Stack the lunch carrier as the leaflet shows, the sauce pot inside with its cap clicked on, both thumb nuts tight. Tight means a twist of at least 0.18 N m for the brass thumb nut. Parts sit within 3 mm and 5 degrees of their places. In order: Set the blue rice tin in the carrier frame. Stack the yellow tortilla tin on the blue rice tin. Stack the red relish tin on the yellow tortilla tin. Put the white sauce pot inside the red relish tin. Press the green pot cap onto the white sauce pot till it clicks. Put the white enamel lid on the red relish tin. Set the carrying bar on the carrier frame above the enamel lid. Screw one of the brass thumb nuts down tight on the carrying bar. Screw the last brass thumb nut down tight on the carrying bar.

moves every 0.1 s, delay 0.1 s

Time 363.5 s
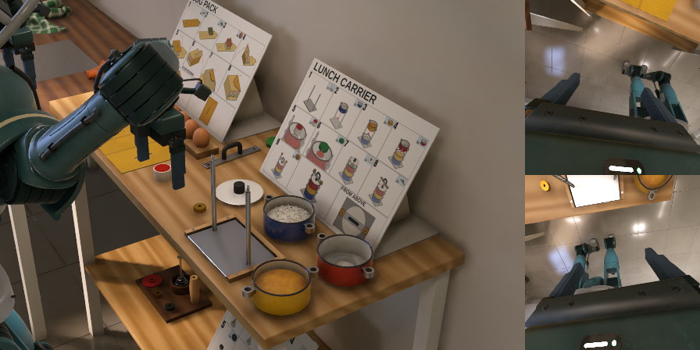C530 R454675551500600500560500420110e460599479 L361680663500600500561500421110e287632654

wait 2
R502499500501501500500
R505497499501504500500
R509495498502506500500
R513493498503508500500e496504488
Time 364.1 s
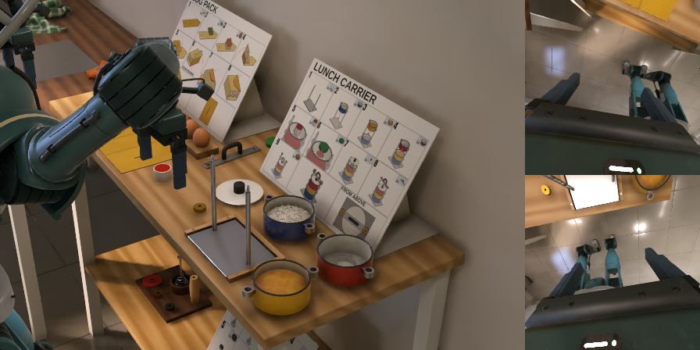C530 R456674551500600502556502417110e460600477 L361680663500600500561500421110e287632654

R516492497504511500500e494504485
R519490495505513500500e494507482
R521489494507514500500e494510479
R523488492507516501500e493512477
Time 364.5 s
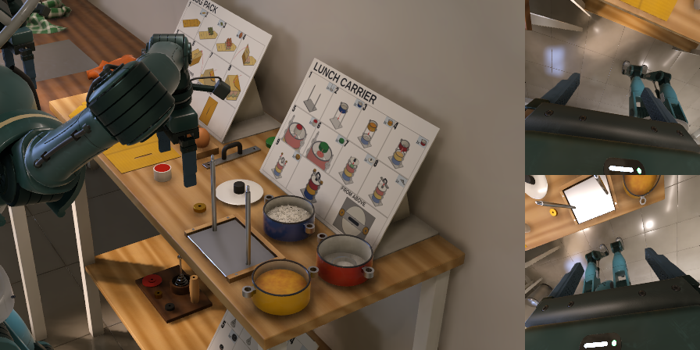C530 R464670549500600510540509409110e458603469 L361680663500600500561500421110e287632654

R525488490508518502500e493515476
R527488488509519503500e493519475
R528489486509520504500e494522475
R527491485510520506500e495526477
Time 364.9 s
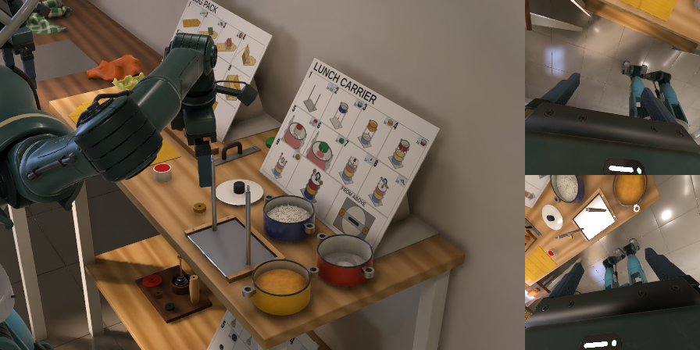C530 R475665544500597523512523403110e455612459 L361680663500600500561500421110e287632654

R526494485511520507500e496529478
R526497485511520508500
R525500486510519510500
R523504489510517512500
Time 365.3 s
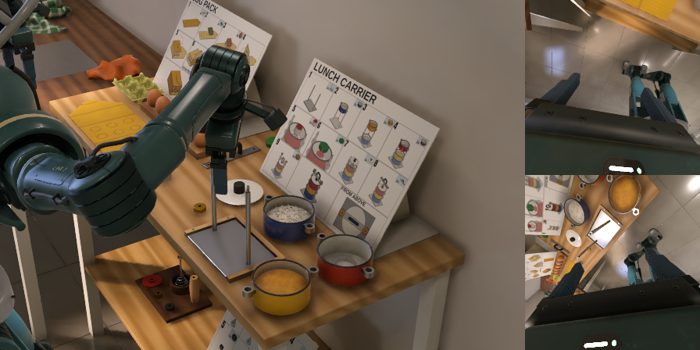C530 R486663537497592539480538410110e454626450 L361680663500600500561500421110e287632654

R522507493510516513500e507538493
R520511498510515514500e510539498
R518514503509512515500e514540503
R515515510507509516500
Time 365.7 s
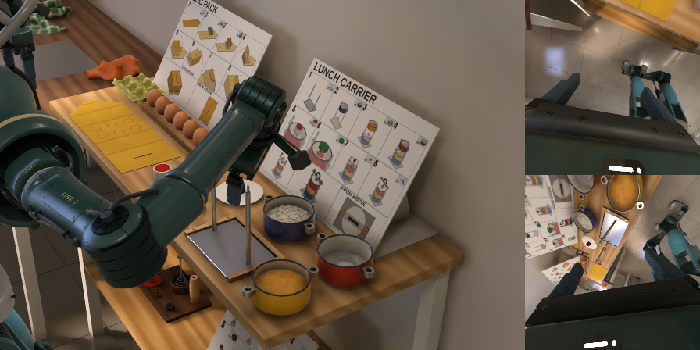C530 R495667536488583554453543423110e458643449 L361680663500600500561500421110e287632654

R512516517506507516500e520534516 Le501500500
R509517523504506516500e521528520
R507513529502504515500e523523525
R504513534499501514500e525519531
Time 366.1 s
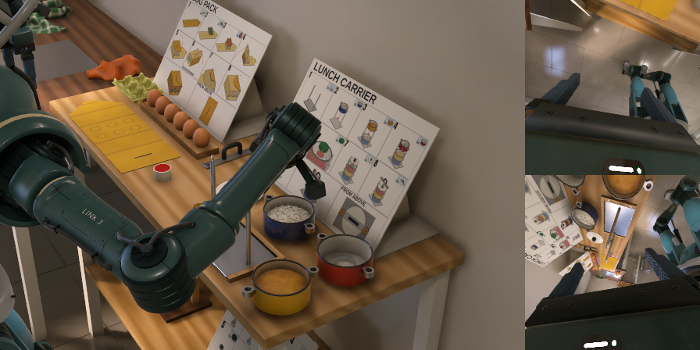C530 R499674546474575561437534431110e468657458 L361680663500600500561500421110e287632654

R501510538497499512500e526513536
R498508539494499510500e524506537
R497505539492498507500e523500540
R496502539491498505500e521494541
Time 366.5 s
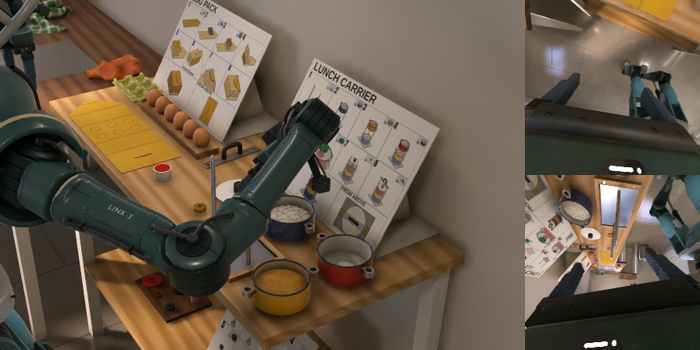C530 R499677563461575554434518427110e479660475 L361680663500600500561500421110e287632654

R495500538489498503500e518486540
R494497535488498501500e516479541
R495494531487499498500e512476538
R497492528487501496500e508474537 Le499500500
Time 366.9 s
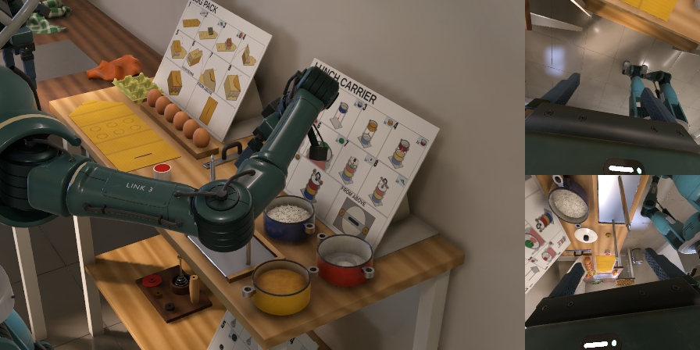C530 R497676578458582539436503424110e486652493 L361680663500600500561500421110e287632654

R499491524487502494500e505471535
R500490520487502492500e502469533
R502487517487503491500e498468529
R503485513488504490500e496469526
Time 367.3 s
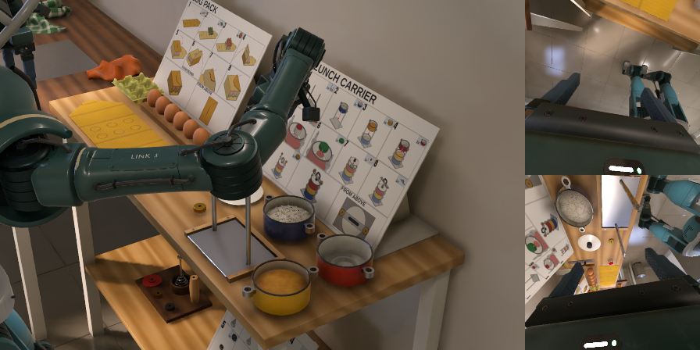C530 R497672587469592522433495426110e487639507 L361680663500600500561500421110e287632654

R505485510489505490500e494471522
R506485508490505490500e492472520
R506484506492505490500e491473516
R506484505493505490500e491476514
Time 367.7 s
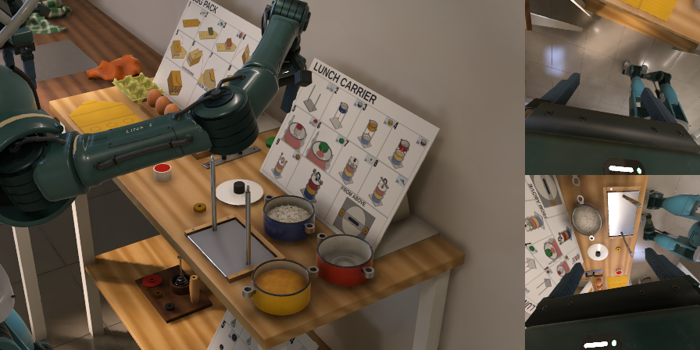C530 R500665591484598509427495432110e484626516 L361681663500600500561500421110e287632654

R506484503494505491500e491479512
R505486501495505492500e492483510
R504488501496504494500e493486508
R504491501497503495500e494489506
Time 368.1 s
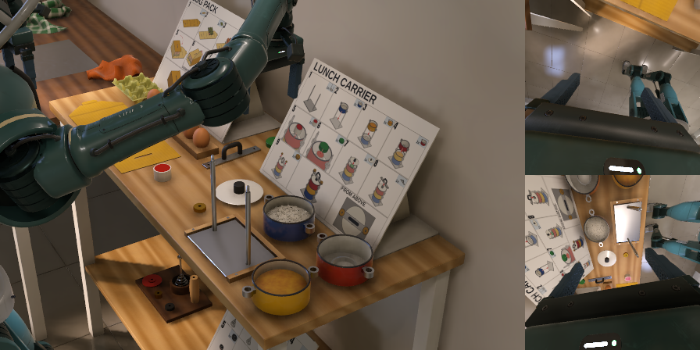C530 R502659592496600502422498438110e481619520 L361680663500600500561500421110e287632654

R503494500498502496500
R501496500499501498500
hold
hold
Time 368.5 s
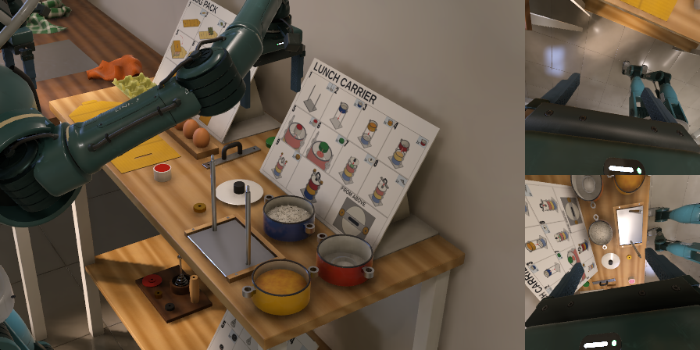C530 R503657592500600500420500439110e479617522 L361680663500600500561500421110e287632654

R500501500500500500460
R502506501500500500460
R504512503500500500460
R508521506500500500460
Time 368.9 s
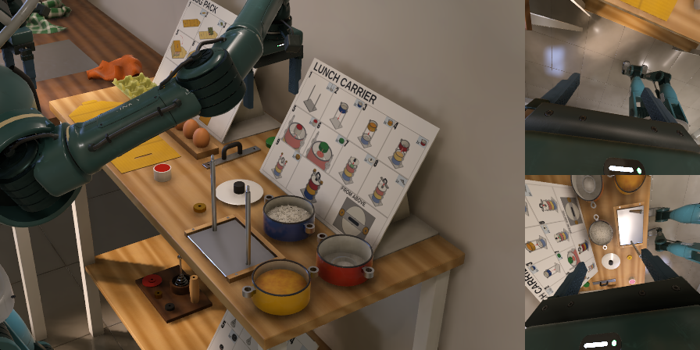C530 R503660592500600500420500439089e480618522 L361680663500600500561500421110e287632654

R511530509500500500460
R514540511500500500460
R516546513500500500460
R517549514500500500462
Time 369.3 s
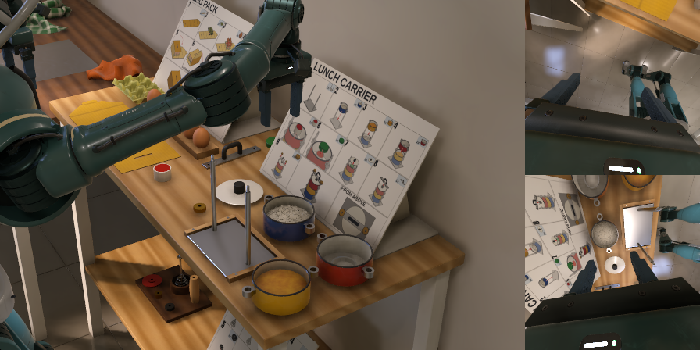C530 R509676597499600500420499439053e482626527 L361680663500600500561500421110e287632654

R517550515
R517550515
R518550514
R518549514
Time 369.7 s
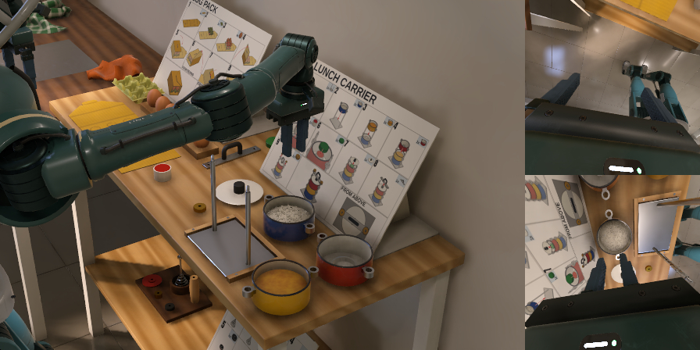C530 R517698603499600500421499439024e482638537 L361680663500600500561500421110e287632654

R516548513
R513542511
R511534509
R508523507
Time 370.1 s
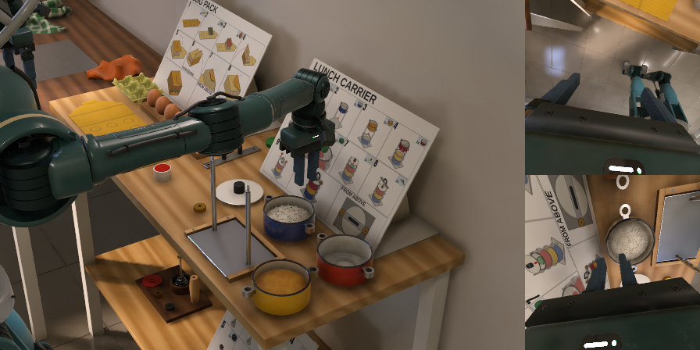C530 R523716608499600500421499439024e478651548 L361680663500600500561500421110e287632654

R504515504
R502507502
hold
hold
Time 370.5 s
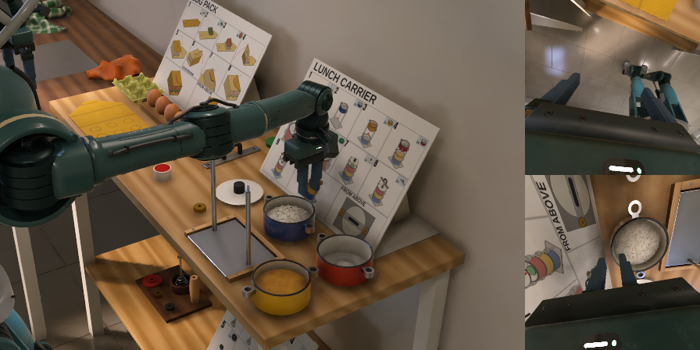C530 R524720609499600500421499439024e475654552 L361680663500600500561500421110e287632654

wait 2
R500501500
R500504501
R500510501499500499500
R500515501
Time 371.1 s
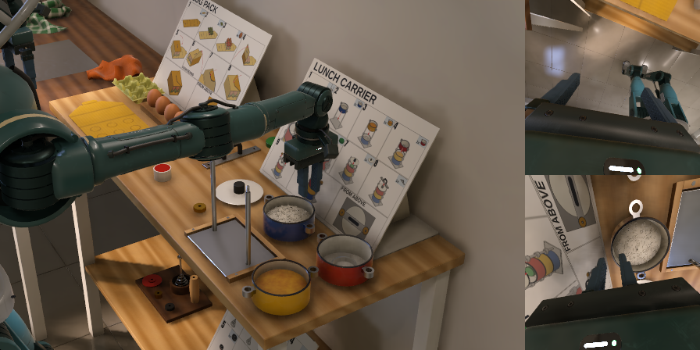C530 R524722609500600499421500439024e474656554 L361680663500600500561500421110e287632654

R501519500
R500519500
R500514500
R500508500
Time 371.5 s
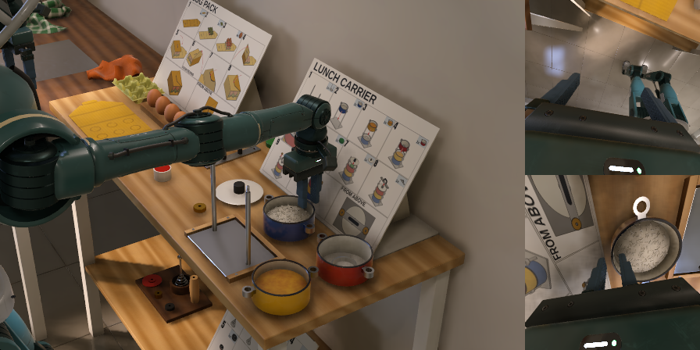C530 R524729609500600499421500439024e471661558 L361680663500600500561500421110e287632654

hold
hold
R500500500500500500476e496502504
Re494503506
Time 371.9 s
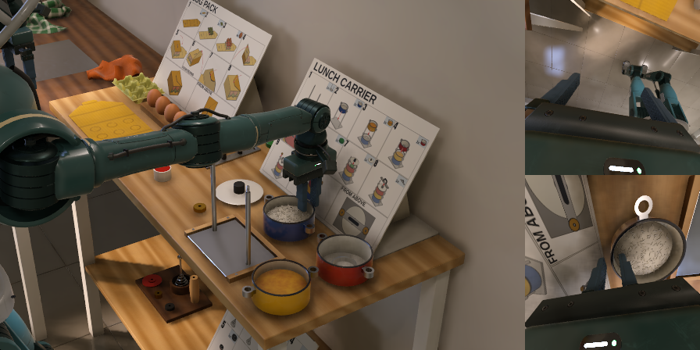C530 R524730609500600499421500439024e469662559 L361680663500600500561500421110e287632654

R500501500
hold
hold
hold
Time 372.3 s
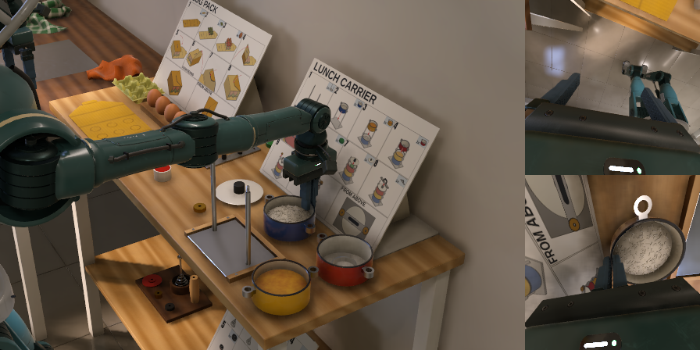C530 R524730609500600499421500439005e469662560 L361680663500600500561500421110e287632654

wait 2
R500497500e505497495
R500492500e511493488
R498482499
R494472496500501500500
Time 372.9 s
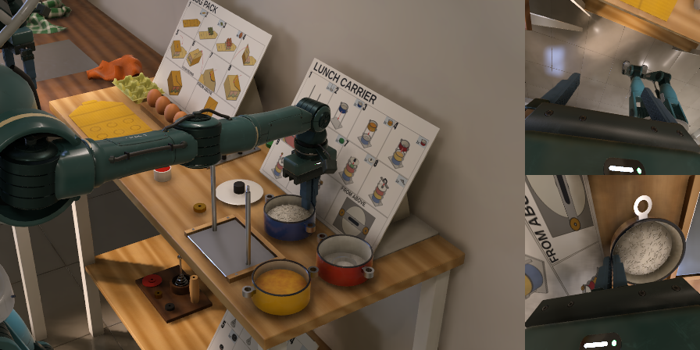C530 R524728609501600499421500439005e473660554 L361680663500600500561500421110e287632654

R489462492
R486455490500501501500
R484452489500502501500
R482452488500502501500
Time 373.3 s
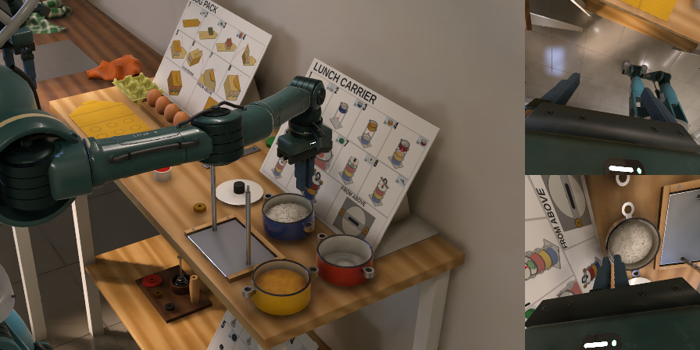C530 R519711606501600499420501441000e482647539 L361680663500600500561500421110e287632654

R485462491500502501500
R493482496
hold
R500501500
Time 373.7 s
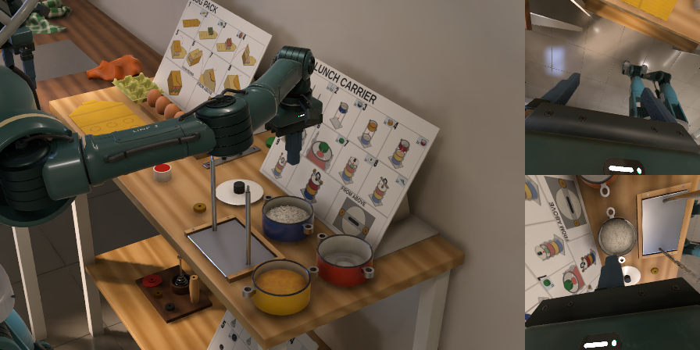C530 R515699603501600500418501443000e484642534 L361680663500600500561500421110e287632654

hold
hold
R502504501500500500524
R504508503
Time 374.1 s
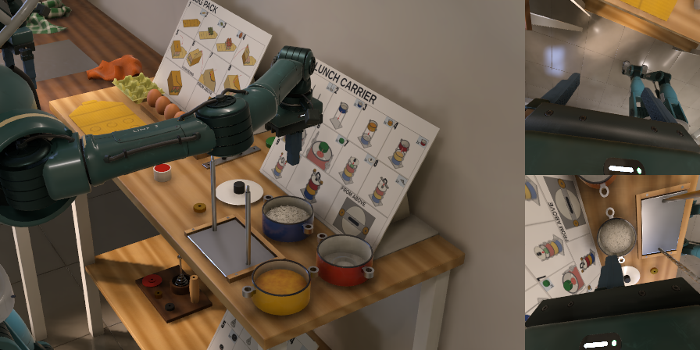C530 R515699603501600499418500443000e484642535 L361680663500600500561500421110e287632654

R506515505500499500500
R509521506
R512528508500499500500
R514531509500499500500
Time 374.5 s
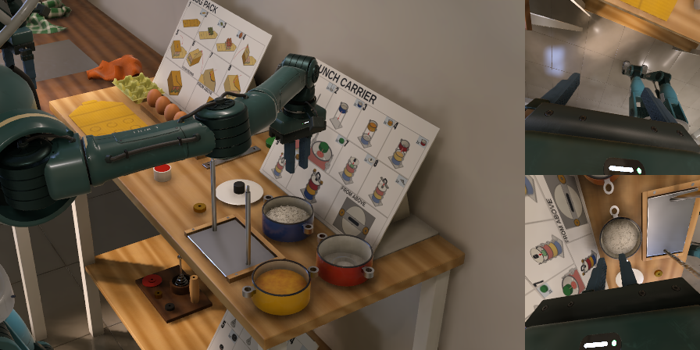C530 R518706605500600499419500442024e482647540 L361680663500600500561500421110e287632654

R512529508500499500500
R509524507500499500500
R506517504
R503511502
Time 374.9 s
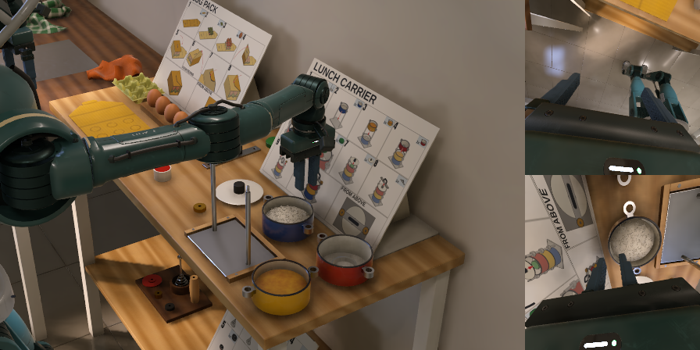C530 R522718608500600499420499441024e477655550 L361680663500600500561500421110e287632654

R502504501
hold
hold
hold
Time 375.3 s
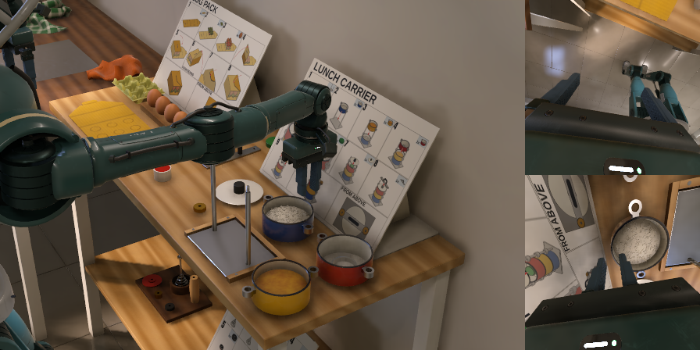C530 R523720608500600499420500441024e476655551 L361680663500600500561500421110e287632654

hold
R500502500
R500505500
R500511501
R500515501500499500500
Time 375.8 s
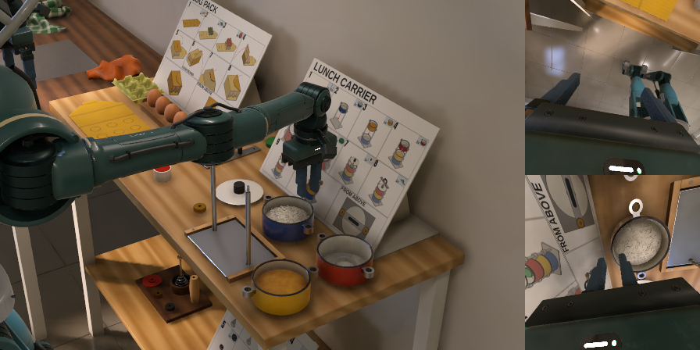C530 R523722609500600499420500440024e475657552 L361680663500600500561500421110e287632654

R500518500
R501519500
R500515500
R500508500
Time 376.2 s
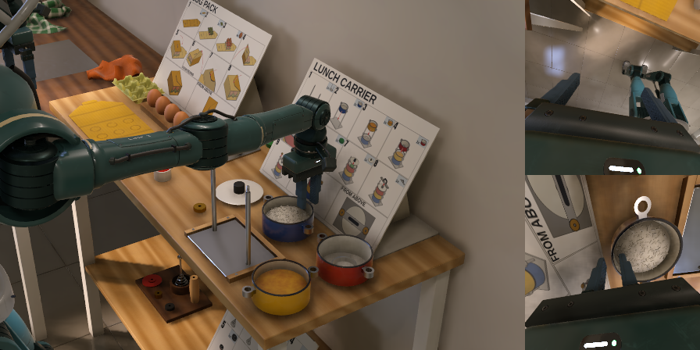C530 R523729609500600499420499440024e473661555 L361680663500600500561500421110e287632654

hold
R500501500
hold
R500500500500500500476
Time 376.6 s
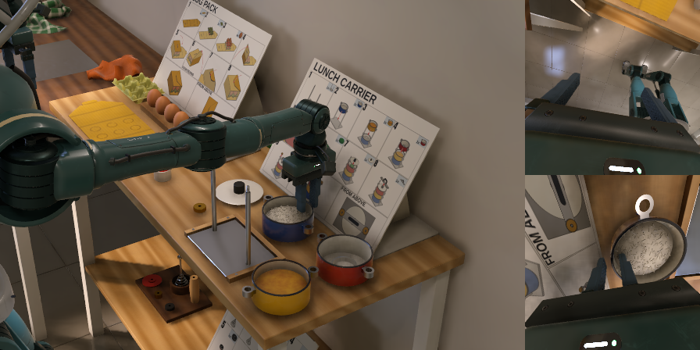C530 R523730609500600499420500440024e472662555 L361680663500600500561500421110e287632654

hold
hold
hold
R501500500
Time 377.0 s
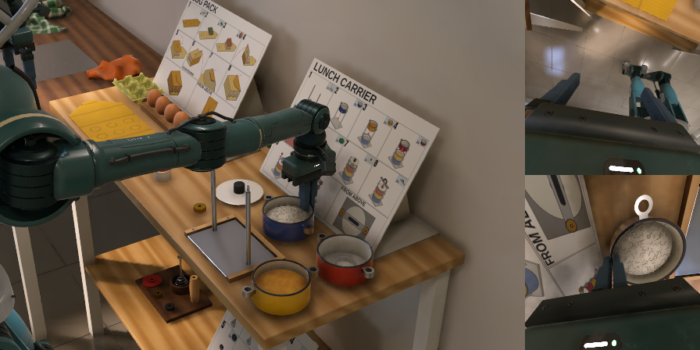C530 R523730609500600499420500440005e472662555 L361680663500600500561500421110e287632654

hold
hold
hold
R499497500
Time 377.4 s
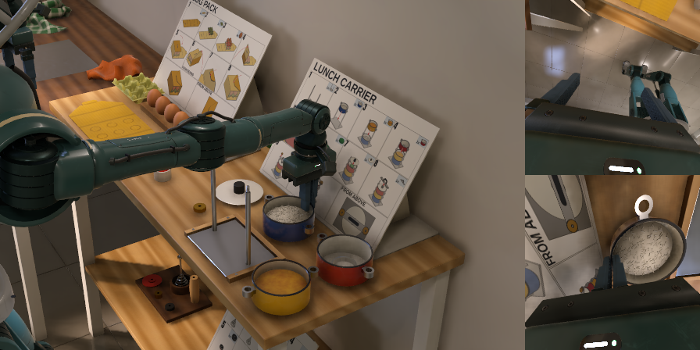C530 R523730609500600499420500440005e472662556 L361680663500600500561500421110e287632654

R499492500
R497482498
R494473496500501501500
R491462492
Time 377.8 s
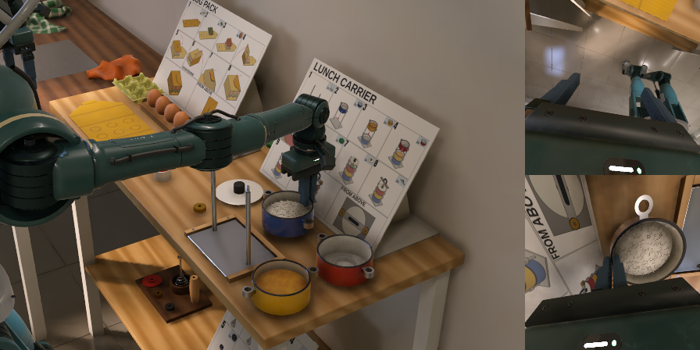C530 R522724608500600500420500440005e477657549 L361680663500600500561500421110e287632654

R487454491500501501500
R484450489500502500500
R482449488
R481448487499501501500
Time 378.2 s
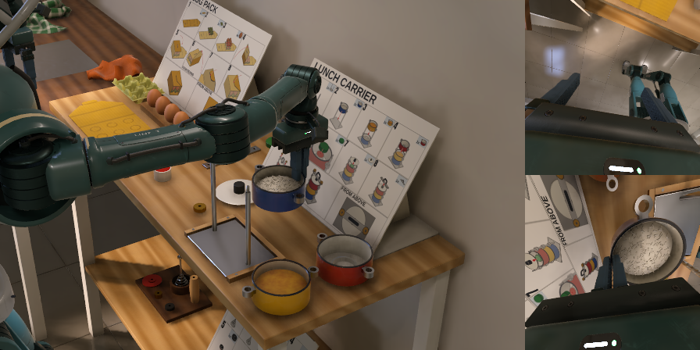C530 R516704604501600500419501442005e484645535 L361680663500600500561500421110e287632654

R481449487499502501500
R479455486500502501500
R476463484500502501500
R473478482
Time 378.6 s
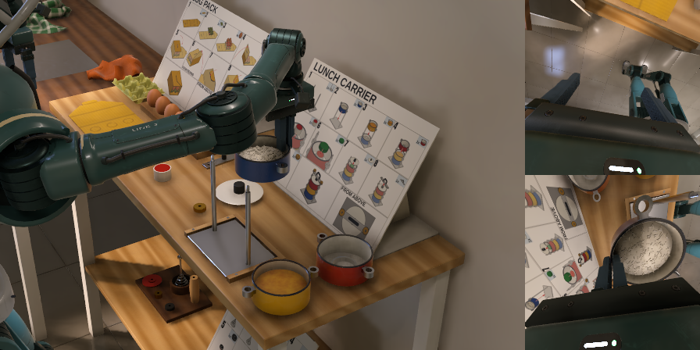C530 R507685597501600500417501444005e485635525 L361680663500600500561500421110e287632654

R472492481499501501500e503493477
R475506483499501501500e503499480
R479512487500501501500e502501482
R486513491500501501500
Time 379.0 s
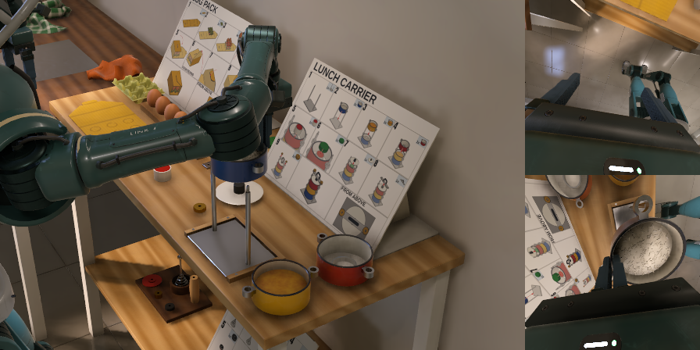C530 R496686590501600500416501445005e486634516 L361680663500600500561500421110e287632654

R493509495
R496505498
R499501500499500501500
R500499500
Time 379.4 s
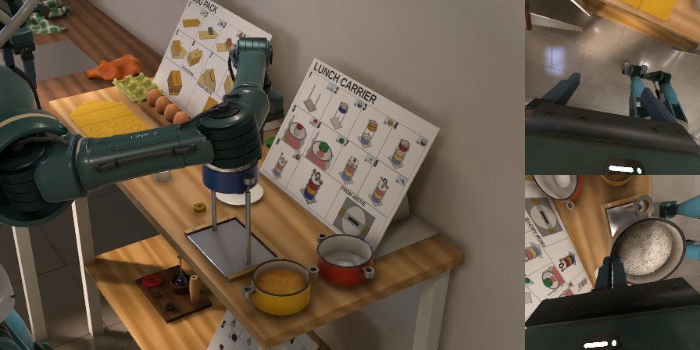C530 R494689589500600500416500446005e487635514 L361680663500600500561500421110e287632654

hold
hold
R499500500
R499501500
R499505499499500501500
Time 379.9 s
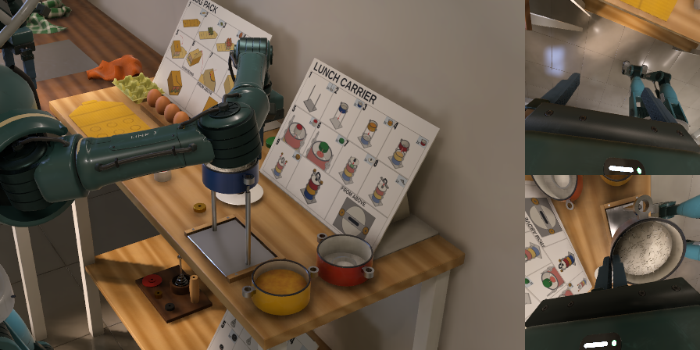C530 R494689589500600500416500446005e487635514 L361680663500600500561500421110e287632654

R499509499
R499512500
R499513500
R500511499
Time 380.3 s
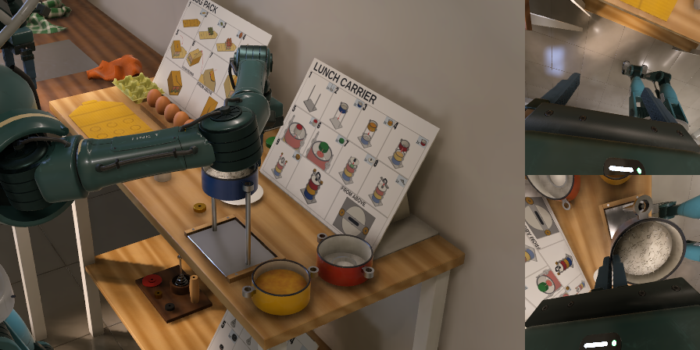C530 R494694589500600499416499446005e487638514 L361680663500600500561500421110e287632654

R500506500
R499502500
R499500500
hold
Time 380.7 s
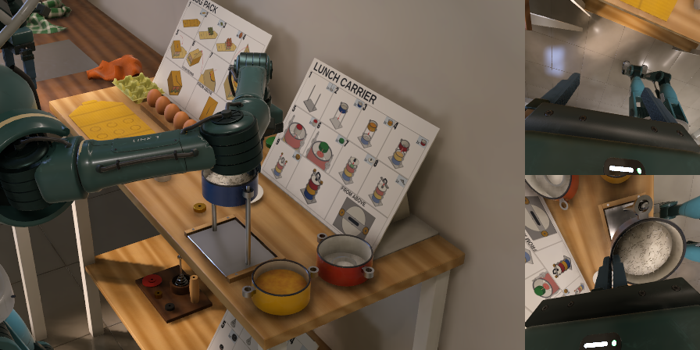C530 R494696589500600499416499446005e487639514 L361680663500600500561500421110e287632654

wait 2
R500505500
R500512500
R500522499
R500530500
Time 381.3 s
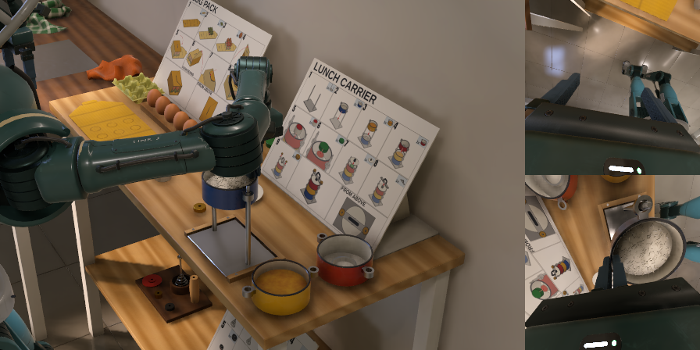C530 R494700589500600499416499446005e487641514 L361680663500600500561500421110e287632654

R500536500
R500537500500500501500
R500537499
R500534500
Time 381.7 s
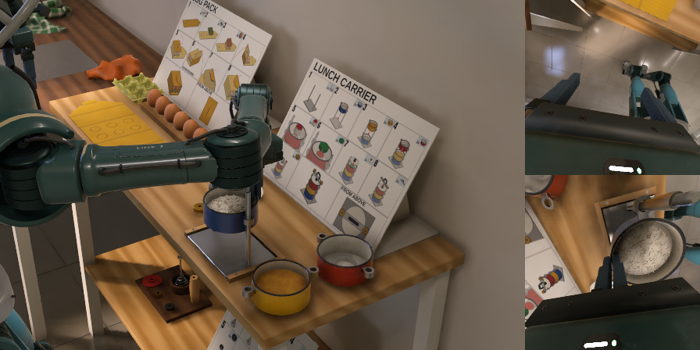C530 R494716589499600499416499446005e488649515 L361680663500600500561500421110e287632654

R499527500
R499520500
R500512500
R500505500
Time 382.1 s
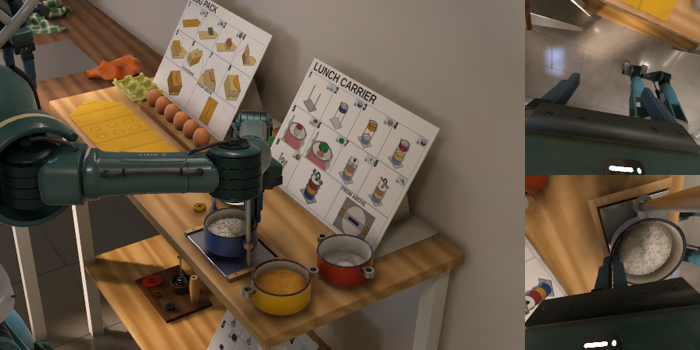C530 R494728589499600499416499446005e488654517 L361680663500600500561500421110e287632654

hold
hold
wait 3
R499501500500500500516
hold
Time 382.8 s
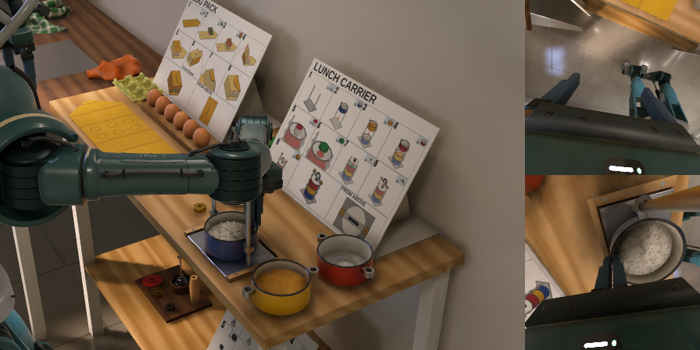C530 R494728589499600499416499446008e488654517 L361680663500600500561500421110e287632654

hold
hold
R500498500
R500495500
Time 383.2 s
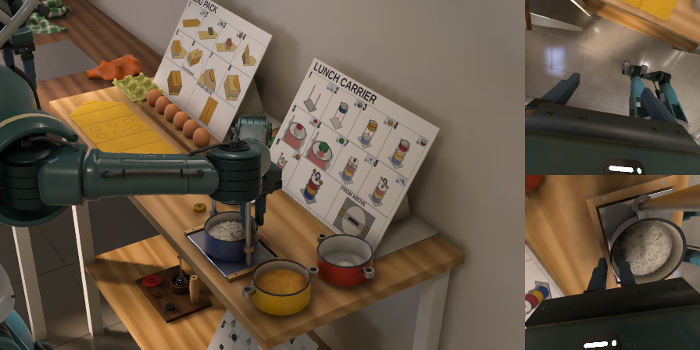C530 R494728589499600499416499446021e488654517 L361680663500600500561500421110e287632654

R501488499500502500504
R501479497500505500500e501487494
R502469494500509500500e501483492
R503460491500514500500e500480487 Le500501500
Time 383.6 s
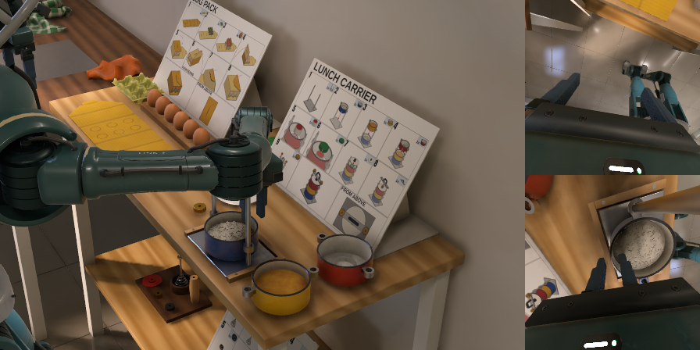C530 R494719587499600499412499452025e488649514 L361680663500600500561500421110e287631654

R504454488500519500500
R505451486500523500500
R506451484500525500500
R507455480500525500500
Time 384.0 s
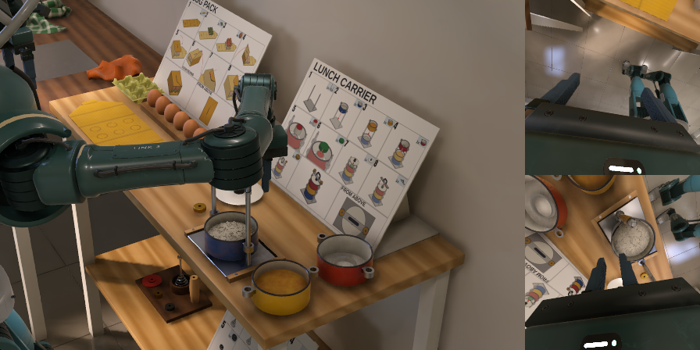C530 R496699581500600500401500483025e487640507 L361680663500600500561500421110e287632654

R508462476500525500500
R510472470499526501500
R513486465499526501500
R514501461500525500500e494501467
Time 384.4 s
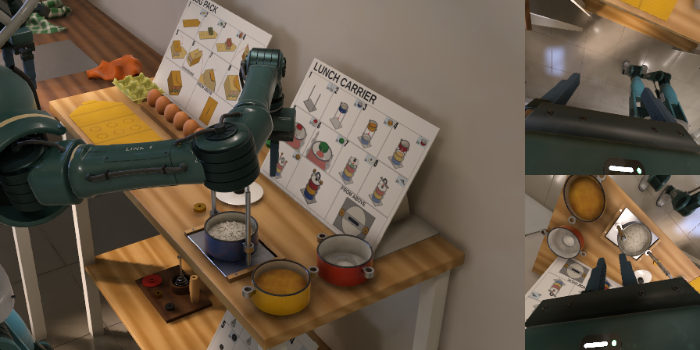C530 R501687569499600500402499522025e486636495 L361680663500600500561500421110e287632654

R515515459500525500500e492506463
R514525460500526500500
R514532462499526500500
R514536463499526500500
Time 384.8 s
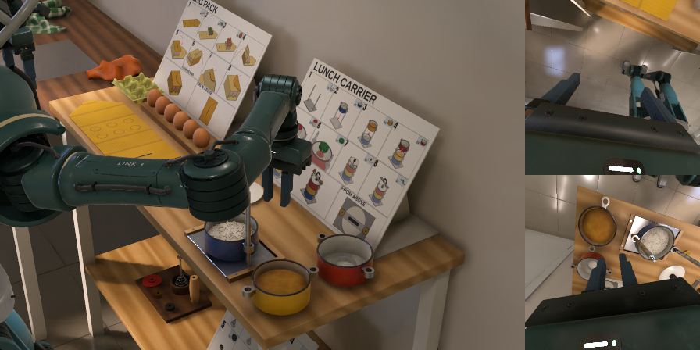C530 R507696552499600500418499557025e482641481 L361680663500600500561500421110e287632654

R513537464499525500500
R512537465500524500500
R511534469500522499500
R509529474500518499500
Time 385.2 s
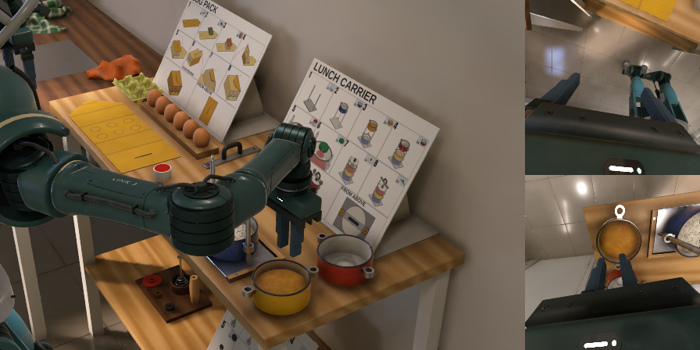C530 R512712537500600500444500583025e478647471 L361680663500600500561500421110e287632654

R507521482500513500500
R504515489500508500500
R502509495499504500500
hold
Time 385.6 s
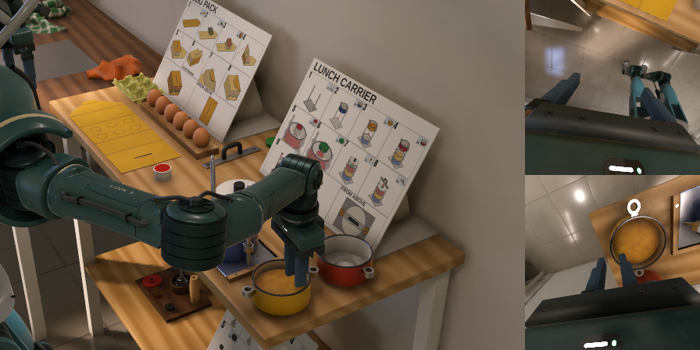C530 R514719531500600500456500590025e476649468 L361680663500600500561500421110e287632654

R500500500
hold
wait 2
R500503500
R500507500
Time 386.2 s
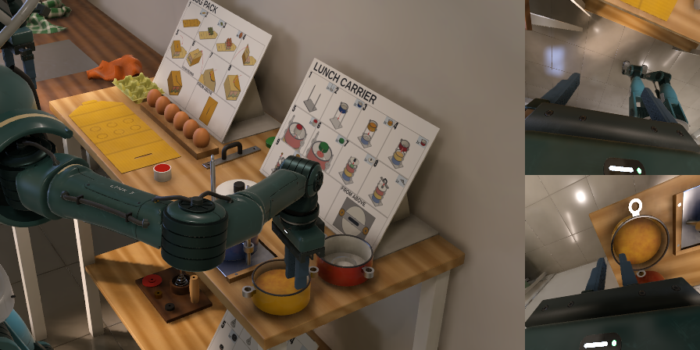C530 R514719531500600499456500590025e476649468 L361680663500600500561500421110e287632654

R499512500501499500500
R499517500
R499518500
R500516500
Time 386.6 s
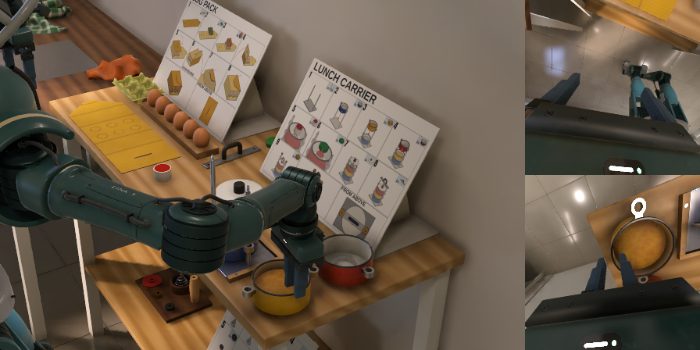C530 R513726531499600500455499589025e477651469 L361680663500600500561500421110e287632654

R500511500
R500507500
hold
hold
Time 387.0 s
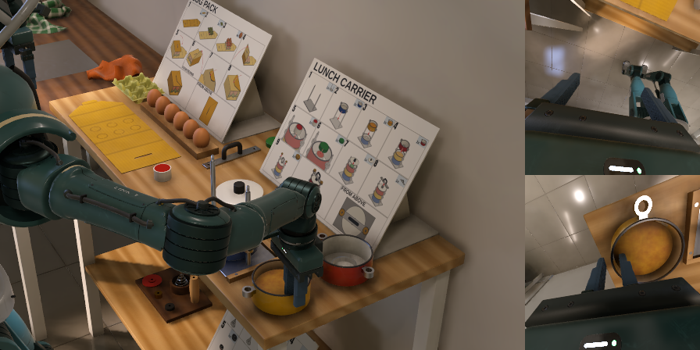C530 R514729531499600500455499589025e477651469 L361680663500600500561500421110e287632654

R500500500500500500476
hold
hold
hold
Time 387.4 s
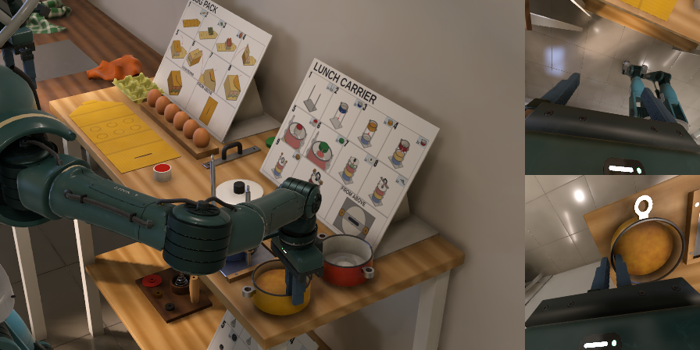C530 R514729531499600500455499589005e477651469 L361680663500600500561500421110e287632654

hold
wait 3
R500497500
R500492500500499500500e501496499
R500482501500497500500e498493498
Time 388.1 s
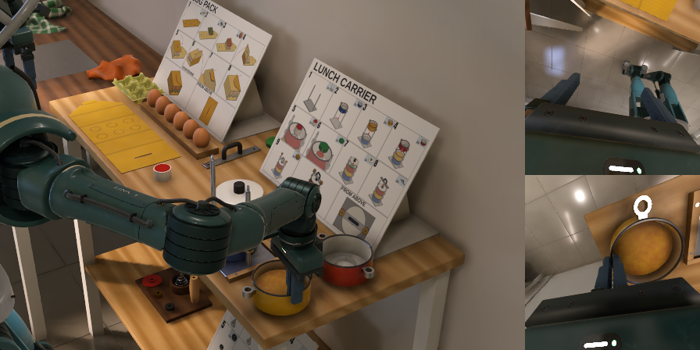C530 R514728531500600500455500589005e477651469 L361680663500600500561500421110e287632654

R499473501501494500500e497493496
R499462500501490500500e496493494
R500454500501486500500e496492494
R500449501501483501500e496489495
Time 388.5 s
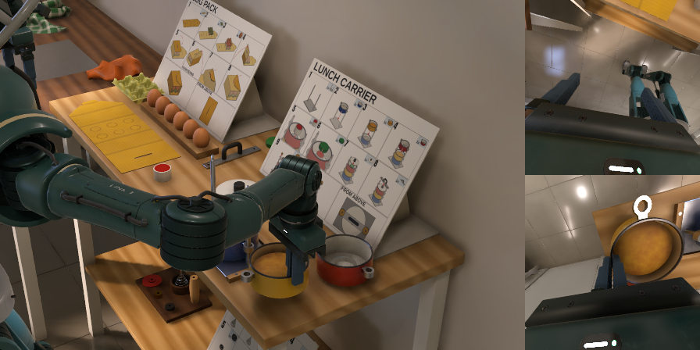C530 R514713531500600500442500582005e475647467 L361680663500600500561500421110e287632654

R500447500500481500500
R499446500500480500500
R499447501501479501500
R499451504501479501500
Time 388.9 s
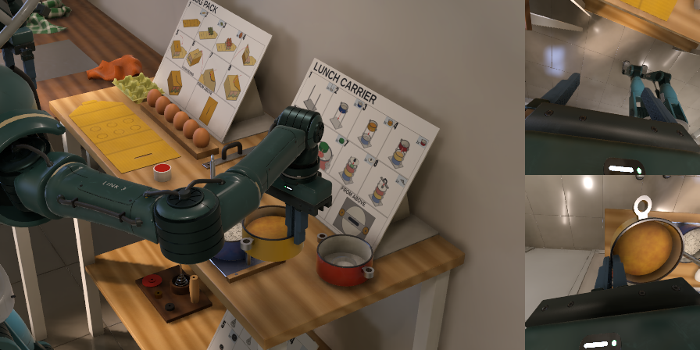C530 R513691531500600500420500561005e475643467 L361680663500600500561500421110e287632654

R497455510500480500500
R493464519500480500500
R490475527500480500500
R487486537500480501500e510486525
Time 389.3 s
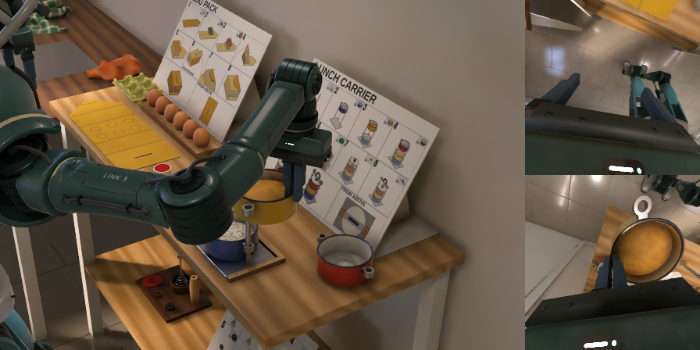C530 R511675538500600499406500534005e478638473 L361680663500600500561500421110e287632654

R485493545501479501500e511486530
R484497549501479501500
R482499550501480501500
R482499550501480500500
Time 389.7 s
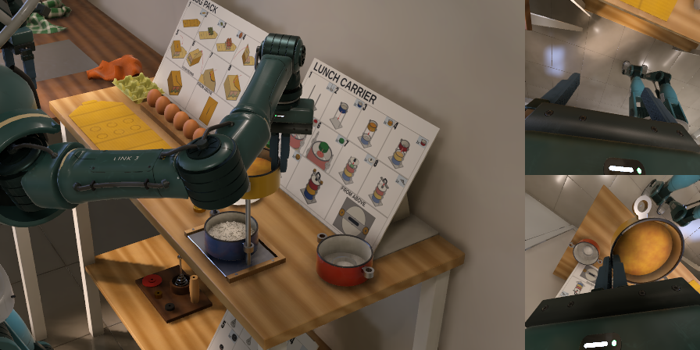C530 R504674559499600500400499503005e483633488 L361680663500600500561500421110e287632654

R483499549500480500500
R483501548500479501500
R484504545500479501500e503496542
R487511538501480501500e501499533
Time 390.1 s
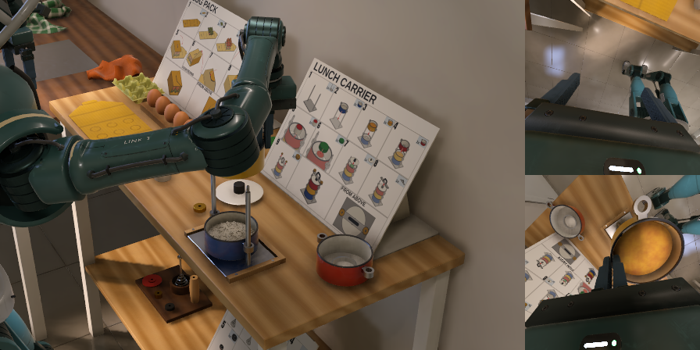C530 R497675580499600499404499472005e486631507 L361680663500600500561500421110e287632654

R490517529501482500500
R493522518500484500500
R496523509500487501500
R499519503500492501500
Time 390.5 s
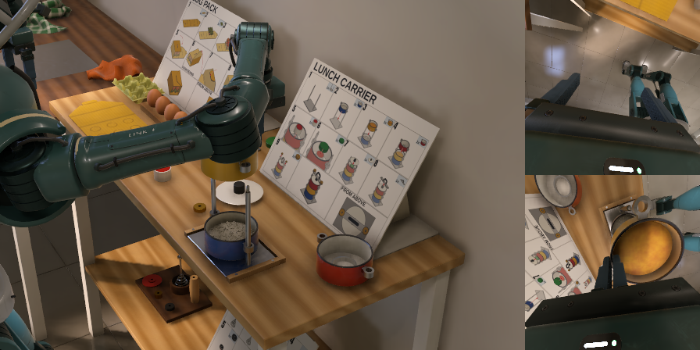C530 R494684589499600500414499449005e486634514 L361680663500600500561500421110e287632654

R500512500500496501500
R500505499
hold
hold
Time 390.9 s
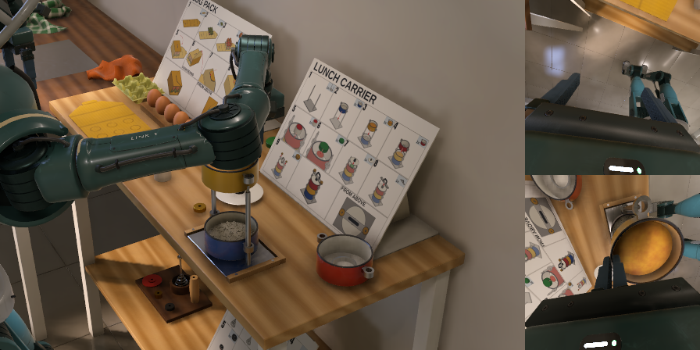C530 R494688589499600500416499446005e487636514 L361680663500600500561500421110e287632654

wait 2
R499499500499500500500
R499501500
R499505500499500500500
R499510500
R500513500
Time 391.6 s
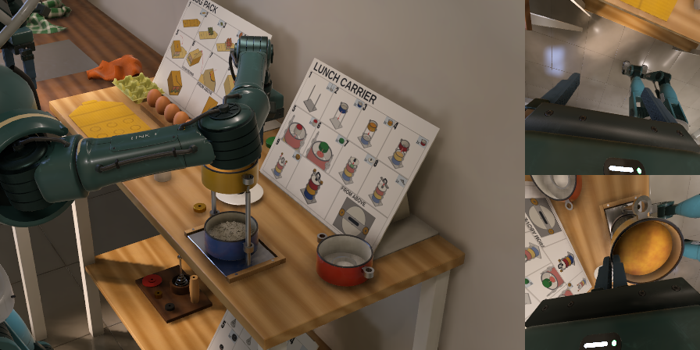C530 R494689589499600499416499446005e487637515 L361680663500600500561500421110e287632654

R500514499
R500510500
R499506500
R499503500
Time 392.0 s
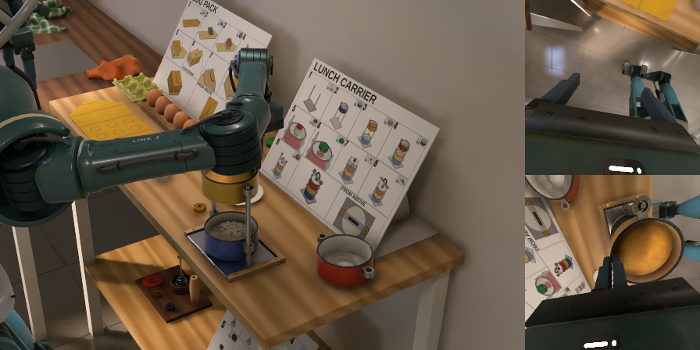C530 R494695589499600499416499446005e487639515 L361680663500600500561500421110e287632654

hold
hold
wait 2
R500503499
R500510499
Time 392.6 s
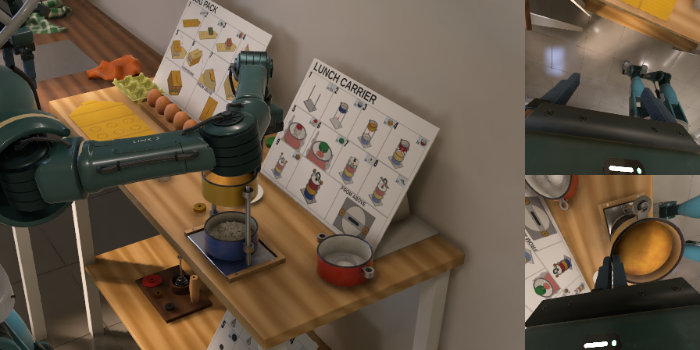C530 R494696589499600499416499446005e487640514 L361680663500600500561500421110e287632654

R500520500
R500527500
R499530500
R499528499
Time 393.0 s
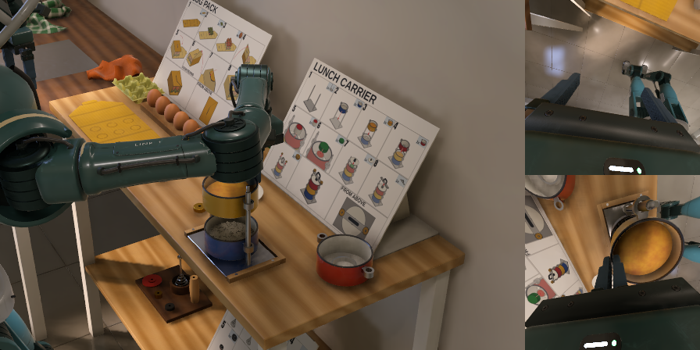C530 R494706589499600499416499446005e488645515 L361680663500600500561500421110e287632654

R499522500
R500516500
R500509500
R500504500
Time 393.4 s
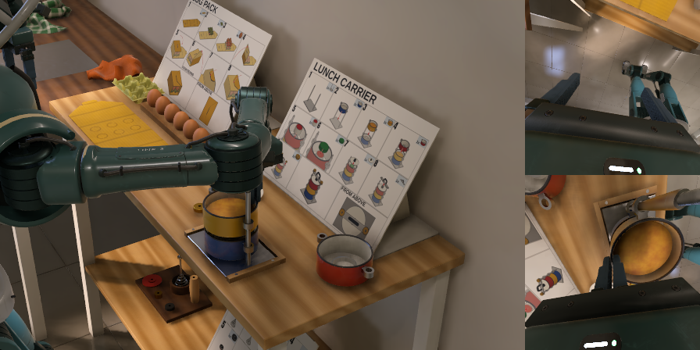C530 R494715589499600499416499446005e488648515 L361680663500600500561500421110e287632654

R500501500
hold
hold
R499500499500500499516
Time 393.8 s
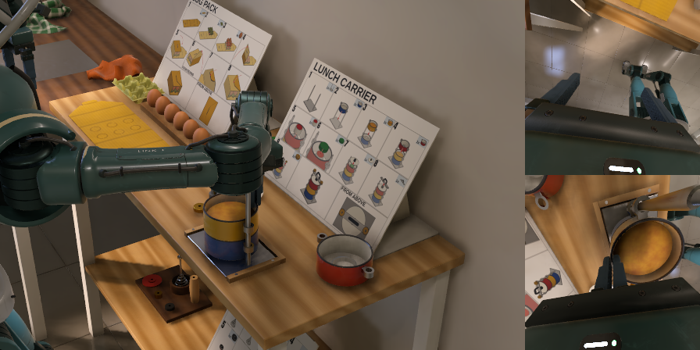C530 R494716589499600499416499446005e488648515 L361680663500600500561500421110e287632654

hold
hold
hold
hold
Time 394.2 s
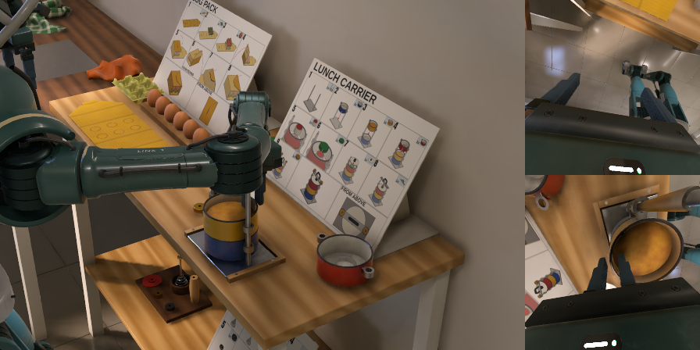C530 R494716589500600499416500446021e488648515 L361680663500600500561500421110e287632654

hold
R500498500
R500495500
R501490500
R503484498e500490499
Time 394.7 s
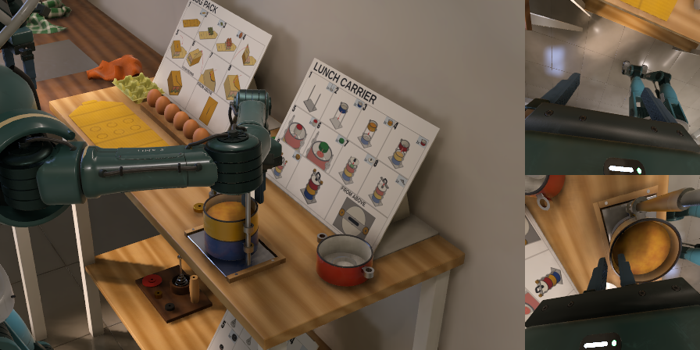C530 R494714589500600499416500446021e488647515 L361680663500600500561500421110e287632654

R508481493500499500503
R515484486
R522492480500499500500
R530501473500498500500
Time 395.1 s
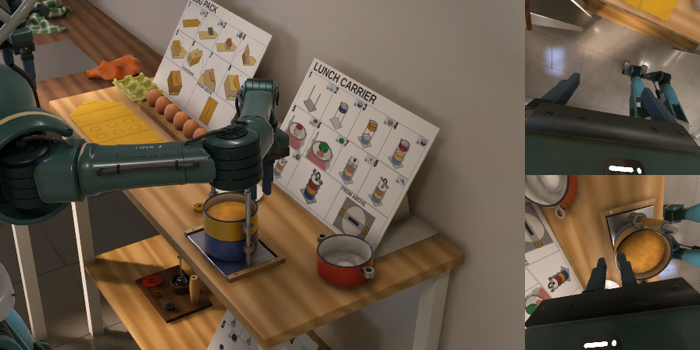C530 R500707583500600499416500445024e488644510 L361681663500600500561500421110e287631654

R535509468500498500500
R537514466500498500500
R537515466500498500500
R537516467500498500500
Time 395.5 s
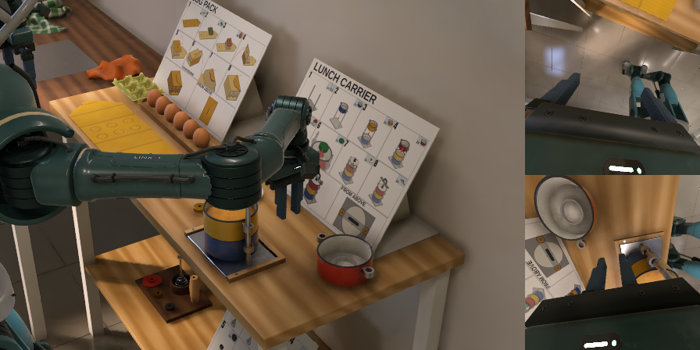C530 R515712569500600499418500442024e488647500 L361680663500600500561500421110e287631654

R533515470
R527514475500499500500
R519511482
R511508490500499499500
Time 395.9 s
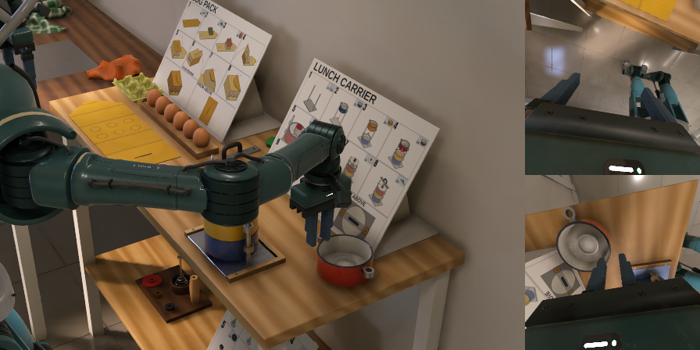C530 R527718558499600500419499441024e487650496 L361680663500600500561500421110e287631654

R506505495
hold
hold
hold
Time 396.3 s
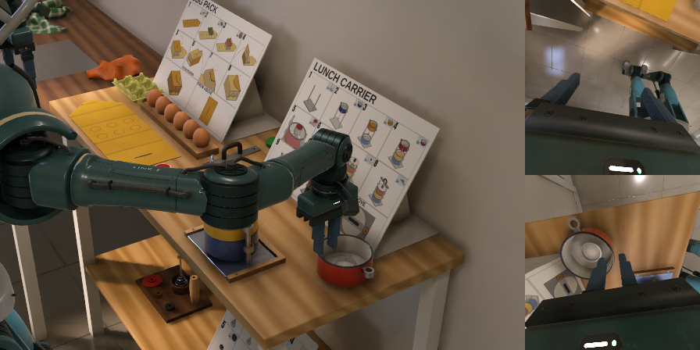C530 R529720557500600500420500440024e487651496 L361680663500600500561500421110e287631654

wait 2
R500503500
R500507500
R500513500500500501500
R499517500
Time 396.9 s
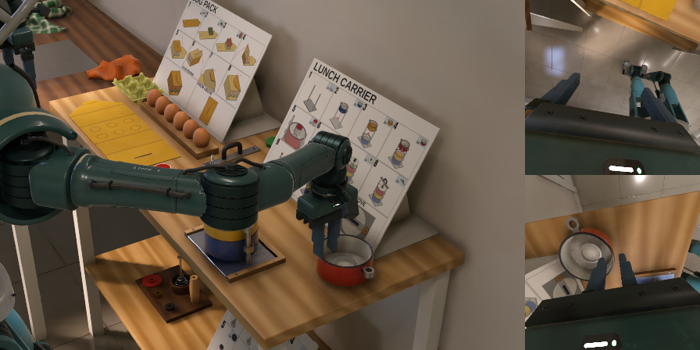C530 R529722557500600500420500441024e487652496 L361680663500600500561500421110e287631654

R499519500
R500517500
R500512500
R500506500e501500502
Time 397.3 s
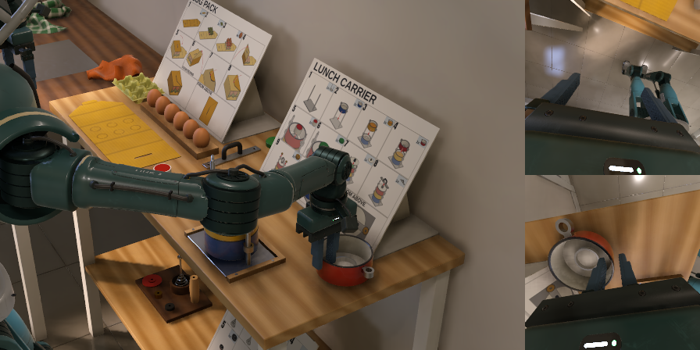C530 R529729557499600500420499440024e487655497 L361680663500600500561500421110e287631654

R500503500e501498502
hold
hold
R500500500500501500476
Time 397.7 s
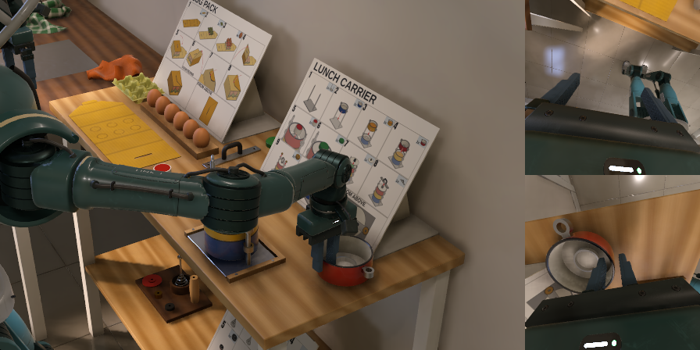C530 R529730557499600500420499440024e487655498 L361680663500600500561500421110e287632654

R500500500
hold
hold
hold
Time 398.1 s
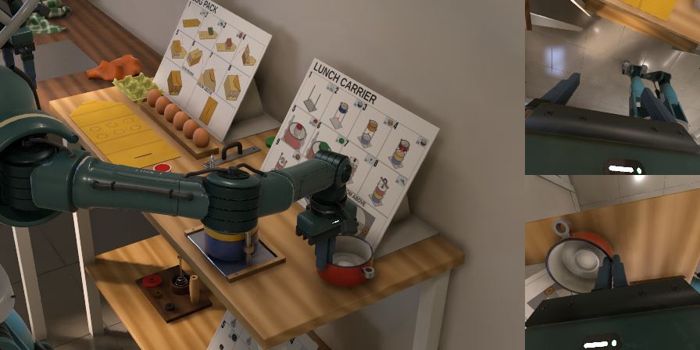C530 R529730557500600500419499441005e487655498 L361680663500600500561500421110e287632654

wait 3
R499497500
R498493500
R495484502
R491475503
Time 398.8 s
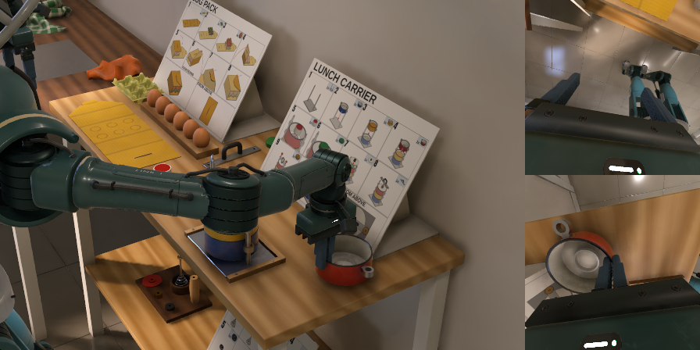C530 R528728556499600499419499441004e487653497 L361680663500600500561500421110e287632654

R485466505
R479460506500501500500
R474457508
R471455509
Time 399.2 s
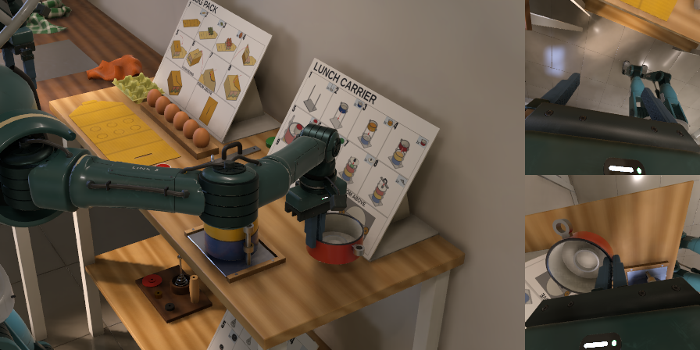C530 R521713559500600500419500442004e486647493 L361680663500600500561500421110e287632654

R469455510500501500500
R469455510e498481499
R469455510500501501500e498481501
R469455510500501501500e498481504
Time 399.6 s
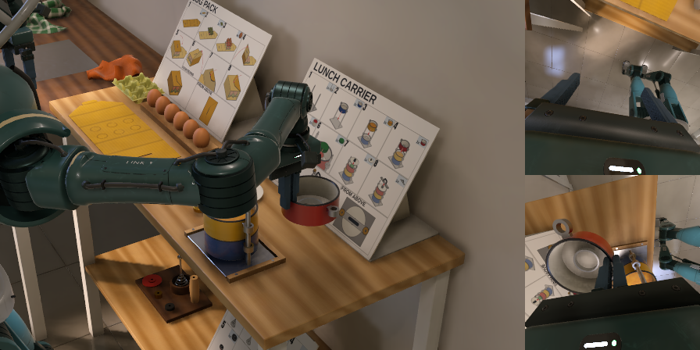C530 R508694563500600499418500443004e485639491 L361680663500600500561500421110e287632654

R468457510500501500500
R467460511500501500500
R463467512
R460476513500501500500
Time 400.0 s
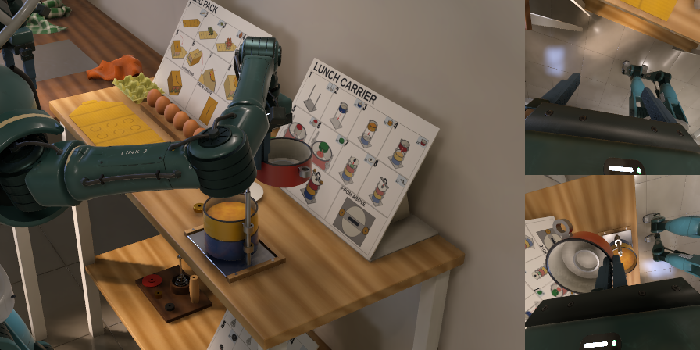C530 R494676568500600499417499444004e484632495 L361680663500600500561500421110e287632654

R460489512500502500500
R461501512
R468515510e501499510
R476526508500501501500e502503507
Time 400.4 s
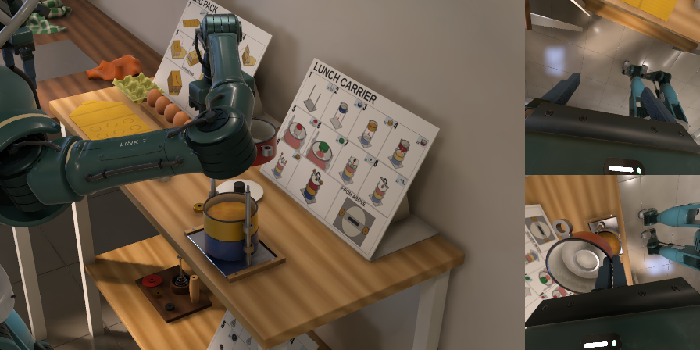C530 R476673573500600499416499446004e485630500 L361680663500600500561500421110e287632654

R487531505
R495530502
R499522500
R500514500501501499500
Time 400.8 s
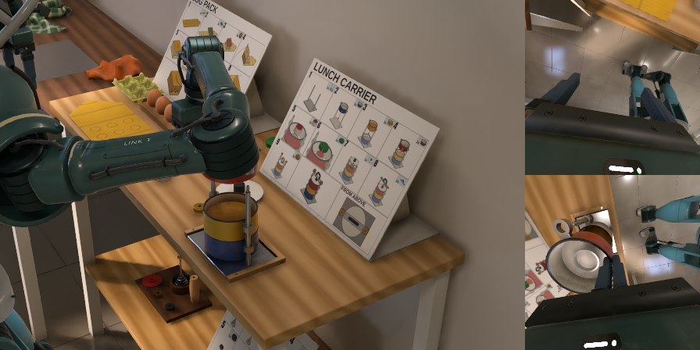C530 R471686574499600499416498447004e486634501 L361680663500600500561500421110e287632654

R500506500
hold
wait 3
R500501500
R500502501500499500500
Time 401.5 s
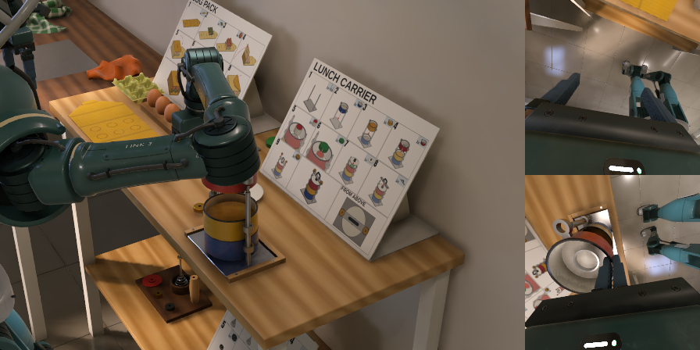C530 R471688574499600500415499447004e486635501 L361680663500600500561500421110e287632654

R500506501
R500510500
R500513500
R500514500
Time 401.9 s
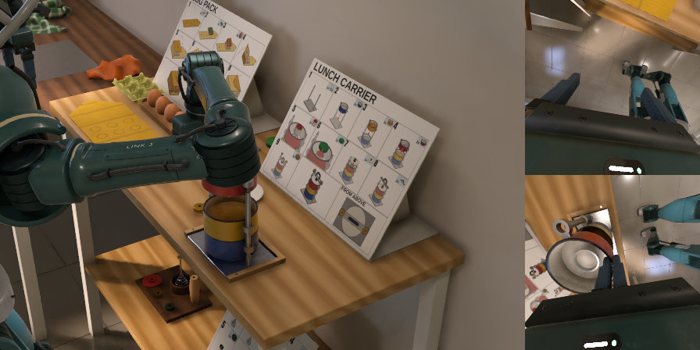C530 R471692575499600499416499446004e486636501 L361680663500600500561500421110e287632654

R500512500
R500507500
R500503500
hold
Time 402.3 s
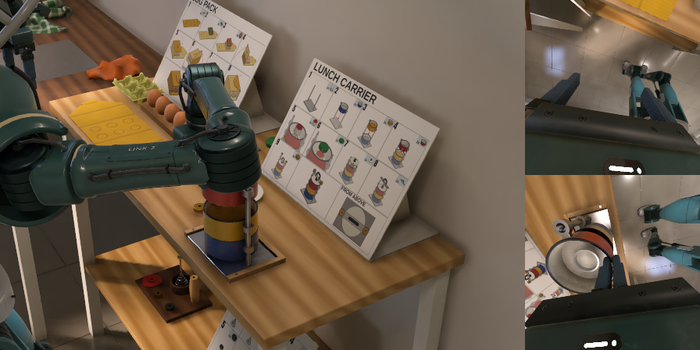C530 R471696575499600500416499446004e487638501 L361680663500600500561500421110e287632654

hold
hold
hold
R500505500501499499500
R500511500
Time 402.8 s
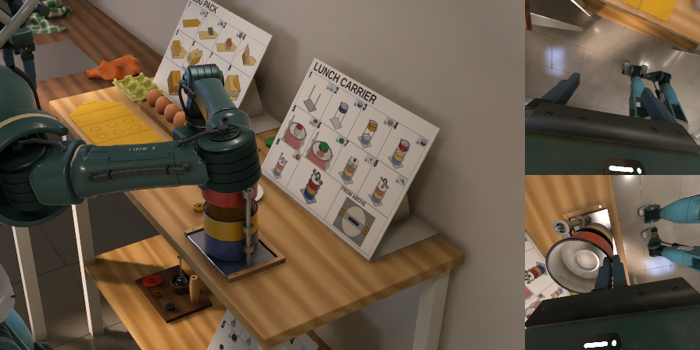C530 R471697575500600500416500446004e487639501 L361680663500600500561500421110e287632654

R500516500
R500517500
R500513500
R500507500
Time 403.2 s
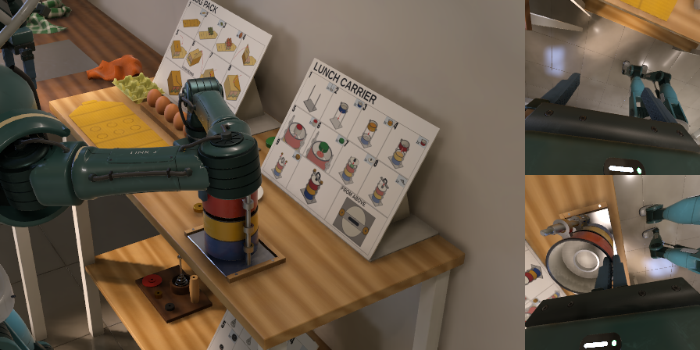C530 R471704575500600500416500446004e487642501 L361680663500600500561500421110e287632654

R500503500
hold
hold
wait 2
R500501500500500500516
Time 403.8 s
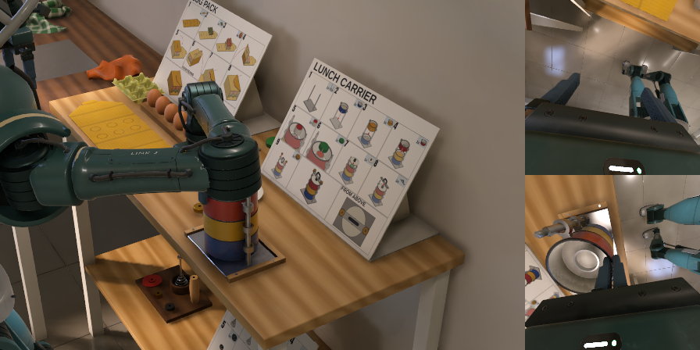C530 R471705575500600500416500446004e487642501 L361680663500600500561500421110e287632654

hold
hold
hold
R500498500
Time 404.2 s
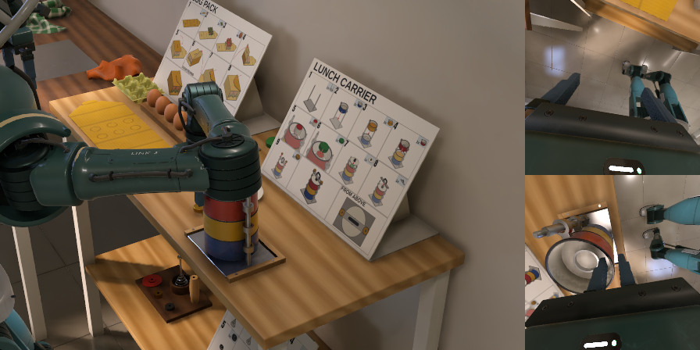C530 R471705575500600500416500446020e487642501 L361680663500600500561500421110e287632654

R500495500
R500488500
R500481500e498487500
R500475500e498486499
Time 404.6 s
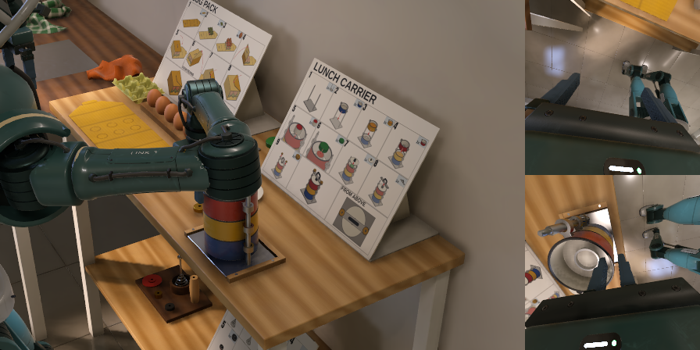C530 R471701575500600500416500446020e487639501 L361680663500600500561500421110e287632654

R499473501e498488500
R499476500
R499482500
R500489500
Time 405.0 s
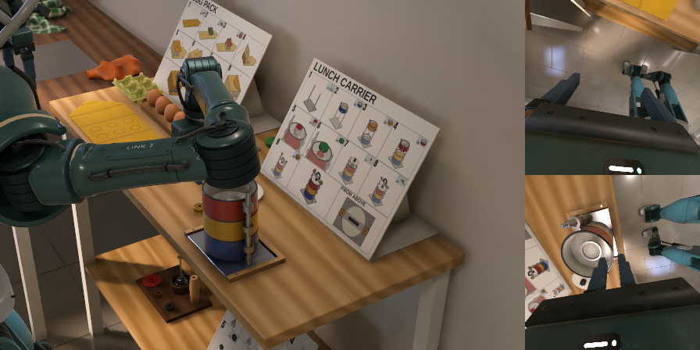C530 R471691575500600500416500446020e486635501 L361680663500600500561500421110e287632654

R500496501
hold
hold
hold
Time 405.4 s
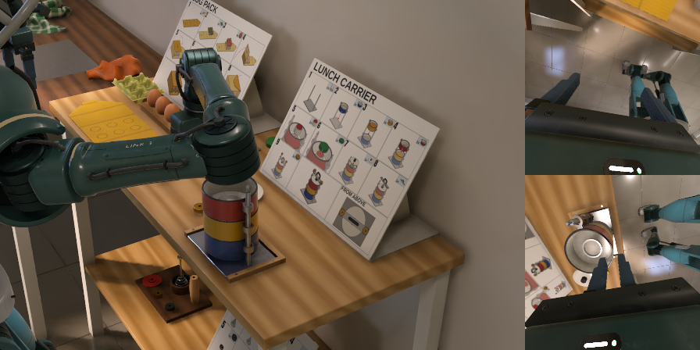C530 R471689575500600500416500446020e486635501 L361680663500600500561500421110e287632654

B500500497
B501502489
B502503476
B503505463
B504506452
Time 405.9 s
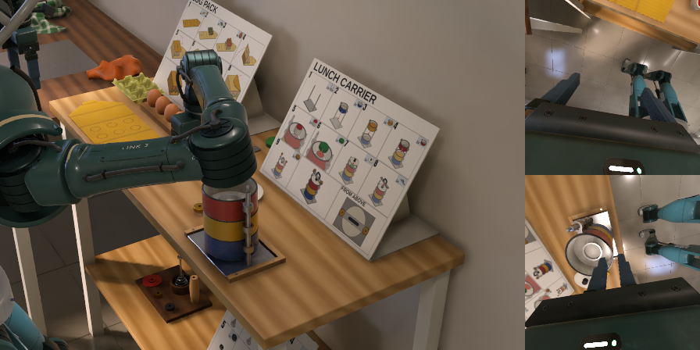C530 R472689571500600500413500450020e483635495 L367680664500600500557500418110e294632660

B505508443
B506509435
R500500500 B507510429
B507510426
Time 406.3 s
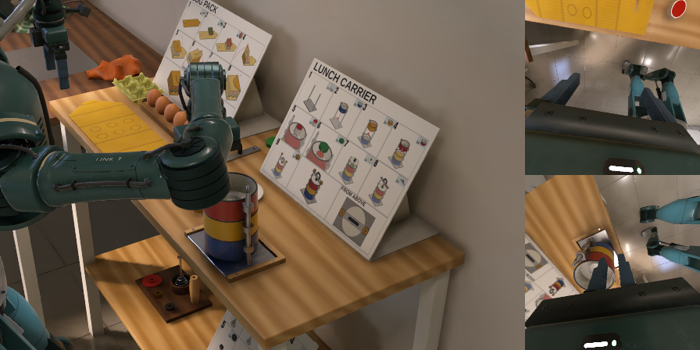C530 R474689556500600500406500466020e470635478 L387680666500600500541500409110e317632676

B507510424
B507509425
B507509427
B506509432
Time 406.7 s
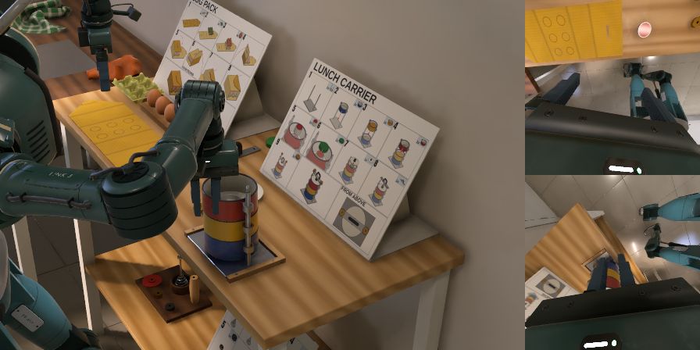C530 R473689536500600500401500488020e452635461 L414680664500600500519500402110e347632689

B505508439
B505507449
B504505459
B502504471
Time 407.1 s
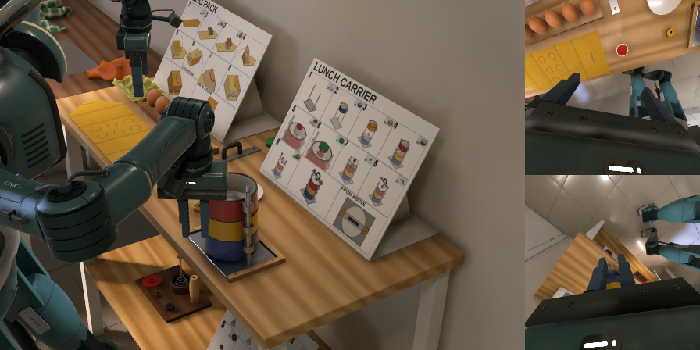C530 R470689521500600500400500506020e437635452 L433680657500600500502500400110e370632694

B501502483
hold
hold
hold
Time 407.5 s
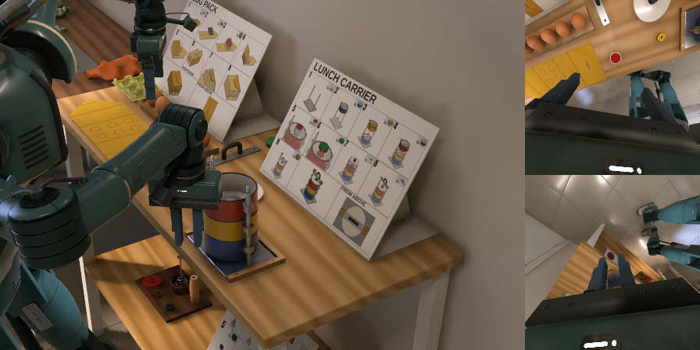C530 R468689518500600500401500510020e434635451 L438680655500600500498500400110e374632694

hold
L500506500500500500460
L500513499500500500460
L501523498500500500460
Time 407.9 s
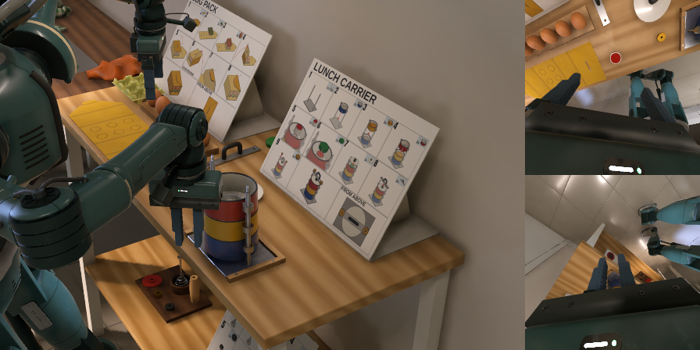C530 R468689518500600500401500510020e434635451 L438682655500600500498500400100e374632694

L501532498500500500465
L502543497
L502550497
L501553496
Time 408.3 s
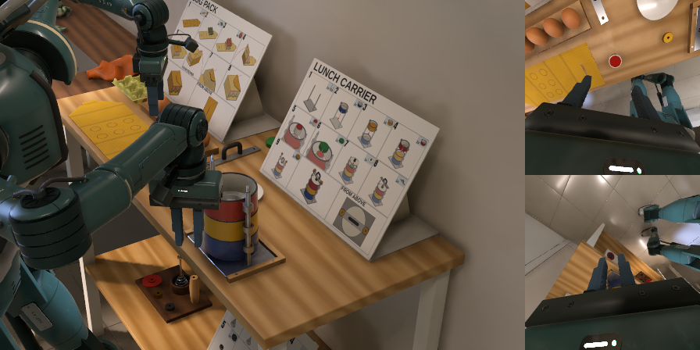C530 R468689518500600500401500510020e434635451 L438698654500600500498500400064e377634695

L501552496
L502545497
L501536498
L500525499
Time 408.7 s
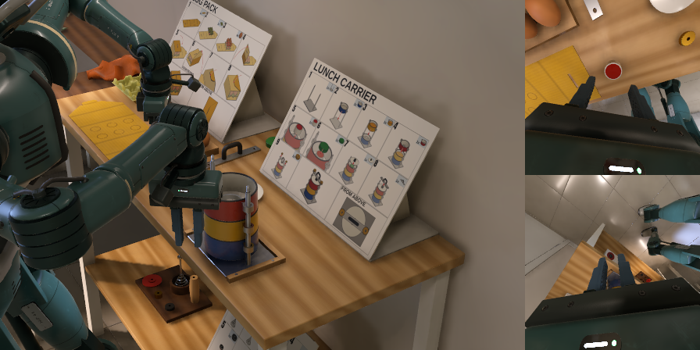C530 R468689518500600500401500510020e434635451 L439719653500600500498500400060e384641696

L500515499
L501507499
L501502500
hold
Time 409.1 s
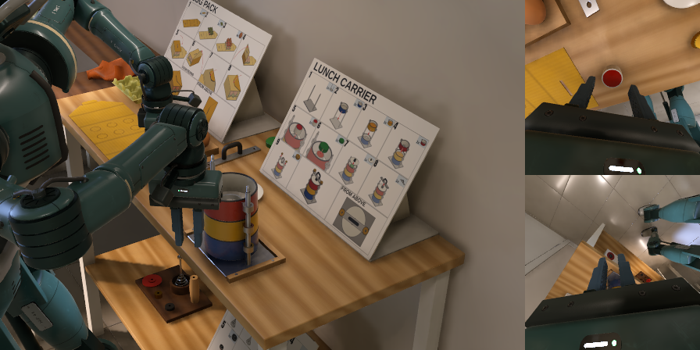C530 R468689518500600500401500510020e434635451 L439725652500600500498500400060e385643697

hold
hold
L500503500
L500506500
L500511500
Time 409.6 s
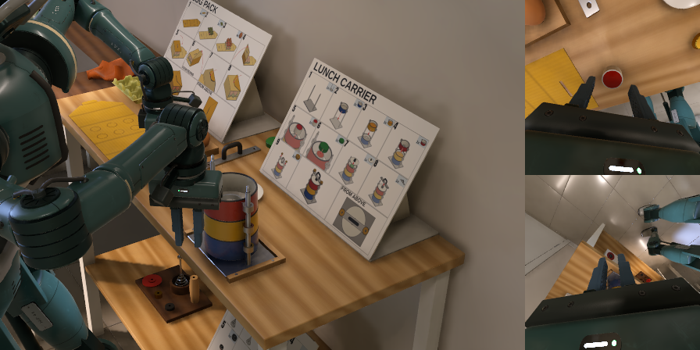C530 R468689518500600500401500510020e434635451 L439726653500600500498500400060e385644697

L500516501
L500517501
L500514500
L500510499
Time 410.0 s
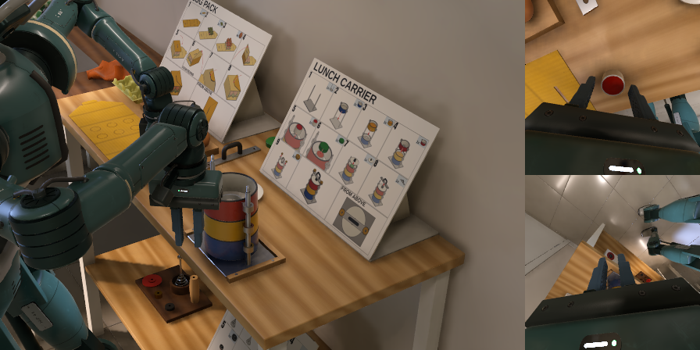C530 R468689518500600500401500510020e434635451 L439732653500600500498500400060e387647697

L500506500
hold
hold
L500500500501500500478
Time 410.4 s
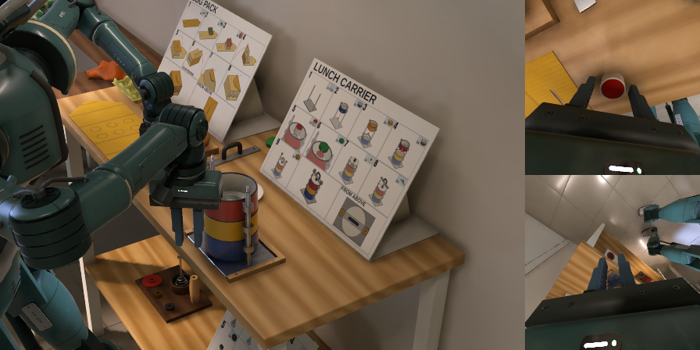C530 R468689518500600500401500510020e434635451 L439734653500600500498500400060e388648697

hold
hold
hold
hold
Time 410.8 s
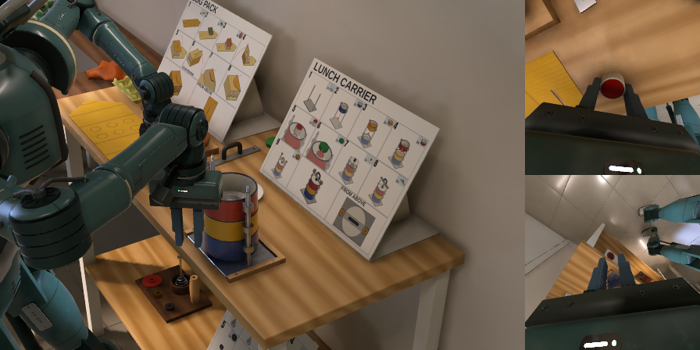C530 R468689518500600500401500510020e434635451 L439734653500600501498501400041e388649697

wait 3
L500497500500500500505
L501493499
L503486495
L506480491
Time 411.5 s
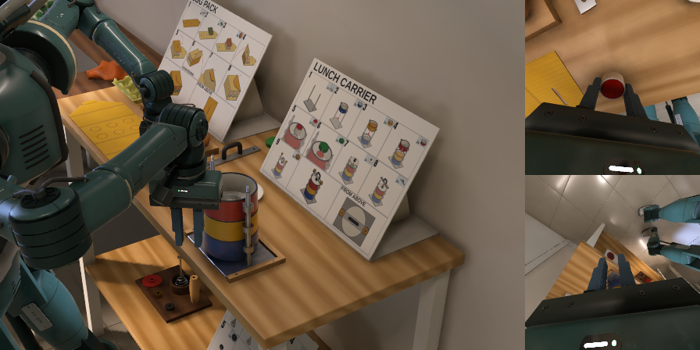C530 R468689518500600500401500510020e434635451 L440731652500600501498501400041e388648697

L509474485
L513470479499500500500
L516467474
L518467470
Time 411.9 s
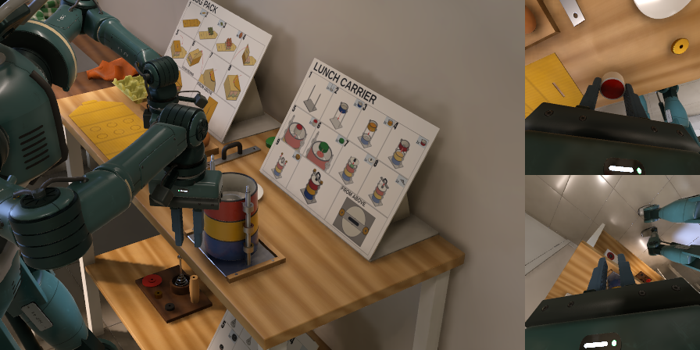C530 R468689518500600500401500510020e434635451 L445718643500600500498500400041e393655696

L519467469
L519467469
L519466469e550521479
L519467468e551503478
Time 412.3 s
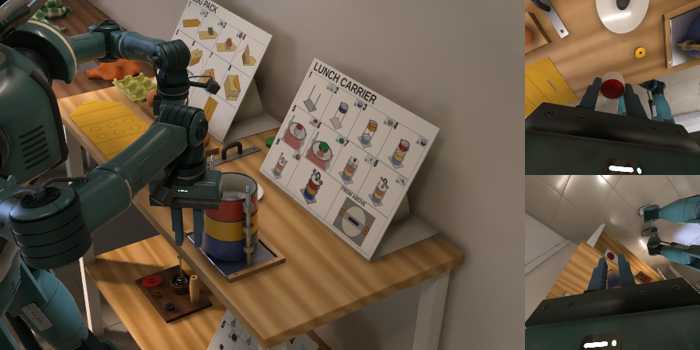C530 R468689518500600500401500510020e434635451 L453704630500600500498500400041e412669689

L520467468e548489479
L519467469e544479478
L519467469e539472479
L519468468e535467478
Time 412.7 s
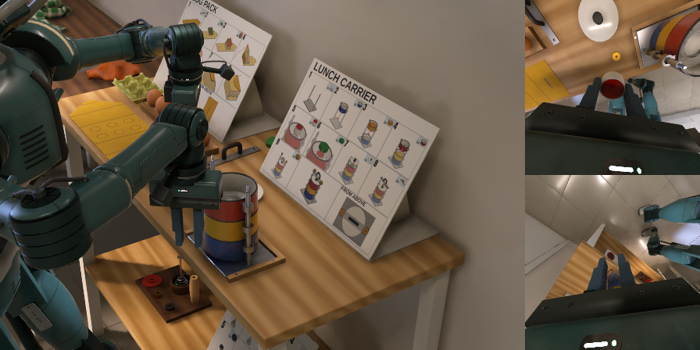C530 R468689518500600500401500510020e434635451 L461689617500600500498500400041e431661679

L520472467e531465476
Re500498501 L521477465e528465474
L523485463500500499500e525465471
L524491462e522467469
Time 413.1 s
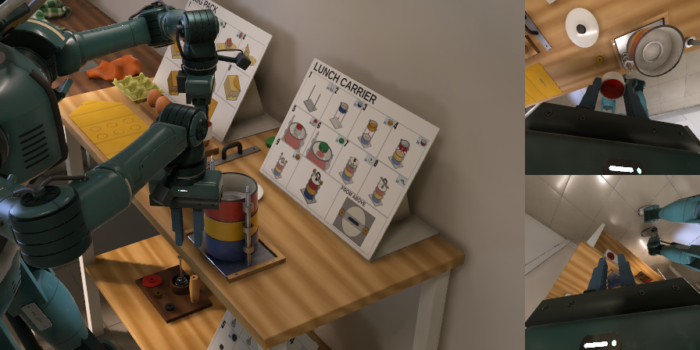C530 R468689518500600500401500510020e434634451 L470680602500600501498501400041e444646667

L524497462e520476468
L522504463e519490468
L518514469e516501472
L514522477
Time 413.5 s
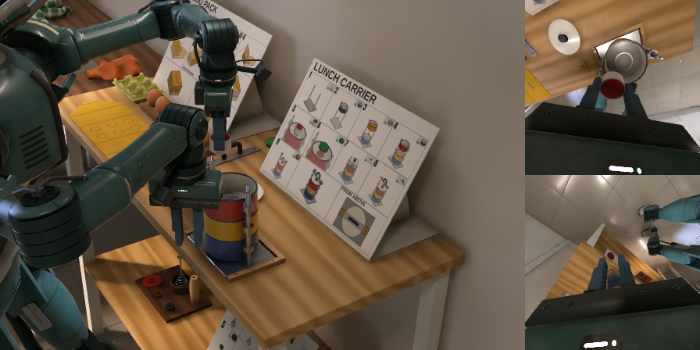C530 R468689518500600500401500510020e434634451 L480681586500600501498501400041e452640654

L509530486
L504535493500500500500
L502532497
L500526499
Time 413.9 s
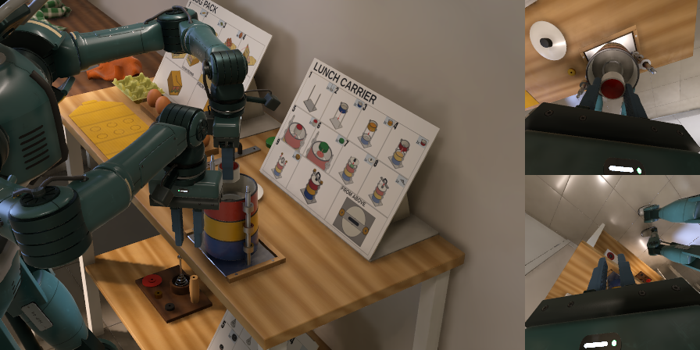C530 R468689518500600500401500510020e434634451 L482695582500600501498501400041e454646650

L500517500
L500510501
L500504500
hold
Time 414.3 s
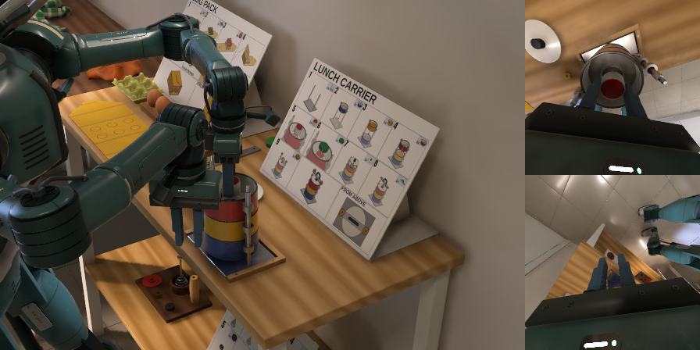C530 R468689518500600500401500510020e434634451 L482700582500600501498501400041e454649651

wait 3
L500501501500500500507
L500502501500500499500
L500504501501500499500
L500506500
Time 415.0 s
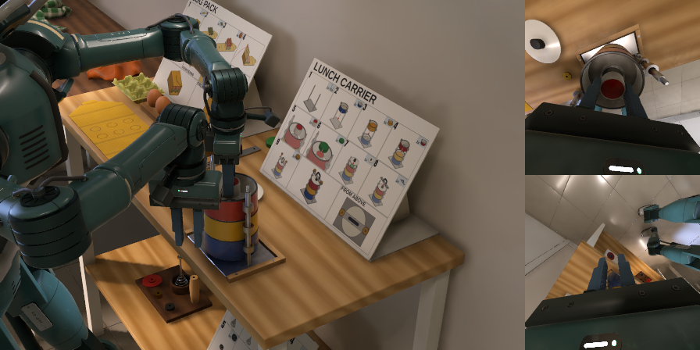C530 R468689518500600500401500510020e434634451 L482701582501600501498501400041e454649651

L500509500
L500510500
L500510500
L500509500
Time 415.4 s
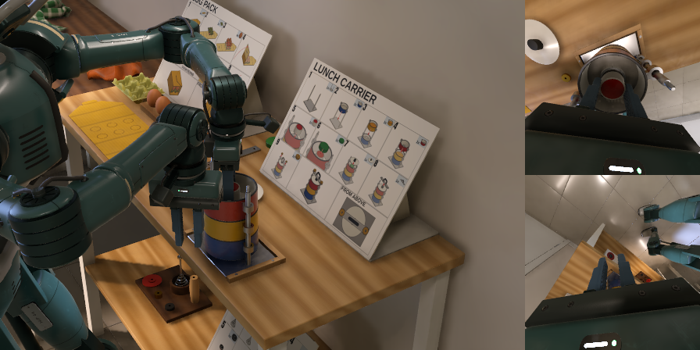C530 R468689518500600500401500510020e434634451 L482704582501600502498502400041e454651651

L500507500
L500504500
hold
hold
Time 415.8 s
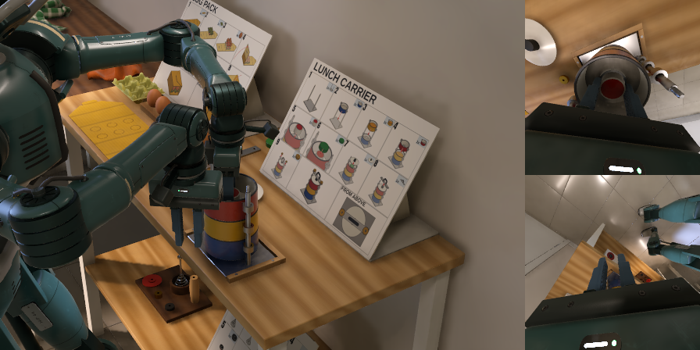C530 R468689518500600500401500510020e434634451 L482707582501600502498502400041e454652651

L500501500500500500510
hold
hold
hold
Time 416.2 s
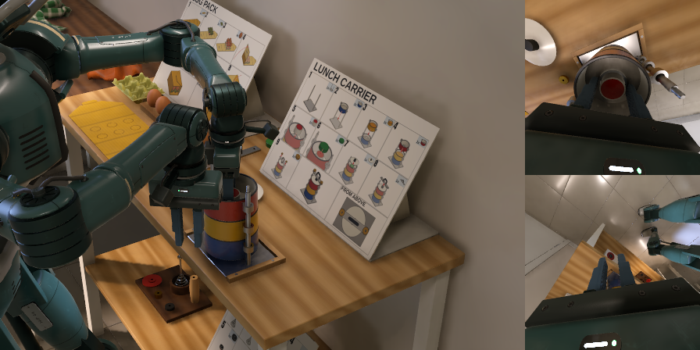C530 R468689518500600500401500510020e434634451 L482707582501600502498502400051e454652651

L500498500
L500494500
L501488501
L501481504
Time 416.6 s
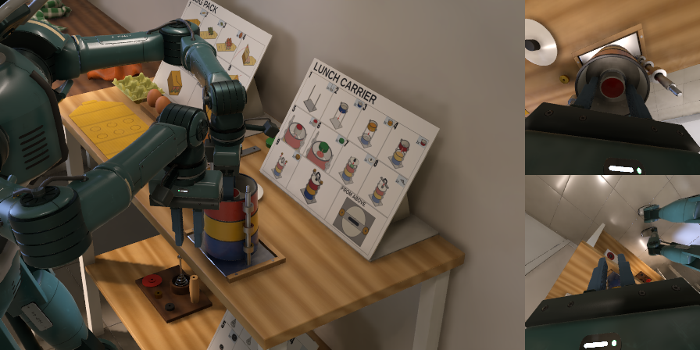C530 R468689518500600500401500510020e434634451 L482705583501600501498501400051e454651651

L502475511500500500515
L504470520
L506469530
L508471538
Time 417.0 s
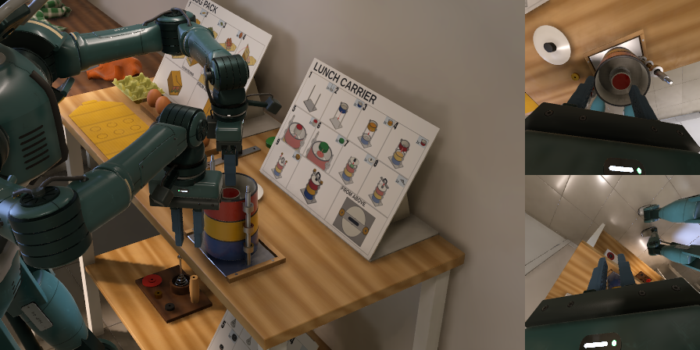C530 R468689518500600500401500510020e434634451 L484692591501600501498501400066e451646657

L510475543500499500500
L510479547500496500500
L510483549501493500500
L510488551501489501500e480493523
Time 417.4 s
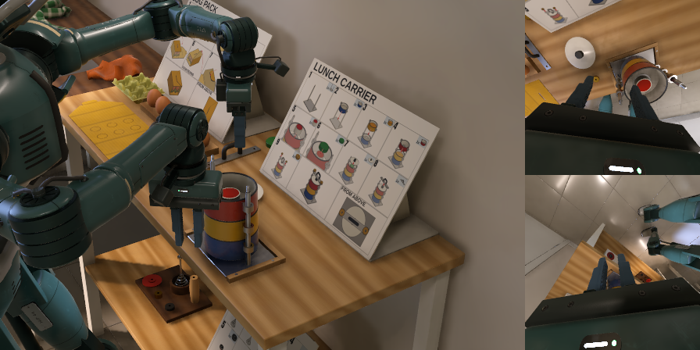C530 R468689518500600500401500510020e434634451 L488683611501600501504501400066e444643668

L510493551500486501500
L511497552499482500500
L511499553500480500500
L511500553500479500500
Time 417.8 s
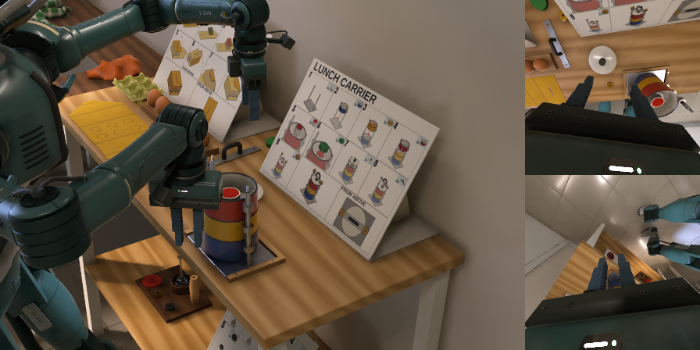C530 R468689518500600500401500510020e434634451 L493681633500600500529500404066e435643676

L511500552500479500500
L511500553500479500500
L510503551500480500500
L510508549500482500500
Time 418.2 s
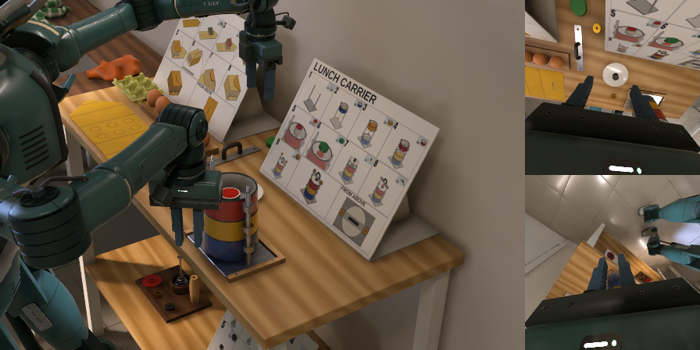C530 R468689518500600500401500510020e434634451 L498681656500600500557500418066e430644681

L509516544500486500500
L508524540501490499500
L507533535501494499500
L507540532
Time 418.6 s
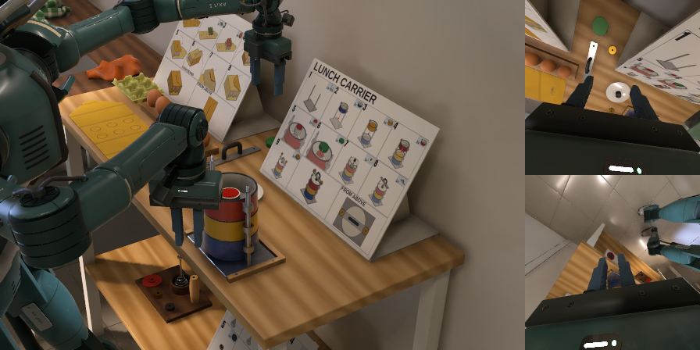C530 R468689518500600500401500510020e434634451 L502691673500600500570499428066e428647682

L506544529
L506545528
L506545527500500500500
L505545526
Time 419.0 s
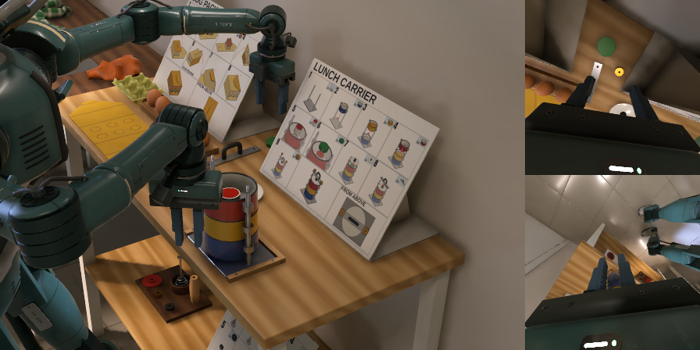C530 R468689518500600500401500510020e434634451 L505710686500600499570500428066e430654681

L505541524
L504535520
L503526513
L502518508
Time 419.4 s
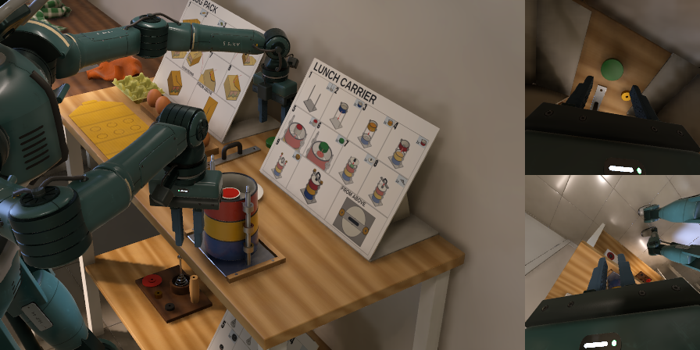C530 R468689518500600500401500510020e434634451 L506726695500600499570500428066e435660677

L501510504
hold
L500500501
hold
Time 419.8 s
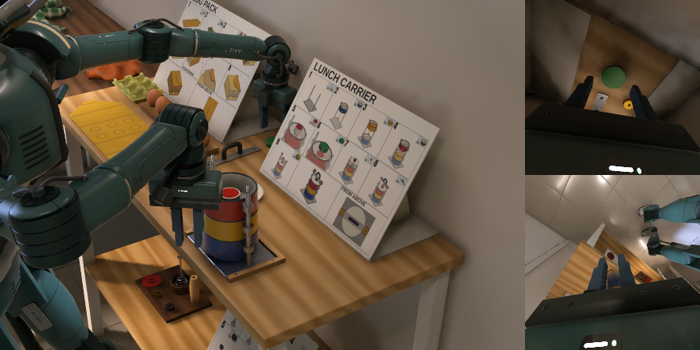C530 R468689518500600500401500510020e434634451 L507728696500600500570500428066e435661676

hold
hold
L501501500
L501504500
L502509500
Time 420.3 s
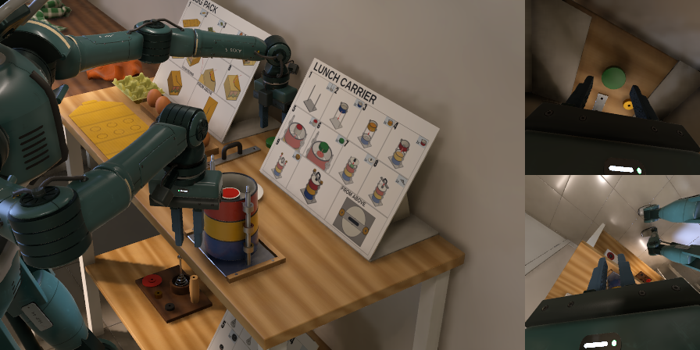C530 R468689518500600500401500510020e434634451 L507729696500600500570500428066e436662675

L502513500
L501515500
L500516500
L500512500
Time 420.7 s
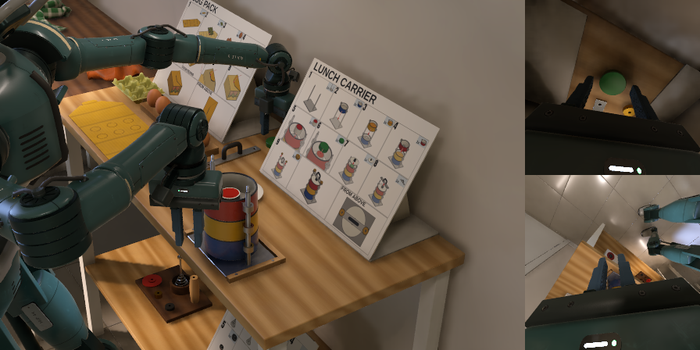C530 R468689518500600500401500510020e434634451 L507735696500600500570500428066e438665673

L500507499
hold
hold
hold
L501500500500500500472
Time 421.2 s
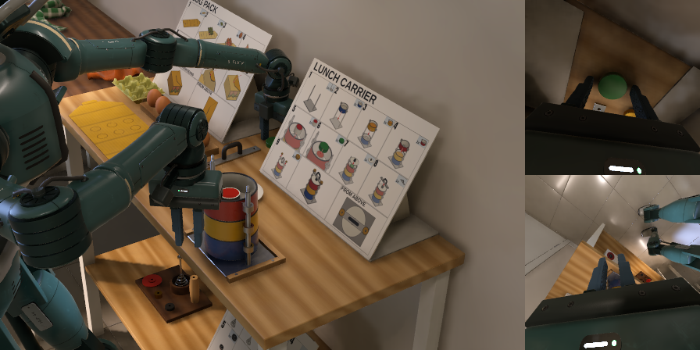C530 R468689518500600500401500510020e434634451 L507737696500600500570500428066e438666672

hold
L500500500
hold
hold
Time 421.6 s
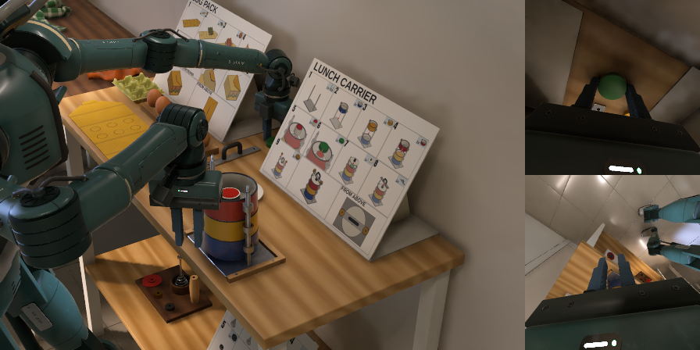C530 R468689518500600500401500510020e434634451 L507737696500600500570500428049e438666672

hold
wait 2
L500497500
L500492499
L499484497
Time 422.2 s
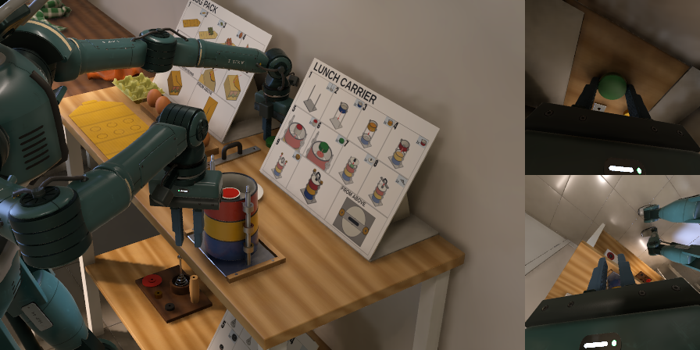C530 R468689518500600500401500510020e434634451 L507735696500600500570500428049e438665673

L499476493
L498466489e488480514
L497459485
L496455481
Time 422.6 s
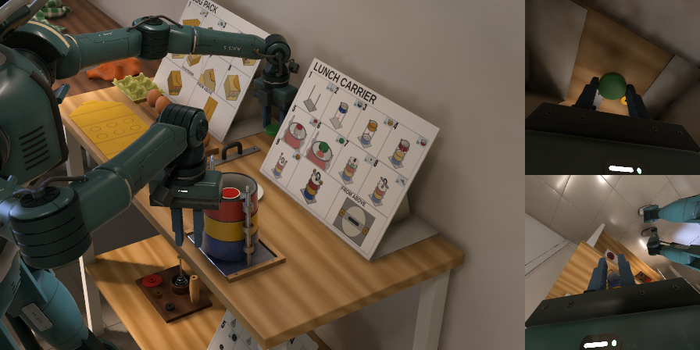C530 R468689518500600500401500510020e434634451 L506722691501600500570500428049e433657679

L496453478
L495452477
L495453477
L496452477
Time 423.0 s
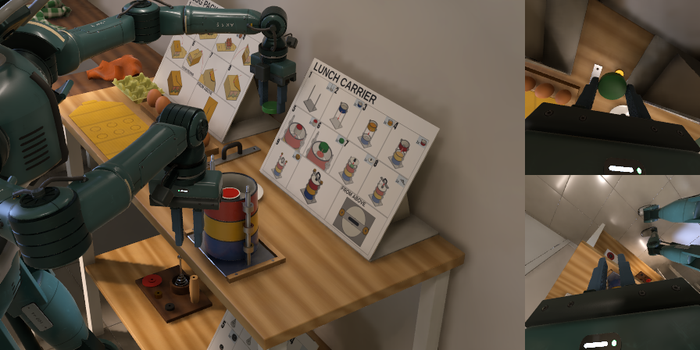C530 R468689518500600500401500510020e434634451 L504701681501600500570499428049e429650682

L496453477
L495454476
L495457474
L494464470
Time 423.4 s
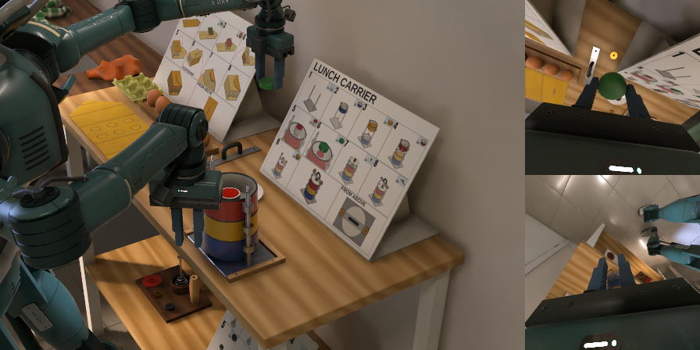C530 R468689518500600500401500510020e434634451 L502681671500600500570500428049e430643681

L493472465
L492482459
L491490455
L490496451e505495495
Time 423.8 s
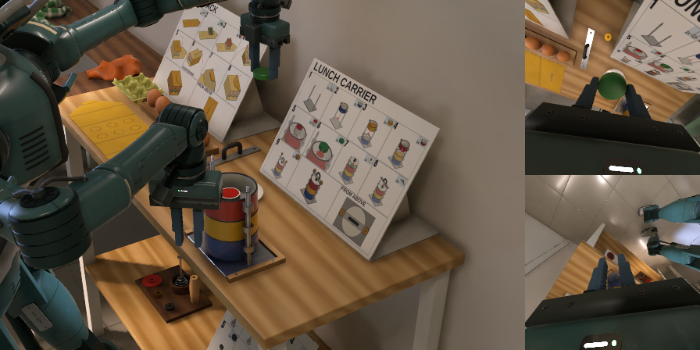C530 R468689518500600500401500510020e434634451 L498673654500600500570500428049e432641679

L489499449
L489500448
L489501447
L489501448
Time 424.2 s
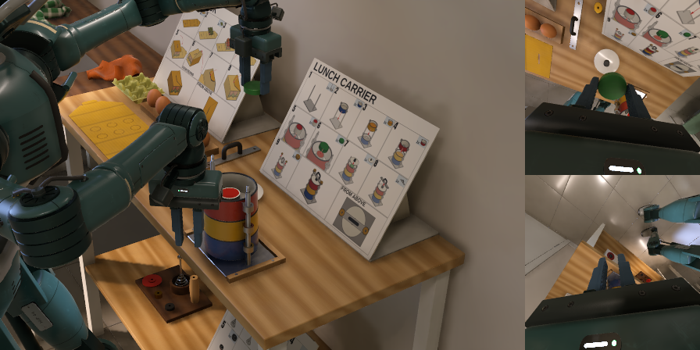C530 R468689518500600500401500510020e434634451 L493672631500600500570500428049e437639675

L489503449
L489507450
L490512451
L491517453e516501480
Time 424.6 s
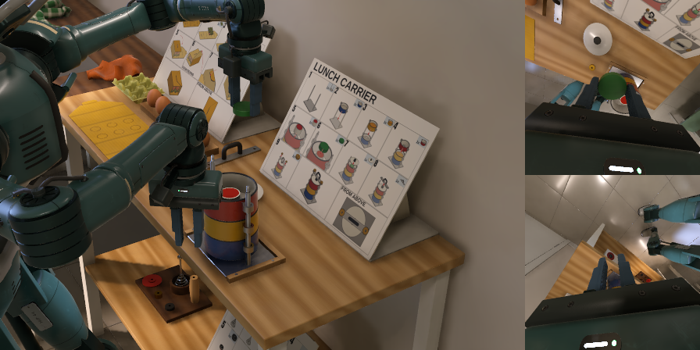C530 R468689518500600500401500510020e434634451 L488675610500600500570500428049e444639666

L491522455
L490526457
L491528459
L493524466
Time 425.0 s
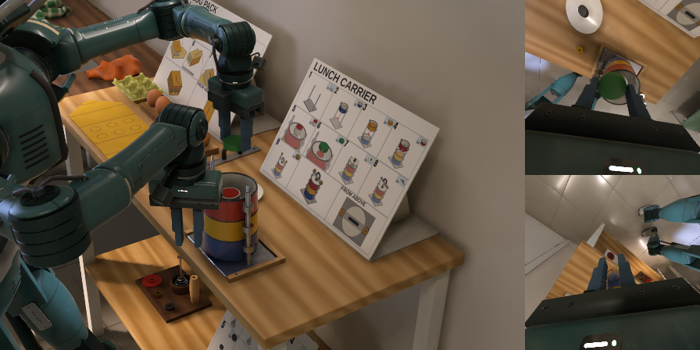C530 R468689518500600500401500510020e434634451 L484686591499600500570501428049e451642656

L494520474
L496514483
L498509490
hold
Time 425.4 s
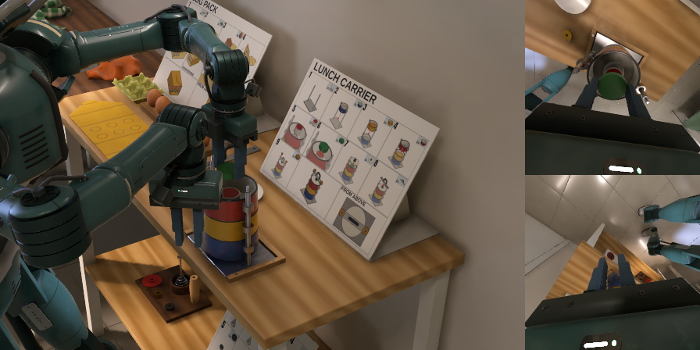C530 R468689518500600500401500510020e434634451 L482693582499600500570500428049e454645651

hold
hold
L500500500
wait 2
L500501500
L501503501500500499500
L501508501
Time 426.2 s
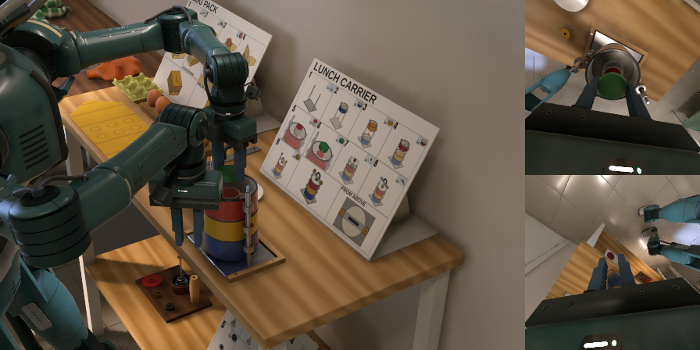C530 R468689518500600500401500510020e434634451 L482693582500600500570500428049e454645651

L501513501
L500517500
L500519500
L500518500
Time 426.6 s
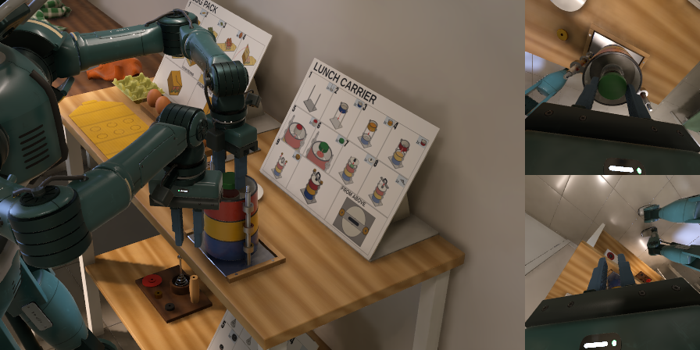C530 R468689518500600500401500510020e434634451 L483699583500600500570500428049e454649651

L500515500
L500512500
L500512500
L501510500
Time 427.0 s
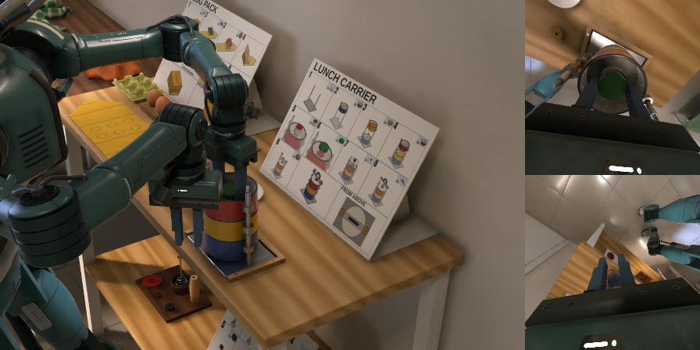C530 R468689518500600500401500510020e434634451 L483705583500600500570500428049e454651651

L500509500
L500510500
hold
L500508500
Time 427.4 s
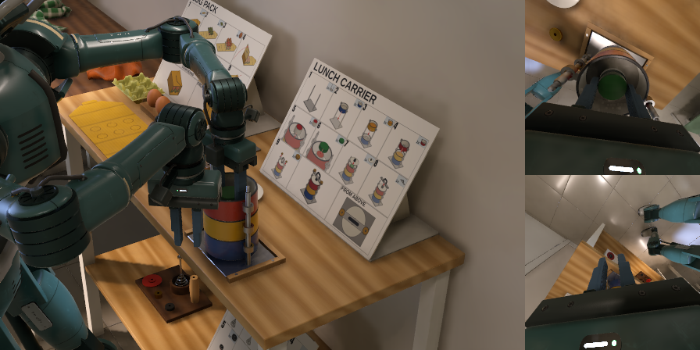C530 R468689518500600500401500510020e434634451 L483705583501600500570499429049e454651651

L500506500
L500500500
L500492500
L500484500
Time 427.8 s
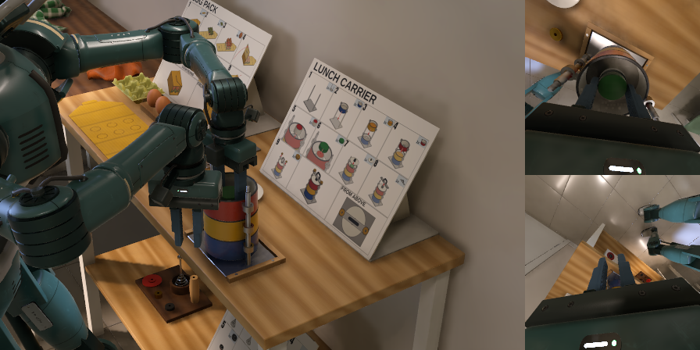C530 R468689518500600500401500510020e434634451 L483705583500600500570500428048e454651651

L500479500
L500483500
L501489500
hold
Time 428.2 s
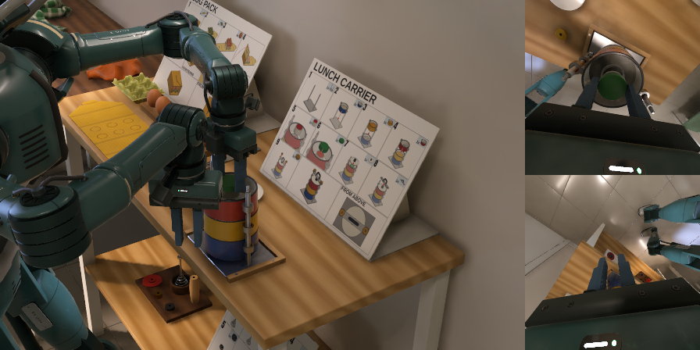C530 R468689518500600500401500510020e434634451 L483698583500600500570500428048e454647651

L500498500
hold
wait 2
L500501500
L500502500501500499500
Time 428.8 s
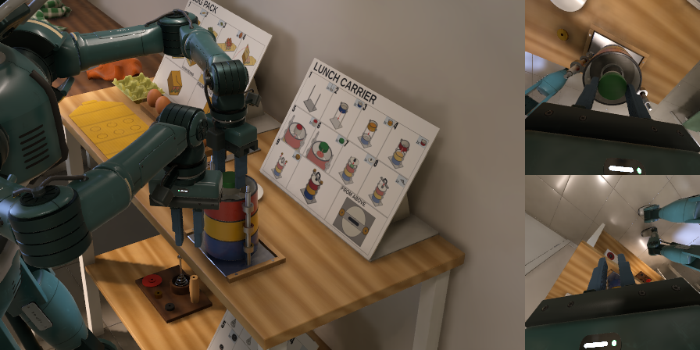C530 R468689518500600500401500510020e434634451 L483697583500600500570500428048e454647651

L500506500
L500509500501500499500
L500512501501500499500
L500513500
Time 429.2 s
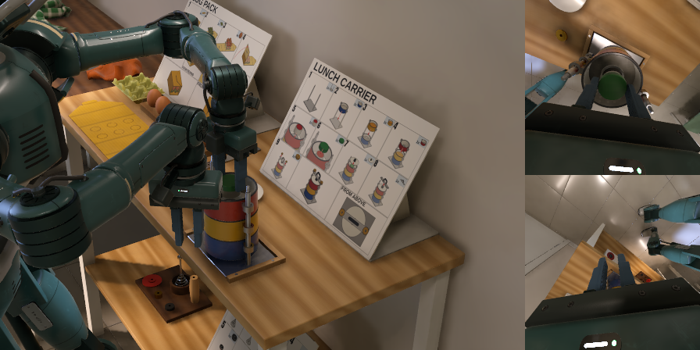C530 R468689518500600500401500510020e434634451 L483700583502600501570500428048e454649651

L500512500
L500510500
L500507500
L500504500
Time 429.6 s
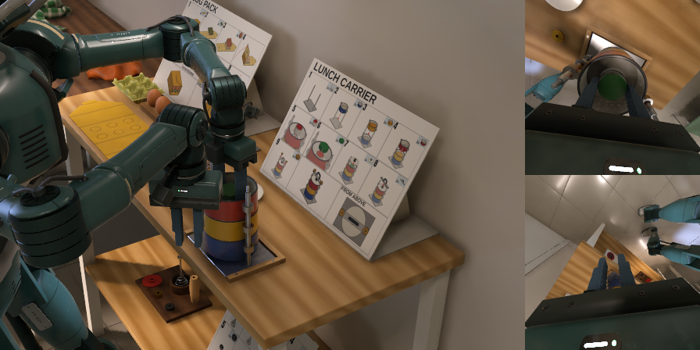C530 R468689518500600500401500510020e434634451 L483705583502600502570500428048e454651651

L500502500
hold
hold
L500501500500500500510
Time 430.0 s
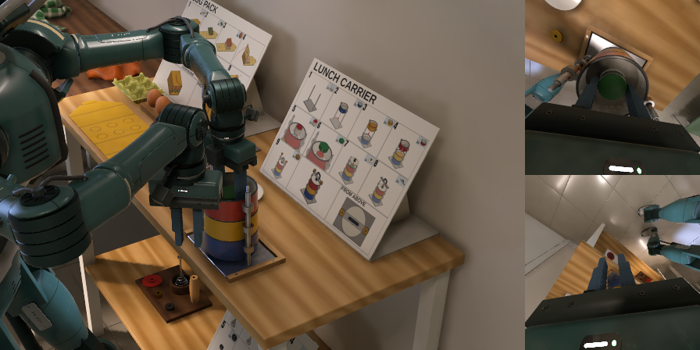C530 R468689518500600500401500510020e434634451 L483705583502600502570500428048e454651651

L500501500500500500509
hold
hold
L500498500
L500495500
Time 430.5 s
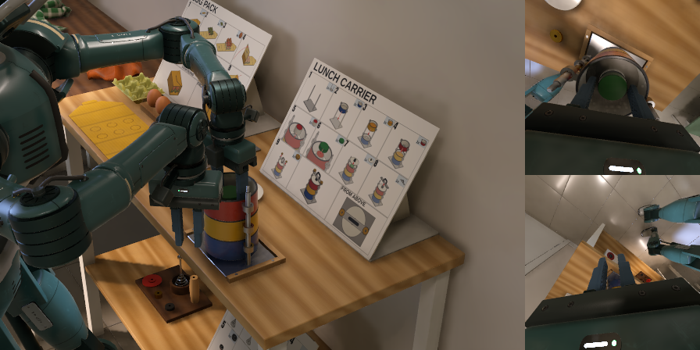C530 R468689518500600500401500510020e434634451 L483705583502600502570500428057e454651651

L500487500e500489499
L500477500
L500470503500500500487
L500467510
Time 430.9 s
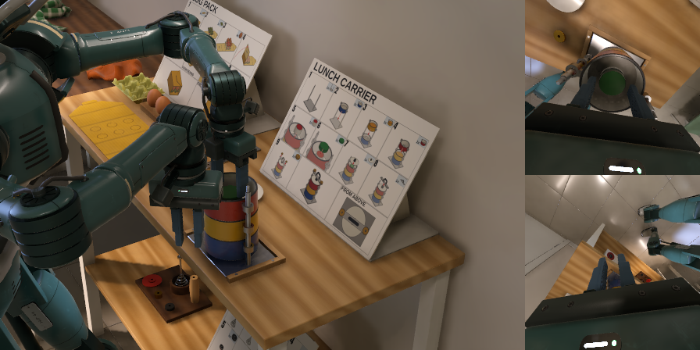C530 R468689518500600500401500510020e434634451 L483698583502600502570500428057e454645651

L501470520
L502479530499500501500
L502493538
L502507544
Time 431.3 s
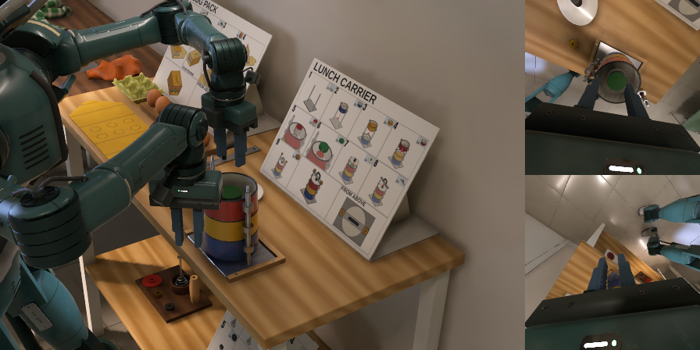C530 R468689518500600500401500510020e434634451 L483687593502600500570499428044e449642660

L502520545
L502530543
L502537541500500501500
L502540539
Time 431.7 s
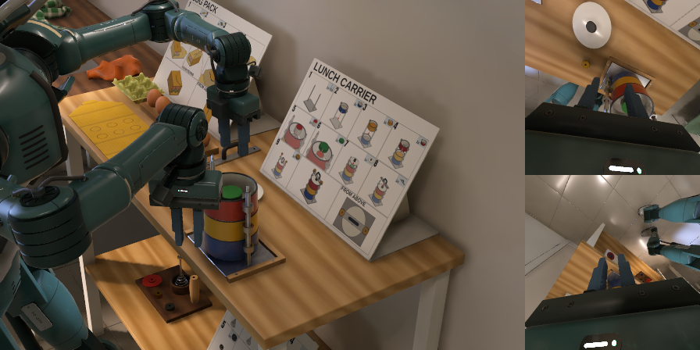C530 R468689518500600500401500510020e434634451 L484697612501600500570499428044e439649673

L502540538
L502540537500500500500
L502537533
L501531527
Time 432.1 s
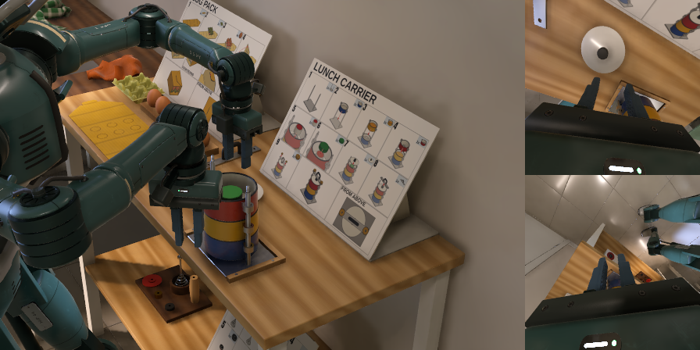C530 R468689518500600500401500510020e434634451 L485714628500600500570499428044e431655680

L501524520500500500500
L500516512
L500509506
hold
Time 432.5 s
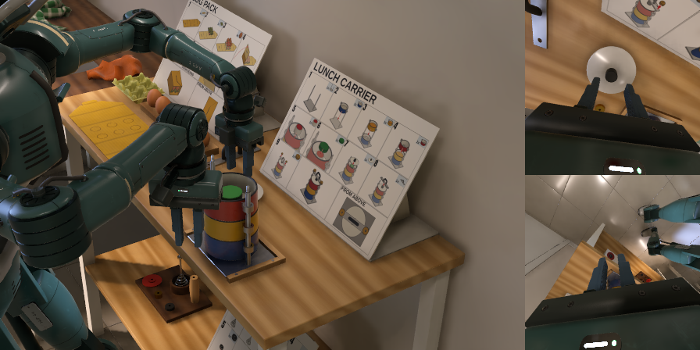C530 R468689518500600500401500510020e434634451 L485724635500600499570499428044e428658682

hold
hold
L500500500
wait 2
L500503500e502496499
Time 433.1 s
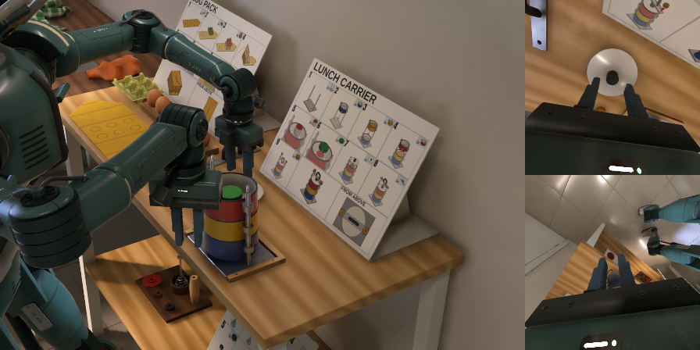C530 R468689518500600500401500510020e434634451 L486724636501600500570499428044e428658682

L500507499e503499498
L500512499
L500517500500500501500
L499518500
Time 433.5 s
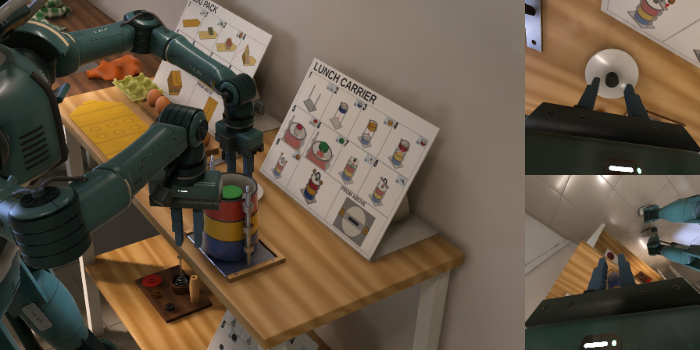C530 R468689518500600500401500510020e434634451 L486729635500600500570500428044e429659681

L500517500
L500512500
L500506500
L500503499
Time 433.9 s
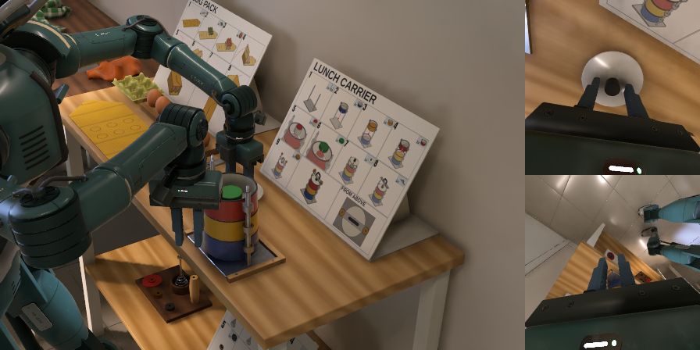C530 R468689518500600500401500510020e434634451 L486734635500600500570500428044e430661681

hold
L500500500
L500499501500499500476
hold
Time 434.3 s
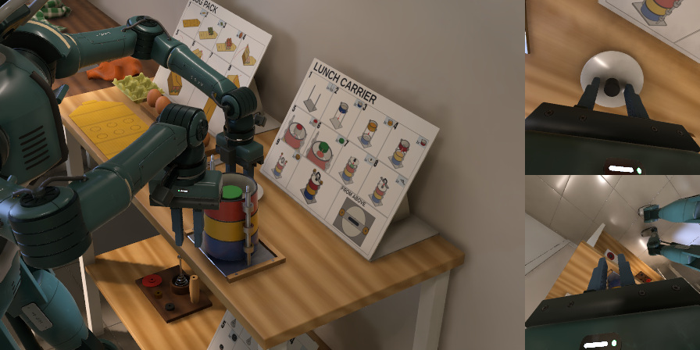C530 R468689518500600500401500510020e434634451 L486735635500600500570500429042e430661681

L500500500
hold
hold
hold
L500501500500500500495
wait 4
L500497499500500500492
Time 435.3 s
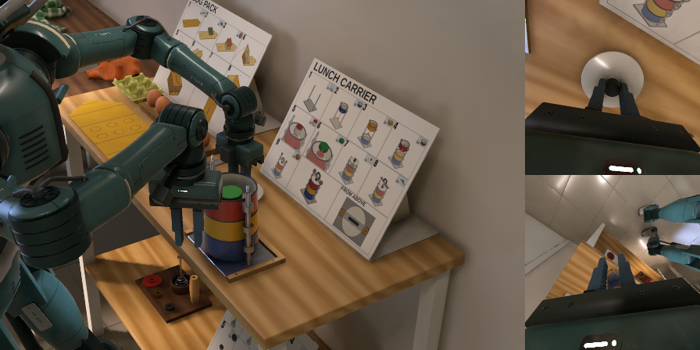C530 R468689518500600500401500510020e434634451 L486734635500600500570500429025e430661681

L500493499
L500483498
L500474495
L500463492
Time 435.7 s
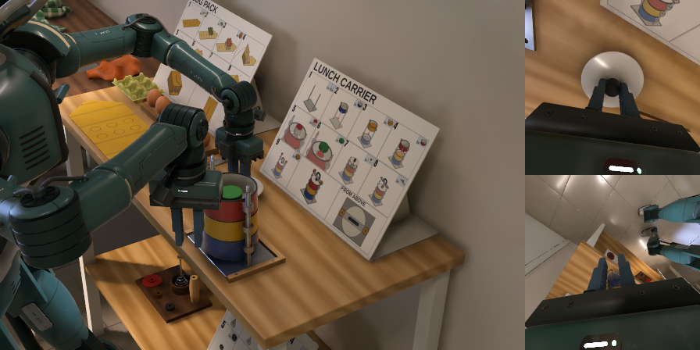C530 R468689518500600500401500510020e434634451 L485728634500600500570500429025e430659681

L499456489
L500451486
L499450484
Re500499500 L499449483e509480494
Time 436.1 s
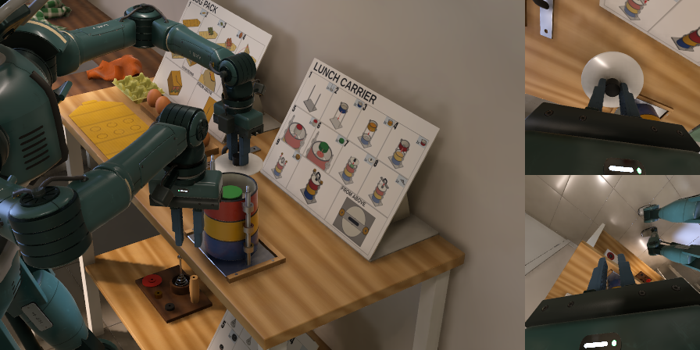C530 R468689518500600500401500510020e434634451 L485708629500600500570500429025e431652680

L499449483e510480492
Re500502500 L499452481e512481490
L499456478e513482487
L499465471e516485483
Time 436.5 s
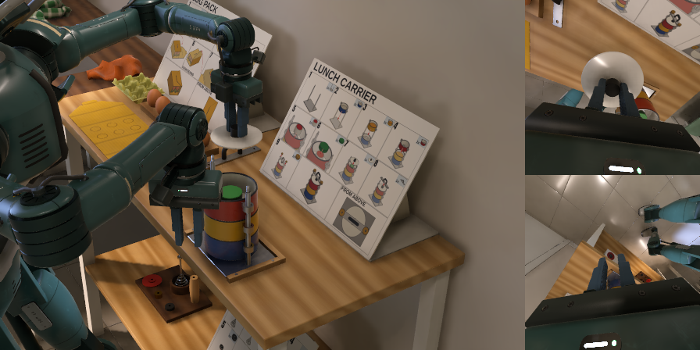C530 R468689518500600500401500510020e434635451 L484687620500600500570500429025e436644676

L499474465e519487479
L498486457e521490475
L498493451
L497500449
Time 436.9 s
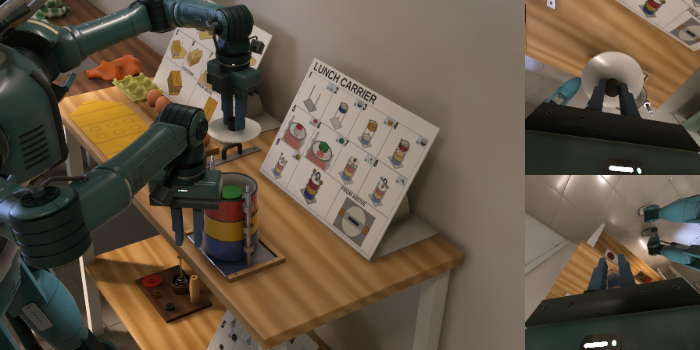C530 R468689518500600500401500510020e434634451 L484679603499600500570501429025e446639664

L497504452499500500500
L498513460
L499520470
L499525481
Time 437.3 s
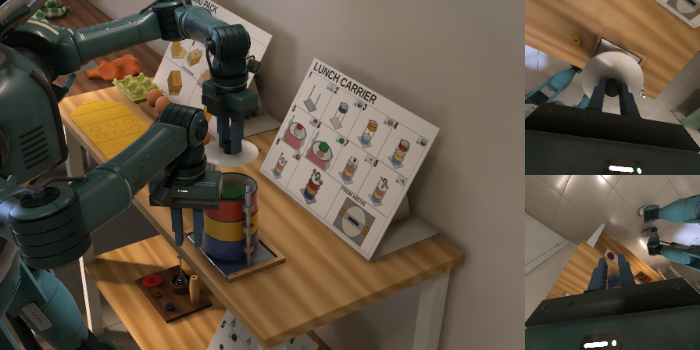C530 R468689518500600500401500510020e434634451 L483684585499600500570501429025e453640652

L499525490
L499519496
L500512499
L500506500
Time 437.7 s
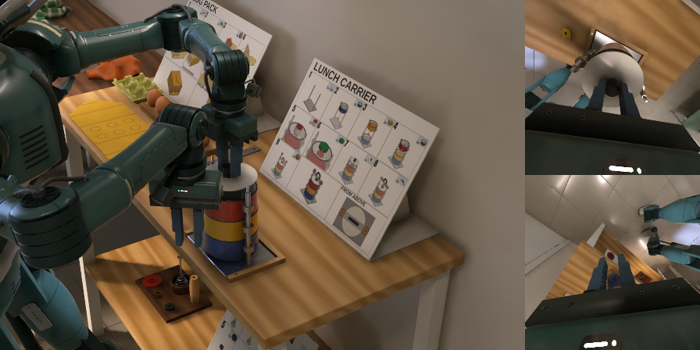C530 R468689518500600500401500510020e434634451 L482693582499600499570500429025e454645651

hold
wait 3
L500500501500500500505
L501502501
L501504501
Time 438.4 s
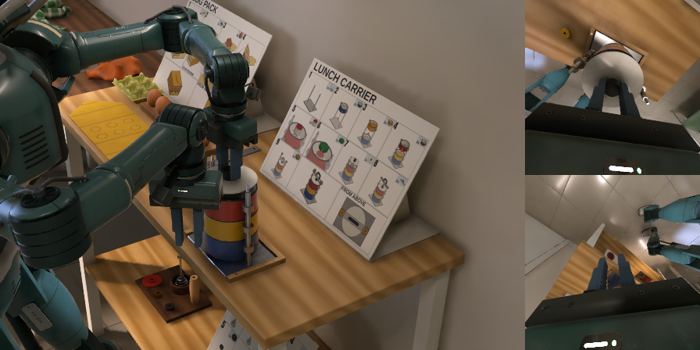C530 R468689518500600500401500510020e434634451 L483693583499600499570500429025e454645651

L501506500
L500507500
L500507500
L500506500
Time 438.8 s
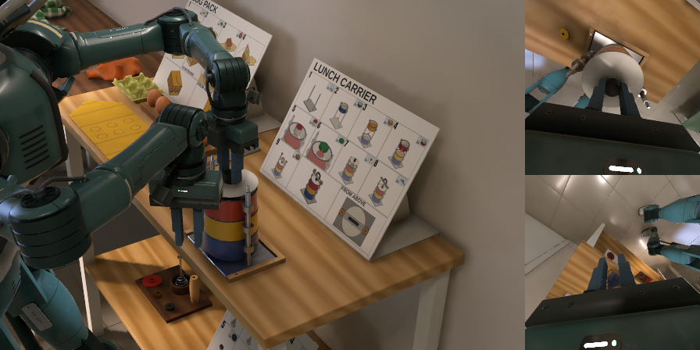C530 R468689518500600500401500510020e434634451 L483696583499600499570500429025e454646651

L500504500
hold
hold
L500500500500500500511
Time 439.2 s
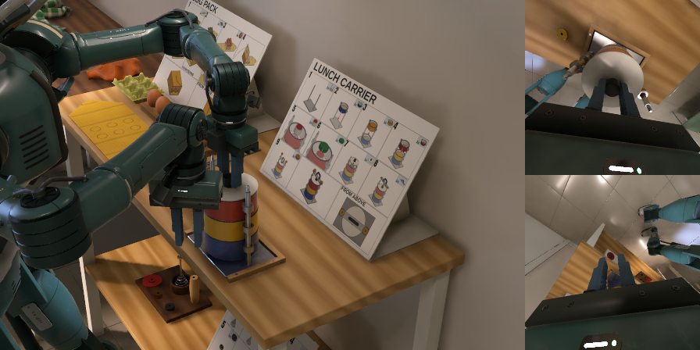C530 R468689518500600500401500510020e434634451 L483698583499600500570500429025e454647651

hold
hold
hold
L500499500
L500495500
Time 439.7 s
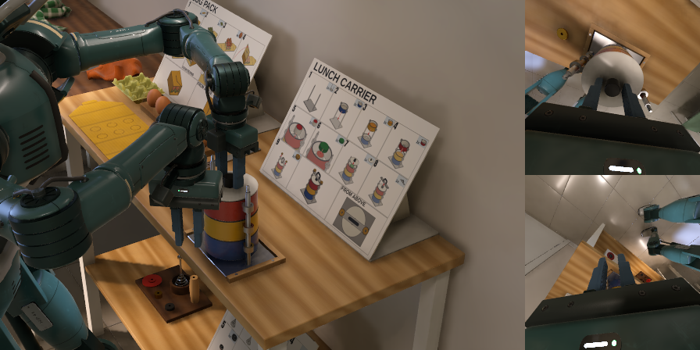C530 R468689518500600500401500510020e434634451 L483698583499600500570500429036e454647651

L500488501500500500494
L500481502
L500478506500501500500
L499479513
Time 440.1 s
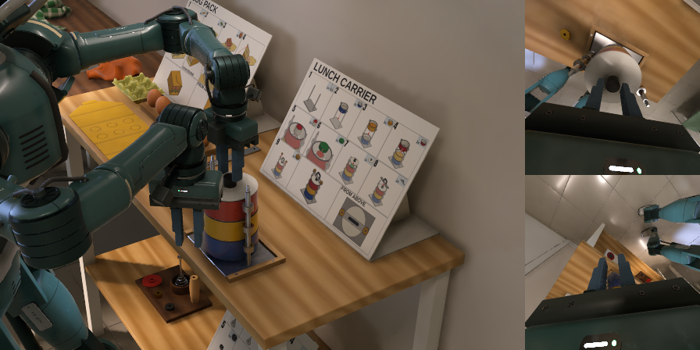C530 R468689518500600500401500510020e434634451 L483692583499600499570500429030e454644652

L499486523500502500500e490490517
L499496533500502500500e486496524
L499506541500502500500
L499515546500502500500
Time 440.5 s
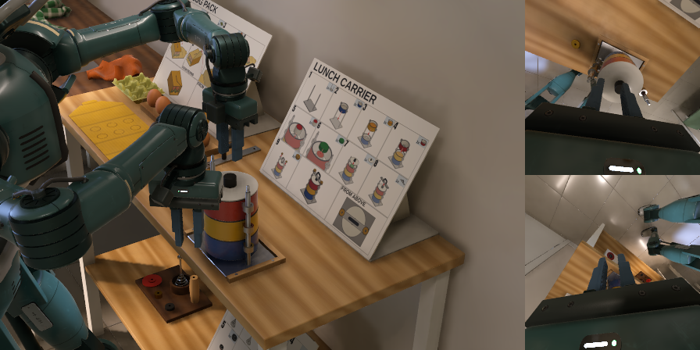C530 R468689518500600500401500510020e434635451 L482687595500600499568500427030e447642662

L498519549501502500500
L498519549501502500500
L498519549500502500500
L498519550500502500500
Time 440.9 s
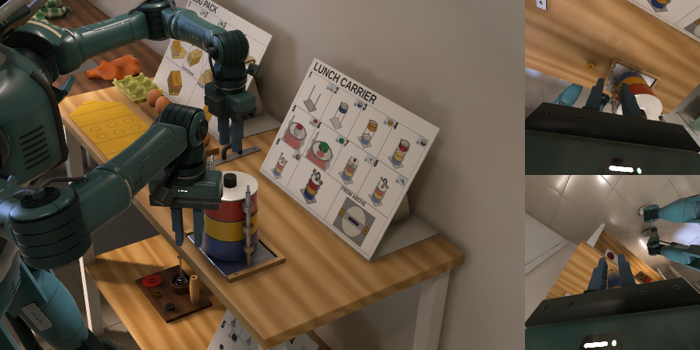C530 R468689518500600500401500510020e434635451 L482695615500600500566500425030e436648677

L498519550
L499519549501502500500
L499518549501502500500
L498519549500502500500e473502516
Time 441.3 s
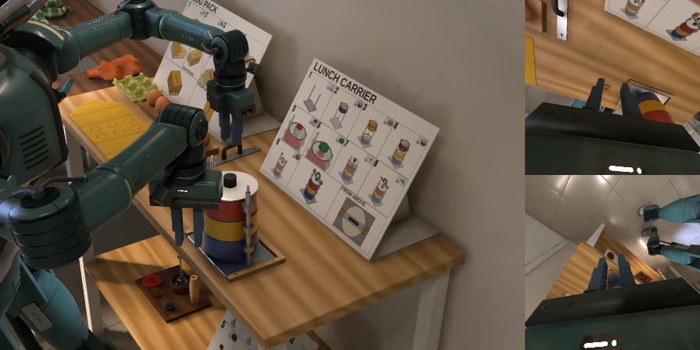C530 R468689518500600500401500510020e434635451 L481703637500600500564500423030e423651686

L498519550500502500500
L498519550500502500500
L498519549500502500500
L498518547
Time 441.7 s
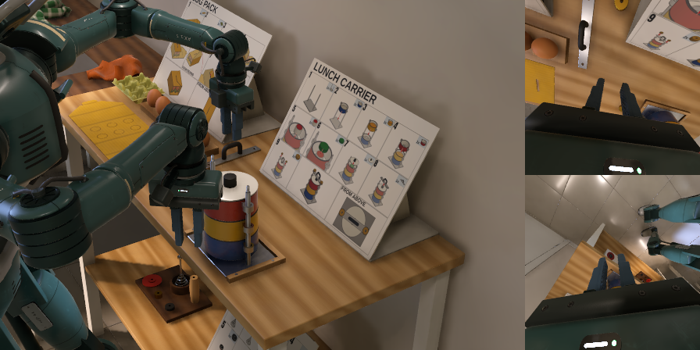C530 R468689518500600500401500510020e434634451 L481712658500600499561499421030e412652691

L498518542501501500500
L498516534501502500500
L499513524
L500509515
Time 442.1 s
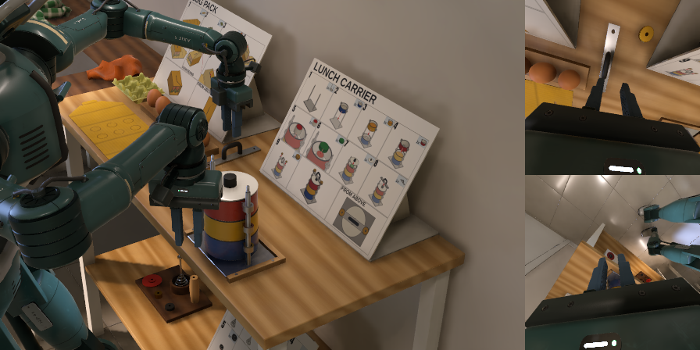C530 R468689518500600500401500510020e434634451 L480719675500600500559500420030e408653693

L500505507
L500502503
hold
hold
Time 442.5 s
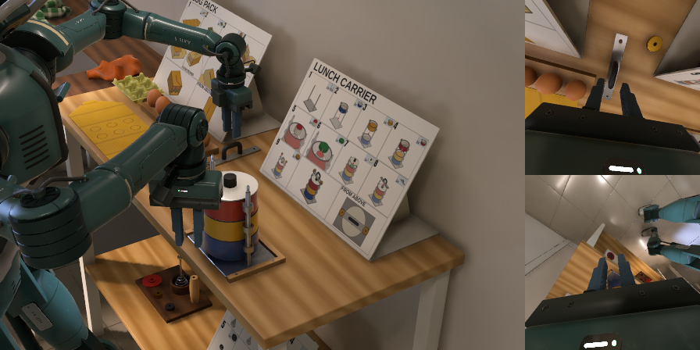C530 R468689518500600500401500510020e434634451 L480721678500600500559500420030e408654693

L500500499
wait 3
L500502499
L500505499
L500511499499500500500
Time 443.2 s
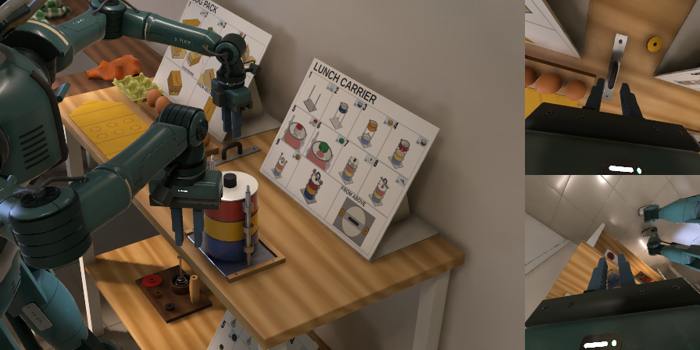C530 R468689518500600500401500510020e434634451 L480722678500600500559500420030e408654693

L500516499
L499519499
L500519499
L500515500
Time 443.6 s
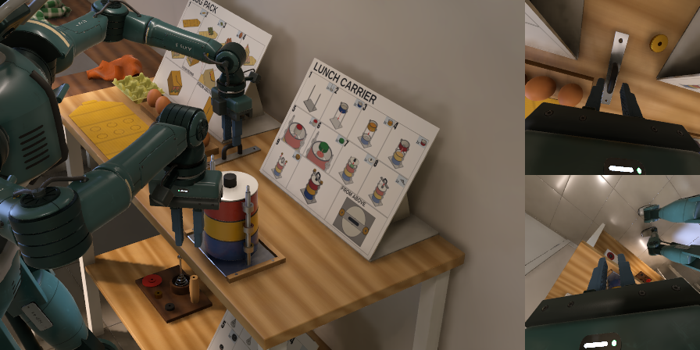C530 R468689518500600500401500510020e434634451 L480729677500600499559499420030e409656692

L500509500
hold
hold
L500500500500500500470
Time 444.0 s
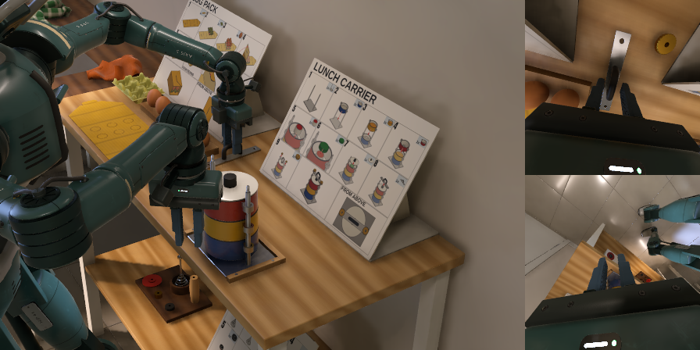C530 R468689518500600500401500510020e434634451 L480732677500600499559499420030e410656692

hold
hold
hold
hold
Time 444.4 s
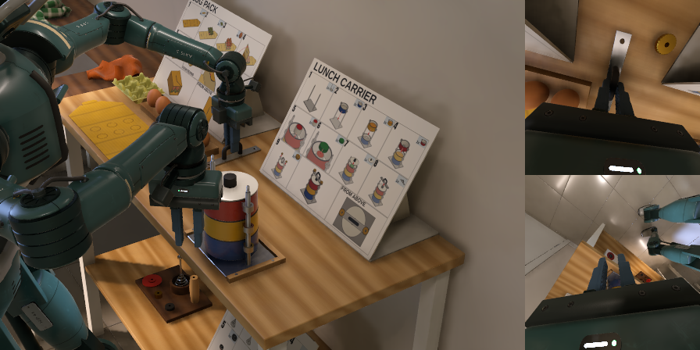C530 R468689518500600500401500510020e434634451 L480732677500600499559499420011e410656692

hold
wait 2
L500497500
L500493499500499500500
L500485494500496500500
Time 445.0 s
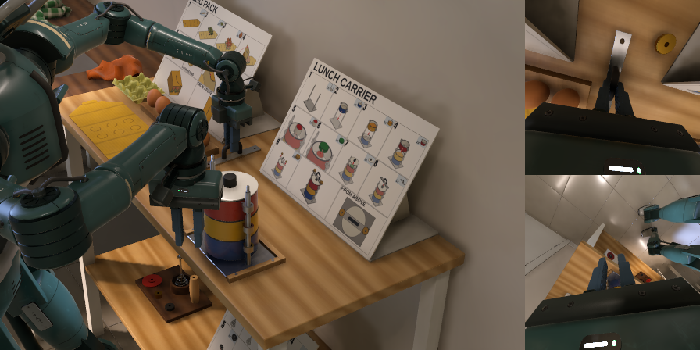C530 R468689518500600500401500510020e434634451 L480731677500600499560499420011e409656692

L500478487500494500500
L501470480500490500500
L502465473500486500500e505492499
L502463466500483500500e510491497
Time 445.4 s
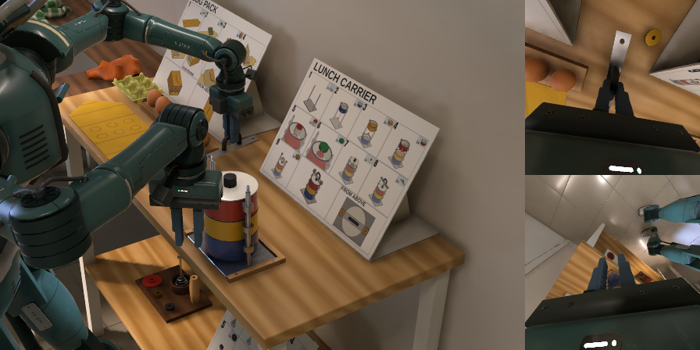C530 R468689518500600500401500510020e434634451 L480719669501600499571499430011e410654692

L501462461500481500500e512491496
L501462460500480500500
L502462460499479500500
L502462460499479500500
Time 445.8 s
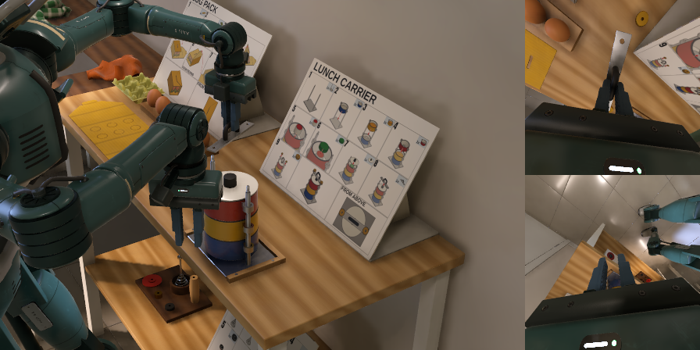C530 R468689518500600500401500510020e434634451 L481702652501600499589499454011e416650690

L502462460500480500500
L502462460500480500500
L501464459499479500500
L501468458499479500500e526484481
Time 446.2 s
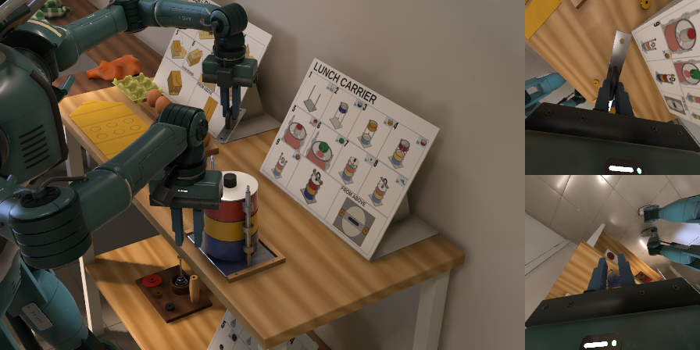C530 R468689518500600500401500510020e434634451 L481686635501600499598499483011e426645684

L502473456500480500500e527482478
L502480453500480500500
L502488450500479500500
L502495448499479500500
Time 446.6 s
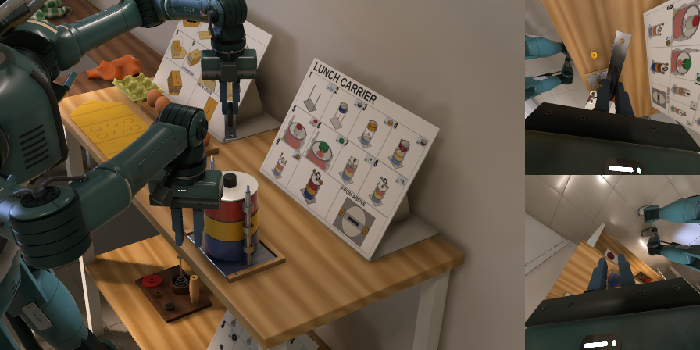C530 R468689518500600500401500510020e434634451 L482677614501600500599499513011e438639673

L502501446499480500500
L501505447499480500500
L501508451500481500500e522495465
L501509460500485499500e516495471
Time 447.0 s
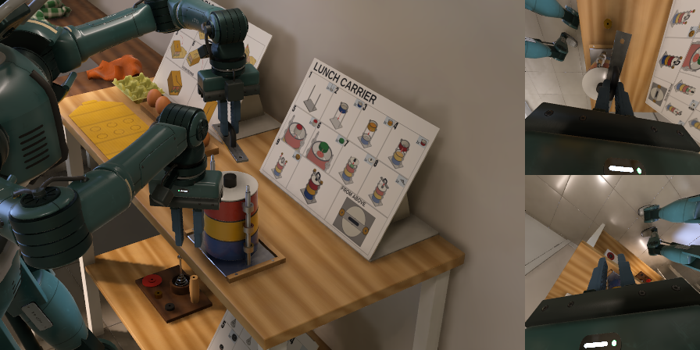C530 R468689518500600500401500510020e434634451 L482679592500600500591500542011e449637658

L501508468499488499500
L501507480499492500500
L500506490500496500500
L500503496
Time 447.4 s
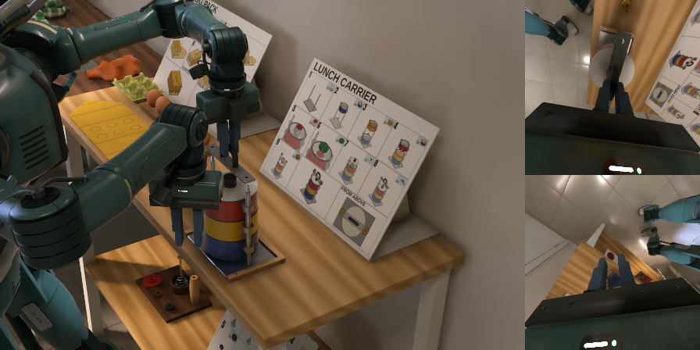C530 R468689518500600500401500510020e434634451 L483682582501600500585500553011e453637650

hold
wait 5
L500500500
L500501500
L501503501500499500500
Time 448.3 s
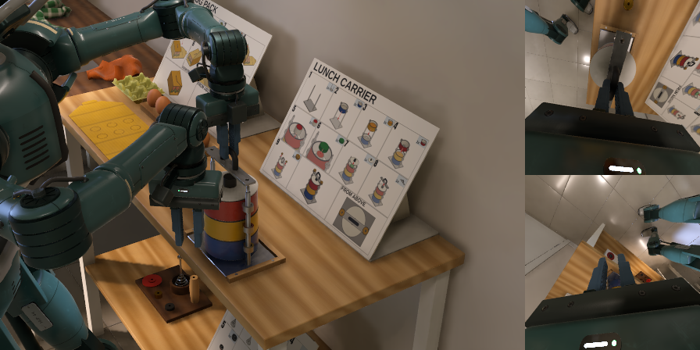C530 R468689518500600500401500510020e434634451 L483682582501600500585499553011e453637650

L501505501
L500507500
L499508500
L500508500
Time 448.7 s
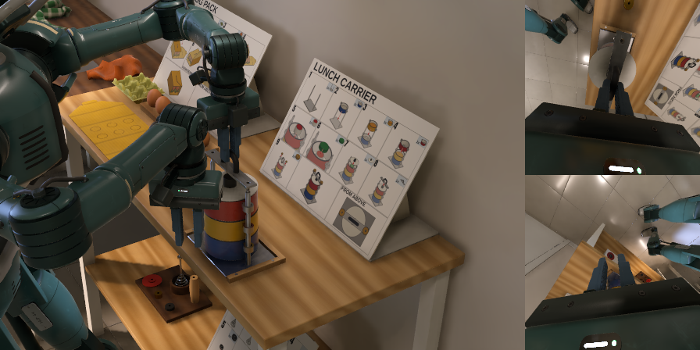C530 R468689518500600500401500510020e434634451 L483685582501600500584499554011e453638651

L500507500
L500505500
L500503500
L500502500
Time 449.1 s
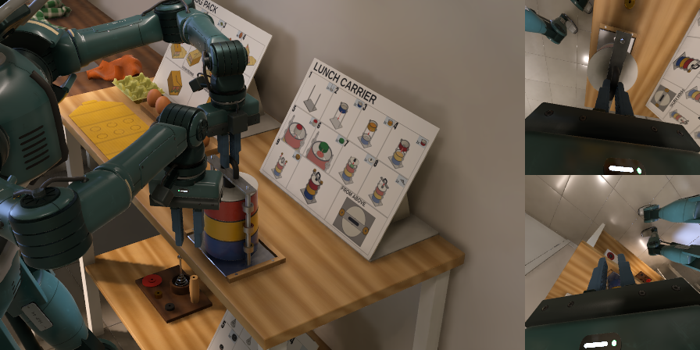C530 R468689518500600500401500510020e434634451 L483688582501600500584499554011e453639651

hold
hold
R496499497500500500540 L500501500500500500513
R490497493500500500540 L500500500
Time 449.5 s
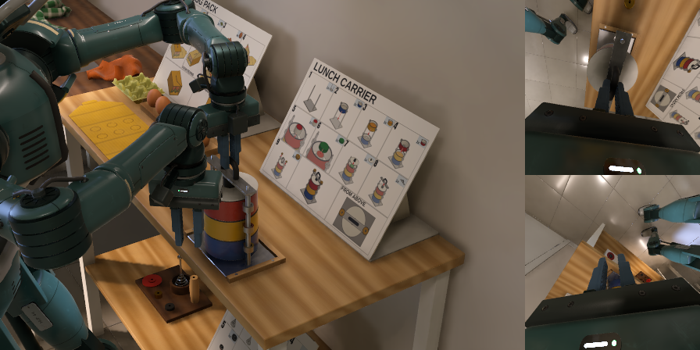C530 R468689517500600500401500510020e433634450 L483688582501600500584499554012e454639650

R483494487500500500540 L500497500
R477492483500500500540 L500492500500500500523
R474492481500500500540 L499483501500498500500
R474493481500500501533 L498476503500495500500
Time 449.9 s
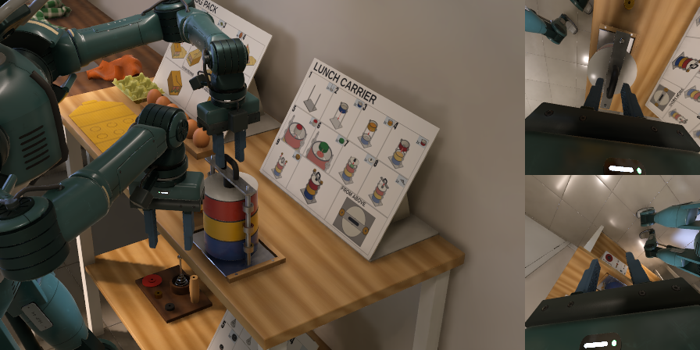C530 R459686511501600500401501510056e425635443 L483684582501600500584499555042e453638650

R480494486 L495472509500490500500
R487496491 L491472517500487500500
R494498496 L486479528500484500500
L481487536500481500500
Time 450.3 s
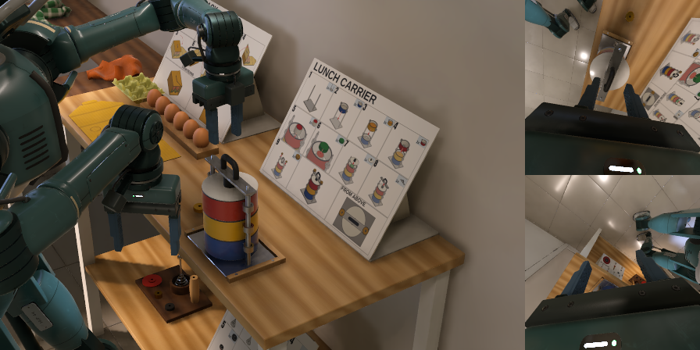C530 R452684506500600500401500510080e419636439 L479673590501600500572499569044e449633656

L478493543500480500500
L476498546500480501500
L477506544500480501500
L480513538500480501500e469507532
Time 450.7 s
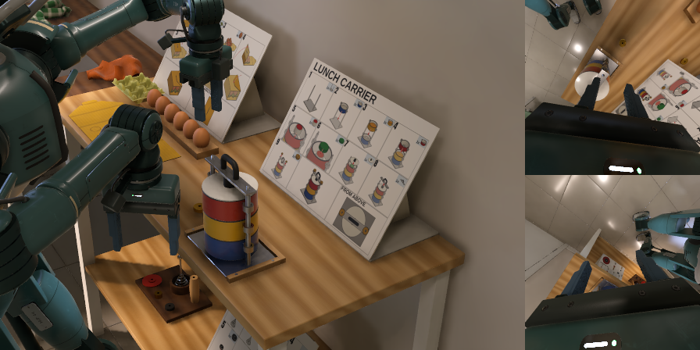C530 R452684506500600500401500510080e419636439 L469672608501600500548500588044e437635673

L485524529500480501500
L490533519500480500500
L494544510501480500500
L498550504500480500500
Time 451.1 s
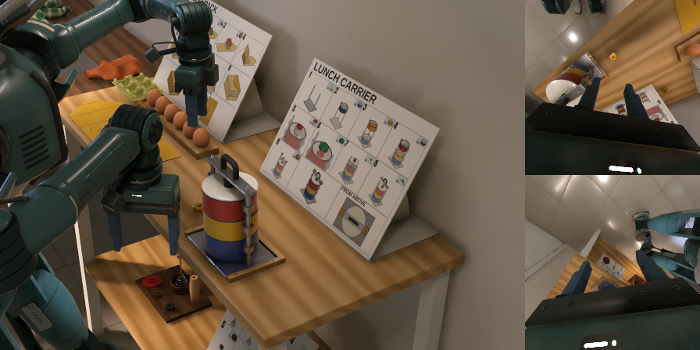C530 R452684506500600500401500510080e419636439 L464686617500600500520500598044e428641682

L500554501500480500500
L500555500500481500500
L500554500500481500500e501516501
L500552500500482500500
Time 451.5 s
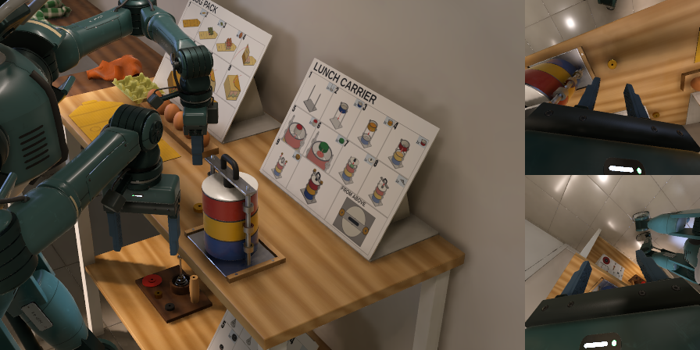C530 R452684506500600500401500510080e419636439 L464710618500600500490500599044e428649683

L500545500500485500500
L500537500499488500500
L500525500499492499500
L499515500500496499500
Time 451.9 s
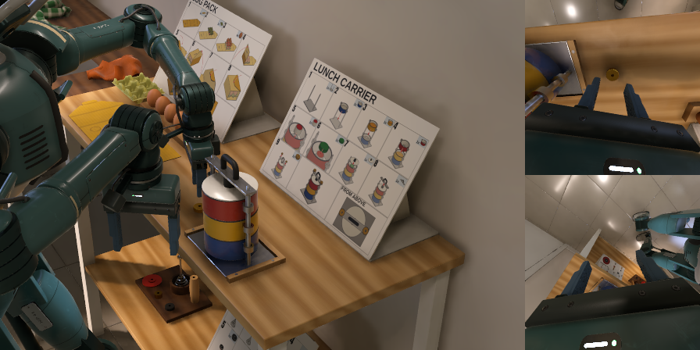C530 R452684506500600500401500510080e419636439 L464726618500600499472500596044e429655682

L500507500500498500500
hold
hold
hold
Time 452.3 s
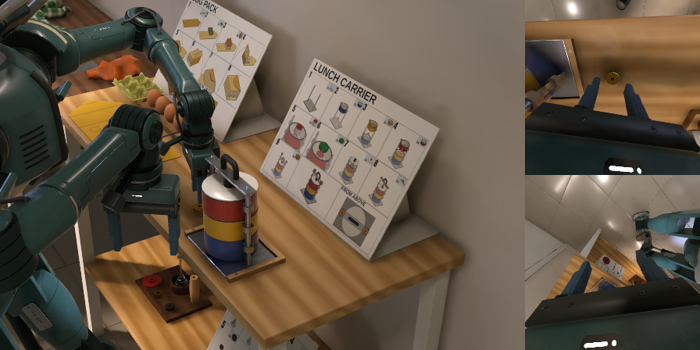C530 R452684506500600500401500510080e419636439 L464728618499600499470500595044e429656681

hold
L500503500
L500506500
L500511500
L500515500
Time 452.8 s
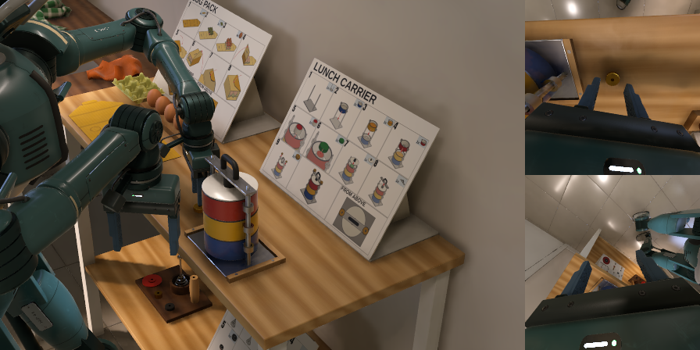C530 R452684506500600500401500510080e419636439 L464730618500600500470500595044e430657681

L499516499
L499514500500500499500
L500510500
L501505500
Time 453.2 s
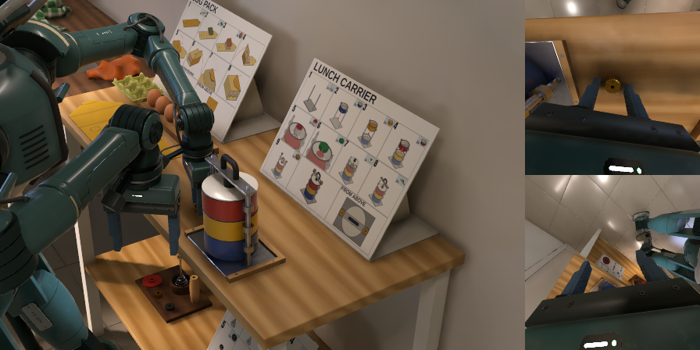C530 R452684506500600500401500510080e419636439 L464736618500600499470501595044e430660681

L500502500
hold
L500500500500500500479
L500500500
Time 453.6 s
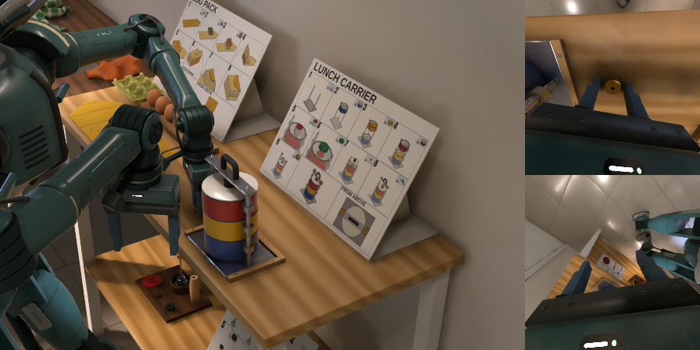C530 R452684506500600500401500510080e419636439 L464737618500600499470501595040e430660680

hold
hold
hold
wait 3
L500497500500500500504
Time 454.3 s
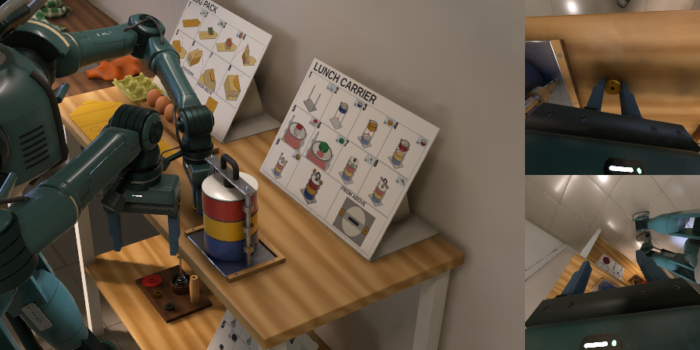C530 R452684506500600500401500510080e419636439 L464737618500600499470501595027e430660680

L500493500
L500484500500498500500e500490501
L500475500500495500500
L500464500500492500500
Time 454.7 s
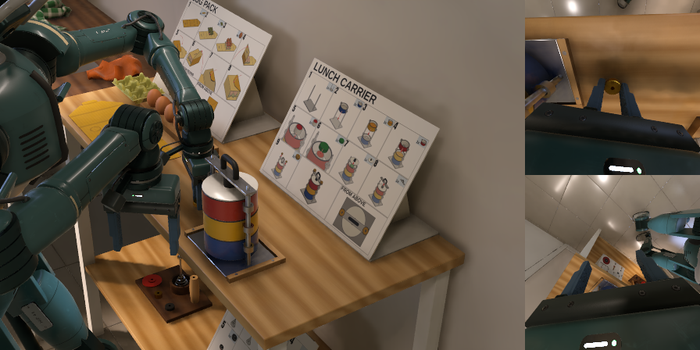C530 R452684506500600500401500510080e419636439 L464730618500600499466501594027e430656681

L500456500500490500500
L500452500500488500500
L500450500500486501500
L500448500500485501500
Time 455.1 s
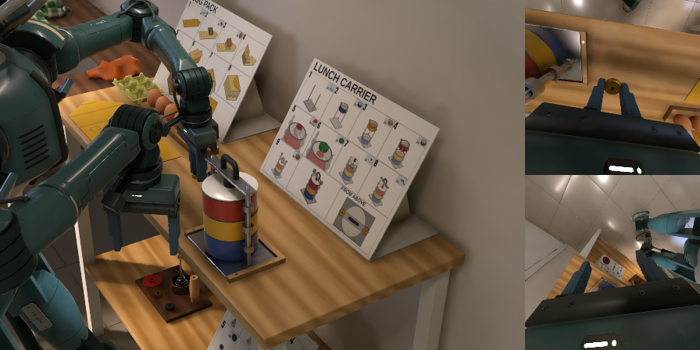C530 R452684506500600500401500510080e419636439 L464710618501600499450501587027e428650683

L501448499500484500500e500480499
L501449499500484500500e502478496
L502452497500485500500
L505458491500485500500
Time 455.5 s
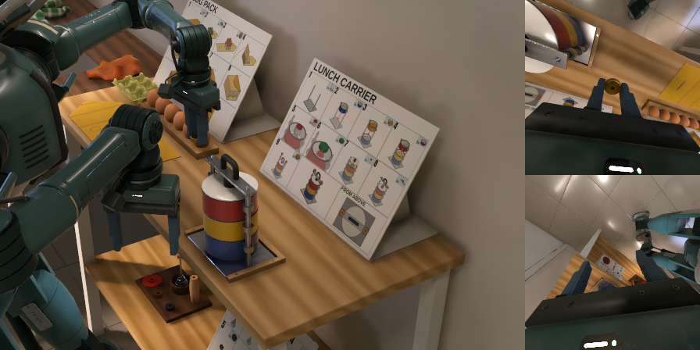C530 R452684506500600500401500510080e419636439 L464688617501600499431501573027e428641682

L509467484500485501500
L514478474501485501500
L519487466500485500500
L523494460500485499500
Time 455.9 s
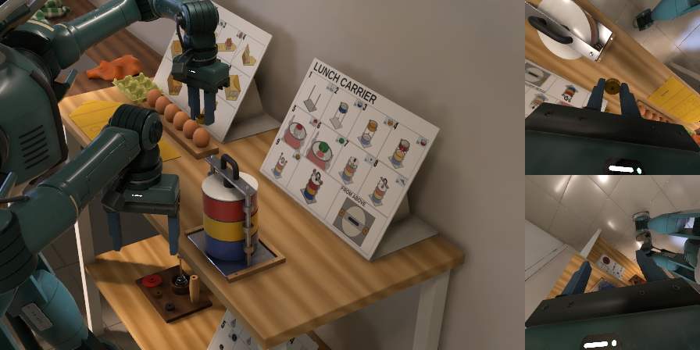C530 R452684506500600500401500510080e419636439 L470677607500600500417500555027e438635672

L525498457500485499500
L525501454500485500500e528490458
L525501454500485500500
L525501455500485499500
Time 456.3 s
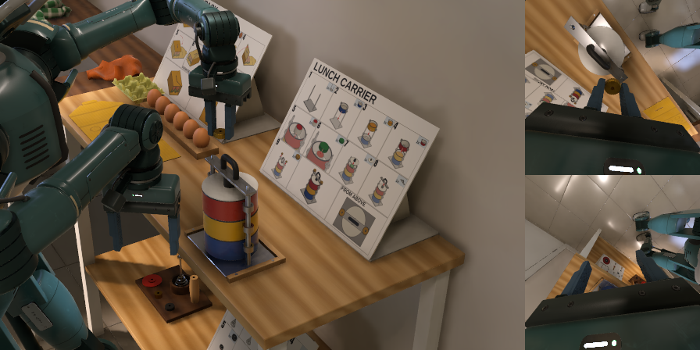C530 R452684506500600500401500510080e419635439 L481677587499600501406499535027e450631654

L524503457499485499500
L521509463499486499500
L517514470500487499500
L512518479500489499500
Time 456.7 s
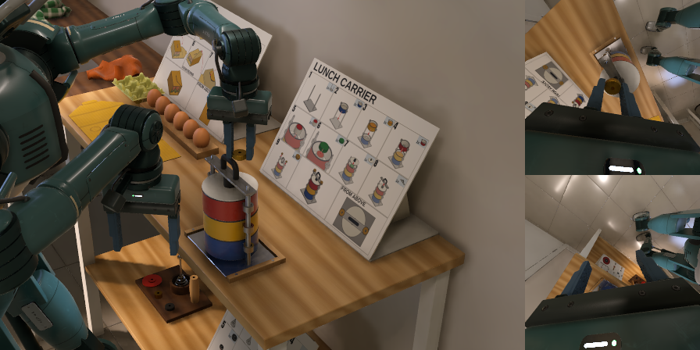C530 R452684506500600500401500510080e419635439 L490680571500600501401500514027e457631637

L508519487499491499500
L504516495499494500500
L501511499500497500500
L500506500
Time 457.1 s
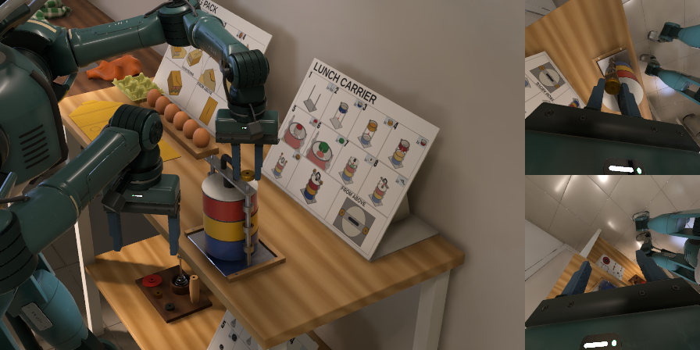C530 R452684506500600500401500510080e419635439 L492687568500600501400500504027e458634634

hold
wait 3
L500500501500500500506
L501501501
L501504501
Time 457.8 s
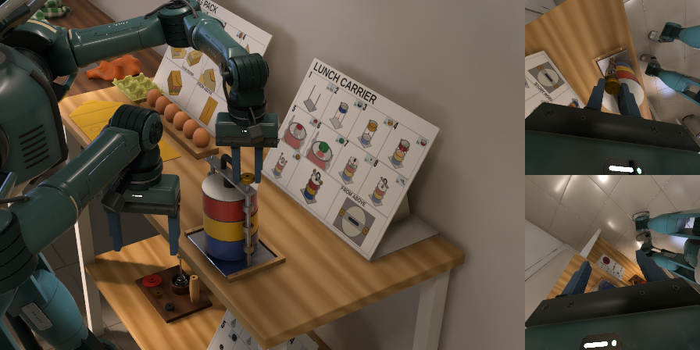C530 R452684506500600500401500510080e419636439 L492687568500600501400500504027e458635634

L500506500499500500500
L500506500
L500506500
L500505500
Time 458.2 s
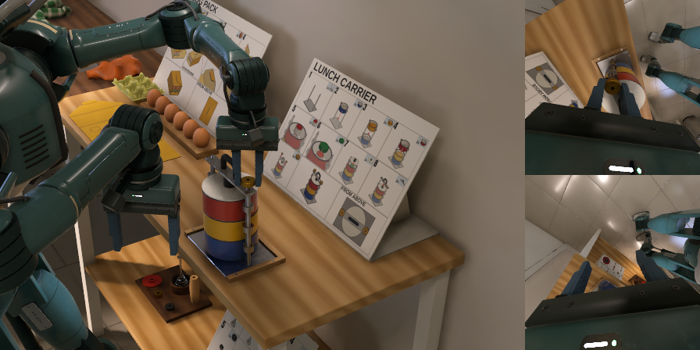C530 R452684506500600500401500510080e419635439 L492690568500600500400500504027e458636634

L500503500
hold
hold
L500502500501508500500
L500502500501519500500
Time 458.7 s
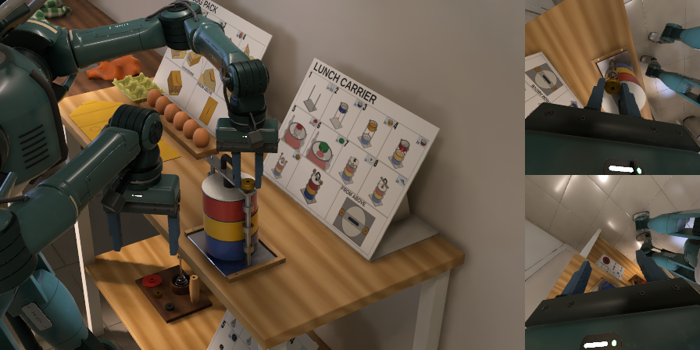C530 R452684506500600500401500510080e419635439 L492690568500600500400500508027e458636634

L501502500500536500500
R500500500 L501502500500551501500
L501502500500558501500
L501502500500559500500
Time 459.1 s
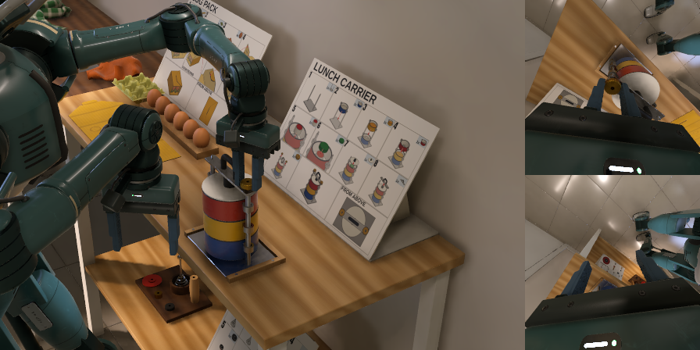C530 R452684506500600500401500510080e419636439 L492690568500600500427500569027e459638634

L501502500500559500500
L501502500500559500500
L501502500500559500500
L501502500500559500500
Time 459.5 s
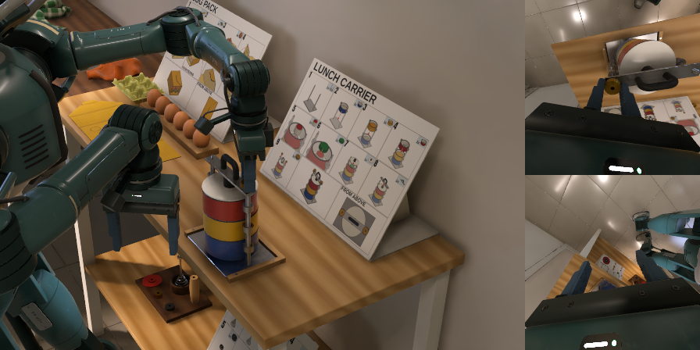C530 R452684506500600500401500510080e419636439 L492690568500600500506500600027e459640634

L501502500500559500500
L501501500500559500500
L501501500501560500500
L501501499500560500500
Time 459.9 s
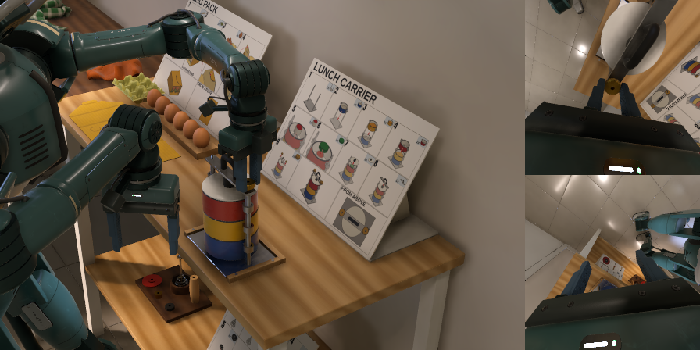C530 R452684506500600500401500510080e419636439 L492690568500600500580500559027e459641634

L500501499500559500500
L500501499500558500500
L500501500500559500500
L500501500500559500500
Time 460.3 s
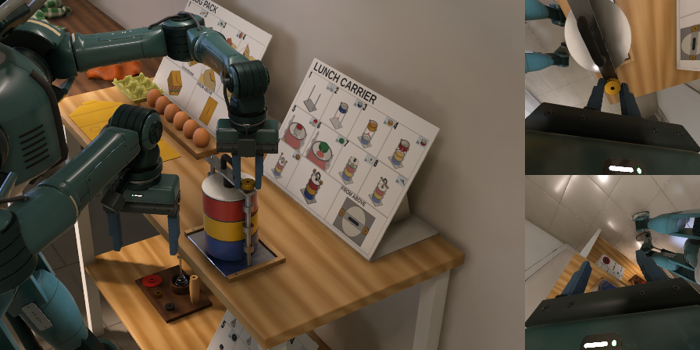C530 R452684506500600500401500510080e419636439 L492691568500600500597500476027e459643634

L500501500500558500500
L500501500500558500500
L500501500500558501500
L500501500501559501500
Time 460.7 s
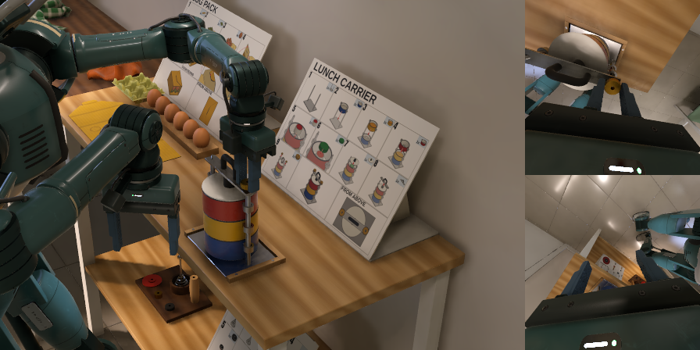C530 R452684506500600500401500510080e419636439 L492691568500600500544500410027e459644634

L500501500501559500500
L500501500500558500500
L500501500500558501500
L500501500500556501500
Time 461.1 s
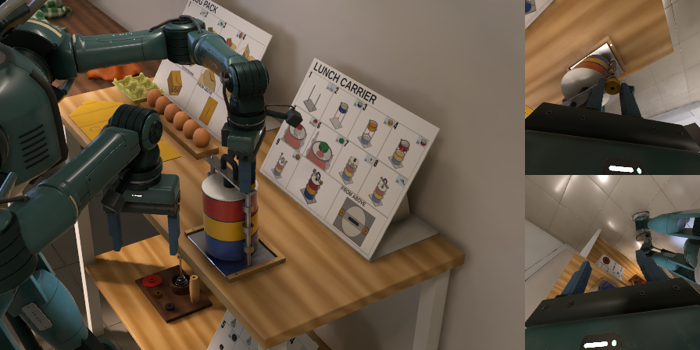C530 R452684506500600500401500510080e419636439 L492691568500600500460500409027e459645634

L500501500500543500500
L500501500500528500500
L500501500500514500500
hold
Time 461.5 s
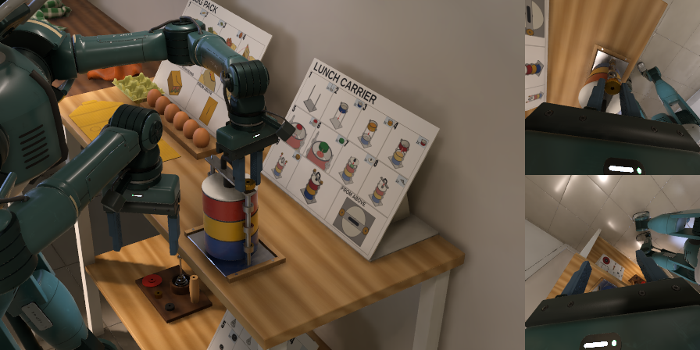C530 R452684506500600500401500510080e419636439 L492691568500600500423500436027e459645634

hold
L500501500500491500510
L500501500500480500507
L500501500500465500500
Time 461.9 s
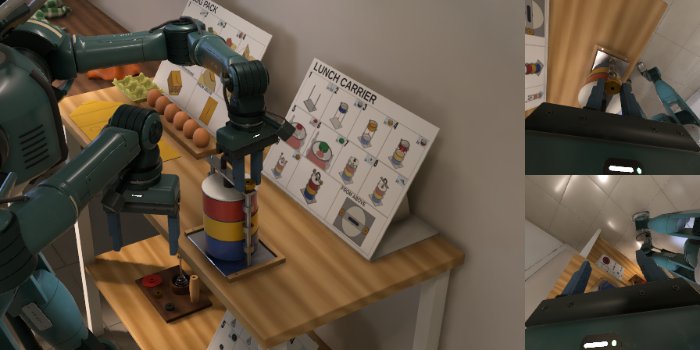C530 R452684506500600500401500510080e419636439 L492691568500600500432500427035e459645634

L500500500500452500500
L500499500500446500500
L500499500500445500500e499494501
L500500500500445499500
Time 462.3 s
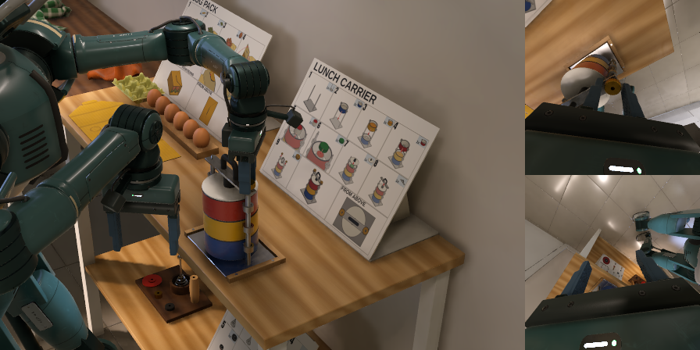C530 R452684506500600500401500510080e419636439 L492691568500600500501500400034e459644634

L500500500500445499500
L500500500500445500500
L501500500499444500500
L501500500500445500500
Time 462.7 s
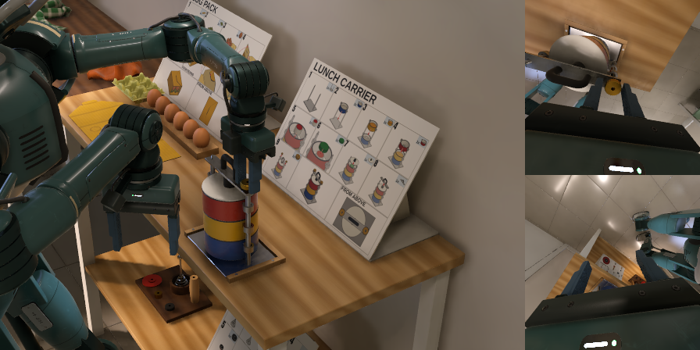C530 R452684506500600500401500510080e419636439 L492691568500600500575500433034e459643634

L500500500500445500500
L500500499500445499500
L500500500500445499500
L500500500500445500500
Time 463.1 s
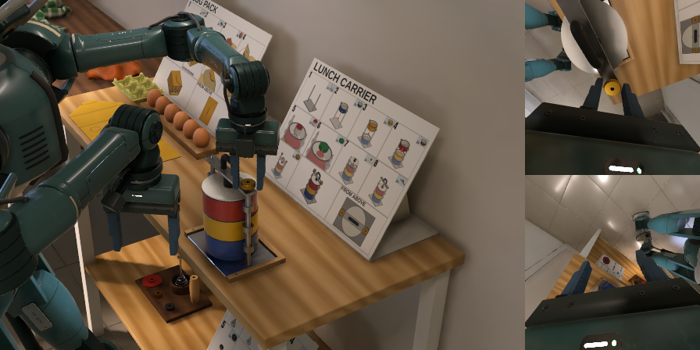C530 R452684506500600500401500510080e419636439 L492691568500600500600500509034e459642634

L500500500500445500500
L500500500500445500500
L500500500500445499500
L500500500500445499500e499494501
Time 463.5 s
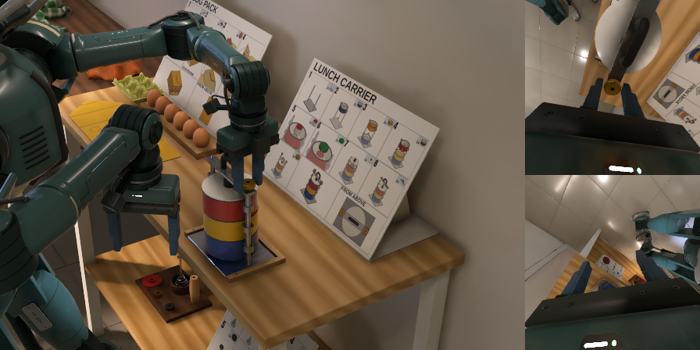C530 R452684506500600500401500510080e419636439 L492691568500600500561500579034e459641634

L500500500500445500500
L500500500500445500500
L500500500500445500500
L500500499500445499500
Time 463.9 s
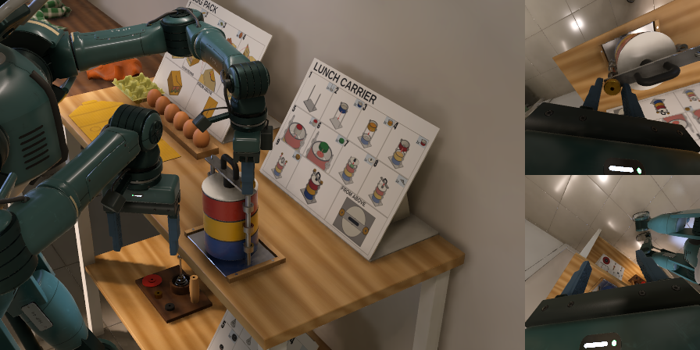C530 R452684506500600500401500510080e419636439 L492691568500600500483500598034e459640634

L500500500500445499500
L500500500500445500500
L500500500500445500500
L500500500500446500500
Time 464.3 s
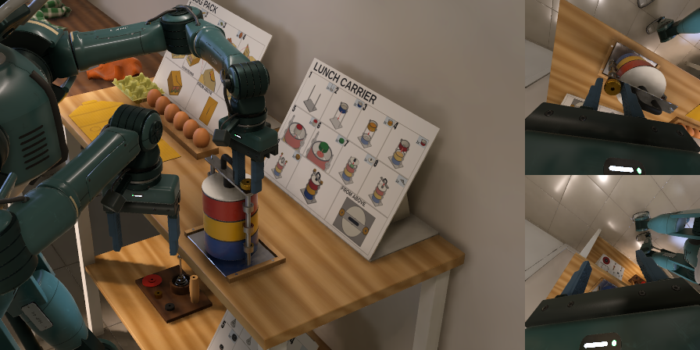C530 R452684506500600500401500510080e419636439 L492691568500600500416500554034e459638634

L500500500500448500489
L500500500500459500500e499493499
L500500500500474500500
L500500500500495499500
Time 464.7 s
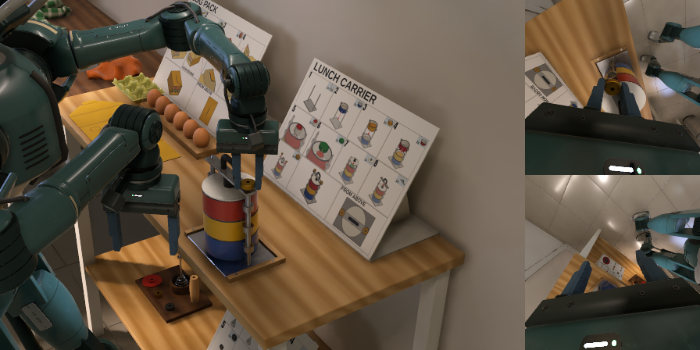C530 R452684506500600500401500510080e419636439 L492691568500600500400500497027e458636634

L500500500500515500500
L500500500500535500500
L500500500500548500500
L500500500500554500500
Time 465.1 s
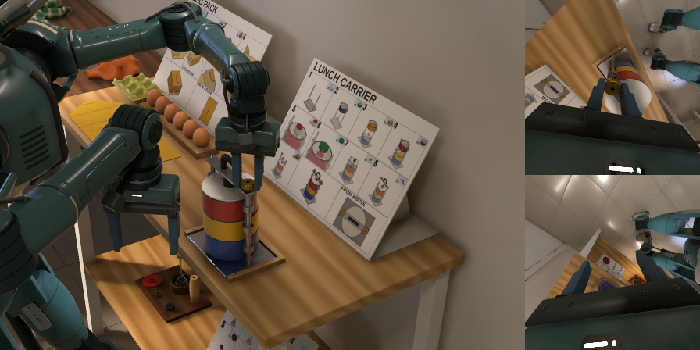C530 R452684506500600500401500510080e419636439 L492691568500600500408500540027e458637634

L500500500500555500500
L500500500500555501500
L500500500500555501500
L500500500500556500500
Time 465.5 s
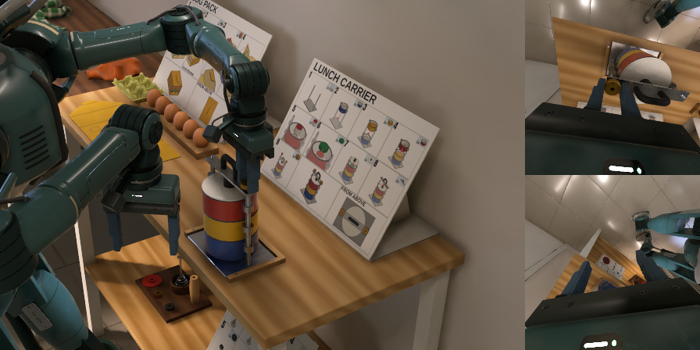C530 R452684506500600500401500510080e419636439 L492691568500600500467500594027e459639634

L500500500500556500500
L500500500500555500500
L500500500500555500500
L500500500500555500500
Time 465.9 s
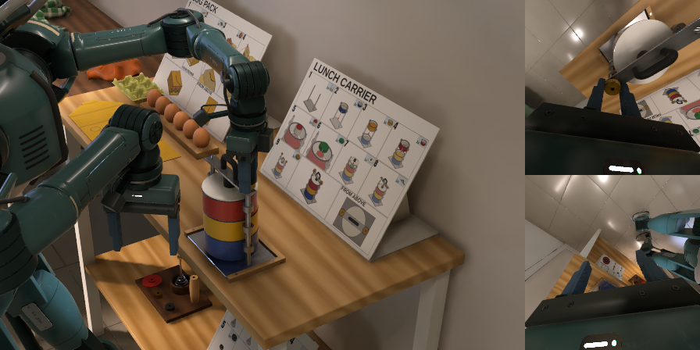C530 R452684506500600500401500510080e419636439 L492691568500600500548500588027e459641634

L500500500500555500500
L500500500500555500500
L500500500500555500500
L500500500500556500500
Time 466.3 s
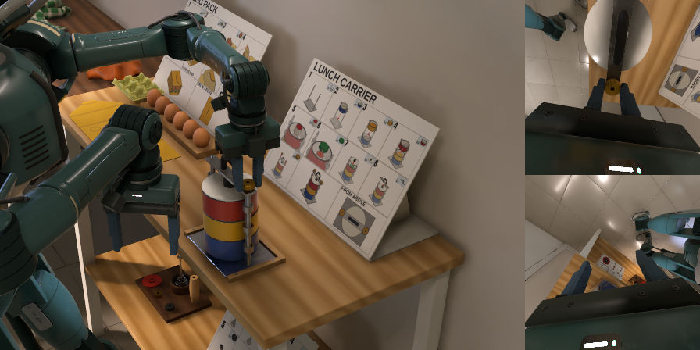C530 R452684506500600500401500510080e419636439 L492691568500600500597500525027e459642634

L500500500500556500500
L500500500501555500500
L500500500501555500500
L500500500500555501500
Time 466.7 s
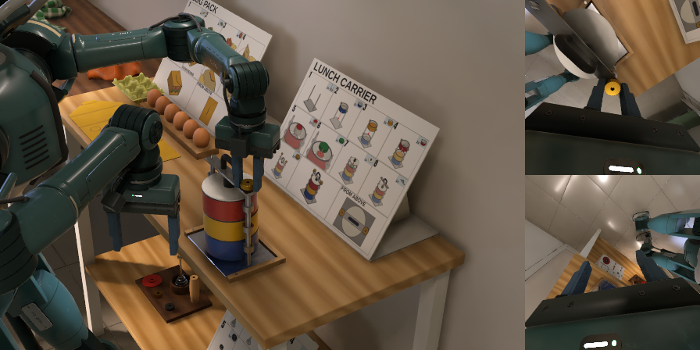C530 R452684506500600500401500510080e419636439 L492691568500600500584500445027e459643634

L500500500500555501500
L500500500500555500500
L500500500500556500500
L500500500501555500500
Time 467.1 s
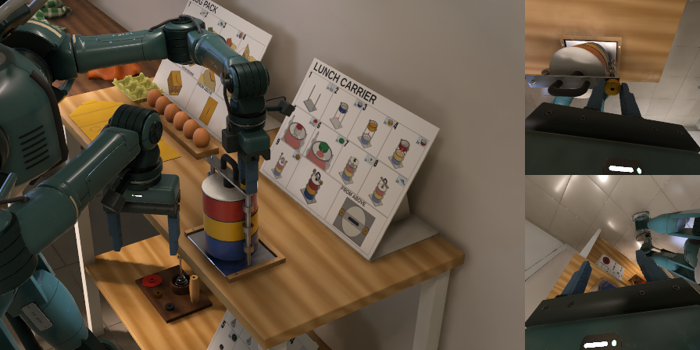C530 R452684506500600500401500510080e419636439 L492691568500600500516500401027e459644634

L500500500500555500500
L500500500500556500500
L500500500501553500500
L500500500500541500500
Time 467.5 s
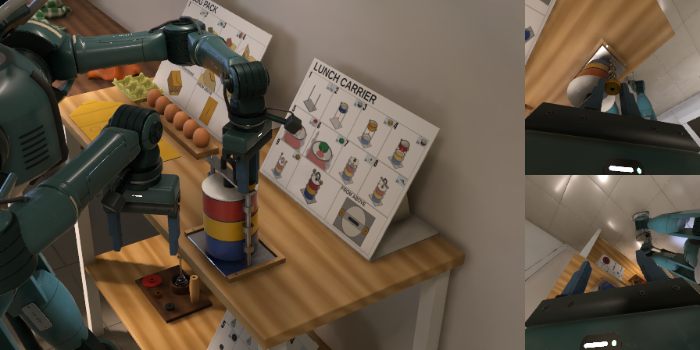C530 R452684506500600500401500510080e419636439 L492691568500600500440500420027e459645634

L500500500500527500500
L500500500500514500500
hold
hold
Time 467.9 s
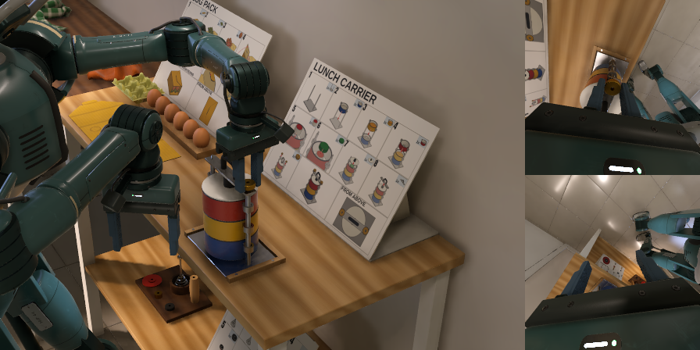C530 R452684506500600500401500510080e419636439 L492691568500600500421500438027e459645634

L500500500500491500510
L500500500500480500507
L500500500500465500500
L500500500500452500500
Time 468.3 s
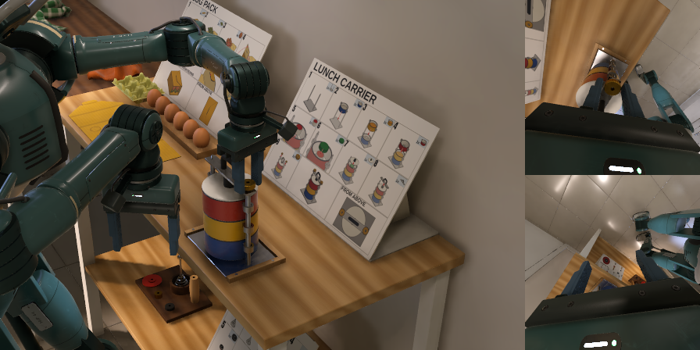C530 R452684506500600500401500510080e419636439 L492691568500600500443500418034e459645634

L500500500500446500500e500494499
L500500500500444500500
L500500499500444500500
L500500500500445500500
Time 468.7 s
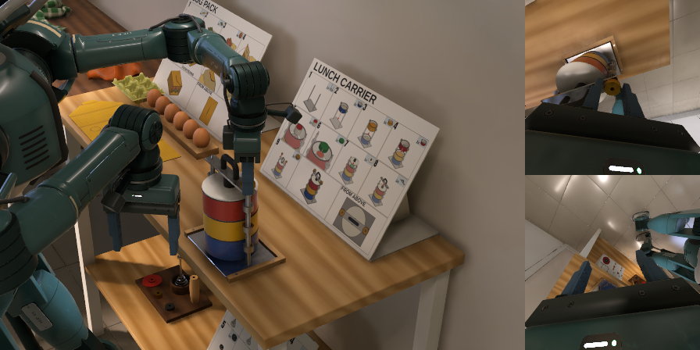C530 R452684506500600500401500510080e419636439 L492691568500600500521500402034e459644634

L500500500500445500500
L500500500500445500500
L500500500500445499500
L500499500500444499500
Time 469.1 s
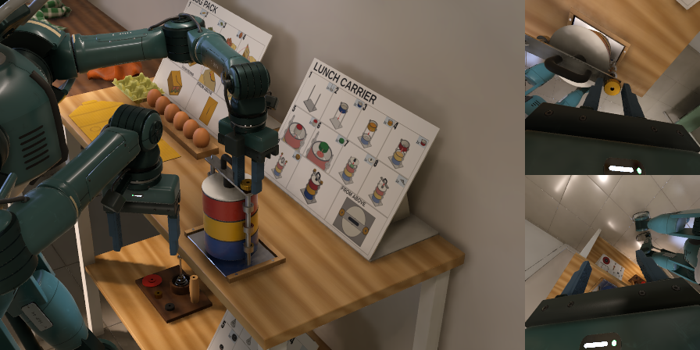C530 R452684506500600500401500510080e419636439 L492691568500600500586500449034e459643634

L500499500500445500500
L500500500500445500500
L500500500500445500500
L500500500500445499500
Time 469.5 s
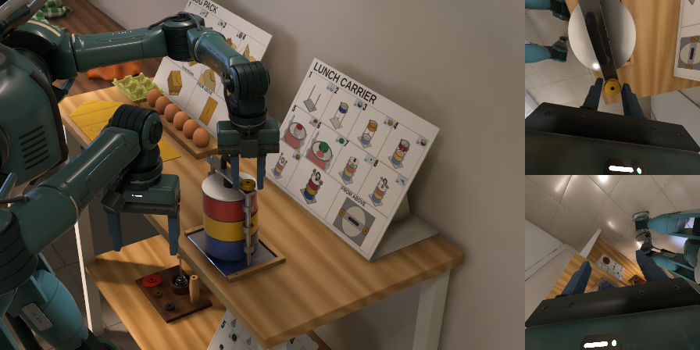C530 R452684506500600500401500510080e419636439 L492691568500600500596500529034e459642634

L500500500500445499500
L500500500500445500500
L500500500499444500500
L500500500500444499500e499494501
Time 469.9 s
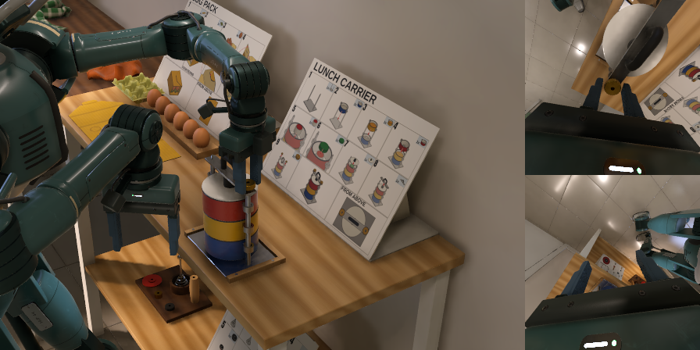C530 R452684506500600500401500510080e419636439 L492691568500600500543500590034e459642634

L500500500500445500500
L500499500500445500500
L500500500500445500500
L500500500500445500500
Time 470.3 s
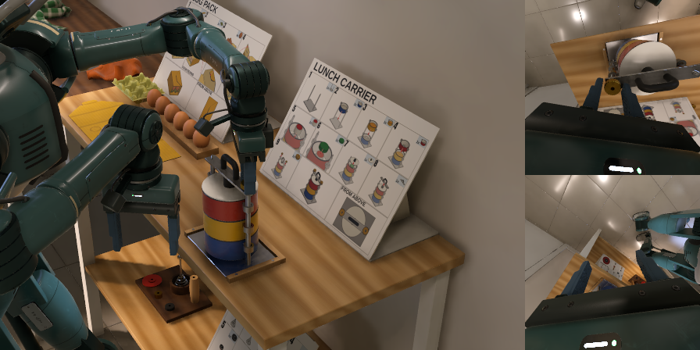C530 R452684506500600500401500510080e419636439 L492691568500600500463500593034e459639634

L500500500500445500500
L500500500500445499500
L500500500500445499500
L500500500500447500489e499493499
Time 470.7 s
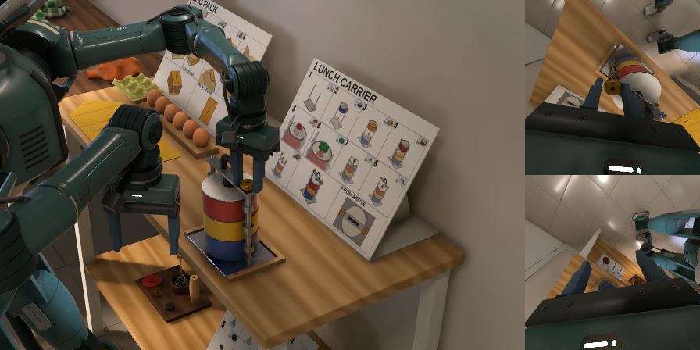C530 R452684506500600500401500510080e419636439 L492691568501600500407500536034e459638634

L500500500500458500500
L500499500500475500500
L500499500500496500500
L500499500500514500500
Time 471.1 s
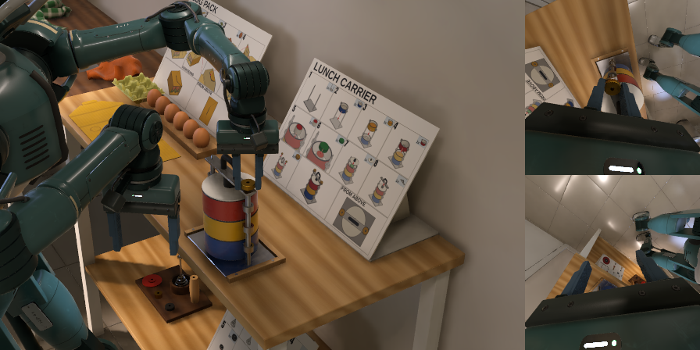C530 R452684506500600500401500510080e419636439 L492691568500600500400500498027e458636634

L500499500500534500500
L500500500500548500500
L500500500500554500500
L500500500500555501500
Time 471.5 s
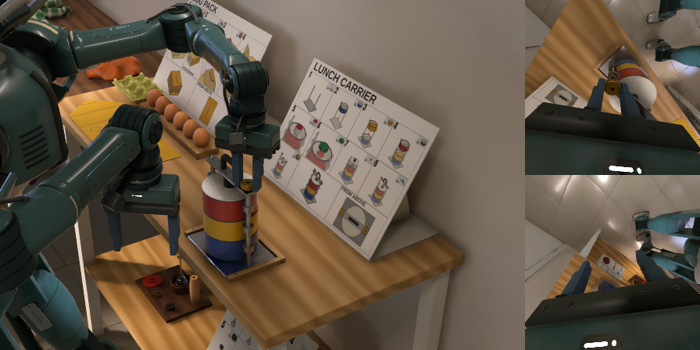C530 R452684506500600500401500510080e419636439 L492691568500600500418500558027e459638634

L500500500500555501500
L501500500500555500500
L501500500500555500500
L501500500500556500500
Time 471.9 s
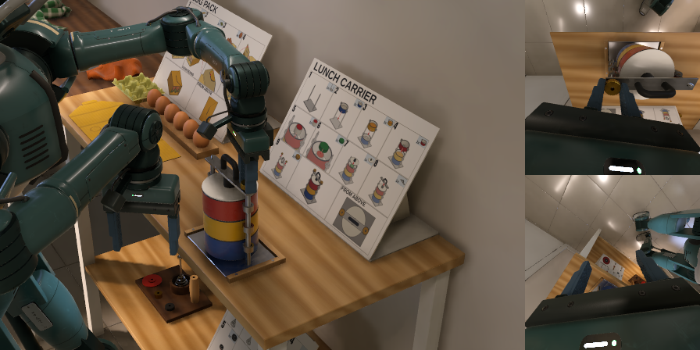C530 R452684506500600500401500510080e419636439 L492691568500600500487500599027e459640634

L501500500500556500500
L501500500500555500500
L501500500500555500500
L500500500500555500500
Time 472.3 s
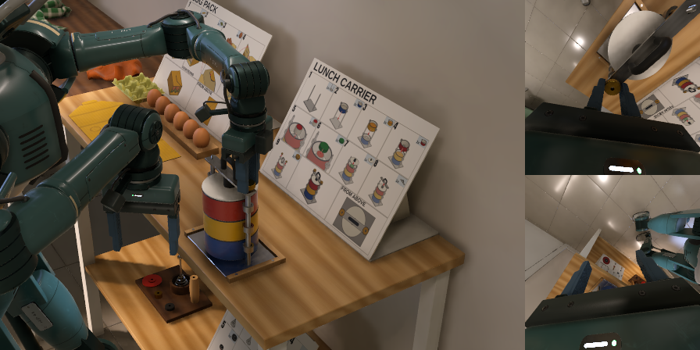C530 R452684506500600500401500510080e419636439 L492691568500600500564500576027e459641634

L500500499500555500500
L500500499500556500500
L500500499500556500500
L500500499500555500500
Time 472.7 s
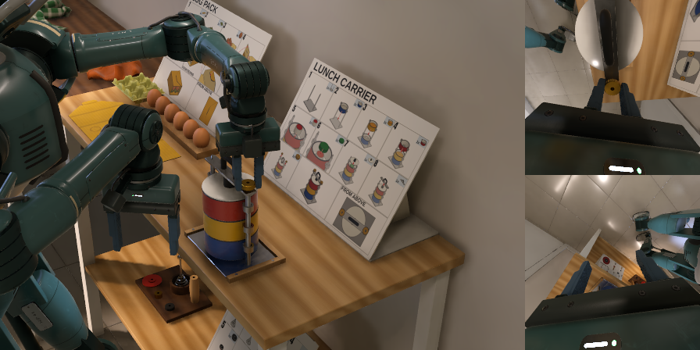C530 R452684506500600500401500510080e419636439 L492691568500600500600500504027e459643634

L500500499500555500500
L500500499500555500500
L500500499500555500500
L500500499500556501500
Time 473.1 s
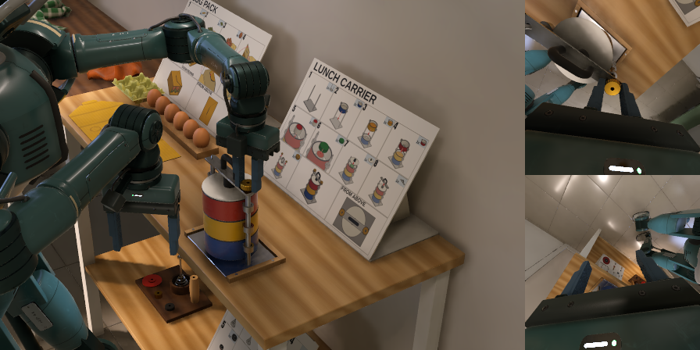C530 R452684506500600500401500510080e419636439 L492691568500600500571500430027e459644634

L500500500500556501500
L500500500500555500500
L500500500500555500500
L500500500500555500500
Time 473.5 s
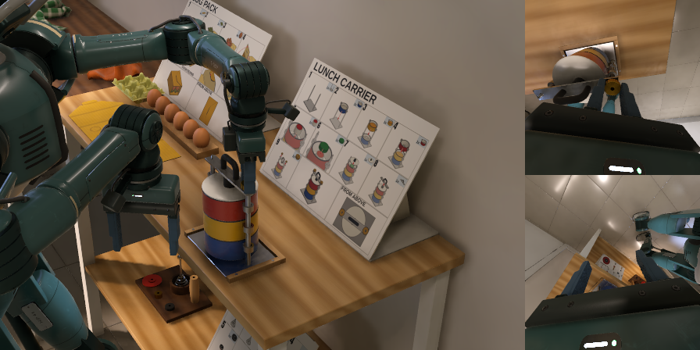C530 R452684506500600500401500510080e419636439 L492691568500600500496500400027e459645634

L500500500500555500500
L500500500500553500500
L500500500500542500500
L500500500500527500500
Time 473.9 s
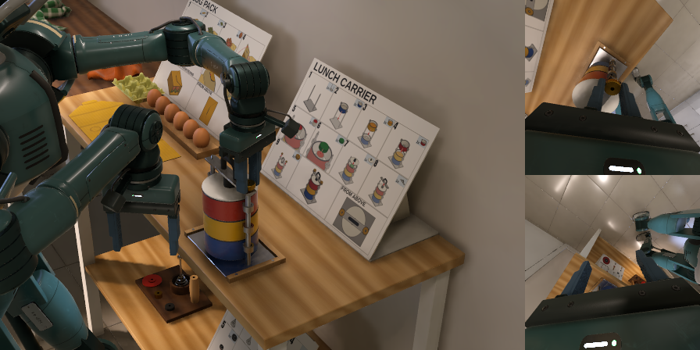C530 R452684506500600500401500510080e419636439 L492691568500600500430500429027e459645634

L500500500500513500500
hold
L500500500500501500500
hold
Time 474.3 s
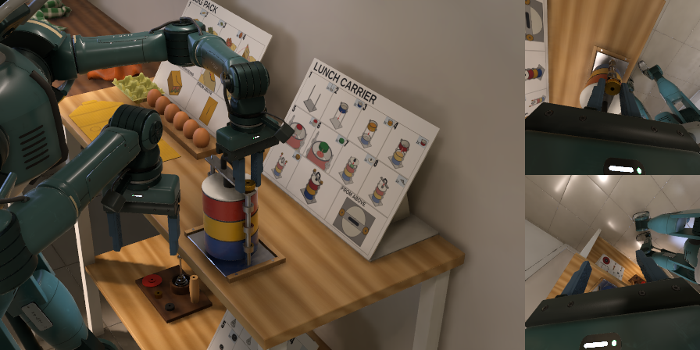C530 R452684506500600500401500510080e419636439 L492691568500600500422500438027e459645634

hold
L500500500500491500510
L500500500500480500507
L500500500500465500500
L500500500500452500500
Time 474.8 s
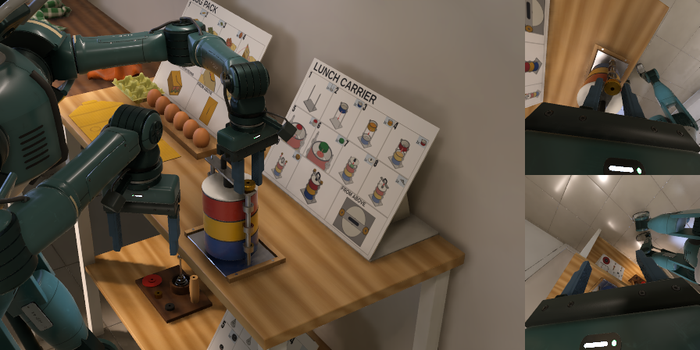C530 R452684506500600500401500510080e419636439 L492691568500600500436500423034e459645634

L500500500500446500500
L500500500500445500500e500494499
L500500500500445500500
L500500500500445500500
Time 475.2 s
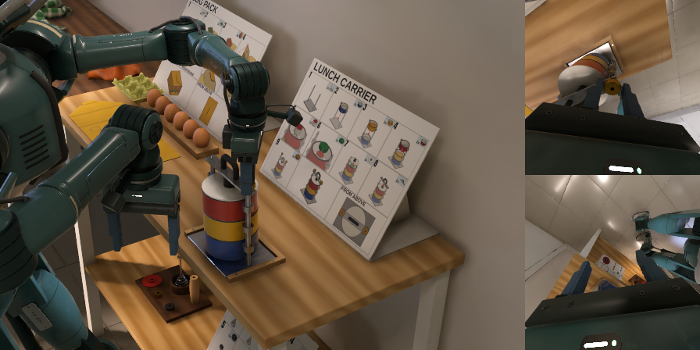C530 R452684506500600500401500510080e419636439 L492691568500600500511500401034e459644634

L500500500500445500500
L500500500500445500500
L500500500500445499500
L500500500500445499500
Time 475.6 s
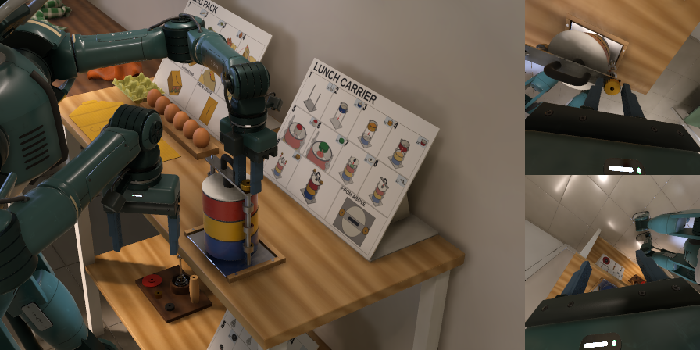C530 R452684506500600500401500510080e419636439 L492691568500600500580500440034e459643634

L500500500500444500500
L500500500499444500500
L500500500500445499500
L500500500500445500500
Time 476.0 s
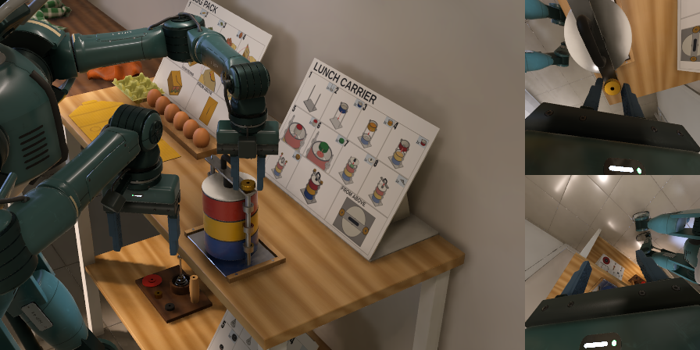C530 R452684506500600500401500510080e419636439 L492691568500600500598500519034e459642634

L500500500500445500500
L500500500500445500500
L500500500500445500500
L500500500500445499500e499495501
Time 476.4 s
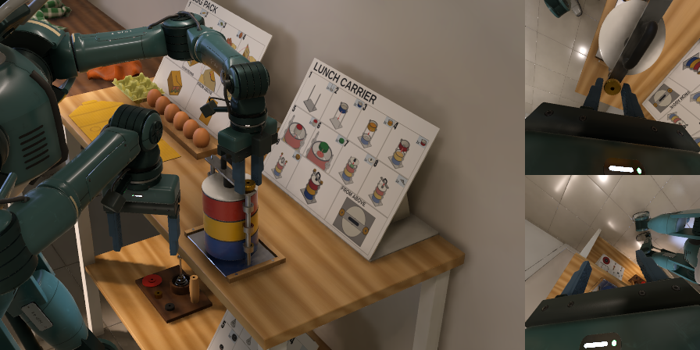C530 R452684506500600500401500510080e419636439 L492691568500600500553500585034e459642634

L500500500500445499500
L500499500500445500500
L500500500500445500500
L500500500500445500500
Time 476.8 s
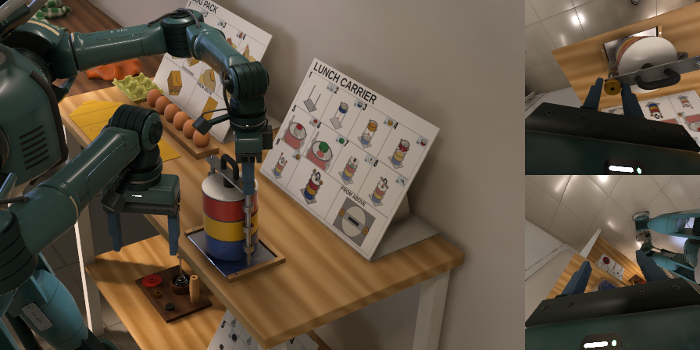C530 R452684506500600500401500510080e419636439 L492691568500600500473500596034e459640634

L500500500500445500500
L500500500500445500500e499494500
L500500500500445500500
L500500500500447499489
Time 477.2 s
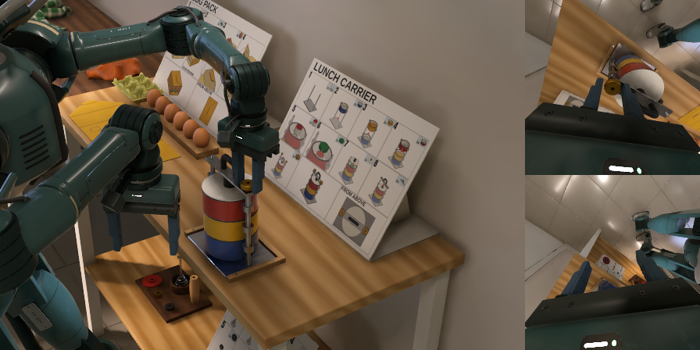C530 R452684506500600500401500510080e419636439 L492691568500600500411500546034e459638634

L500500500500459500500
L500500500500475500500
L500500500500495500500
L500500500500514500500
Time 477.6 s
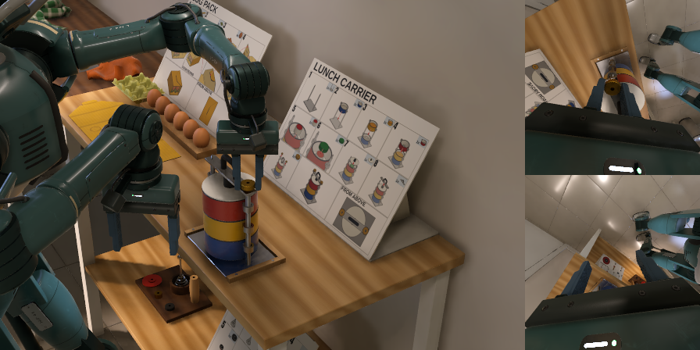C530 R452684506500600500401500510080e419636439 L492691568500600500400500496027e458637634

L500500500500534500500
L500500500500548500500
L500500500500554500500
L500500500500555500500
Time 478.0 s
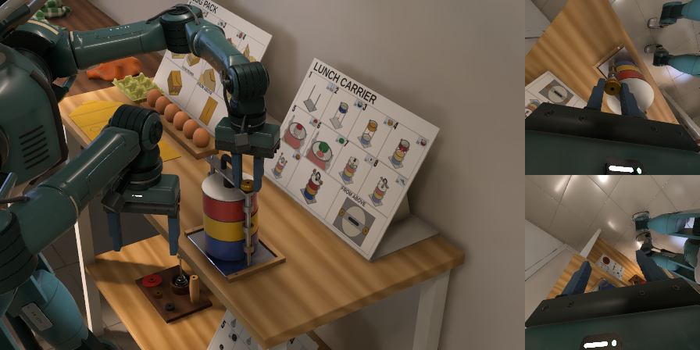C530 R452684506500600500401500510080e419636439 L492691568500600500413500549027e459639634

L500500500500555501500
L500500500500555501500
L501500500500556500500
L501500500500555500500
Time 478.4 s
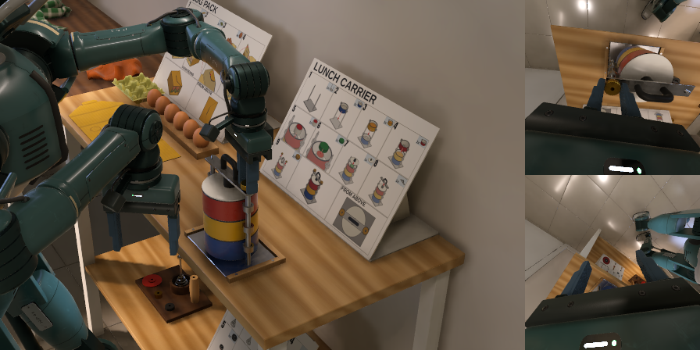C530 R452684506500600500401500510080e419636439 L492691568500600500477500597027e459641634

L501500500500555500500
L500500500500555500500
L500500500500556500500
L500500500500556500500
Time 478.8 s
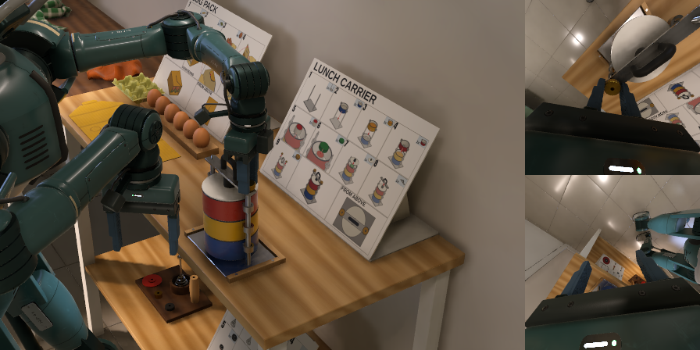C530 R452684506500600500401500510080e419636439 L492691568500600500556500583027e459642634

L500500499500555500500
L500500499500555500500
L500500499500555500500
L500500499500556500500
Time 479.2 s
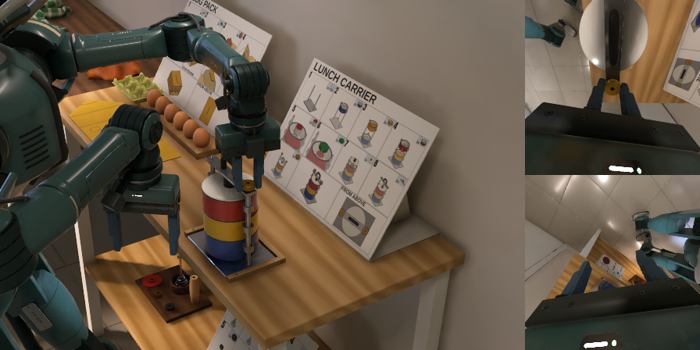C530 R452684506500600500401500510080e419636439 L492691568500600500599500515027e459643634

L500500499500556500500
L500500499500555500500
L500500500500555501500
L500500500500555501500
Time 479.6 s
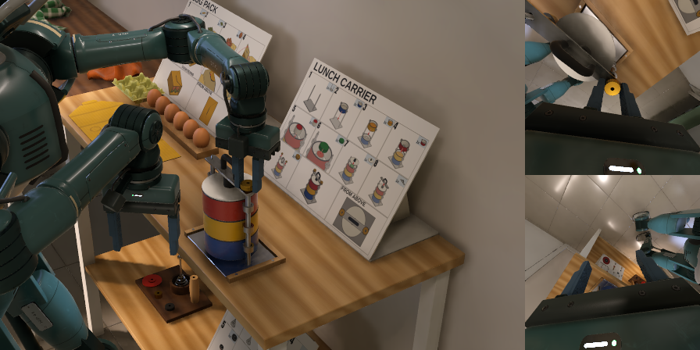C530 R452684506500600500401500510080e419636439 L492691568500600500578500437027e459644634

L500500500500555500500
L500500499500555500500
L500500499500555500500
L500500500500555500500
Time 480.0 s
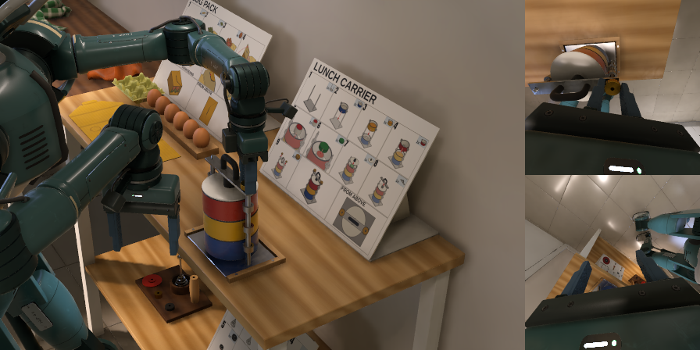C530 R452684506500600500401500510080e419636439 L492691568500600500507500400027e459645634

L500500500500556500500
L500500500500553500500
L500500500501541500500
L500500500501527500500
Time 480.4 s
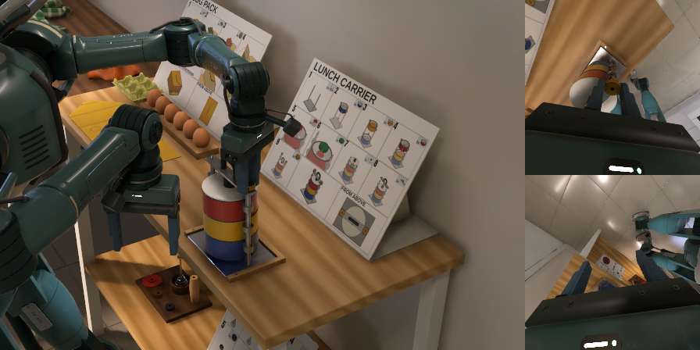C530 R452684506500600500401500510080e419636439 L492691568500600500434500425027e459646634

L500500500500514500500
hold
hold
L500500500500491500510
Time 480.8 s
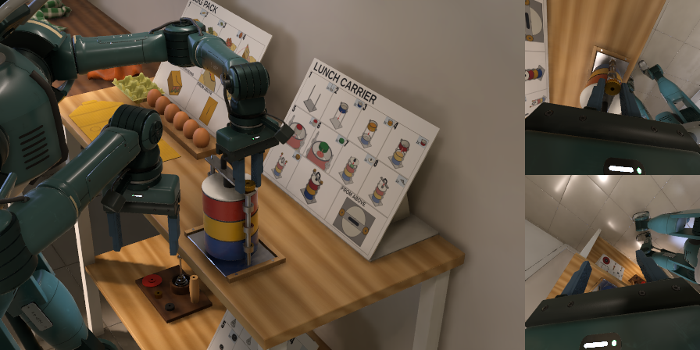C530 R452684506500600500401500510080e419636439 L492691568500600500421500438027e459646634

L500500500500480500507
L500500500500465500500
L500500500500452500500
L500500500500446500500e500494499
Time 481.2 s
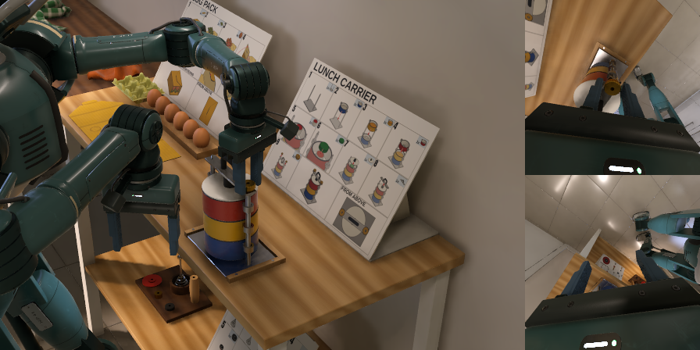C530 R452684506500600500401500510080e419636439 L492691568500600500451500413034e459645634

L500500500500445500500
L500500500500445499500
L500500500500445500500
L500500500500445500500
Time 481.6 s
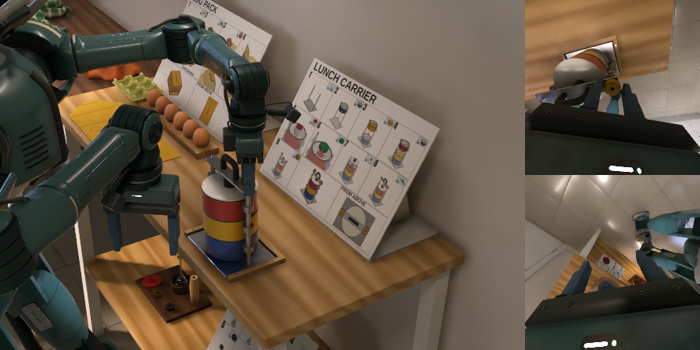C530 R452684506500600500401500510080e419636439 L492692568500600500530500405034e459644634

L500500500500445500500
L500500500500446499500
L500499500500445499500
L500499500500445500500
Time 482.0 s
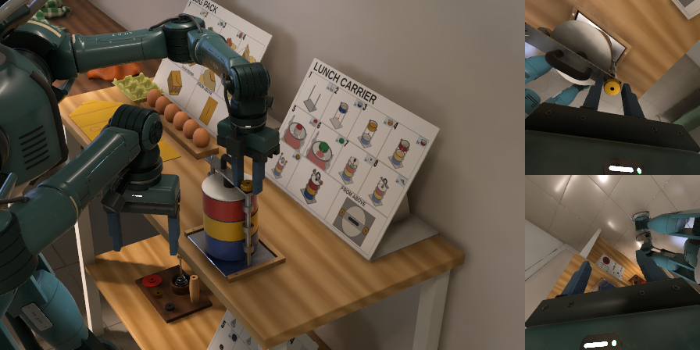C530 R452684506500600500401500510080e419636439 L492691568500600500590500457034e459643634

L500500500499445500500
L500500500500445499500
L500500500500445499500
L500500499500445500500
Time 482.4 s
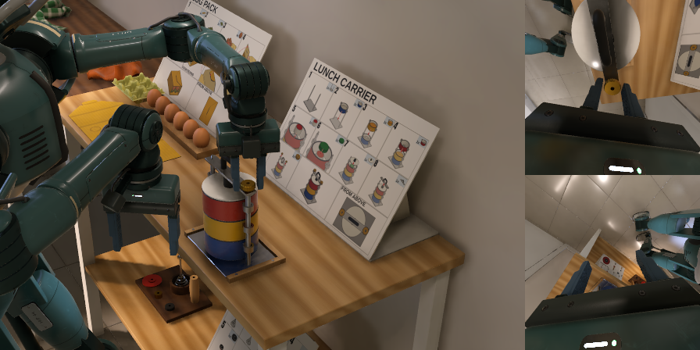C530 R452684506500600500401500510080e419636439 L492691568500600500593500538034e459642634

L500500500500445500500
L500500500500445500500
L500500500500445500500e499495501
L500500500500445500500
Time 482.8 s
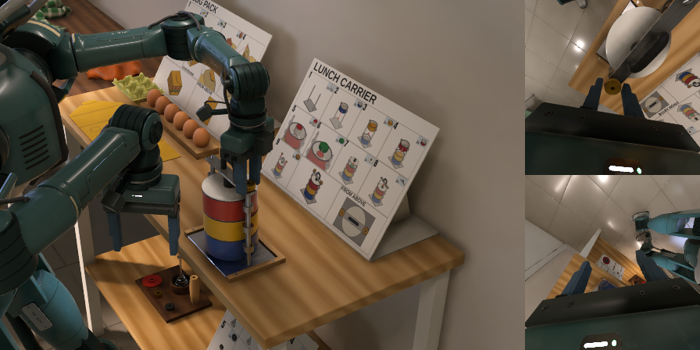C530 R452684506500600500401500510080e419636439 L492691568500600500536500593034e459641634

L500499500500445499500
L500500500500445499500
L500500500500447500489
L500500500500459500500
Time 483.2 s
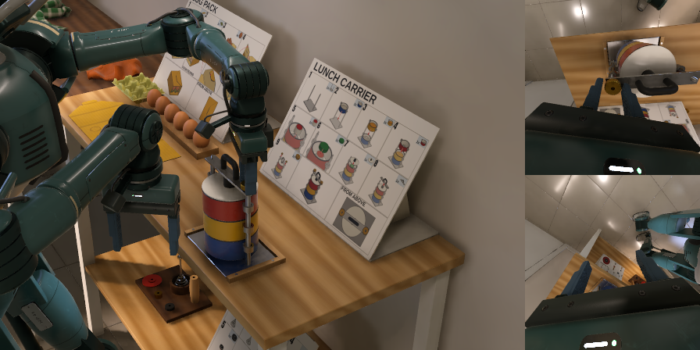C530 R452684506500600500401500510080e419636439 L492691568500600500456500590034e459640634

L500500500500475500489
L500500500500496500500
L500500500500515500500
L500500500500535500500
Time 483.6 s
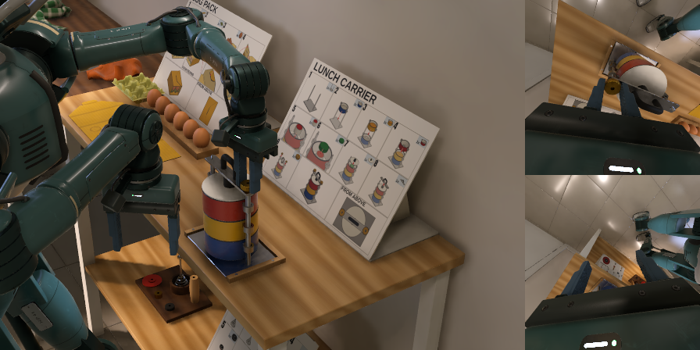C530 R452684506500600500401500510080e419636439 L492691568500600500435500576027e459640634

L500500500500549500500
L500500500500555500500
L500500500500556501500
L500500500500557501500
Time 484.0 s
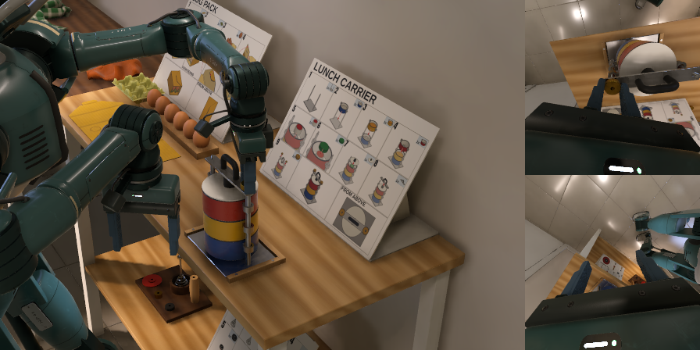C530 R452684506500600500401500510080e419636439 L492691568500600500501500600027e459641634

L500500500500557500500
L500500500500557500500
L500500500500557500500
L500500500500556500500
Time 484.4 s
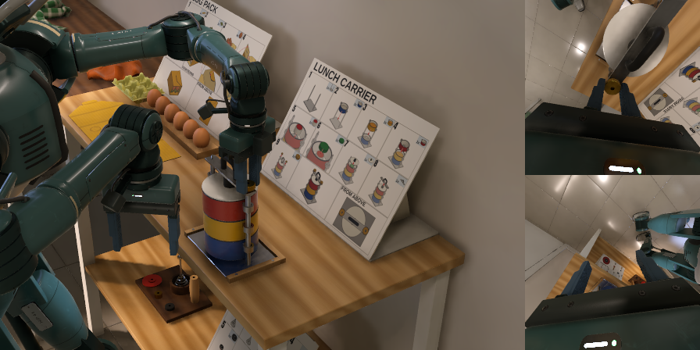C530 R452684506500600500401500510080e419636439 L492691568500600500576500565027e459642634

L500500500500556500500
L500500500500557500500
L500500500500557500500
L500500500500557500500
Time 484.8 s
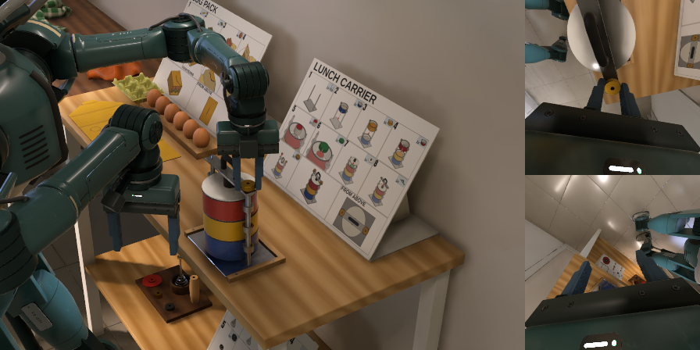C530 R452684506500600500401500510080e419636439 L492691568500600500599500486027e459644634

L500500500501556500500
L500500500501557500500
L500500500500555501500
L500500500500548501500
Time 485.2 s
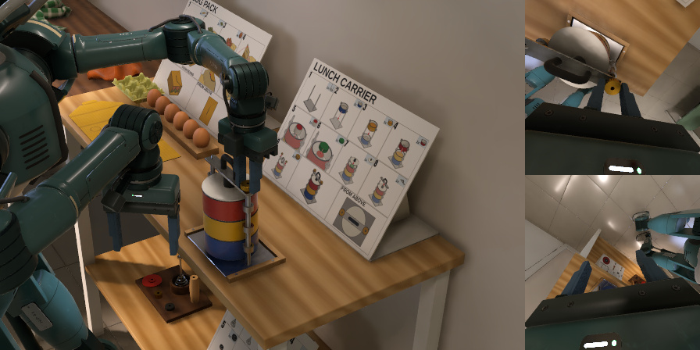C530 R452684506500600500401500510080e419636439 L492691568501600500555500417027e459645634

L500500500500540500500
L500500500501536500500
L500500500500535500500
L500500500500535500500
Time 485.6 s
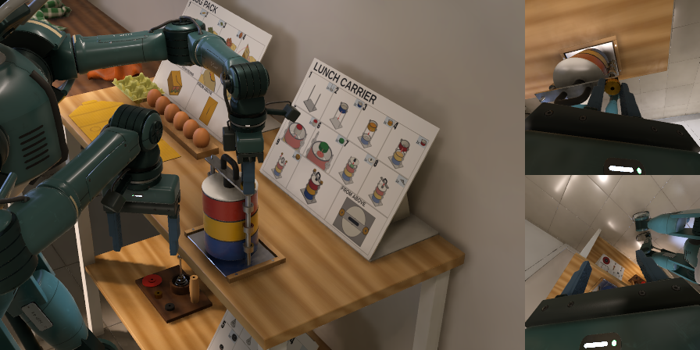C530 R452684506500600500401500510080e419636439 L492691568500600500499500400027e459645634

L500500500500535500500
L500500500500531500500
L500500500500526500500
L500500500501520500500
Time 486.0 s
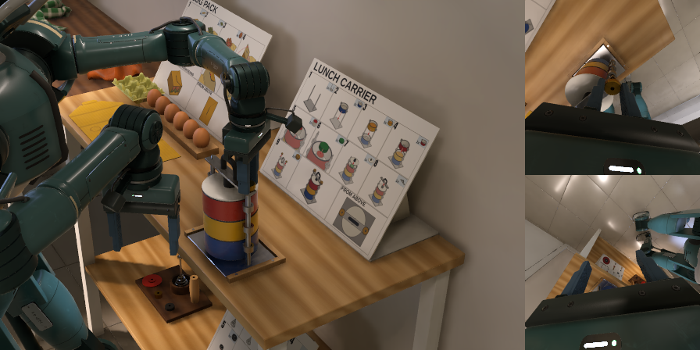C530 R452684506500600500401500510080e419636439 L492691568500600500454500411028e459645634

L500500500501514500500
L500500500500507500500
hold
hold
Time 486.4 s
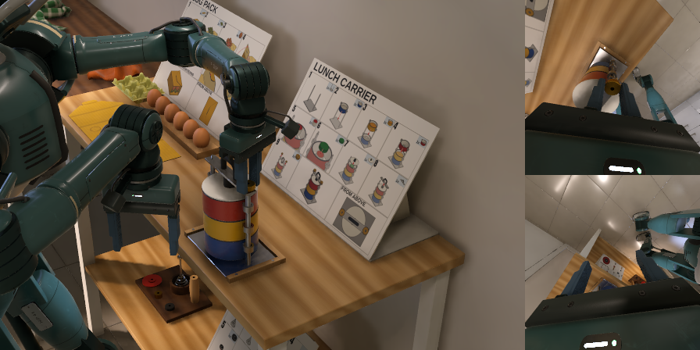C530 R452684506500600500401500510080e419636439 L492691568500600500439500420027e459645634

L500500500500507500500
L500500500500514500500
L500500500500517500500
L500500500500516500500
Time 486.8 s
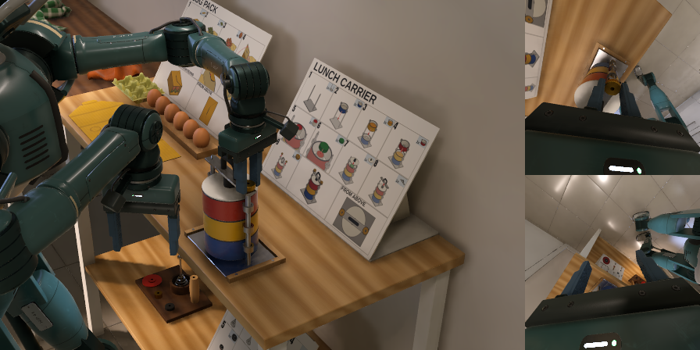C530 R452684506500600500401500510080e419636439 L492691568500600500430500429027e459646634

L500500500500511500500
hold
hold
L500500500500501500490
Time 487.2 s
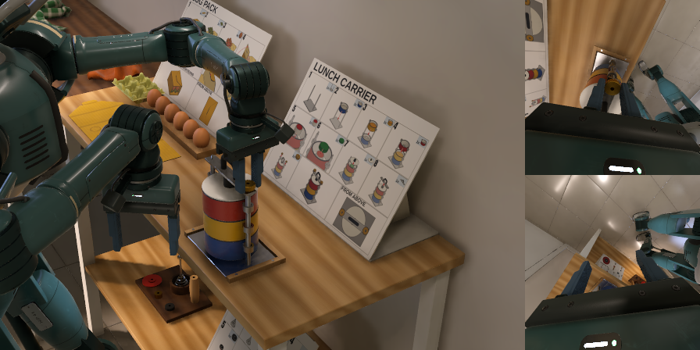C530 R452684506500600500401500510080e419636439 L492691568500600500422500438027e459646634

hold
L500500500500503500500
L500500500500505500500
L500500500500506500500
L500500500500506500500
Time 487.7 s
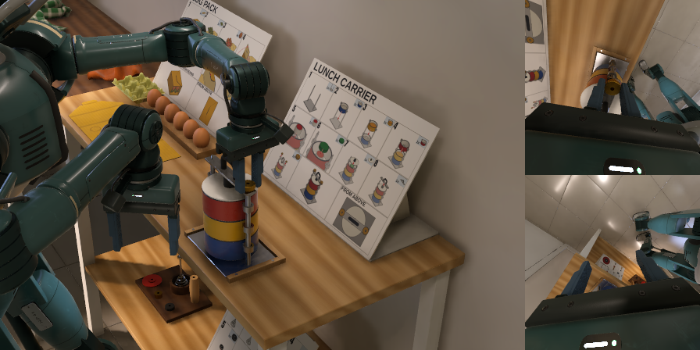C530 R452684506500600500401500510080e419636439 L492691568500600500419500441027e459646634

L500500500500505500500
L500500500500504500500
hold
hold
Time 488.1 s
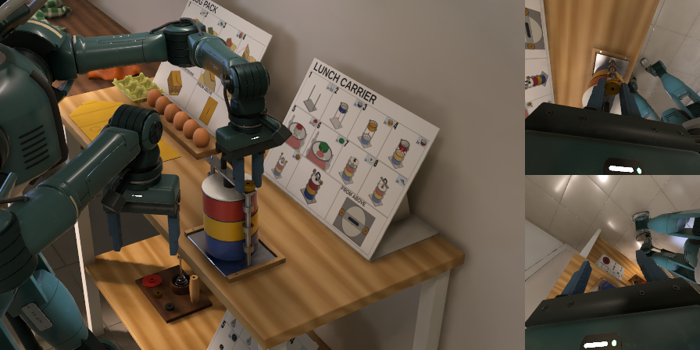C530 R452684506500600500401500510080e419636439 L492691568500600500416500446027e459646634

L500500500500501500510
L500500500500501500508
hold
hold
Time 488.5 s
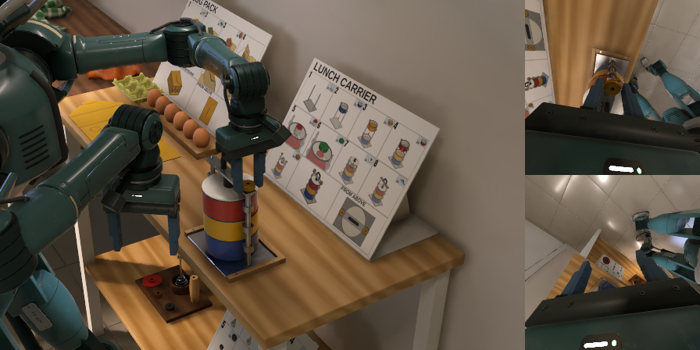C530 R452684506500600500401500510080e419636439 L492691568500600500416500447035e459646634

hold
L500497500
L500492501500499500508
L500486502500496500500
L500482505500492500500
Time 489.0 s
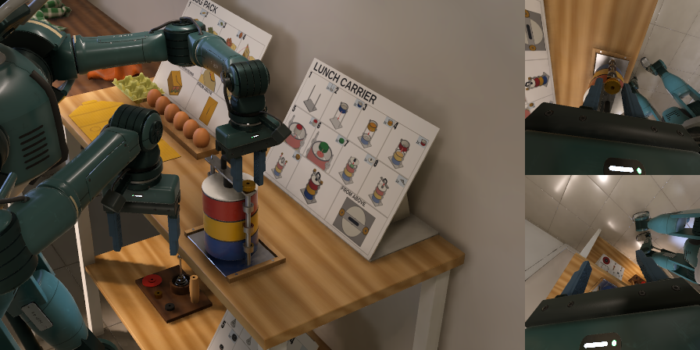C530 R452684506500600500401500510080e419636439 L492689568500600500416500446041e459644634

L501482509500485500500
L501483514499476499500
L502489519499467499500
L503494524499461498500e493492521
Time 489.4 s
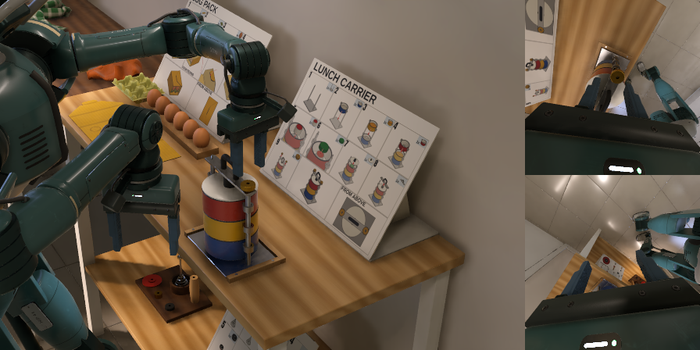C530 R452684506500600500401500510080e419636439 L492682572501600499435500424043e458641639

L503498526499457498500e492494523
L503499527499455498500
L503500527500455498500
L503500527500455498500
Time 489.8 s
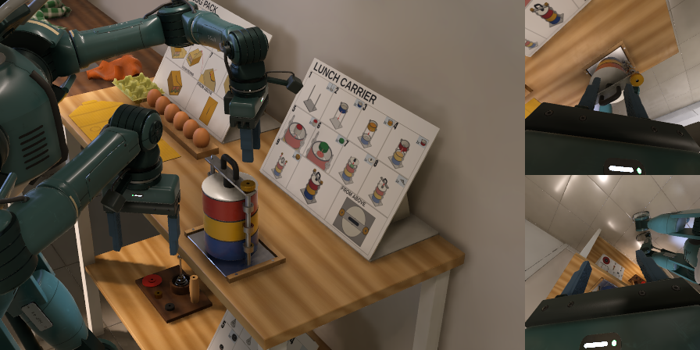C530 R452684506500600500401500510080e419636439 L494681584505600499494500400043e454639648

L503500527501455498500
L502500528501455498500
L502500528501455498500
L502500527502455498500
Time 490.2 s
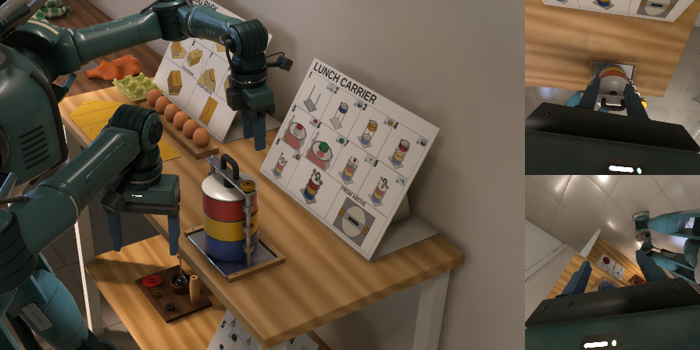C530 R452684506500600500401500510080e419636439 L495681596506600504558500418043e451639655

L502500527502455499500
L501500527502455499500
L501500527502455499500
L501500527503455499500e493494509
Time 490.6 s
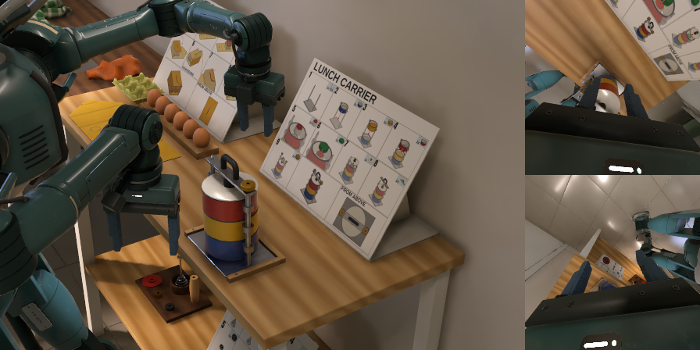C530 R452684506500600500401500510080e419636439 L496681607503599510596500472043e448639660

L501500527503455500500e492485507
L500499527502455500500
L500499526502455500500
L500500526502455501500
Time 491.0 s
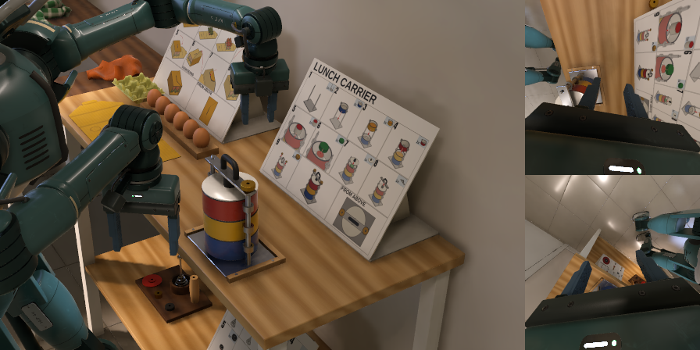C530 R452684506500600500401500510080e419636439 L496681619494599513592500539043e445635663

L501501526502455501500
L501500525502455501500
L500500525501455502500
L500500525501455502500e493500509
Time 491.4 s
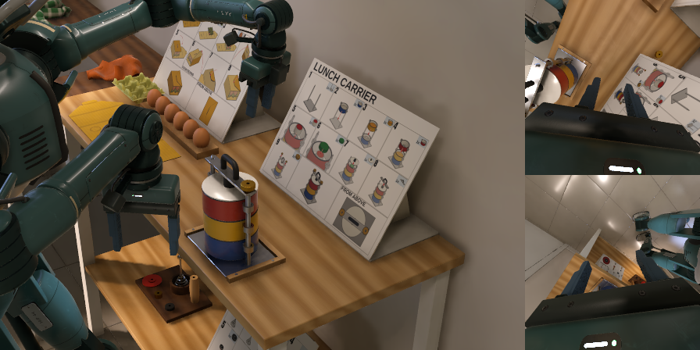C530 R452684506500600500401500510080e419636439 L496681630485598508547500588043e443636667

L501500525501455502500e491499510
L502500524501456502500e490500510
L502500524500455502500
L502500524500455502500
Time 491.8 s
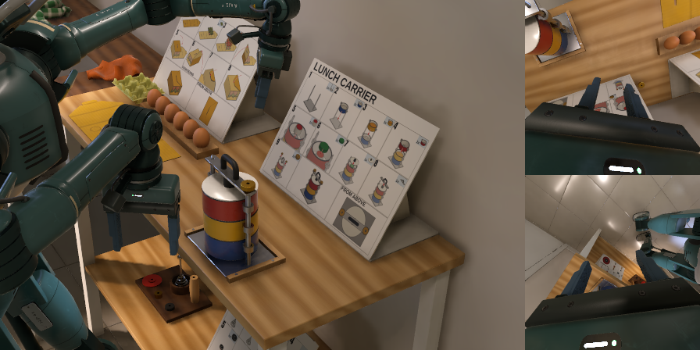C530 R452684506500600500401500510080e419636439 L497681641479598496481500598043e439636671

L502500524499455501500
L503500524499456501500
L504500524499456501500
L504500524499455501500
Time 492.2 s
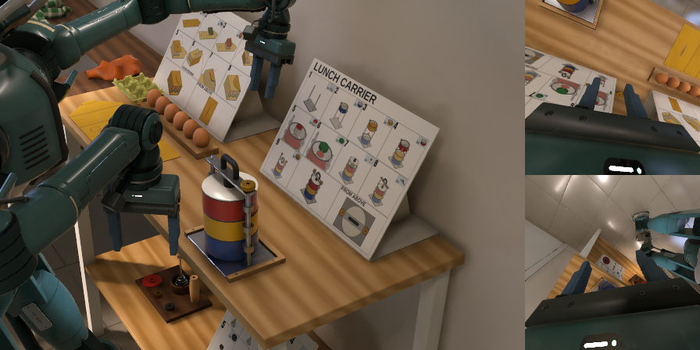C530 R452684506500600500401500510080e419636439 L498680651484597482424500565043e434638677

L504500524498455501500
L505499525498455500500
L506500526498455500500e481500513
L505500526498455500500e480503513
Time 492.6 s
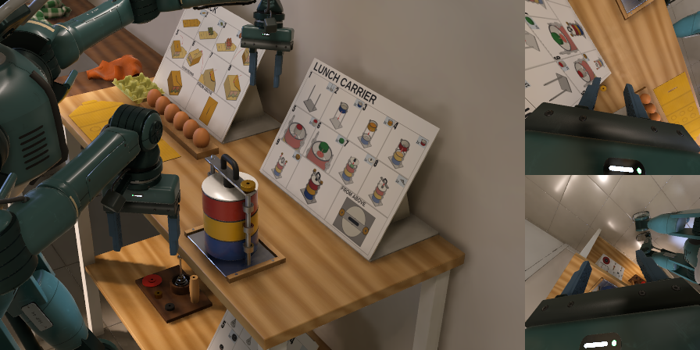C530 R452684506500600500401500510080e419636439 L500680662499596473400500502043e426639683

L505500526498456499500e482504512
L505503526498458499500
L505509523499463499500
L504517519499469499500
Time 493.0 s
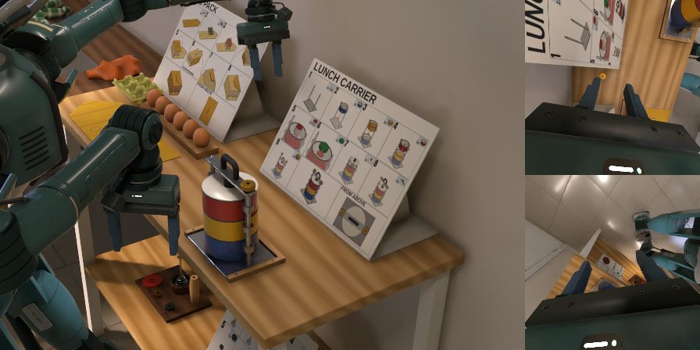C530 R452684506500600500401499510080e419636439 L502681673517595475419499442043e419641688

L502529514500478499500
L501539509500487499500
L501547504500494499500
L500552502500498500500
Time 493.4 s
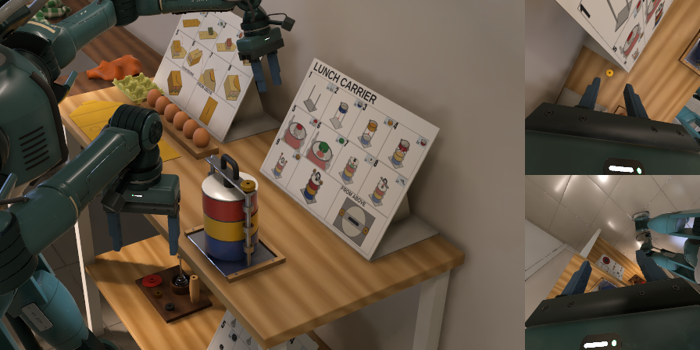C530 R452684506500600500401500510080e419636439 L503695678525595480439500421043e415646690

L500554500
L500552499
L500545499
L501536499e505506497
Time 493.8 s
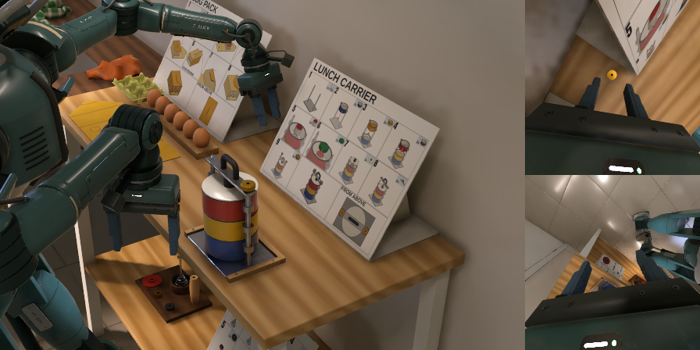C530 R452684506500600500401500510080e419636439 L503718678524595481439499421043e417652689

L501525499
L501515499
L500507500
L500502500
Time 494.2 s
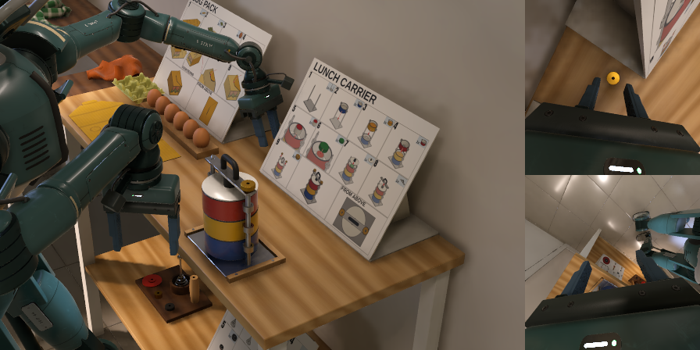C530 R452684506500600500401500510080e419636439 L504728678525595481439500420043e419654688

hold
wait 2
L500501500
L501503499
L502508498500501500500
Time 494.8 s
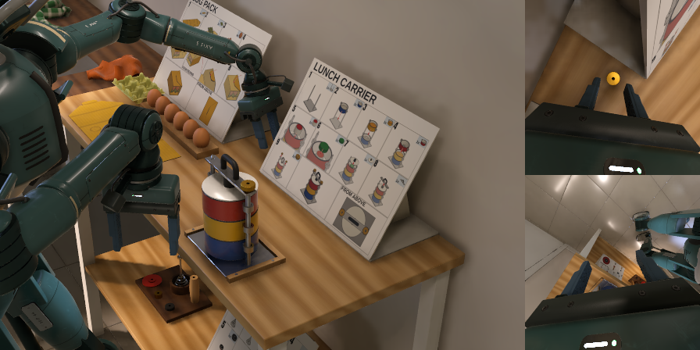C530 R452684506500600500401500510080e419636439 L504728678525595481439500420043e419654688

L503513497
L503515497
L504514497
L503510497
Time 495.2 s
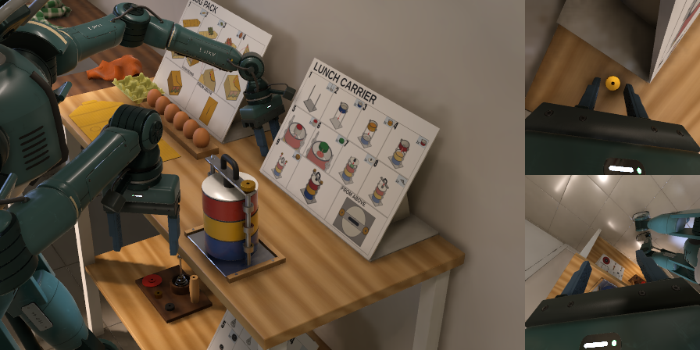C530 R452684506500600500401500510080e419636439 L505734677524595481439500421043e422656686

L502506498
hold
hold
L500500500500500500480
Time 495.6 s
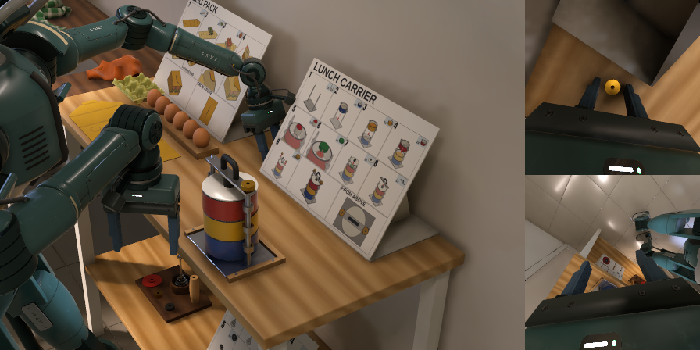C530 R452684506500600500401500510080e419636439 L506736676525595481439500421043e423657686

hold
hold
hold
hold
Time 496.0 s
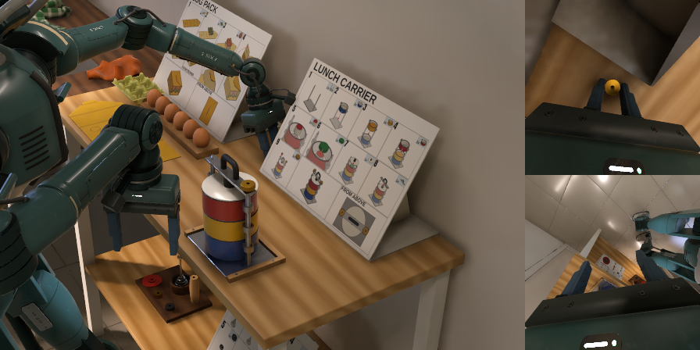C530 R452684506500600500401500510080e419636439 L506736676525595481439500421027e423657686

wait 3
L500497500500500500504
L500492500
L500482500500502500500
L500472500500505500500
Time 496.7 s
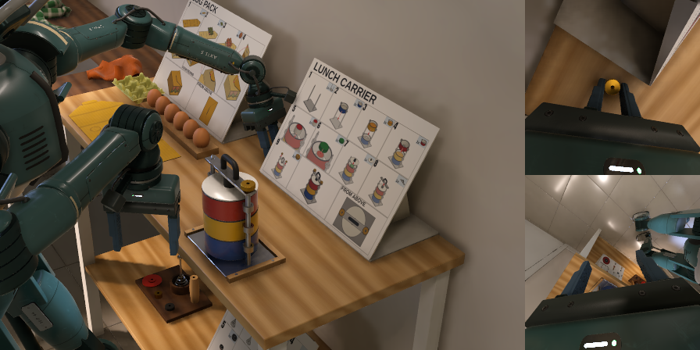C530 R452684506500600500401500510080e419636439 L506732676524595480438500422027e422655686

L500461500500507500500
L499453499500509500500
L498449497500512500500
L498450494500514500500
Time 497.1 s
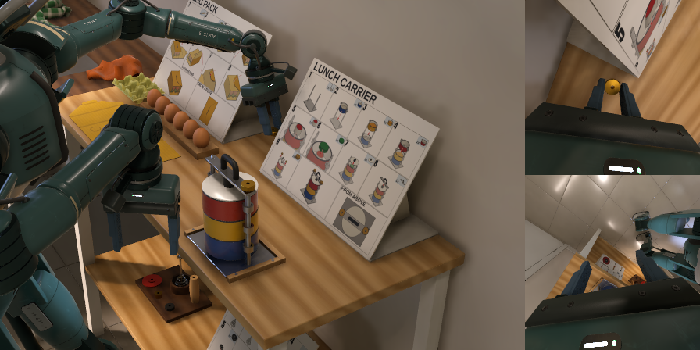C530 R452684506500600500401500510080e419636439 L505713676522595477428500431027e420650688

L495457486500514501500
L491466476500514501500
L486475465500514500500
L483482457499514500500e495492502
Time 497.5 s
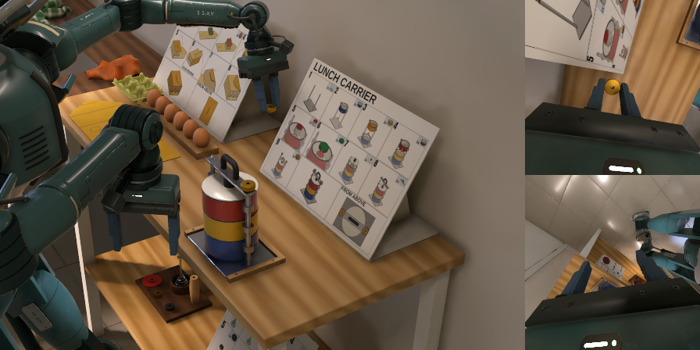C530 R452684506500600500401499510080e419636439 L501698666516595474415500448027e418646688

L481487452499514500500
L480491449500514501500
L480492448500514500500
L480491447499514500500
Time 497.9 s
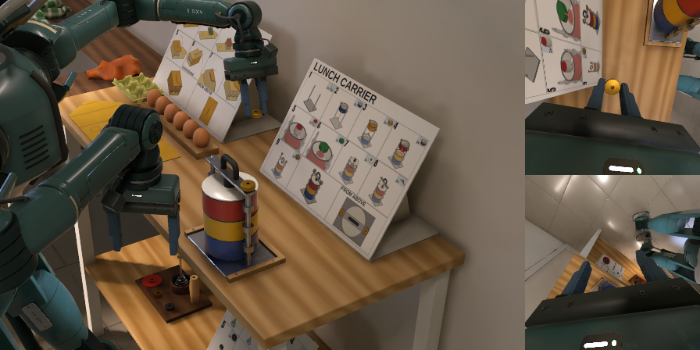C530 R452684506500600500401500510080e419636439 L493693644511595471406500467027e418644688

L480490448499514500500
L480490448500514500500
L480491448500514501500e516491490
L480491448499514501500e518490488
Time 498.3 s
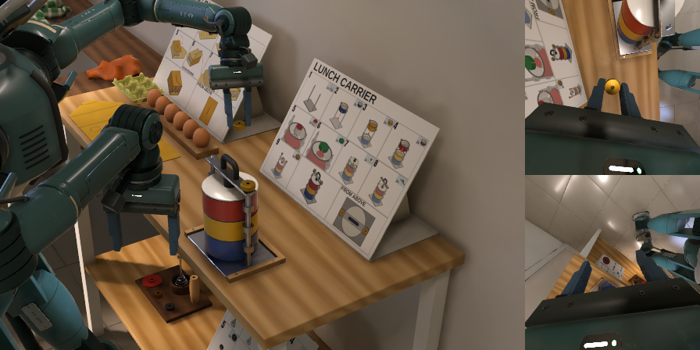C530 R452684506500600500401500510080e419636439 L484689622504595469401500488027e424642685

L480492450499513500500e519491486
L481493453500513500500
L484496461500511500500
L488498470499508500500
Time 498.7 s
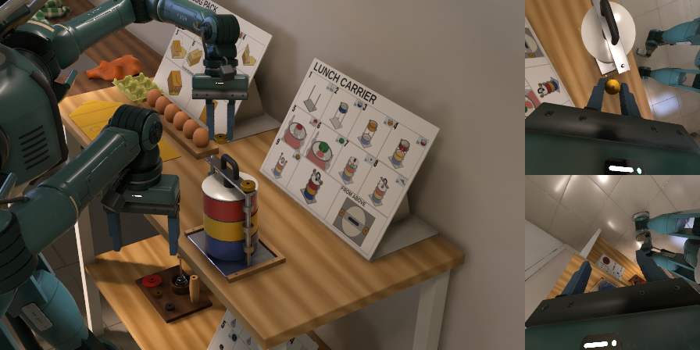C530 R452684506500600500401499510080e419636439 L475686602498595469400500506027e432638678

L492500481499505500500
L496501490
L499501496500501500500
L500501499
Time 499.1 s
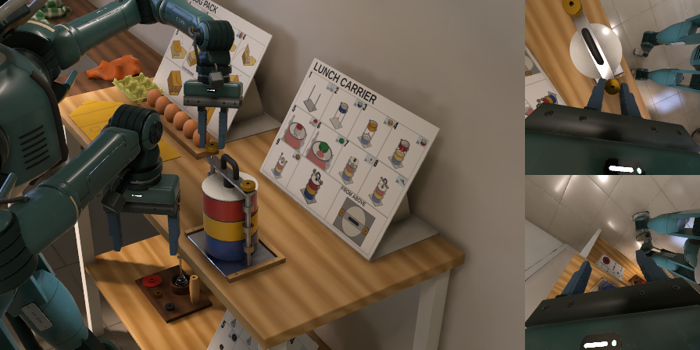C530 R452684506500600500401500510080e419636439 L473686596497595469401500511027e435638676

hold
L500500500
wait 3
L500500500500500500506
L500501500
L500503500500500501500
L500504500
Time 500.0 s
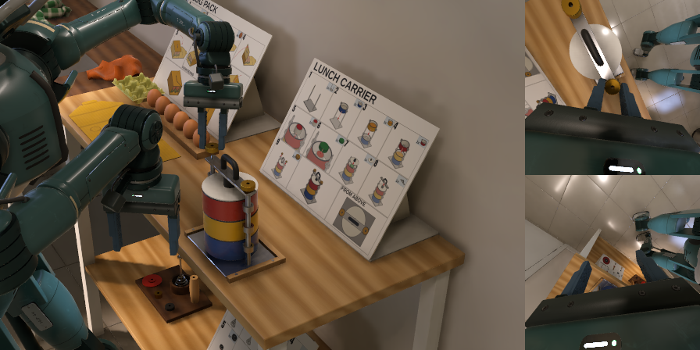C530 R452684506500600500401500510080e419636439 L473687596496595469401500511027e435638676

L500504500
L500505500
L500505500
L500504500
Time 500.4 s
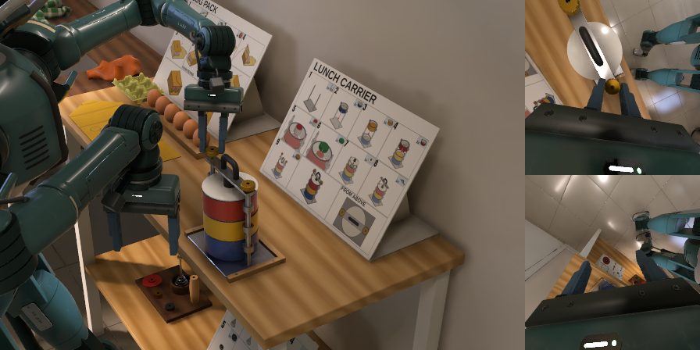C530 R452684506500600500401500510080e419636439 L473689596496595469401499511027e435639676

L500503500
L500502500
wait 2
L500502500500500500510
L500502500500500500508
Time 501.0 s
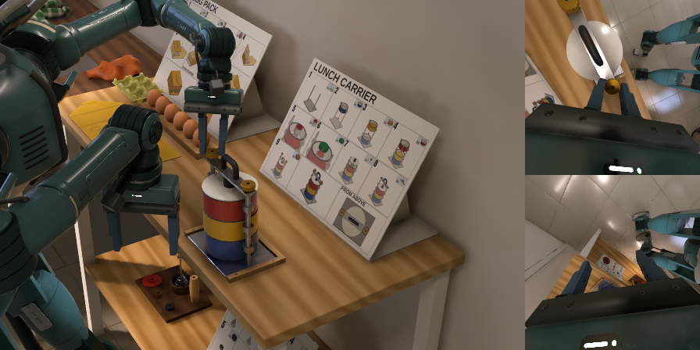C530 R452684506500600500401500510080e419636439 L473689596496595469401499511027e435639676

hold
hold
hold
L500500500502500500500
L500500501506500499500
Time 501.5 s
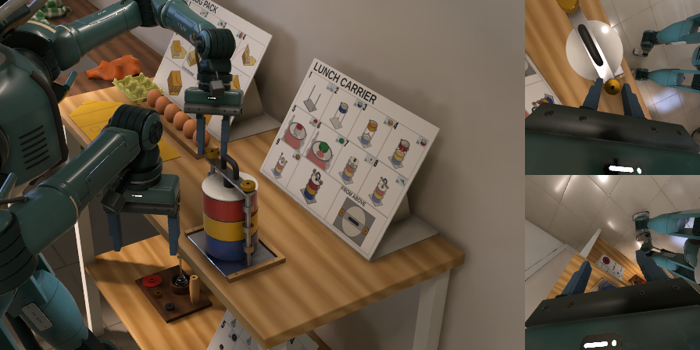C530 R452684506500600500401500510080e419636439 L473690596496595469401499511035e436639676

L500500501509500499500
L500500500511500499500
L500500500511500499500
L500500500511500498500
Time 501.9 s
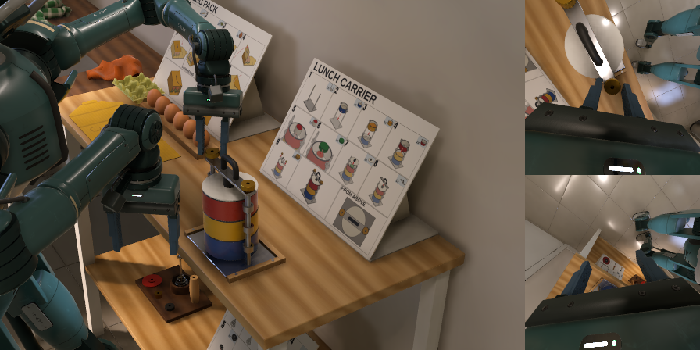C530 R452684506500600500401500510080e419636439 L473690596497598482401499511035e440636671

L500500501511500498500
L500500501510500499500
L500500500507500499500
L501500500504500499500
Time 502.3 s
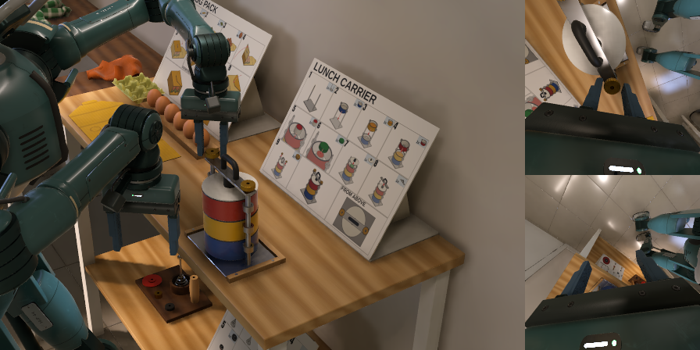C530 R452684506500600500401500510080e419636439 L473690597499600497401500511035e443632666

hold
hold
L500500500500500500488
hold
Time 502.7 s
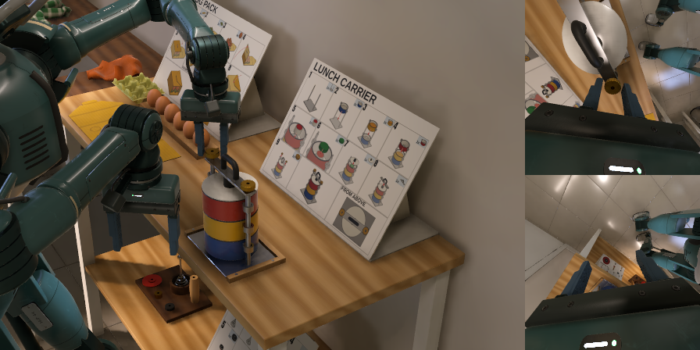C530 R452684506500600500401500510080e419636439 L473690597500600500401500511035e443632665

hold
hold
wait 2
L500500500500509500500
L500500500500520500500
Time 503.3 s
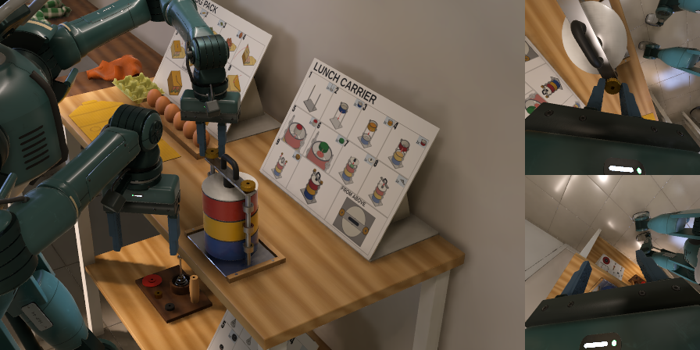C530 R452684506500600500401500510080e419636439 L473690597500600500401500513027e443632665

L499500500500536500500e500501500
L499500500500550501500
L499500500500557501500
L499500500500558500500
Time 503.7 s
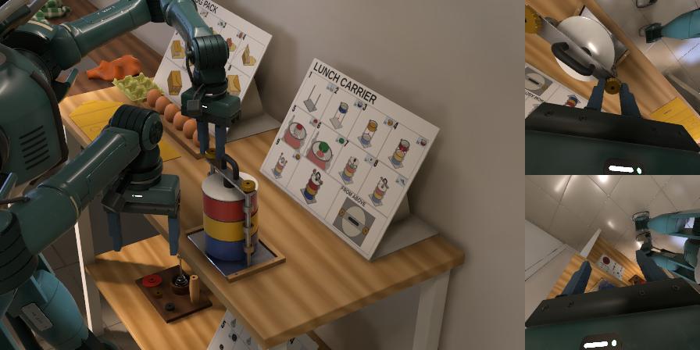C530 R452684506499600500401499510080e419636439 L473690597500600500425500566027e444634665

L499500500501558500500
L499500501501558501500e501503500
L499500501500559501500
L499500501500558500500
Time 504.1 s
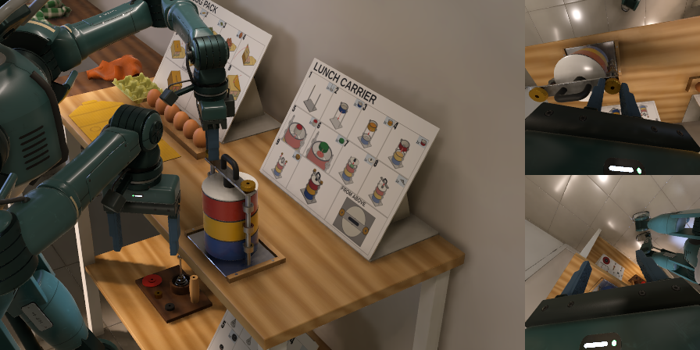C530 R452684506500600500401500510080e419636439 L473690597500600500503500600027e444636665

L499500501501558500500
L499500502501559501500e501504500
L499500502501559501500
L499501502501558500500
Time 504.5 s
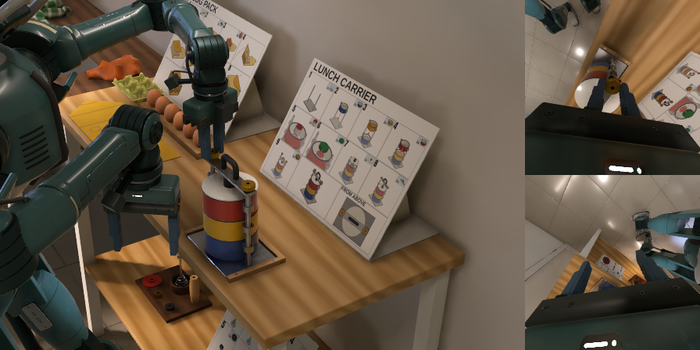C530 R452684506500600500401500510080e419636439 L473690597500600500578500562027e445638665

L500501502501558500500e500503501
L500501502501558501500
L500501502501558501500
L500501502501558500500
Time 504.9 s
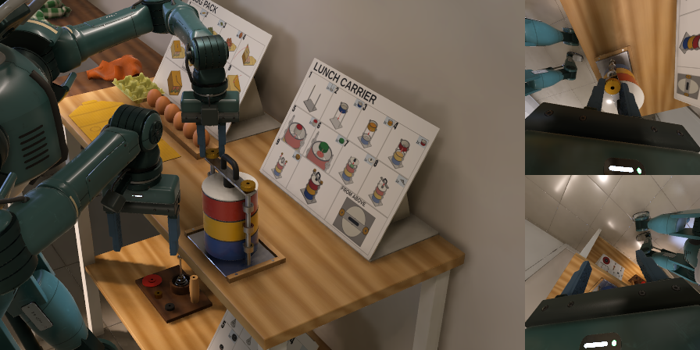C530 R452684506500600500401500510080e419636439 L473690597500600500598500480027e445640666

L500501501501558500500
L500501501501558501500e500502501
L500501501501559501500
L500501501501558500500
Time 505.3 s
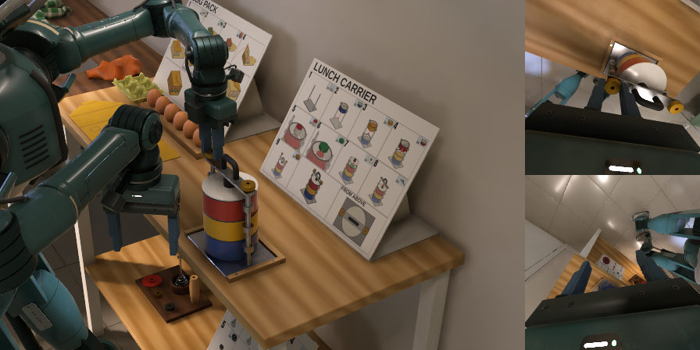C530 R452684506500600500401500510080e419636439 L473690597500600500548499412027e445642666

L500501501501558500500
L500501500501558500500
L500501500501558500500e501502499
L500501500501556501500
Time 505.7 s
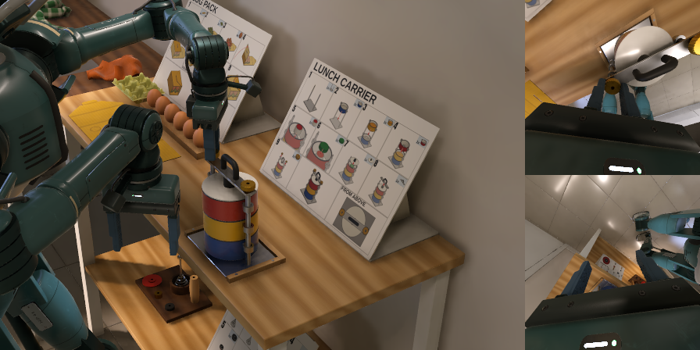C530 R452684506500600500401500510080e419636439 L473690597501600499464500407027e445644666

L500501500501543500500
L500501500500527500500
L500501500500514500500
hold
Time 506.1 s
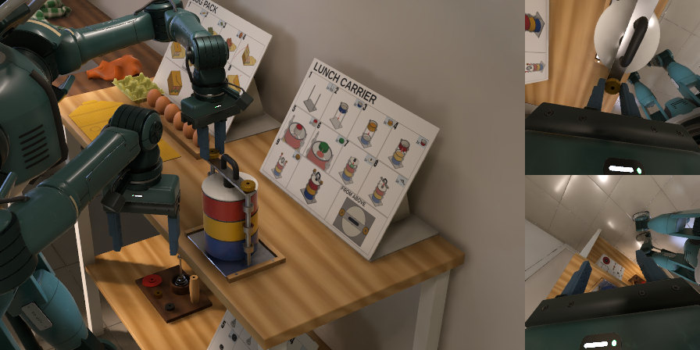C530 R452684506500600500401500510080e419635439 L473690597500600500420500440027e446644665

hold
L500501500500491500510
L500501500500480500507
L500500500500464500500e499496501
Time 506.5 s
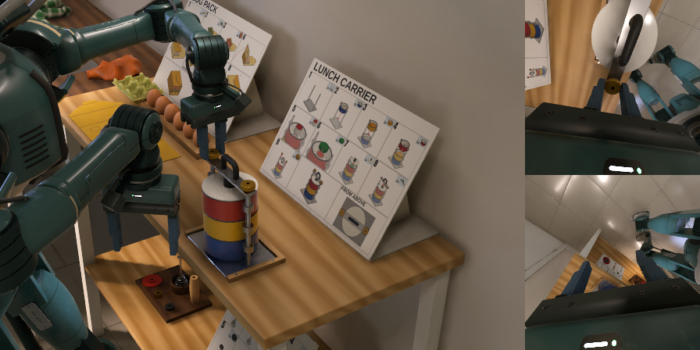C530 R452684506500600500401500510080e419636439 L473691597500600500425500434036e446645665

L500499500500452500500
L501499500500446499500
L500500500500445500500e499495501
L500500500499445500500
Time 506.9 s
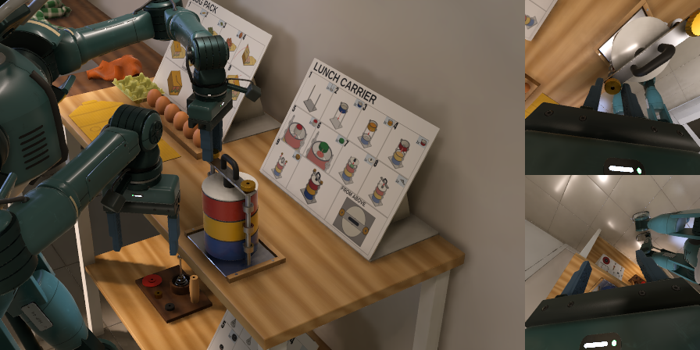C530 R452684506500600500401500510080e419636439 L473691597500600500485500401034e445643665

L500500500499445499500
L500500500500445500500
L500500500500445500500e500495499
L500500499500445500500
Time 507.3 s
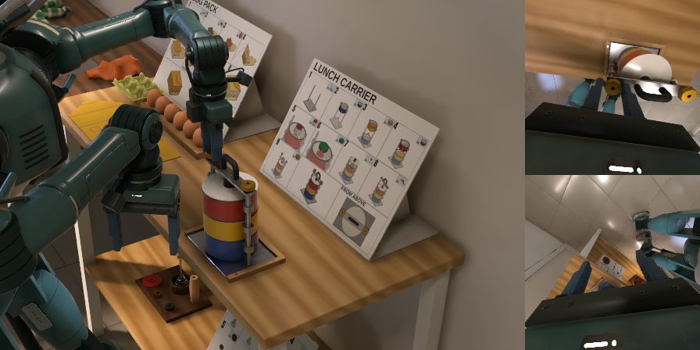C530 R452684506500600500401500510080e419636439 L473690597500600500563500422034e445641665

L500500500500445500500
L500500500500445500500
L500500500500445499500e499495500
L500500500500445499500
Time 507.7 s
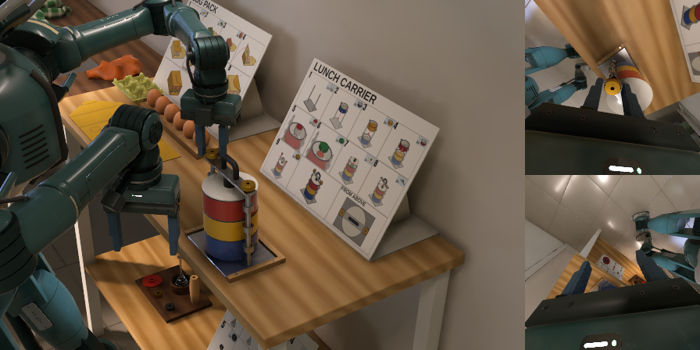C530 R452684506500600500401500510080e419636439 L473691597500600500600500493034e445640665

L500500500500445499500
L500500500499445500500e499493499
L500500500499445500500
L500499500500445500500
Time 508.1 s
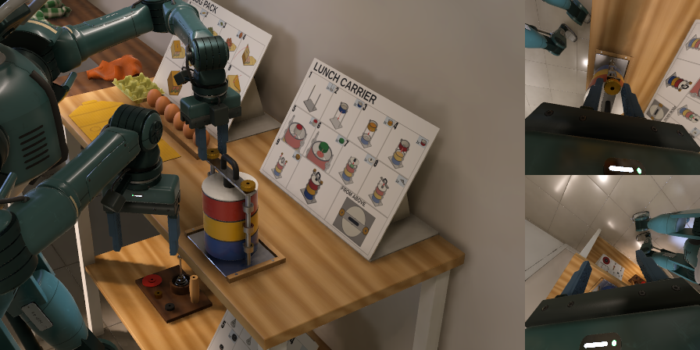C530 R452684506500600500401500510080e419636439 L473691597500600500573500569034e444637665

L500500500500446500500
L500500500500446499500
L500500500500445499500
L500500500500444500500e499493499
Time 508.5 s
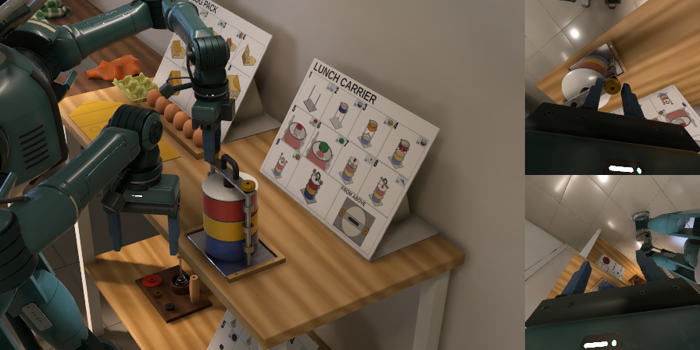C530 R452684506500600500401500510080e419636439 L473690597500600500500500600034e444636665

L500500500500445500500
L500500500500445500500
L500500500500445500500
L500499500500445499500e498493500
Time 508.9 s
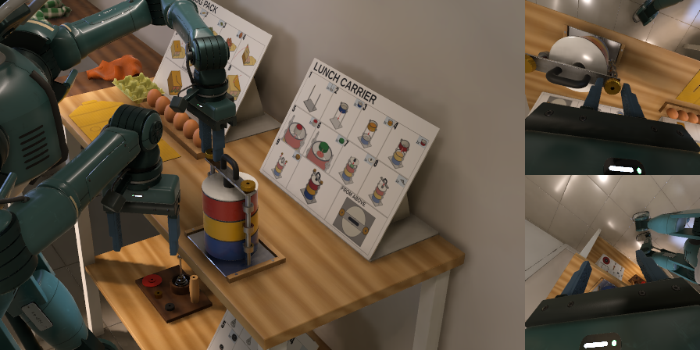C530 R452684506500600500401500510080e419636439 L473691597500600500426500568034e444634665

L500500500500448499489
L500500500499459500500
L500500500499474500500
L500500500500495500500
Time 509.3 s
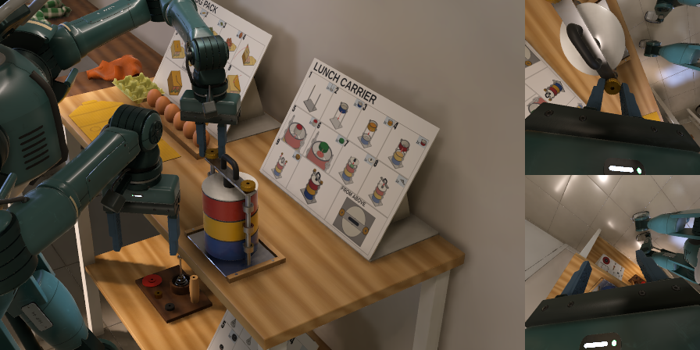C530 R452684506500600500401500510080e419636439 L473691597500600499400500506027e443632665

L500500500501515500500
L500500500500535500500
L500500500500549501500e500503502
L500500500500554501500
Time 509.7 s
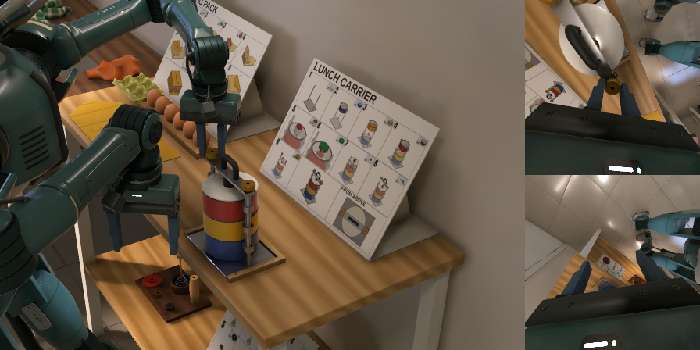C530 R452684506500600500401500510080e419636439 L473691597500600500407500537027e444633665

L500500500500554500500
L500500500500555500500
L500500500501556500500
L500500500501555500500e501503500
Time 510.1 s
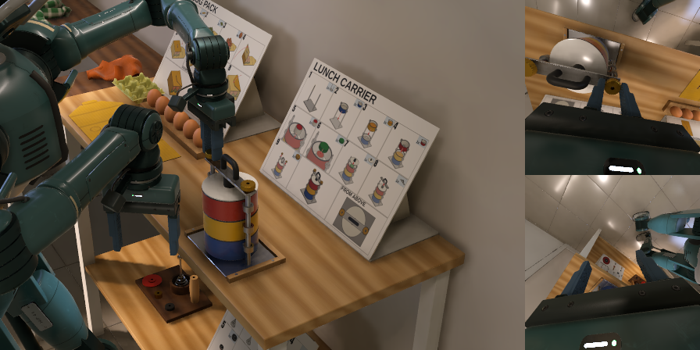C530 R452684506500600500401500510080e419636439 L473691597500600500464500593027e444636665

L500500500500555500500
L500500500500555501500
L500500500501555501500
L500500500500555500500e500503501
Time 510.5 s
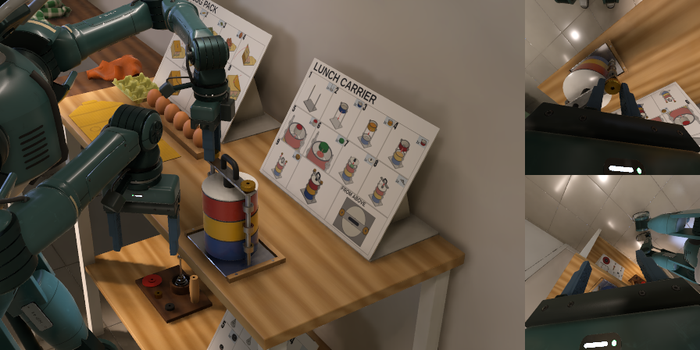C530 R452684506500600500401500510080e419636439 L473691597500600500544500590027e445638665

L500500500500556500500
L500500500500555500500
L500500500500555500500
L500500500500555500500e500501500
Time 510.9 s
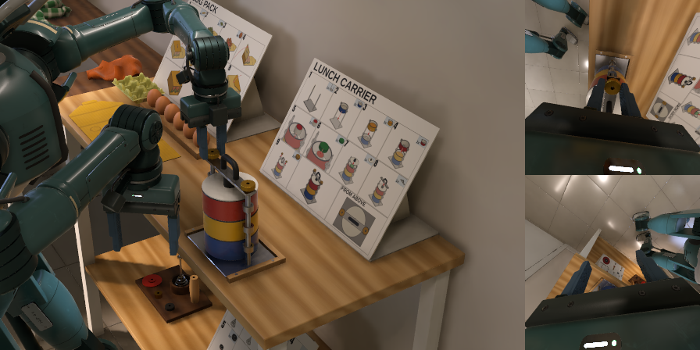C530 R452684506500600500401500510080e419636439 L473691597500600500596500528027e445640665

L500500500500555500500
L500500500500555500500
L500500500501556500500
L500500500501555500500
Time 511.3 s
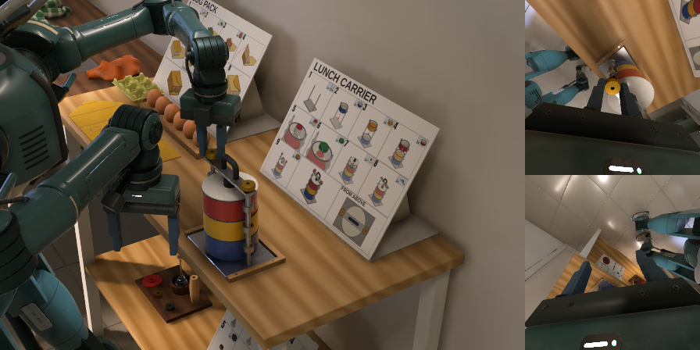C530 R452684506500600500401500510080e419636439 L473691597500600500586499449027e445641665

L500501500500555501500
L500501500500556501500e500500500
L500501500500556500500
L500501500501555500500
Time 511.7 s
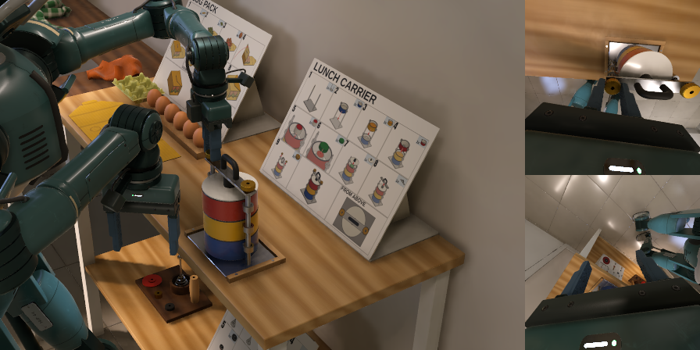C530 R452684506500600500401500510080e419636439 L473691597500600500520499402027e445642666

L500501500501555500500
L500501500500555501500
L500501500500553501500
L500501500500541500500
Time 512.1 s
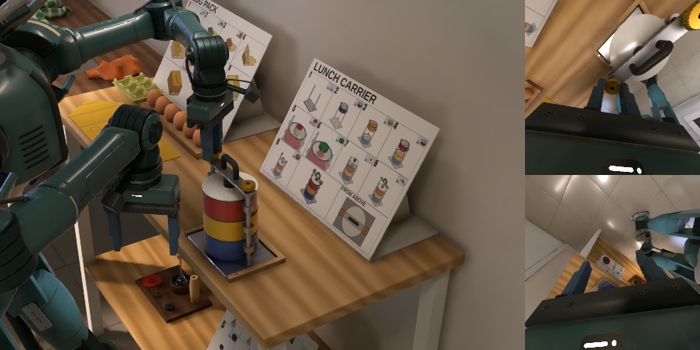C530 R452684506500600500401500510080e419636439 L473691597500600500442500418027e445644665

L500500500500527500500
L500500500500513500500
hold
L500500500500501500500
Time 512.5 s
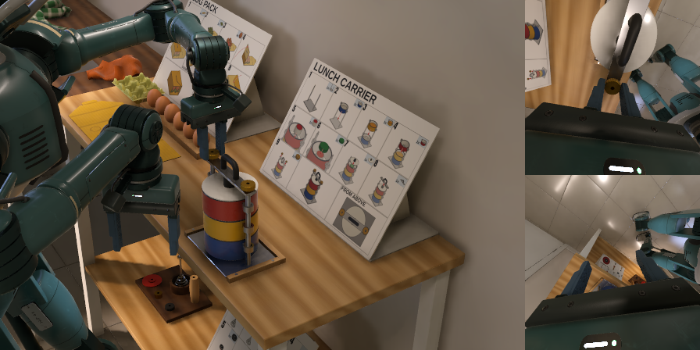C530 R452684506500600500401500510080e419636439 L473691597500600500418500443027e446645665

hold
hold
L500500500500491500510
L500500500500480500507e499496501
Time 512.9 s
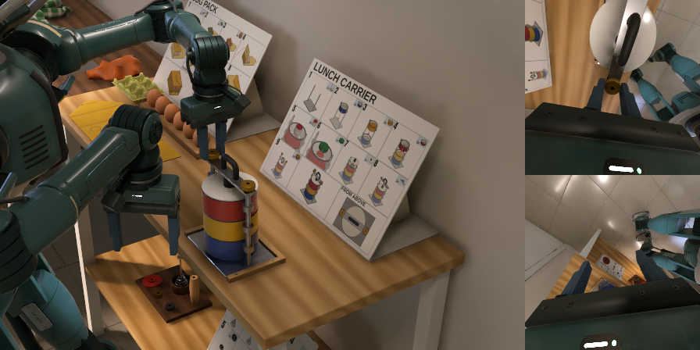C530 R452684506500600500401500510080e419636439 L473691597500600500418500442027e446645665

L500500500500465500500
L500500500500452500500
L500501500500446500500
L500500500500445500500e499495501
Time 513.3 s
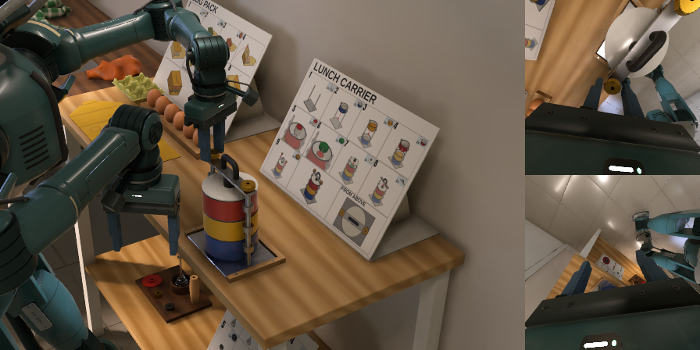C530 R452684506500600500401500510080e419636439 L473691597500600500464500407034e445644665

L500500500500445499500
L500500500500445499500
L500500500500445500500
L500500500500445500500e499495501
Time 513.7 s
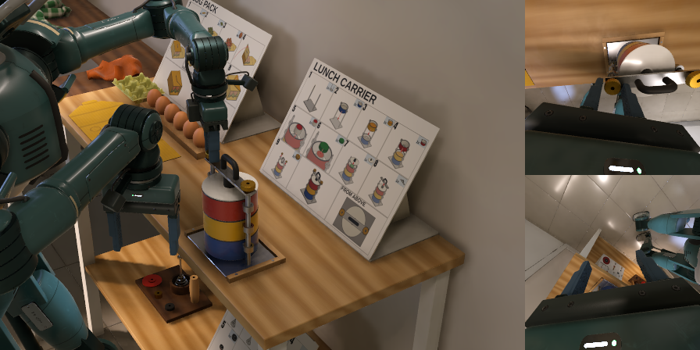C530 R452684506500600500401500510080e419636439 L473691597501600500543500410034e445642665

L500500500500445500500
L500499500499445500500
L500500500499445499500
L500500500500444499500e499494500
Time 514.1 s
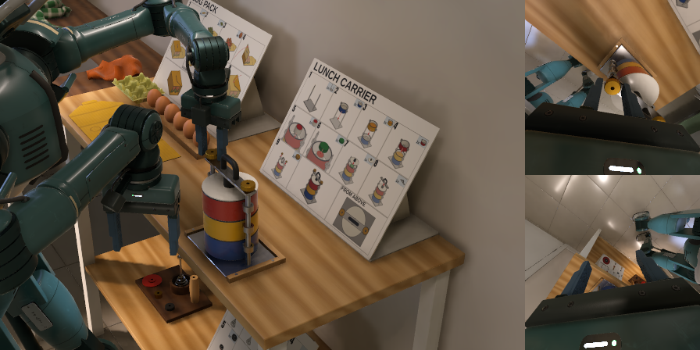C530 R452684506500600500401500510080e419636439 L473691597500600500596500471034e445641666

L500500500500445500500
L500500500500445500500
L500500500500445500500
L500500500500445500500e499494500
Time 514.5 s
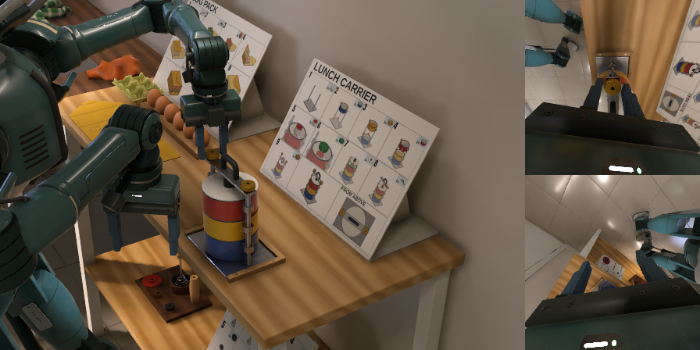C530 R452684506500600500401500510080e419636439 L473691597500600500586500551034e445639665

L500500500500445500500
L500500500500445499500
L500500500500445499500
L500500500500445500500e498493501
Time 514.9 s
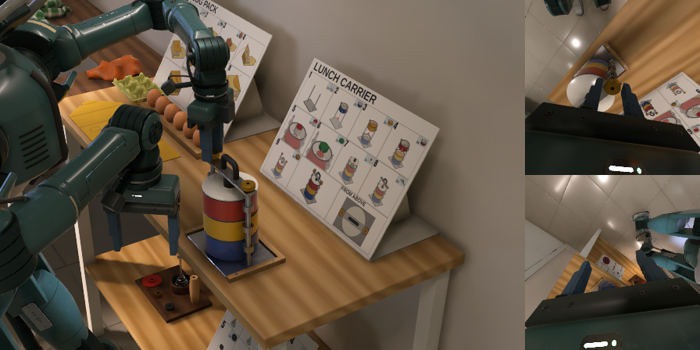C530 R452684506500600500401500510080e419636439 L473691597500600500521500598034e444637665

L500500500500444500500
L500499500500444499500
L500500500500445499500
L500500500499445500500
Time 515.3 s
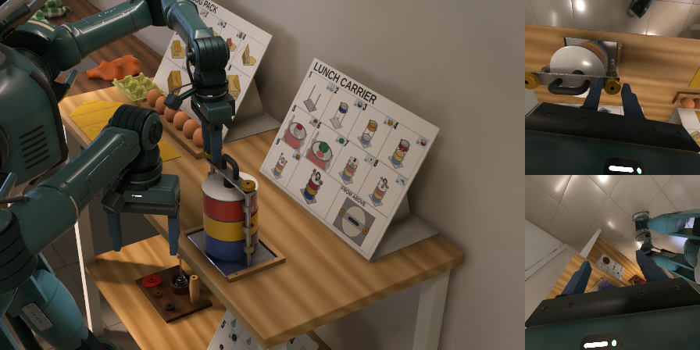C530 R452684506500600500401500510080e419636439 L473691597500600500442500581034e444634665

L500500500499445500500
L500500500500447500489e499492498
L500500500500459500500
L500500500500475500500
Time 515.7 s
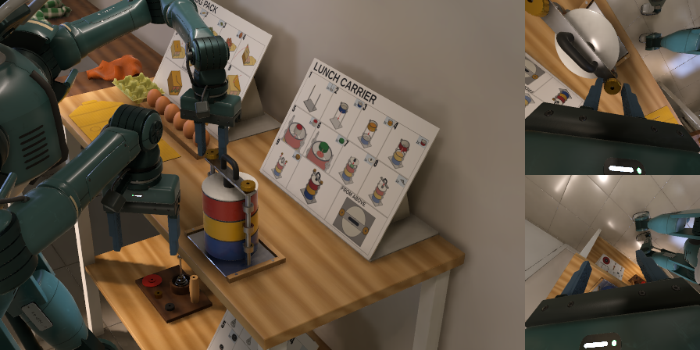C530 R452684506500600500401500510080e419636439 L473691597500600500401500516029e443632665

L500500500500496500500
L500500500500515500500
L500500500500534500500
L500500500500548500500
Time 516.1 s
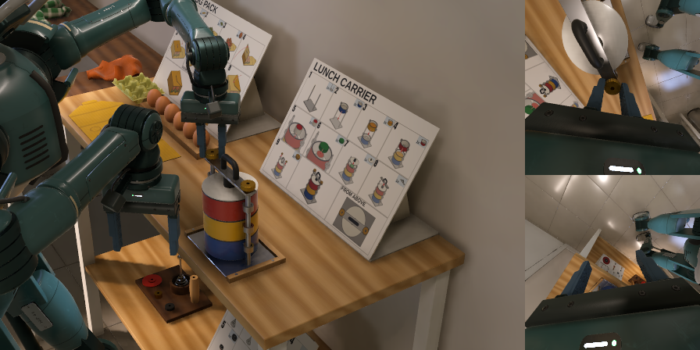C530 R452684506500600500401500510080e419636439 L473691597500600500402500519027e444633665

L500500500500554500500
L500500500501555500500
L500500500501555500500e501503500
L500500500500556501500
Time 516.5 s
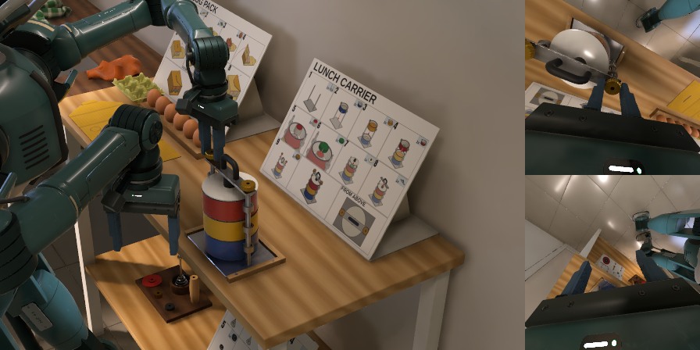C530 R452684506500600500401500510080e419636439 L473691597500600500446500584027e444635665

L500500500500555501500
L500500500500555500500
L500500500500555500500e500501500
L500500500500555500500
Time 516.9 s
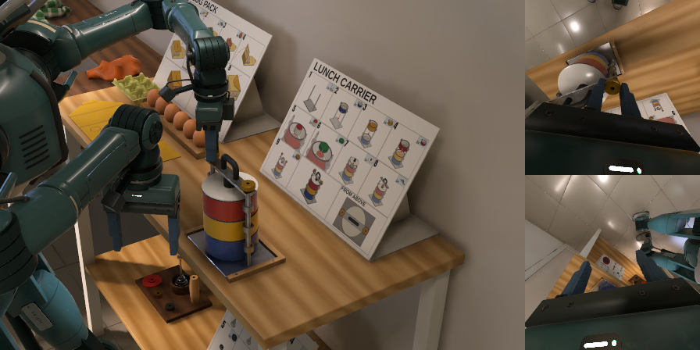C530 R452684506500600500401500510080e419636439 L473691597500600500525500597027e444637665

L500500500500556500500
L500500500501556500500
L500500500501555500500
L500500500500555500500
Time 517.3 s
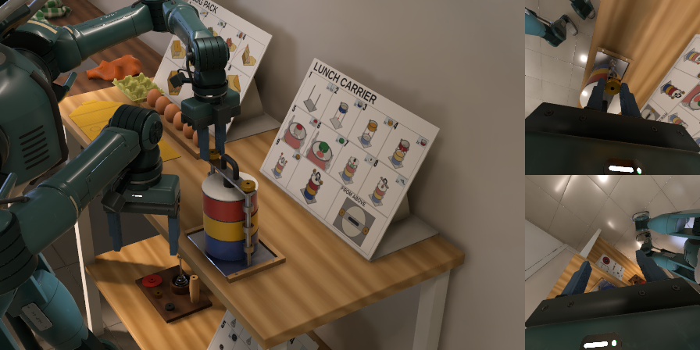C530 R452684506500600500401500510080e419636439 L473691597500600500588500547027e445639665

L500500500500555500500e500501500
L500500500500555500500
L500500500500555501500
L500500500500556501500
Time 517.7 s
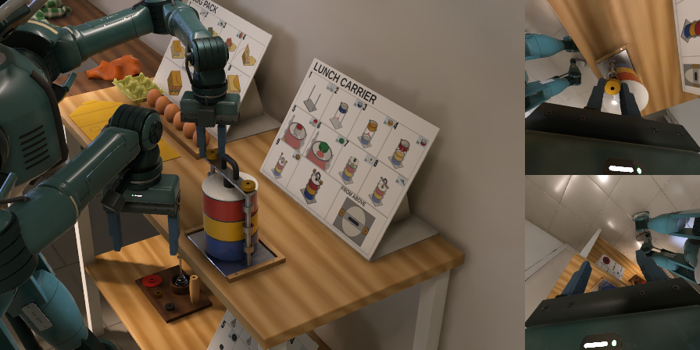C530 R452684506500600500401500510080e419636439 L473691597501600500595500467027e445641665

L500501500500556500500
L500501500500555500500
L500501500501555500500e500502501
L500501500501555500500
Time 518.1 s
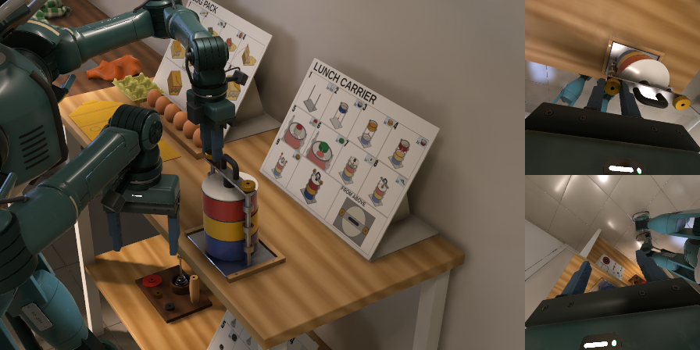C530 R452684506500600500401500510080e419636439 L473691597500600500540499408027e445643666

L500501500501555501500
L500501500500555501500
L500501500500555500500e500501500
L500501500500553500500
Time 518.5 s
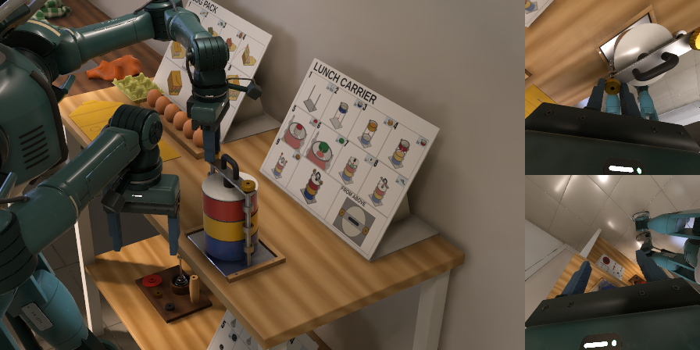C530 R452684506500600500401500510080e419636439 L473691597500600500460500409027e445644666

L500501500500541500500
L500501500501527500500
L500501500501514500500
hold
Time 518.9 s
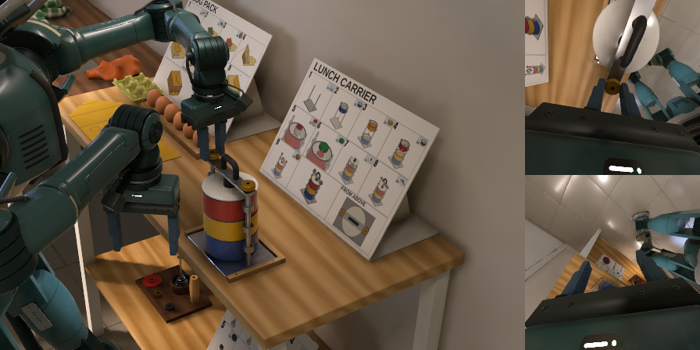C530 R452684506500600500401500510080e419636439 L473691597500600500419500442027e446644665

hold
L500500500500491500510
L500500500500480500507
L500500500500464500500
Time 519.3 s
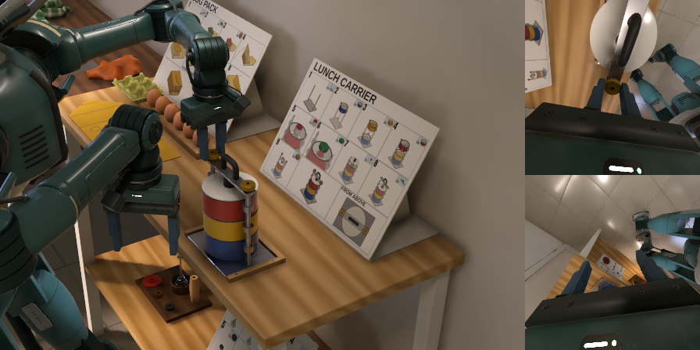C530 R452684506500600500401500510080e419636439 L473691597500600500423500437036e446644665

L500500500500452499500e499496501
L500500500500446499500
L500500500500444500500
L500500500499444500500e499495500
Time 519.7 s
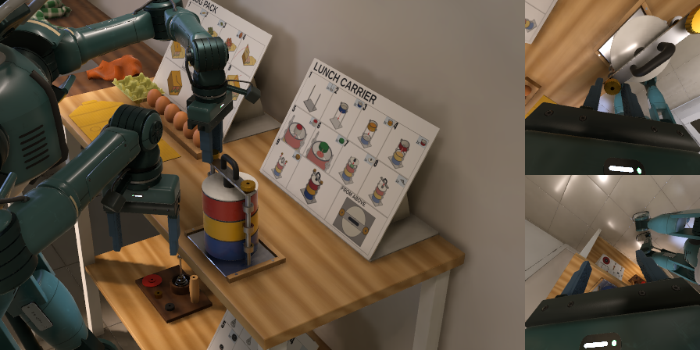C530 R452684506500600500401500510080e419636439 L473691597500600500483500401034e445643665

L500500500499445500500
L500499500500445500500
L500500500500445500500
L500500500500445499500
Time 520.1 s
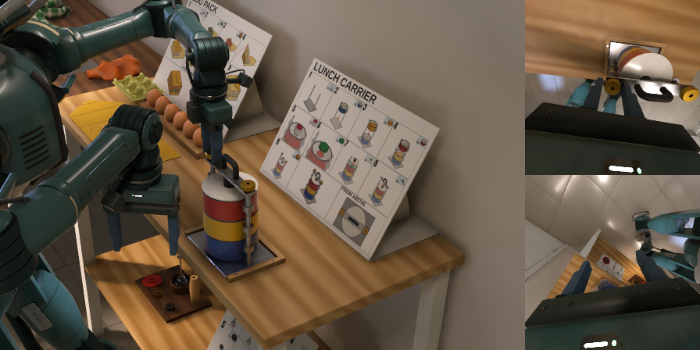C530 R452684506500600500401500510080e419636439 L473691597500600500561500421034e445642665

L500500500500445499500e499494500
L500500500500445500500
L500500500500445500500
L500500500499445499500
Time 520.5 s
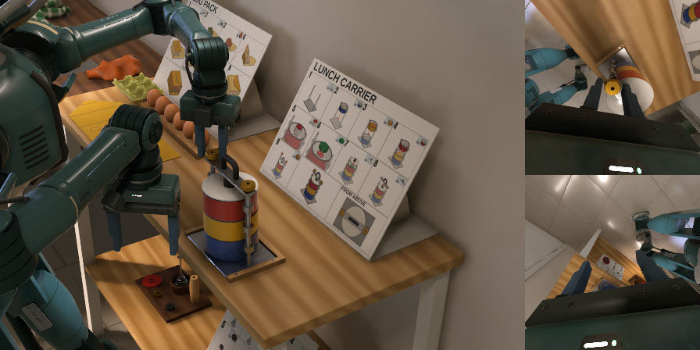C530 R452684506500600500401500510080e419636439 L473691597500600501600500491034e445640665

L500500500499445499500e499496500
L500500500500444500500
L500500500500445500500
L500500500500445500500e499494500
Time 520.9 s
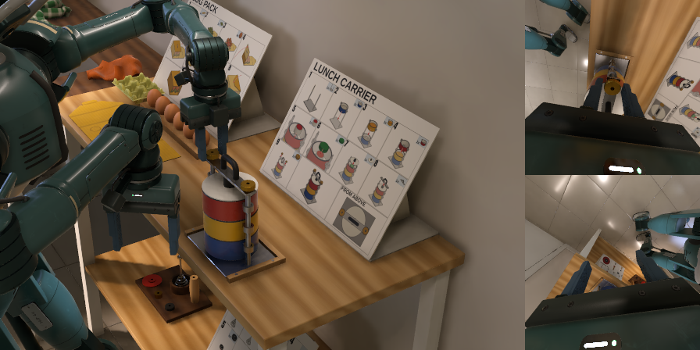C530 R452684506500600500401500510080e419636439 L473691597500600500574500568034e445639665

L500500500500445500500
L500500500500445500500
L500500500500445499500
L500500500500444499500e498494501
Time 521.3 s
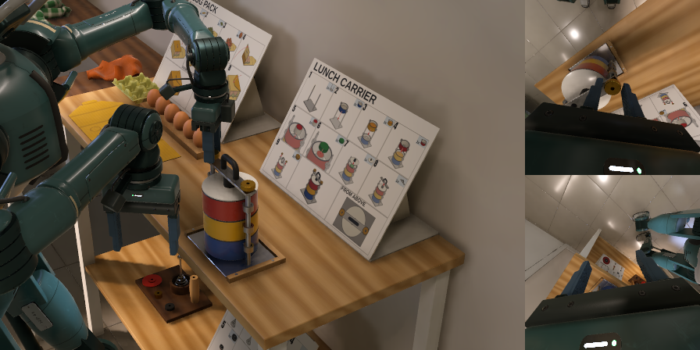C530 R452684506500600500401500510080e419636439 L473691597500600500501500600034e444636665

L500500500500445500500
L500500500500445500500
L500500500500445500500
L500500500500445499500e498493501
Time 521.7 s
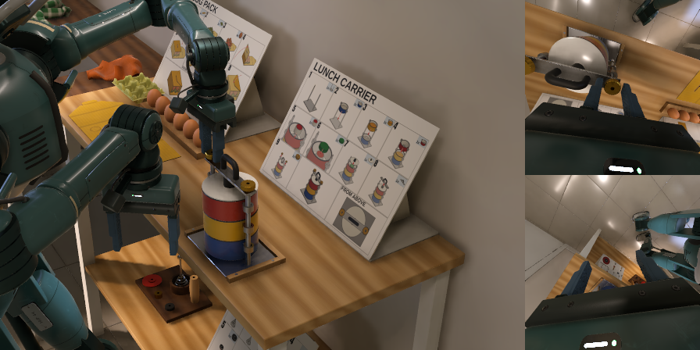C530 R452684506500600500401500510080e419636439 L473691597500600500427500568034e444635665

L500500500500447499489
L500500500499459500500
L501500500499474500500
L500500500500495500500
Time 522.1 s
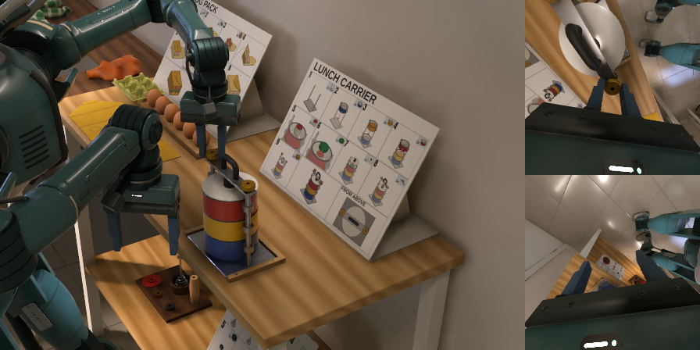C530 R452684506500600500401500510080e419636439 L473691597500600499400500507027e444633665

L500500500501515500500
L500500500500534500500
L500500500500548500500
L500500500500554501500e500502501
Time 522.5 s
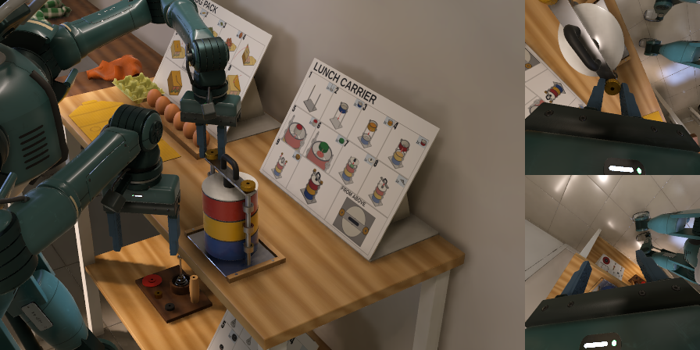C530 R452684506500600500401500510080e419636439 L473691597500600500407500537027e444634665

L500500500500555501500
L500500500500556500500
L500500500500556500500
L500500500500555500500
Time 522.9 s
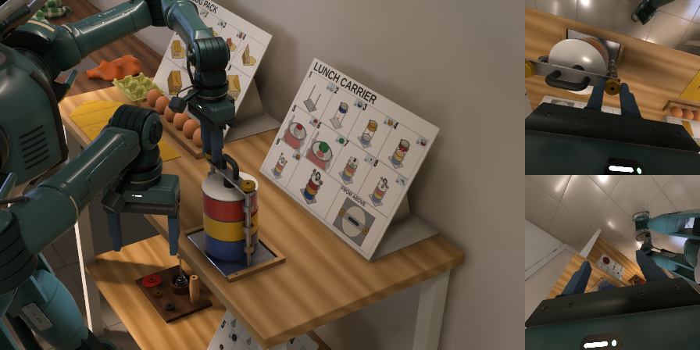C530 R452684506500600500401500510080e419636439 L473691597500600500464500593027e444636665

L500500500500555500500
L500500500500555500500e500502501
L500500500500555500500
L500500500500556500500
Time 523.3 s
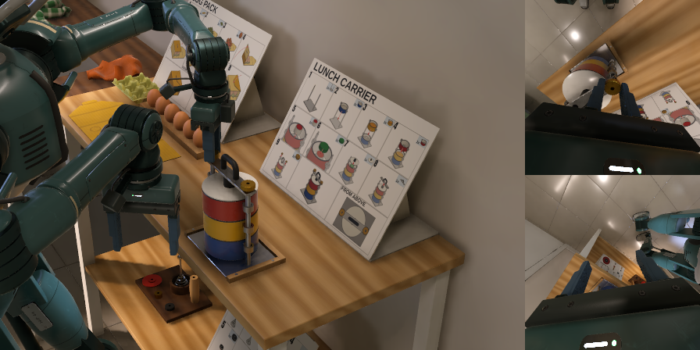C530 R452684506500600500401500510080e419636439 L473691597500600500544500590027e445638665

L500500500501556500500
L500500500501555500500
L500500500500555500500e500502500
L500500500500555500500
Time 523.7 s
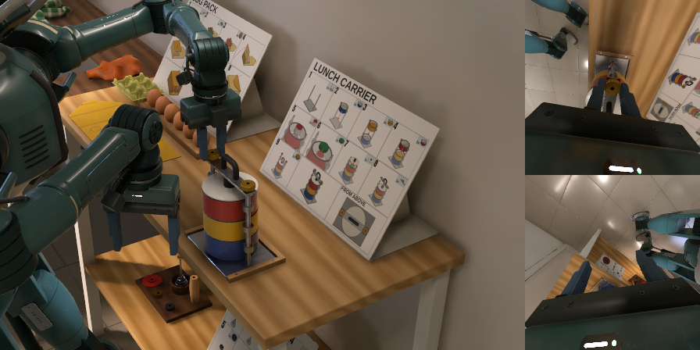C530 R452684506500600500401500510080e419636439 L473691597500600500596500528027e445640665

L500500500500555500500
L500500500500555500500
L500500500500555500500
L500500500501555500500e500501501
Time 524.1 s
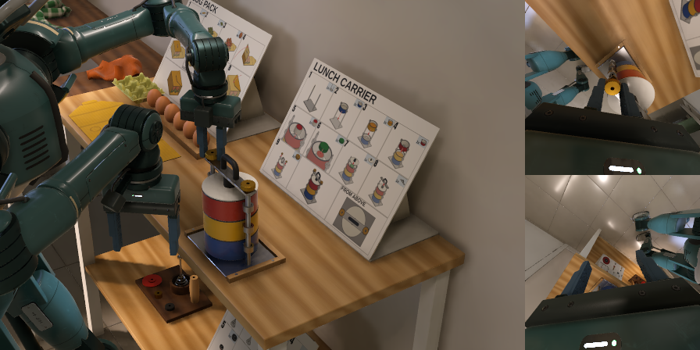C530 R452684506500600500401500510080e419636439 L473691597501600500586499448027e445642666

L500500500501555500500
L500500500501555501500
L500500500500555501500
L500500500500556501500
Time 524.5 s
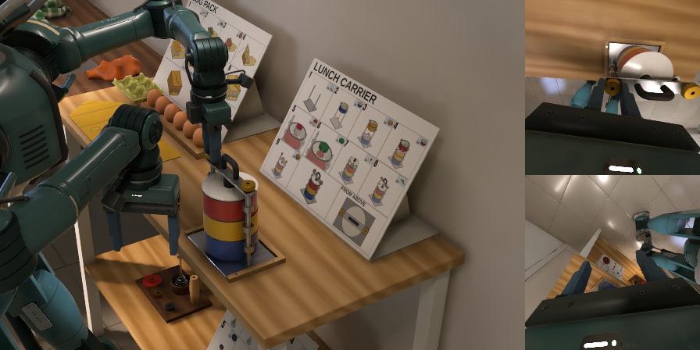C530 R452684506500600500401500510080e419636439 L473691597500600500520500402027e445643666

L500500500500556500500e500501500
L500500500500555500500
L500500500500553500500
L500500500500541500500
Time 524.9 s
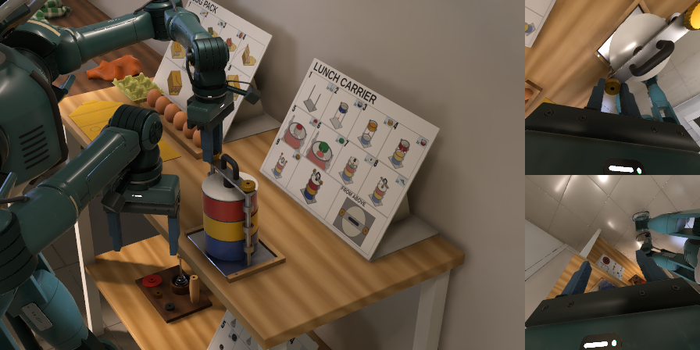C530 R452684506500600500401500510080e419636439 L473691597500600499442500419027e445644666

L500500500501527500500
L500500500501514500500
hold
hold
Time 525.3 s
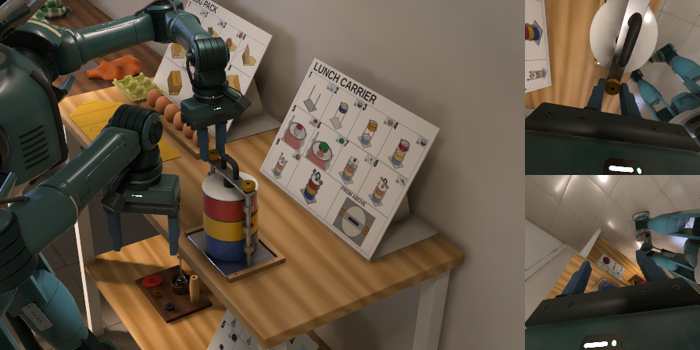C530 R452684506500600500401500510080e419636439 L473691597500600500417500444027e446645665

L500500500500491500510
L500500500500480500507
L500500500500465500500e499495501
L500500500500452499500
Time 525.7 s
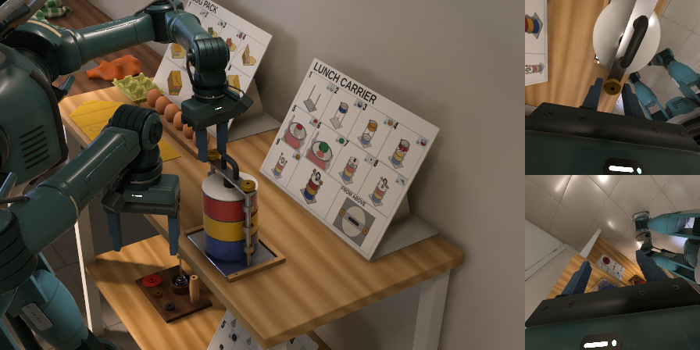C530 R452684506500600500401500510080e419636439 L473691597500600500431500428034e445644665

L500500500500446499500
L500500500500445500500
L500500500500444500500
L500500500500445500500e499493500
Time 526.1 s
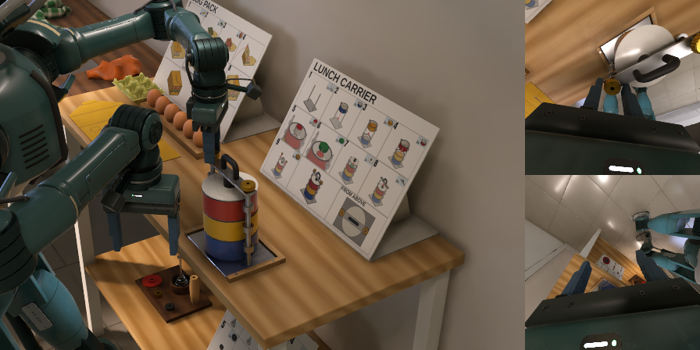C530 R452684506500600500401500510080e419636439 L473691597500600500503500400034e445643665

L500500500500445500500
L500499500499445499500
L500500500500445499500
L500500501500445500500
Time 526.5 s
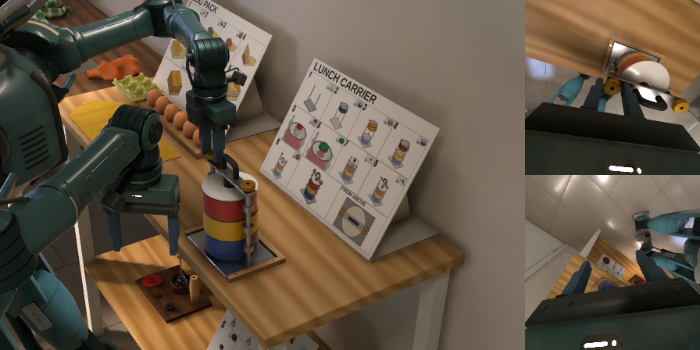C530 R452684506500600500401499510080e419636439 L473691597501600500576500435034e445641665

L500500500500444500500
L500500500500444500500e499493500
L500500500500445499500
L500499500499445499500
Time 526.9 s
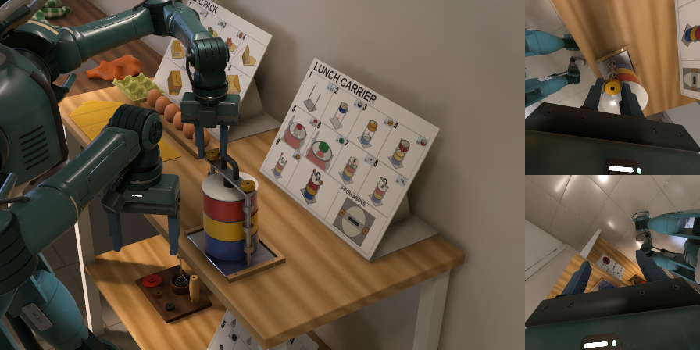C530 R452684506500600500401500510080e419636439 L473691597500600501599500512034e445639665

L500500500499445500500
L500500500500445500500
L500500500500445500500
L500500500500445500500e499494500
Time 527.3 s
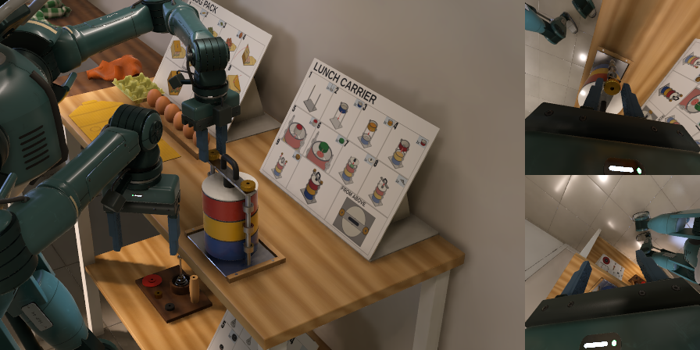C530 R452684506500600500401500510080e419636439 L473691597500600500558500581034e445638665

L500500500500445500500
L500499500500445499500
L500500500500444499500
L500500500500447500489e499493499
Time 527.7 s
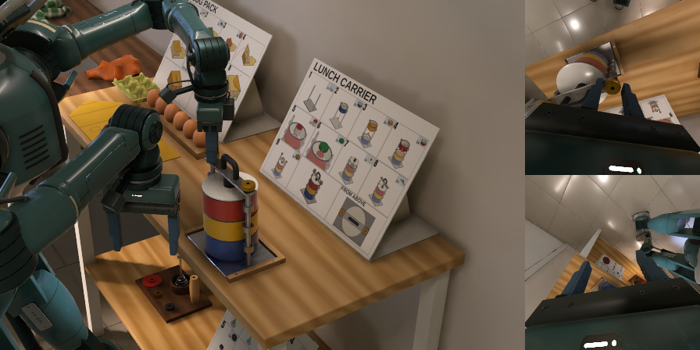C530 R452684506500600500401500510080e419636439 L473691597500600500480500598034e444636665

L500500500500459500500
L500500500500475500487
L500500500500496500500
L500500500500515500500
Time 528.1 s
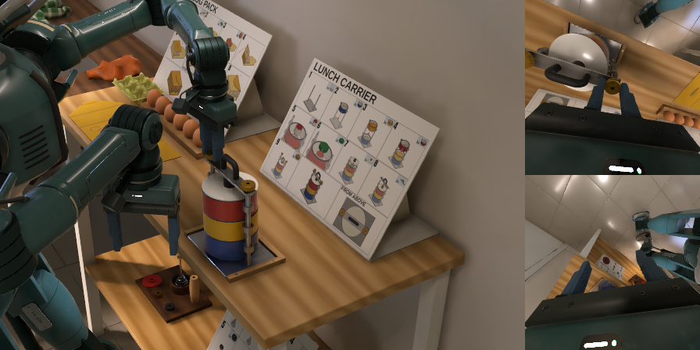C530 R452684506500600500401500510080e419636439 L473691597500600500435500576027e444635665

L500500500500534500492
L500500500500549500500
L500500500500556500500
L500500500500557501500e501504500
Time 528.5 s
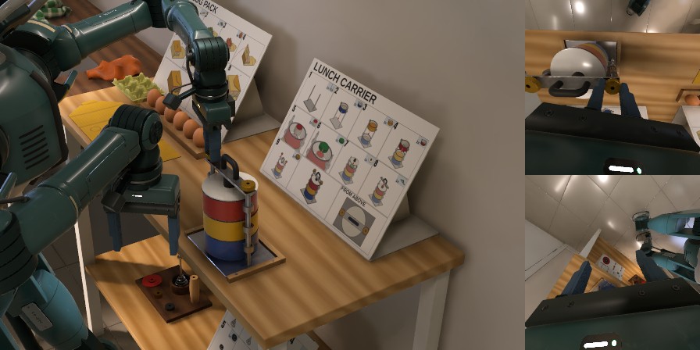C530 R452684506500600500401500510080e419636439 L473691597500600500485500599026e444637665

L500500500501557501500
L500500500501557500500
L500500500500557500500
L500501500500557500500e500501500
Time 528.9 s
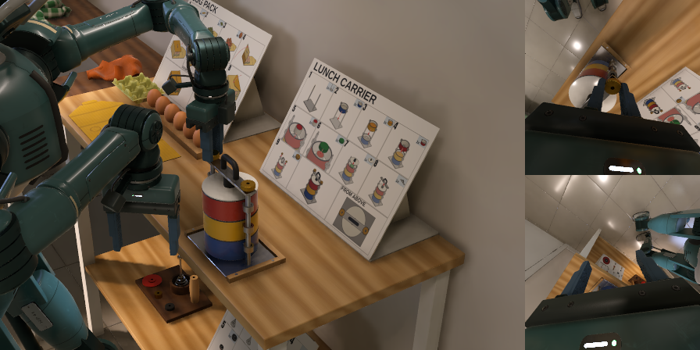C530 R452684506500600500401500510080e419636439 L473691597500600500565500576026e445639665

L500501501500557500500
L500501501500557500500
L500501501501557500500
L500501501501557500500
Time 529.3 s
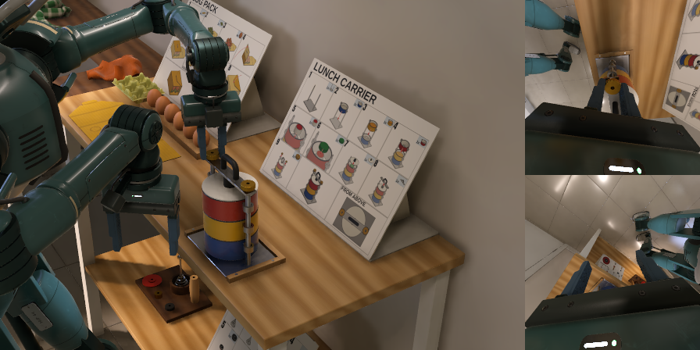C530 R452684506500600500401500510080e419636439 L473691597500600500600500501026e445640665

L500501500500557500500
L500501500500557500500e500501500
L500501500501557500500
L500501500501555500500
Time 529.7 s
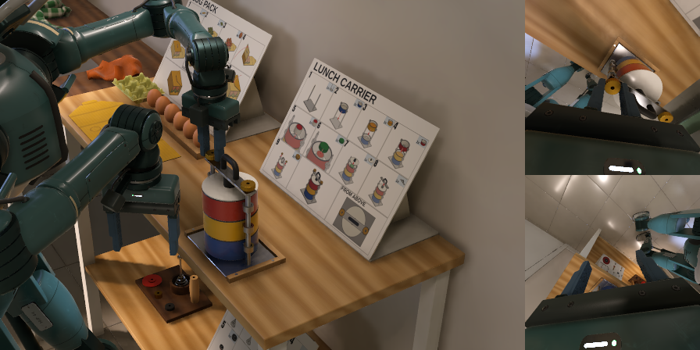C530 R452684506500600500401500510080e419636439 L473691597501600500567499426026e445642666

L500501500500548501500
L500501500500540501500
L500501500501536500500
L500500500501536500500
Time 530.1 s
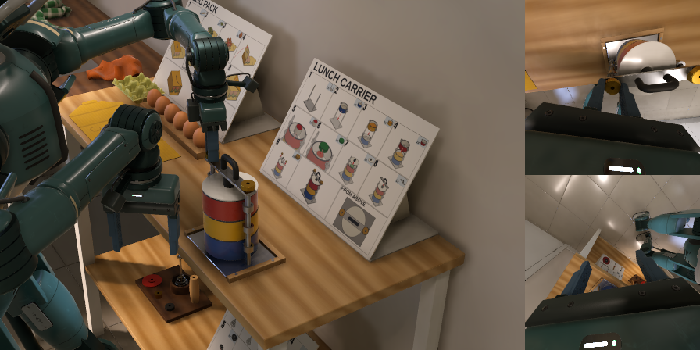C530 R452684506500600500401500510080e419636439 L473691597500600500506500400027e445643666

L500500500500537500500
L500500500500536500500e500500500
L500500500500531500500
L500500500500525500500
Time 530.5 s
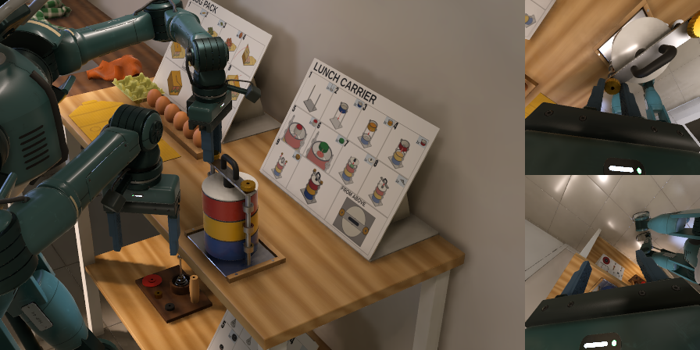C530 R452684506500600500401500510080e419636439 L473691597500600500456500410027e445644666

L500500500500519500500
L500500500500515500500
L500500500500509500500
hold
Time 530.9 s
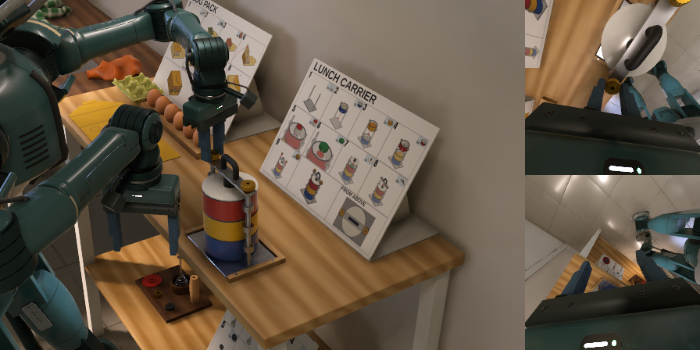C530 R452684506500600500401500510080e419636439 L473691597500600499435500424027e445644666

hold
L500500500500501500510
L500500500500501500508
hold
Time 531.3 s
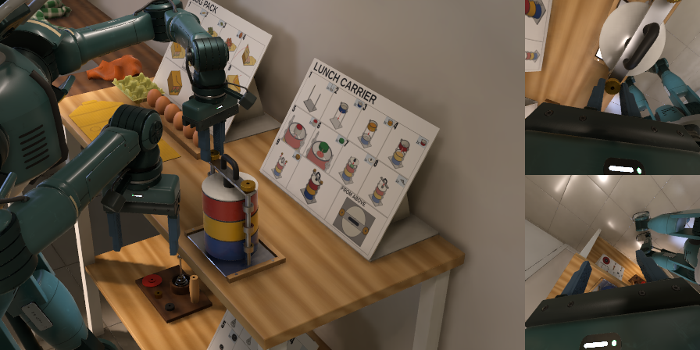C530 R452684506500600500401500510080e419636439 L473691597500600499434500425033e445644666

hold
hold
L500497500
L498494501
L494489504
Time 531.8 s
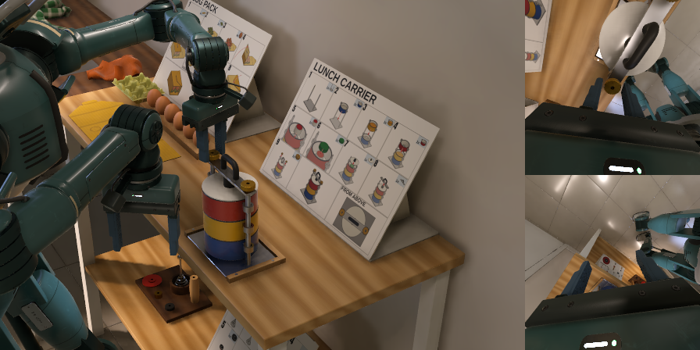C530 R452684506500600500401500510080e419636439 L473690597500600499434500425035e445644666

L488484509500499500540
L479481516500499500540
L472479521500500500540
L466480525500500501534
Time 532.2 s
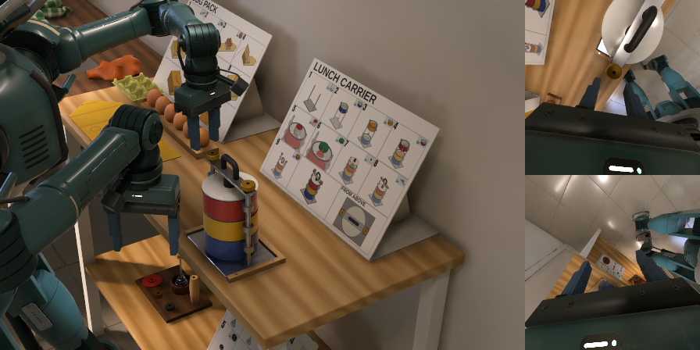C530 R452684506500600500401499510080e419636439 L466683602501600499434500425051e439641672

L463481527e470492526
L466484525
L472487520
L480492514
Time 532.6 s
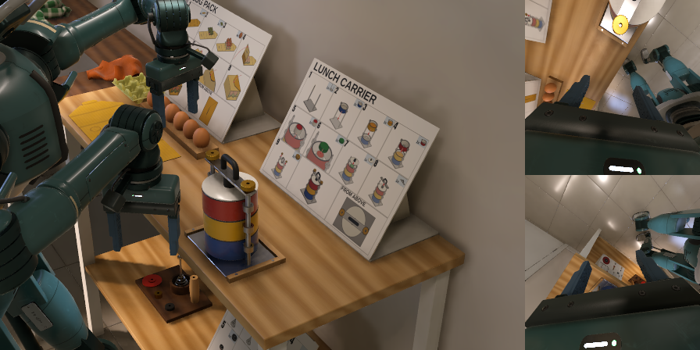C530 R452684506500600500401499510080e419636439 L452676613500600499434500425080e427639682

L488495509
L494497504
L498499501
hold
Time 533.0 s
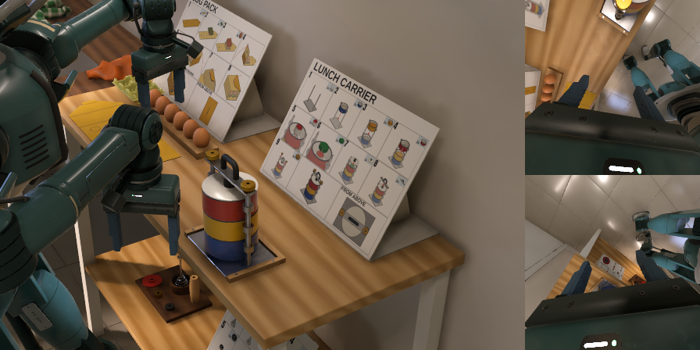C530 R452684506500600500401500510080e419636439 L447674616500600499434499425080e424639684

hold
hold
hold
hold
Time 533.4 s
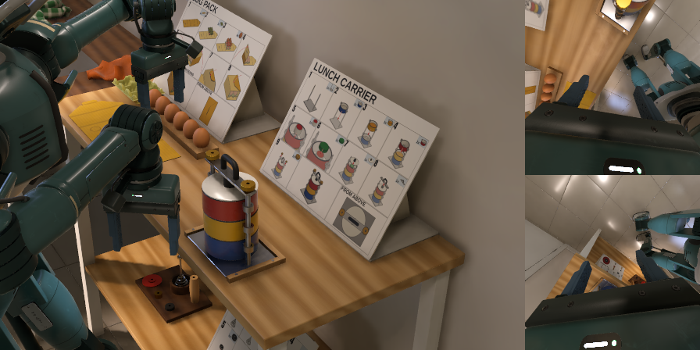C530 R452684506500600500401500510080e419636439 L447674616500600499434499425080e424639684

hold
hold
hold
hold
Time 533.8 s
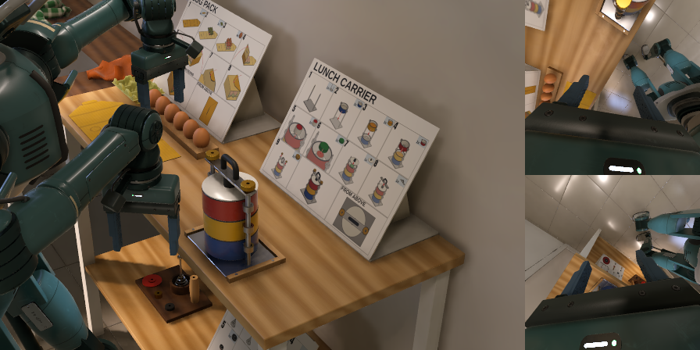C530 R452684506500600500401500510080e419636439 L447674616500600499434499425080e424639684

done
